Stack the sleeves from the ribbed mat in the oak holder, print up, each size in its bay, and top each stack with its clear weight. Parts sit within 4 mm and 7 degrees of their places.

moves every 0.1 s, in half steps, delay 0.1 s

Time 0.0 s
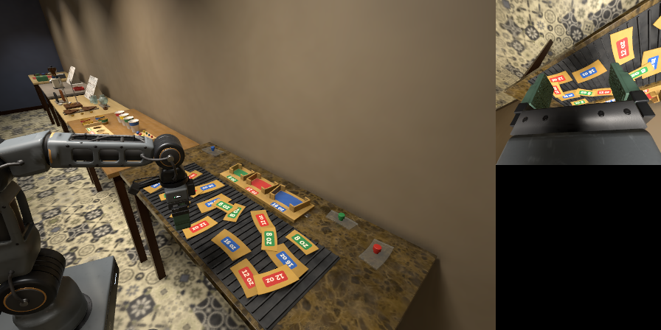C528 R448613383500600500466500594094e369553353

hold
R500496500
R500488500e500488500
R500478500e500476500
R500466500e500464500
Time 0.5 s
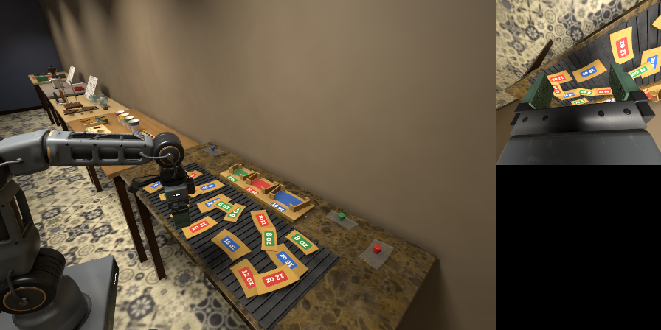C528 R448611383500600500466500594094e369553353

R500458500e500460500
R500448500e500458500
R500448500e500458500
R500454500e500458500
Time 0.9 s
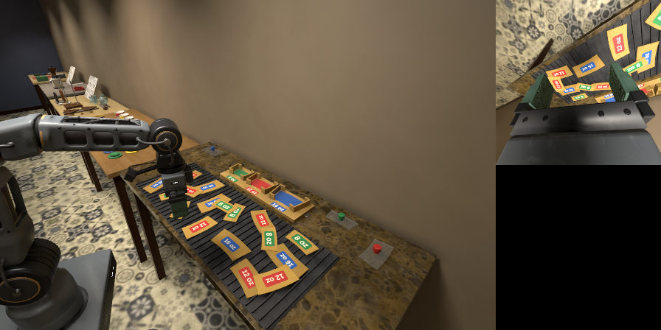C528 R448601383501600500466500594094e369545352

R500460500e500458500
R500458500e500458500
R500460500e500458500
R500460500e500458500
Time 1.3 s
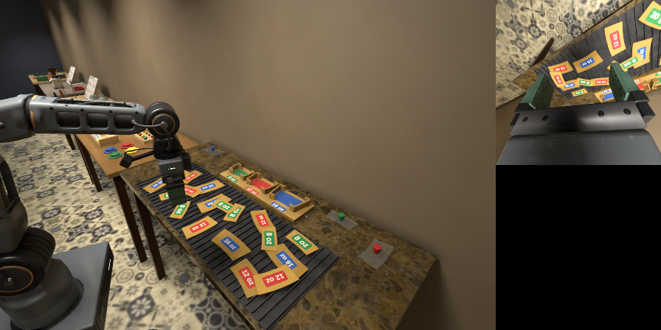C528 R448592383501600500466500594094e368536352

R500458500e500458500
R500460500e500458500
R500458500e500458500
R500458500e500458500
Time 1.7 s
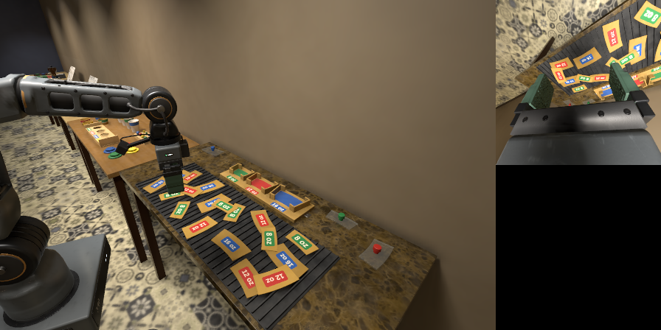C528 R448583383500600500466500594094e368527352

R500460500e500458500
R500458500e500458500
R500458500e500458500
R500458500e500458500
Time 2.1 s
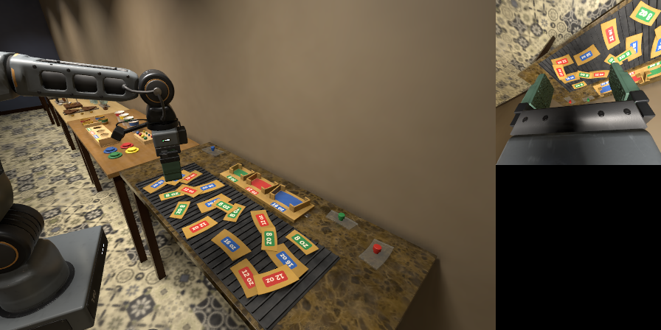C528 R448574383500600500466500594094e368518352

R500460500e500458500
R500464500e500458500
R500470500e502458501
R500480500e502470501
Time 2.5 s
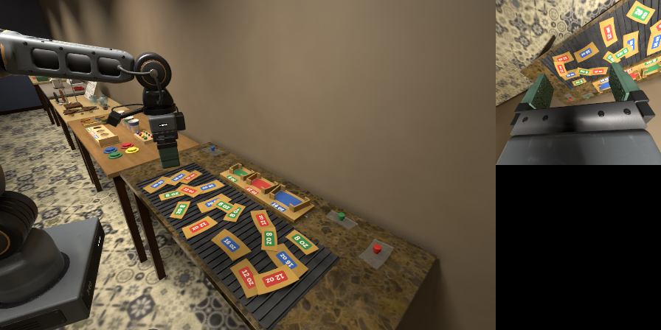C528 R448566383500600500466500594094e368509352

hold
hold
hold
hold
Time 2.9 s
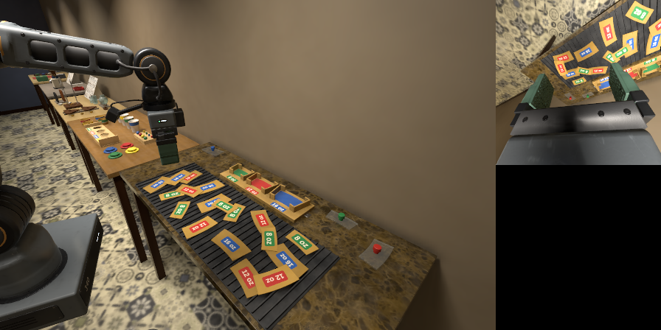C528 R448565383500600500466500594094e369505353

hold
B501500501
B504500508
B511500520
B519501535
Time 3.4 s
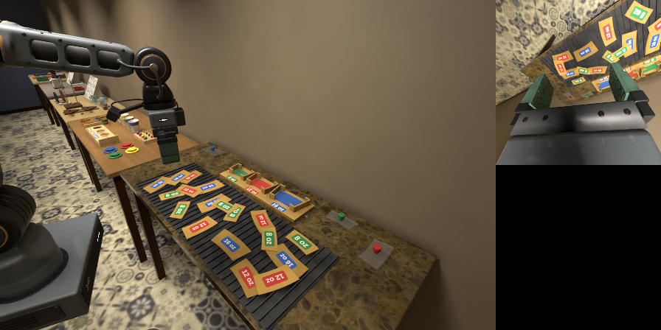C528 R448564385501600500465500594094e369505353

B527501549
B533502558
R499500502 B538502566
B541503572
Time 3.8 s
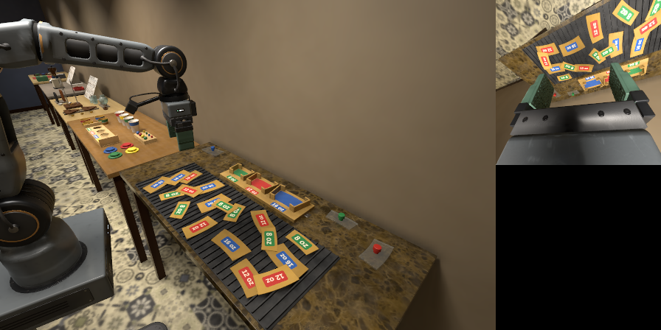C528 R452564404501600500451500587094e377505360

B542503575
B544503578
R501500503 B542503574
B540503570
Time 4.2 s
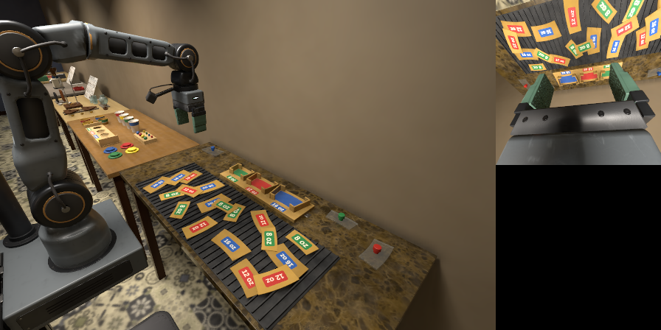C528 R452565434501600500433500574094e389505374

B537503565
B532502554
B526501543
R501498498 B518501530
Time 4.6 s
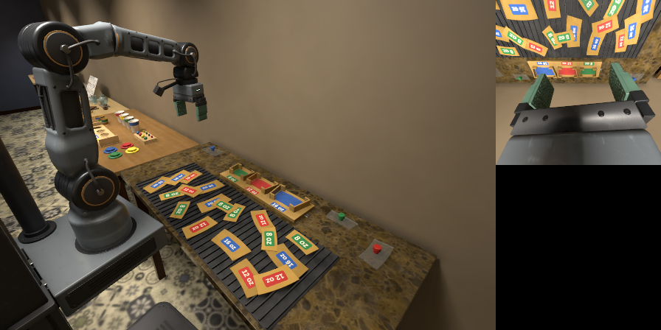C528 R447565459501600500421500561094e397505389

B511501519
hold
R501500498
hold
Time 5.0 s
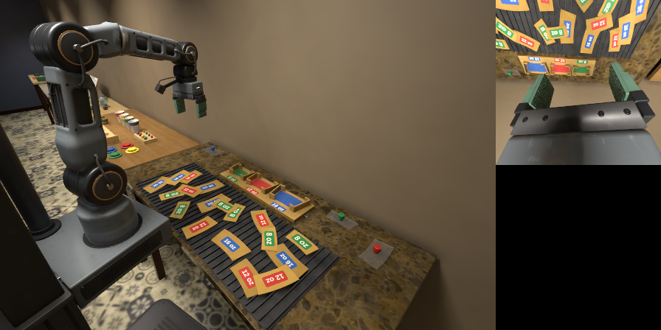C528 R446564465501600500418501557094e399505394

R501500498
hold
hold
R505510489500502500490 B500500500
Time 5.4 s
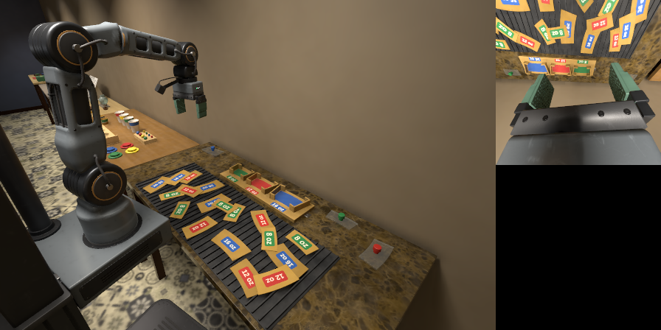C528 R446564464501600500418500557094e399505394

R513522475500506500500
R525542452500520500500
R537560431500538500500
R545576415500554500500
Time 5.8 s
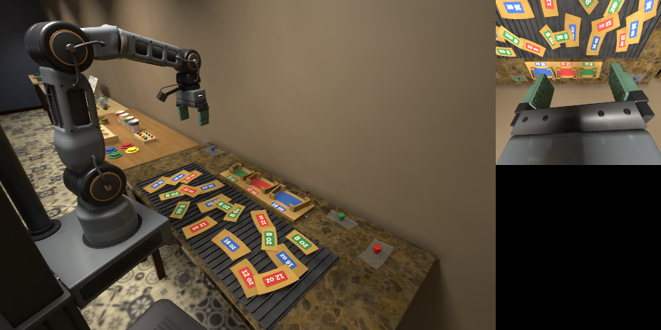C528 R450571457500600500424500565089e398505392

R550588406500564500500
R551592405500568500500
R550592406498572499500
R549594408498576499500
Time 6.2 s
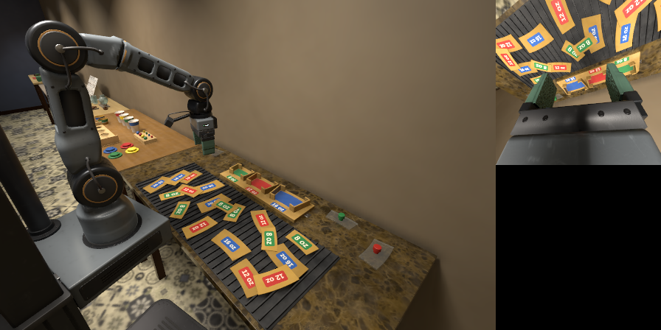C528 R460590437500600501462499592084e398505390

R548596410498576499500
R548600410498576499500
R547604412498576499500
R546606418499574497500
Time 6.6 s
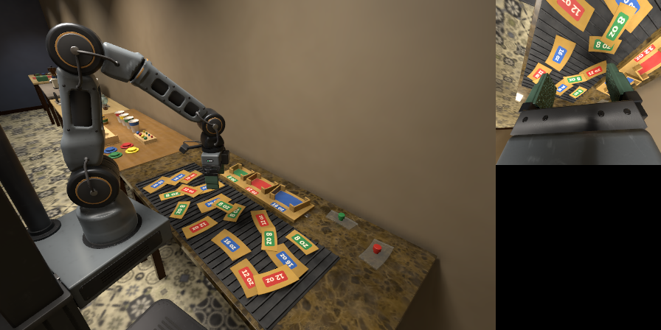C528 R470610418500600500516500599084e407506393

R544610422499572497500
R537614431498568499500
R532616442500560500500
R522598462500544500500
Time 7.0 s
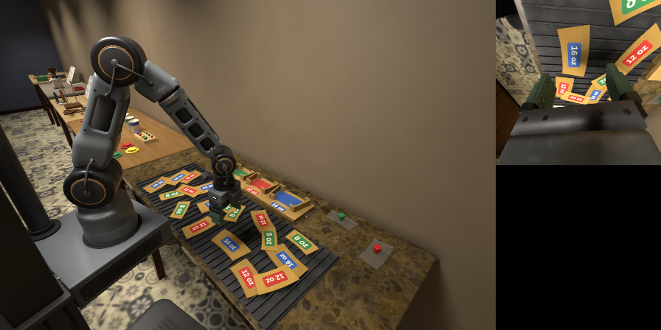C528 R478634403500600500562500578084e427512394

R512576481498528499500
R505550494499514497500
R503532499
R502518501
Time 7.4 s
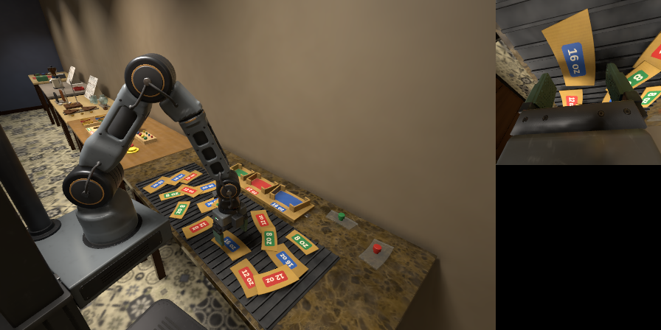C528 R480648399500600500576499565084e442521394

R499510502
R500506500
R500504500
hold
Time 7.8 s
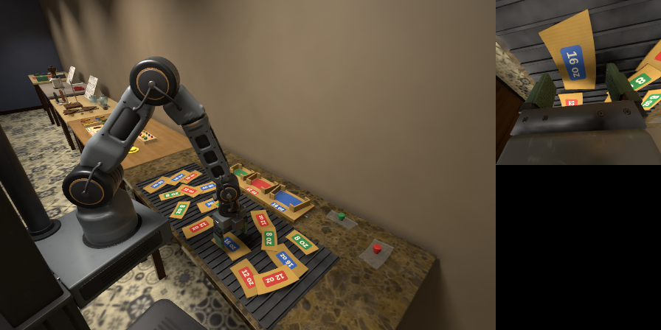C528 R480650399501600500575499566084e444523394

hold
hold
R496510500
R491522500
R493530501
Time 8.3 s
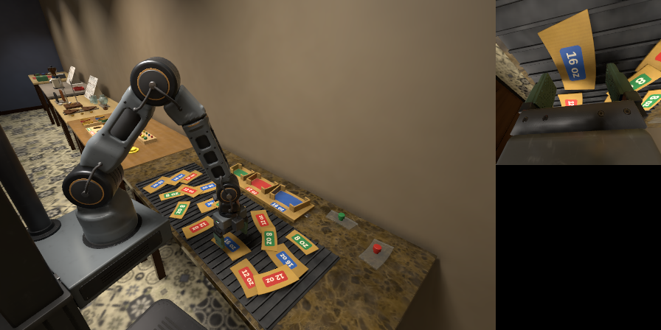C528 R480651399501600500575499566084e445523394

R498530499
R500522500
R500514500
R500508500
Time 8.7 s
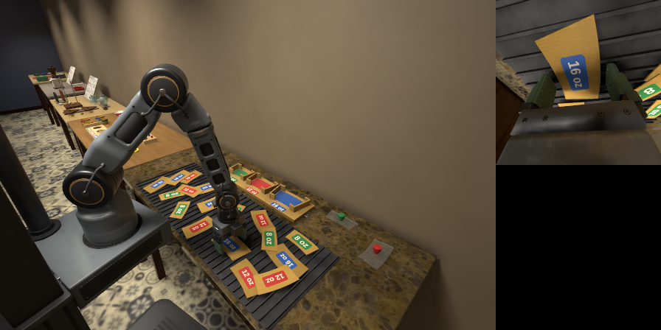C528 R479657399501600500575499566084e449527395

R500508500
hold
hold
R500502500500498500485
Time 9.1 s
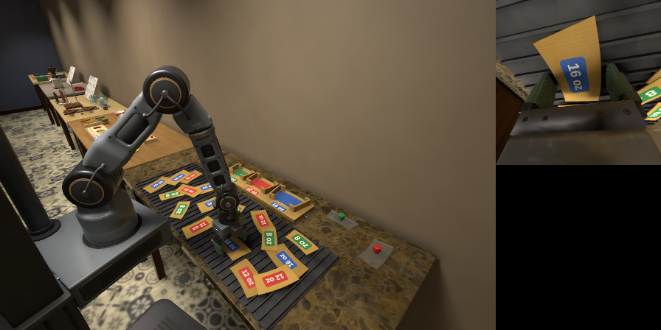C528 R479658399500600500575500566084e450528395

R500500500
R500500500500500500500
hold
hold
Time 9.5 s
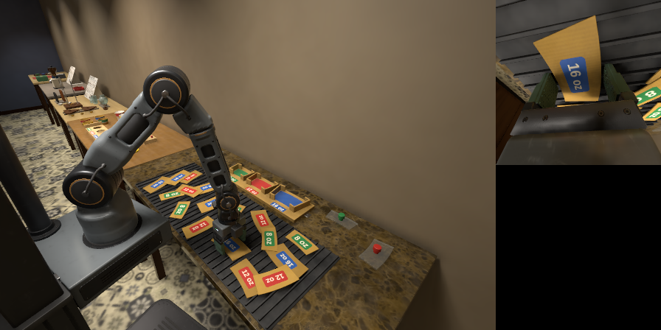C528 R479658399500600500575500566073e450528395

R500500500500500500496
hold
R500498500
R500484500
R502468501
R512450513
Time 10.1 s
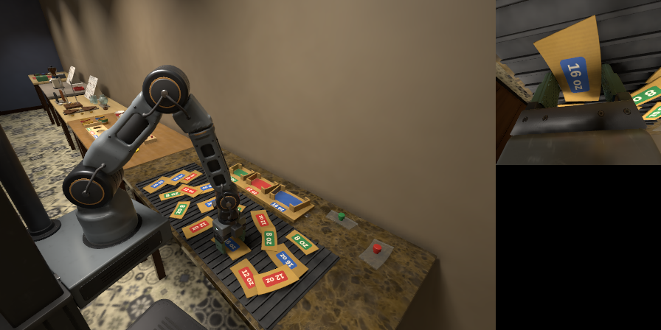C528 R479657399500600500575500566071e449527395

R527438527
R553442554
R577458578
R592478592
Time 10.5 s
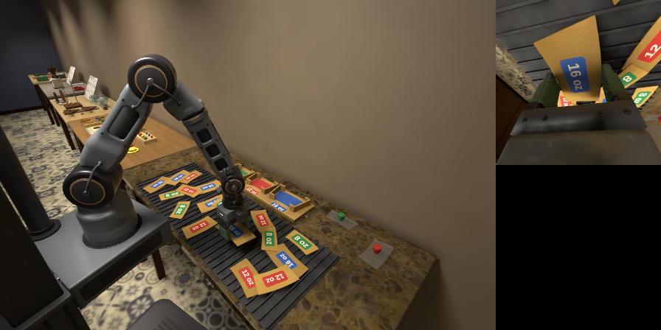C528 R485645405501600500575500566071e443522397

R595492596
R598498599
R598500599
R597500596501502498500
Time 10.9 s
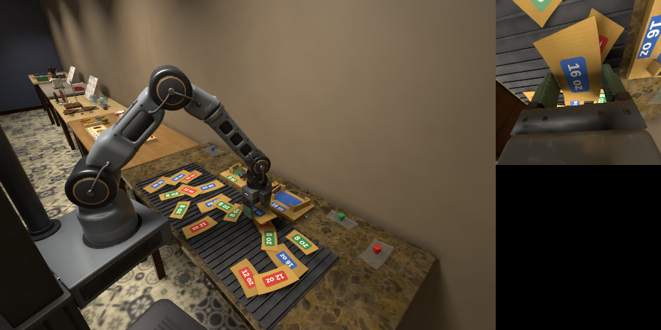C528 R505642425500600499575500566071e449530406

R597500596
R591502589
R585504584
R567506566
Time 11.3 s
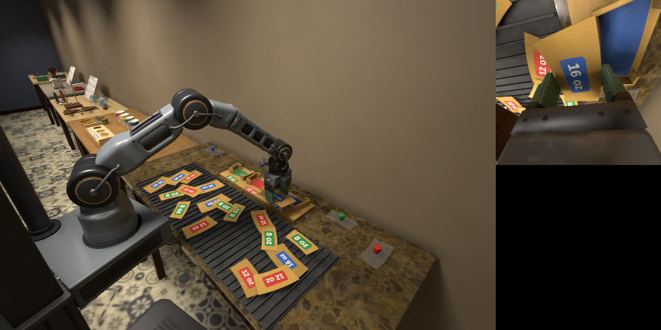C528 R525642445500600499576500565071e458548416

R551510550
R529514526
R511518510
R504514502
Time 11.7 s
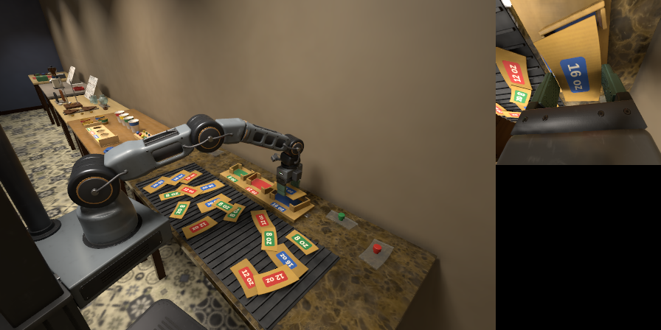C528 R536644455500600499576500565071e463566421

R500510500
hold
hold
hold
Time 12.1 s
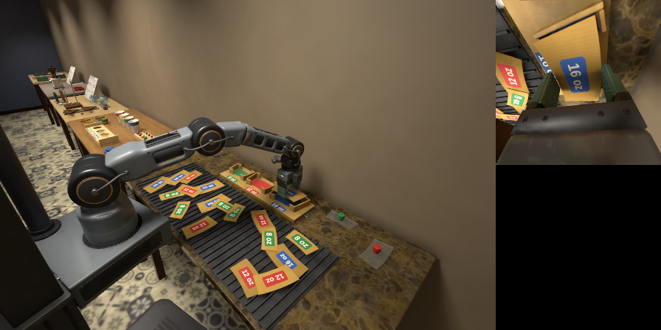C528 R536646456501600500576500565071e464568421

hold
R504504500
R509510500
R506528501
R502542501
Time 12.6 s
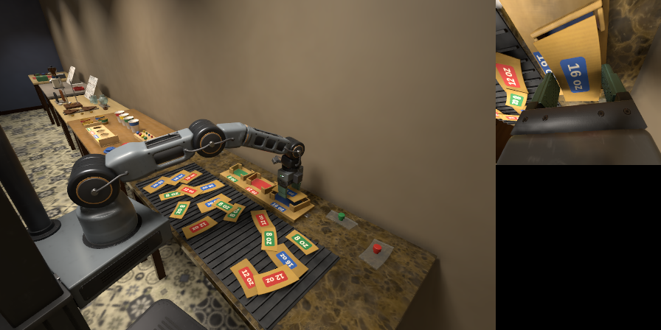C528 R537647456501600500576500565071e464570421

R500544500
R502536501502500501500
R502524501
R500512500
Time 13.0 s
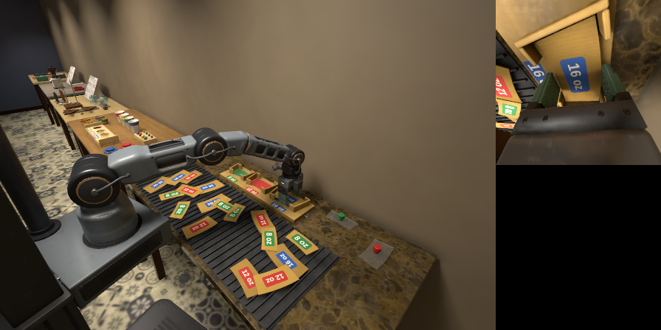C528 R537655456500600500576500565071e465577421

R500506500
R500506500
hold
hold
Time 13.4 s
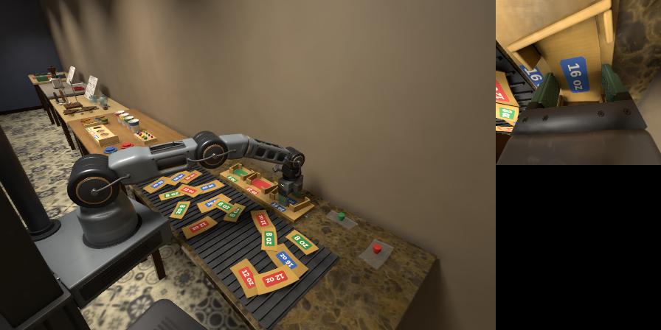C528 R538657456500600500576500565071e465579421

R500500500
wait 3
R500500500500500500511
R500502500
hold
hold
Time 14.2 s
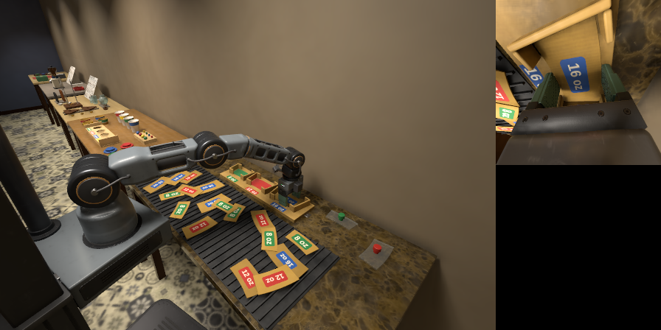C528 R538657456500600500576500565071e465579421

hold
hold
hold
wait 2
R498504499
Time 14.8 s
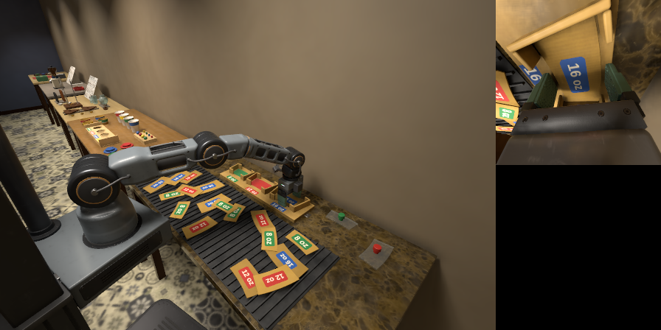C528 R538657456500600500576500565081e465579421

R498502499
R498478499
R499446497500502500500
R490434475501510498500
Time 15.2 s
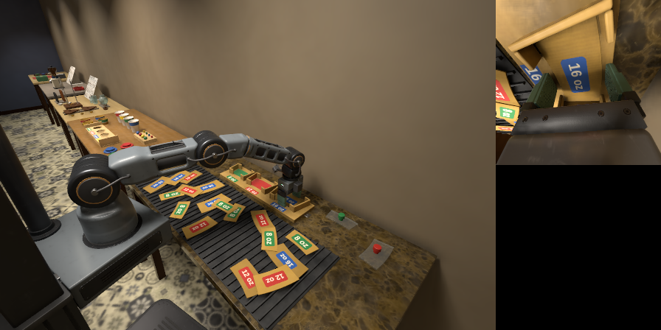C528 R537656456500600500576500565082e465577421

R474448442500518500500
R459464414500530500500
R450478391500544500500
R443492379499552502500
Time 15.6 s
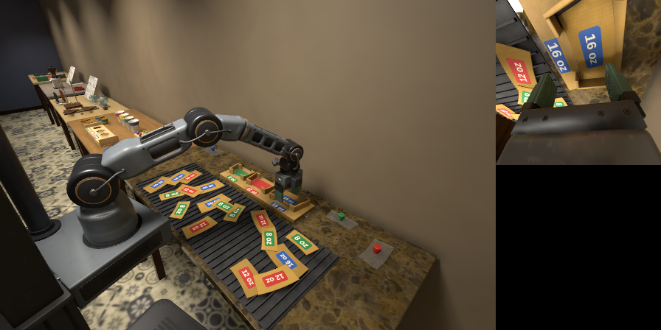C528 R533645445501600500584499555082e462556416

R438500374499556502500
R439506377499556502500
R442512381499552502500
R452520399499542502500
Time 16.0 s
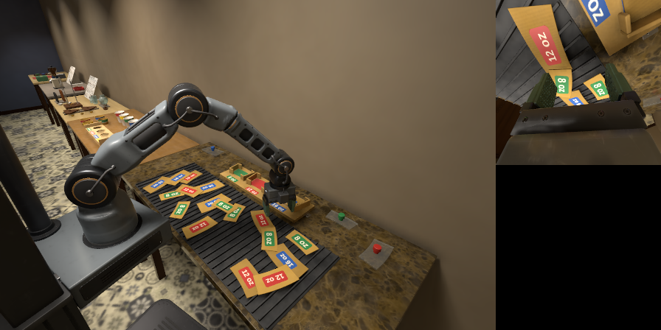C528 R520644419501600500598499518082e457538403

R467530429499528502500
R481534459499516502500
R493528483
R497518496
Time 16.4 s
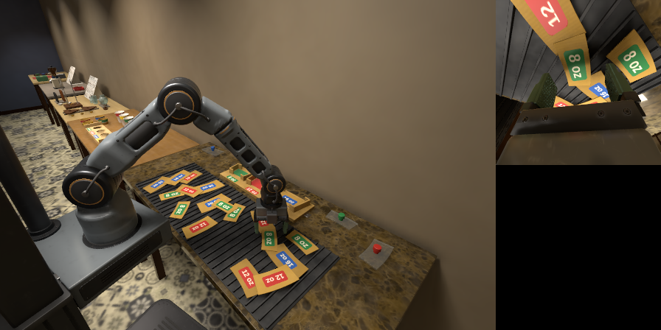C528 R512649403501600500600499496082e456535396

hold
hold
R502500501
hold
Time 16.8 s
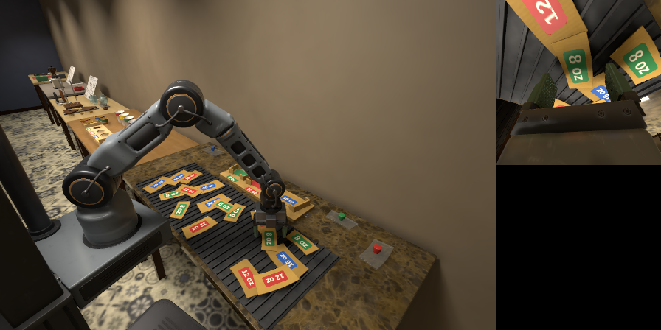C528 R512651403500600500600500495082e457536396

R500504500500500500485
R496514500
R496524500
R497528501
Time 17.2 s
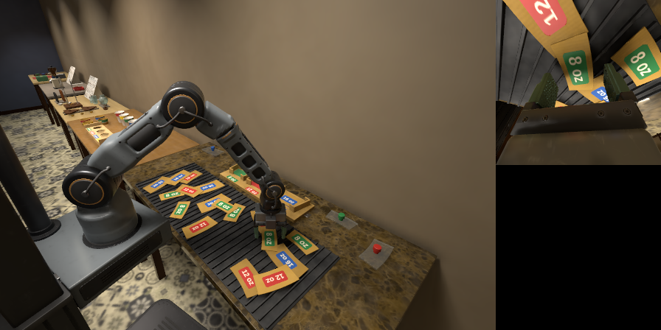C528 R512653403500600500600500495073e458537396

R500524500
R500516500
R500508500
R500502500
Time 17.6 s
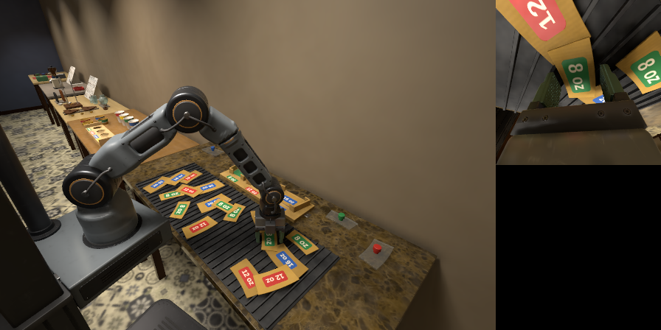C528 R512658403500600500600500495067e460540396

hold
hold
R500500500500500500484
hold
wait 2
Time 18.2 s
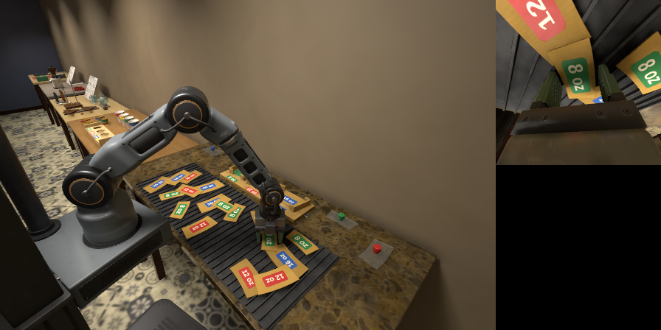C528 R512658403500600500600500495057e460540396

hold
R500498500500500500497
R500492500
R498480499
R496462507500498500500
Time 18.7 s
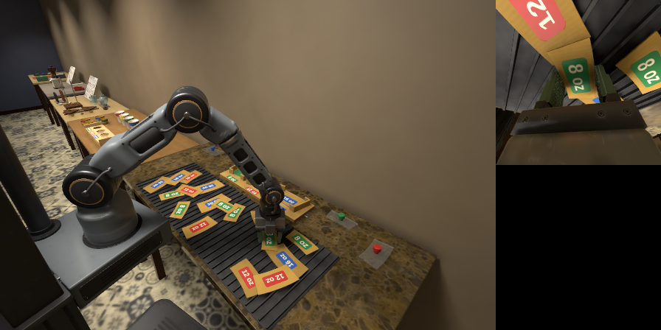C528 R512657403500600500600500495053e460540396

R494446526500494500500
R488444559500488500500
R478456596500482500500
R473472623500478500500
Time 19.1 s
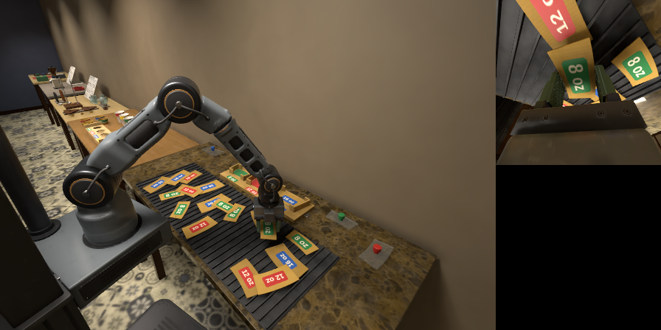C528 R510647409500600500600500499053e454534399

R471488631500474500500
R471496636500472500500
R469500635500472500500
R469500635502472501500
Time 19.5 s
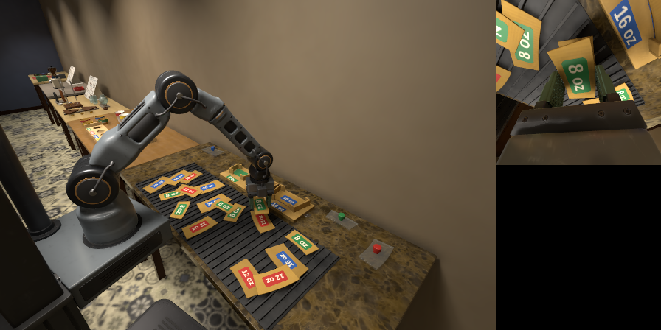C528 R504644436501600500598499518053e449533412

R469502637502470501500
R471500636500470500500
R471500636500470500500
R471500636502470501500
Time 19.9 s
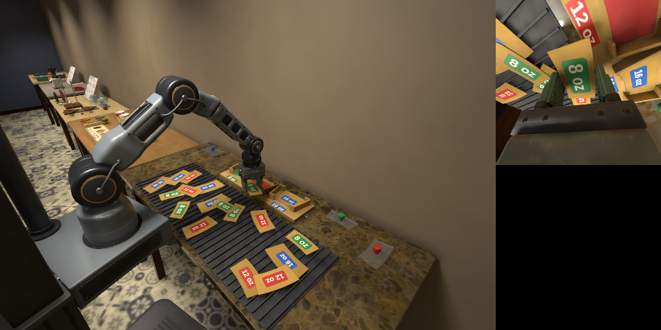C528 R498644465501600500592500538052e446539426

R470500633502472501500
R470502633502474501500
R472504629500476500500
R476506613500480500500
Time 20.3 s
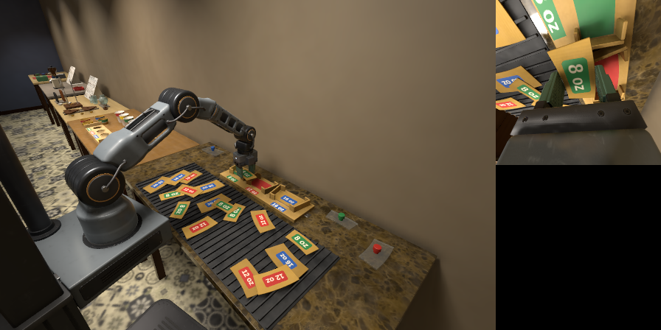C528 R492644493500600500583500556052e442550440

R482508583503488499500
R490510551503494499500
R497514523
R500516504
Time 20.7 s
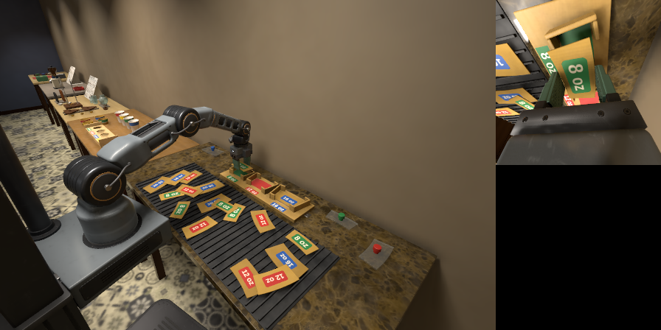C528 R488645512500600500576500565052e440565449

R501512498
hold
R502502501
hold
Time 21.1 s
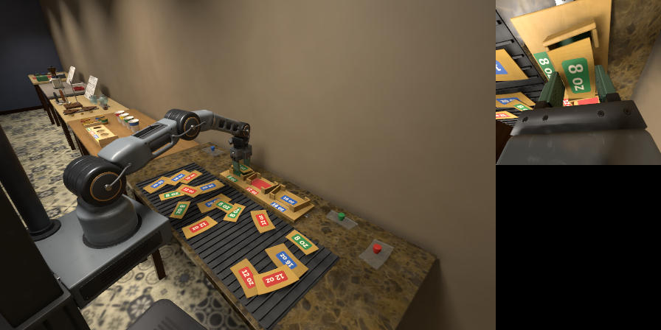C528 R488648513500600500576500565052e440568449

hold
hold
R502502501500498500500
R504510502
R502524501
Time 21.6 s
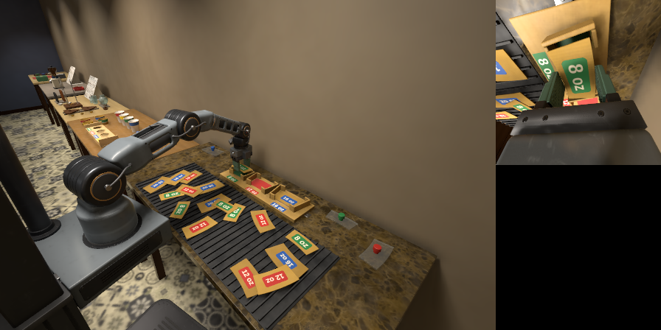C528 R488648513501600500576499565052e440568449

R500534500
R500534500
R500532500
R502522501
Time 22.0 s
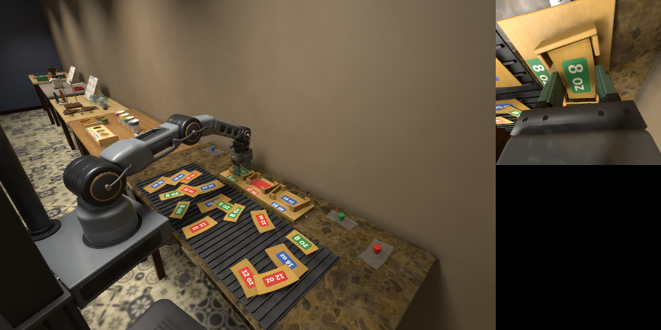C528 R488654513500600500576500565052e441573450

R500514500
R500506500
hold
hold
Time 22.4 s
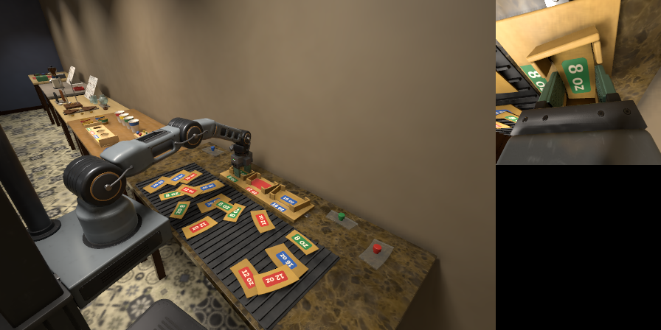C528 R488657513501600500576499565052e441576450

R500502500499500502514
hold
R500502500500500500500
hold
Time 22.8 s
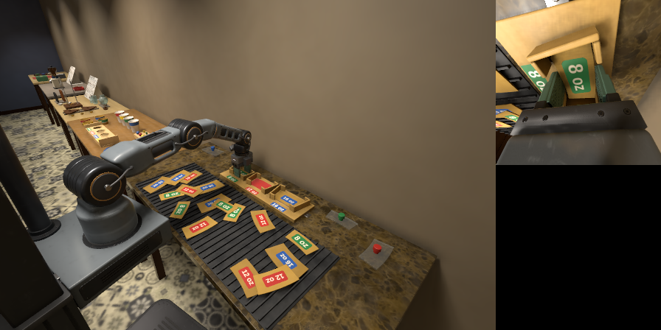C528 R488657513500600500576500565052e441577450

hold
hold
R500484500
R500456500
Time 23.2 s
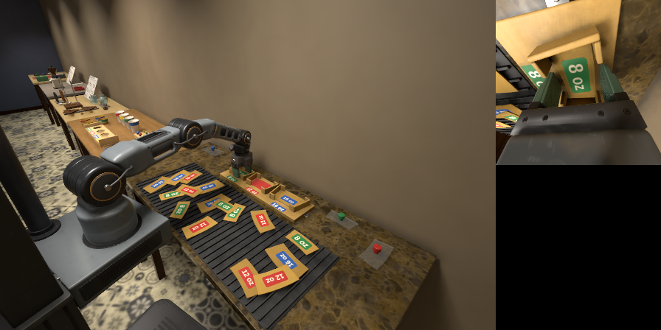C528 R488657513500600500576500565066e441576450

R495438484500498500500
R486444452
R479460422500496500500
R471476398500492500500
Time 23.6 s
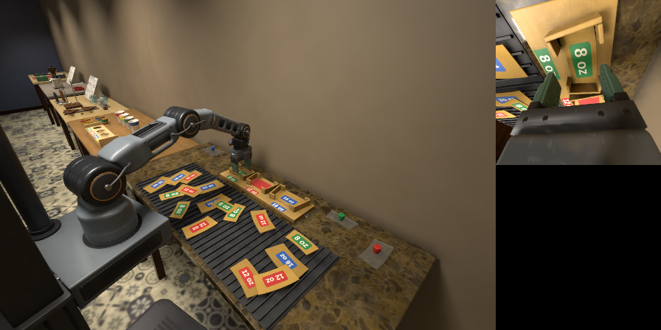C528 R487647509500600500575500566066e440562447

R465490383499490502500
R463498378499488502500
R464500376499488502500
R464502376498488499500
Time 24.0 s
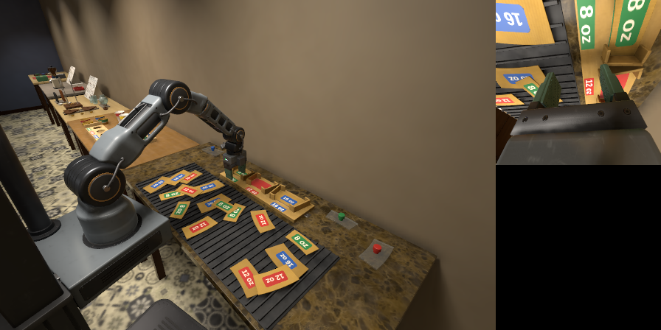C528 R480644486500600501570499571066e437539436

R465506379498488499500
R468512387499490502500
R472518401499492502500
R479526431
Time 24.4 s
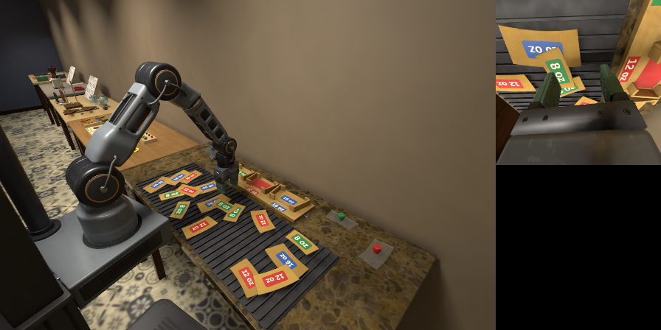C528 R473645461500600501564499577066e435527425

R488530458497496501500
R496526482
R498520495
hold
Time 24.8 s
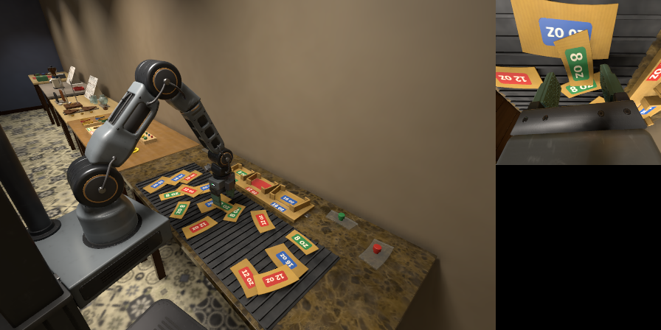C528 R470650450500600500562500579066e436527422

hold
R500500500
hold
R502504501
R502512501
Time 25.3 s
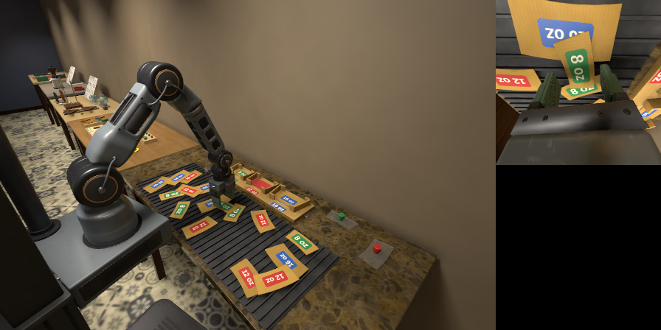C528 R470651450500600500562500579066e437528423

R502522501501500498500
R502526501
R502524501
R502518501
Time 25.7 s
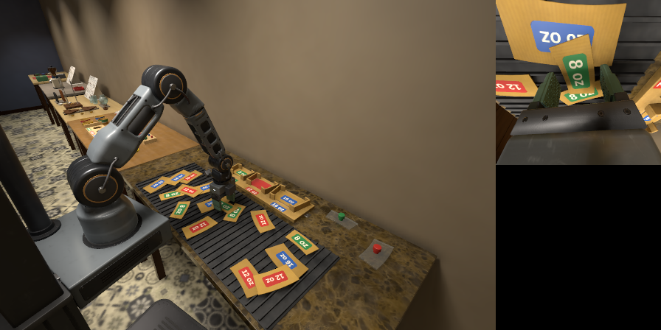C528 R470656450500600500562500579066e439530424

R502512501
hold
hold
R498502499499500502484
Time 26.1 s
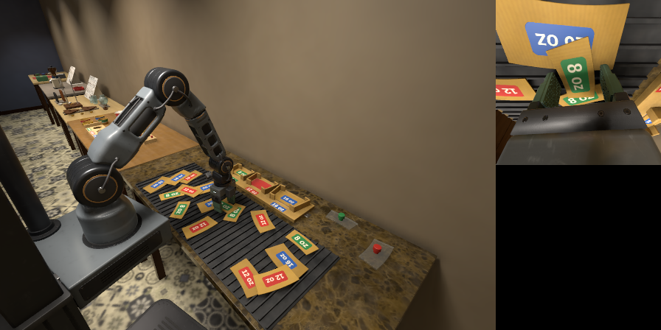C528 R470657451501600500562499579066e440532425

hold
hold
hold
hold
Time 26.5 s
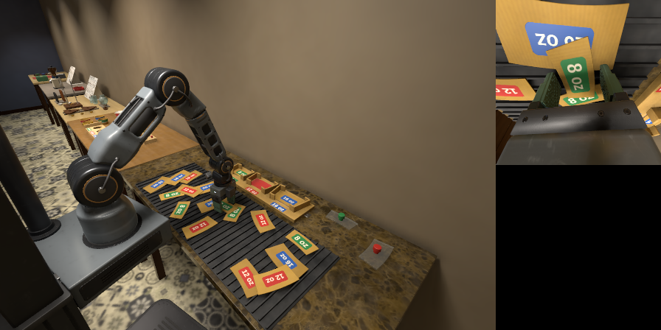C528 R470657451500600501562499579061e440532425

hold
R498496499
R498484499
R500466504500500500497
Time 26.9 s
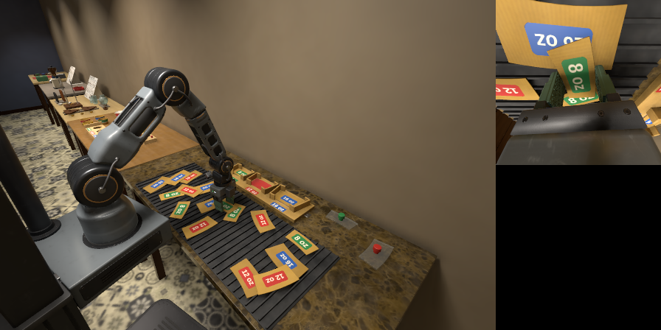C528 R470657451500600500562500579053e440532425

R505450521500502500500
R514442548500504500500
R524452584500508500500
R532468613500510500500
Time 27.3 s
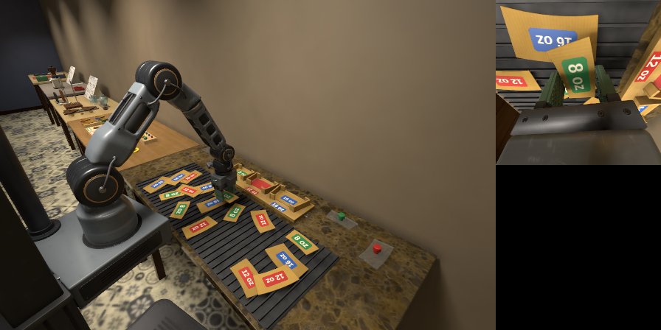C528 R472647457500600500563500577053e436527424

R537484626500512500500
R536496628500512500500
R537500629500512500500
R537502629500512500500
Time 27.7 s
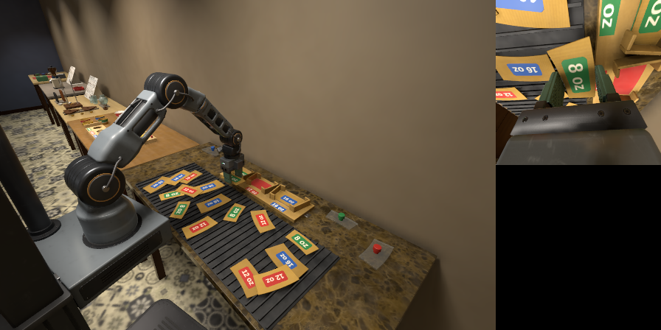C528 R480644484500600500570500572052e436536434

R534504618502512501500
R531506606503510499500
R524510582501506498500
R516514557
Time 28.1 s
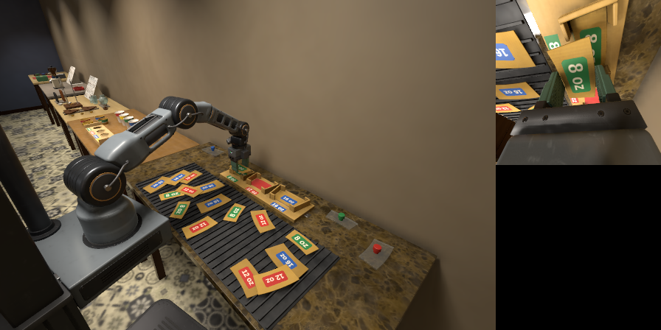C528 R487644508500600500575500566052e439556446

R510518530502502501500
R504516509
R502510501
hold
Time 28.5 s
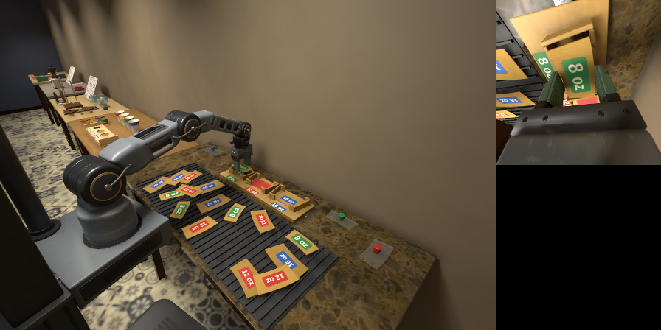C528 R488647513500600500576500565052e440569449

hold
hold
R501504498
R502510496
R502522496
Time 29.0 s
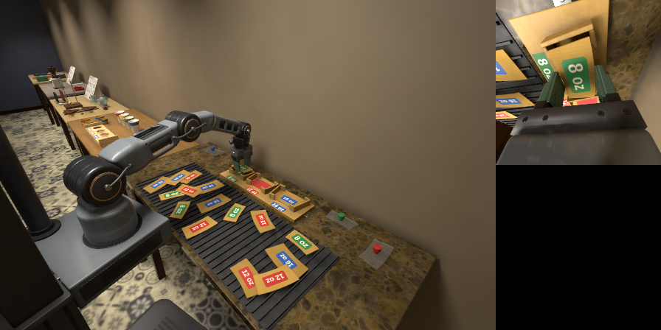C528 R488648513500600500576500565052e440569449

R503530499
R502532501
R500530500
R500520500
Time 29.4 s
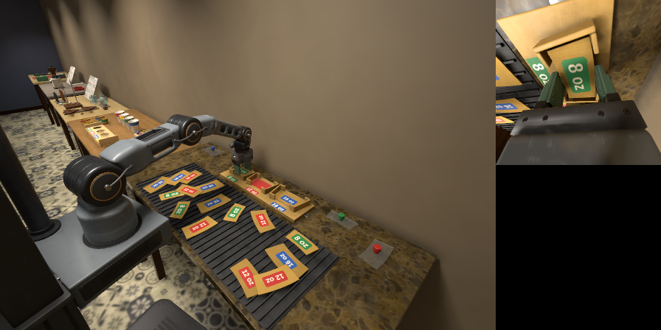C528 R489654513500600500576500565052e441573449

R500512500
hold
R500502500
hold
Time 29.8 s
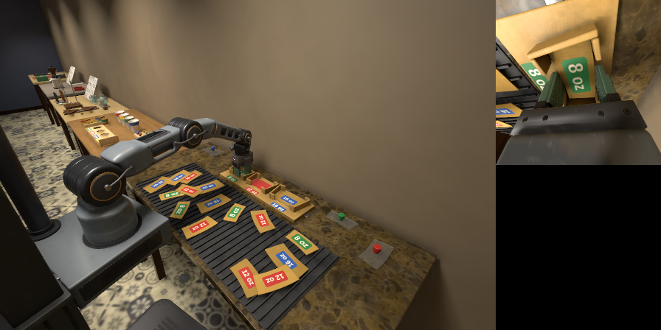C528 R489656513500600500576500565053e441575450

hold
R500502500500500500524
hold
hold
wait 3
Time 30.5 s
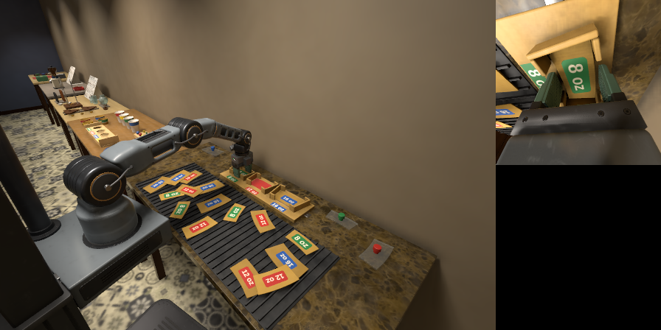C528 R489657513500600500576500565067e441575450

hold
R500498500
R500484500
R498458499
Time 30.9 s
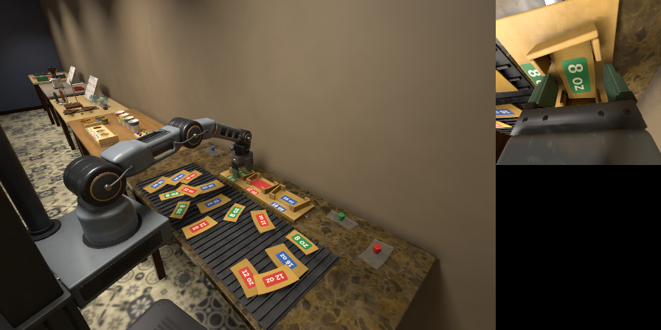C528 R489656513500600500576500565077e441575450

R482442491500498500500
R454448476500494500500
R426462460500490500500
R404476446500484500500
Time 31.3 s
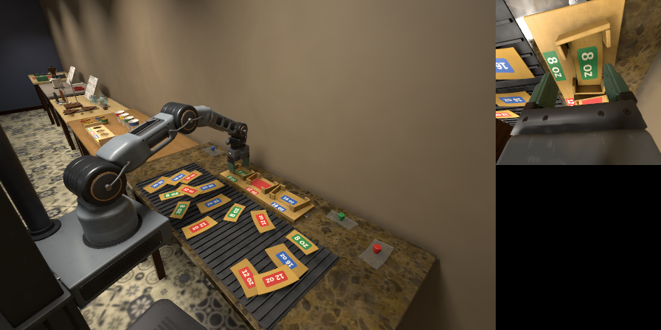C528 R482646510500600501574500567077e439562448

R390490439498480499500
R382498436497480501500
R382502437499480502500
R383502438499478502500
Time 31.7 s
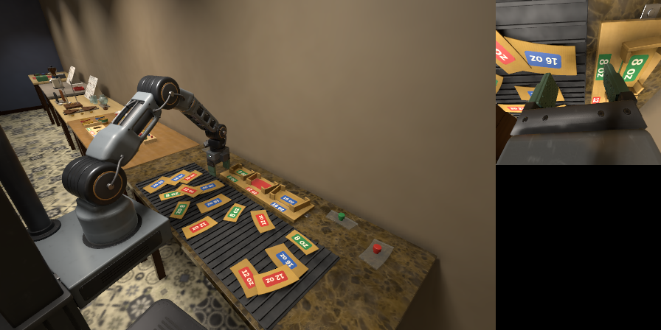C528 R459644497501600500564499577077e428539443

R386504437499478502500
R390512439499480502500
R403520448498484499500
R431526463498490499500
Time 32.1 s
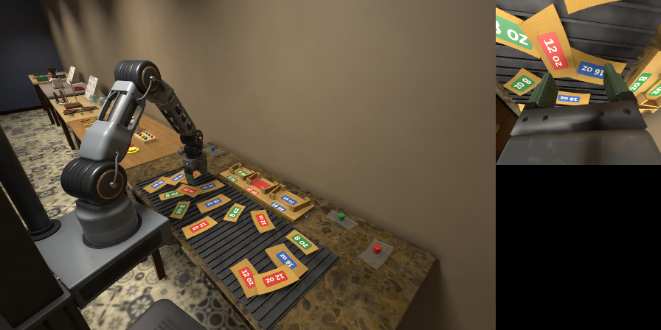C528 R436645485500600501552499586077e417528438

R459530479499494502500
R484528492
R495522497
hold
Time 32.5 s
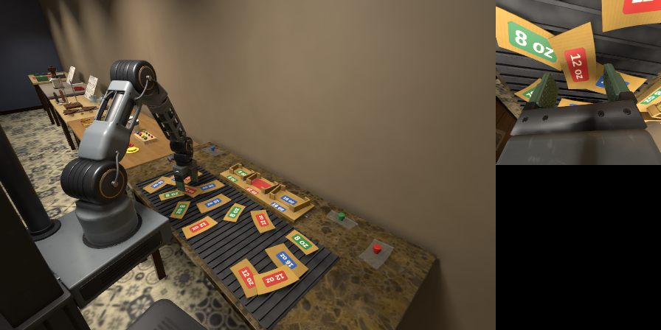C528 R428651481500600500548500588077e413527439

hold
hold
R502510501
R502522501
R502526501
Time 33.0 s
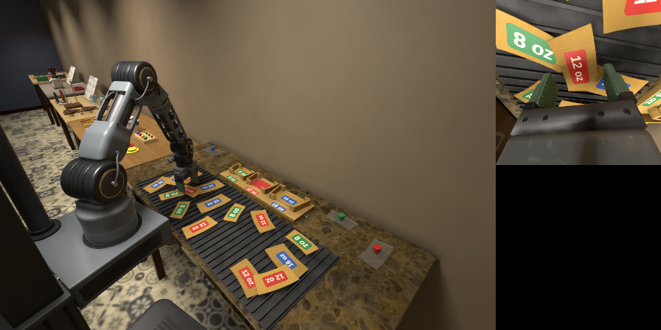C528 R428652481500600500548500587077e413529440

R502522501
R500518500
R500512500
R500506500
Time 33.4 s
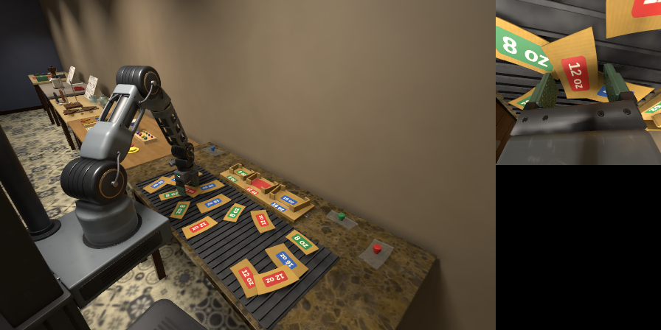C528 R428657481500600500549500587077e414532443

hold
hold
R500502500500500500484
hold
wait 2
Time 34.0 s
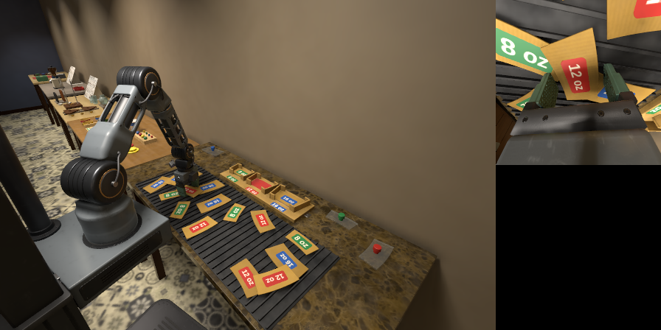C528 R428657481500600500549500587076e414532443

hold
hold
R500494500
R500480500
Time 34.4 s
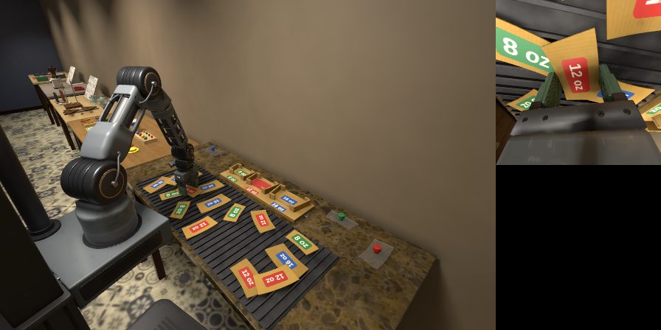C528 R428657481500600500548500587063e414532443

R511460501500502500497
R531444500500504500500
R565444504500508500500
R604458508500512500500
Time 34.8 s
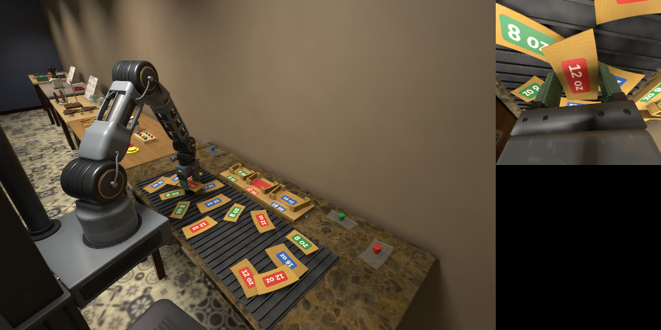C528 R432648481500600500550499586063e414528439

R630474510500516500500
R639488510500518500500
R639498510500518500500
R640500511500518500500
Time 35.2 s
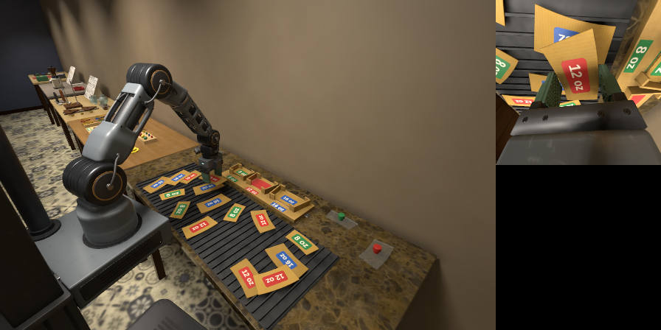C528 R459643483500600500560500580063e425530435

R640500511498518499500
R640500511499518497500
R639502510501518498500
R634506510501516498500
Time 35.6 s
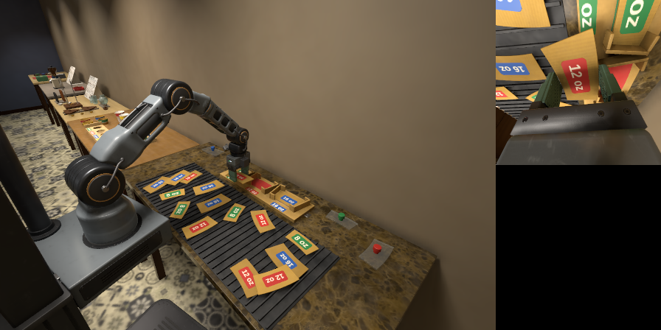C528 R489643485500600500570500571063e439541436

R613510508501512498500
R581514508501508498500
R549516505
R521518504
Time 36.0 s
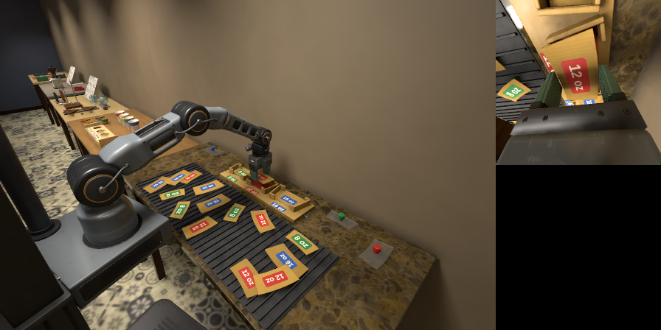C528 R510645486500600500576500565063e451558436

R504512502
R497506501500500500500
hold
hold
hold
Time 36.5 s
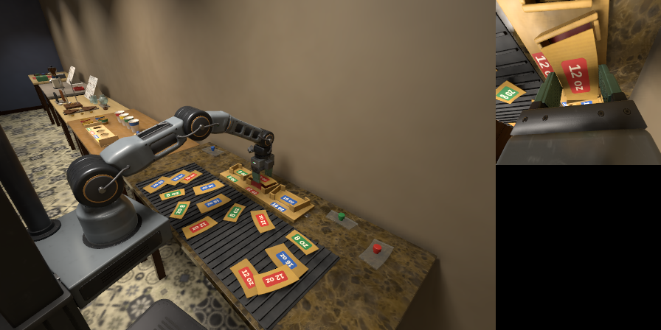C528 R511648486500600500576500565063e452563436

R499504502
R499510502500502500500
R499524502
R502534501
R500536500
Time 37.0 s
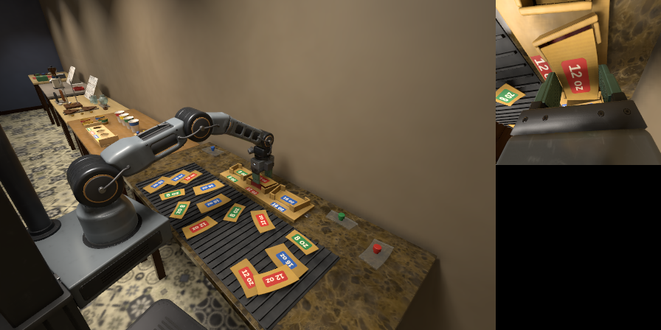C528 R511650486500600500576500565063e452564437

R500530500
R500522500
R502512501
R500506500
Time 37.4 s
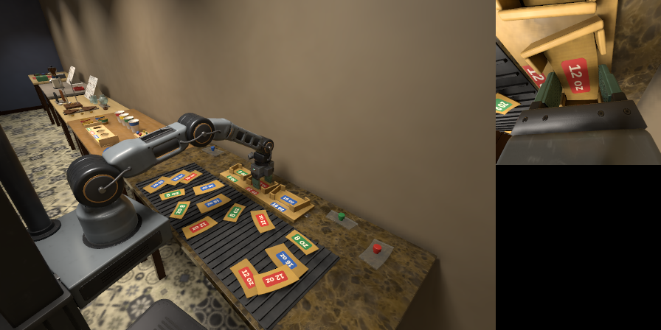C528 R511656486500600500576500565063e453569437

hold
hold
R498502499500500500521
hold
R500500500
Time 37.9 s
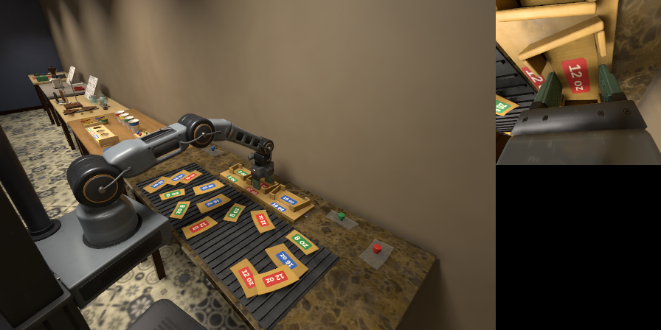C528 R511657486500600500576500565063e453569437

hold
hold
hold
R500484500
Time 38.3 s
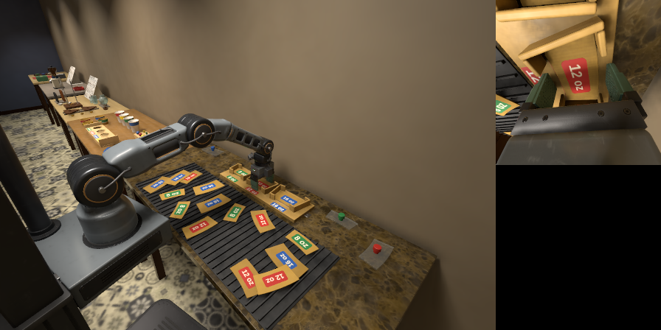C528 R511657486500600500576500565084e453569437

R500456500
R481438488500488500500
R447446468500464500500
R416460453500442500500
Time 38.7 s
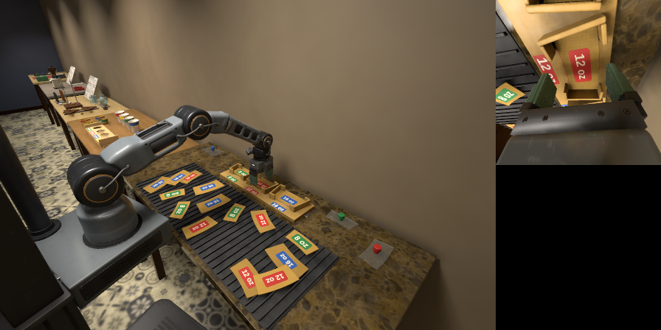C528 R509648485500600500572500569084e452562436

R394476439500420500500
R382490433500402500500
R380498432497394501500
R382504433497392501500
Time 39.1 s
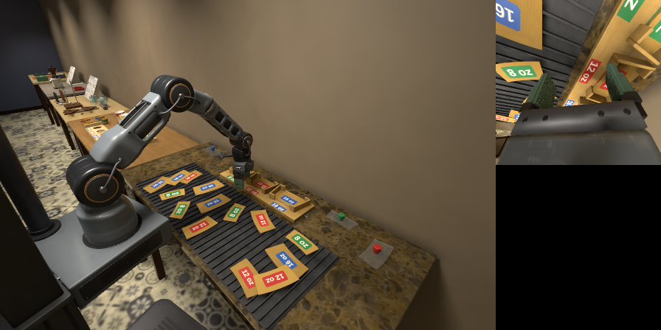C528 R486644472501600501518499598084e441538431

R383510434499396502500
R392518438499408502500
R422530456500436500500
R451536473499462502500
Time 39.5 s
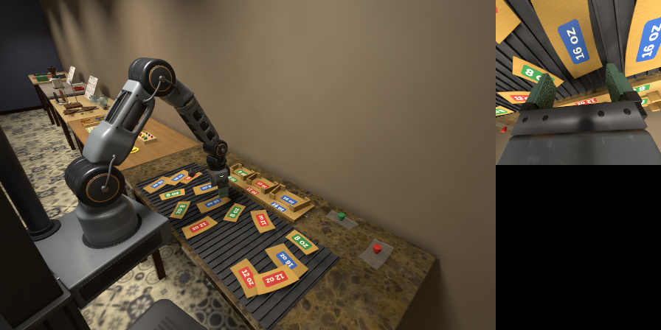C528 R463646459501600500451500587084e431525426

R480532487499484502500
R495520497
R500510500500500500500
hold
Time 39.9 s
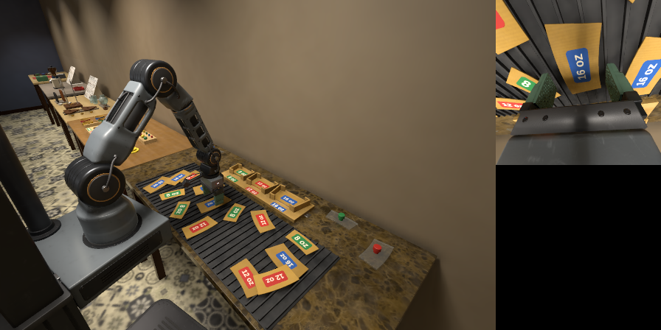C528 R458652457500600500441500581084e431527427

hold
R499510502
R497522501
R499526502
R500524500
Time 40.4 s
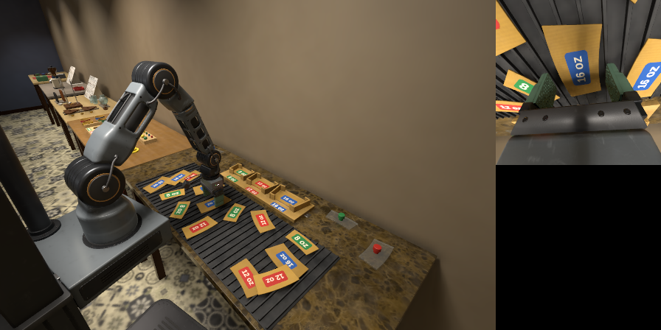C528 R458654457500600500441500581084e432528429

R500518500
R500512500
hold
R500502500
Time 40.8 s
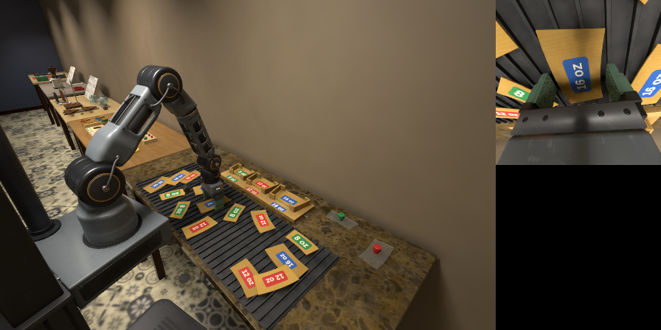C528 R458658457500600500441500581083e434531431

hold
hold
R500502500498500499485
hold
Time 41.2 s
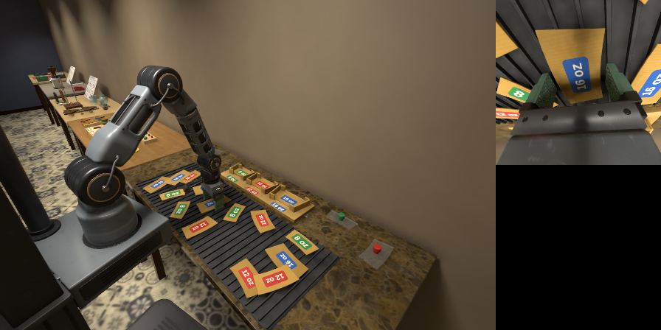C528 R458658457500600500441500581084e434531431

R500500500
hold
hold
hold
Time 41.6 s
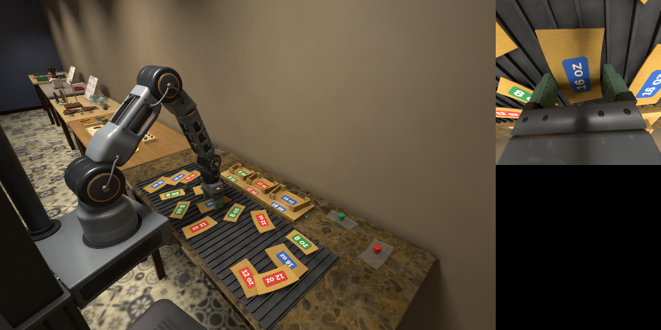C528 R458658457500600500441500581072e434531431

R501502498500500500496
hold
R500494500
R500480500
R510460498500494500500
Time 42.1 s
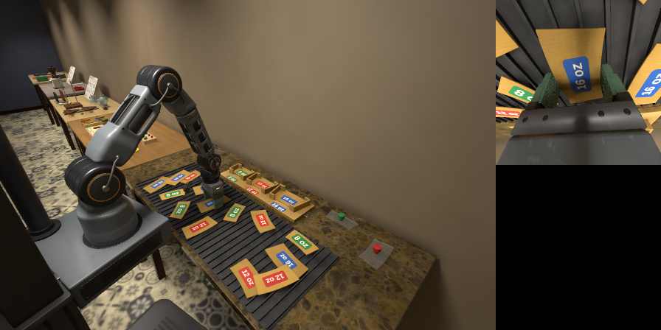C528 R458657457500600500441500581071e433531431

R528442498500484500500
R563440496500466500500
R599454494500444500500
R627474493500428500500
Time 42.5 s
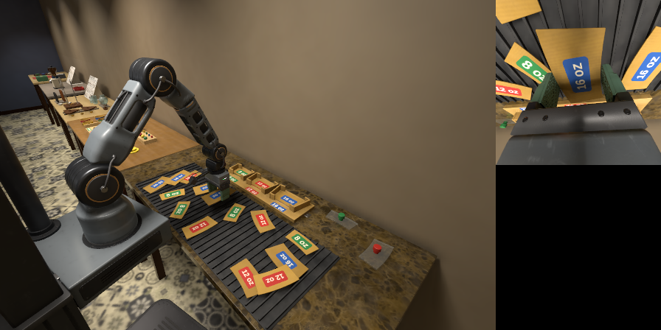C528 R467646456501600500427500568071e432525425

R636488493500420500500
R639496492500414500500
R639500492500412500500
R639502492501412498500
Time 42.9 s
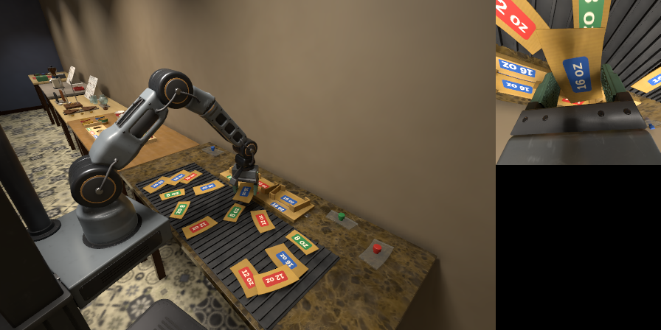C528 R496643455499600500401499516071e444532421

R639502492501414498500
R632502491501420498500
R623504493501430498500
R608504495501442498500
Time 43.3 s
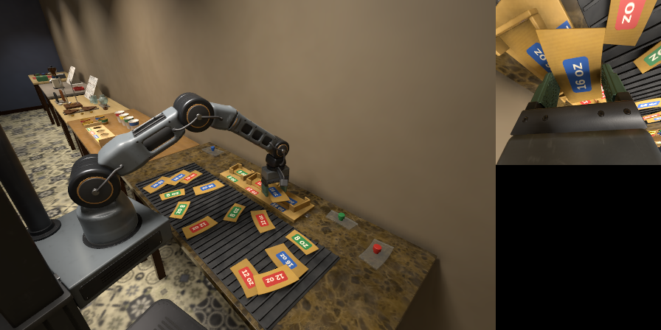C528 R524644453499600500409499457071e457549420

R585508496499460497500
R559512499499474497500
R529518501
R510518503
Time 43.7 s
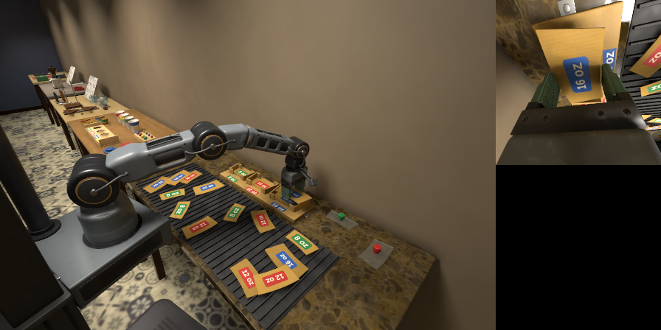C528 R540645451500600500424500435071e465570419

R501512503
R499508502
hold
R500500500
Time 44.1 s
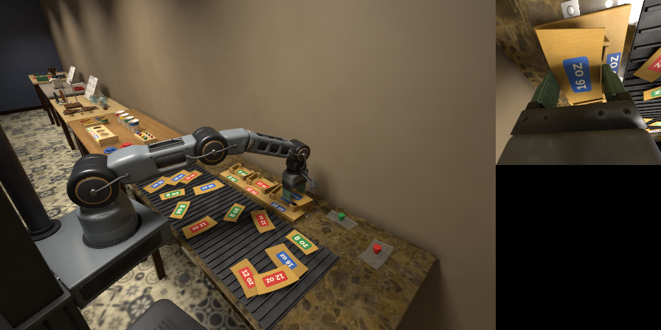C528 R541648452500600500424500435071e466575419

hold
hold
hold
R495502506
R489502512
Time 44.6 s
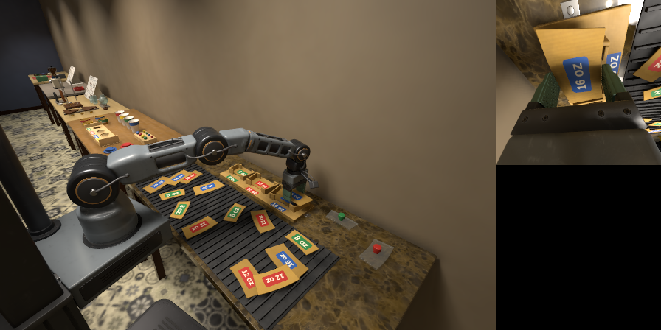C528 R541648452500600500424500435071e466575419

R485502517
R486504515
R486504515502500501500
R488504514
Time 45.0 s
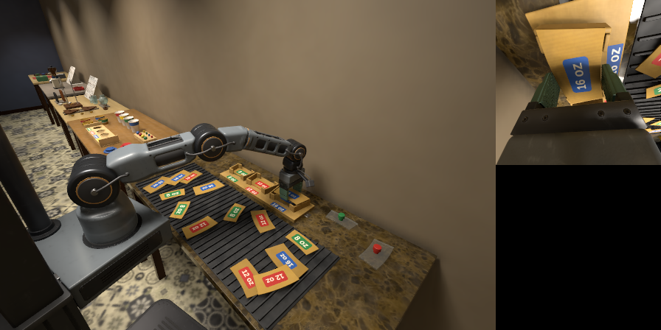C528 R538648455500600500424500435071e465572421

R493516510
R496530503
R500534500
R500528500
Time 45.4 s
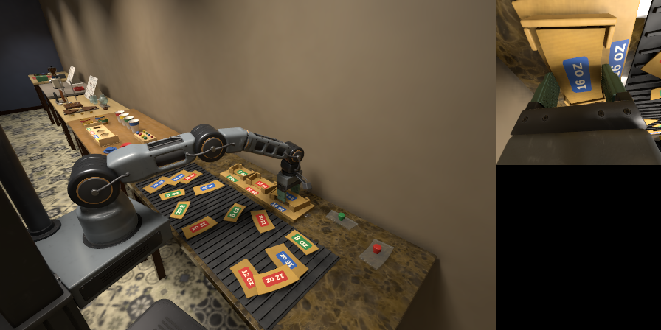C528 R536653457500600500424500435071e464573422

R500522500
R500512500
R500506500
hold
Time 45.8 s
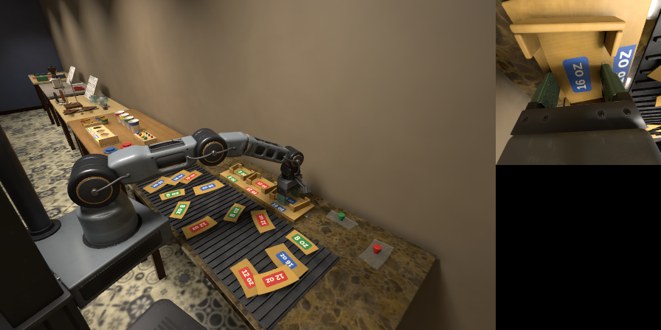C528 R536656457500600501424501435071e465577422

hold
R500502500499498502511
hold
R500500500
hold
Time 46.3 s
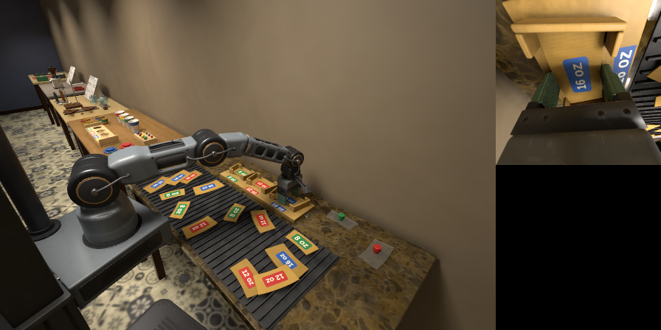C528 R537656457500600500425500434071e465577422

hold
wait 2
R500500500
R500486500
R500458500
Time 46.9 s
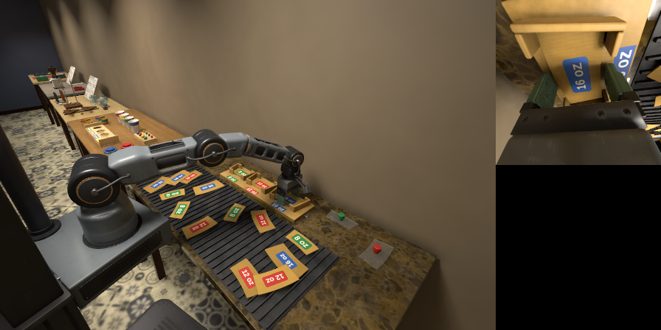C528 R537656457500600500425500434082e465578422

R495442479500510500500
R485444441500526500500
R475460404500544500500
R470478383500560500500
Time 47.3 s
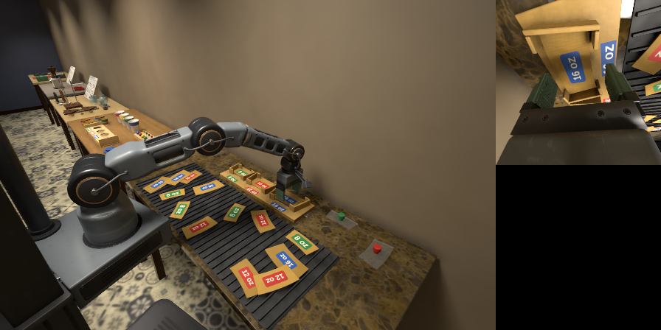C528 R535647451500600500419500441082e464564419

R468492374499572502500
R469498372499578502500
R468502374497582501500
R467502371497584501500
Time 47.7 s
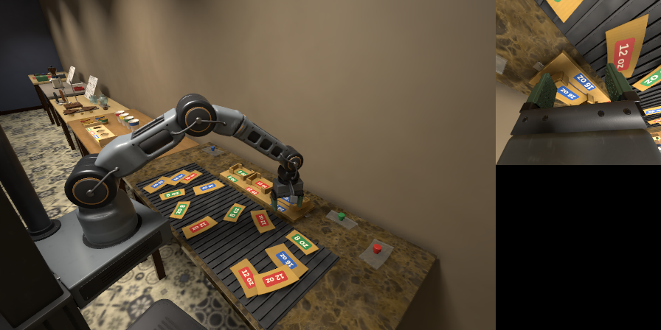C528 R529644426500600501401500486082e461546406

R467500371499584502500
R467500371500586500500
R468502374500582500500
R468502374499580502500
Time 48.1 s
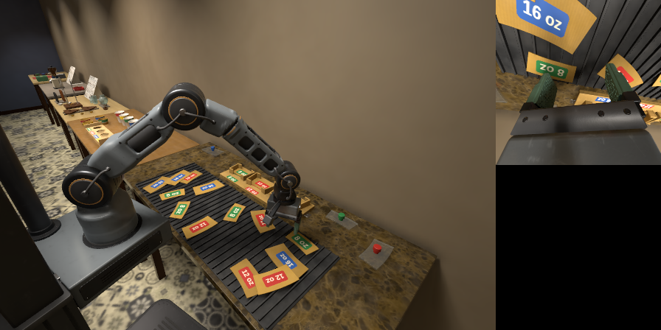C528 R521644399501600501412500547082e458537393

R469506376499574502500
R471512384499566502500
R477518405499552502500
R484526434497534501500
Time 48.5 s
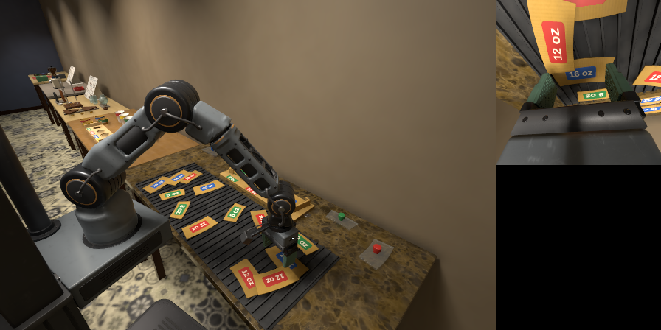C528 R515645373500600501449499586082e455534380

R491530464498518499500
R497526487
R499516497
hold
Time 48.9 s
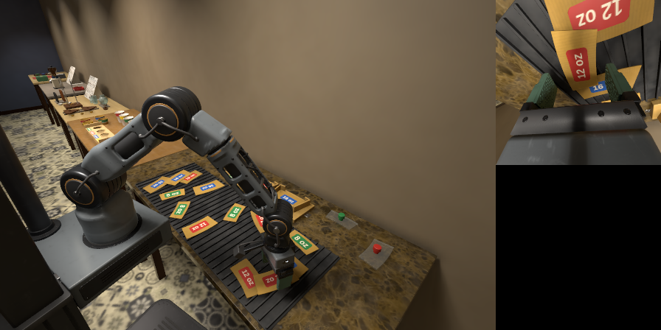C528 R512650363500600500465500594082e457537375

hold
hold
R501512503499500502494
R502522505
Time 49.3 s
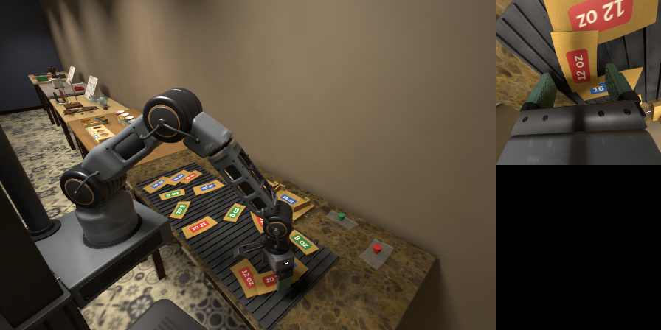C528 R512651363500600500465500594082e457537375

R500526504
R502522501
R500520500
R500514500
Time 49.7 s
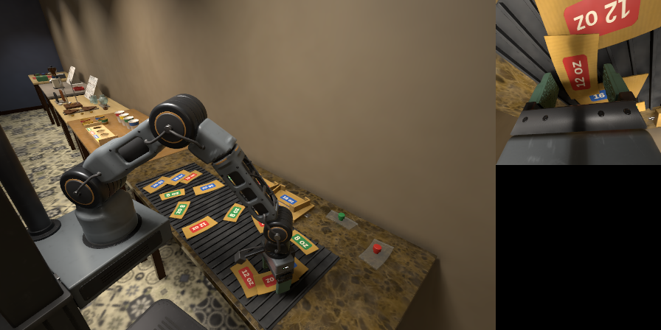C528 R512657364500600500465500594076e459540375

hold
hold
R500500500
hold
R500500500500500500485
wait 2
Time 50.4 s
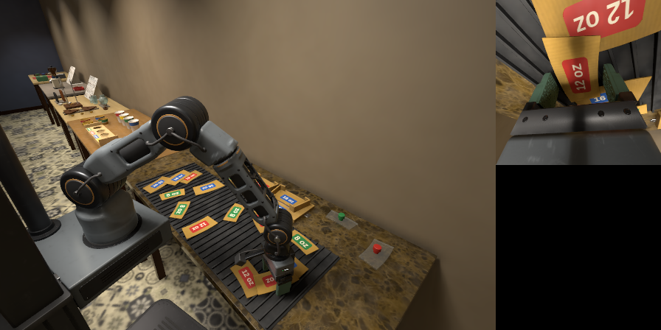C528 R512658364500600500465500594076e460542375

hold
hold
R500498500500500500497
R500496500500500500497
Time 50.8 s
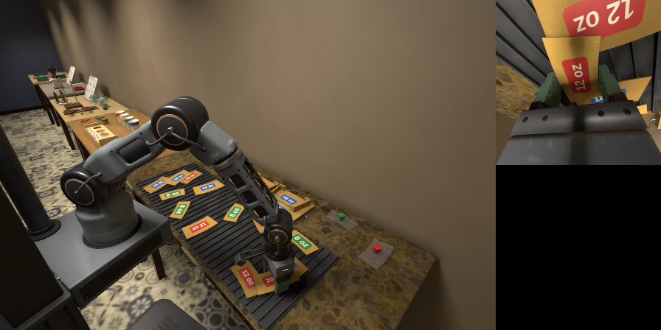C528 R512658364500600500465500594063e460542375

R500486500
R500470504
R500450522500490500500
R500440549500478500500
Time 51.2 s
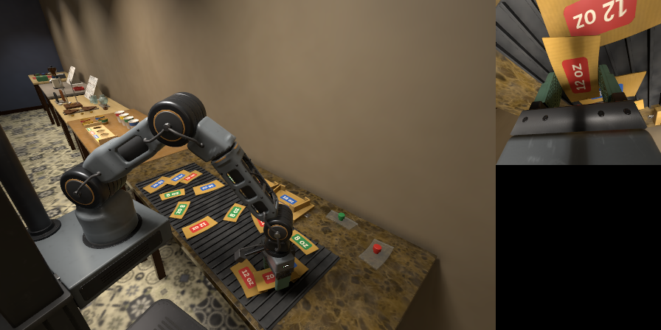C528 R512653365500600500464500593063e459539375

R501448590500462500500
R503466623500446500500
R503484640502436501500
R501496644502432501500
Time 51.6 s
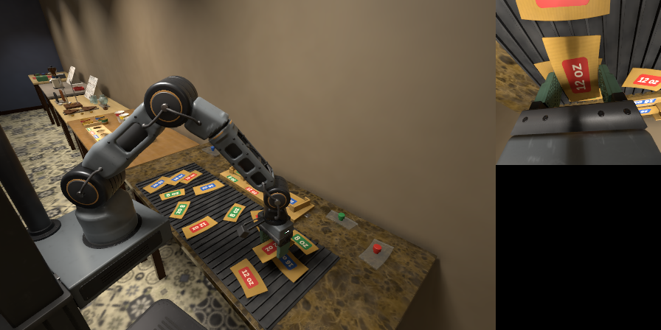C528 R513644385500600499437500577063e455532385

R501500644500430500500
R502500645500426500500
R502500647502424501500
R502502645503426499500
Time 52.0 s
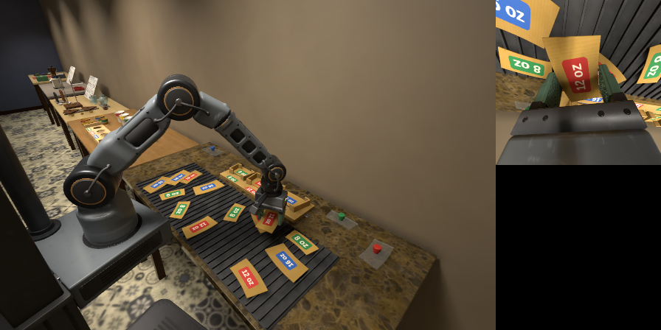C528 R513643416500600499406500535063e454534400

R502500645503426499500
R502500645502426501500
R502500645500428500500
R502502645501430498500
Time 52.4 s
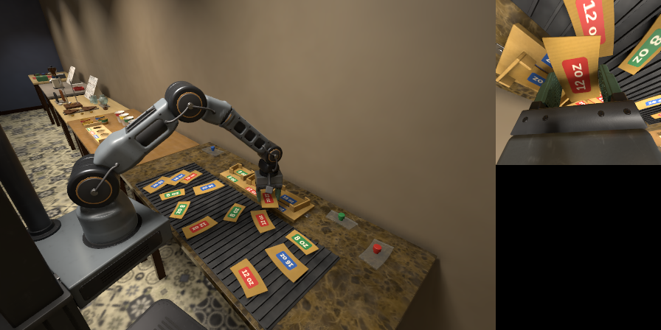C528 R514644446500600499402499482063e454540415

R502502642503436499500
R503504630502446501500
R503506605502460501500
R502512575500474500500
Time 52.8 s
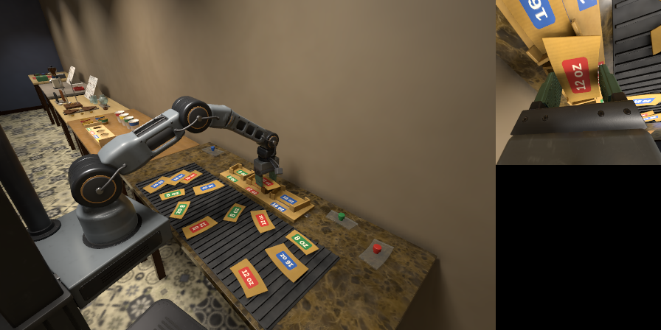C528 R514644475500600499419499441063e453553429

R502514537
R501516512
R502512501503500499500
R503508499
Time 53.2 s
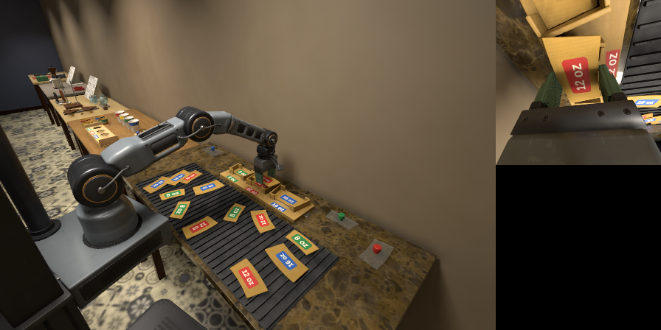C528 R514647482500600499424499435063e453563435

hold
hold
hold
R492502507
R486504515
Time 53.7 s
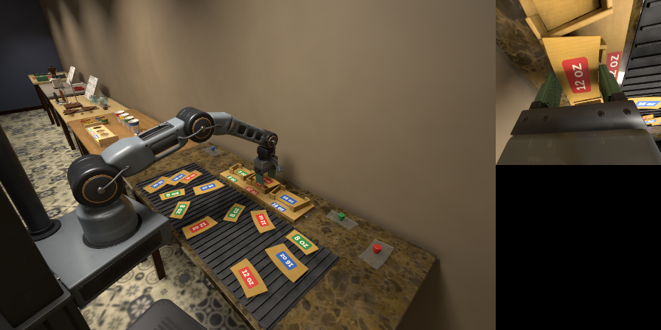C528 R515648482500600500424500435063e454563434

R483504520
R486506518
R492518512
R497530505
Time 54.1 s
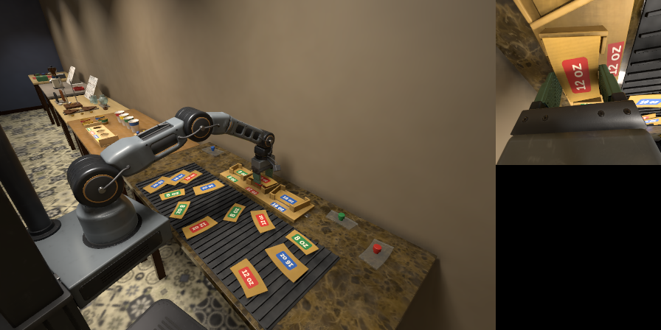C528 R512649486500600500424500435063e452563436

R500534500
R500528500
R500520500
R500512500
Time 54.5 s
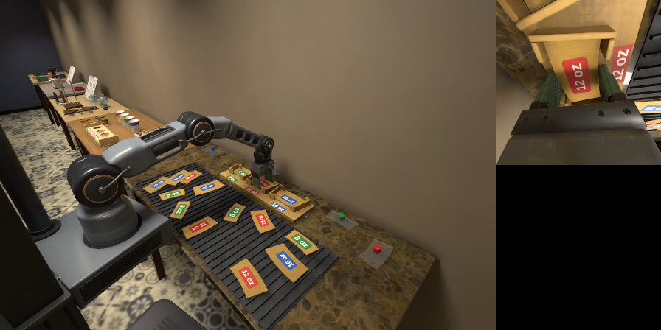C528 R511655486500600500424500435063e453568437

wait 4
R500502500500500500521
hold
R500500500
hold
hold
hold
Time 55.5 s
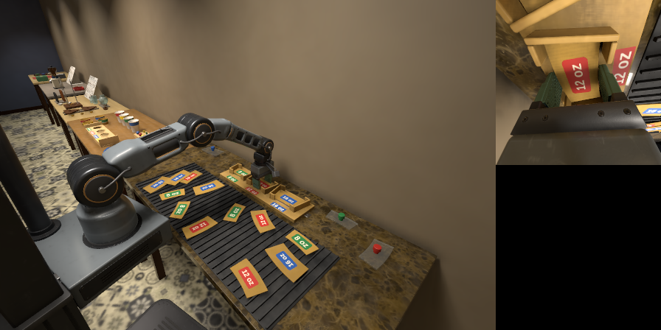C528 R511656486500600500424500435063e453569437

hold
hold
R500500500
hold
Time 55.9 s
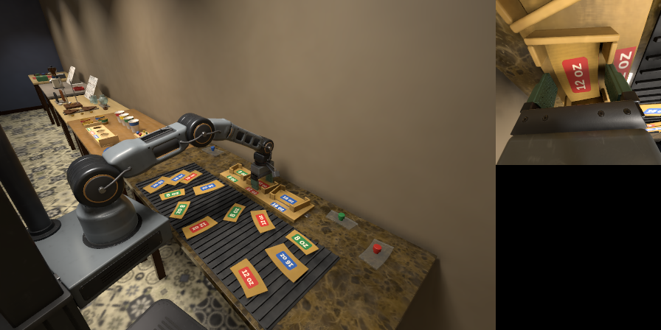C528 R511656486500600500424500435084e453569437

R500496500
R500472500
R493448501500504500500
R457440501500526500500
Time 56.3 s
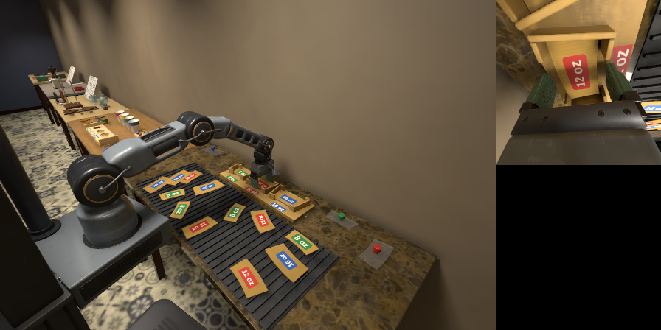C528 R511653486500600500424500435084e453567437

R418452498499552502500
R394470500500574500500
R386486500498590499500
R386496500499598502500
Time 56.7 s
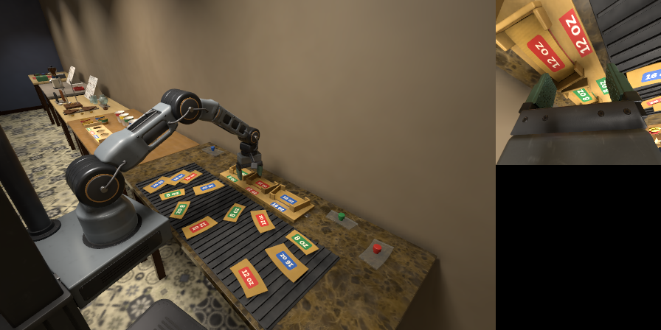C528 R494644487501600500404501471084e445549436

R387500501499600502500
R387502501499600502500
R389504502499598502500
R387510501500596500500
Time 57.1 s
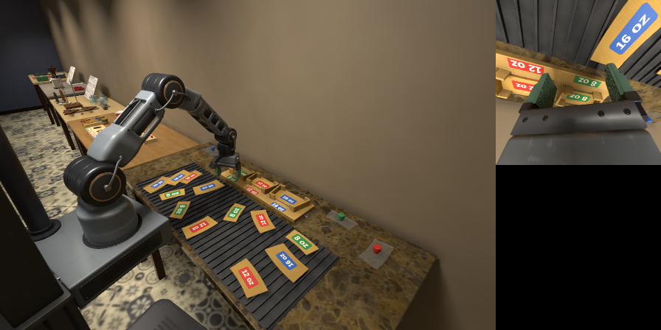C528 R470644487500600500409500542084e433537437

R393518499500588500500
R418526498499566502500
R448532500499540502500
R477530502500520500500
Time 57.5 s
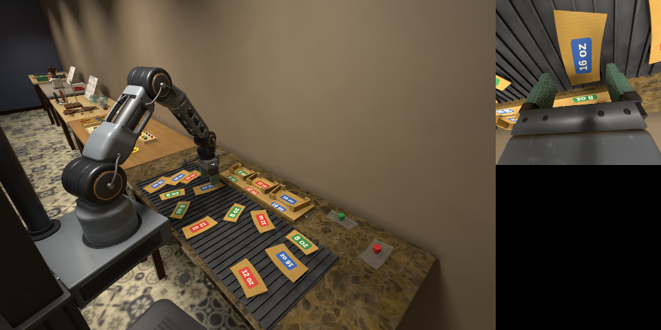C528 R450648487500600500445500584084e424532439

R493522501
R500512500
hold
hold
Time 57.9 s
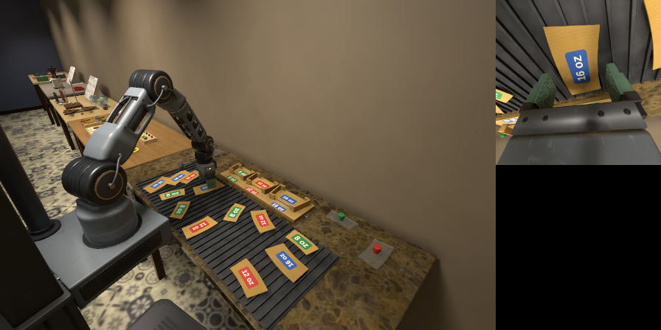C528 R448652487501600500450500586084e423535441

hold
R502510501499498502500
R503522499
R501528498500498500500
R500524500
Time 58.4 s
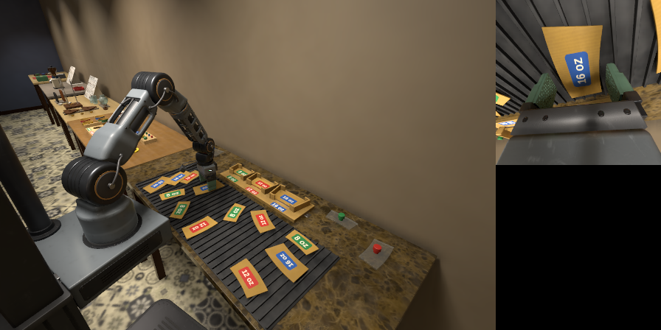C528 R449655487500600499449500586084e424536442

R499518502
R502512501
hold
hold
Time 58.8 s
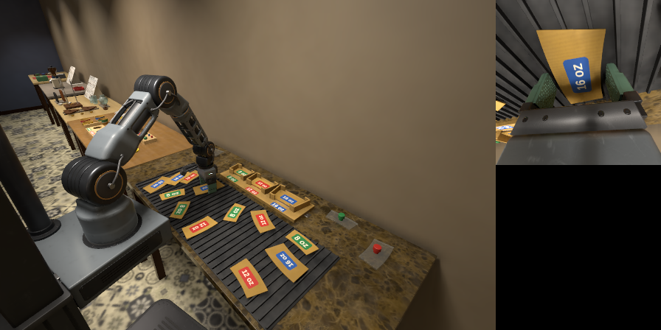C528 R449658487500600500448500586084e425539444

R500502500502500501485
hold
R500500500
hold
hold
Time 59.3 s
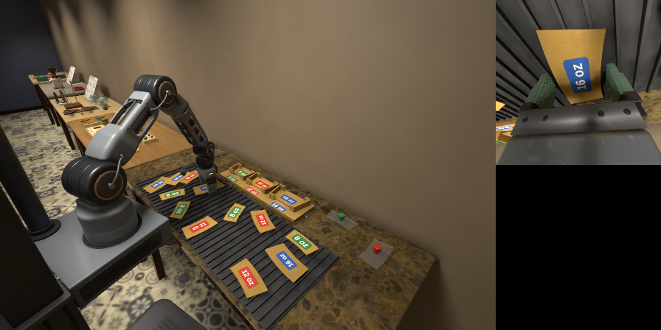C528 R449658487500600500448500586081e425539444

hold
R500494500500500500496
R500480500
R508460497500494500500
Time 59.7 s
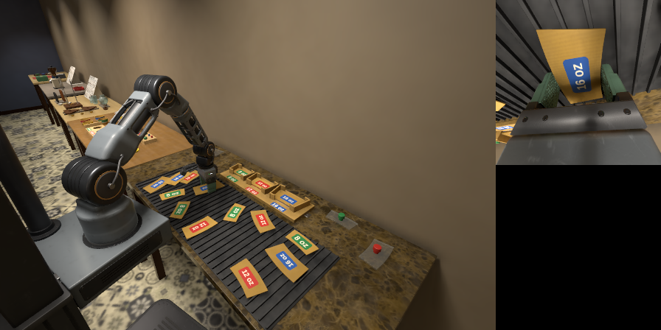C528 R449658487500600500448500586071e425538444

R525442490500486500500
R555442481499470502500
R591454468499450502500
R616474462500436500500
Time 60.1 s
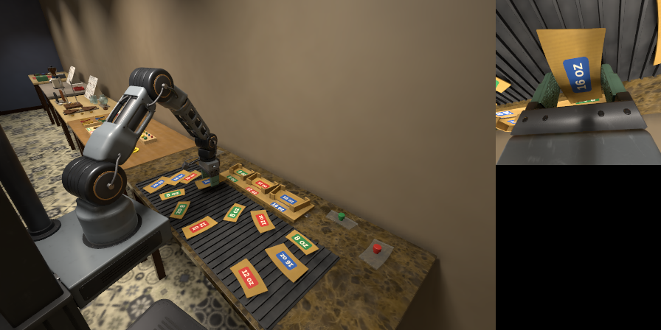C528 R454647485500600500439500579071e426533438

R627486457501428498500
R628496455499424497500
R626500456498422499500
R626502459500422500500
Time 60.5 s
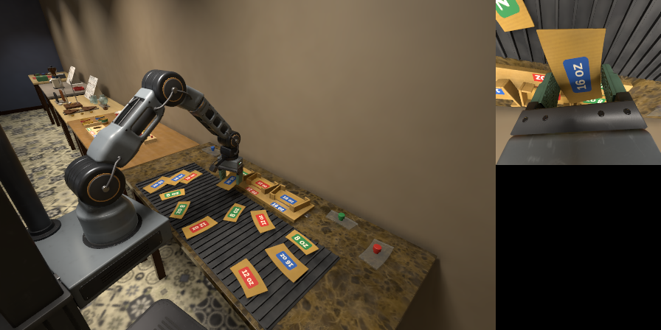C528 R480644476500600500408500540071e437535432

R629502458501420498500
R627500457501422498500
R628500455501422498500
R625504458501428498500
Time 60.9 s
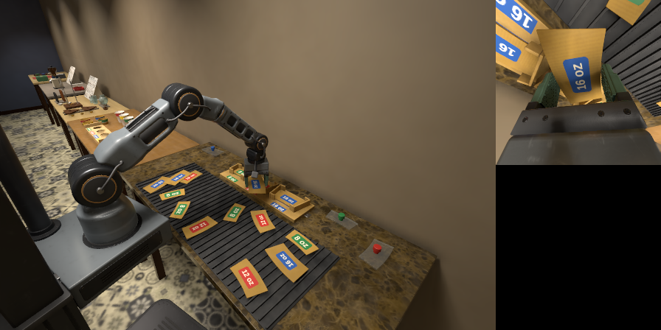C528 R507644467500600500401499483071e450545427

R619506460501436498500
R600508468500450500500
R572512478500466500500
R542516488501482498500
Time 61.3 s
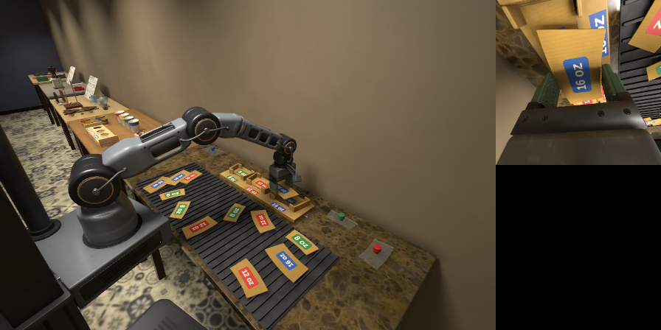C528 R531644458499600500419499441071e462563422

R518518496
R503514499
R499506502
hold
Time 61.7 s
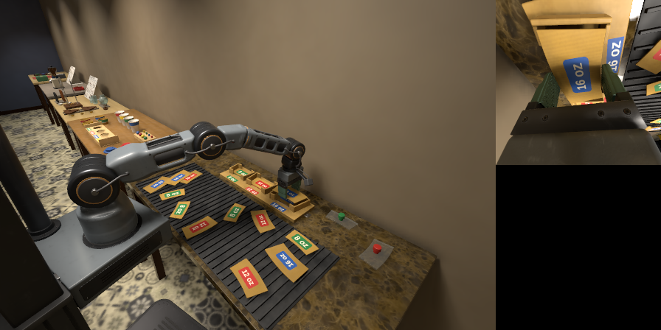C528 R537648456500600500424500435071e464571421

hold
hold
R499504502500498500500
R499510502
R500520500
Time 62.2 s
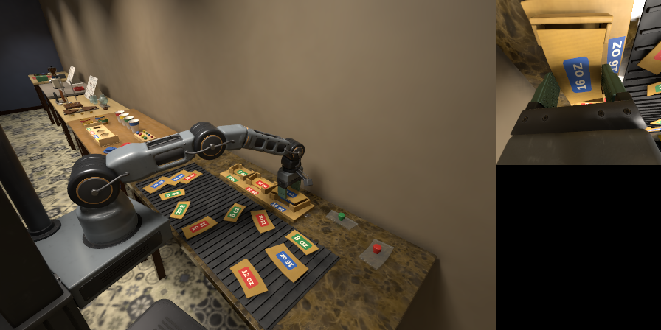C528 R537648457500600500425500434071e464571421

R500528500
R500528500
R500526500
R502518501
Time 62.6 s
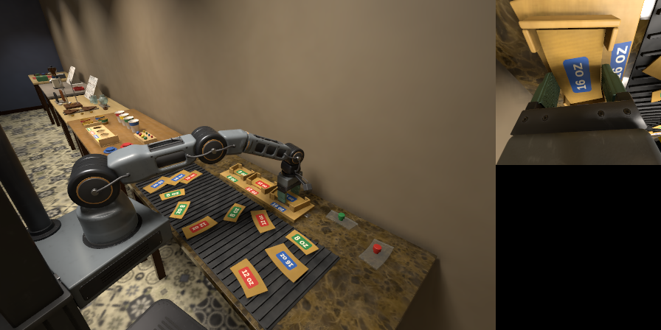C528 R537654457500600500425500434071e465575422

R500512500
hold
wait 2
R500502500500500500511
hold
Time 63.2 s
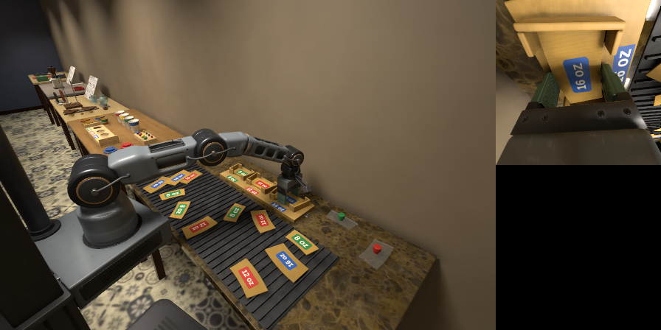C528 R537656457500600500425500434071e465577422

hold
hold
hold
R500498500
R500484500
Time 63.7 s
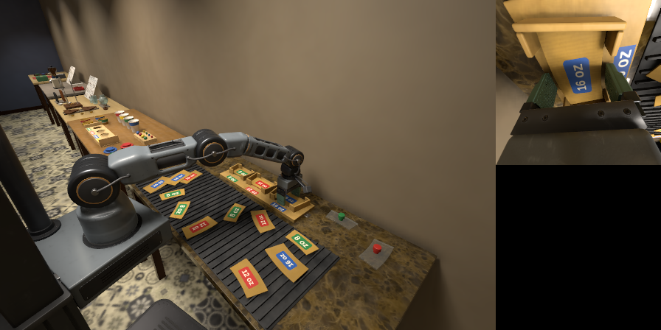C528 R537656457500600500425500434082e465577422

R500462500
R493448483
R479454453500502500500
R465462424500504500500
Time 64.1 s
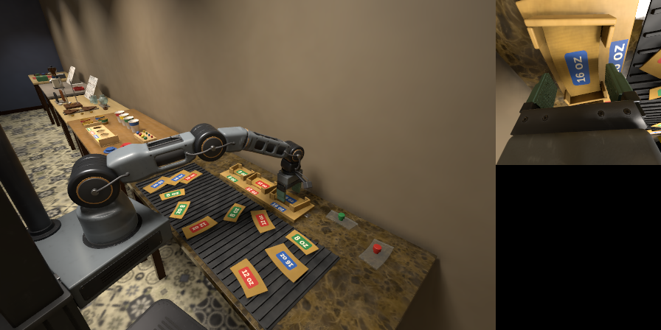C528 R536650456500600500425500434082e464570421

R452476401500506500500
R445488384499508502500
R442498376499510502500
R442500376499510502500
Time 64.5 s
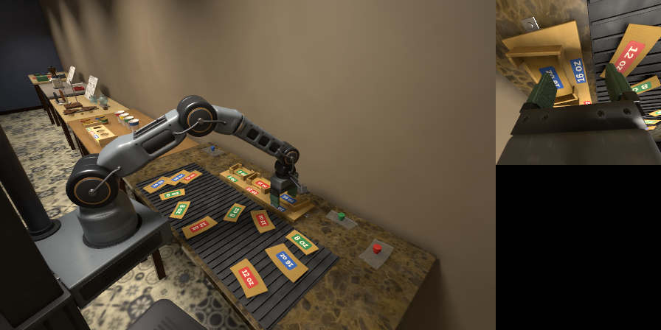C528 R527644436501600500422501438082e460547412

R441500378499510502500
R440502375499510502500
R440502375499510502500
R440502375499510502500
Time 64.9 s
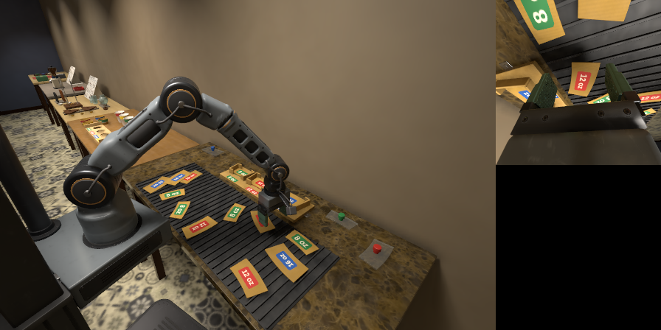C528 R514644410500600501418500443082e455534399

R442502376500510500500
R444504377498508499500
R444510382497508501500
R449518393499506502500
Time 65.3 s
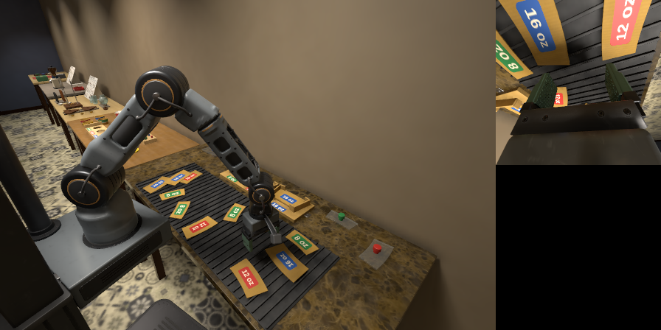C528 R502644384501600501414501449082e449527386

R465528424499504502500
R480534452499504502500
R490532479
R497522492
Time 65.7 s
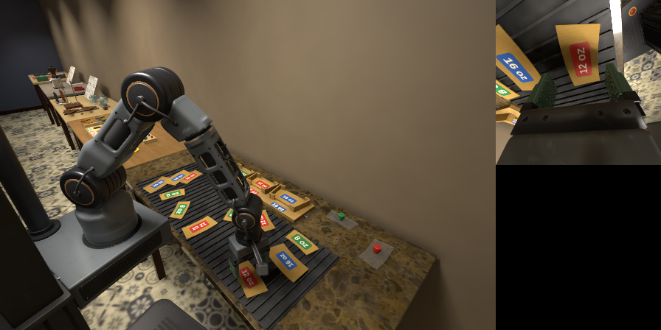C528 R494649367500600501412500453082e449527376

R500510500
hold
hold
R500500500
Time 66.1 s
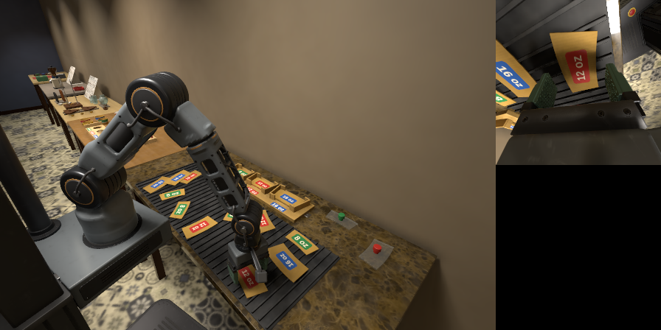C528 R493652366500600500412500453082e450529376

R500504500500500500494
R498512504
R495520504
R496526503
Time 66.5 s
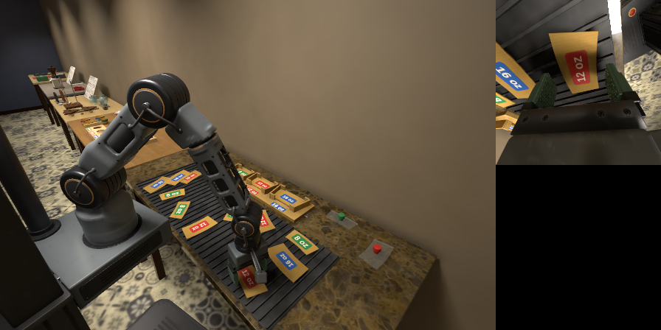C528 R493653367500600500412500453081e451530376

R499526502
R500518500
R500510500
R501504498
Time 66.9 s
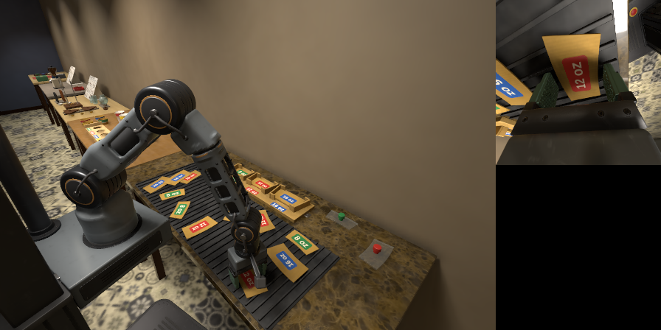C528 R493658367499600500412500453076e454533375

hold
hold
R500502500498500499485
hold
hold
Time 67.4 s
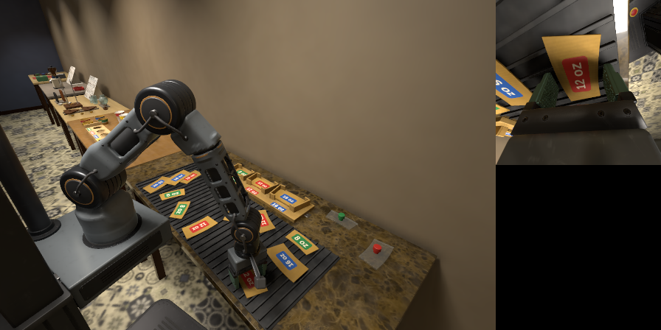C528 R493658367500600500412500453076e454533375

R500500500
hold
hold
R500498500
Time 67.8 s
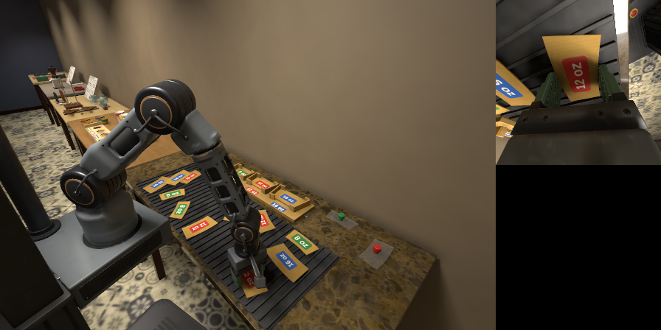C528 R493658367500600500412500453063e454533375

R500484500500500500497
R501468503
R502450519
R505442543502498501500
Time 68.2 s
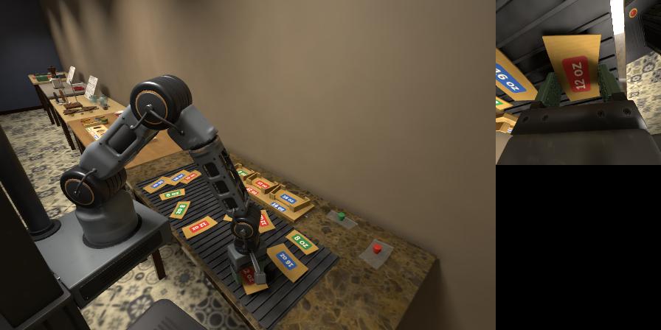C528 R493654368500600500412500453063e452531376

R513448581500496500500
R517464612500494500500
R518482628499494502500
R519494631502494501500
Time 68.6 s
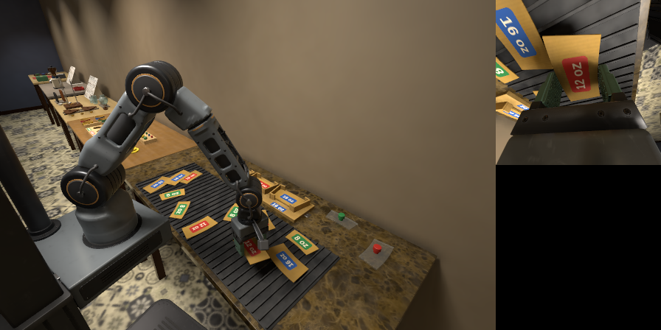C528 R496644386500600500413500450063e447524385

R520500632502492501500
R520502633500492500500
R520502633500492500500
R520502633502492501500
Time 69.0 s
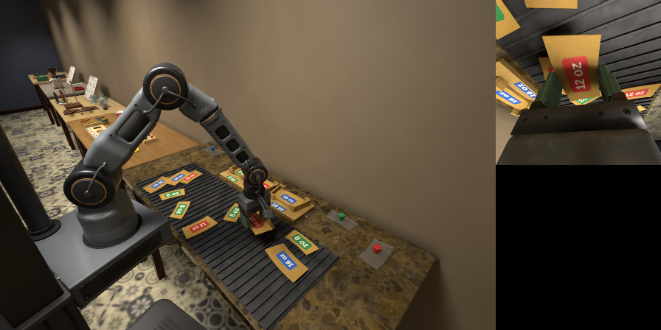C528 R500644414500600499416499446063e448527399

R520500633502492501500
R520500636503492499500
R519500635501492498500
R519502631500492500500
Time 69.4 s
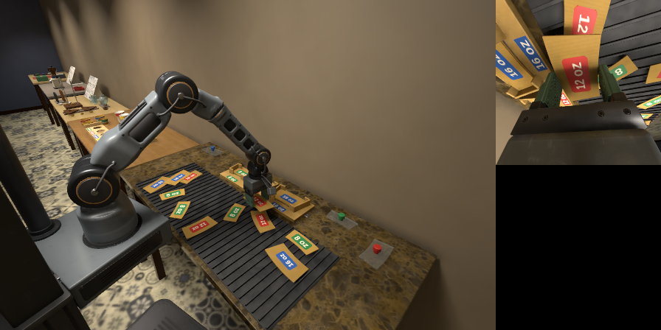C528 R504644442500600500419500441063e449533413

R520502633502492501500
R521502630502494501500
R520504627501494498500
R518506615501494498500
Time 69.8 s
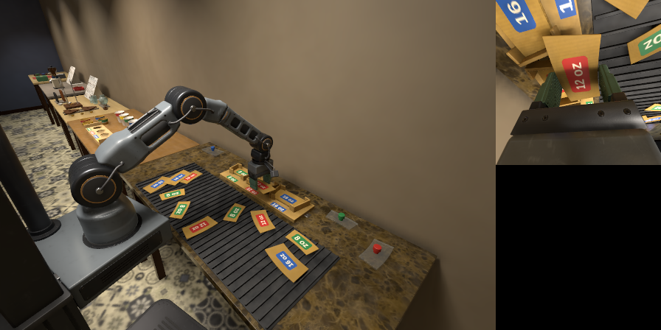C528 R508644470500600499423499437063e451545427

R513510585
R509514556
R505518525
R502516510
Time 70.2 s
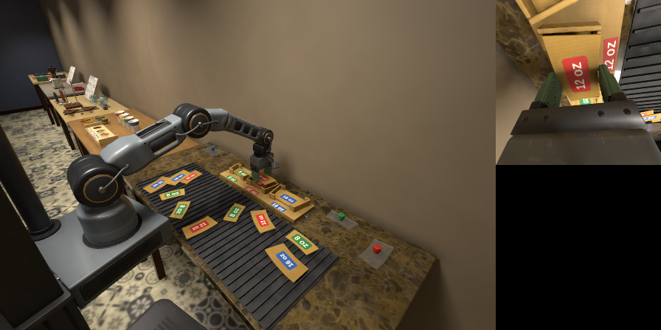C528 R511646486500600499424500435063e451560436

R502510501
hold
R501500498
hold
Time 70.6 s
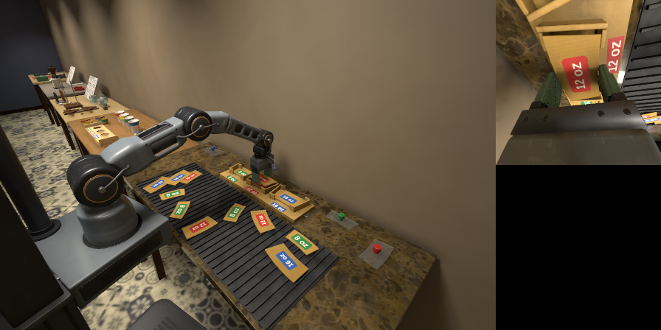C528 R511648487500600500424500435063e452563437

hold
R500504500500498500500
R502508501500496500500
R502518501
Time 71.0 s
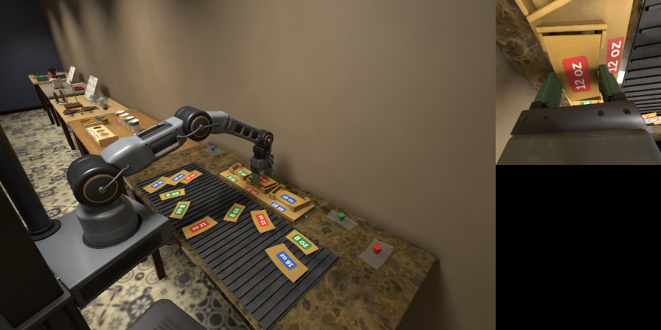C528 R511648486500600500424500434063e452563437

R500526500
R498530499
R500524500
R500518500
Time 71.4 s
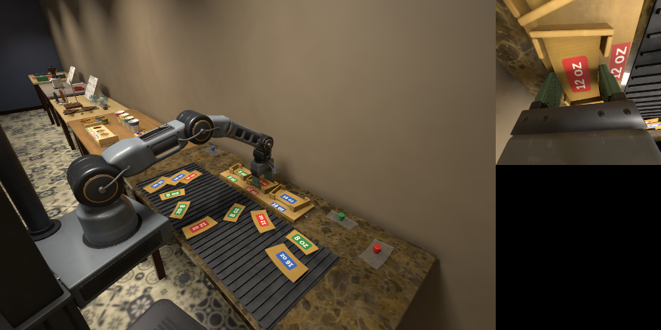C528 R511654487500600500425500434063e452566437

R500512500
hold
hold
R500500500500500500511
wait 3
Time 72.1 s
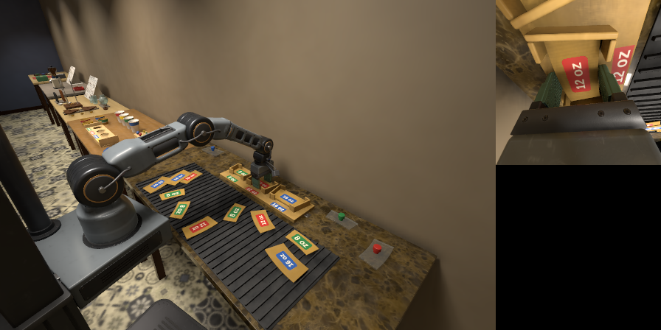C528 R511656487500600500425500434063e453568437

hold
hold
R500494500
R500474500
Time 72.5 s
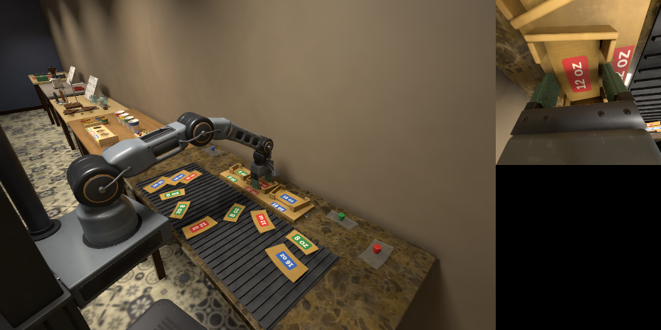C528 R511656487500600500425500434074e453568437

R495454497
R465450485500506500500
R430456469500514500500
R404468455500524500500
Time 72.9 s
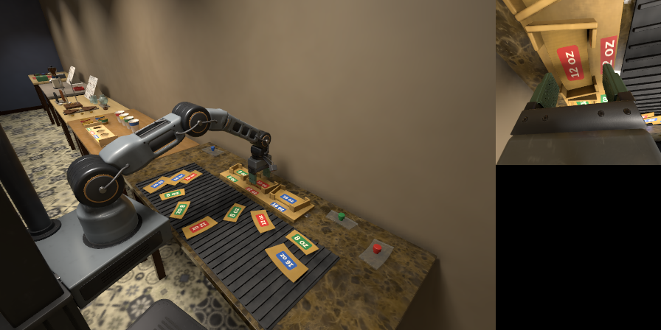C528 R506647485500600500423500436074e451559436

R389484445499530502500
R382496445499534502500
R382500445499536502500
R381500444499536502500
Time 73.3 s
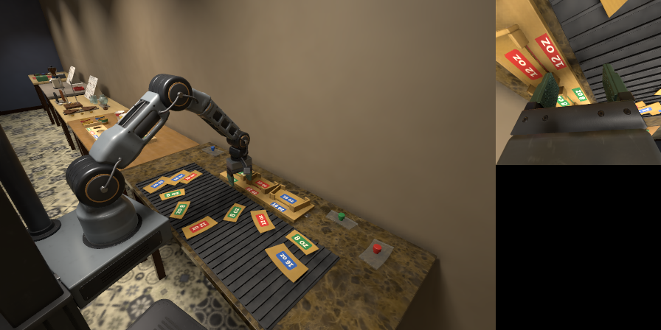C528 R483644474500600500411501455074e440537431

R382502445499538502500
R384502445499538502500
R382502445499538502500
R382502445498536499500
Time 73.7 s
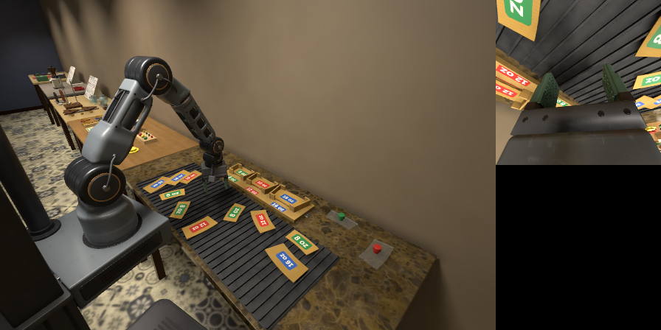C528 R458644462500600501402500481074e429524426

R384504445498534499500
R389510448499532502500
R402518455499526502500
R428526465499518502500
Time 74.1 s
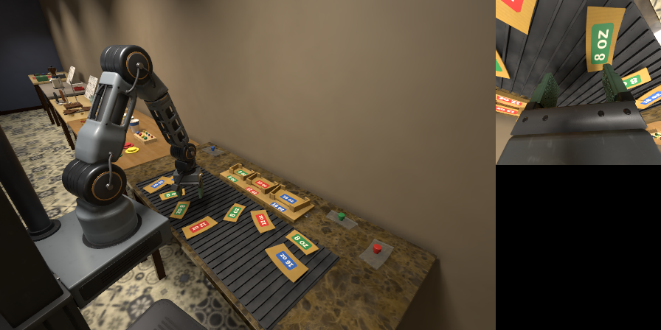C528 R434645451501600500400501505074e417517423

R455532479499512502500
R479530492
R494522499
R500510500
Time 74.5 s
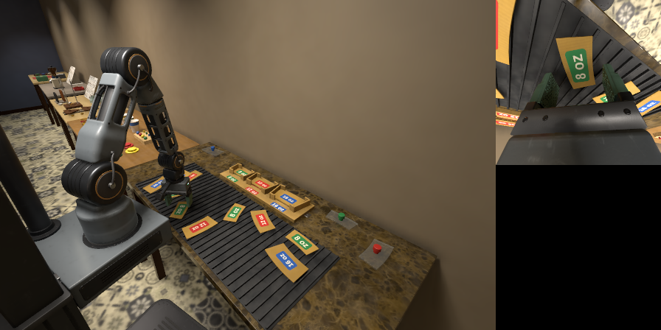C528 R426651447500600500401500512074e415519427

hold
hold
hold
R498512504500500500493
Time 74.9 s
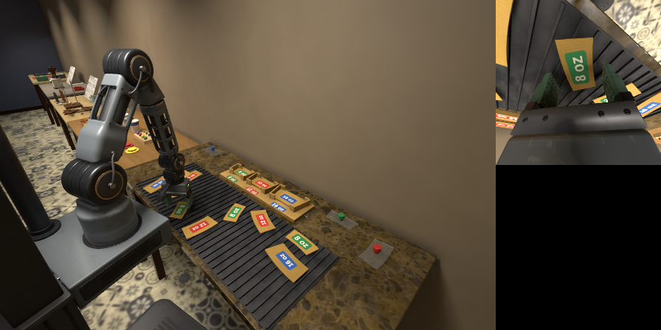C528 R426652447500600500401500512074e415520428

R500522504
R500526504
R500526500
R500520500
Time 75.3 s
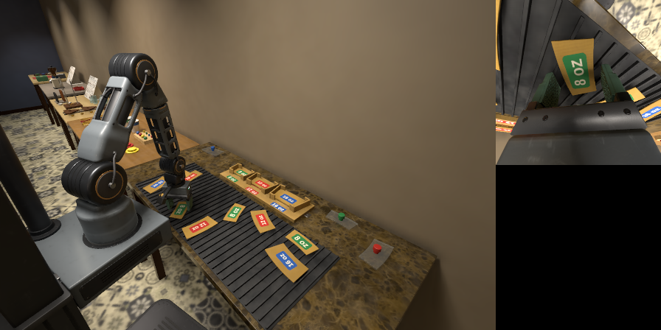C528 R426656448500600500401500512067e417522431

R500512500
hold
hold
R500502500500500500484
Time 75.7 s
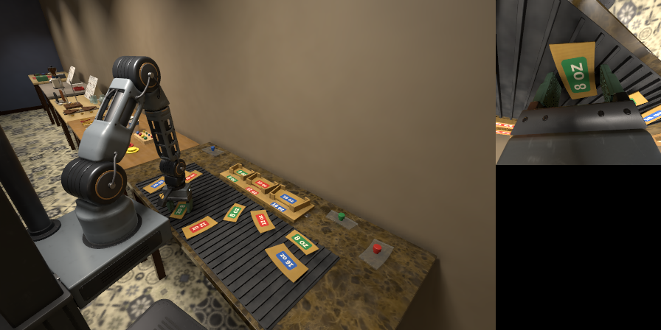C528 R426658448500600500401500512067e418525434

hold
hold
hold
hold
hold
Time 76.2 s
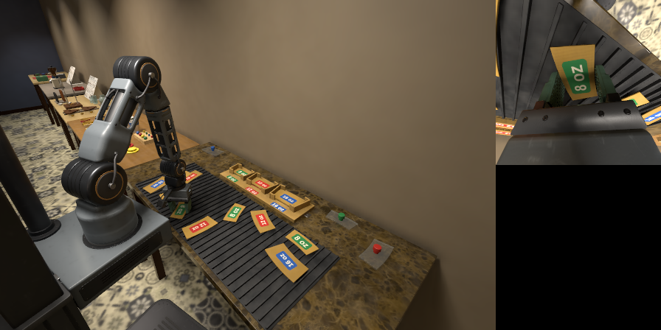C528 R426658447500600499401500513053e418525433

R496494507
R496480507502498501497
R502460510502496501500
R516444517500492500500
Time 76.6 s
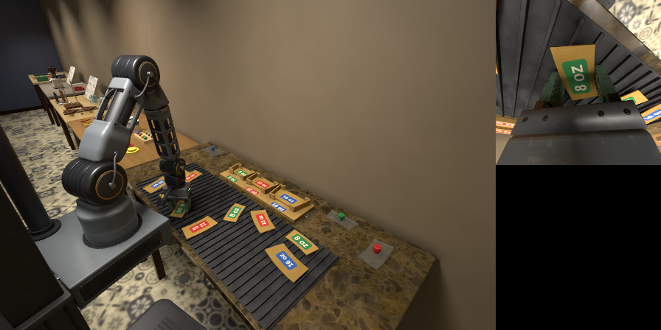C528 R426656448500600500401500513053e417523432

R538444540500484500500
R564454568500476500500
R582472586500470500500
R588486592500466500500
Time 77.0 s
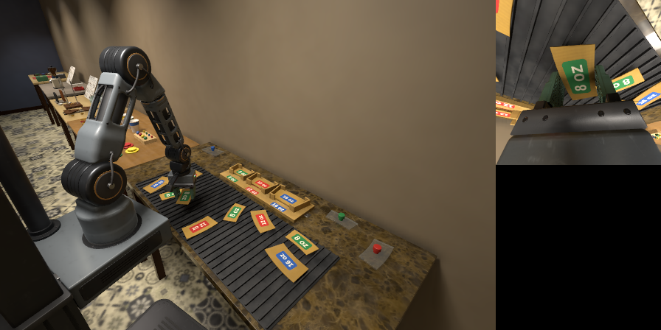C528 R433645456500600500400500501053e416518425

R589496595500464500500
R591498596500462500500
R589500595500462500500
R591500596503462499500
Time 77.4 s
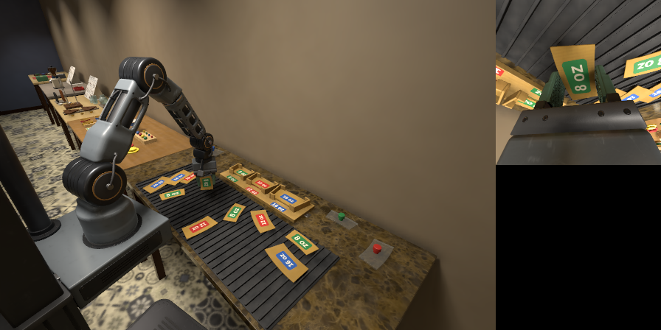C528 R452644476500600499403499476053e424526433

R590502597503464499500
R590502597501464498500
R586502591501466498500
R580504586501470498500
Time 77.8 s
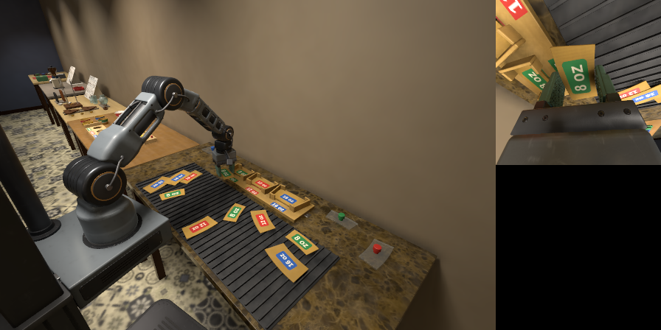C528 R472644496500600500413499450053e433542442

R567508575502478501500
R551512558502486501500
R532516534501492498500
R513516514
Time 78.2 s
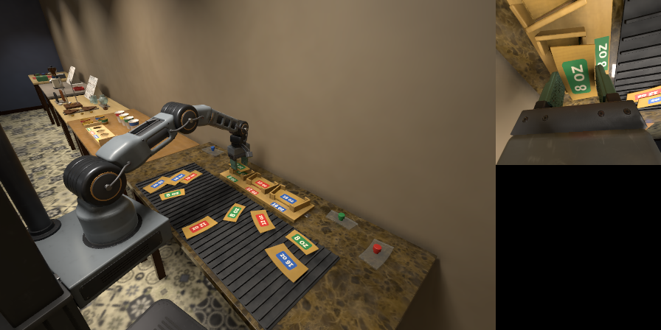C528 R486645512499600500423499436053e439564448

R503514504
hold
hold
hold
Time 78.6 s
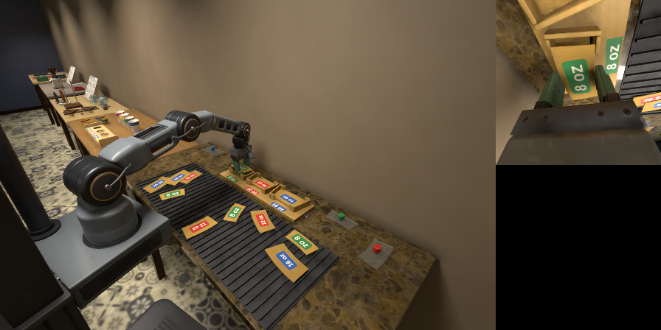C528 R488648513500600500424500435053e440569449

R503504499
R505510498
R504520497
R501528498
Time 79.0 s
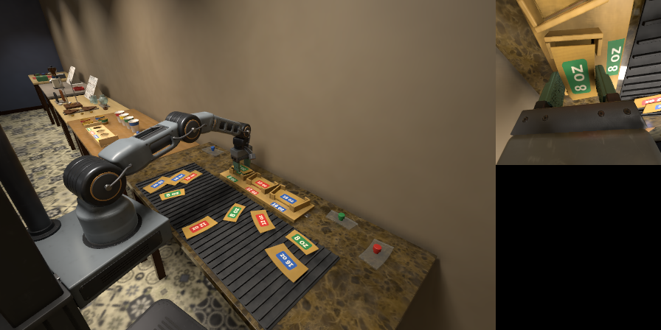C528 R488649513500600500424500435053e440570449

R500528500
R500526500
R500518500
R500512500
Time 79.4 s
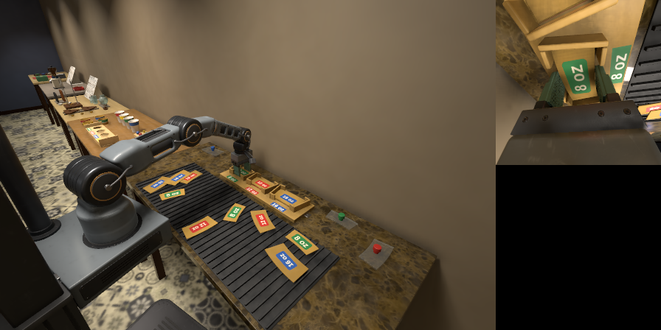C528 R488655513500600500424500435053e441574450

hold
R500502500
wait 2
R500502500500500500531
hold
R500500500
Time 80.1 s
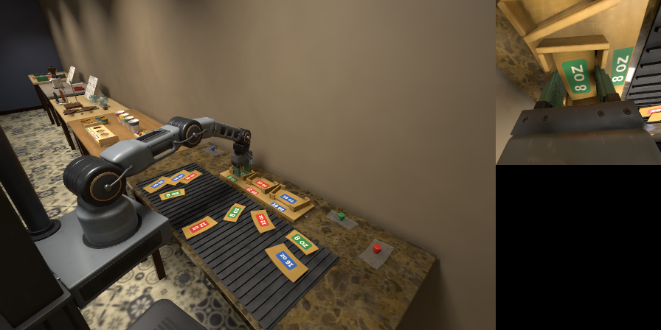C528 R488656513501600500424500435053e441575450

hold
hold
hold
hold
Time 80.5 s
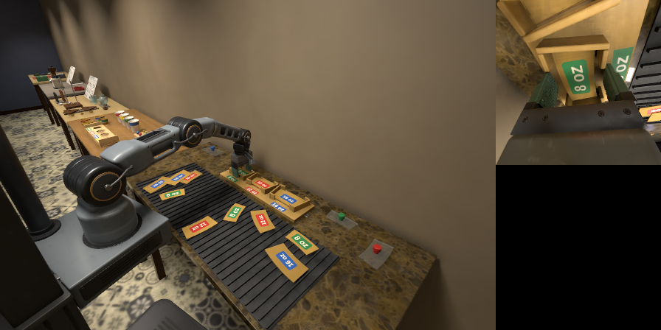C528 R488656513500600500424500435080e441575450

hold
R500486500
R500462500
R480448499500506500500
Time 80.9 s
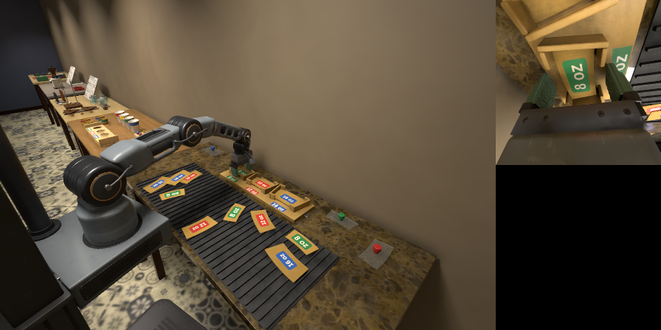C528 R488654513500600500424500435084e441574450

R443450498500518500500
R405462497500532500500
R382476494500546500500
R373490494499556502500
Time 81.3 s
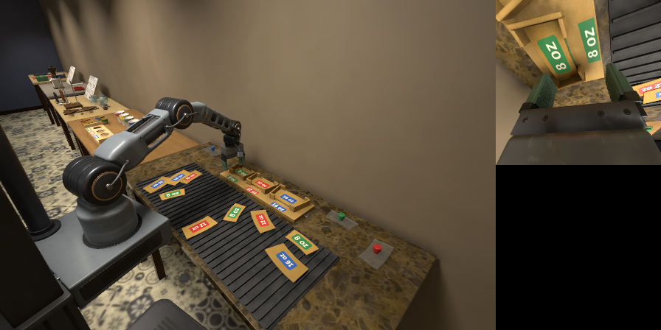C528 R475644513501600500414501449084e435558449

R370498495499562502500
R370502495499564502500
R373500494499564502500
R371500493499564502500
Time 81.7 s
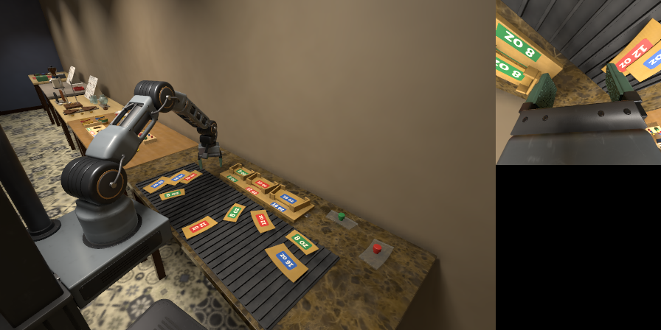C528 R447644512500600500400500491084e422544449

R370502495500562500500
R377506495500558500500
R384512495499552502500
R403520496499540502500
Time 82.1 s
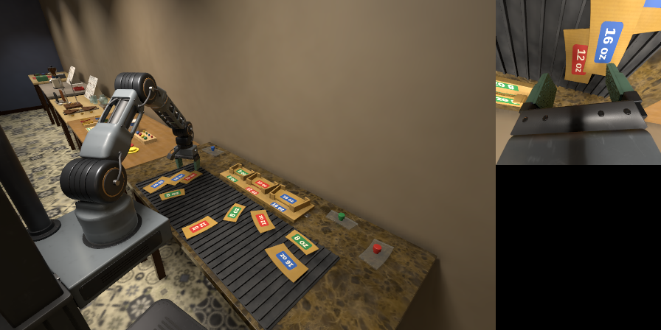C528 R420644510500600501406500535084e409537449

R437528497500526500500
R467530499500514500500
R488524501499506502500
R497514501
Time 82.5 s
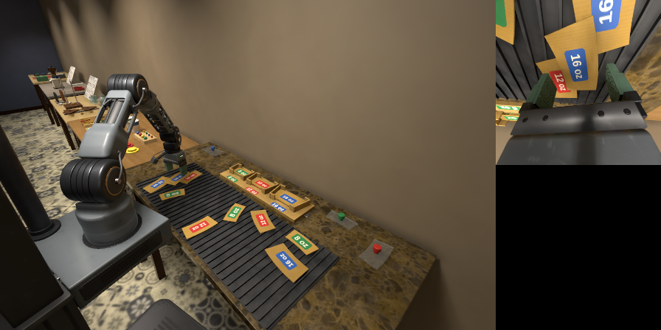C528 R408650510500600500414500550084e401538451

R500506500
hold
hold
R504510502
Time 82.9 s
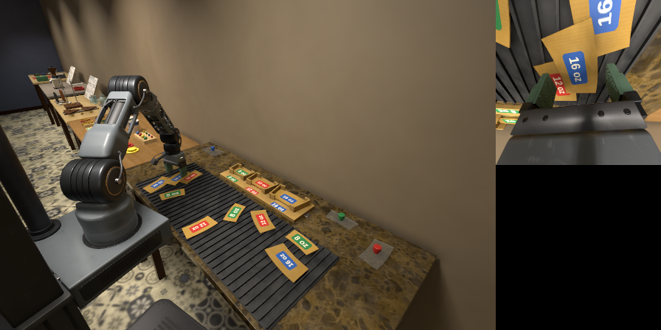C528 R408651510500600500414500551084e401540452

R504522505500502500500
R503528504
R502524501
R500518500
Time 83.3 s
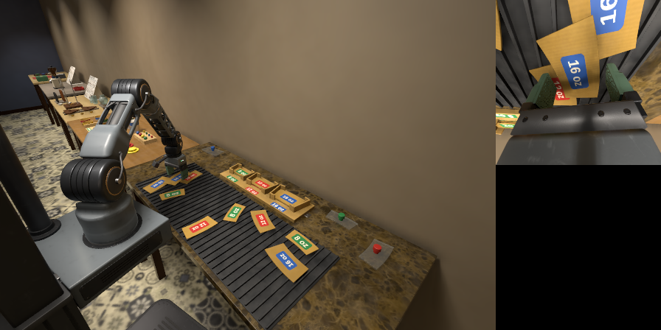C528 R409656511500600500414500551084e402542453

R500512500
hold
R500502500
hold
hold
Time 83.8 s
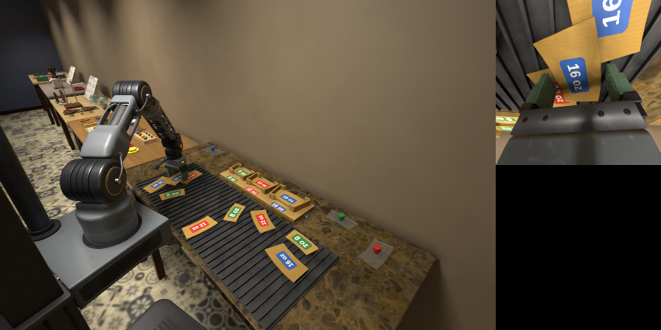C528 R409658511500600500414500551084e402544454

R500502500500500500485
hold
R500500500
hold
hold
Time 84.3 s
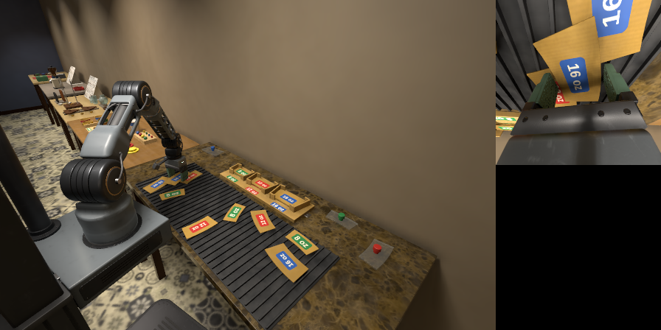C528 R409658511500600500414500551073e402544454

R500500500500500500496
R500492500
R500478500
R509460496500504500500
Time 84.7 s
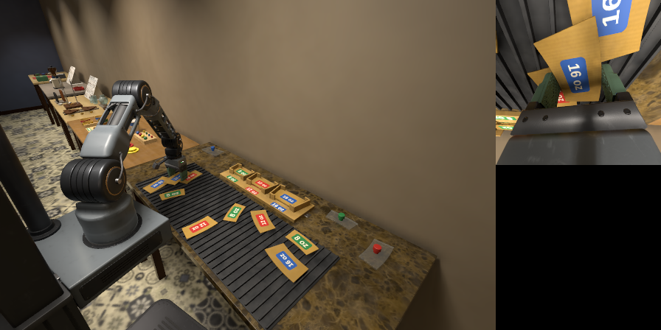C528 R409656511500600500414500551071e402544454

R526444489500510500500
R557444475500522500500
R593458462500536500500
R617476452499546502500
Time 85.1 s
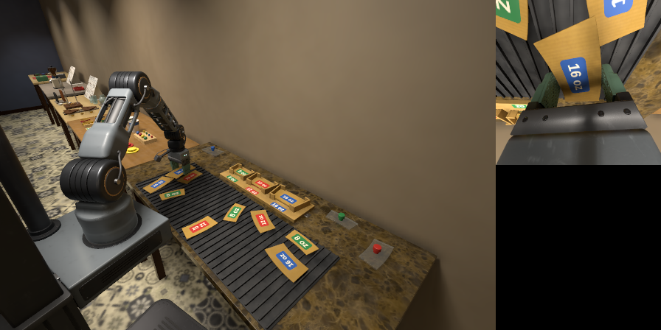C528 R417646507500600500421500561071e404536449

R626490447500550500500
R626498447500552500500
R626500447498554499500
R629500449498556499500
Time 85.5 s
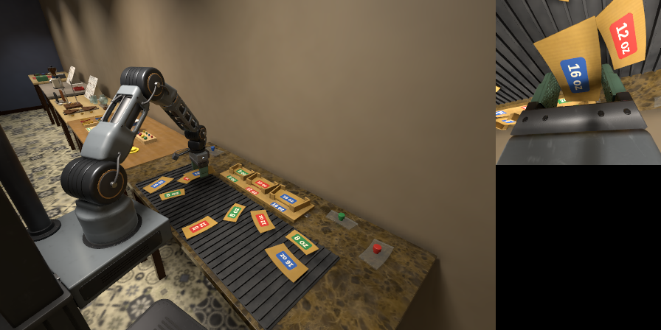C528 R443644496499600500449499586071e417533442

R627500448499558497500
R627500446501560498500
R628500446500560500500
R627500448500560500500
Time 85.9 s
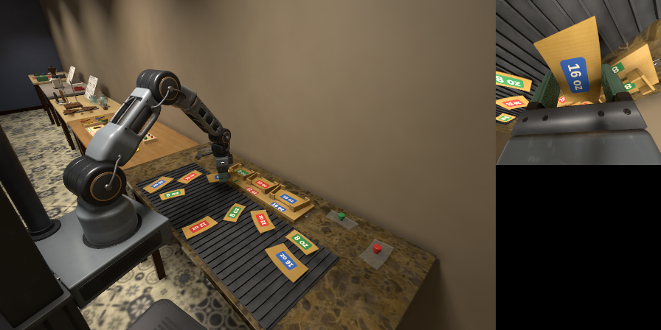C528 R470644484500600501489499599071e431534437

R626500450498558499500
R627500448498558499500
R628502446498558499500
R625502449501554498500
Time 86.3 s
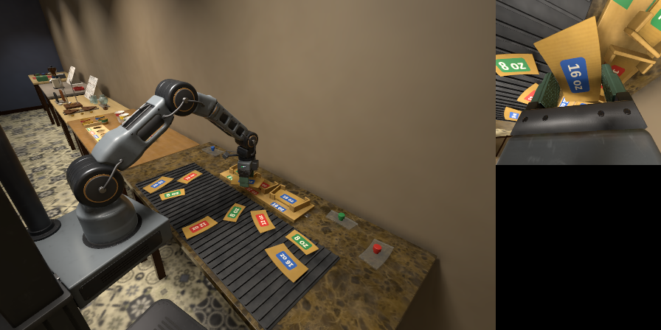C528 R497644473499600500532500595071e444541431

R626500450501552498500
R624500451500548500500
R617504452498544499500
R600508459499536497500
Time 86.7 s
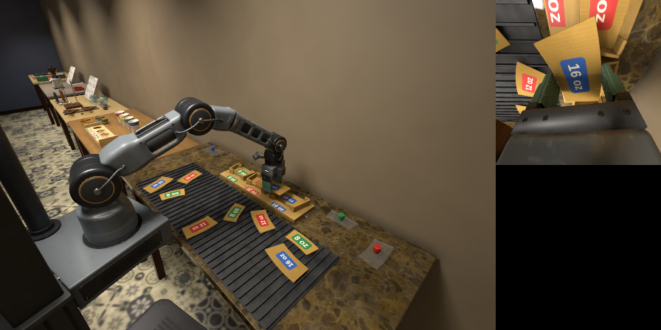C528 R523644462499600500565500576071e456553425

R574512470501524498500
R544516484500512500500
R519516494
R504512502
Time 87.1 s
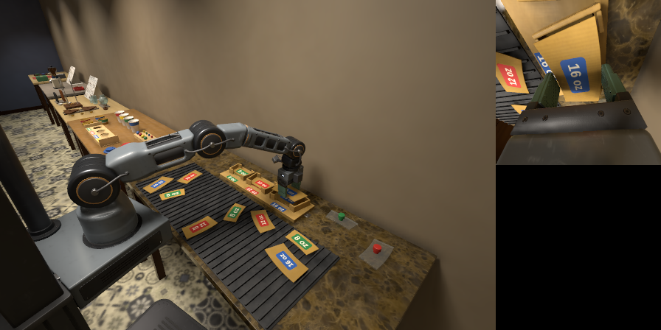C528 R537647456499600500576500565071e464570421

R499506502
hold
hold
hold
R498504499
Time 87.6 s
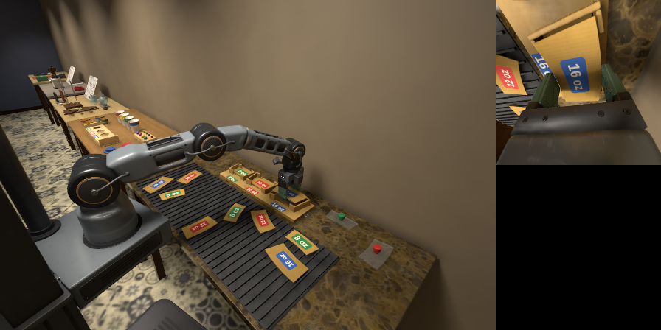C528 R537648456500600500576500565071e464572421

R498508499
R500518500
R500524500
R500526500
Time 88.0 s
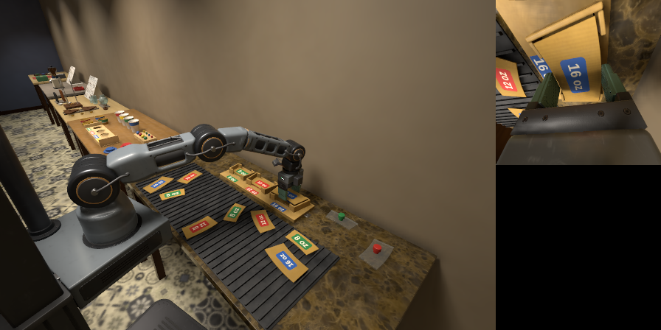C528 R537650456500600500576500565071e464573421

R500522500
R500516500
R500512500
hold
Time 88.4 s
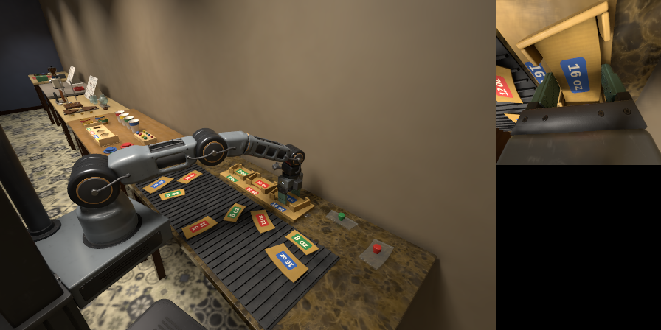C528 R537655456500600500576500565071e465577421

hold
R500502500500500500511
R500500500
hold
hold
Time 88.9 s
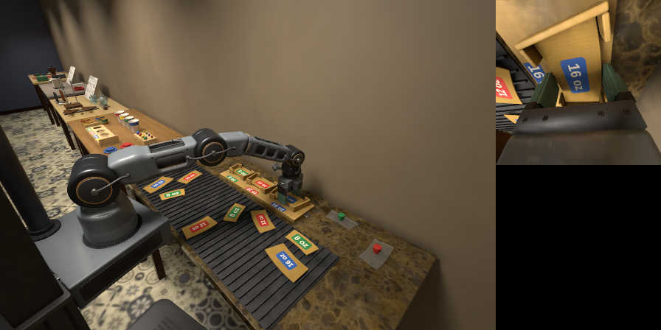C528 R537655456500600500576500565079e465577421

R500496500
R500476500
R497458496500502500500
R479454480500508500500
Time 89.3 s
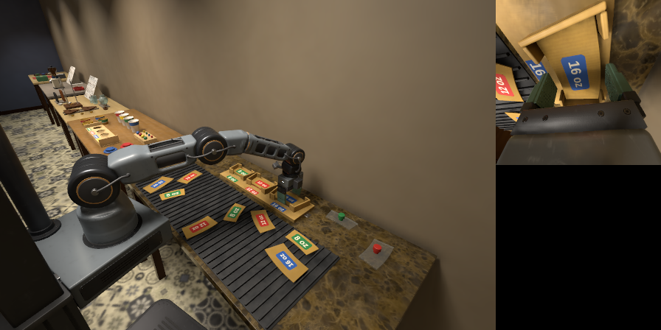C528 R537652456500600500576500565082e465575421

R459460461500514500500
R441468443500522500500
R425482428500532500500
R412496417499538502500
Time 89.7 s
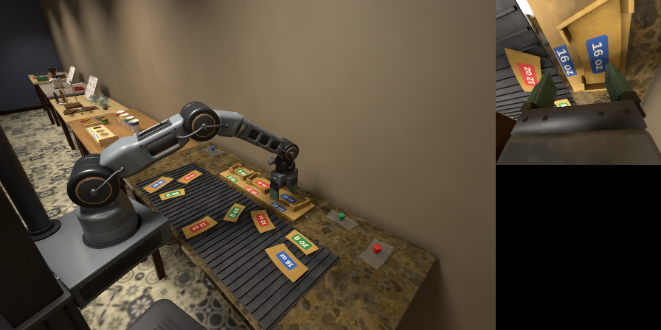C528 R528644447501600500583499555082e461555418

R406508412499540502500
R415520421499536502500
R439532444499526502500
R465538467499516502500
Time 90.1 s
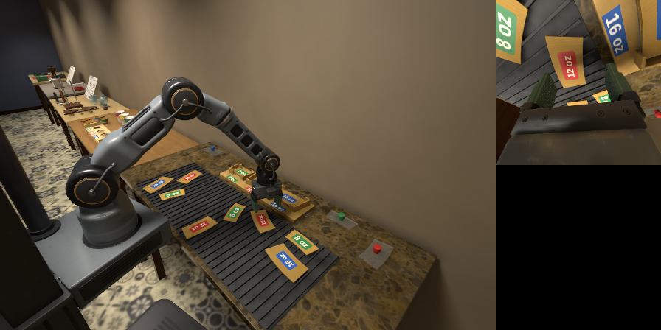C528 R510646430501600501595499531082e453537410

R485532486
R496522495
R500510500
hold
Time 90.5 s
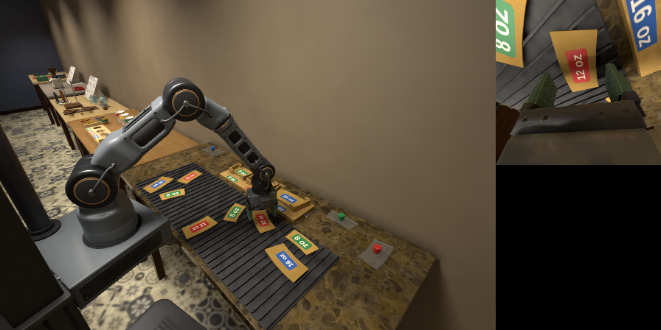C528 R507652427500600500597500526082e454537409

hold
R500510500500500500494
R499522497
R499526497
R501524498
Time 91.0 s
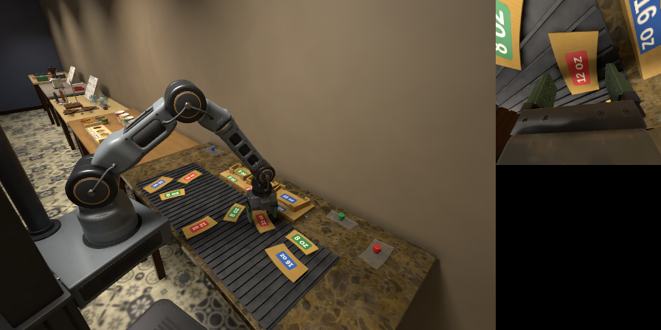C528 R507654427500600500597500526082e455539409

R500518500
R500512500
hold
R500502500
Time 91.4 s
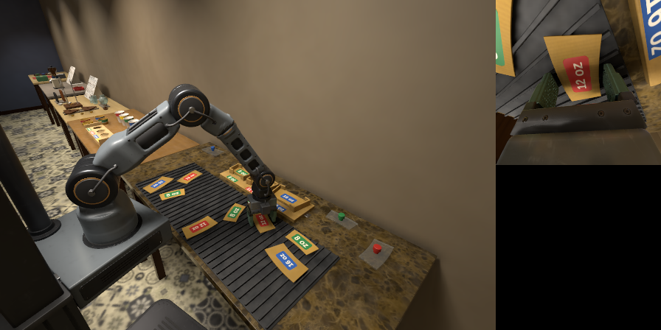C528 R507658427500600500597500526076e457541410

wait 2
R500502500500502500485
hold
R500500500500500500500
hold
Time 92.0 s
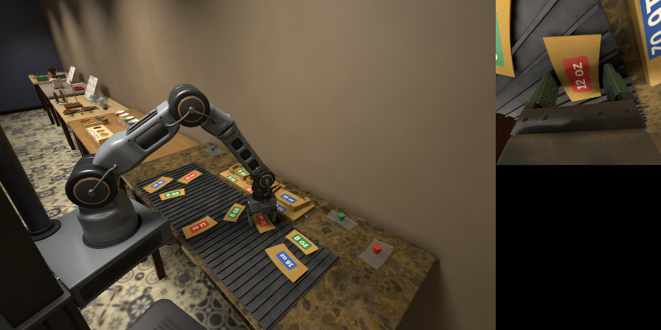C528 R507658427500600500597500525074e457541410

hold
R500500500500500500496
R500492500
R500478500
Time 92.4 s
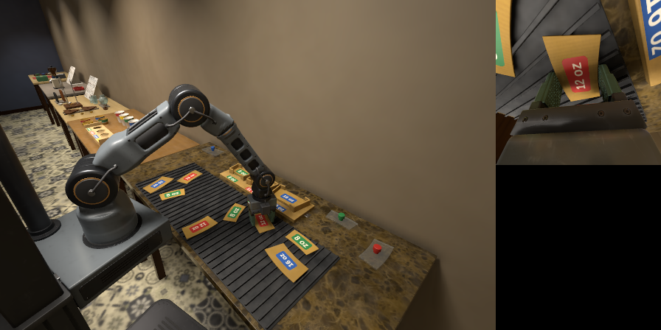C528 R507658427500600500597500526063e457541410

R501462507500488500500
R502450519500468500500
R502452532500442500500
R501462546500420500500
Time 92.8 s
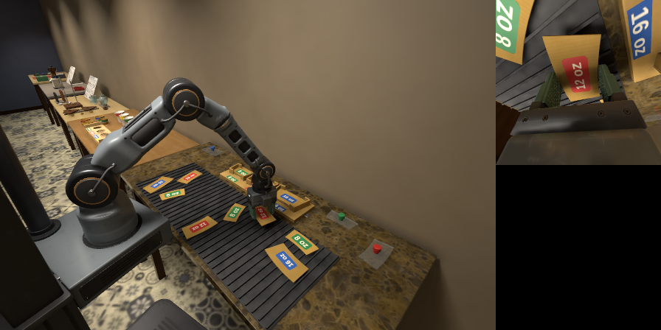C528 R507650430500600500591500541063e454537409

R504474554500408500500
R503482555500404500500
R504490554500404500500
R503494551500404500500
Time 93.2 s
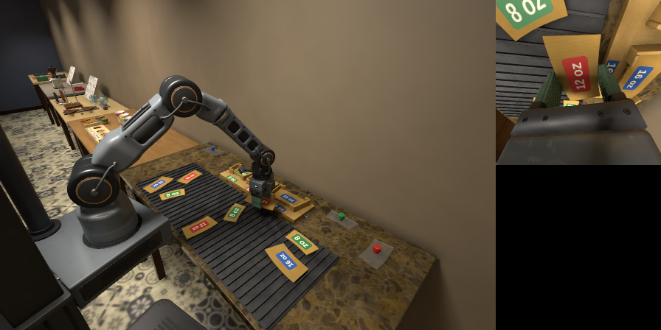C528 R508644441500600500546500589063e451536414

R502496553502402501500
R503498551502404501500
R503498551500404500500
R504500549500402500500
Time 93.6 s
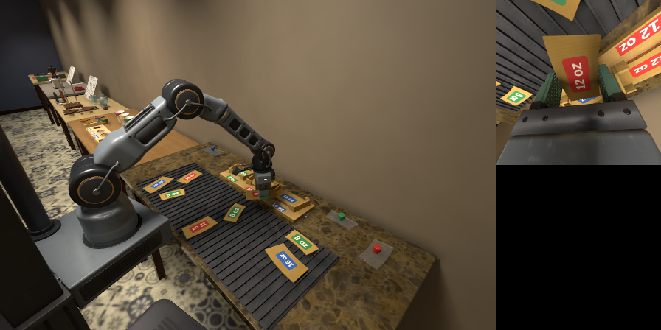C528 R508644452500600500477500597063e451539419

R503500551500402500500
R503500551503404499500
R503500551503404499500
R503500551500404500500
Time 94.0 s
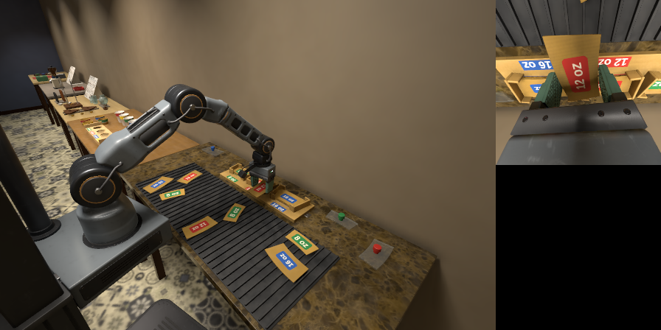C528 R509644463500600500419500559063e451544424

R503500551501402498500
R502502553501402498500
R505502556500402500500
R505504561500404500500
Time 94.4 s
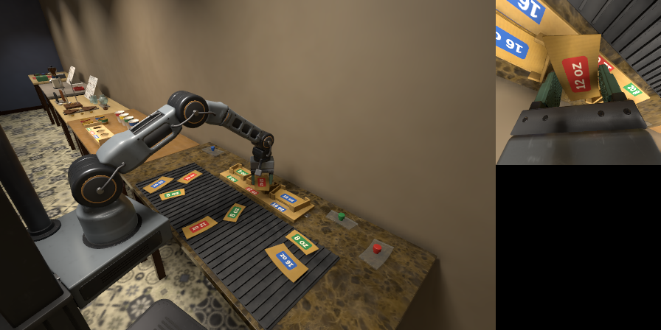C528 R510644474500600500400500491063e451549429

R504506558500414500500
R502510553501432498500
R502514537503456499500
R500516518502480501500
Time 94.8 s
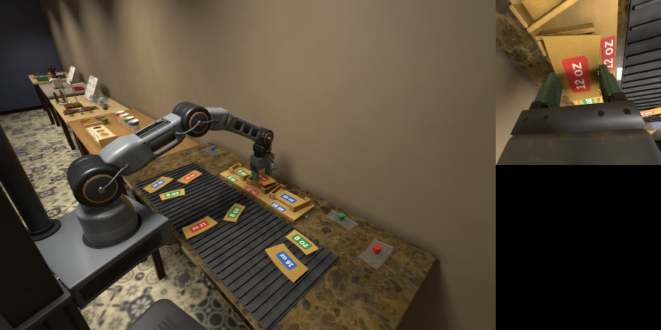C528 R511646485500600500421500439063e451559435

R500512504
hold
R501502498
hold
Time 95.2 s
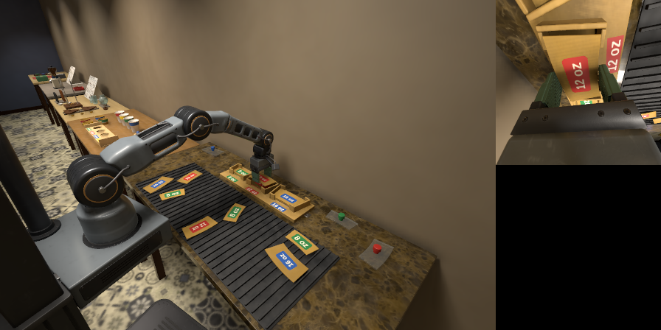C528 R511648487500600500424500435063e452562437

hold
R502504501500498500500
R502508501500496500500
R502518501
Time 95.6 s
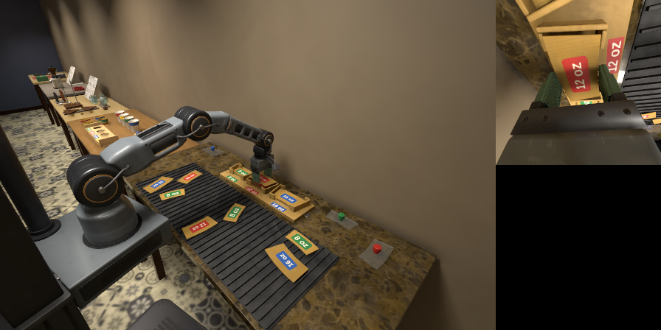C528 R511648487500600500425500434063e452563436

R500524500
R500526500
R500522500
R500516500
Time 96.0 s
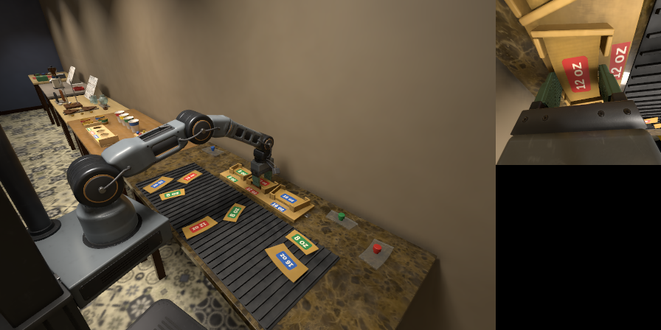C528 R511653487500600500425500434063e453566437

R500512500
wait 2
R499502502500500500514
R499500502
hold
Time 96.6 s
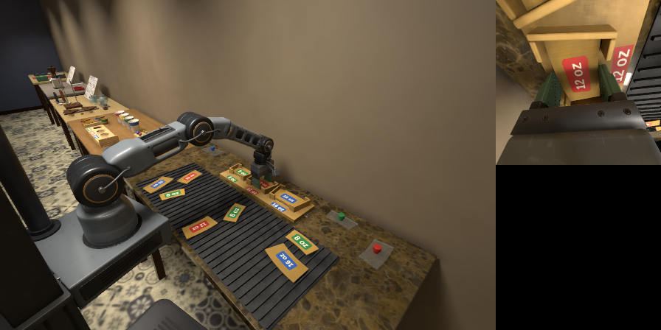C528 R511655487500600500425500434063e453568437

R500500500
hold
hold
R500496500
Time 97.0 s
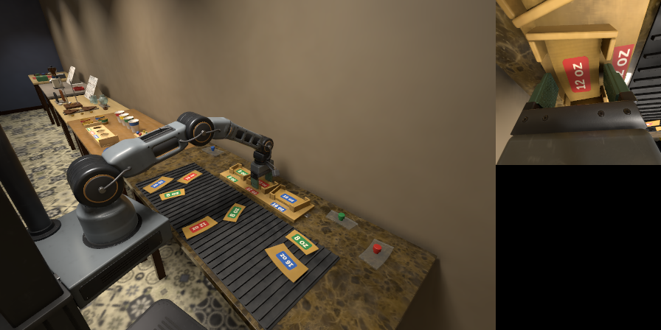C528 R511655487500600500425500434077e453568437

R500478500
R493458501500502500500
R459450510500512500500
R418454524500526500500
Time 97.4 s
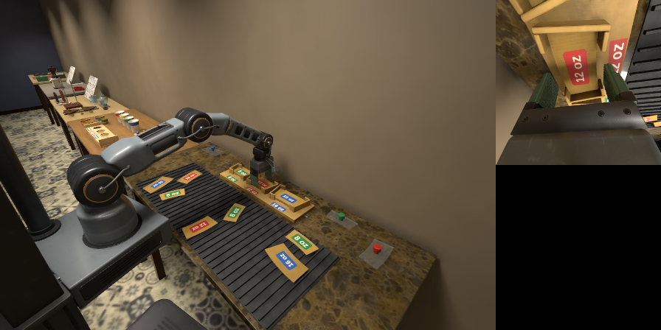C528 R510649487500600501424500435077e452564437

R384468533498542499500
R366486537497554501500
R361496539499562502500
R361500539499566502500
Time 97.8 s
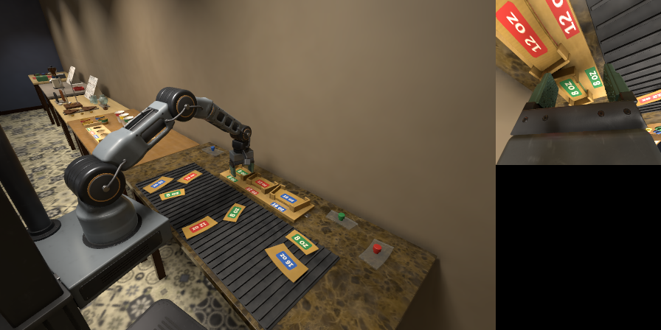C528 R485644494500600500407500463077e441548440

R357500537500568500500
R359502538500566500500
R361500539499566502500
R361502539499566502500
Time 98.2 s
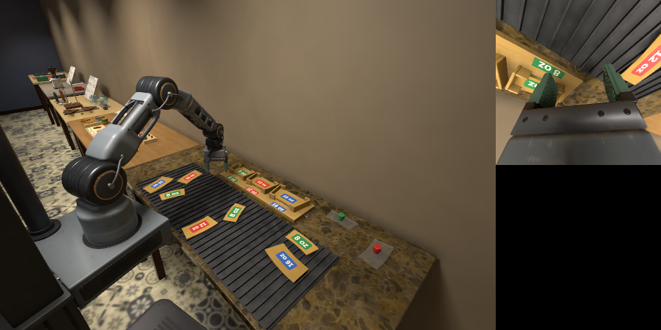C528 R455644503501600500401501510077e426540444

R364508538500562500500
R374516537502552501500
R405528528501538503500
R442536517499524502500
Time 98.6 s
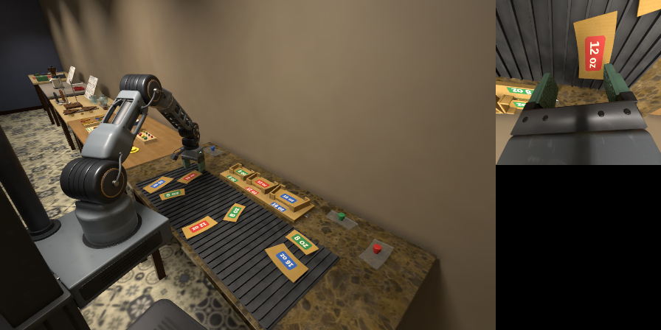C528 R428646510501600500413500550077e412538449

R476532508500512500500
R492522503
R500512500
hold
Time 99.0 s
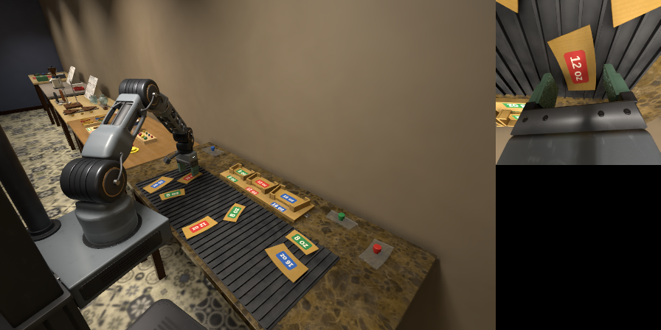C528 R423652512501600500417501556077e409542452

hold
hold
R501510503
R503520504
R503526504
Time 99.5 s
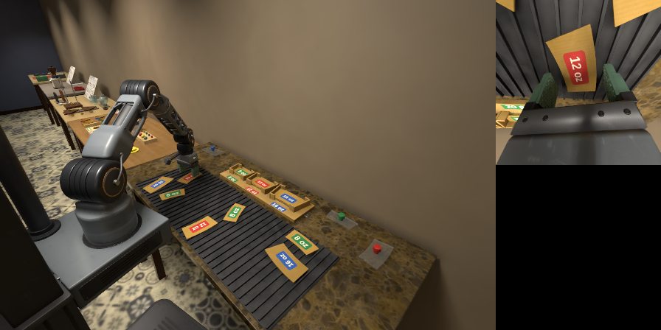C528 R423654512500600500417500556077e409543453

R502524501
R500518500
R500512500
hold
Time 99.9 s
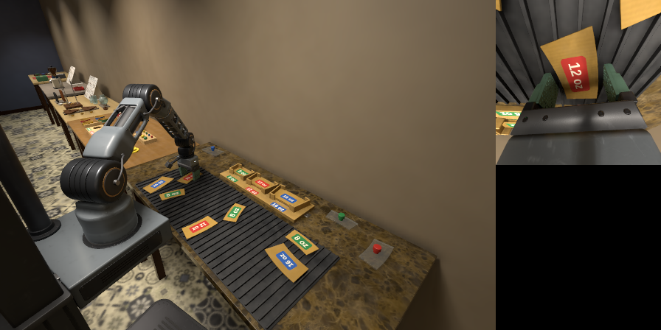C528 R423658513500600500417500556077e409547455

hold
R500500500500500500484
hold
hold
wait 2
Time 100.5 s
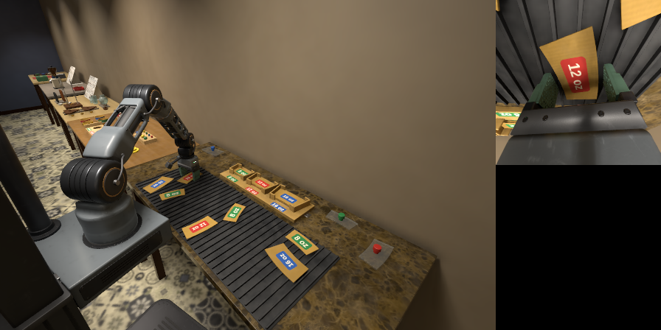C528 R423658513500600500417500556074e410547455

hold
R500498500
R500486500
R503468499500502500497
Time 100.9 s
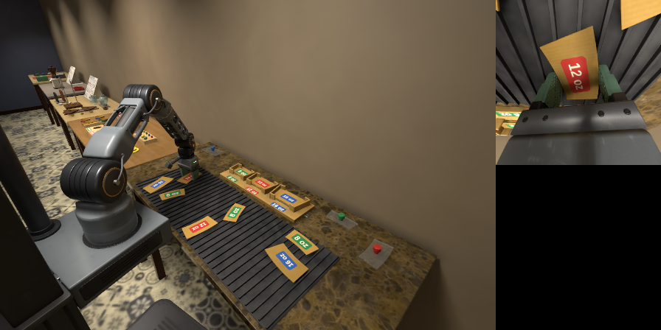C528 R423658513500600500417500556063e409547455

R516450495500510500500
R538442488500522500500
R574448477500542500500
R606462469499560502500
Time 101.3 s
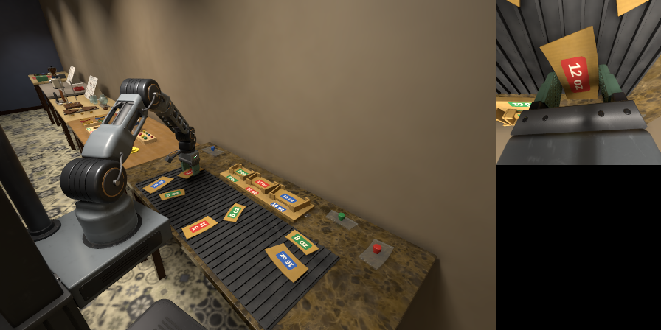C528 R427649512500600500422500562063e411541451

R622480463499572502500
R626492463500578500500
R626498463498582499500
R626500463498582499500
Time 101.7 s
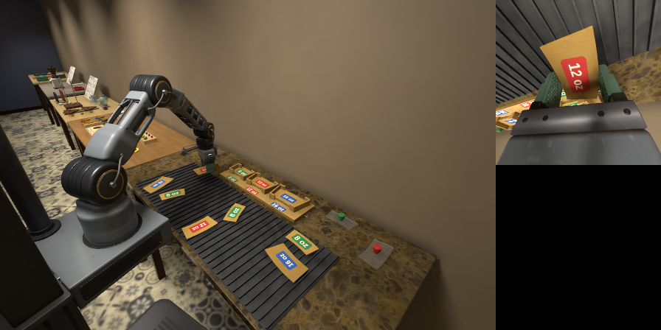C528 R451644504500600500462499592063e423539445

R629502463498584499500
R627500462500582500500
R626500463501580498500
R626500463499578497500
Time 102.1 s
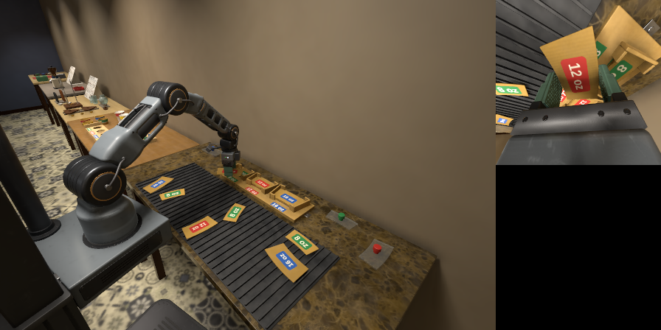C528 R478644496499600500522500598063e436544441

R621504465498570499500
R611506467500560500500
R587510475501544498500
R557512484501526498500
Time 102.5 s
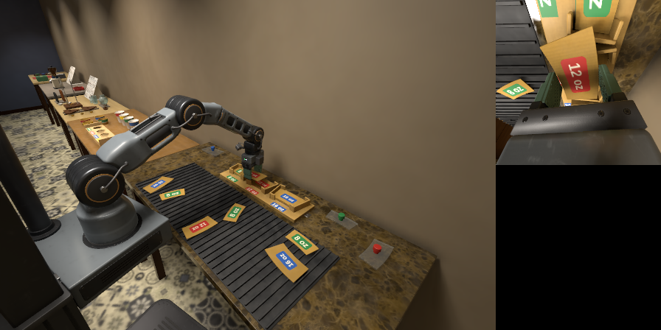C528 R504644488499600500568501574063e448556437

R528516494
R510516498500502500500
R500510500
hold
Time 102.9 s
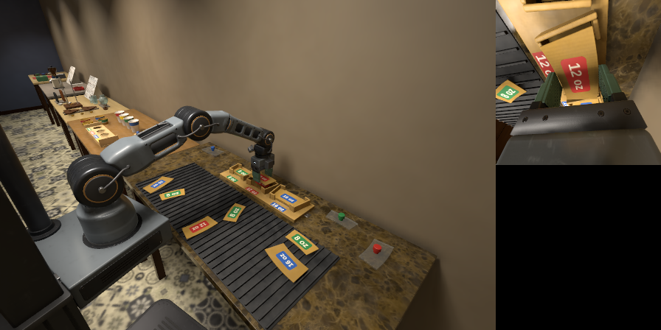C528 R512647486499600500576500565063e452563436

hold
hold
R502504501
R503510499501502498500
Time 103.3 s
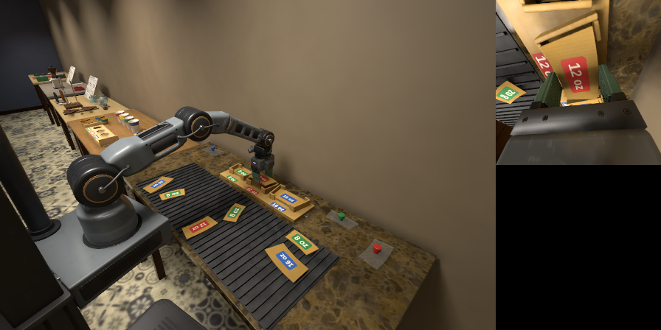C528 R511648486500600500576500565063e452563436

R501524498
R500534500
R500530500
R500516500
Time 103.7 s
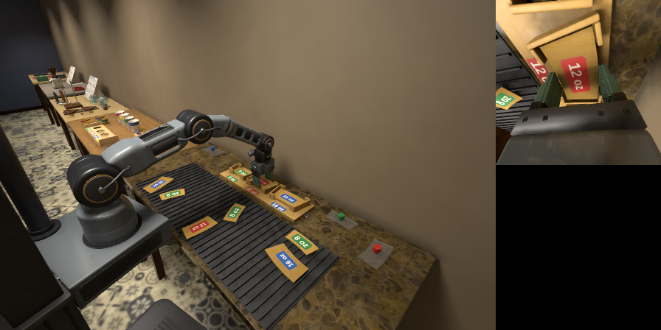C528 R512653486500600500576500564063e453565437

R500506500
hold
hold
R500500500500500500521
hold
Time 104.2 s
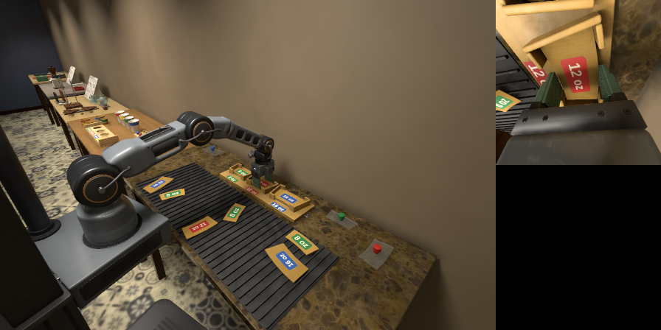C528 R512654486500600500576500564063e453567437

hold
hold
hold
hold
hold
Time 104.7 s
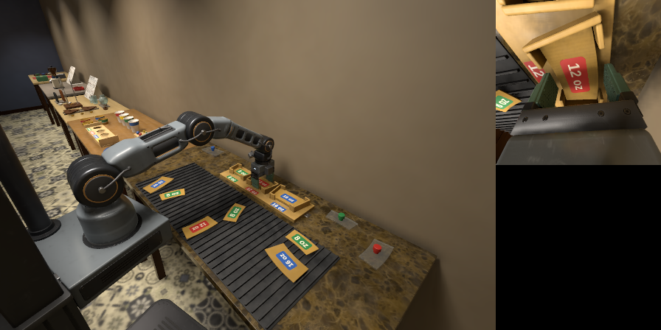C528 R512654486500600500576500564082e453567437

hold
R500488500
R500470500
R481458502500494500500
R451456504500484500500
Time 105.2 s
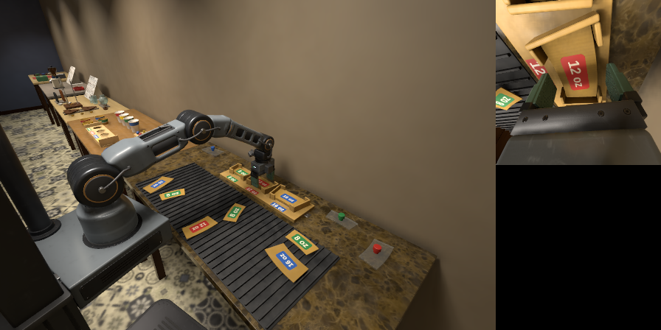C528 R512651486500600500576499564084e453565437

R415464508500472500500
R385478509499458502500
R371490511499448502500
R368496512500444500500
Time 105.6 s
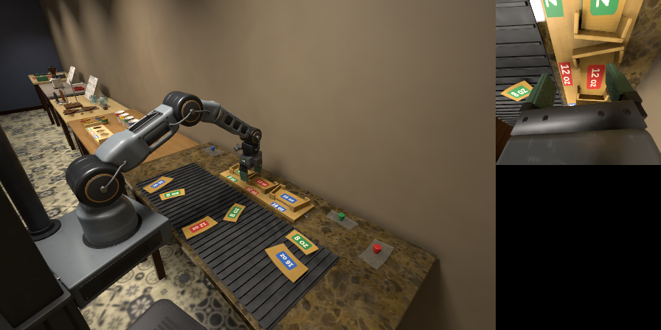C528 R495644488500600500562500578084e444549437

R367500511500440500500
R367502511499438502500
R368502512499436502500
R367500511500434500500
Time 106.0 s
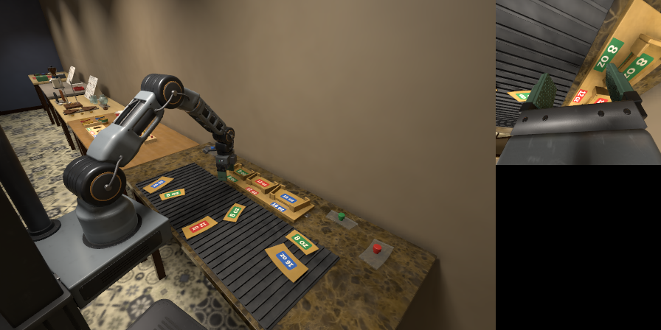C528 R467644490500600500523500597084e431537439

R367500511500434500500
R368500512499434502500
R368502512499434502500
R368500513500436500500
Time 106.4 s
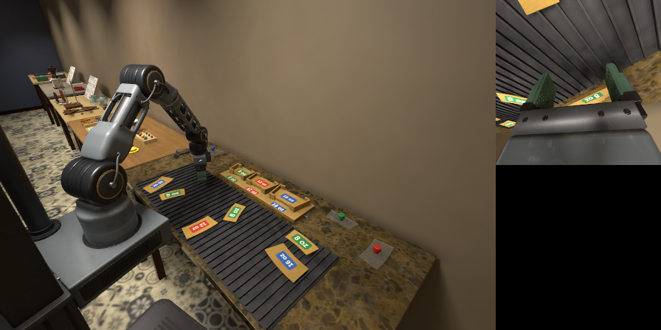C528 R439644493500600500475500597084e417530440

R366500512500438500500
R368502512499442502500
R371506511499444502500
R376514511499448502500
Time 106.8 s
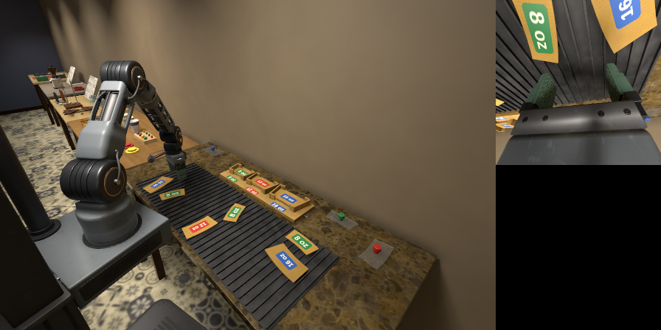C528 R411644495501600500435500576084e402528442

R399522509499460502500
R433532508501474503500
R465532507502486501500
R487526503
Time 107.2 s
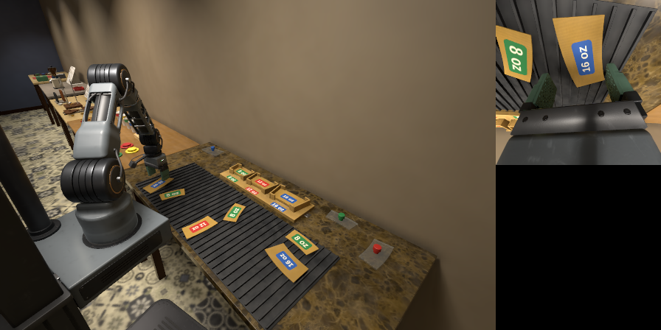C528 R390648497500600500415500553084e392531445

R497516501
R500508500
hold
hold
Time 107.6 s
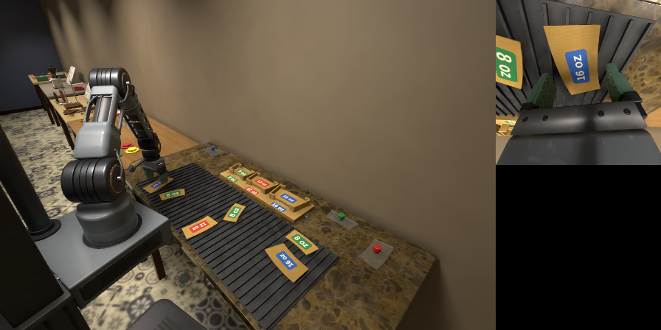C528 R388652497500600500414500551084e390533447

hold
R502510501
R501520503499502502500
R501526503
R501522503
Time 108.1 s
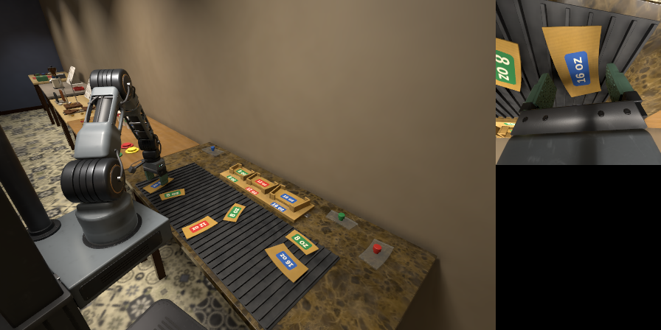C528 R388654497500600500414500551084e391535448

R501518498
R500510500
R500506500
hold
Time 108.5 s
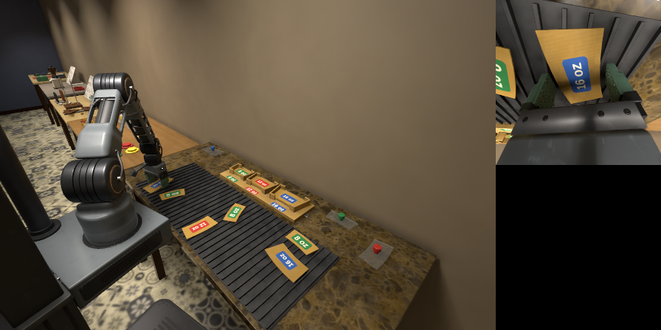C528 R388658498499600500414500552084e391537450

hold
R500502500500500500485
R500500500
hold
hold
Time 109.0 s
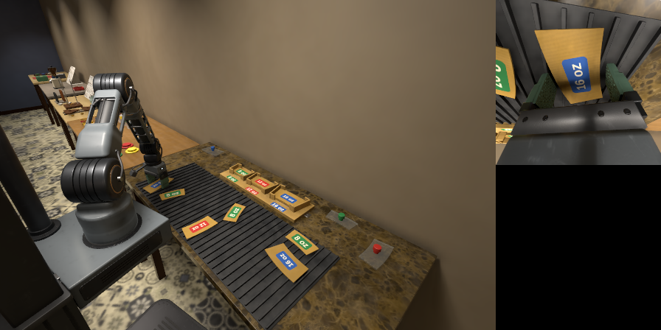C528 R388658498500600500414500552084e390537450

hold
hold
R500500500500500500496
hold
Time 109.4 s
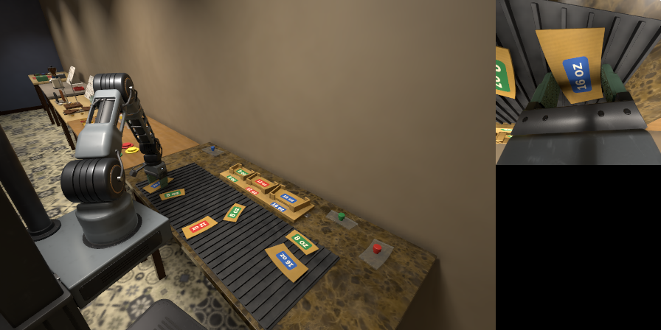C528 R388658498500600500414500552071e390537450

R500492500
R500478500
R511460497500496500500
R529444492500492500500
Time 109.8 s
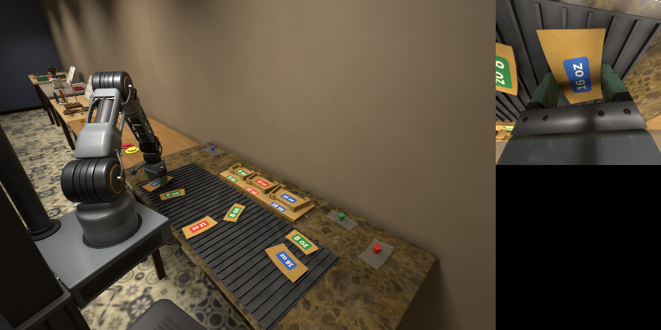C528 R388655498500600500414500552071e391536449

R560442483500488500500
R594454474500480500500
R622472468500474500500
R630488465498470499500
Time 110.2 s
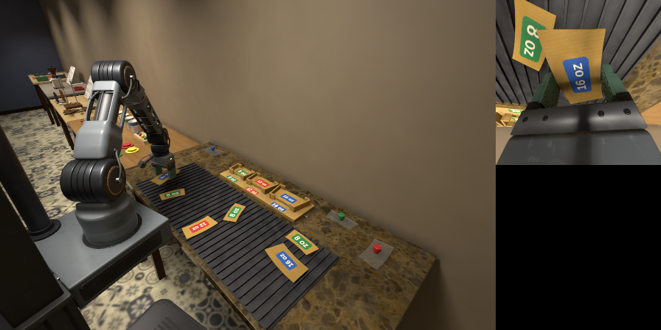C528 R403644493499600500409499541071e397528442

R633498464498468499500
R633502464501468498500
R634502465501468498500
R634500465500466500500
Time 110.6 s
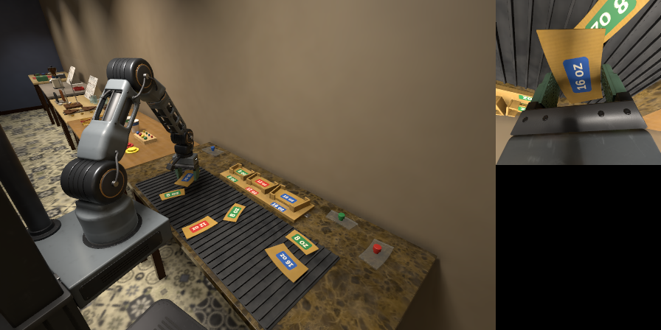C528 R431644486499600500402499519071e411526438

R633500464498464499500
R635502463501464498500
R634502465501464498500
R634500465501464498500
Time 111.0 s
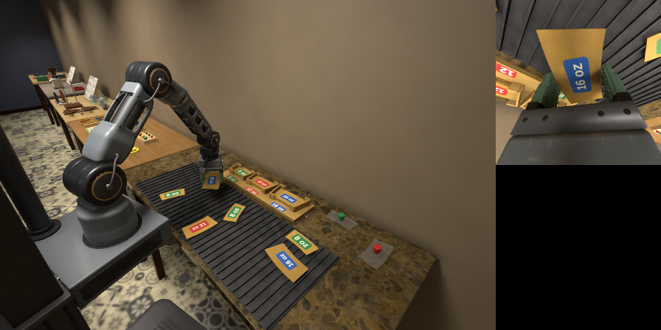C528 R459644478499600500400499493071e425528434

R634500465499464497500
R634500465498464499500
R634502465500466500500
R634502465501466498500
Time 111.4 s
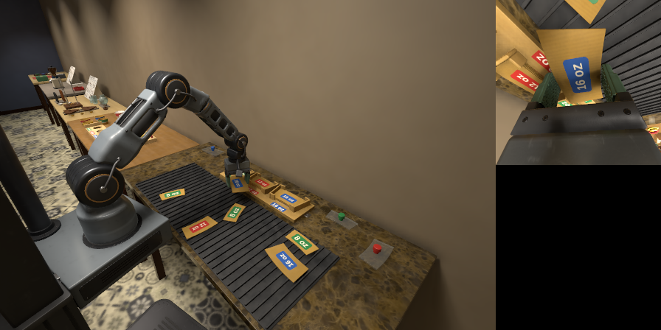C528 R487643470499600499405499467071e439535429

R634500465501468498500
R634500467501470498500
R632502466501470498500
R625506467501472498500
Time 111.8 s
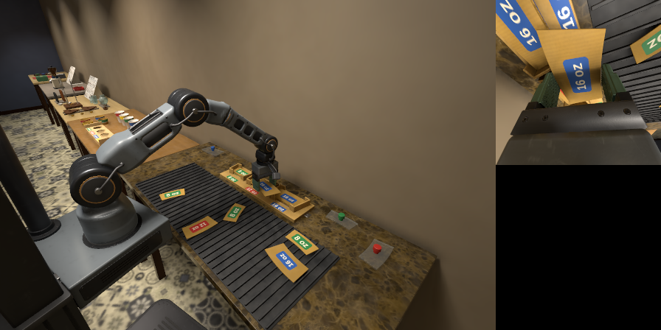C528 R516644462500600500415500447071e453547425

R606508473501478498500
R579512482500486500500
R547516491
R520518497499498497500
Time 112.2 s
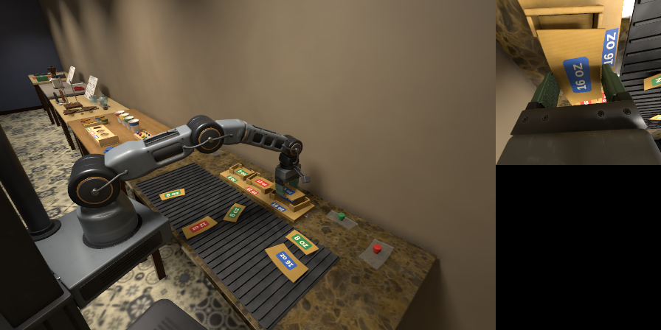C528 R536645457499600500424499435071e463566422

R504514500
hold
hold
hold
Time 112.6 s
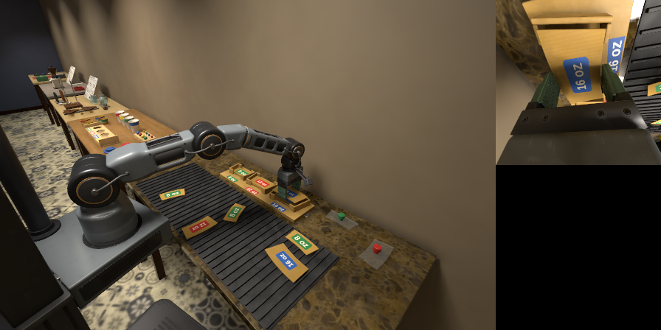C528 R537648457501600500424500435071e464571422

R498504499
R498510499
R498524499
R500536500
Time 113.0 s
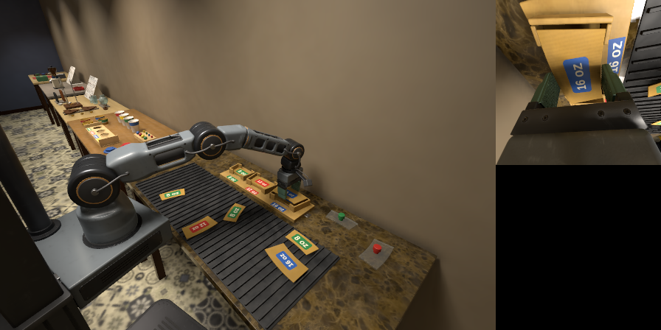C528 R537649457501600500424500435071e464571422

R500530500
R500516500
R500504500
hold
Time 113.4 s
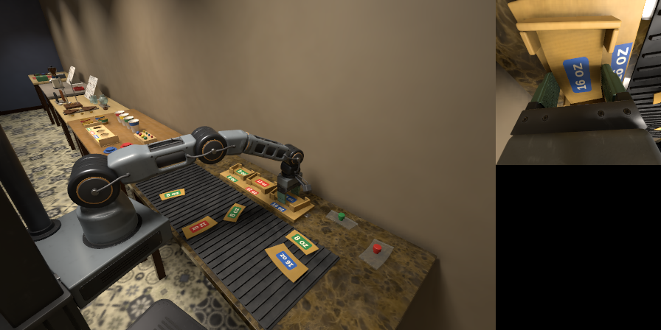C528 R537654457500600500424500435071e464575422

hold
R500502500500500500513
R500500500
hold
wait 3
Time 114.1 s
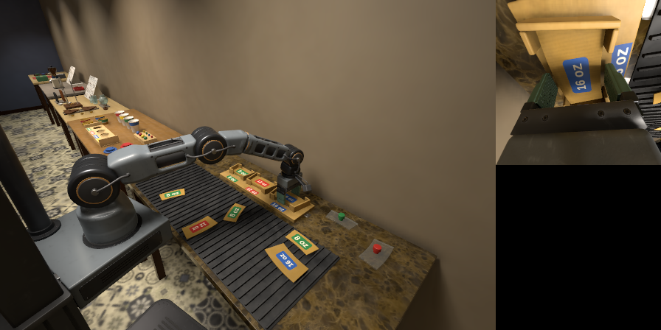C528 R537654457500600500424500435083e465575422

R500488500
R500470500
R497456483
R491456453500502500500
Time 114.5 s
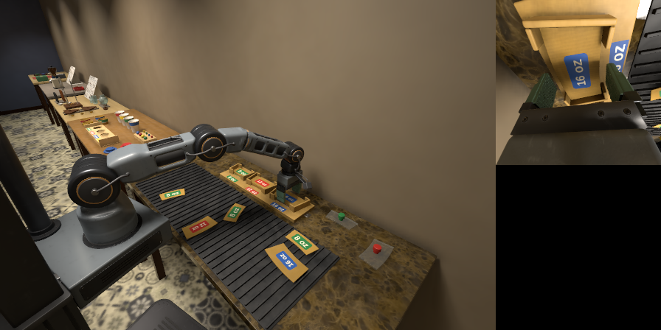C528 R536650456500600500424500435084e464573422

R485464418502504501500
R480478393502506501500
R479490379499508502500
R476496375497510501500
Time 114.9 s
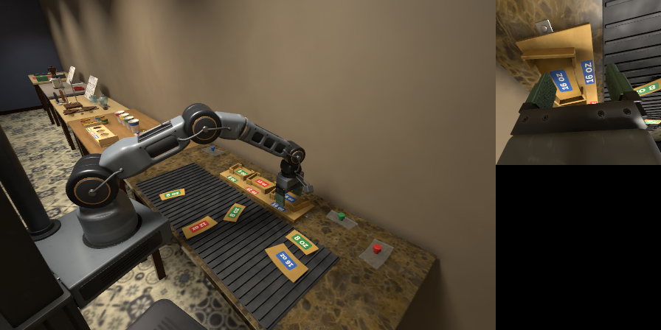C528 R533644438500600501422501437084e463555414

R477498374500510500500
R477500374500510500500
R477502374499510502500
R477502374499510502500
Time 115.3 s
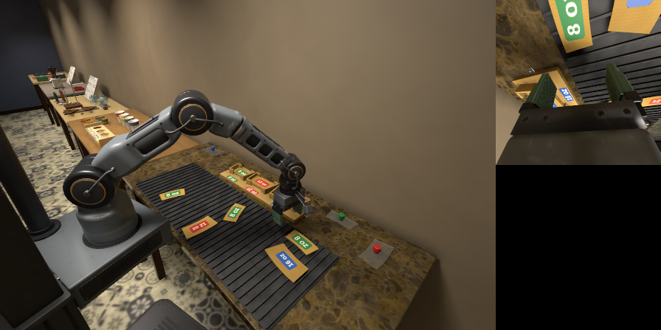C528 R528644411500600501418501443084e461544401

R479506379498508499500
R479514386498508499500
R482522408499506502500
R489530438499504502500
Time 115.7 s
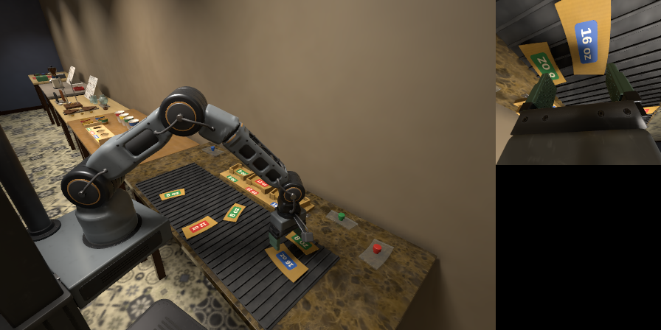C528 R523646386500600500414501449084e460539388

R494532468
R499526488
R501516498
hold
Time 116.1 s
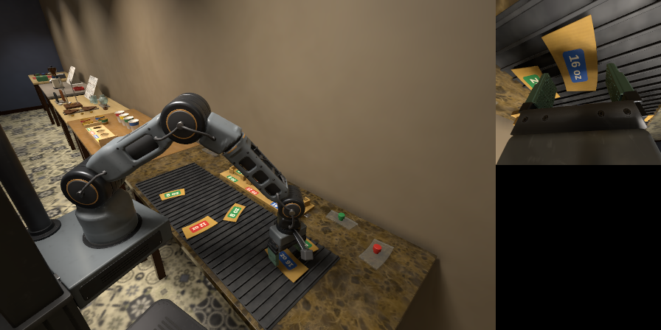C528 R522651380500600500414500450084e461542384

hold
hold
R498510504
R497520505
R498526504
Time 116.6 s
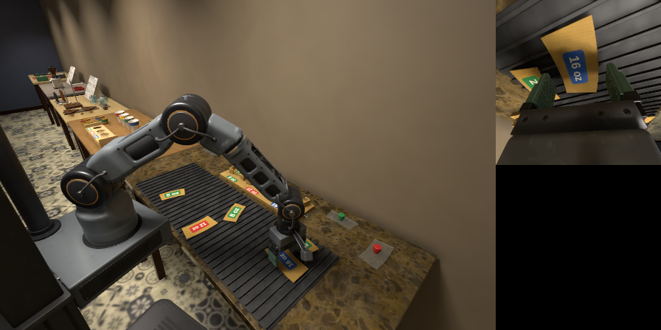C528 R522653380500600500414500450084e462543384

R499524502
R500520500
R500512500
hold
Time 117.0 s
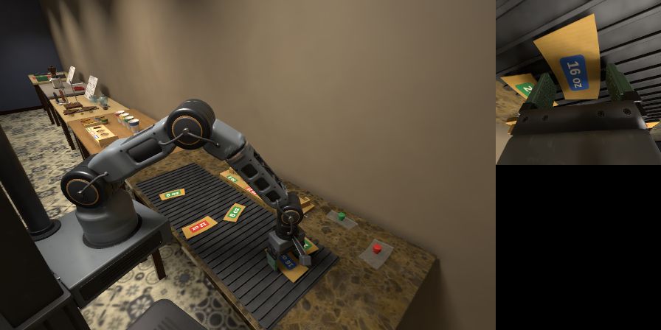C528 R522658381500600500414500450084e464546384

hold
R500500500500500500485
hold
hold
hold
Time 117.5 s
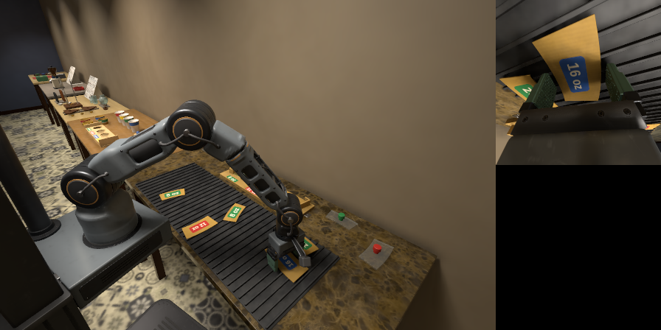C528 R522658381500600500414500450084e464546384

hold
R500500500500500500496
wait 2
R500498500
R500484500
R499468502500504500500
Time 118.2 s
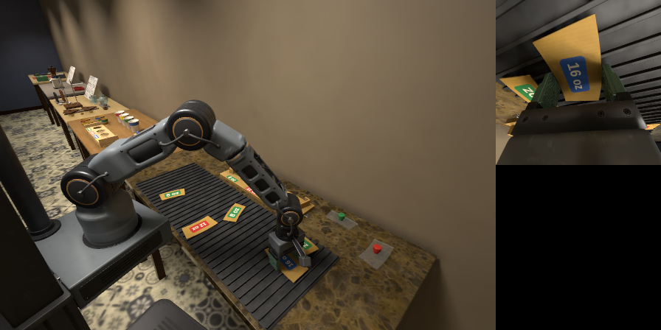C528 R522658381500600500414500450071e464546384

R503450517500522500500
R507442539500544500500
R514448565499570502500
R515466584499590502500
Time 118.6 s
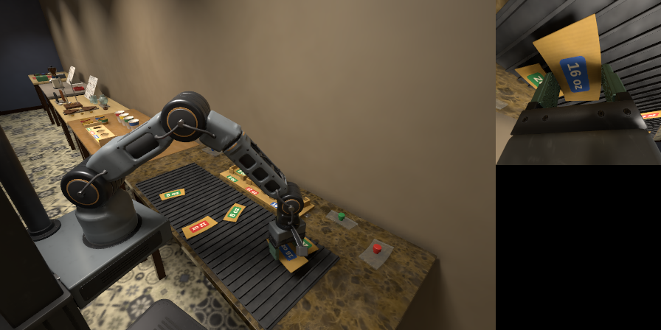C528 R522649385500600500407500464071e460540386

R517482590500600500500
R517490590500604500500
R517496585500602500500
R516500582500602500500
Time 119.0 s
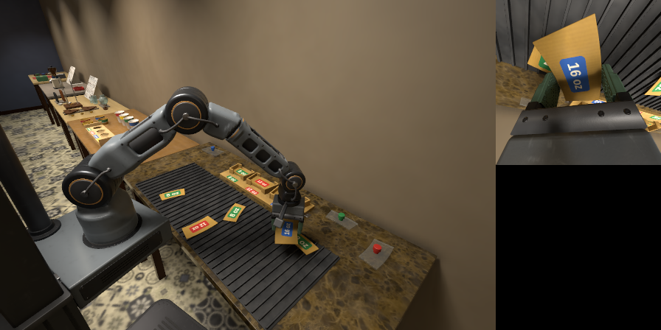C528 R526644403500600499406500533071e460541395

R516502582500602500500
R516500582501602498500
R516500582501604498500
R516500582500604500500
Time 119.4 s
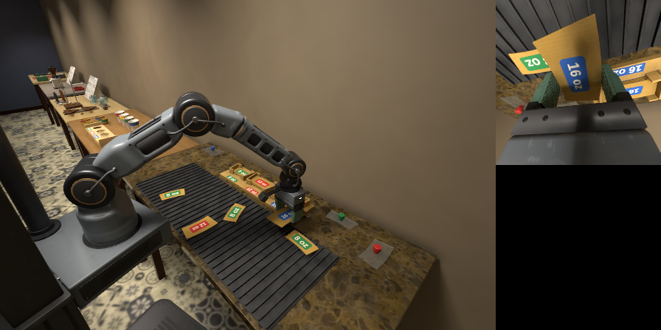C528 R530644420500600500453500588071e461546404

R517500585500602500500
R516500587500602500500
R518502592500604500500
R518506592501598498500
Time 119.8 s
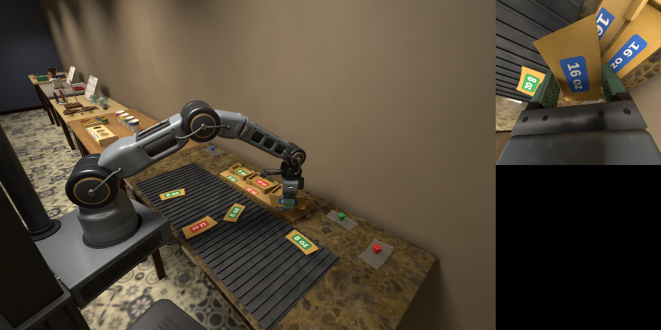C528 R533644438500600499526501597071e463554413

R515510580501576498500
R510512559500550500500
R506516532500526500500
R503516511
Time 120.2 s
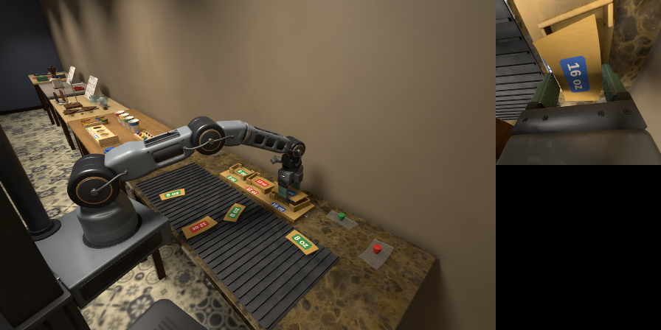C528 R537645455500600499574501568071e464569421

hold
R501502498
hold
hold
R502504496
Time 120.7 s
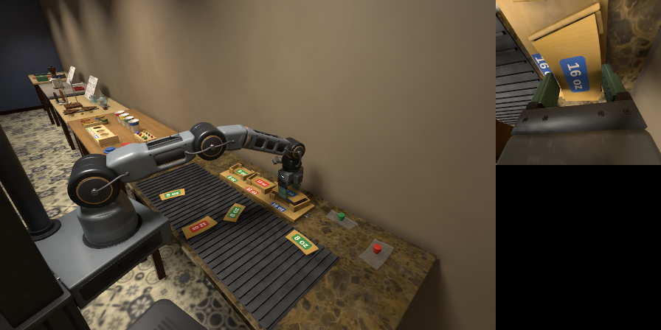C528 R537648456500600500576500565071e464572421

R503510495
R502524496
R501532498
R500528500
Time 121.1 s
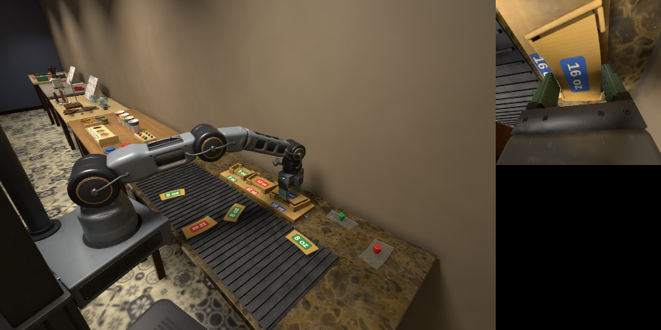C528 R537650456500600500576500565071e465574421

R500514500
hold
R500504500
hold
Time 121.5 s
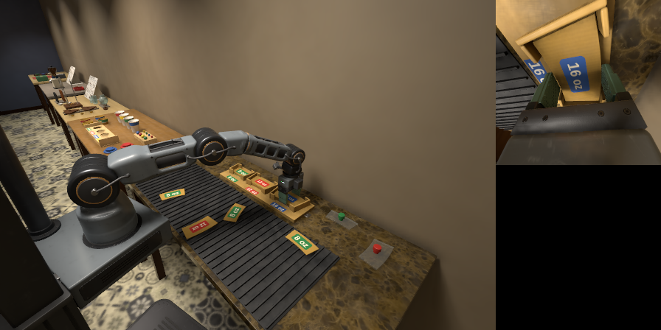C528 R537654456500600500576500565071e465576421

hold
R500502500500500500511
hold
hold
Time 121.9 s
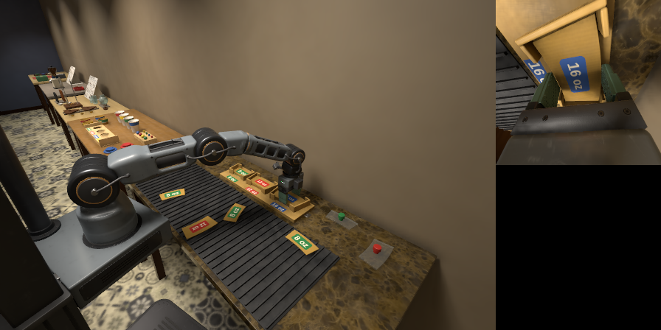C528 R538654456500600500576500565071e465576421

hold
hold
R500498500
R500496500
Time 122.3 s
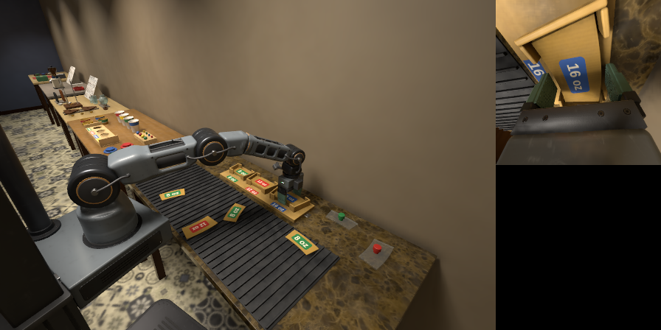C528 R538654456500600500576500565082e465576421

R500482500
R497466496
R483458476500494500500
R465460451500486500500
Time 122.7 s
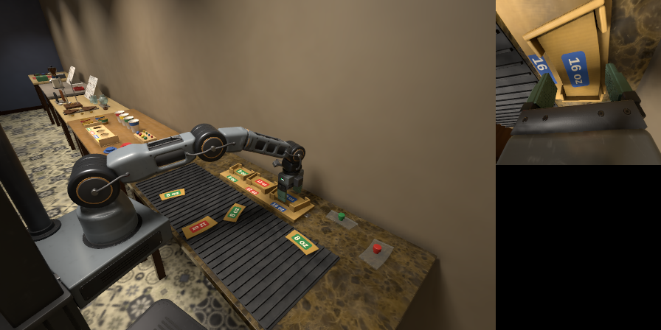C528 R537649455500600500576500565082e465573421

R446470425500476500500
R430482404500466500500
R420494392499458502500
R415498385499454502500
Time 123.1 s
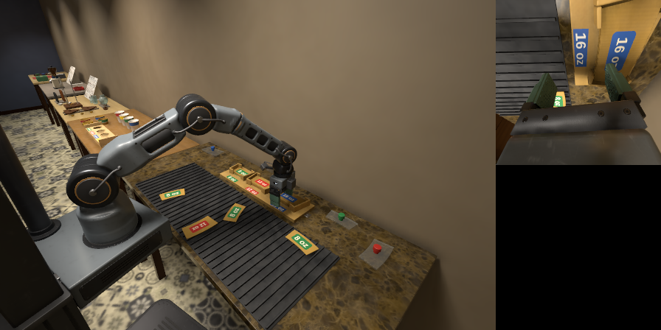C528 R525644438501600500561499579082e460549414

R414502382499450502500
R416502383499448502500
R416502383499446502500
R414502382499446502500
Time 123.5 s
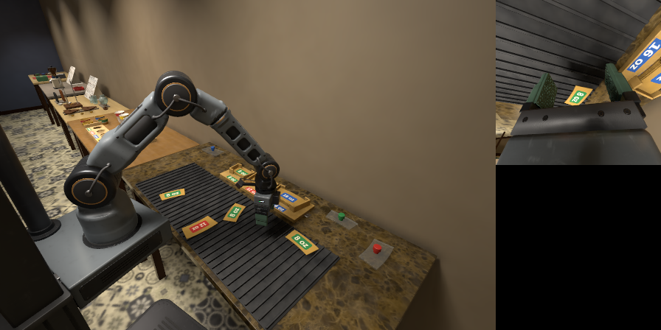C528 R507644414501600500528499596082e452532402

R414502382499446502500
R417502381499444502500
R418502384499446502500
R416502383499448502500
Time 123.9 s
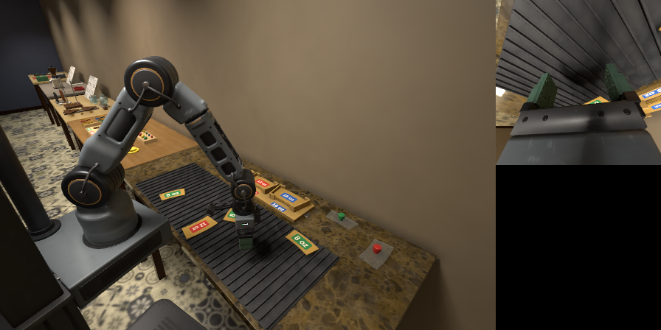C528 R489644389501600501488499599082e444522390

R414504382497450501500
R416504383498452499500
R420506388500454500500
R428510398499462502500
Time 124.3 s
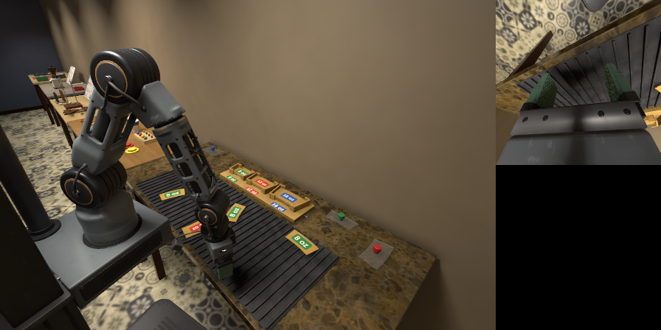C528 R471644365501600501454500589082e436517377

R445516423499474502500
R466520449499484502500
R483516476499492502500
R496508491
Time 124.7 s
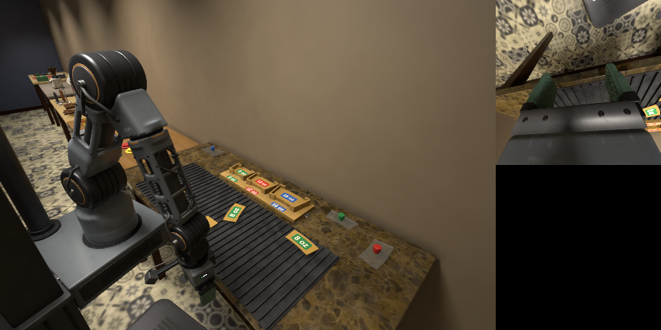C528 R461647351500600501439500580082e433518367

hold
hold
hold
B503500504
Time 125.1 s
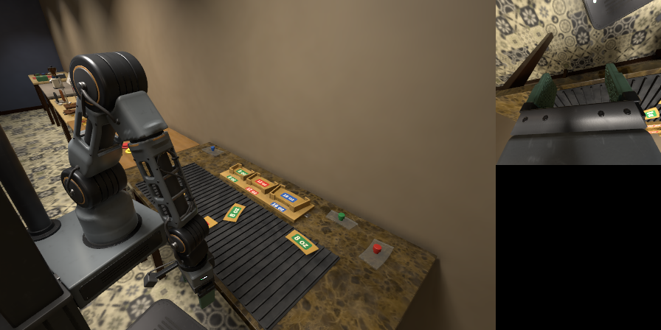C528 R461647350500600501439500579082e433518366

B510500515
B521501530
B531501546
B539502557
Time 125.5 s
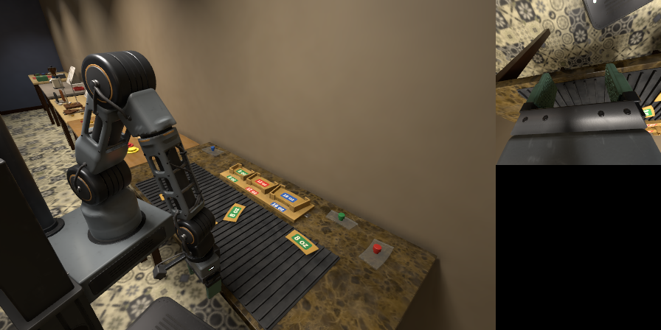C528 R465647359500600501434499576082e436518371

R501500503 B545503565
B550503572
B552504573
R499500502 B551504574
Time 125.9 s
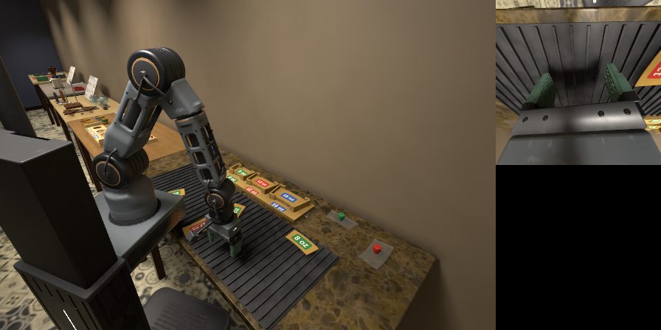C528 R476648393500600501421500561082e445518397

B549503570
B544503561
B539502554
B530502543
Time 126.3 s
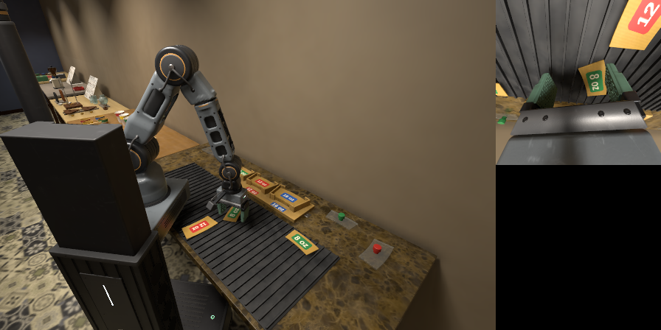C528 R480648428500600500410500544082e449518426

R499500497 B519501526
B509501511
R500500496
hold
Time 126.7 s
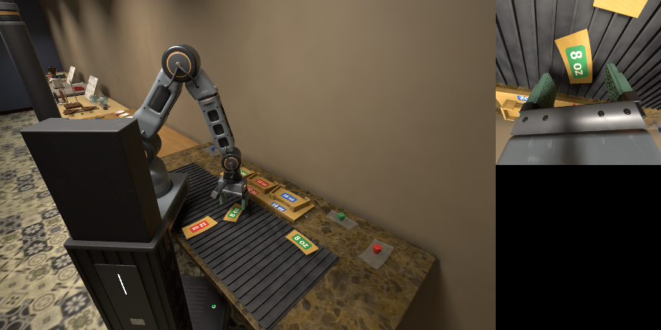C528 R480648440500600500407500538082e449518440

hold
hold
R501510503500502500485 B500500500
R501522503
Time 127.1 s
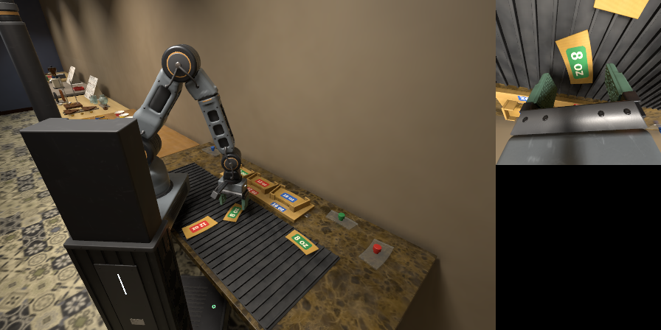C528 R480648440500600500408500538082e449518440

R501532503
R500534500
R500532500
R500528500
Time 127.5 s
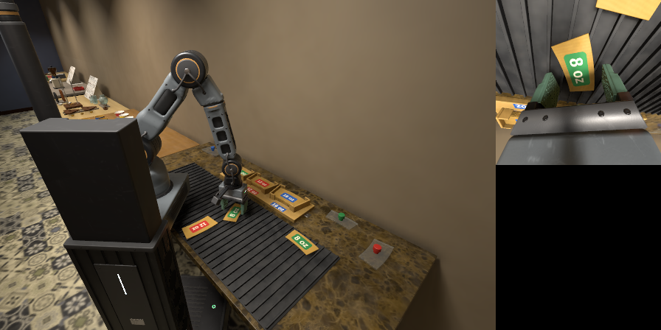C528 R480654440500600500408499539068e455522440

R500520500
R500512500
hold
hold
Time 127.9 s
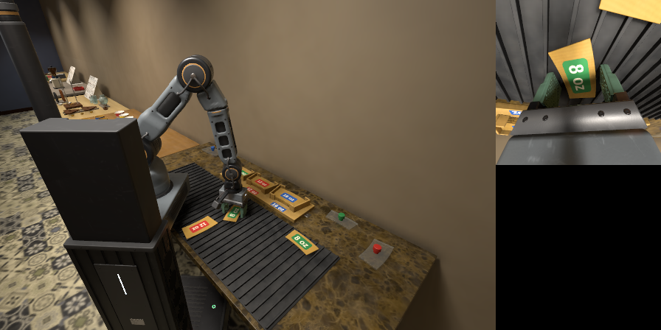C528 R480658440500600501408500539067e458526440

R500502500500500500484
hold
hold
R500500500
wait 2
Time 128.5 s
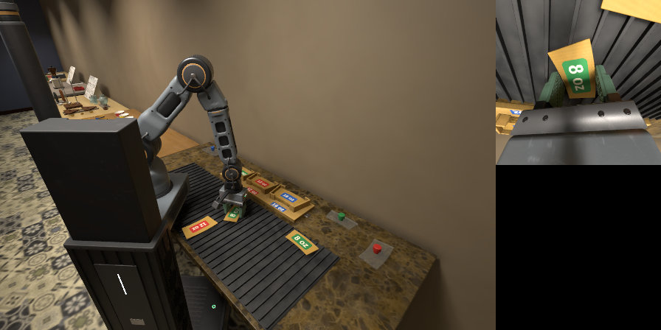C528 R480658440500600500408500539053e458526440

R500498500
R500486500500500500497
R500470504500502500500
R502452519500516500500
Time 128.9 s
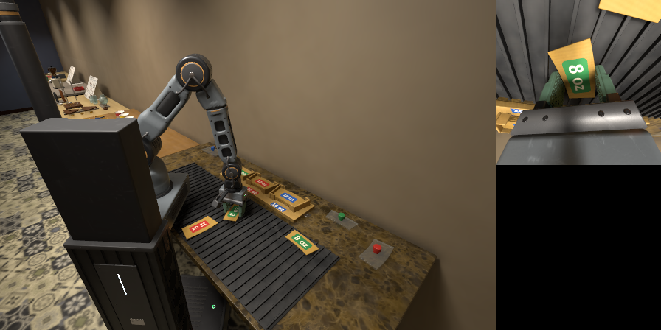C528 R480656440500600500408500539053e458525440

R502442539499534502500
R507448575499560502500
R511462607500584500500
R513480619500596500500
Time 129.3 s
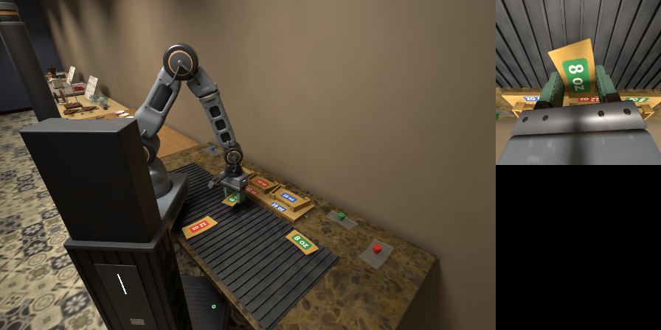C528 R481645452500600500426500567053e448518445

R513492616500600500500
R511500615500602500500
R511500615502602501500
R511502615502602501500
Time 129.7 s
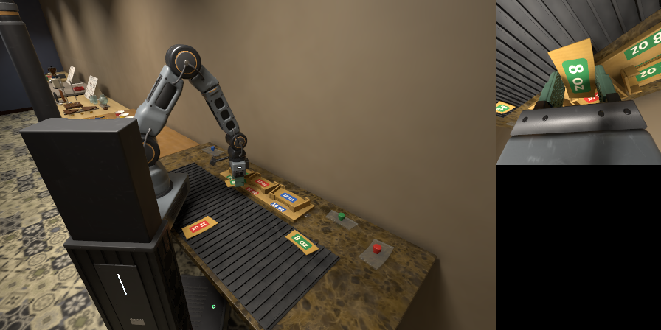C528 R484643477500600499489501599052e446519457

R513502616502600501500
R512502618500596500500
R513504616500588500500
R510508595502564501500
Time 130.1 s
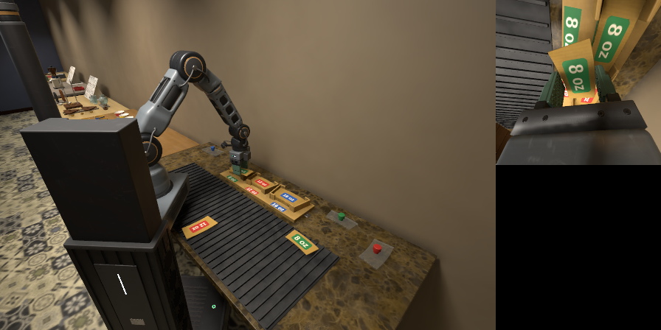C528 R487643501500600499557501582052e446524469

R507510566502540501500
R504514536501520498500
R503518513
R500514500
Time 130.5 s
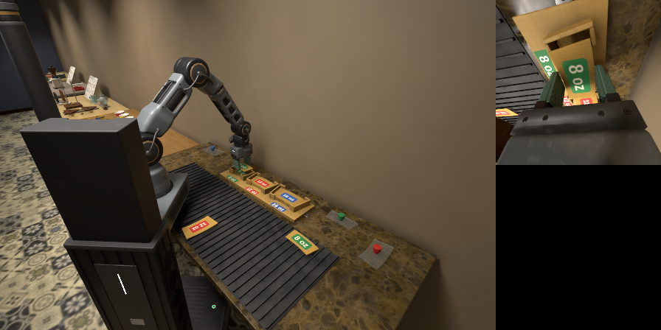C528 R488646513500600500576500565052e447530477

R501508498502500501500
hold
hold
hold
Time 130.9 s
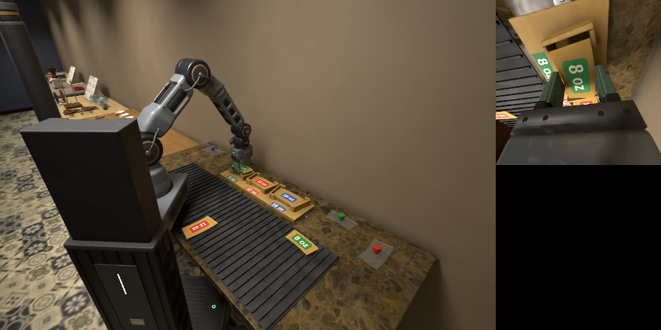C528 R488647513500600500576500565052e448531478

R499504502500498500500
R496508503
R497518501
R500524500
R500526500
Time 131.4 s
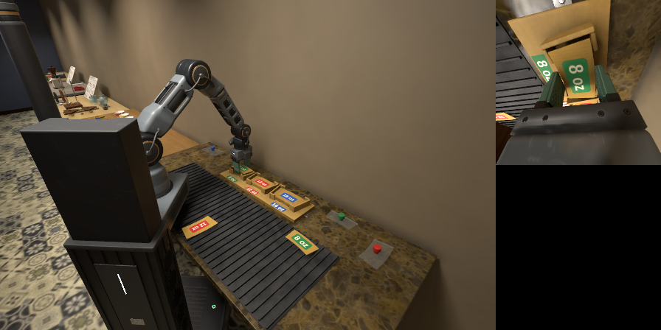C528 R488649513500600500576500566052e449532479

R500522500
R500518500
R500510500
R500504500
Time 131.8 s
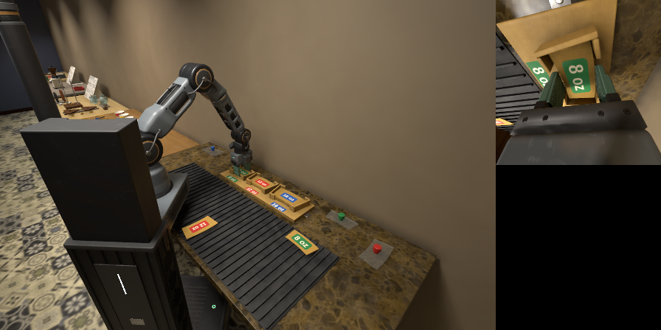C528 R488654513500600500576500566052e451535480

hold
hold
R500502500500500500512
R500500500
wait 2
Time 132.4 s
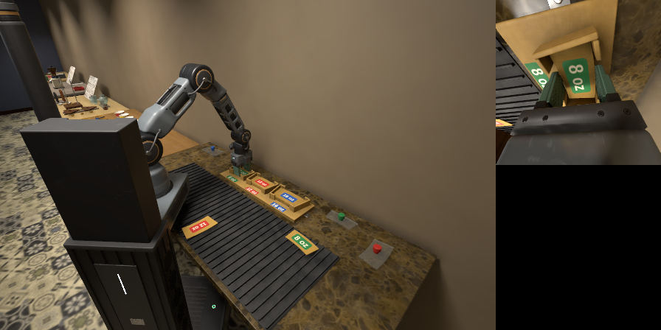C528 R488655513500600500575500566053e451535480

hold
hold
R500488500
R500468500
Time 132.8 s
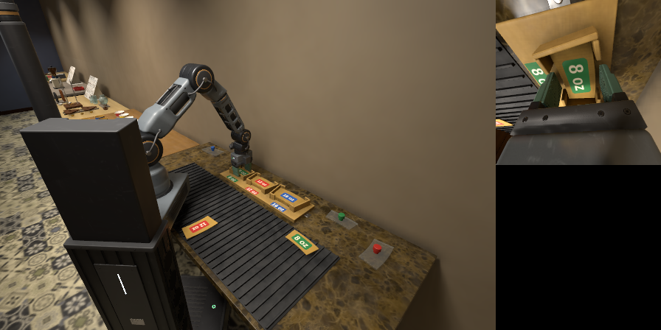C528 R488655513500600500576500566064e451535480

R488452519
R468450553500498500500
R448462588
R435478610500496500500
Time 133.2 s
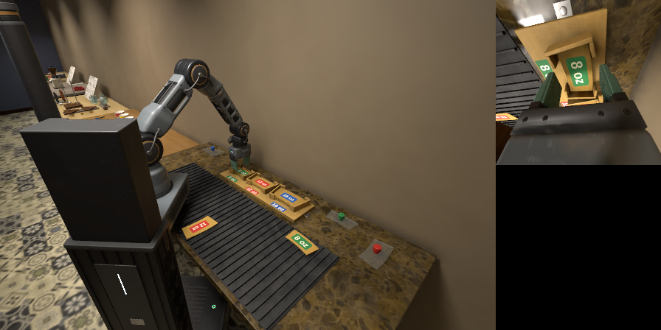C528 R485646518500600501575500566064e446531480

R430492619500496500500
R427498625500496500500
R428500623500496500500
R427500625
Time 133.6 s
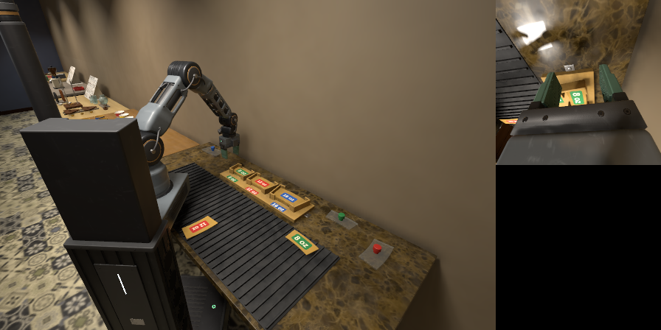C528 R471643543500600500573500568064e437535491

R427500625502496501500
R428500623
R429502621502496501500
R430506619500496500500
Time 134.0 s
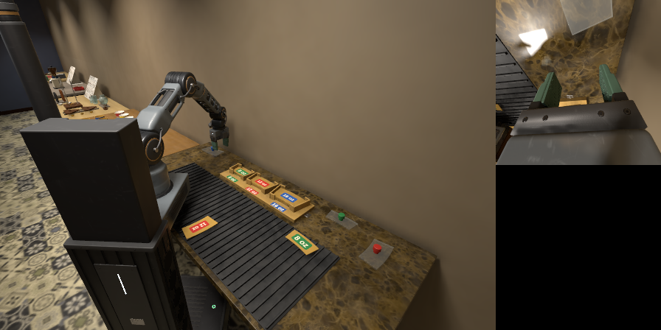C528 R456643569500600500572500570064e429546503

R441514602
R458522573502498501500
R476524542
R491522518
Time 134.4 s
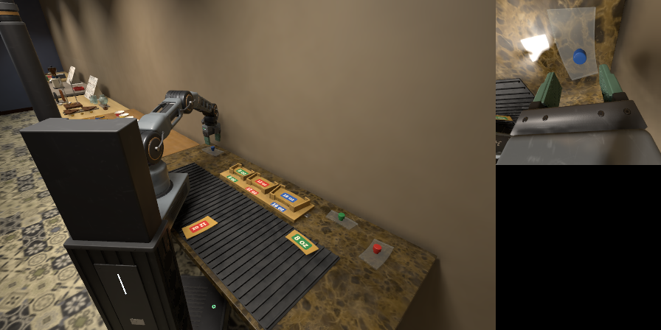C528 R443646590500600500570500571064e423566513

R499516506
R502508501
hold
hold
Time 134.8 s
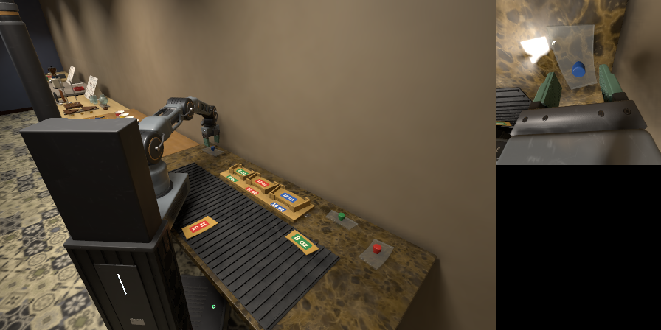C528 R442649592500600500570500571064e423572514

R504508497500500500477
R506516496
R506524496
R503526499500498500500
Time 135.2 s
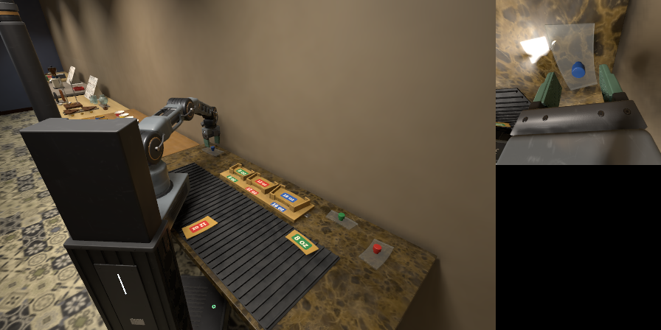C528 R443651592500600500570500571064e423572514

R500526500
R498524499
R500518500
R500512500
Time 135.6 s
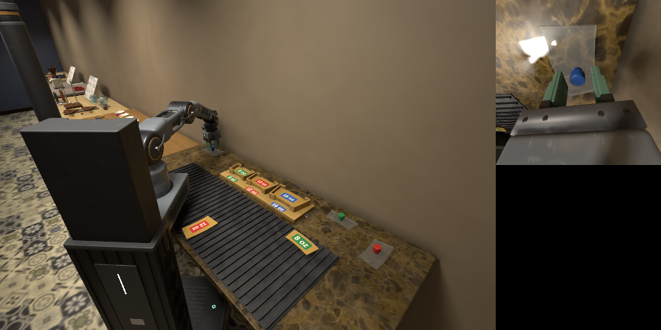C528 R443656592500600500569500572041e423576515

R500506500
hold
hold
hold
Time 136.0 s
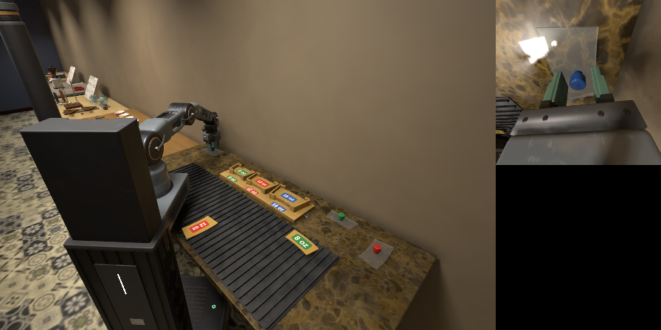C528 R443658592500600500569500572041e423578515

R500500500500500500478
hold
hold
hold
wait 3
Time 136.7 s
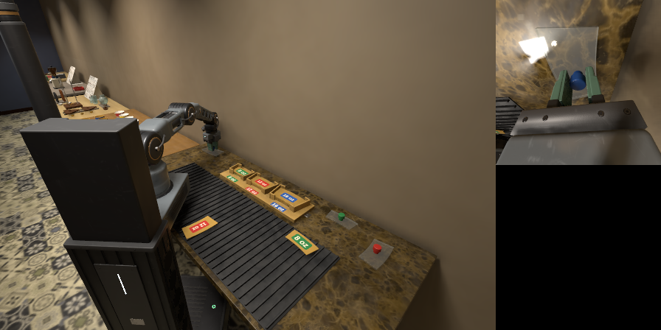C528 R443658592500600500569500572023e423578515

hold
R500482500
R500452500500500500495
R513428484500492500500
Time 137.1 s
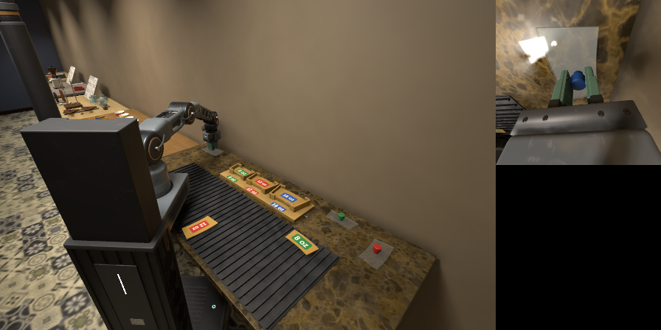C528 R443655592500600500569500572023e423577515

R533424454500476500500
R554440420500458500500
R571464397500442500500
R578486387497434501500
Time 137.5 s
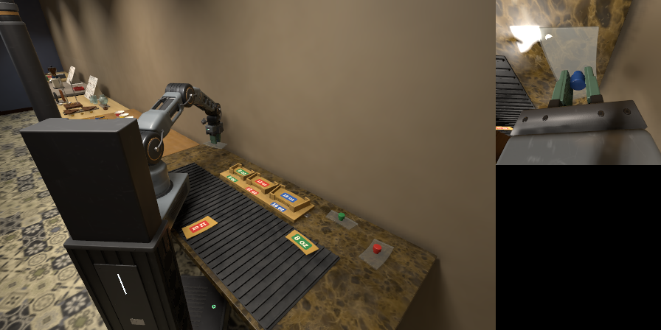C528 R451642580500600501552499586023e426556509

R580498383497428501500
R580502383500424500500
R580502383500422500500
R582500383498420499500
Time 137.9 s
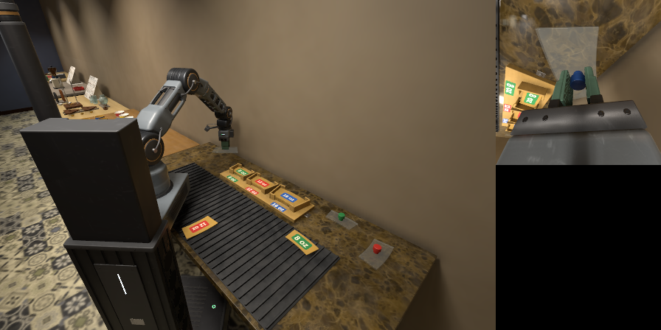C528 R468641555500600501501499600023e434540497

R581500384498418499500
R580500383500416500500
R580502383500414500500
R581502384498414499500
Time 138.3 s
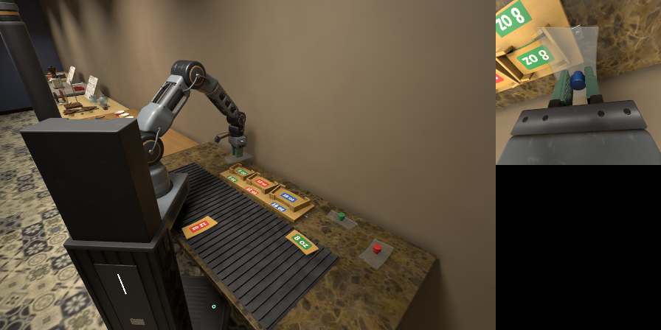C528 R484641531499600501444499583023e443533485

R584500383498414499500
R581500384500416500500
R579500385501418498500
R580500386501418498500
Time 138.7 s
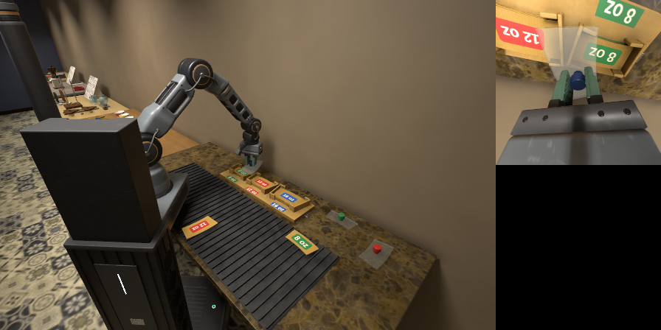C528 R501641506499600501406499534023e451530473

R581500384498420499500
R583502385498422499500
R583502385500426500500
R580502386500430500500
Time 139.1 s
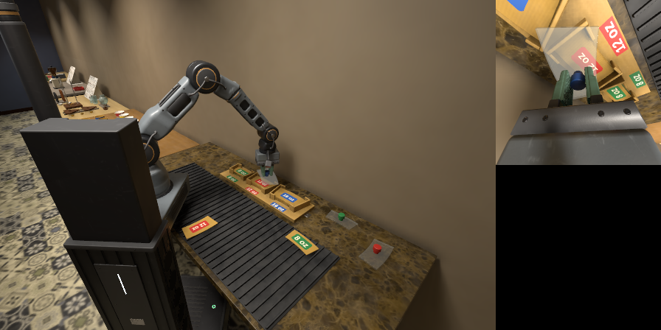C528 R518641482500600500402500478023e459531461

R580502388500434500500
R566502406499448497500
R552504430499464497500
R531510457498480499500
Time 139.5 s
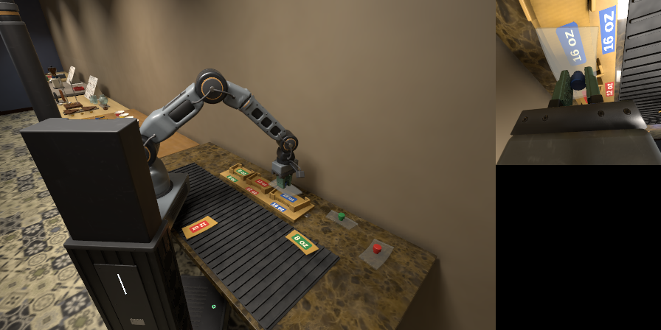C528 R533641460500600500420500440023e467537450

R514516482
R505514496
R501510503
hold
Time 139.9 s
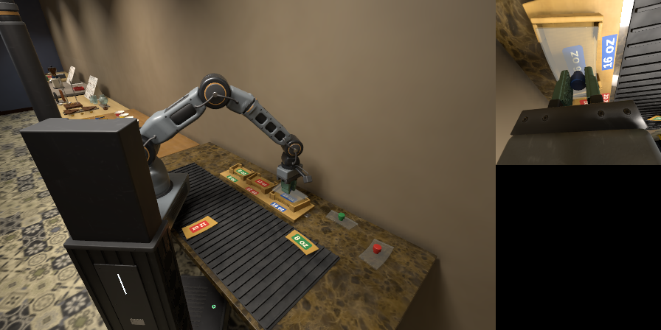C528 R535644456500600500424500435023e470540448

hold
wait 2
R500500500
R501504498
R503508499
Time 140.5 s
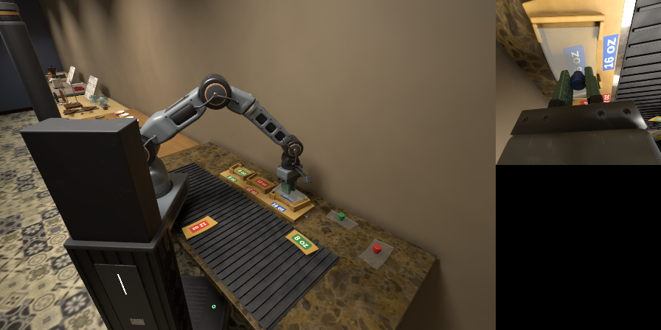C528 R535645456500600500424500435023e470541448

R502510501
R499510502
R500510500
R500512500
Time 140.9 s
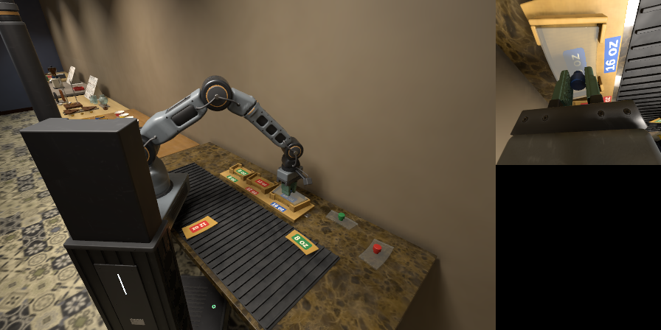C528 R536647456500600500424500435023e471542448

R500512500
R500510500
R500508500
hold
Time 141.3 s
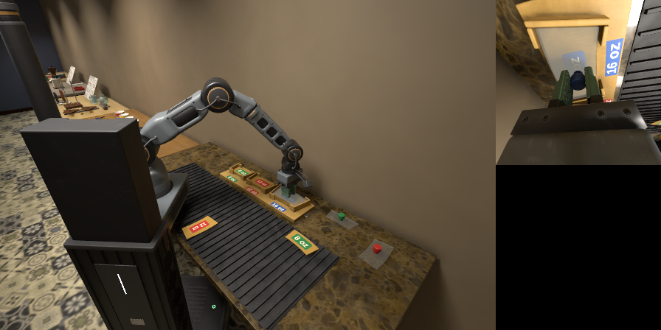C528 R536649456500600500424500435023e472543448

hold
R498500499502500501500
hold
R500500500500500500540
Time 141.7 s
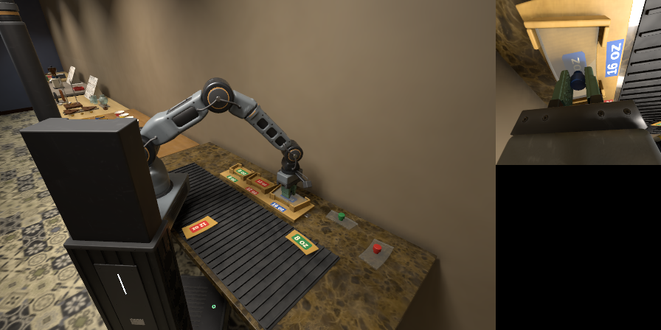C528 R536649456500600500424500435023e472544448

R500500500500500500540
R499500502500500500540
R500500500500500500540
R500498500500500500540
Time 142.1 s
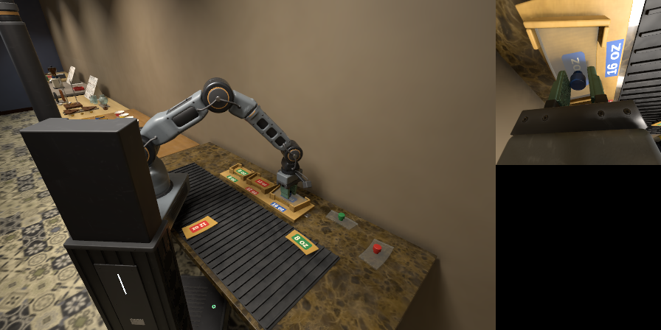C528 R536650456500600500424500435035e472543448

R500498500500500500536
hold
hold
hold
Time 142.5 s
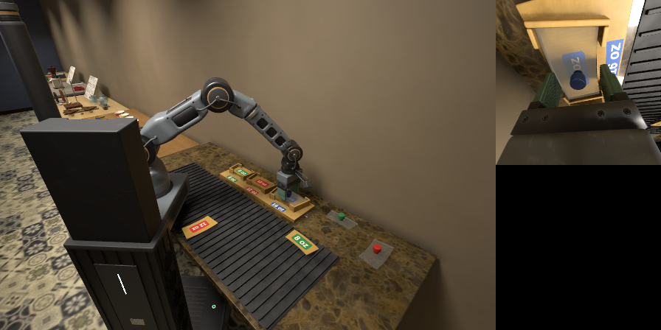C528 R536649456500600500424500435071e472543448

hold
R500496500
R500478500
R491460504
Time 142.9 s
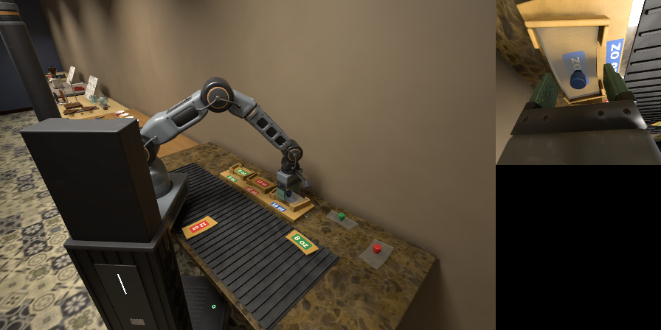C528 R536649456500600500424500435076e472543448

R461454518500508500500
R428460535499518502500
R403476549499530502500
R387490559500536500500
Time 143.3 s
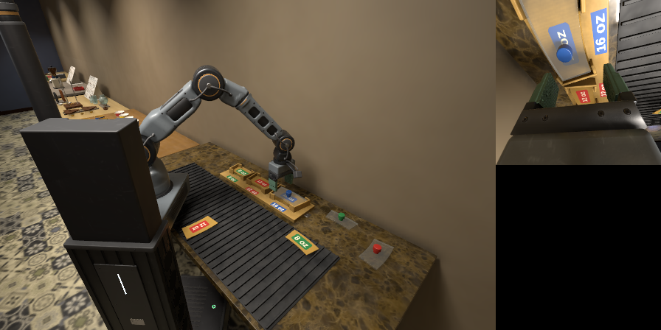C528 R526640461500600500418500442076e465534449

R381498561500540500500
R379498562502544501500
R377500561501546503500
R377500561499548502500
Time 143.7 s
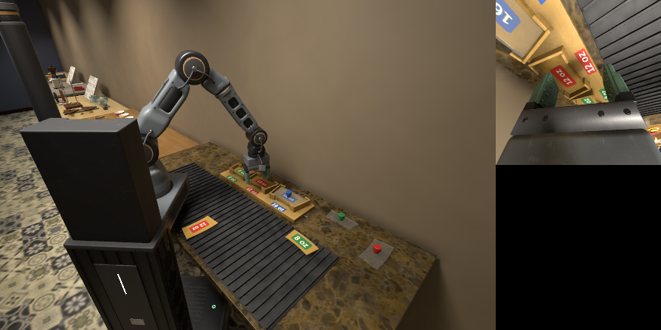C528 R501639474501600500405501469076e453523455

R378502559499548502500
R378502559502550501500
R377502556502550501500
R376500554499548502500
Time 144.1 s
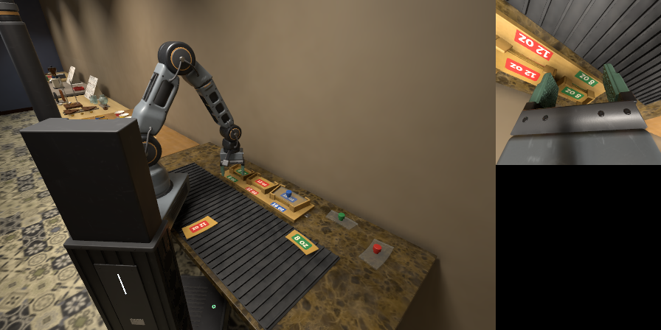C528 R475639487501600500400501504076e440517461

R374500553499546502500
R374500548502546501500
R373504543502544501500
R373510538501542503500
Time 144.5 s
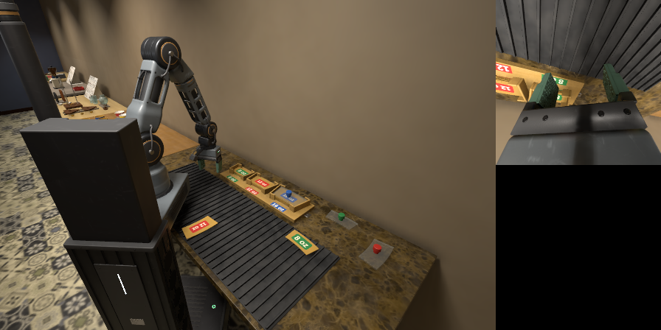C528 R449639497501600500407501538076e427513466

R387520532499536502500
R409530523500528500500
R444534514502518501500
R472530506
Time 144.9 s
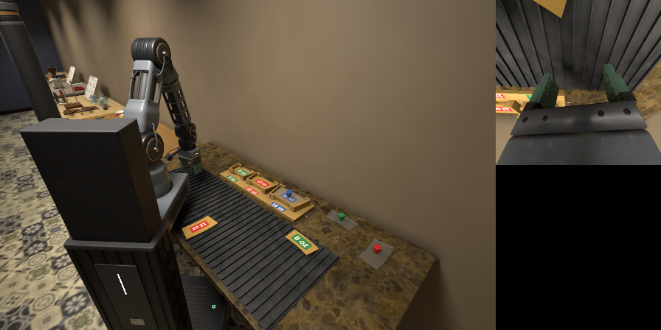C528 R427644503501600500419501558076e417514473

R492518503
hold
hold
hold
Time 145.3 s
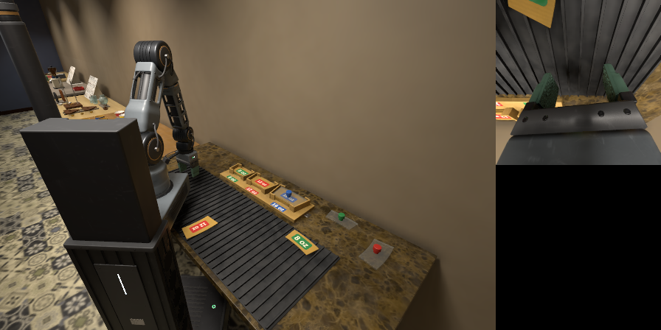C528 R425647503500600501420500560076e417516478

B497500505
B489500517
B478499535
R497498496 B468499551
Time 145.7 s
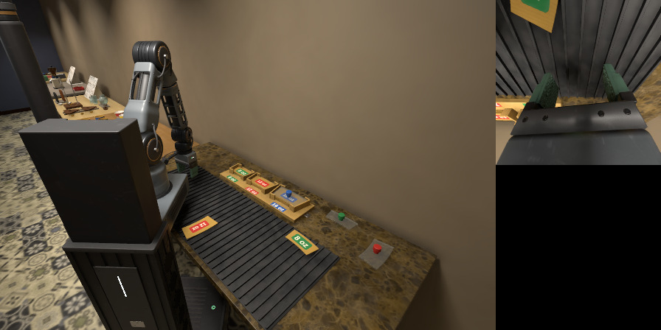C528 R422647501500600500418500557076e416516476

B461498562
R498500499 B457497568
B456497571
B457497566
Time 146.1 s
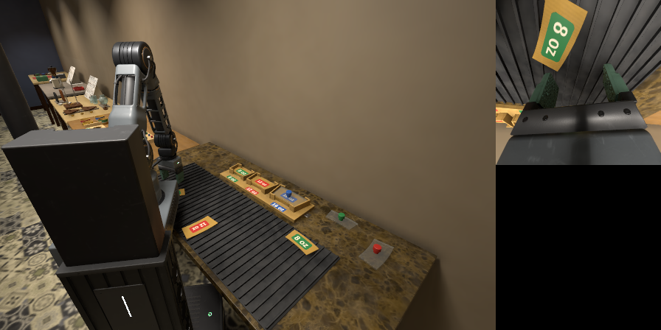C528 R407647486500600501409500541076e406516462

B461498559
B468498548
B478499534
R501500503 B489499517
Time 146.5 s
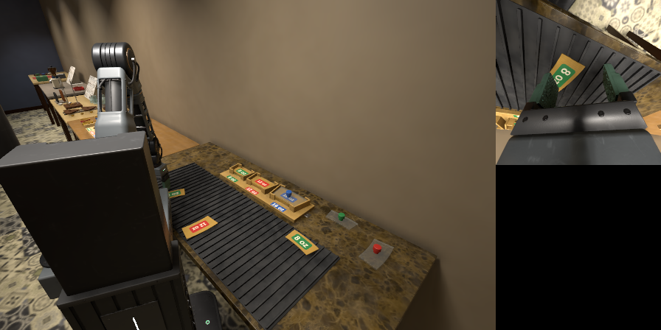C528 R397647471500600501403500525076e399516445

R503500504 B495500499
B495500485
B490500472
R501500498500502500500 B484500459
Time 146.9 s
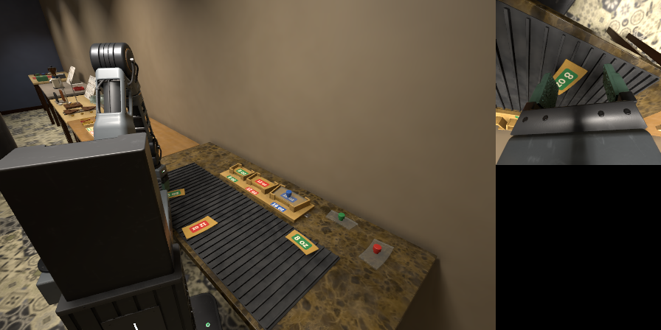C528 R399647468500600501404500526076e400516442

B479501447
B476501437
R503500499 B473501430
B470502424
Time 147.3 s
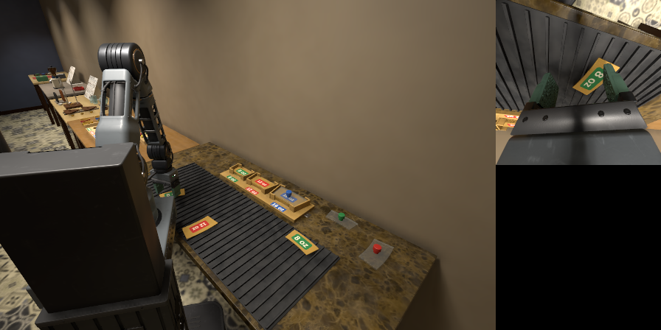C528 R414647460500600500409500542076e410516434

B469502420
B469502420
B470502422
B471502425
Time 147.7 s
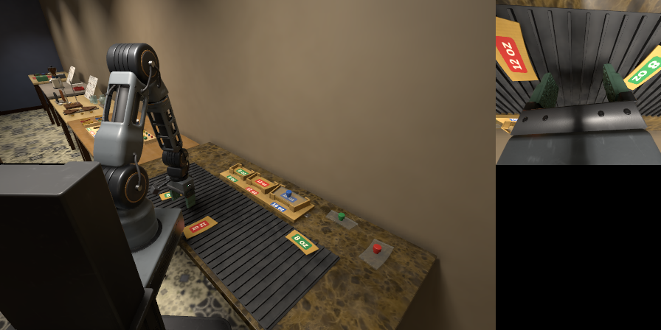C528 R433647444500600500421500561076e423516420

B473502432
R499500502 B476502440
B480501450
B485501463
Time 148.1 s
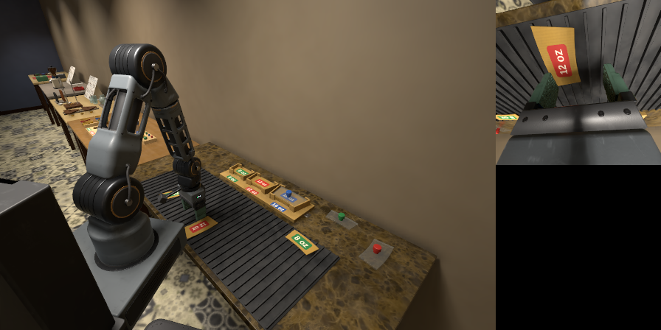C528 R446647427500600501434500575076e432516405

R499500502 B490501476
B496501489
R499500502
hold
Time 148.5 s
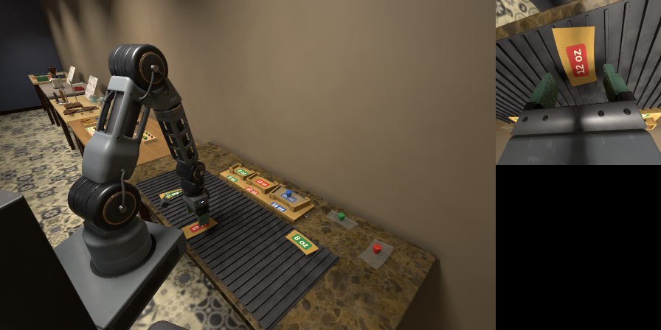C528 R449647422500600501439500579076e434516399

hold
hold
hold
R501510498 B500500500
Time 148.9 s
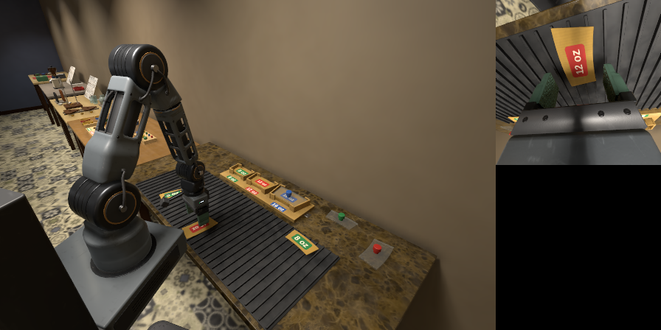C528 R449647422500600500439500579076e434516399

R501522498
R501534498
R500538500
R500536500
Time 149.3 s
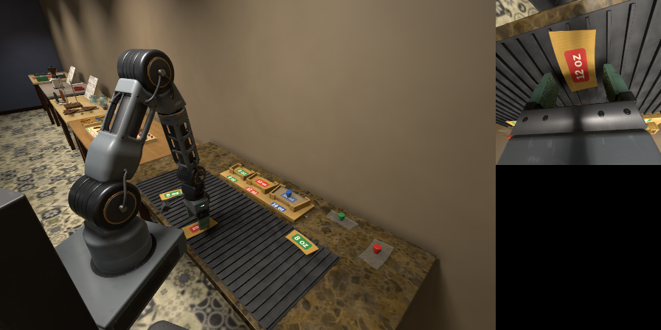C528 R449652422500600500439500579076e436519403

R500530500
R500520500
R500512500
hold
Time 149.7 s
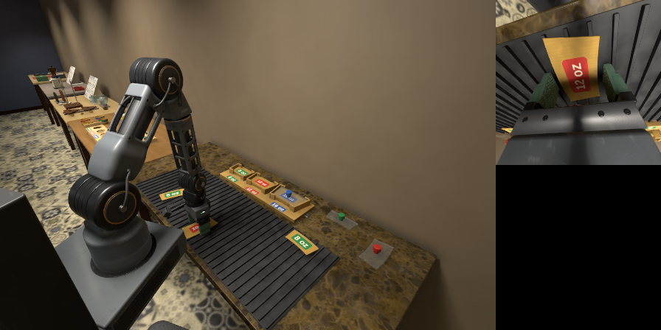C528 R449658422500600500439500579076e440524408

R500502500
hold
hold
R500502500500500500485
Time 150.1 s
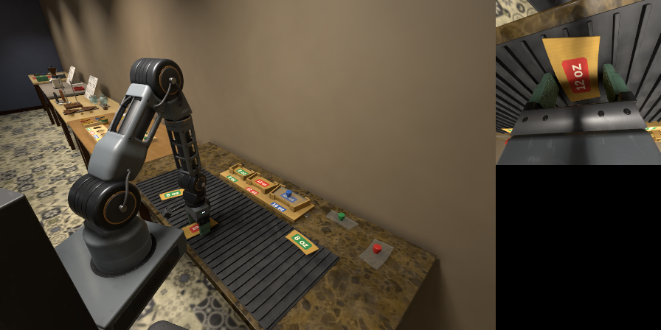C528 R449658422500600500439500579076e440524409

R500500500
hold
hold
hold
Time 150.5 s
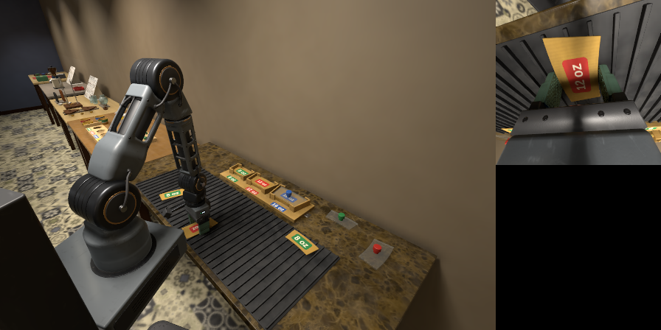C528 R449658422500600500439500579063e440524409

R500500500500500500497
R500492500500500500497
R500478500
R504458502500494500500
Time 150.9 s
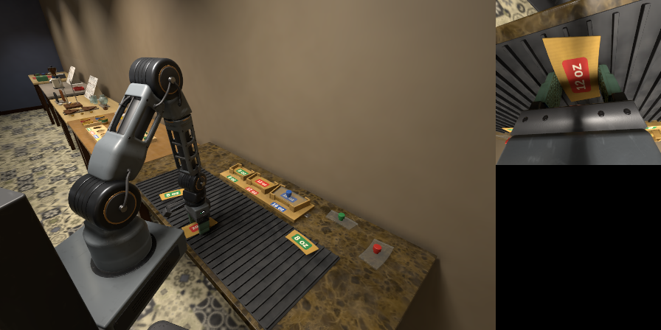C528 R449657422500600500439500579063e440524408

R511438510500486500500
R532430530500472500500
R560436558500456500500
R583452578500442500500
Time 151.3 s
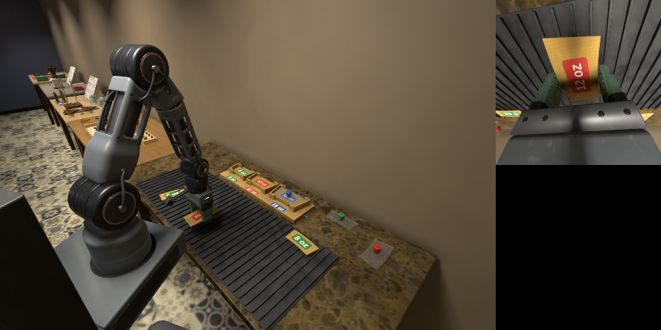C528 R453644426501600500428500569063e435516399

R594474588500434500500
R598490590500430500500
R598498590500428500500
R597500592500426500500
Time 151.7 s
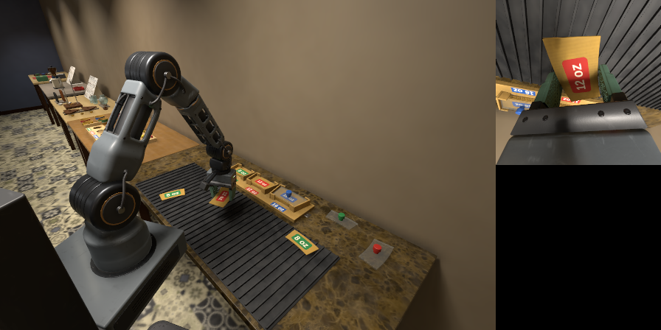C528 R474639444500600500404500528063e441520402

R599500593500424500500
R600500594501426498500
R599502593503430499500
R594506588503434499500
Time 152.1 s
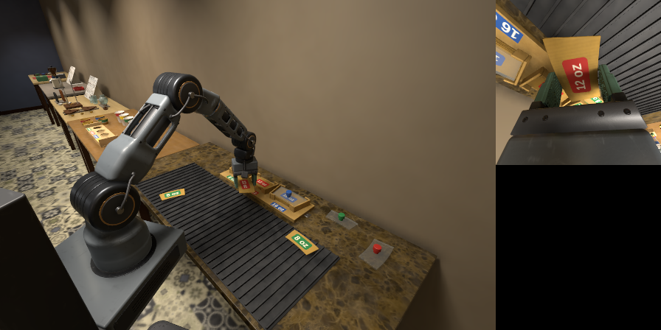C528 R495639464500600500403500474063e451533412

R587512580501444498500
R575518569501454498500
R552528551501468498500
R531532532501482498500
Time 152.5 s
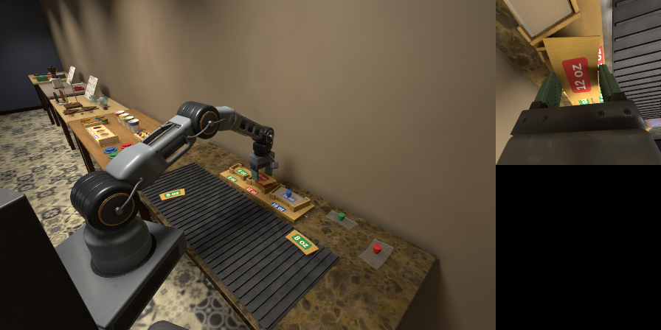C528 R512641479500600500420500440063e460555420

R513528514501492498500
R504520505
R500512500
R500506500
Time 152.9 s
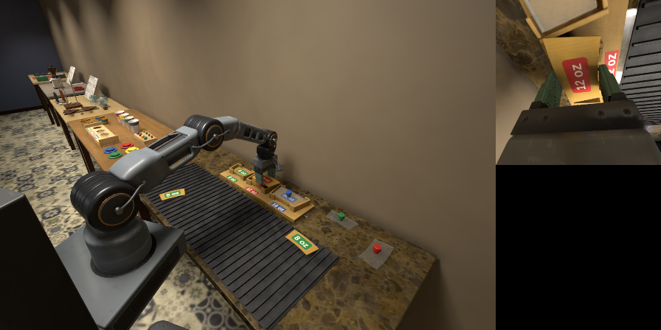C528 R515647482500600500424500435063e462566423

hold
hold
hold
R493502510
R486504518
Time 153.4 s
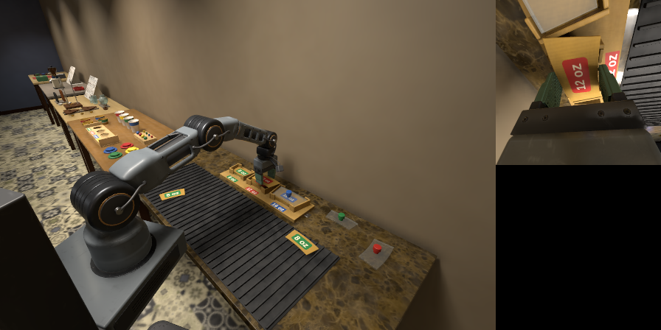C528 R515647482500600500424500435063e462566423

R485506521500498500500
R486508520
R491520513
R497534505
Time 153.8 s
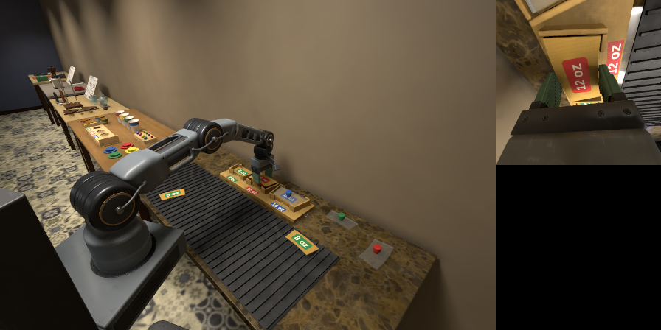C528 R511649486501600500424500435063e461569425

R500530500
R500516500
R500504500
hold
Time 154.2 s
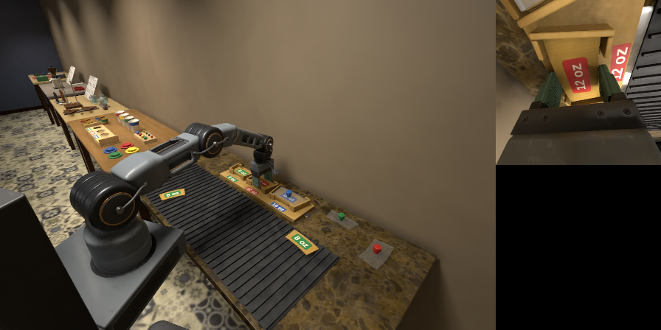C528 R511654487501600500424500435063e461573425

hold
R500502500500500500511
R500500500
hold
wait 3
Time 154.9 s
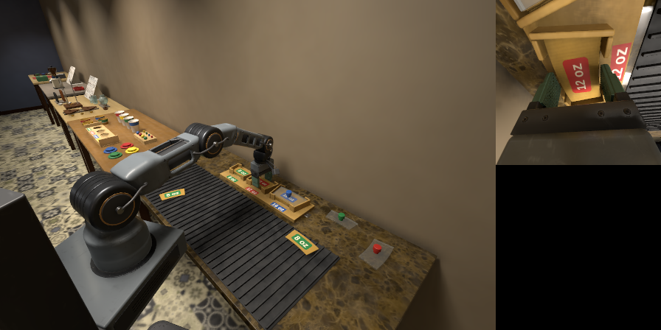C528 R511654487500600500424500435072e461573425

R500490500
R500472500
R498452486
R497440458500496500500
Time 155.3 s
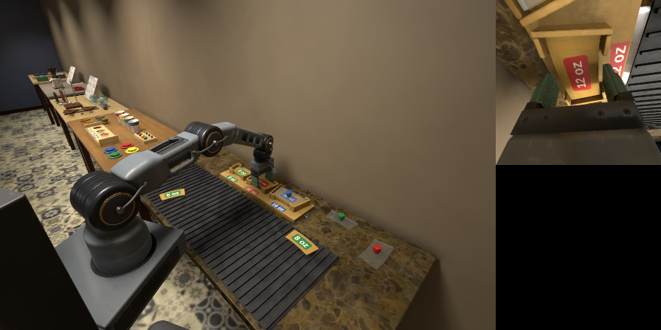C528 R511651487500600500424500435074e461571425

R493442422500492500500
R488458386500488500500
R486480365499486502500
R487494359499486502500
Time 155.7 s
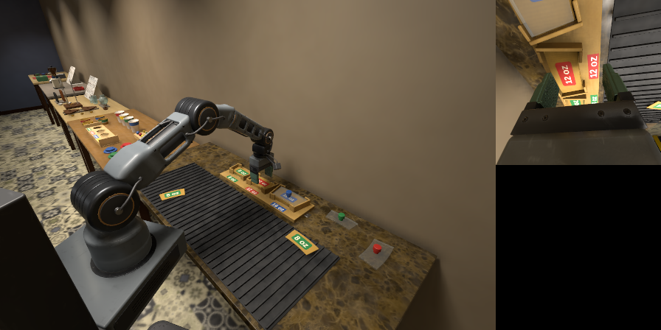C528 R510640472501600501428501431074e459548417

R487500359500484500500
R486502356500484500500
R486504356497484501500
R486506356497484501500
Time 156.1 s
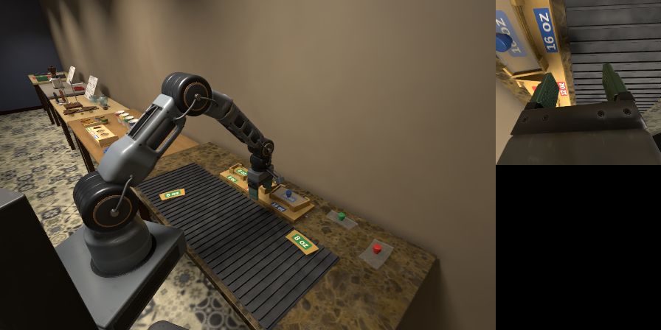C528 R507639442501600501436501423074e458531402

R487514368498484499500
R488526379500488500500
R492536410499490502500
R497538449
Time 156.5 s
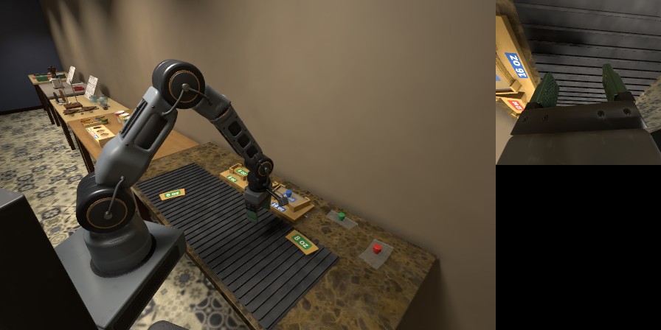C528 R503642414501600501444501417074e458524389

R499528479
R500514496498500499500
hold
R500500500
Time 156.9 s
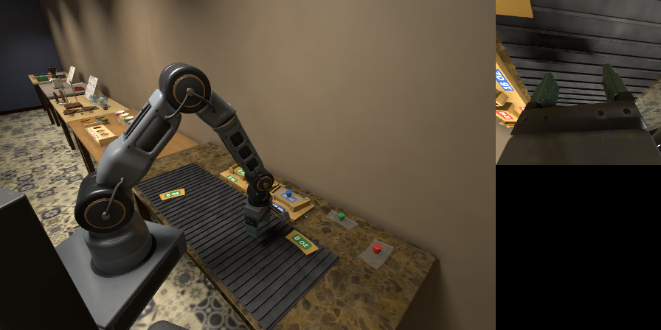C528 R503648407500600501447501416074e461526387

hold
B503500496
B510500485
B521499468
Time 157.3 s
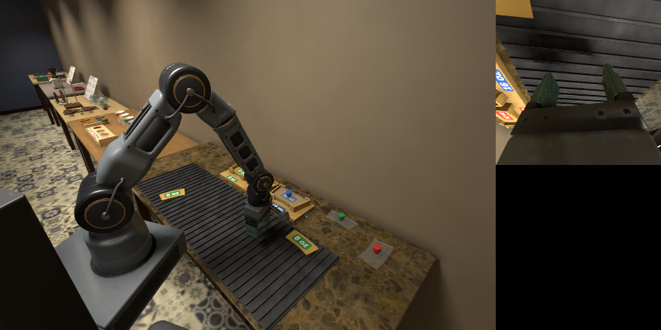C528 R503648407500600500446501416074e461526388

B532499451
R502500501 B541498440
B546497432
B548497428
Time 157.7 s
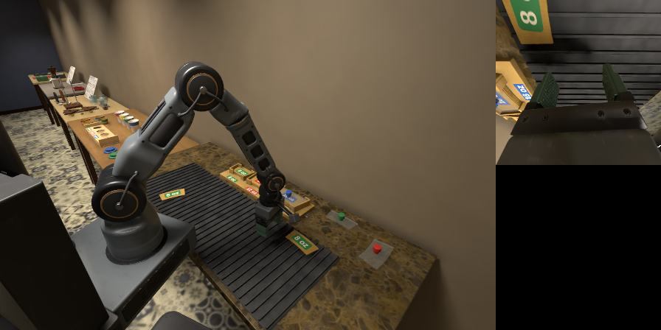C528 R514647406500600500436501423074e470526392

R501500498 B547497432
B543497438
B537498447
B527499462
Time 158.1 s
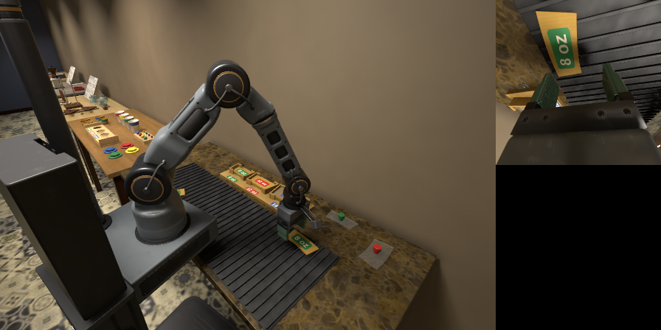C528 R532647401500600500422500438074e486526396

R498500499 B516499478
R497500501
hold
hold
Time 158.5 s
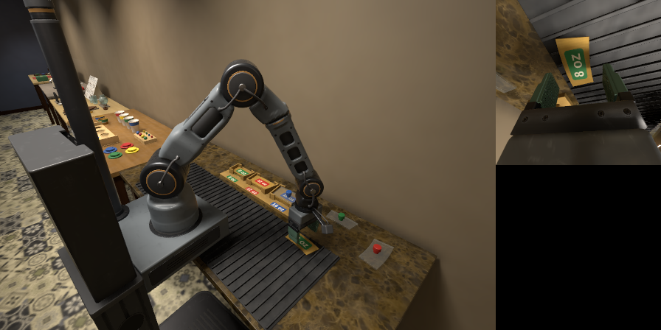C528 R538648398500600500417500444074e492526397

hold
R502500501
hold
hold
R500510504500500500493
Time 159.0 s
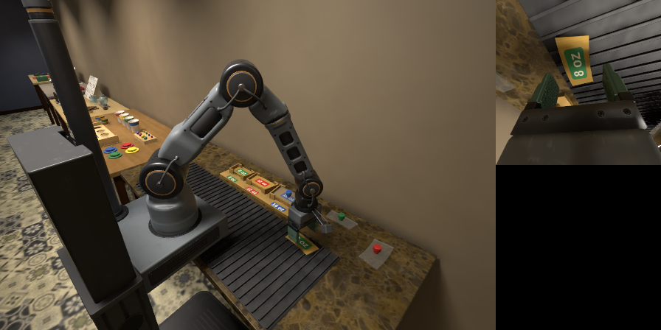C528 R538648398500600500417500444074e492526397

R500522509500498500500
R501532507
R503536504
R500534500
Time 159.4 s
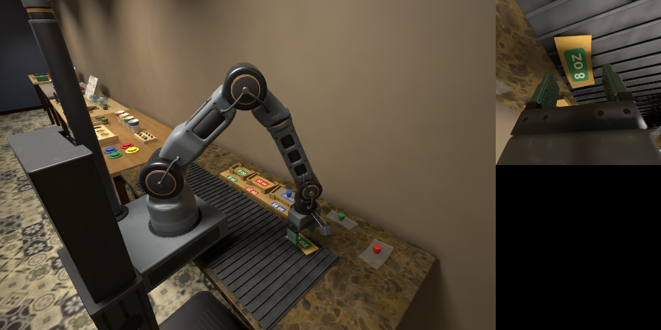C528 R538652400500600500418500443069e495528398

R500528500
R500520500
R500512500
R500506500
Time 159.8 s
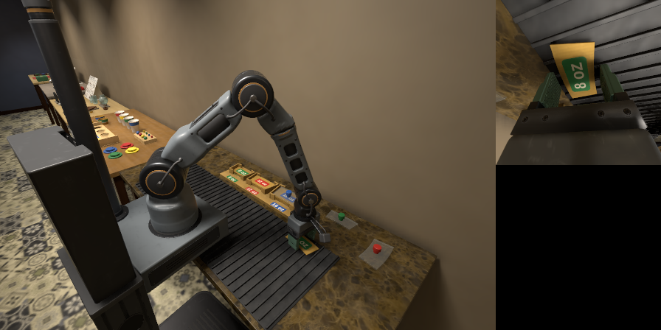C528 R538658400500600500418500443067e498533398

hold
hold
R500502500500500500484
hold
hold
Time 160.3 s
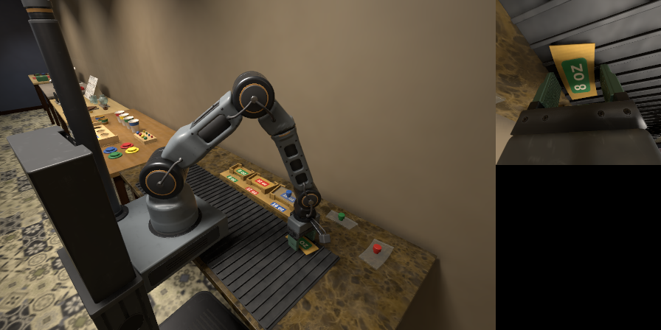C528 R538658400500600500418500443067e499533398

hold
R500500500
hold
R500492500
R500480500500500500497
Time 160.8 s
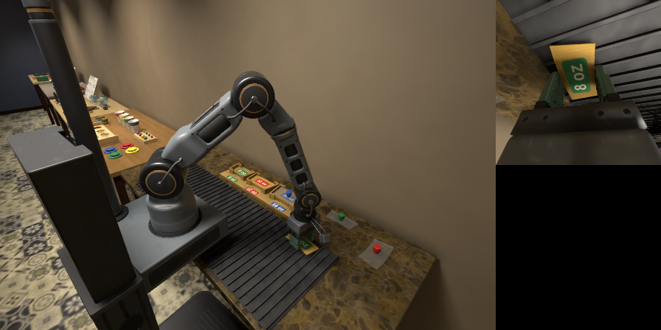C528 R538658400500600500418500443053e499533398

R497458505
R493436514
R482428540500498500500
R465434577
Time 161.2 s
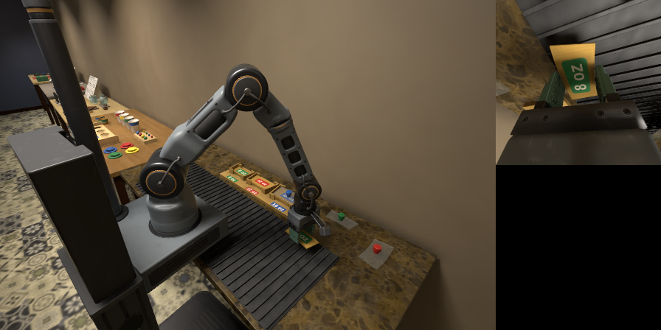C528 R538650401500600500418500443053e493527399

R454454604500498500500
R448476619500498500500
R445492625502496501500
R445498625
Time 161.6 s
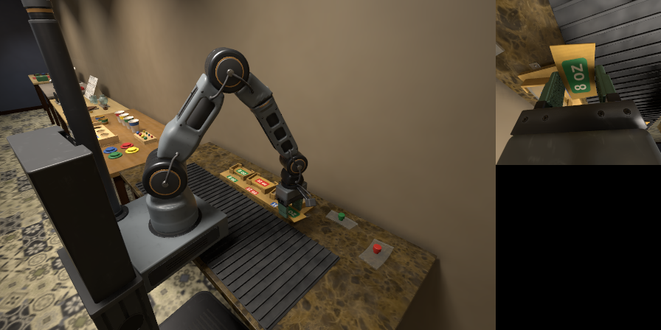C528 R529639421501600500419501442052e482519408

R445500625501496503500
R446500627
R446502627500496500500
R447502626
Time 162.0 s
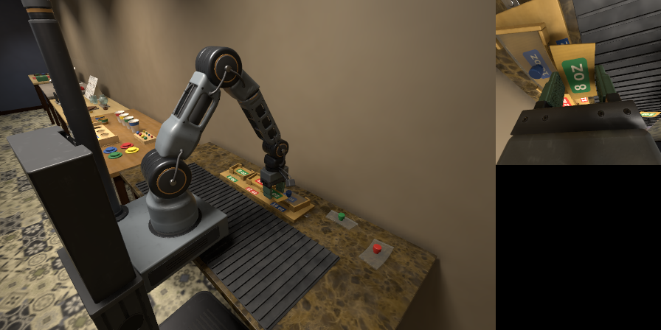C528 R518639447500600500420500440052e477519421

R444502627502496501500
R444502627
R445502625502496501500
R447502626
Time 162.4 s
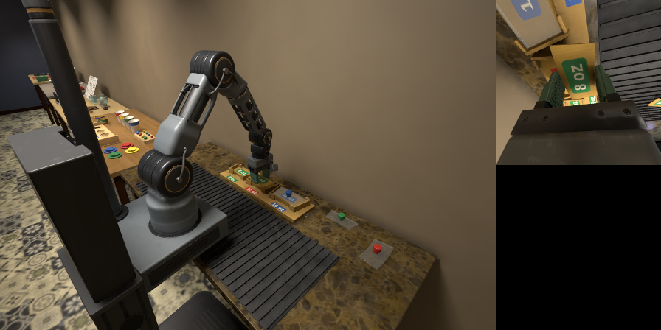C528 R507639474501600500422500438052e471523434

R447506626502496501500
R451512619
R458520600
R471530566
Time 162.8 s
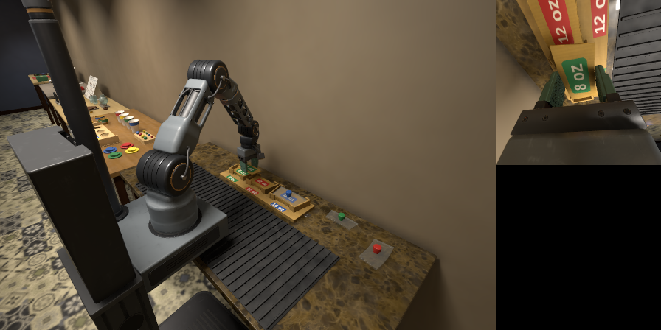C528 R496640500501600500423500436052e466530446

R486532536
R495528515500500500500
R500518504
R500510500
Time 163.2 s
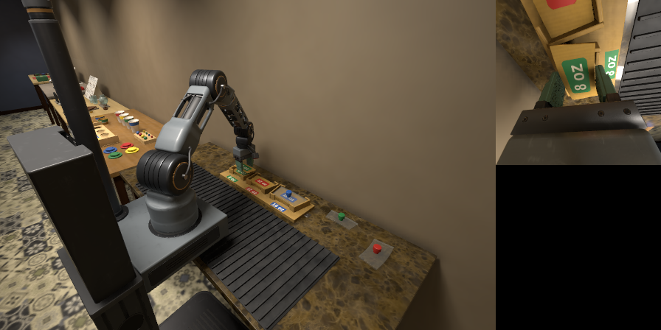C528 R492646509500600500423500436052e465537453

R503504499
hold
hold
R500500500
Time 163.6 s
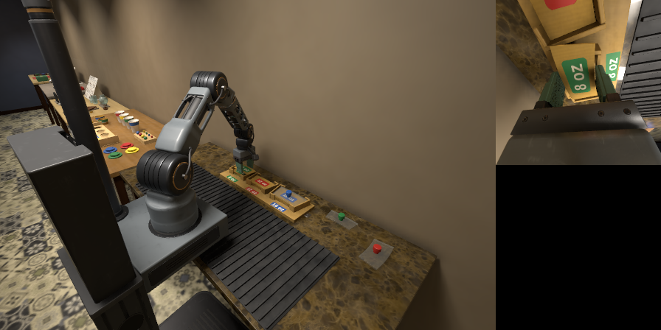C528 R492647509500600500423500436052e465538454

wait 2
R491502509500498500500
R485504517
R480506521
R482508518
R489522512
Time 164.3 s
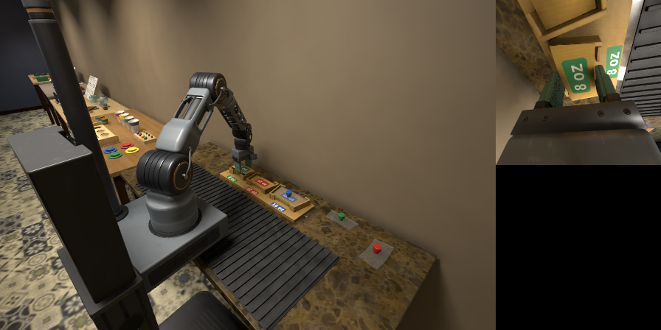C528 R489648512501600500424500435052e464540455

R497534505
R500530500502498501500
R500516500502498501500
hold
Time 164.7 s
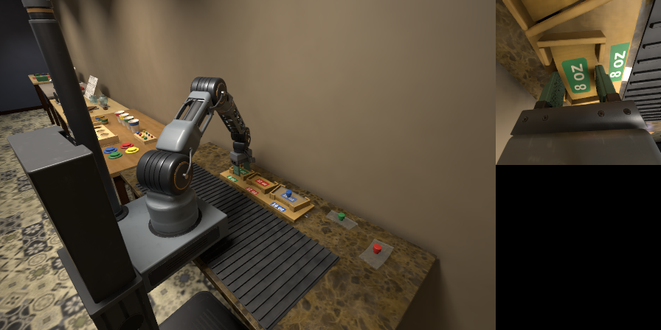C528 R488654514500600500424500435052e464543458

R500502500
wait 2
R500502500500500500514
hold
R500500500
hold
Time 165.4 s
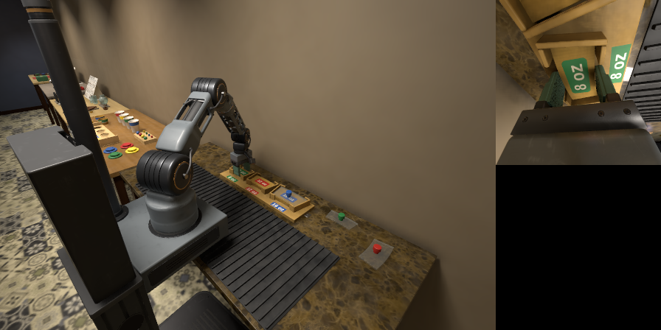C528 R488654514500600500425500434052e464544458

hold
hold
R500488500
R500470500
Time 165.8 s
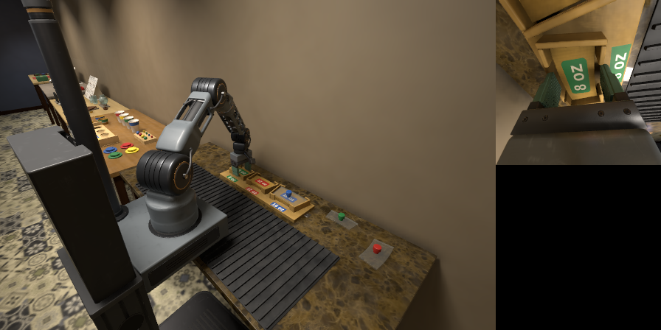C528 R488654514500600500425500434066e464544458

R486450493500494500500
R459436479500484500500
R423440461500470500500
R393460446498454499500
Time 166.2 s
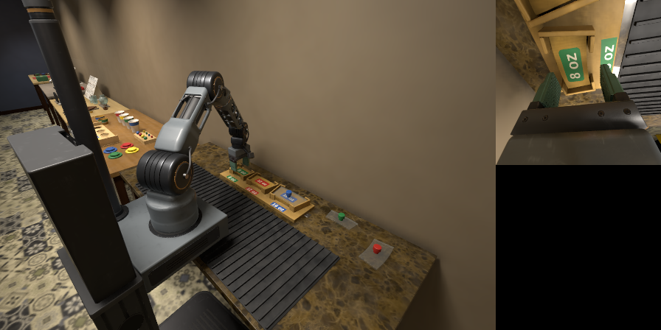C528 R484645512500600501428501431066e461536454

R377482437498444499500
R370496434499440502500
R370500434499438502500
R370502434500436500500
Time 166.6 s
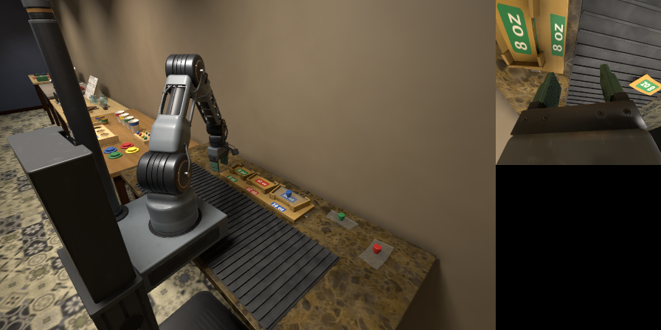C528 R459639500501600500459501409066e448524446

R368502433500436500500
R368504433499436502500
R373512436497440501500
R381526439497446501500
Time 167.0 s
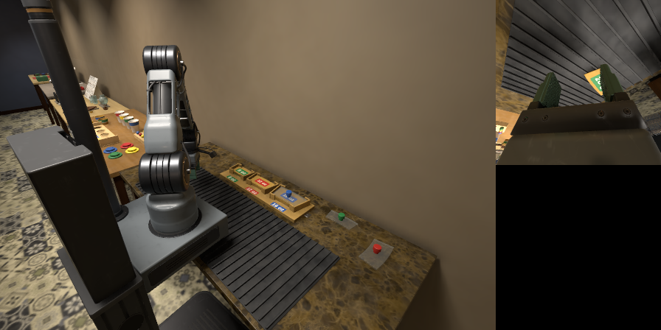C528 R431639486501600501504501400066e435518439

R401540452499456502500
R437552470499470502500
R471550487499484502500
R491536495
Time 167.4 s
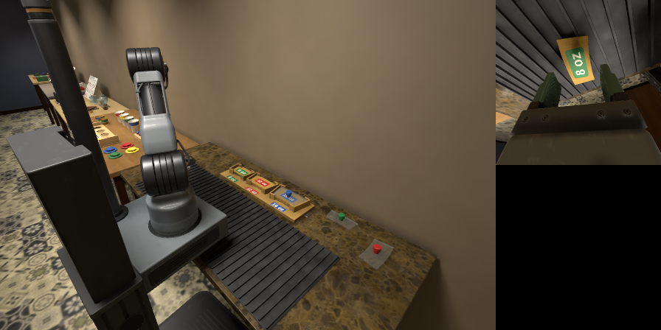C528 R411647476501600500536500407066e423521440

R498518499502498501500
hold
R500502500500500500500
hold
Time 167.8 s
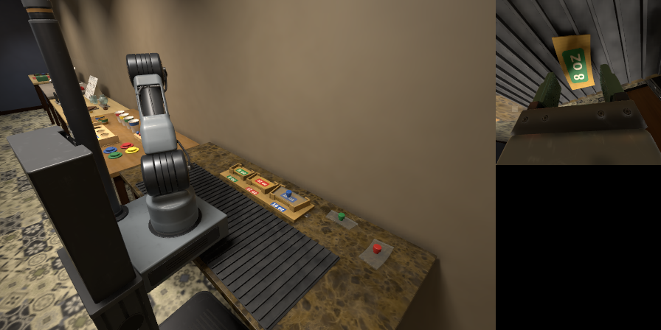C528 R410652475500600501538500408066e421524443

hold
R498510504500498500500
R497520505
R498526504
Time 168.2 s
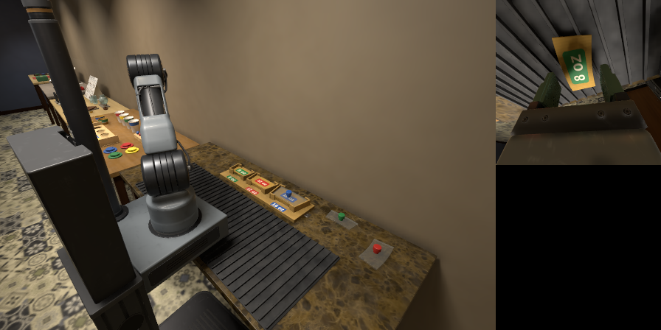C528 R410653475500600500539500408066e421524444

R499524502
R500518500
R500510500
R500506500
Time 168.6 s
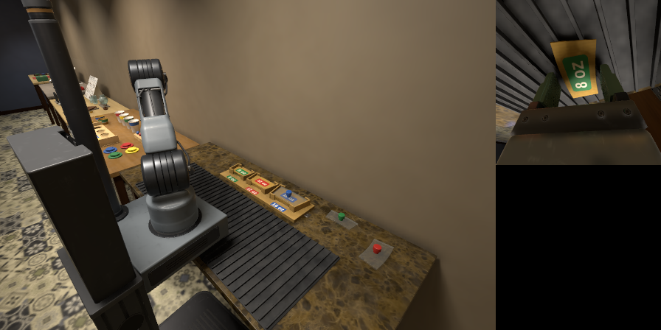C528 R410658476500600500539500408066e419528447

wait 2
R500502500500500500484
hold
R503500499
hold
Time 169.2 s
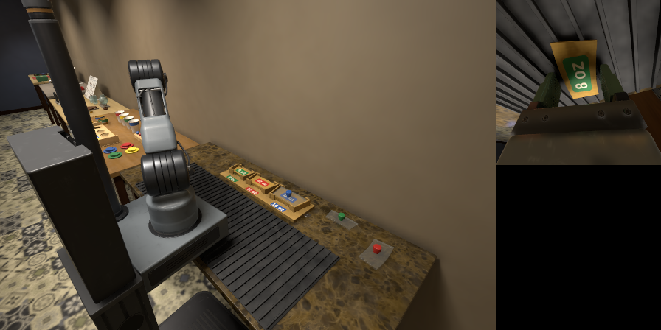C528 R409658476500600500539500408066e419528448

hold
R500500500
hold
hold
R500492500500500500497
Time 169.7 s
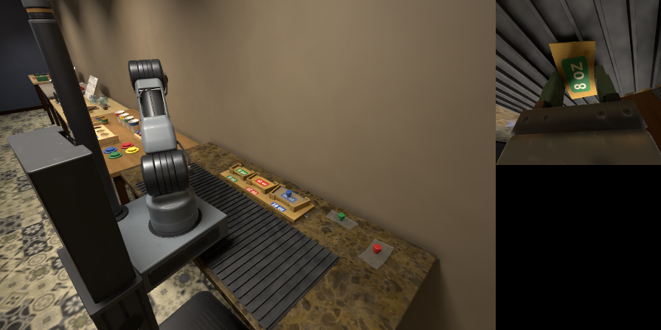C528 R410658476500600500539500408053e419528448

R500478500
R504458502500504500500
R512438506500510500500
R540432518500522500500
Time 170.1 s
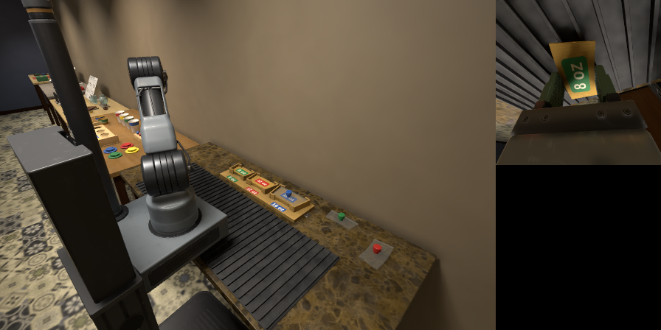C528 R410654476500600500538500408053e421525445

R574436535500534500500
R599454548500546500500
R612474557500554500500
R617490557498556499500
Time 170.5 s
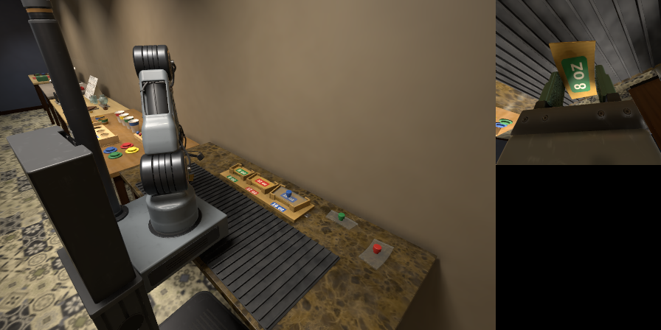C528 R424641483500600501516501401052e431518438

R619498558498556499500
R622500560500558500500
R620502559501558498500
R619502561501558498500
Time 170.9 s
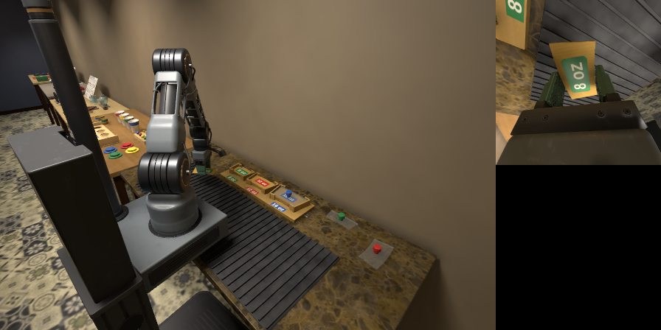C528 R449639495499600500474500403052e443521443

R619502561501556498500
R618508560500552500500
R611516555500548500500
R588524543501536498500
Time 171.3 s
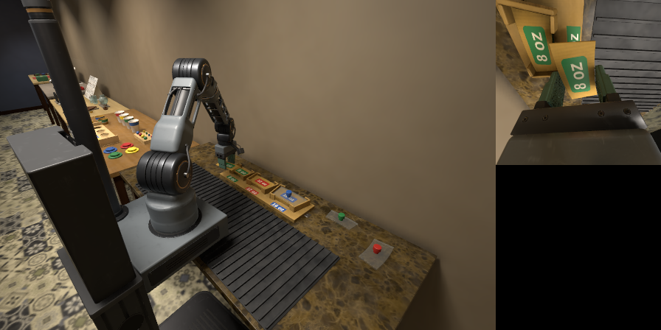C528 R474640507499600500438500421052e455529450

R559532530501524498500
R529534517501512498500
R510528507
R502516501
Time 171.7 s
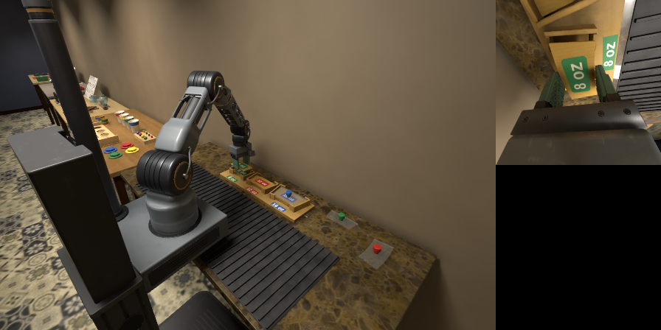C528 R488645514500600500424500435052e463539455

hold
R500502500500500500500
hold
hold
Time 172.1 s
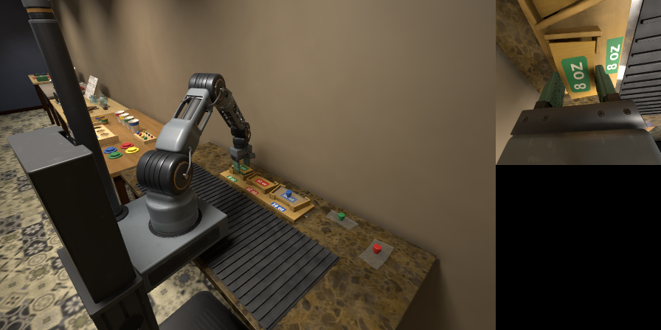C528 R488648514500600500424500435053e463540456

R499504502
R498510504500498500500
R497520501
R500530500
R500526500
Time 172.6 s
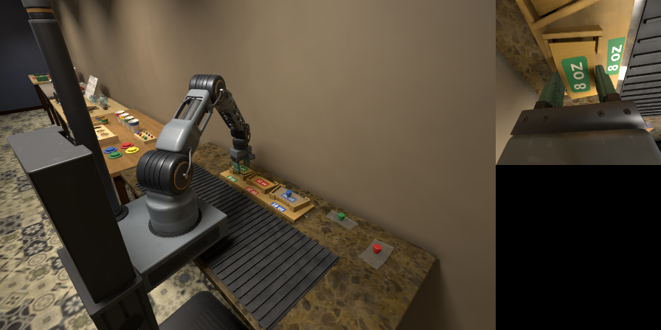C528 R487650514500600500424500434052e463541457

R500516500
hold
hold
hold
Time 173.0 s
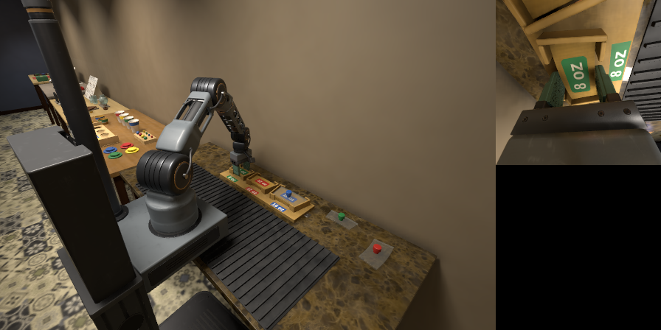C528 R487653514500600500424500434053e464544458

R500502500500500500512
R500500500
hold
hold
R500496500
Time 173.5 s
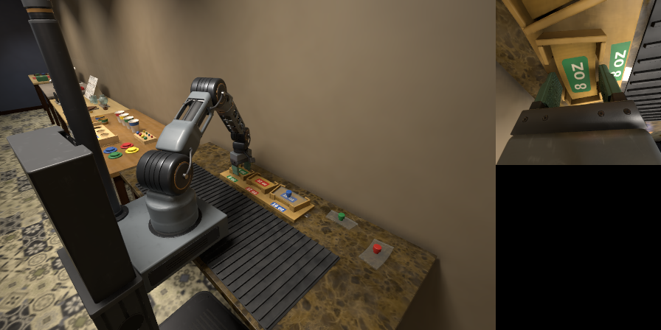C528 R487653514500600500424500434064e464544458

R500482500
R504464497
R520446483
R539438464
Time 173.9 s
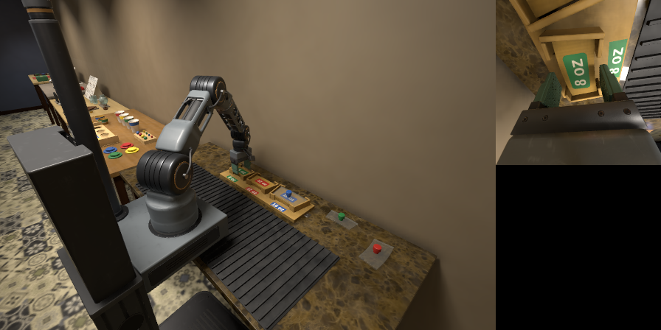C528 R488650514500600500424500434064e463541457

R568450438
R591470418
R604488407
R604496405
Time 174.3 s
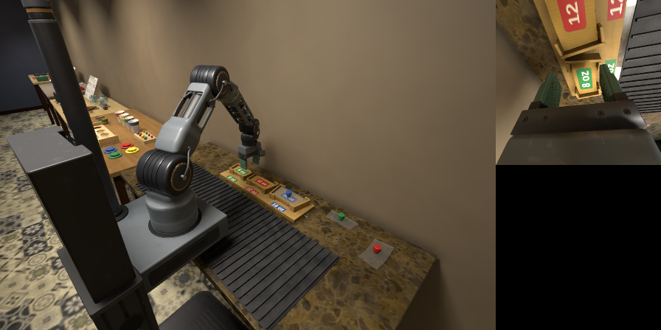C528 R501640502500600500424500434064e468533447

R603500404
R604500405
R605502403
R604500405
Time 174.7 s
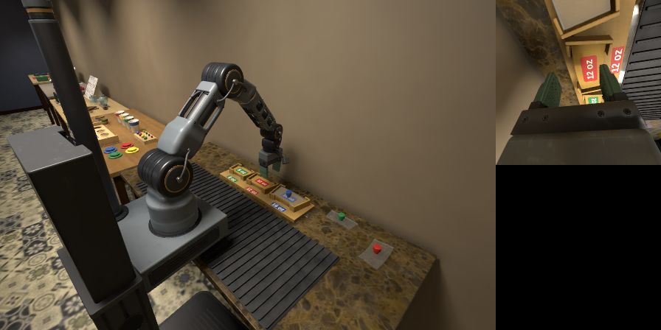C528 R523639481500600500424500435064e479531437

R604500405
R605500408
R606502406
R607500404
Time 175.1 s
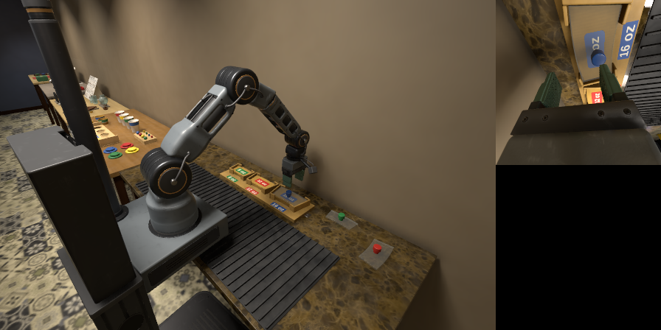C528 R544639461500600500424500434064e490533428

R605500403
R604504407
R599512411
R591522418
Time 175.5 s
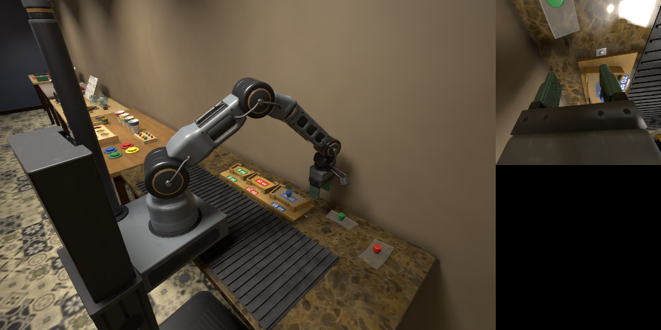C528 R567639441500600500424500434064e501541418

R566534441
R540542466
R517536489
R506524496
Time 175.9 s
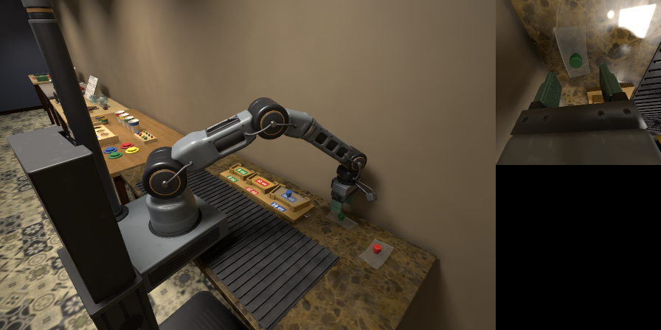C528 R581646427500600500424500434064e509553412

R502510501
R499504502
hold
hold
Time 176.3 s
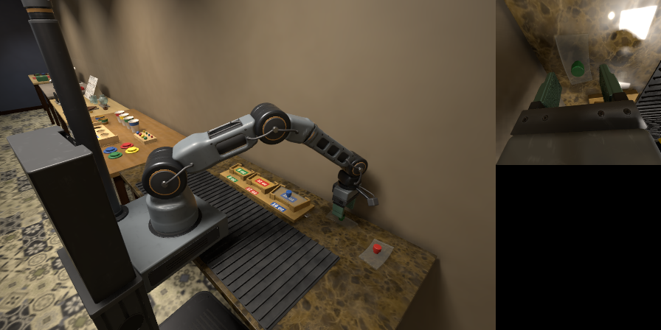C528 R582649427500600500424500435064e510556412

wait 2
R498508504500500500477
R497516505
R497524505
R499526502
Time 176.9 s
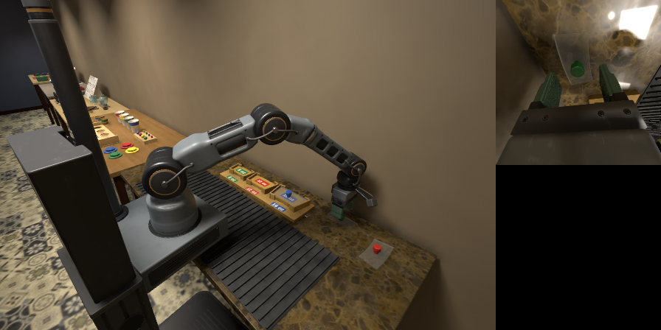C528 R581651428500600500424500434064e510556412

R500526500
R500520500
R500516500
R500512500
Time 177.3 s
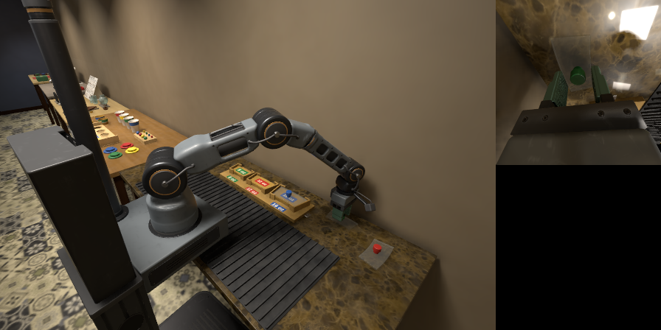C528 R581656428500600500424500434041e511560413

R500508500
hold
hold
hold
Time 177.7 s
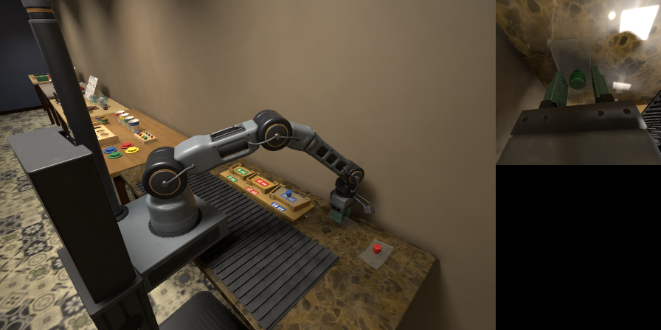C528 R581658428500600500424500434041e512561413

R500498500500502500478
hold
R500500500
hold
hold
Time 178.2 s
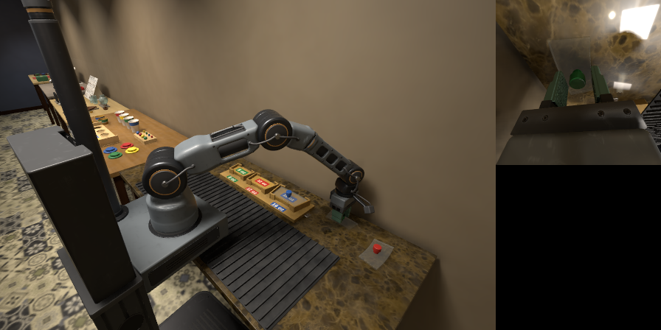C528 R581658428500600500424500435036e512561413

hold
hold
hold
R500482500500500500496
R500452500
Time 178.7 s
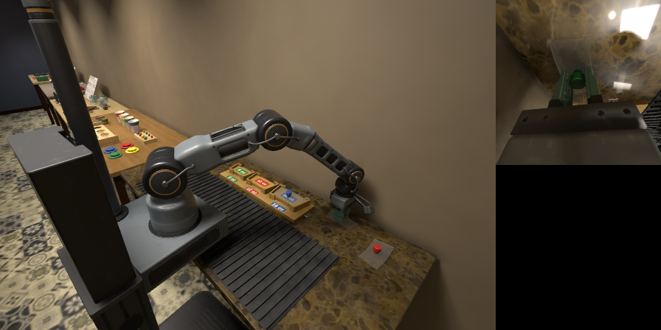C528 R581658428500600500424500435023e512561413

R488424510
R468412528
R442420551
R417446575
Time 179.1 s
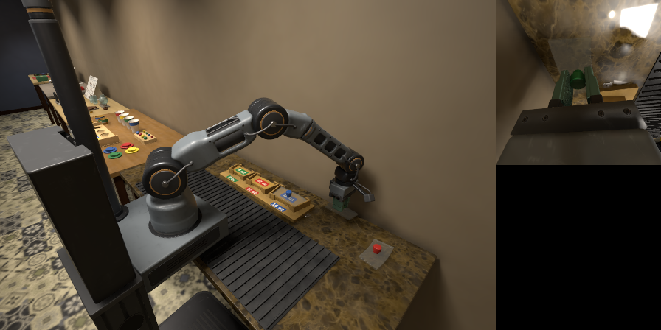C528 R578644430500600500424500435023e507550413

R402476587
R397492591
R396498593
R396500593
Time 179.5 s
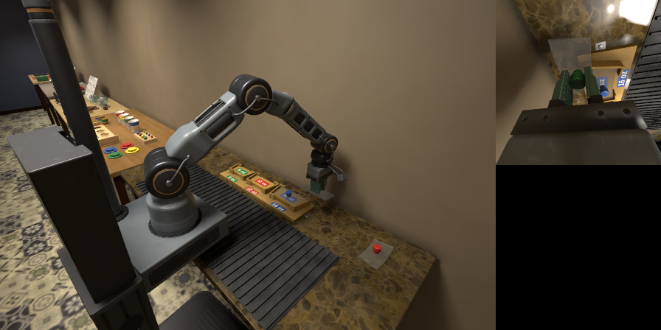C528 R559637448501600500424500435023e496536421

R397500591
R395500592
R396500593
R396500593
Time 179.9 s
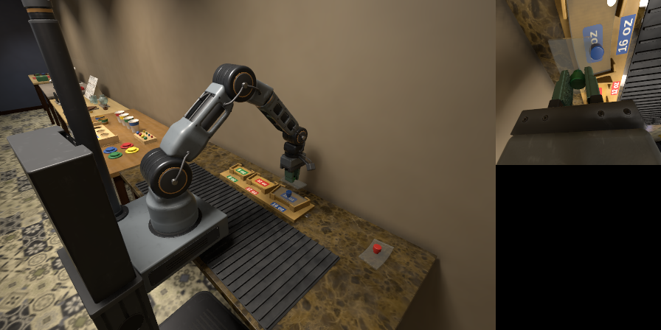C528 R537637467501600500424500435023e485531430

R396500593
R397500591
R398500594
R398502594
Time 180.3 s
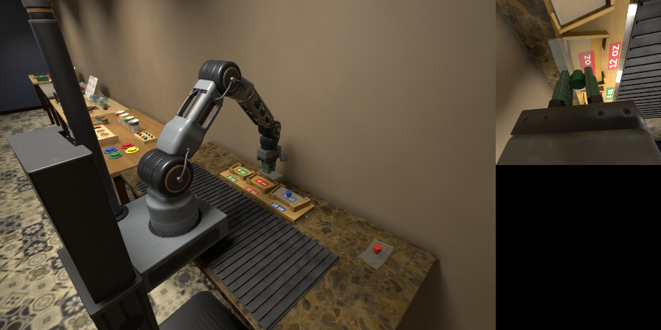C528 R515637487500600500424500435023e475529439

R400506590
R404512588
R421520572
R449530548
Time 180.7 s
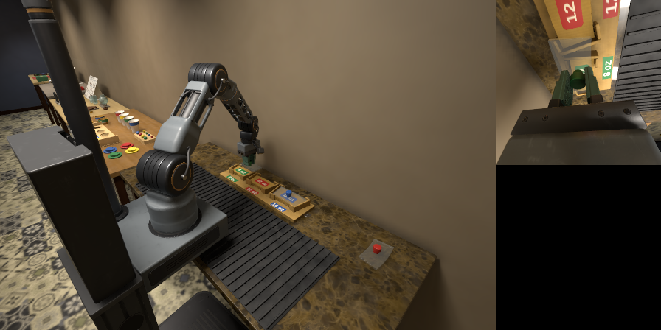C528 R494638506500600500424500435023e465532449

R474530525
R493524510
R499514502
hold
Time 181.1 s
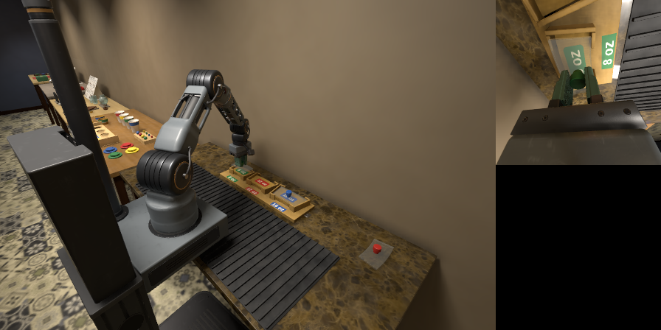C528 R487644513500600500424500435023e462537454

R500502500
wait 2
R500500500
R499504502
R499506502
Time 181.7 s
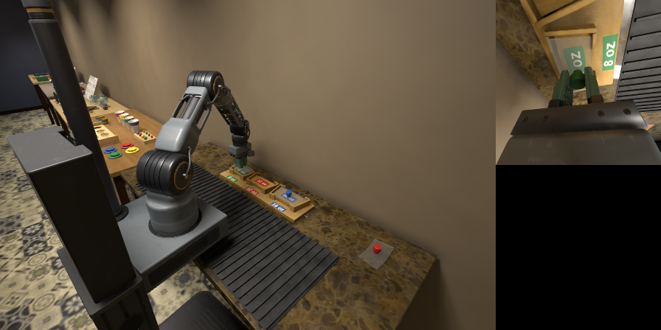C528 R487645513500600500424500435023e462538455

R499510502
R500510500
R500512500
R500512500
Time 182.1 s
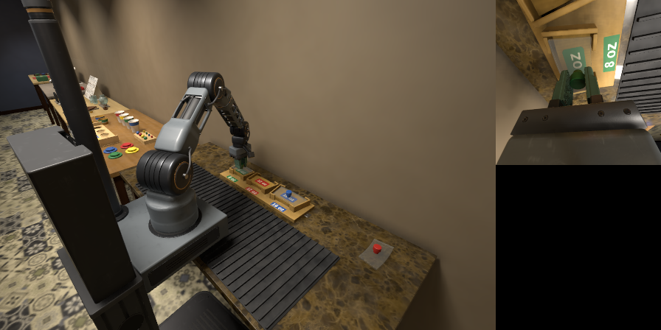C528 R487646514500600500424500435023e463539455

R500512500
R500510500
R500508500
R500504500
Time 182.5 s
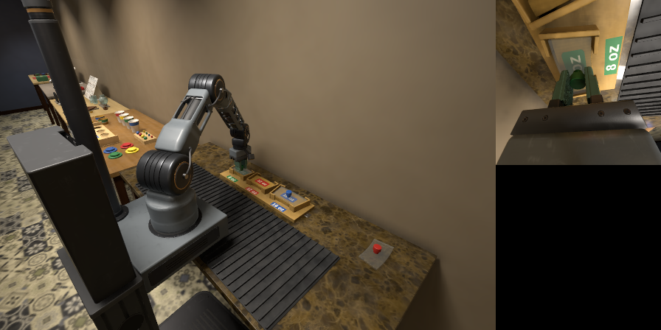C528 R487649514500600500424500435023e463541456

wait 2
R501502498500500500519
R501500498
hold
R500500500
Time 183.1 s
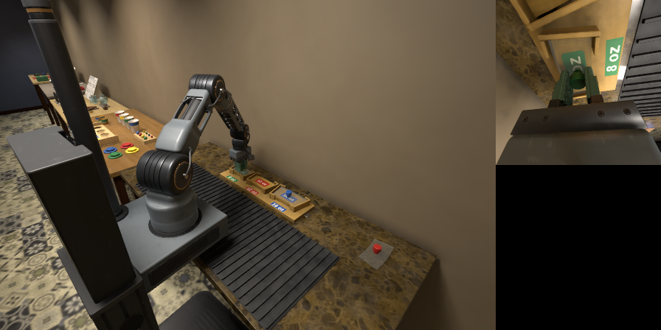C528 R487650514500600500424500435025e463541457

hold
hold
R500492500
R500472500
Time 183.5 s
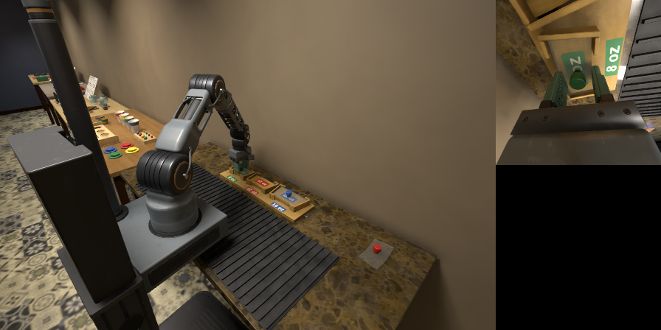C528 R487650514500600500424500435042e463541457

R511456488500504500500
R537454458500510500500
R564462427500518500500
R584478406500526500500
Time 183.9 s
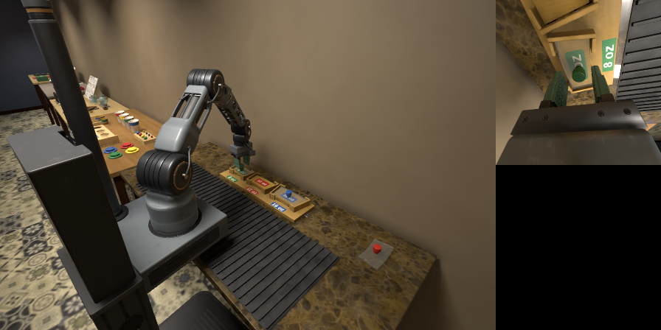C528 R490642510500600500422500438042e464535452

R591492396500534500500
R596498392500538500500
R597500390500538500500
R596500392498540499500
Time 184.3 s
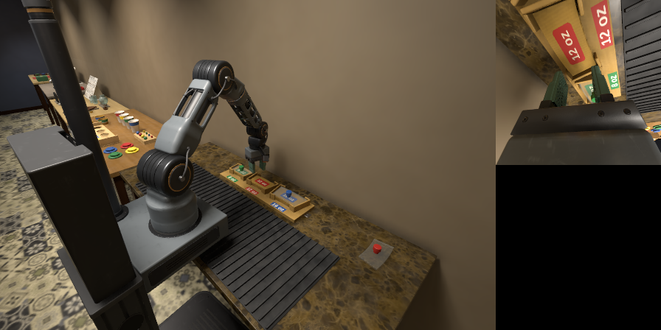C528 R508639489500600501410500457042e472529441

R596502392498542499500
R596500392498542499500
R597500390498542499500
R597500390500544500500
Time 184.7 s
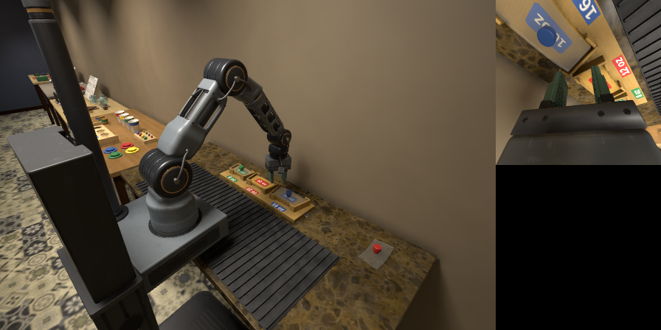C528 R528639466500600501401500485042e482527430

R596502392500544500500
R596502392498544499500
R598500391498544499500
R597500393498542499500
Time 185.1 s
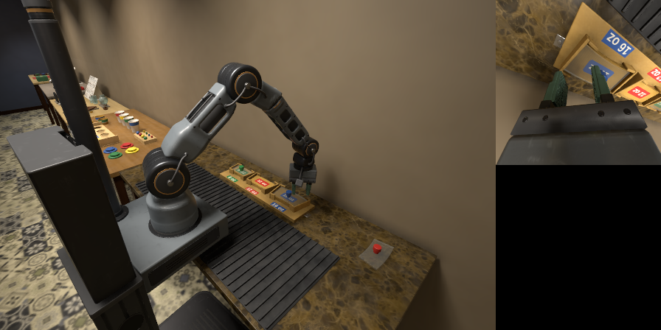C528 R548639443500600501402500517042e492530418

R595500393500542500500
R596500392500542500500
R597500390498540499500
R596502392498538499500
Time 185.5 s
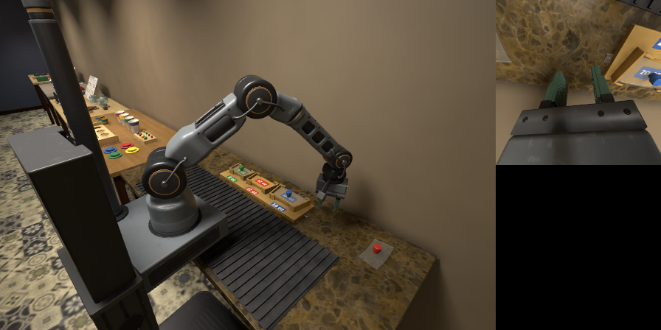C528 R568639419500600501412499547042e501538407

R594506395498536499500
R592514399500534500500
R579526410500528500500
R553538440499520497500
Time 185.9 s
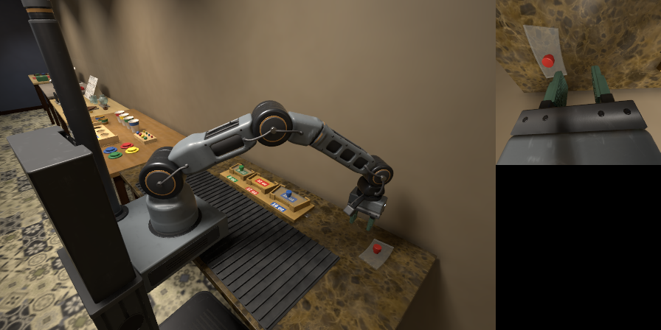C528 R588640397499600500427499569042e511554396

R532542469499512497500
R513532491
R504522500
hold
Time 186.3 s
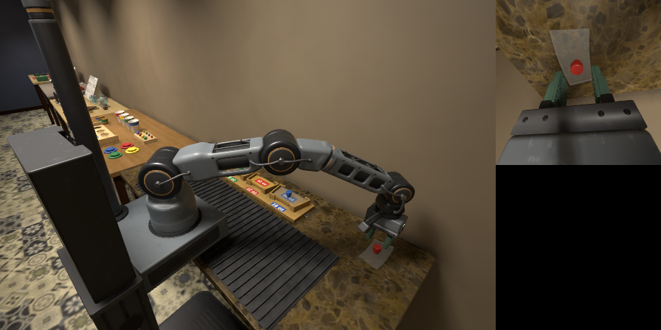C528 R595648388500600500435500576042e516569392

R499502502
hold
hold
hold
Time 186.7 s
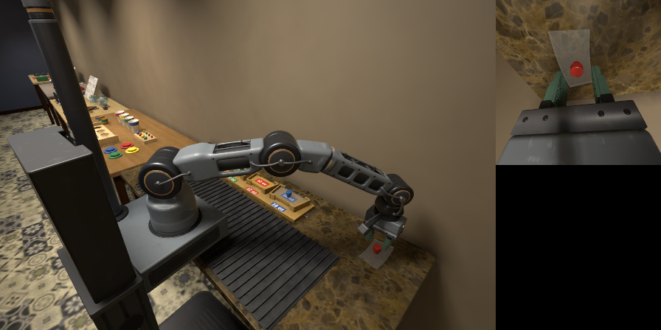C528 R595649388500600500434500575042e516569392

hold
R501500503
hold
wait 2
R503508499
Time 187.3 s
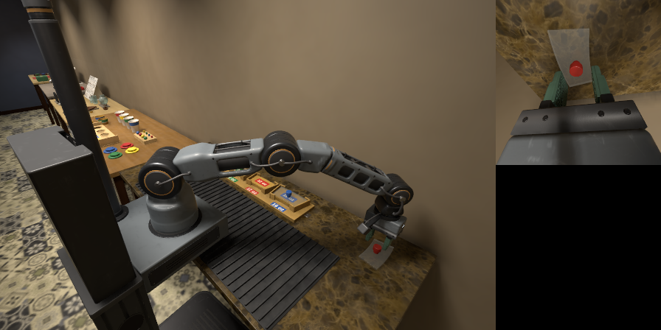C528 R595649388500600500434500575042e516570392

R507516499
R505524498
R503526499
R500524500
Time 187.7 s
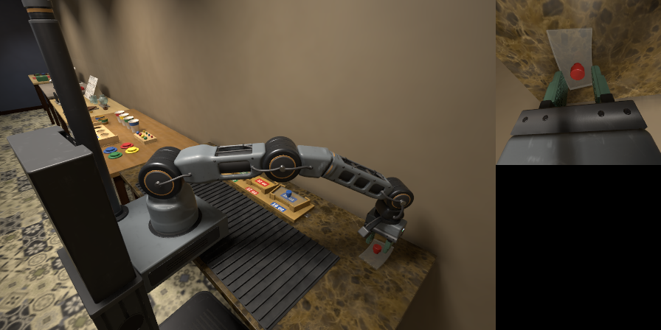C528 R596653388500600500434500575042e516573392

R500522500
R500518500
R500514500
hold
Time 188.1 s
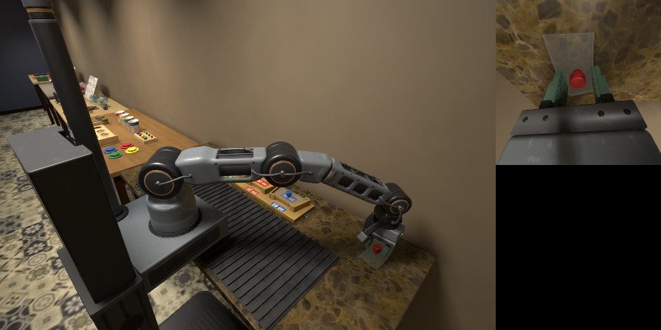C528 R596657388500600500434500575042e517577392

hold
R500500500
hold
R500500500500502500478
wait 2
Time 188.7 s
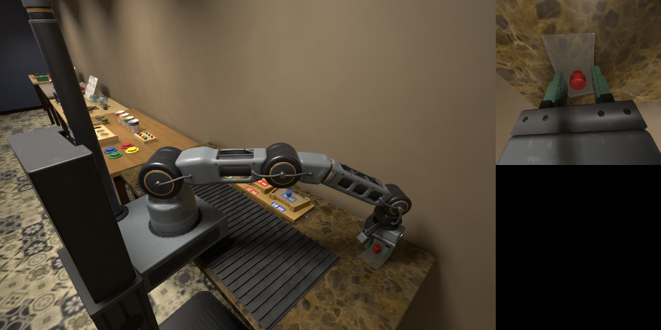C528 R596658388500600500435500576042e517578392

hold
hold
hold
R500496500
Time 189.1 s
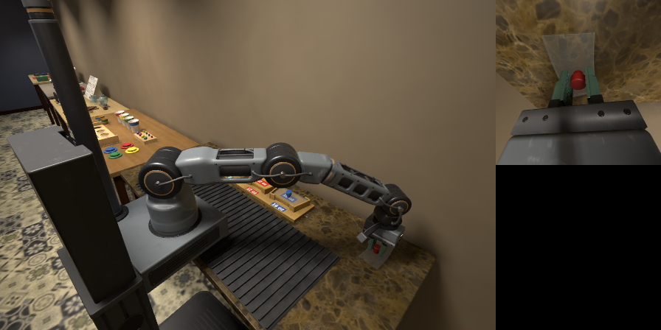C528 R596658388500600500435500576023e517578392

R500468500500500500496
R496436503500498500500
R480412521500488500500
R459412546499478502500
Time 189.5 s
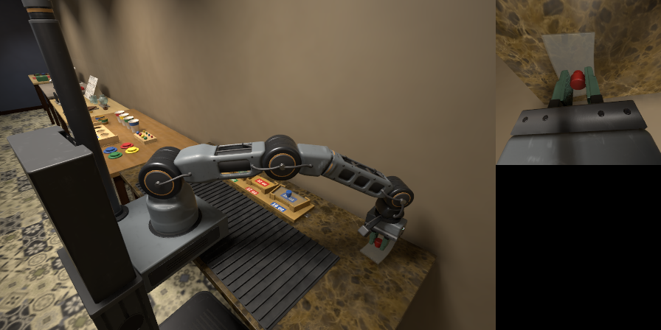C528 R596649388501600500434500575023e516572392

R435434575500468500500
R416462594500460500500
R407484603499454502500
R406494605499452502500
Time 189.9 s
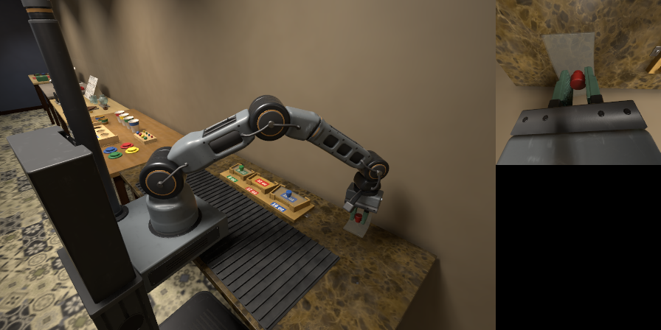C528 R582637405501600500417501556023e508548399

R405500607502450501500
R405502607502450501500
R405502607499448502500
R406500605499448502500
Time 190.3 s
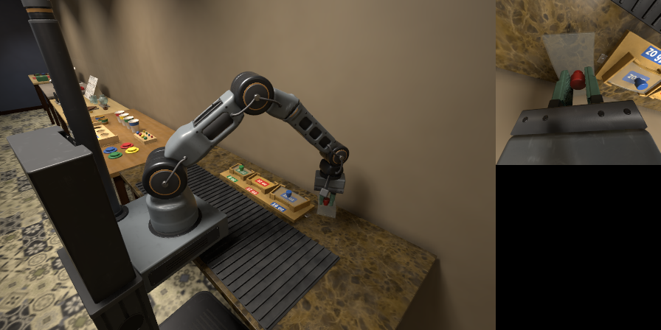C528 R561637428500600500403500522023e498534410

R406500605502446501500
R408500606502446501500
R408500606500448500500
R407500608500450500500
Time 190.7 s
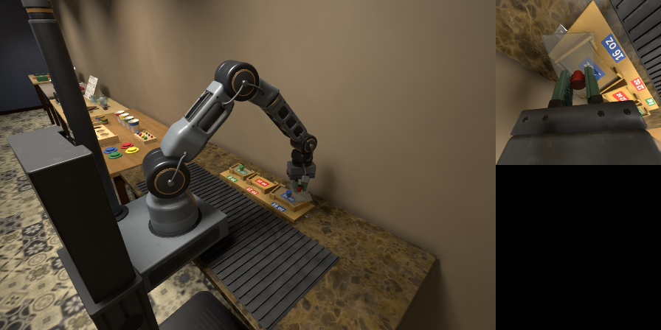C528 R542637450500600500401500483023e489528420

R408500606502452501500
R408502606501454503500
R409508604500456500500
R415514596500462500500
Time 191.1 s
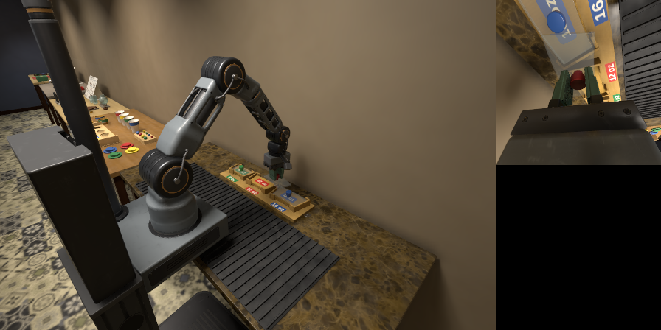C528 R522637472500600500413500450023e479526431

R439522572502472501500
R462530548502482501500
R483530525
R494522508
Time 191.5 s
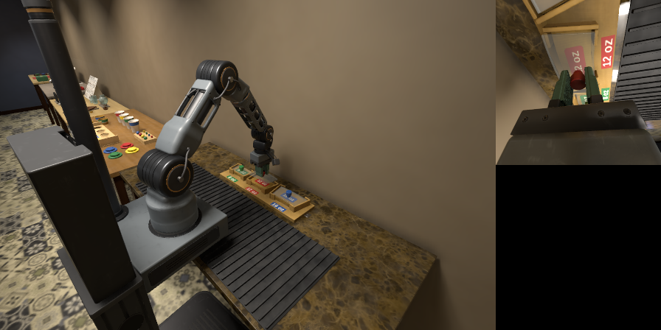C528 R510642486500600500424500435023e474529440

R499512502
R502506501500500500500
hold
hold
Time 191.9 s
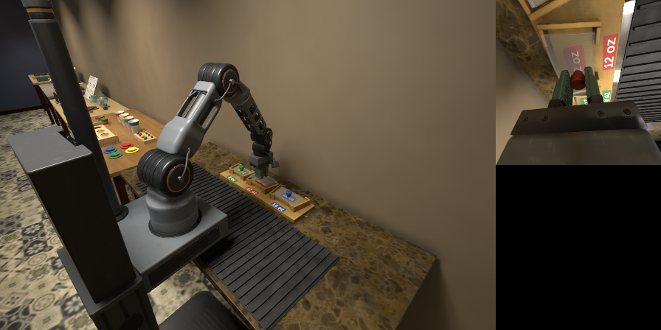C528 R510644486500600500424500435023e474531442

hold
R500502500
R501504498
R503506499
R500510500
R500512500
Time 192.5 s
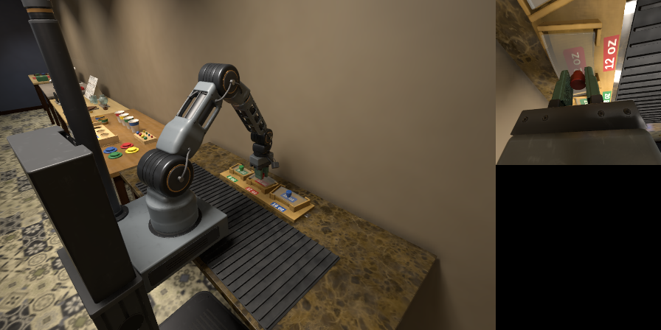C528 R510645486500600500424500435023e475532442

R500512500
R500510500
R500510500
R500510500
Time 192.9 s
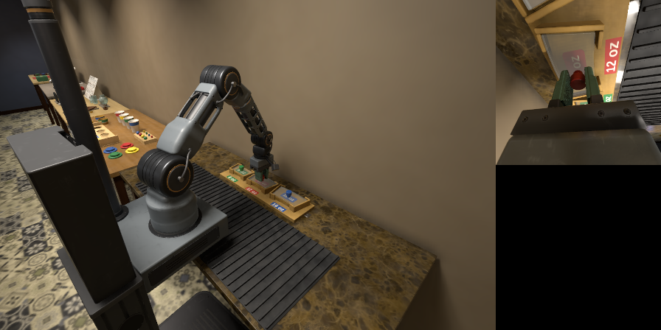C528 R510648486500600500424500435023e476533443

R500510500
hold
hold
R500502500500500500537
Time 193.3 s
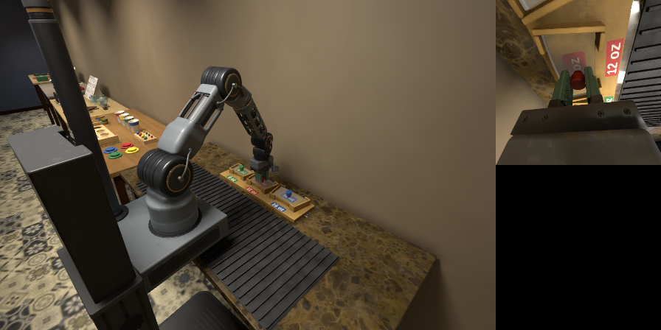C528 R510649486500600500424500435023e476534444

hold
R500500500
hold
hold
hold
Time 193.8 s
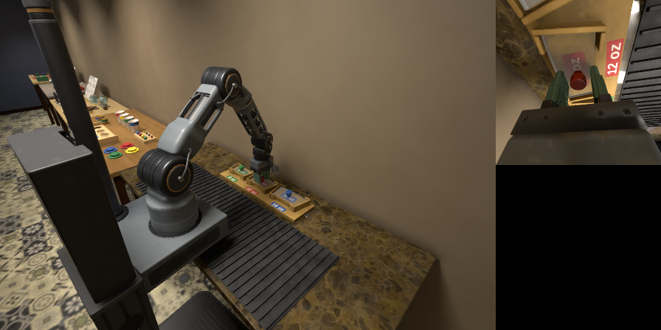C528 R510649486500600500424500435042e476534444

hold
hold
R500496500
R500478500
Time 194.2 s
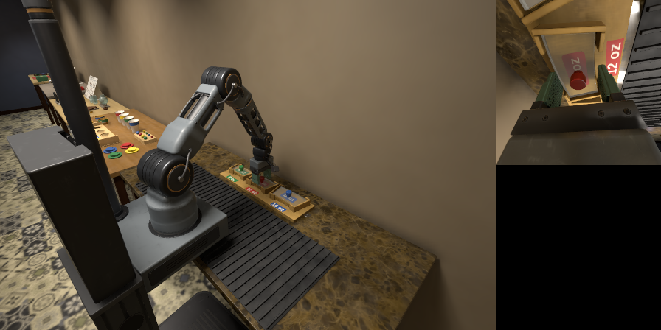C528 R510649486500600500424500435060e476534444

R500456500
R499432497
R496416494
R489398486
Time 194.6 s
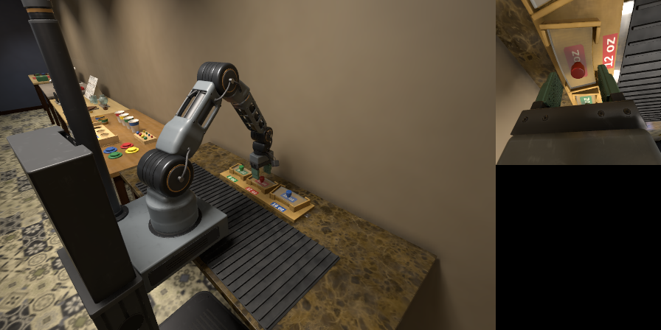C528 R510641486500600500424500435060e474529440

R480394474
R463412454
R448440435
R444470429
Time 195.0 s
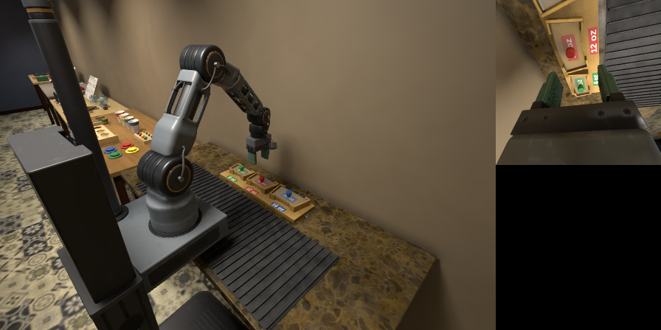C528 R506620481501600500424501435060e464517428

R449492433
R464506452
R479508471
R491504487
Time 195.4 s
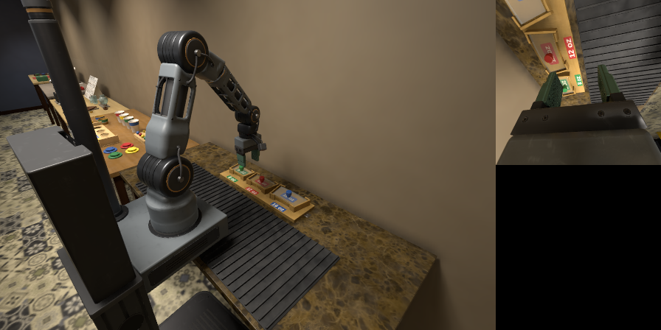C528 R496617468501600500424501435060e456510418

hold
hold
hold
hold
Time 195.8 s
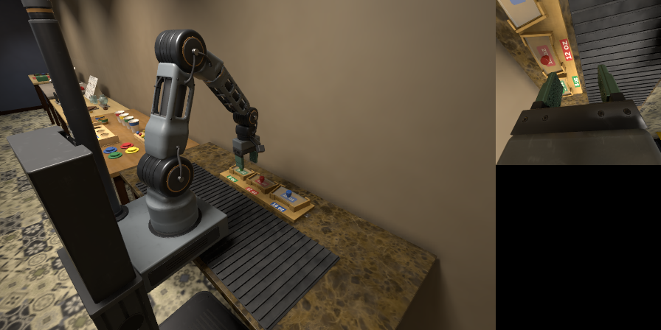C528 R494617466500600500424500435060e455510417

hold
hold
hold
hold
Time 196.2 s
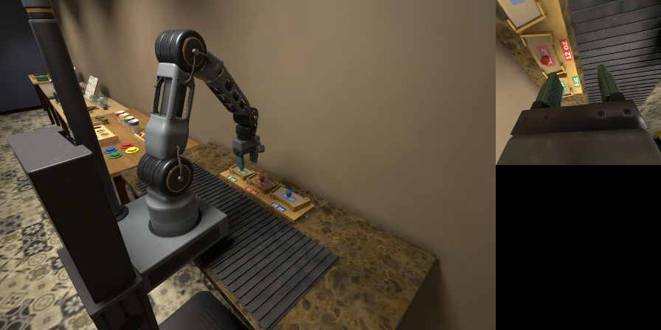C528 R494617466500600500424500435060e455510417

hold
hold
hold
hold
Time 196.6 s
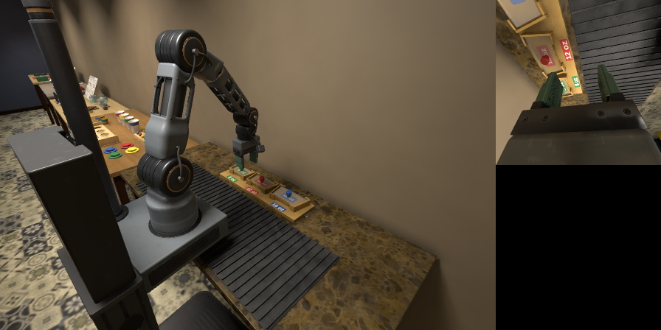C528 R494617466500600500424500435060e455510417

done
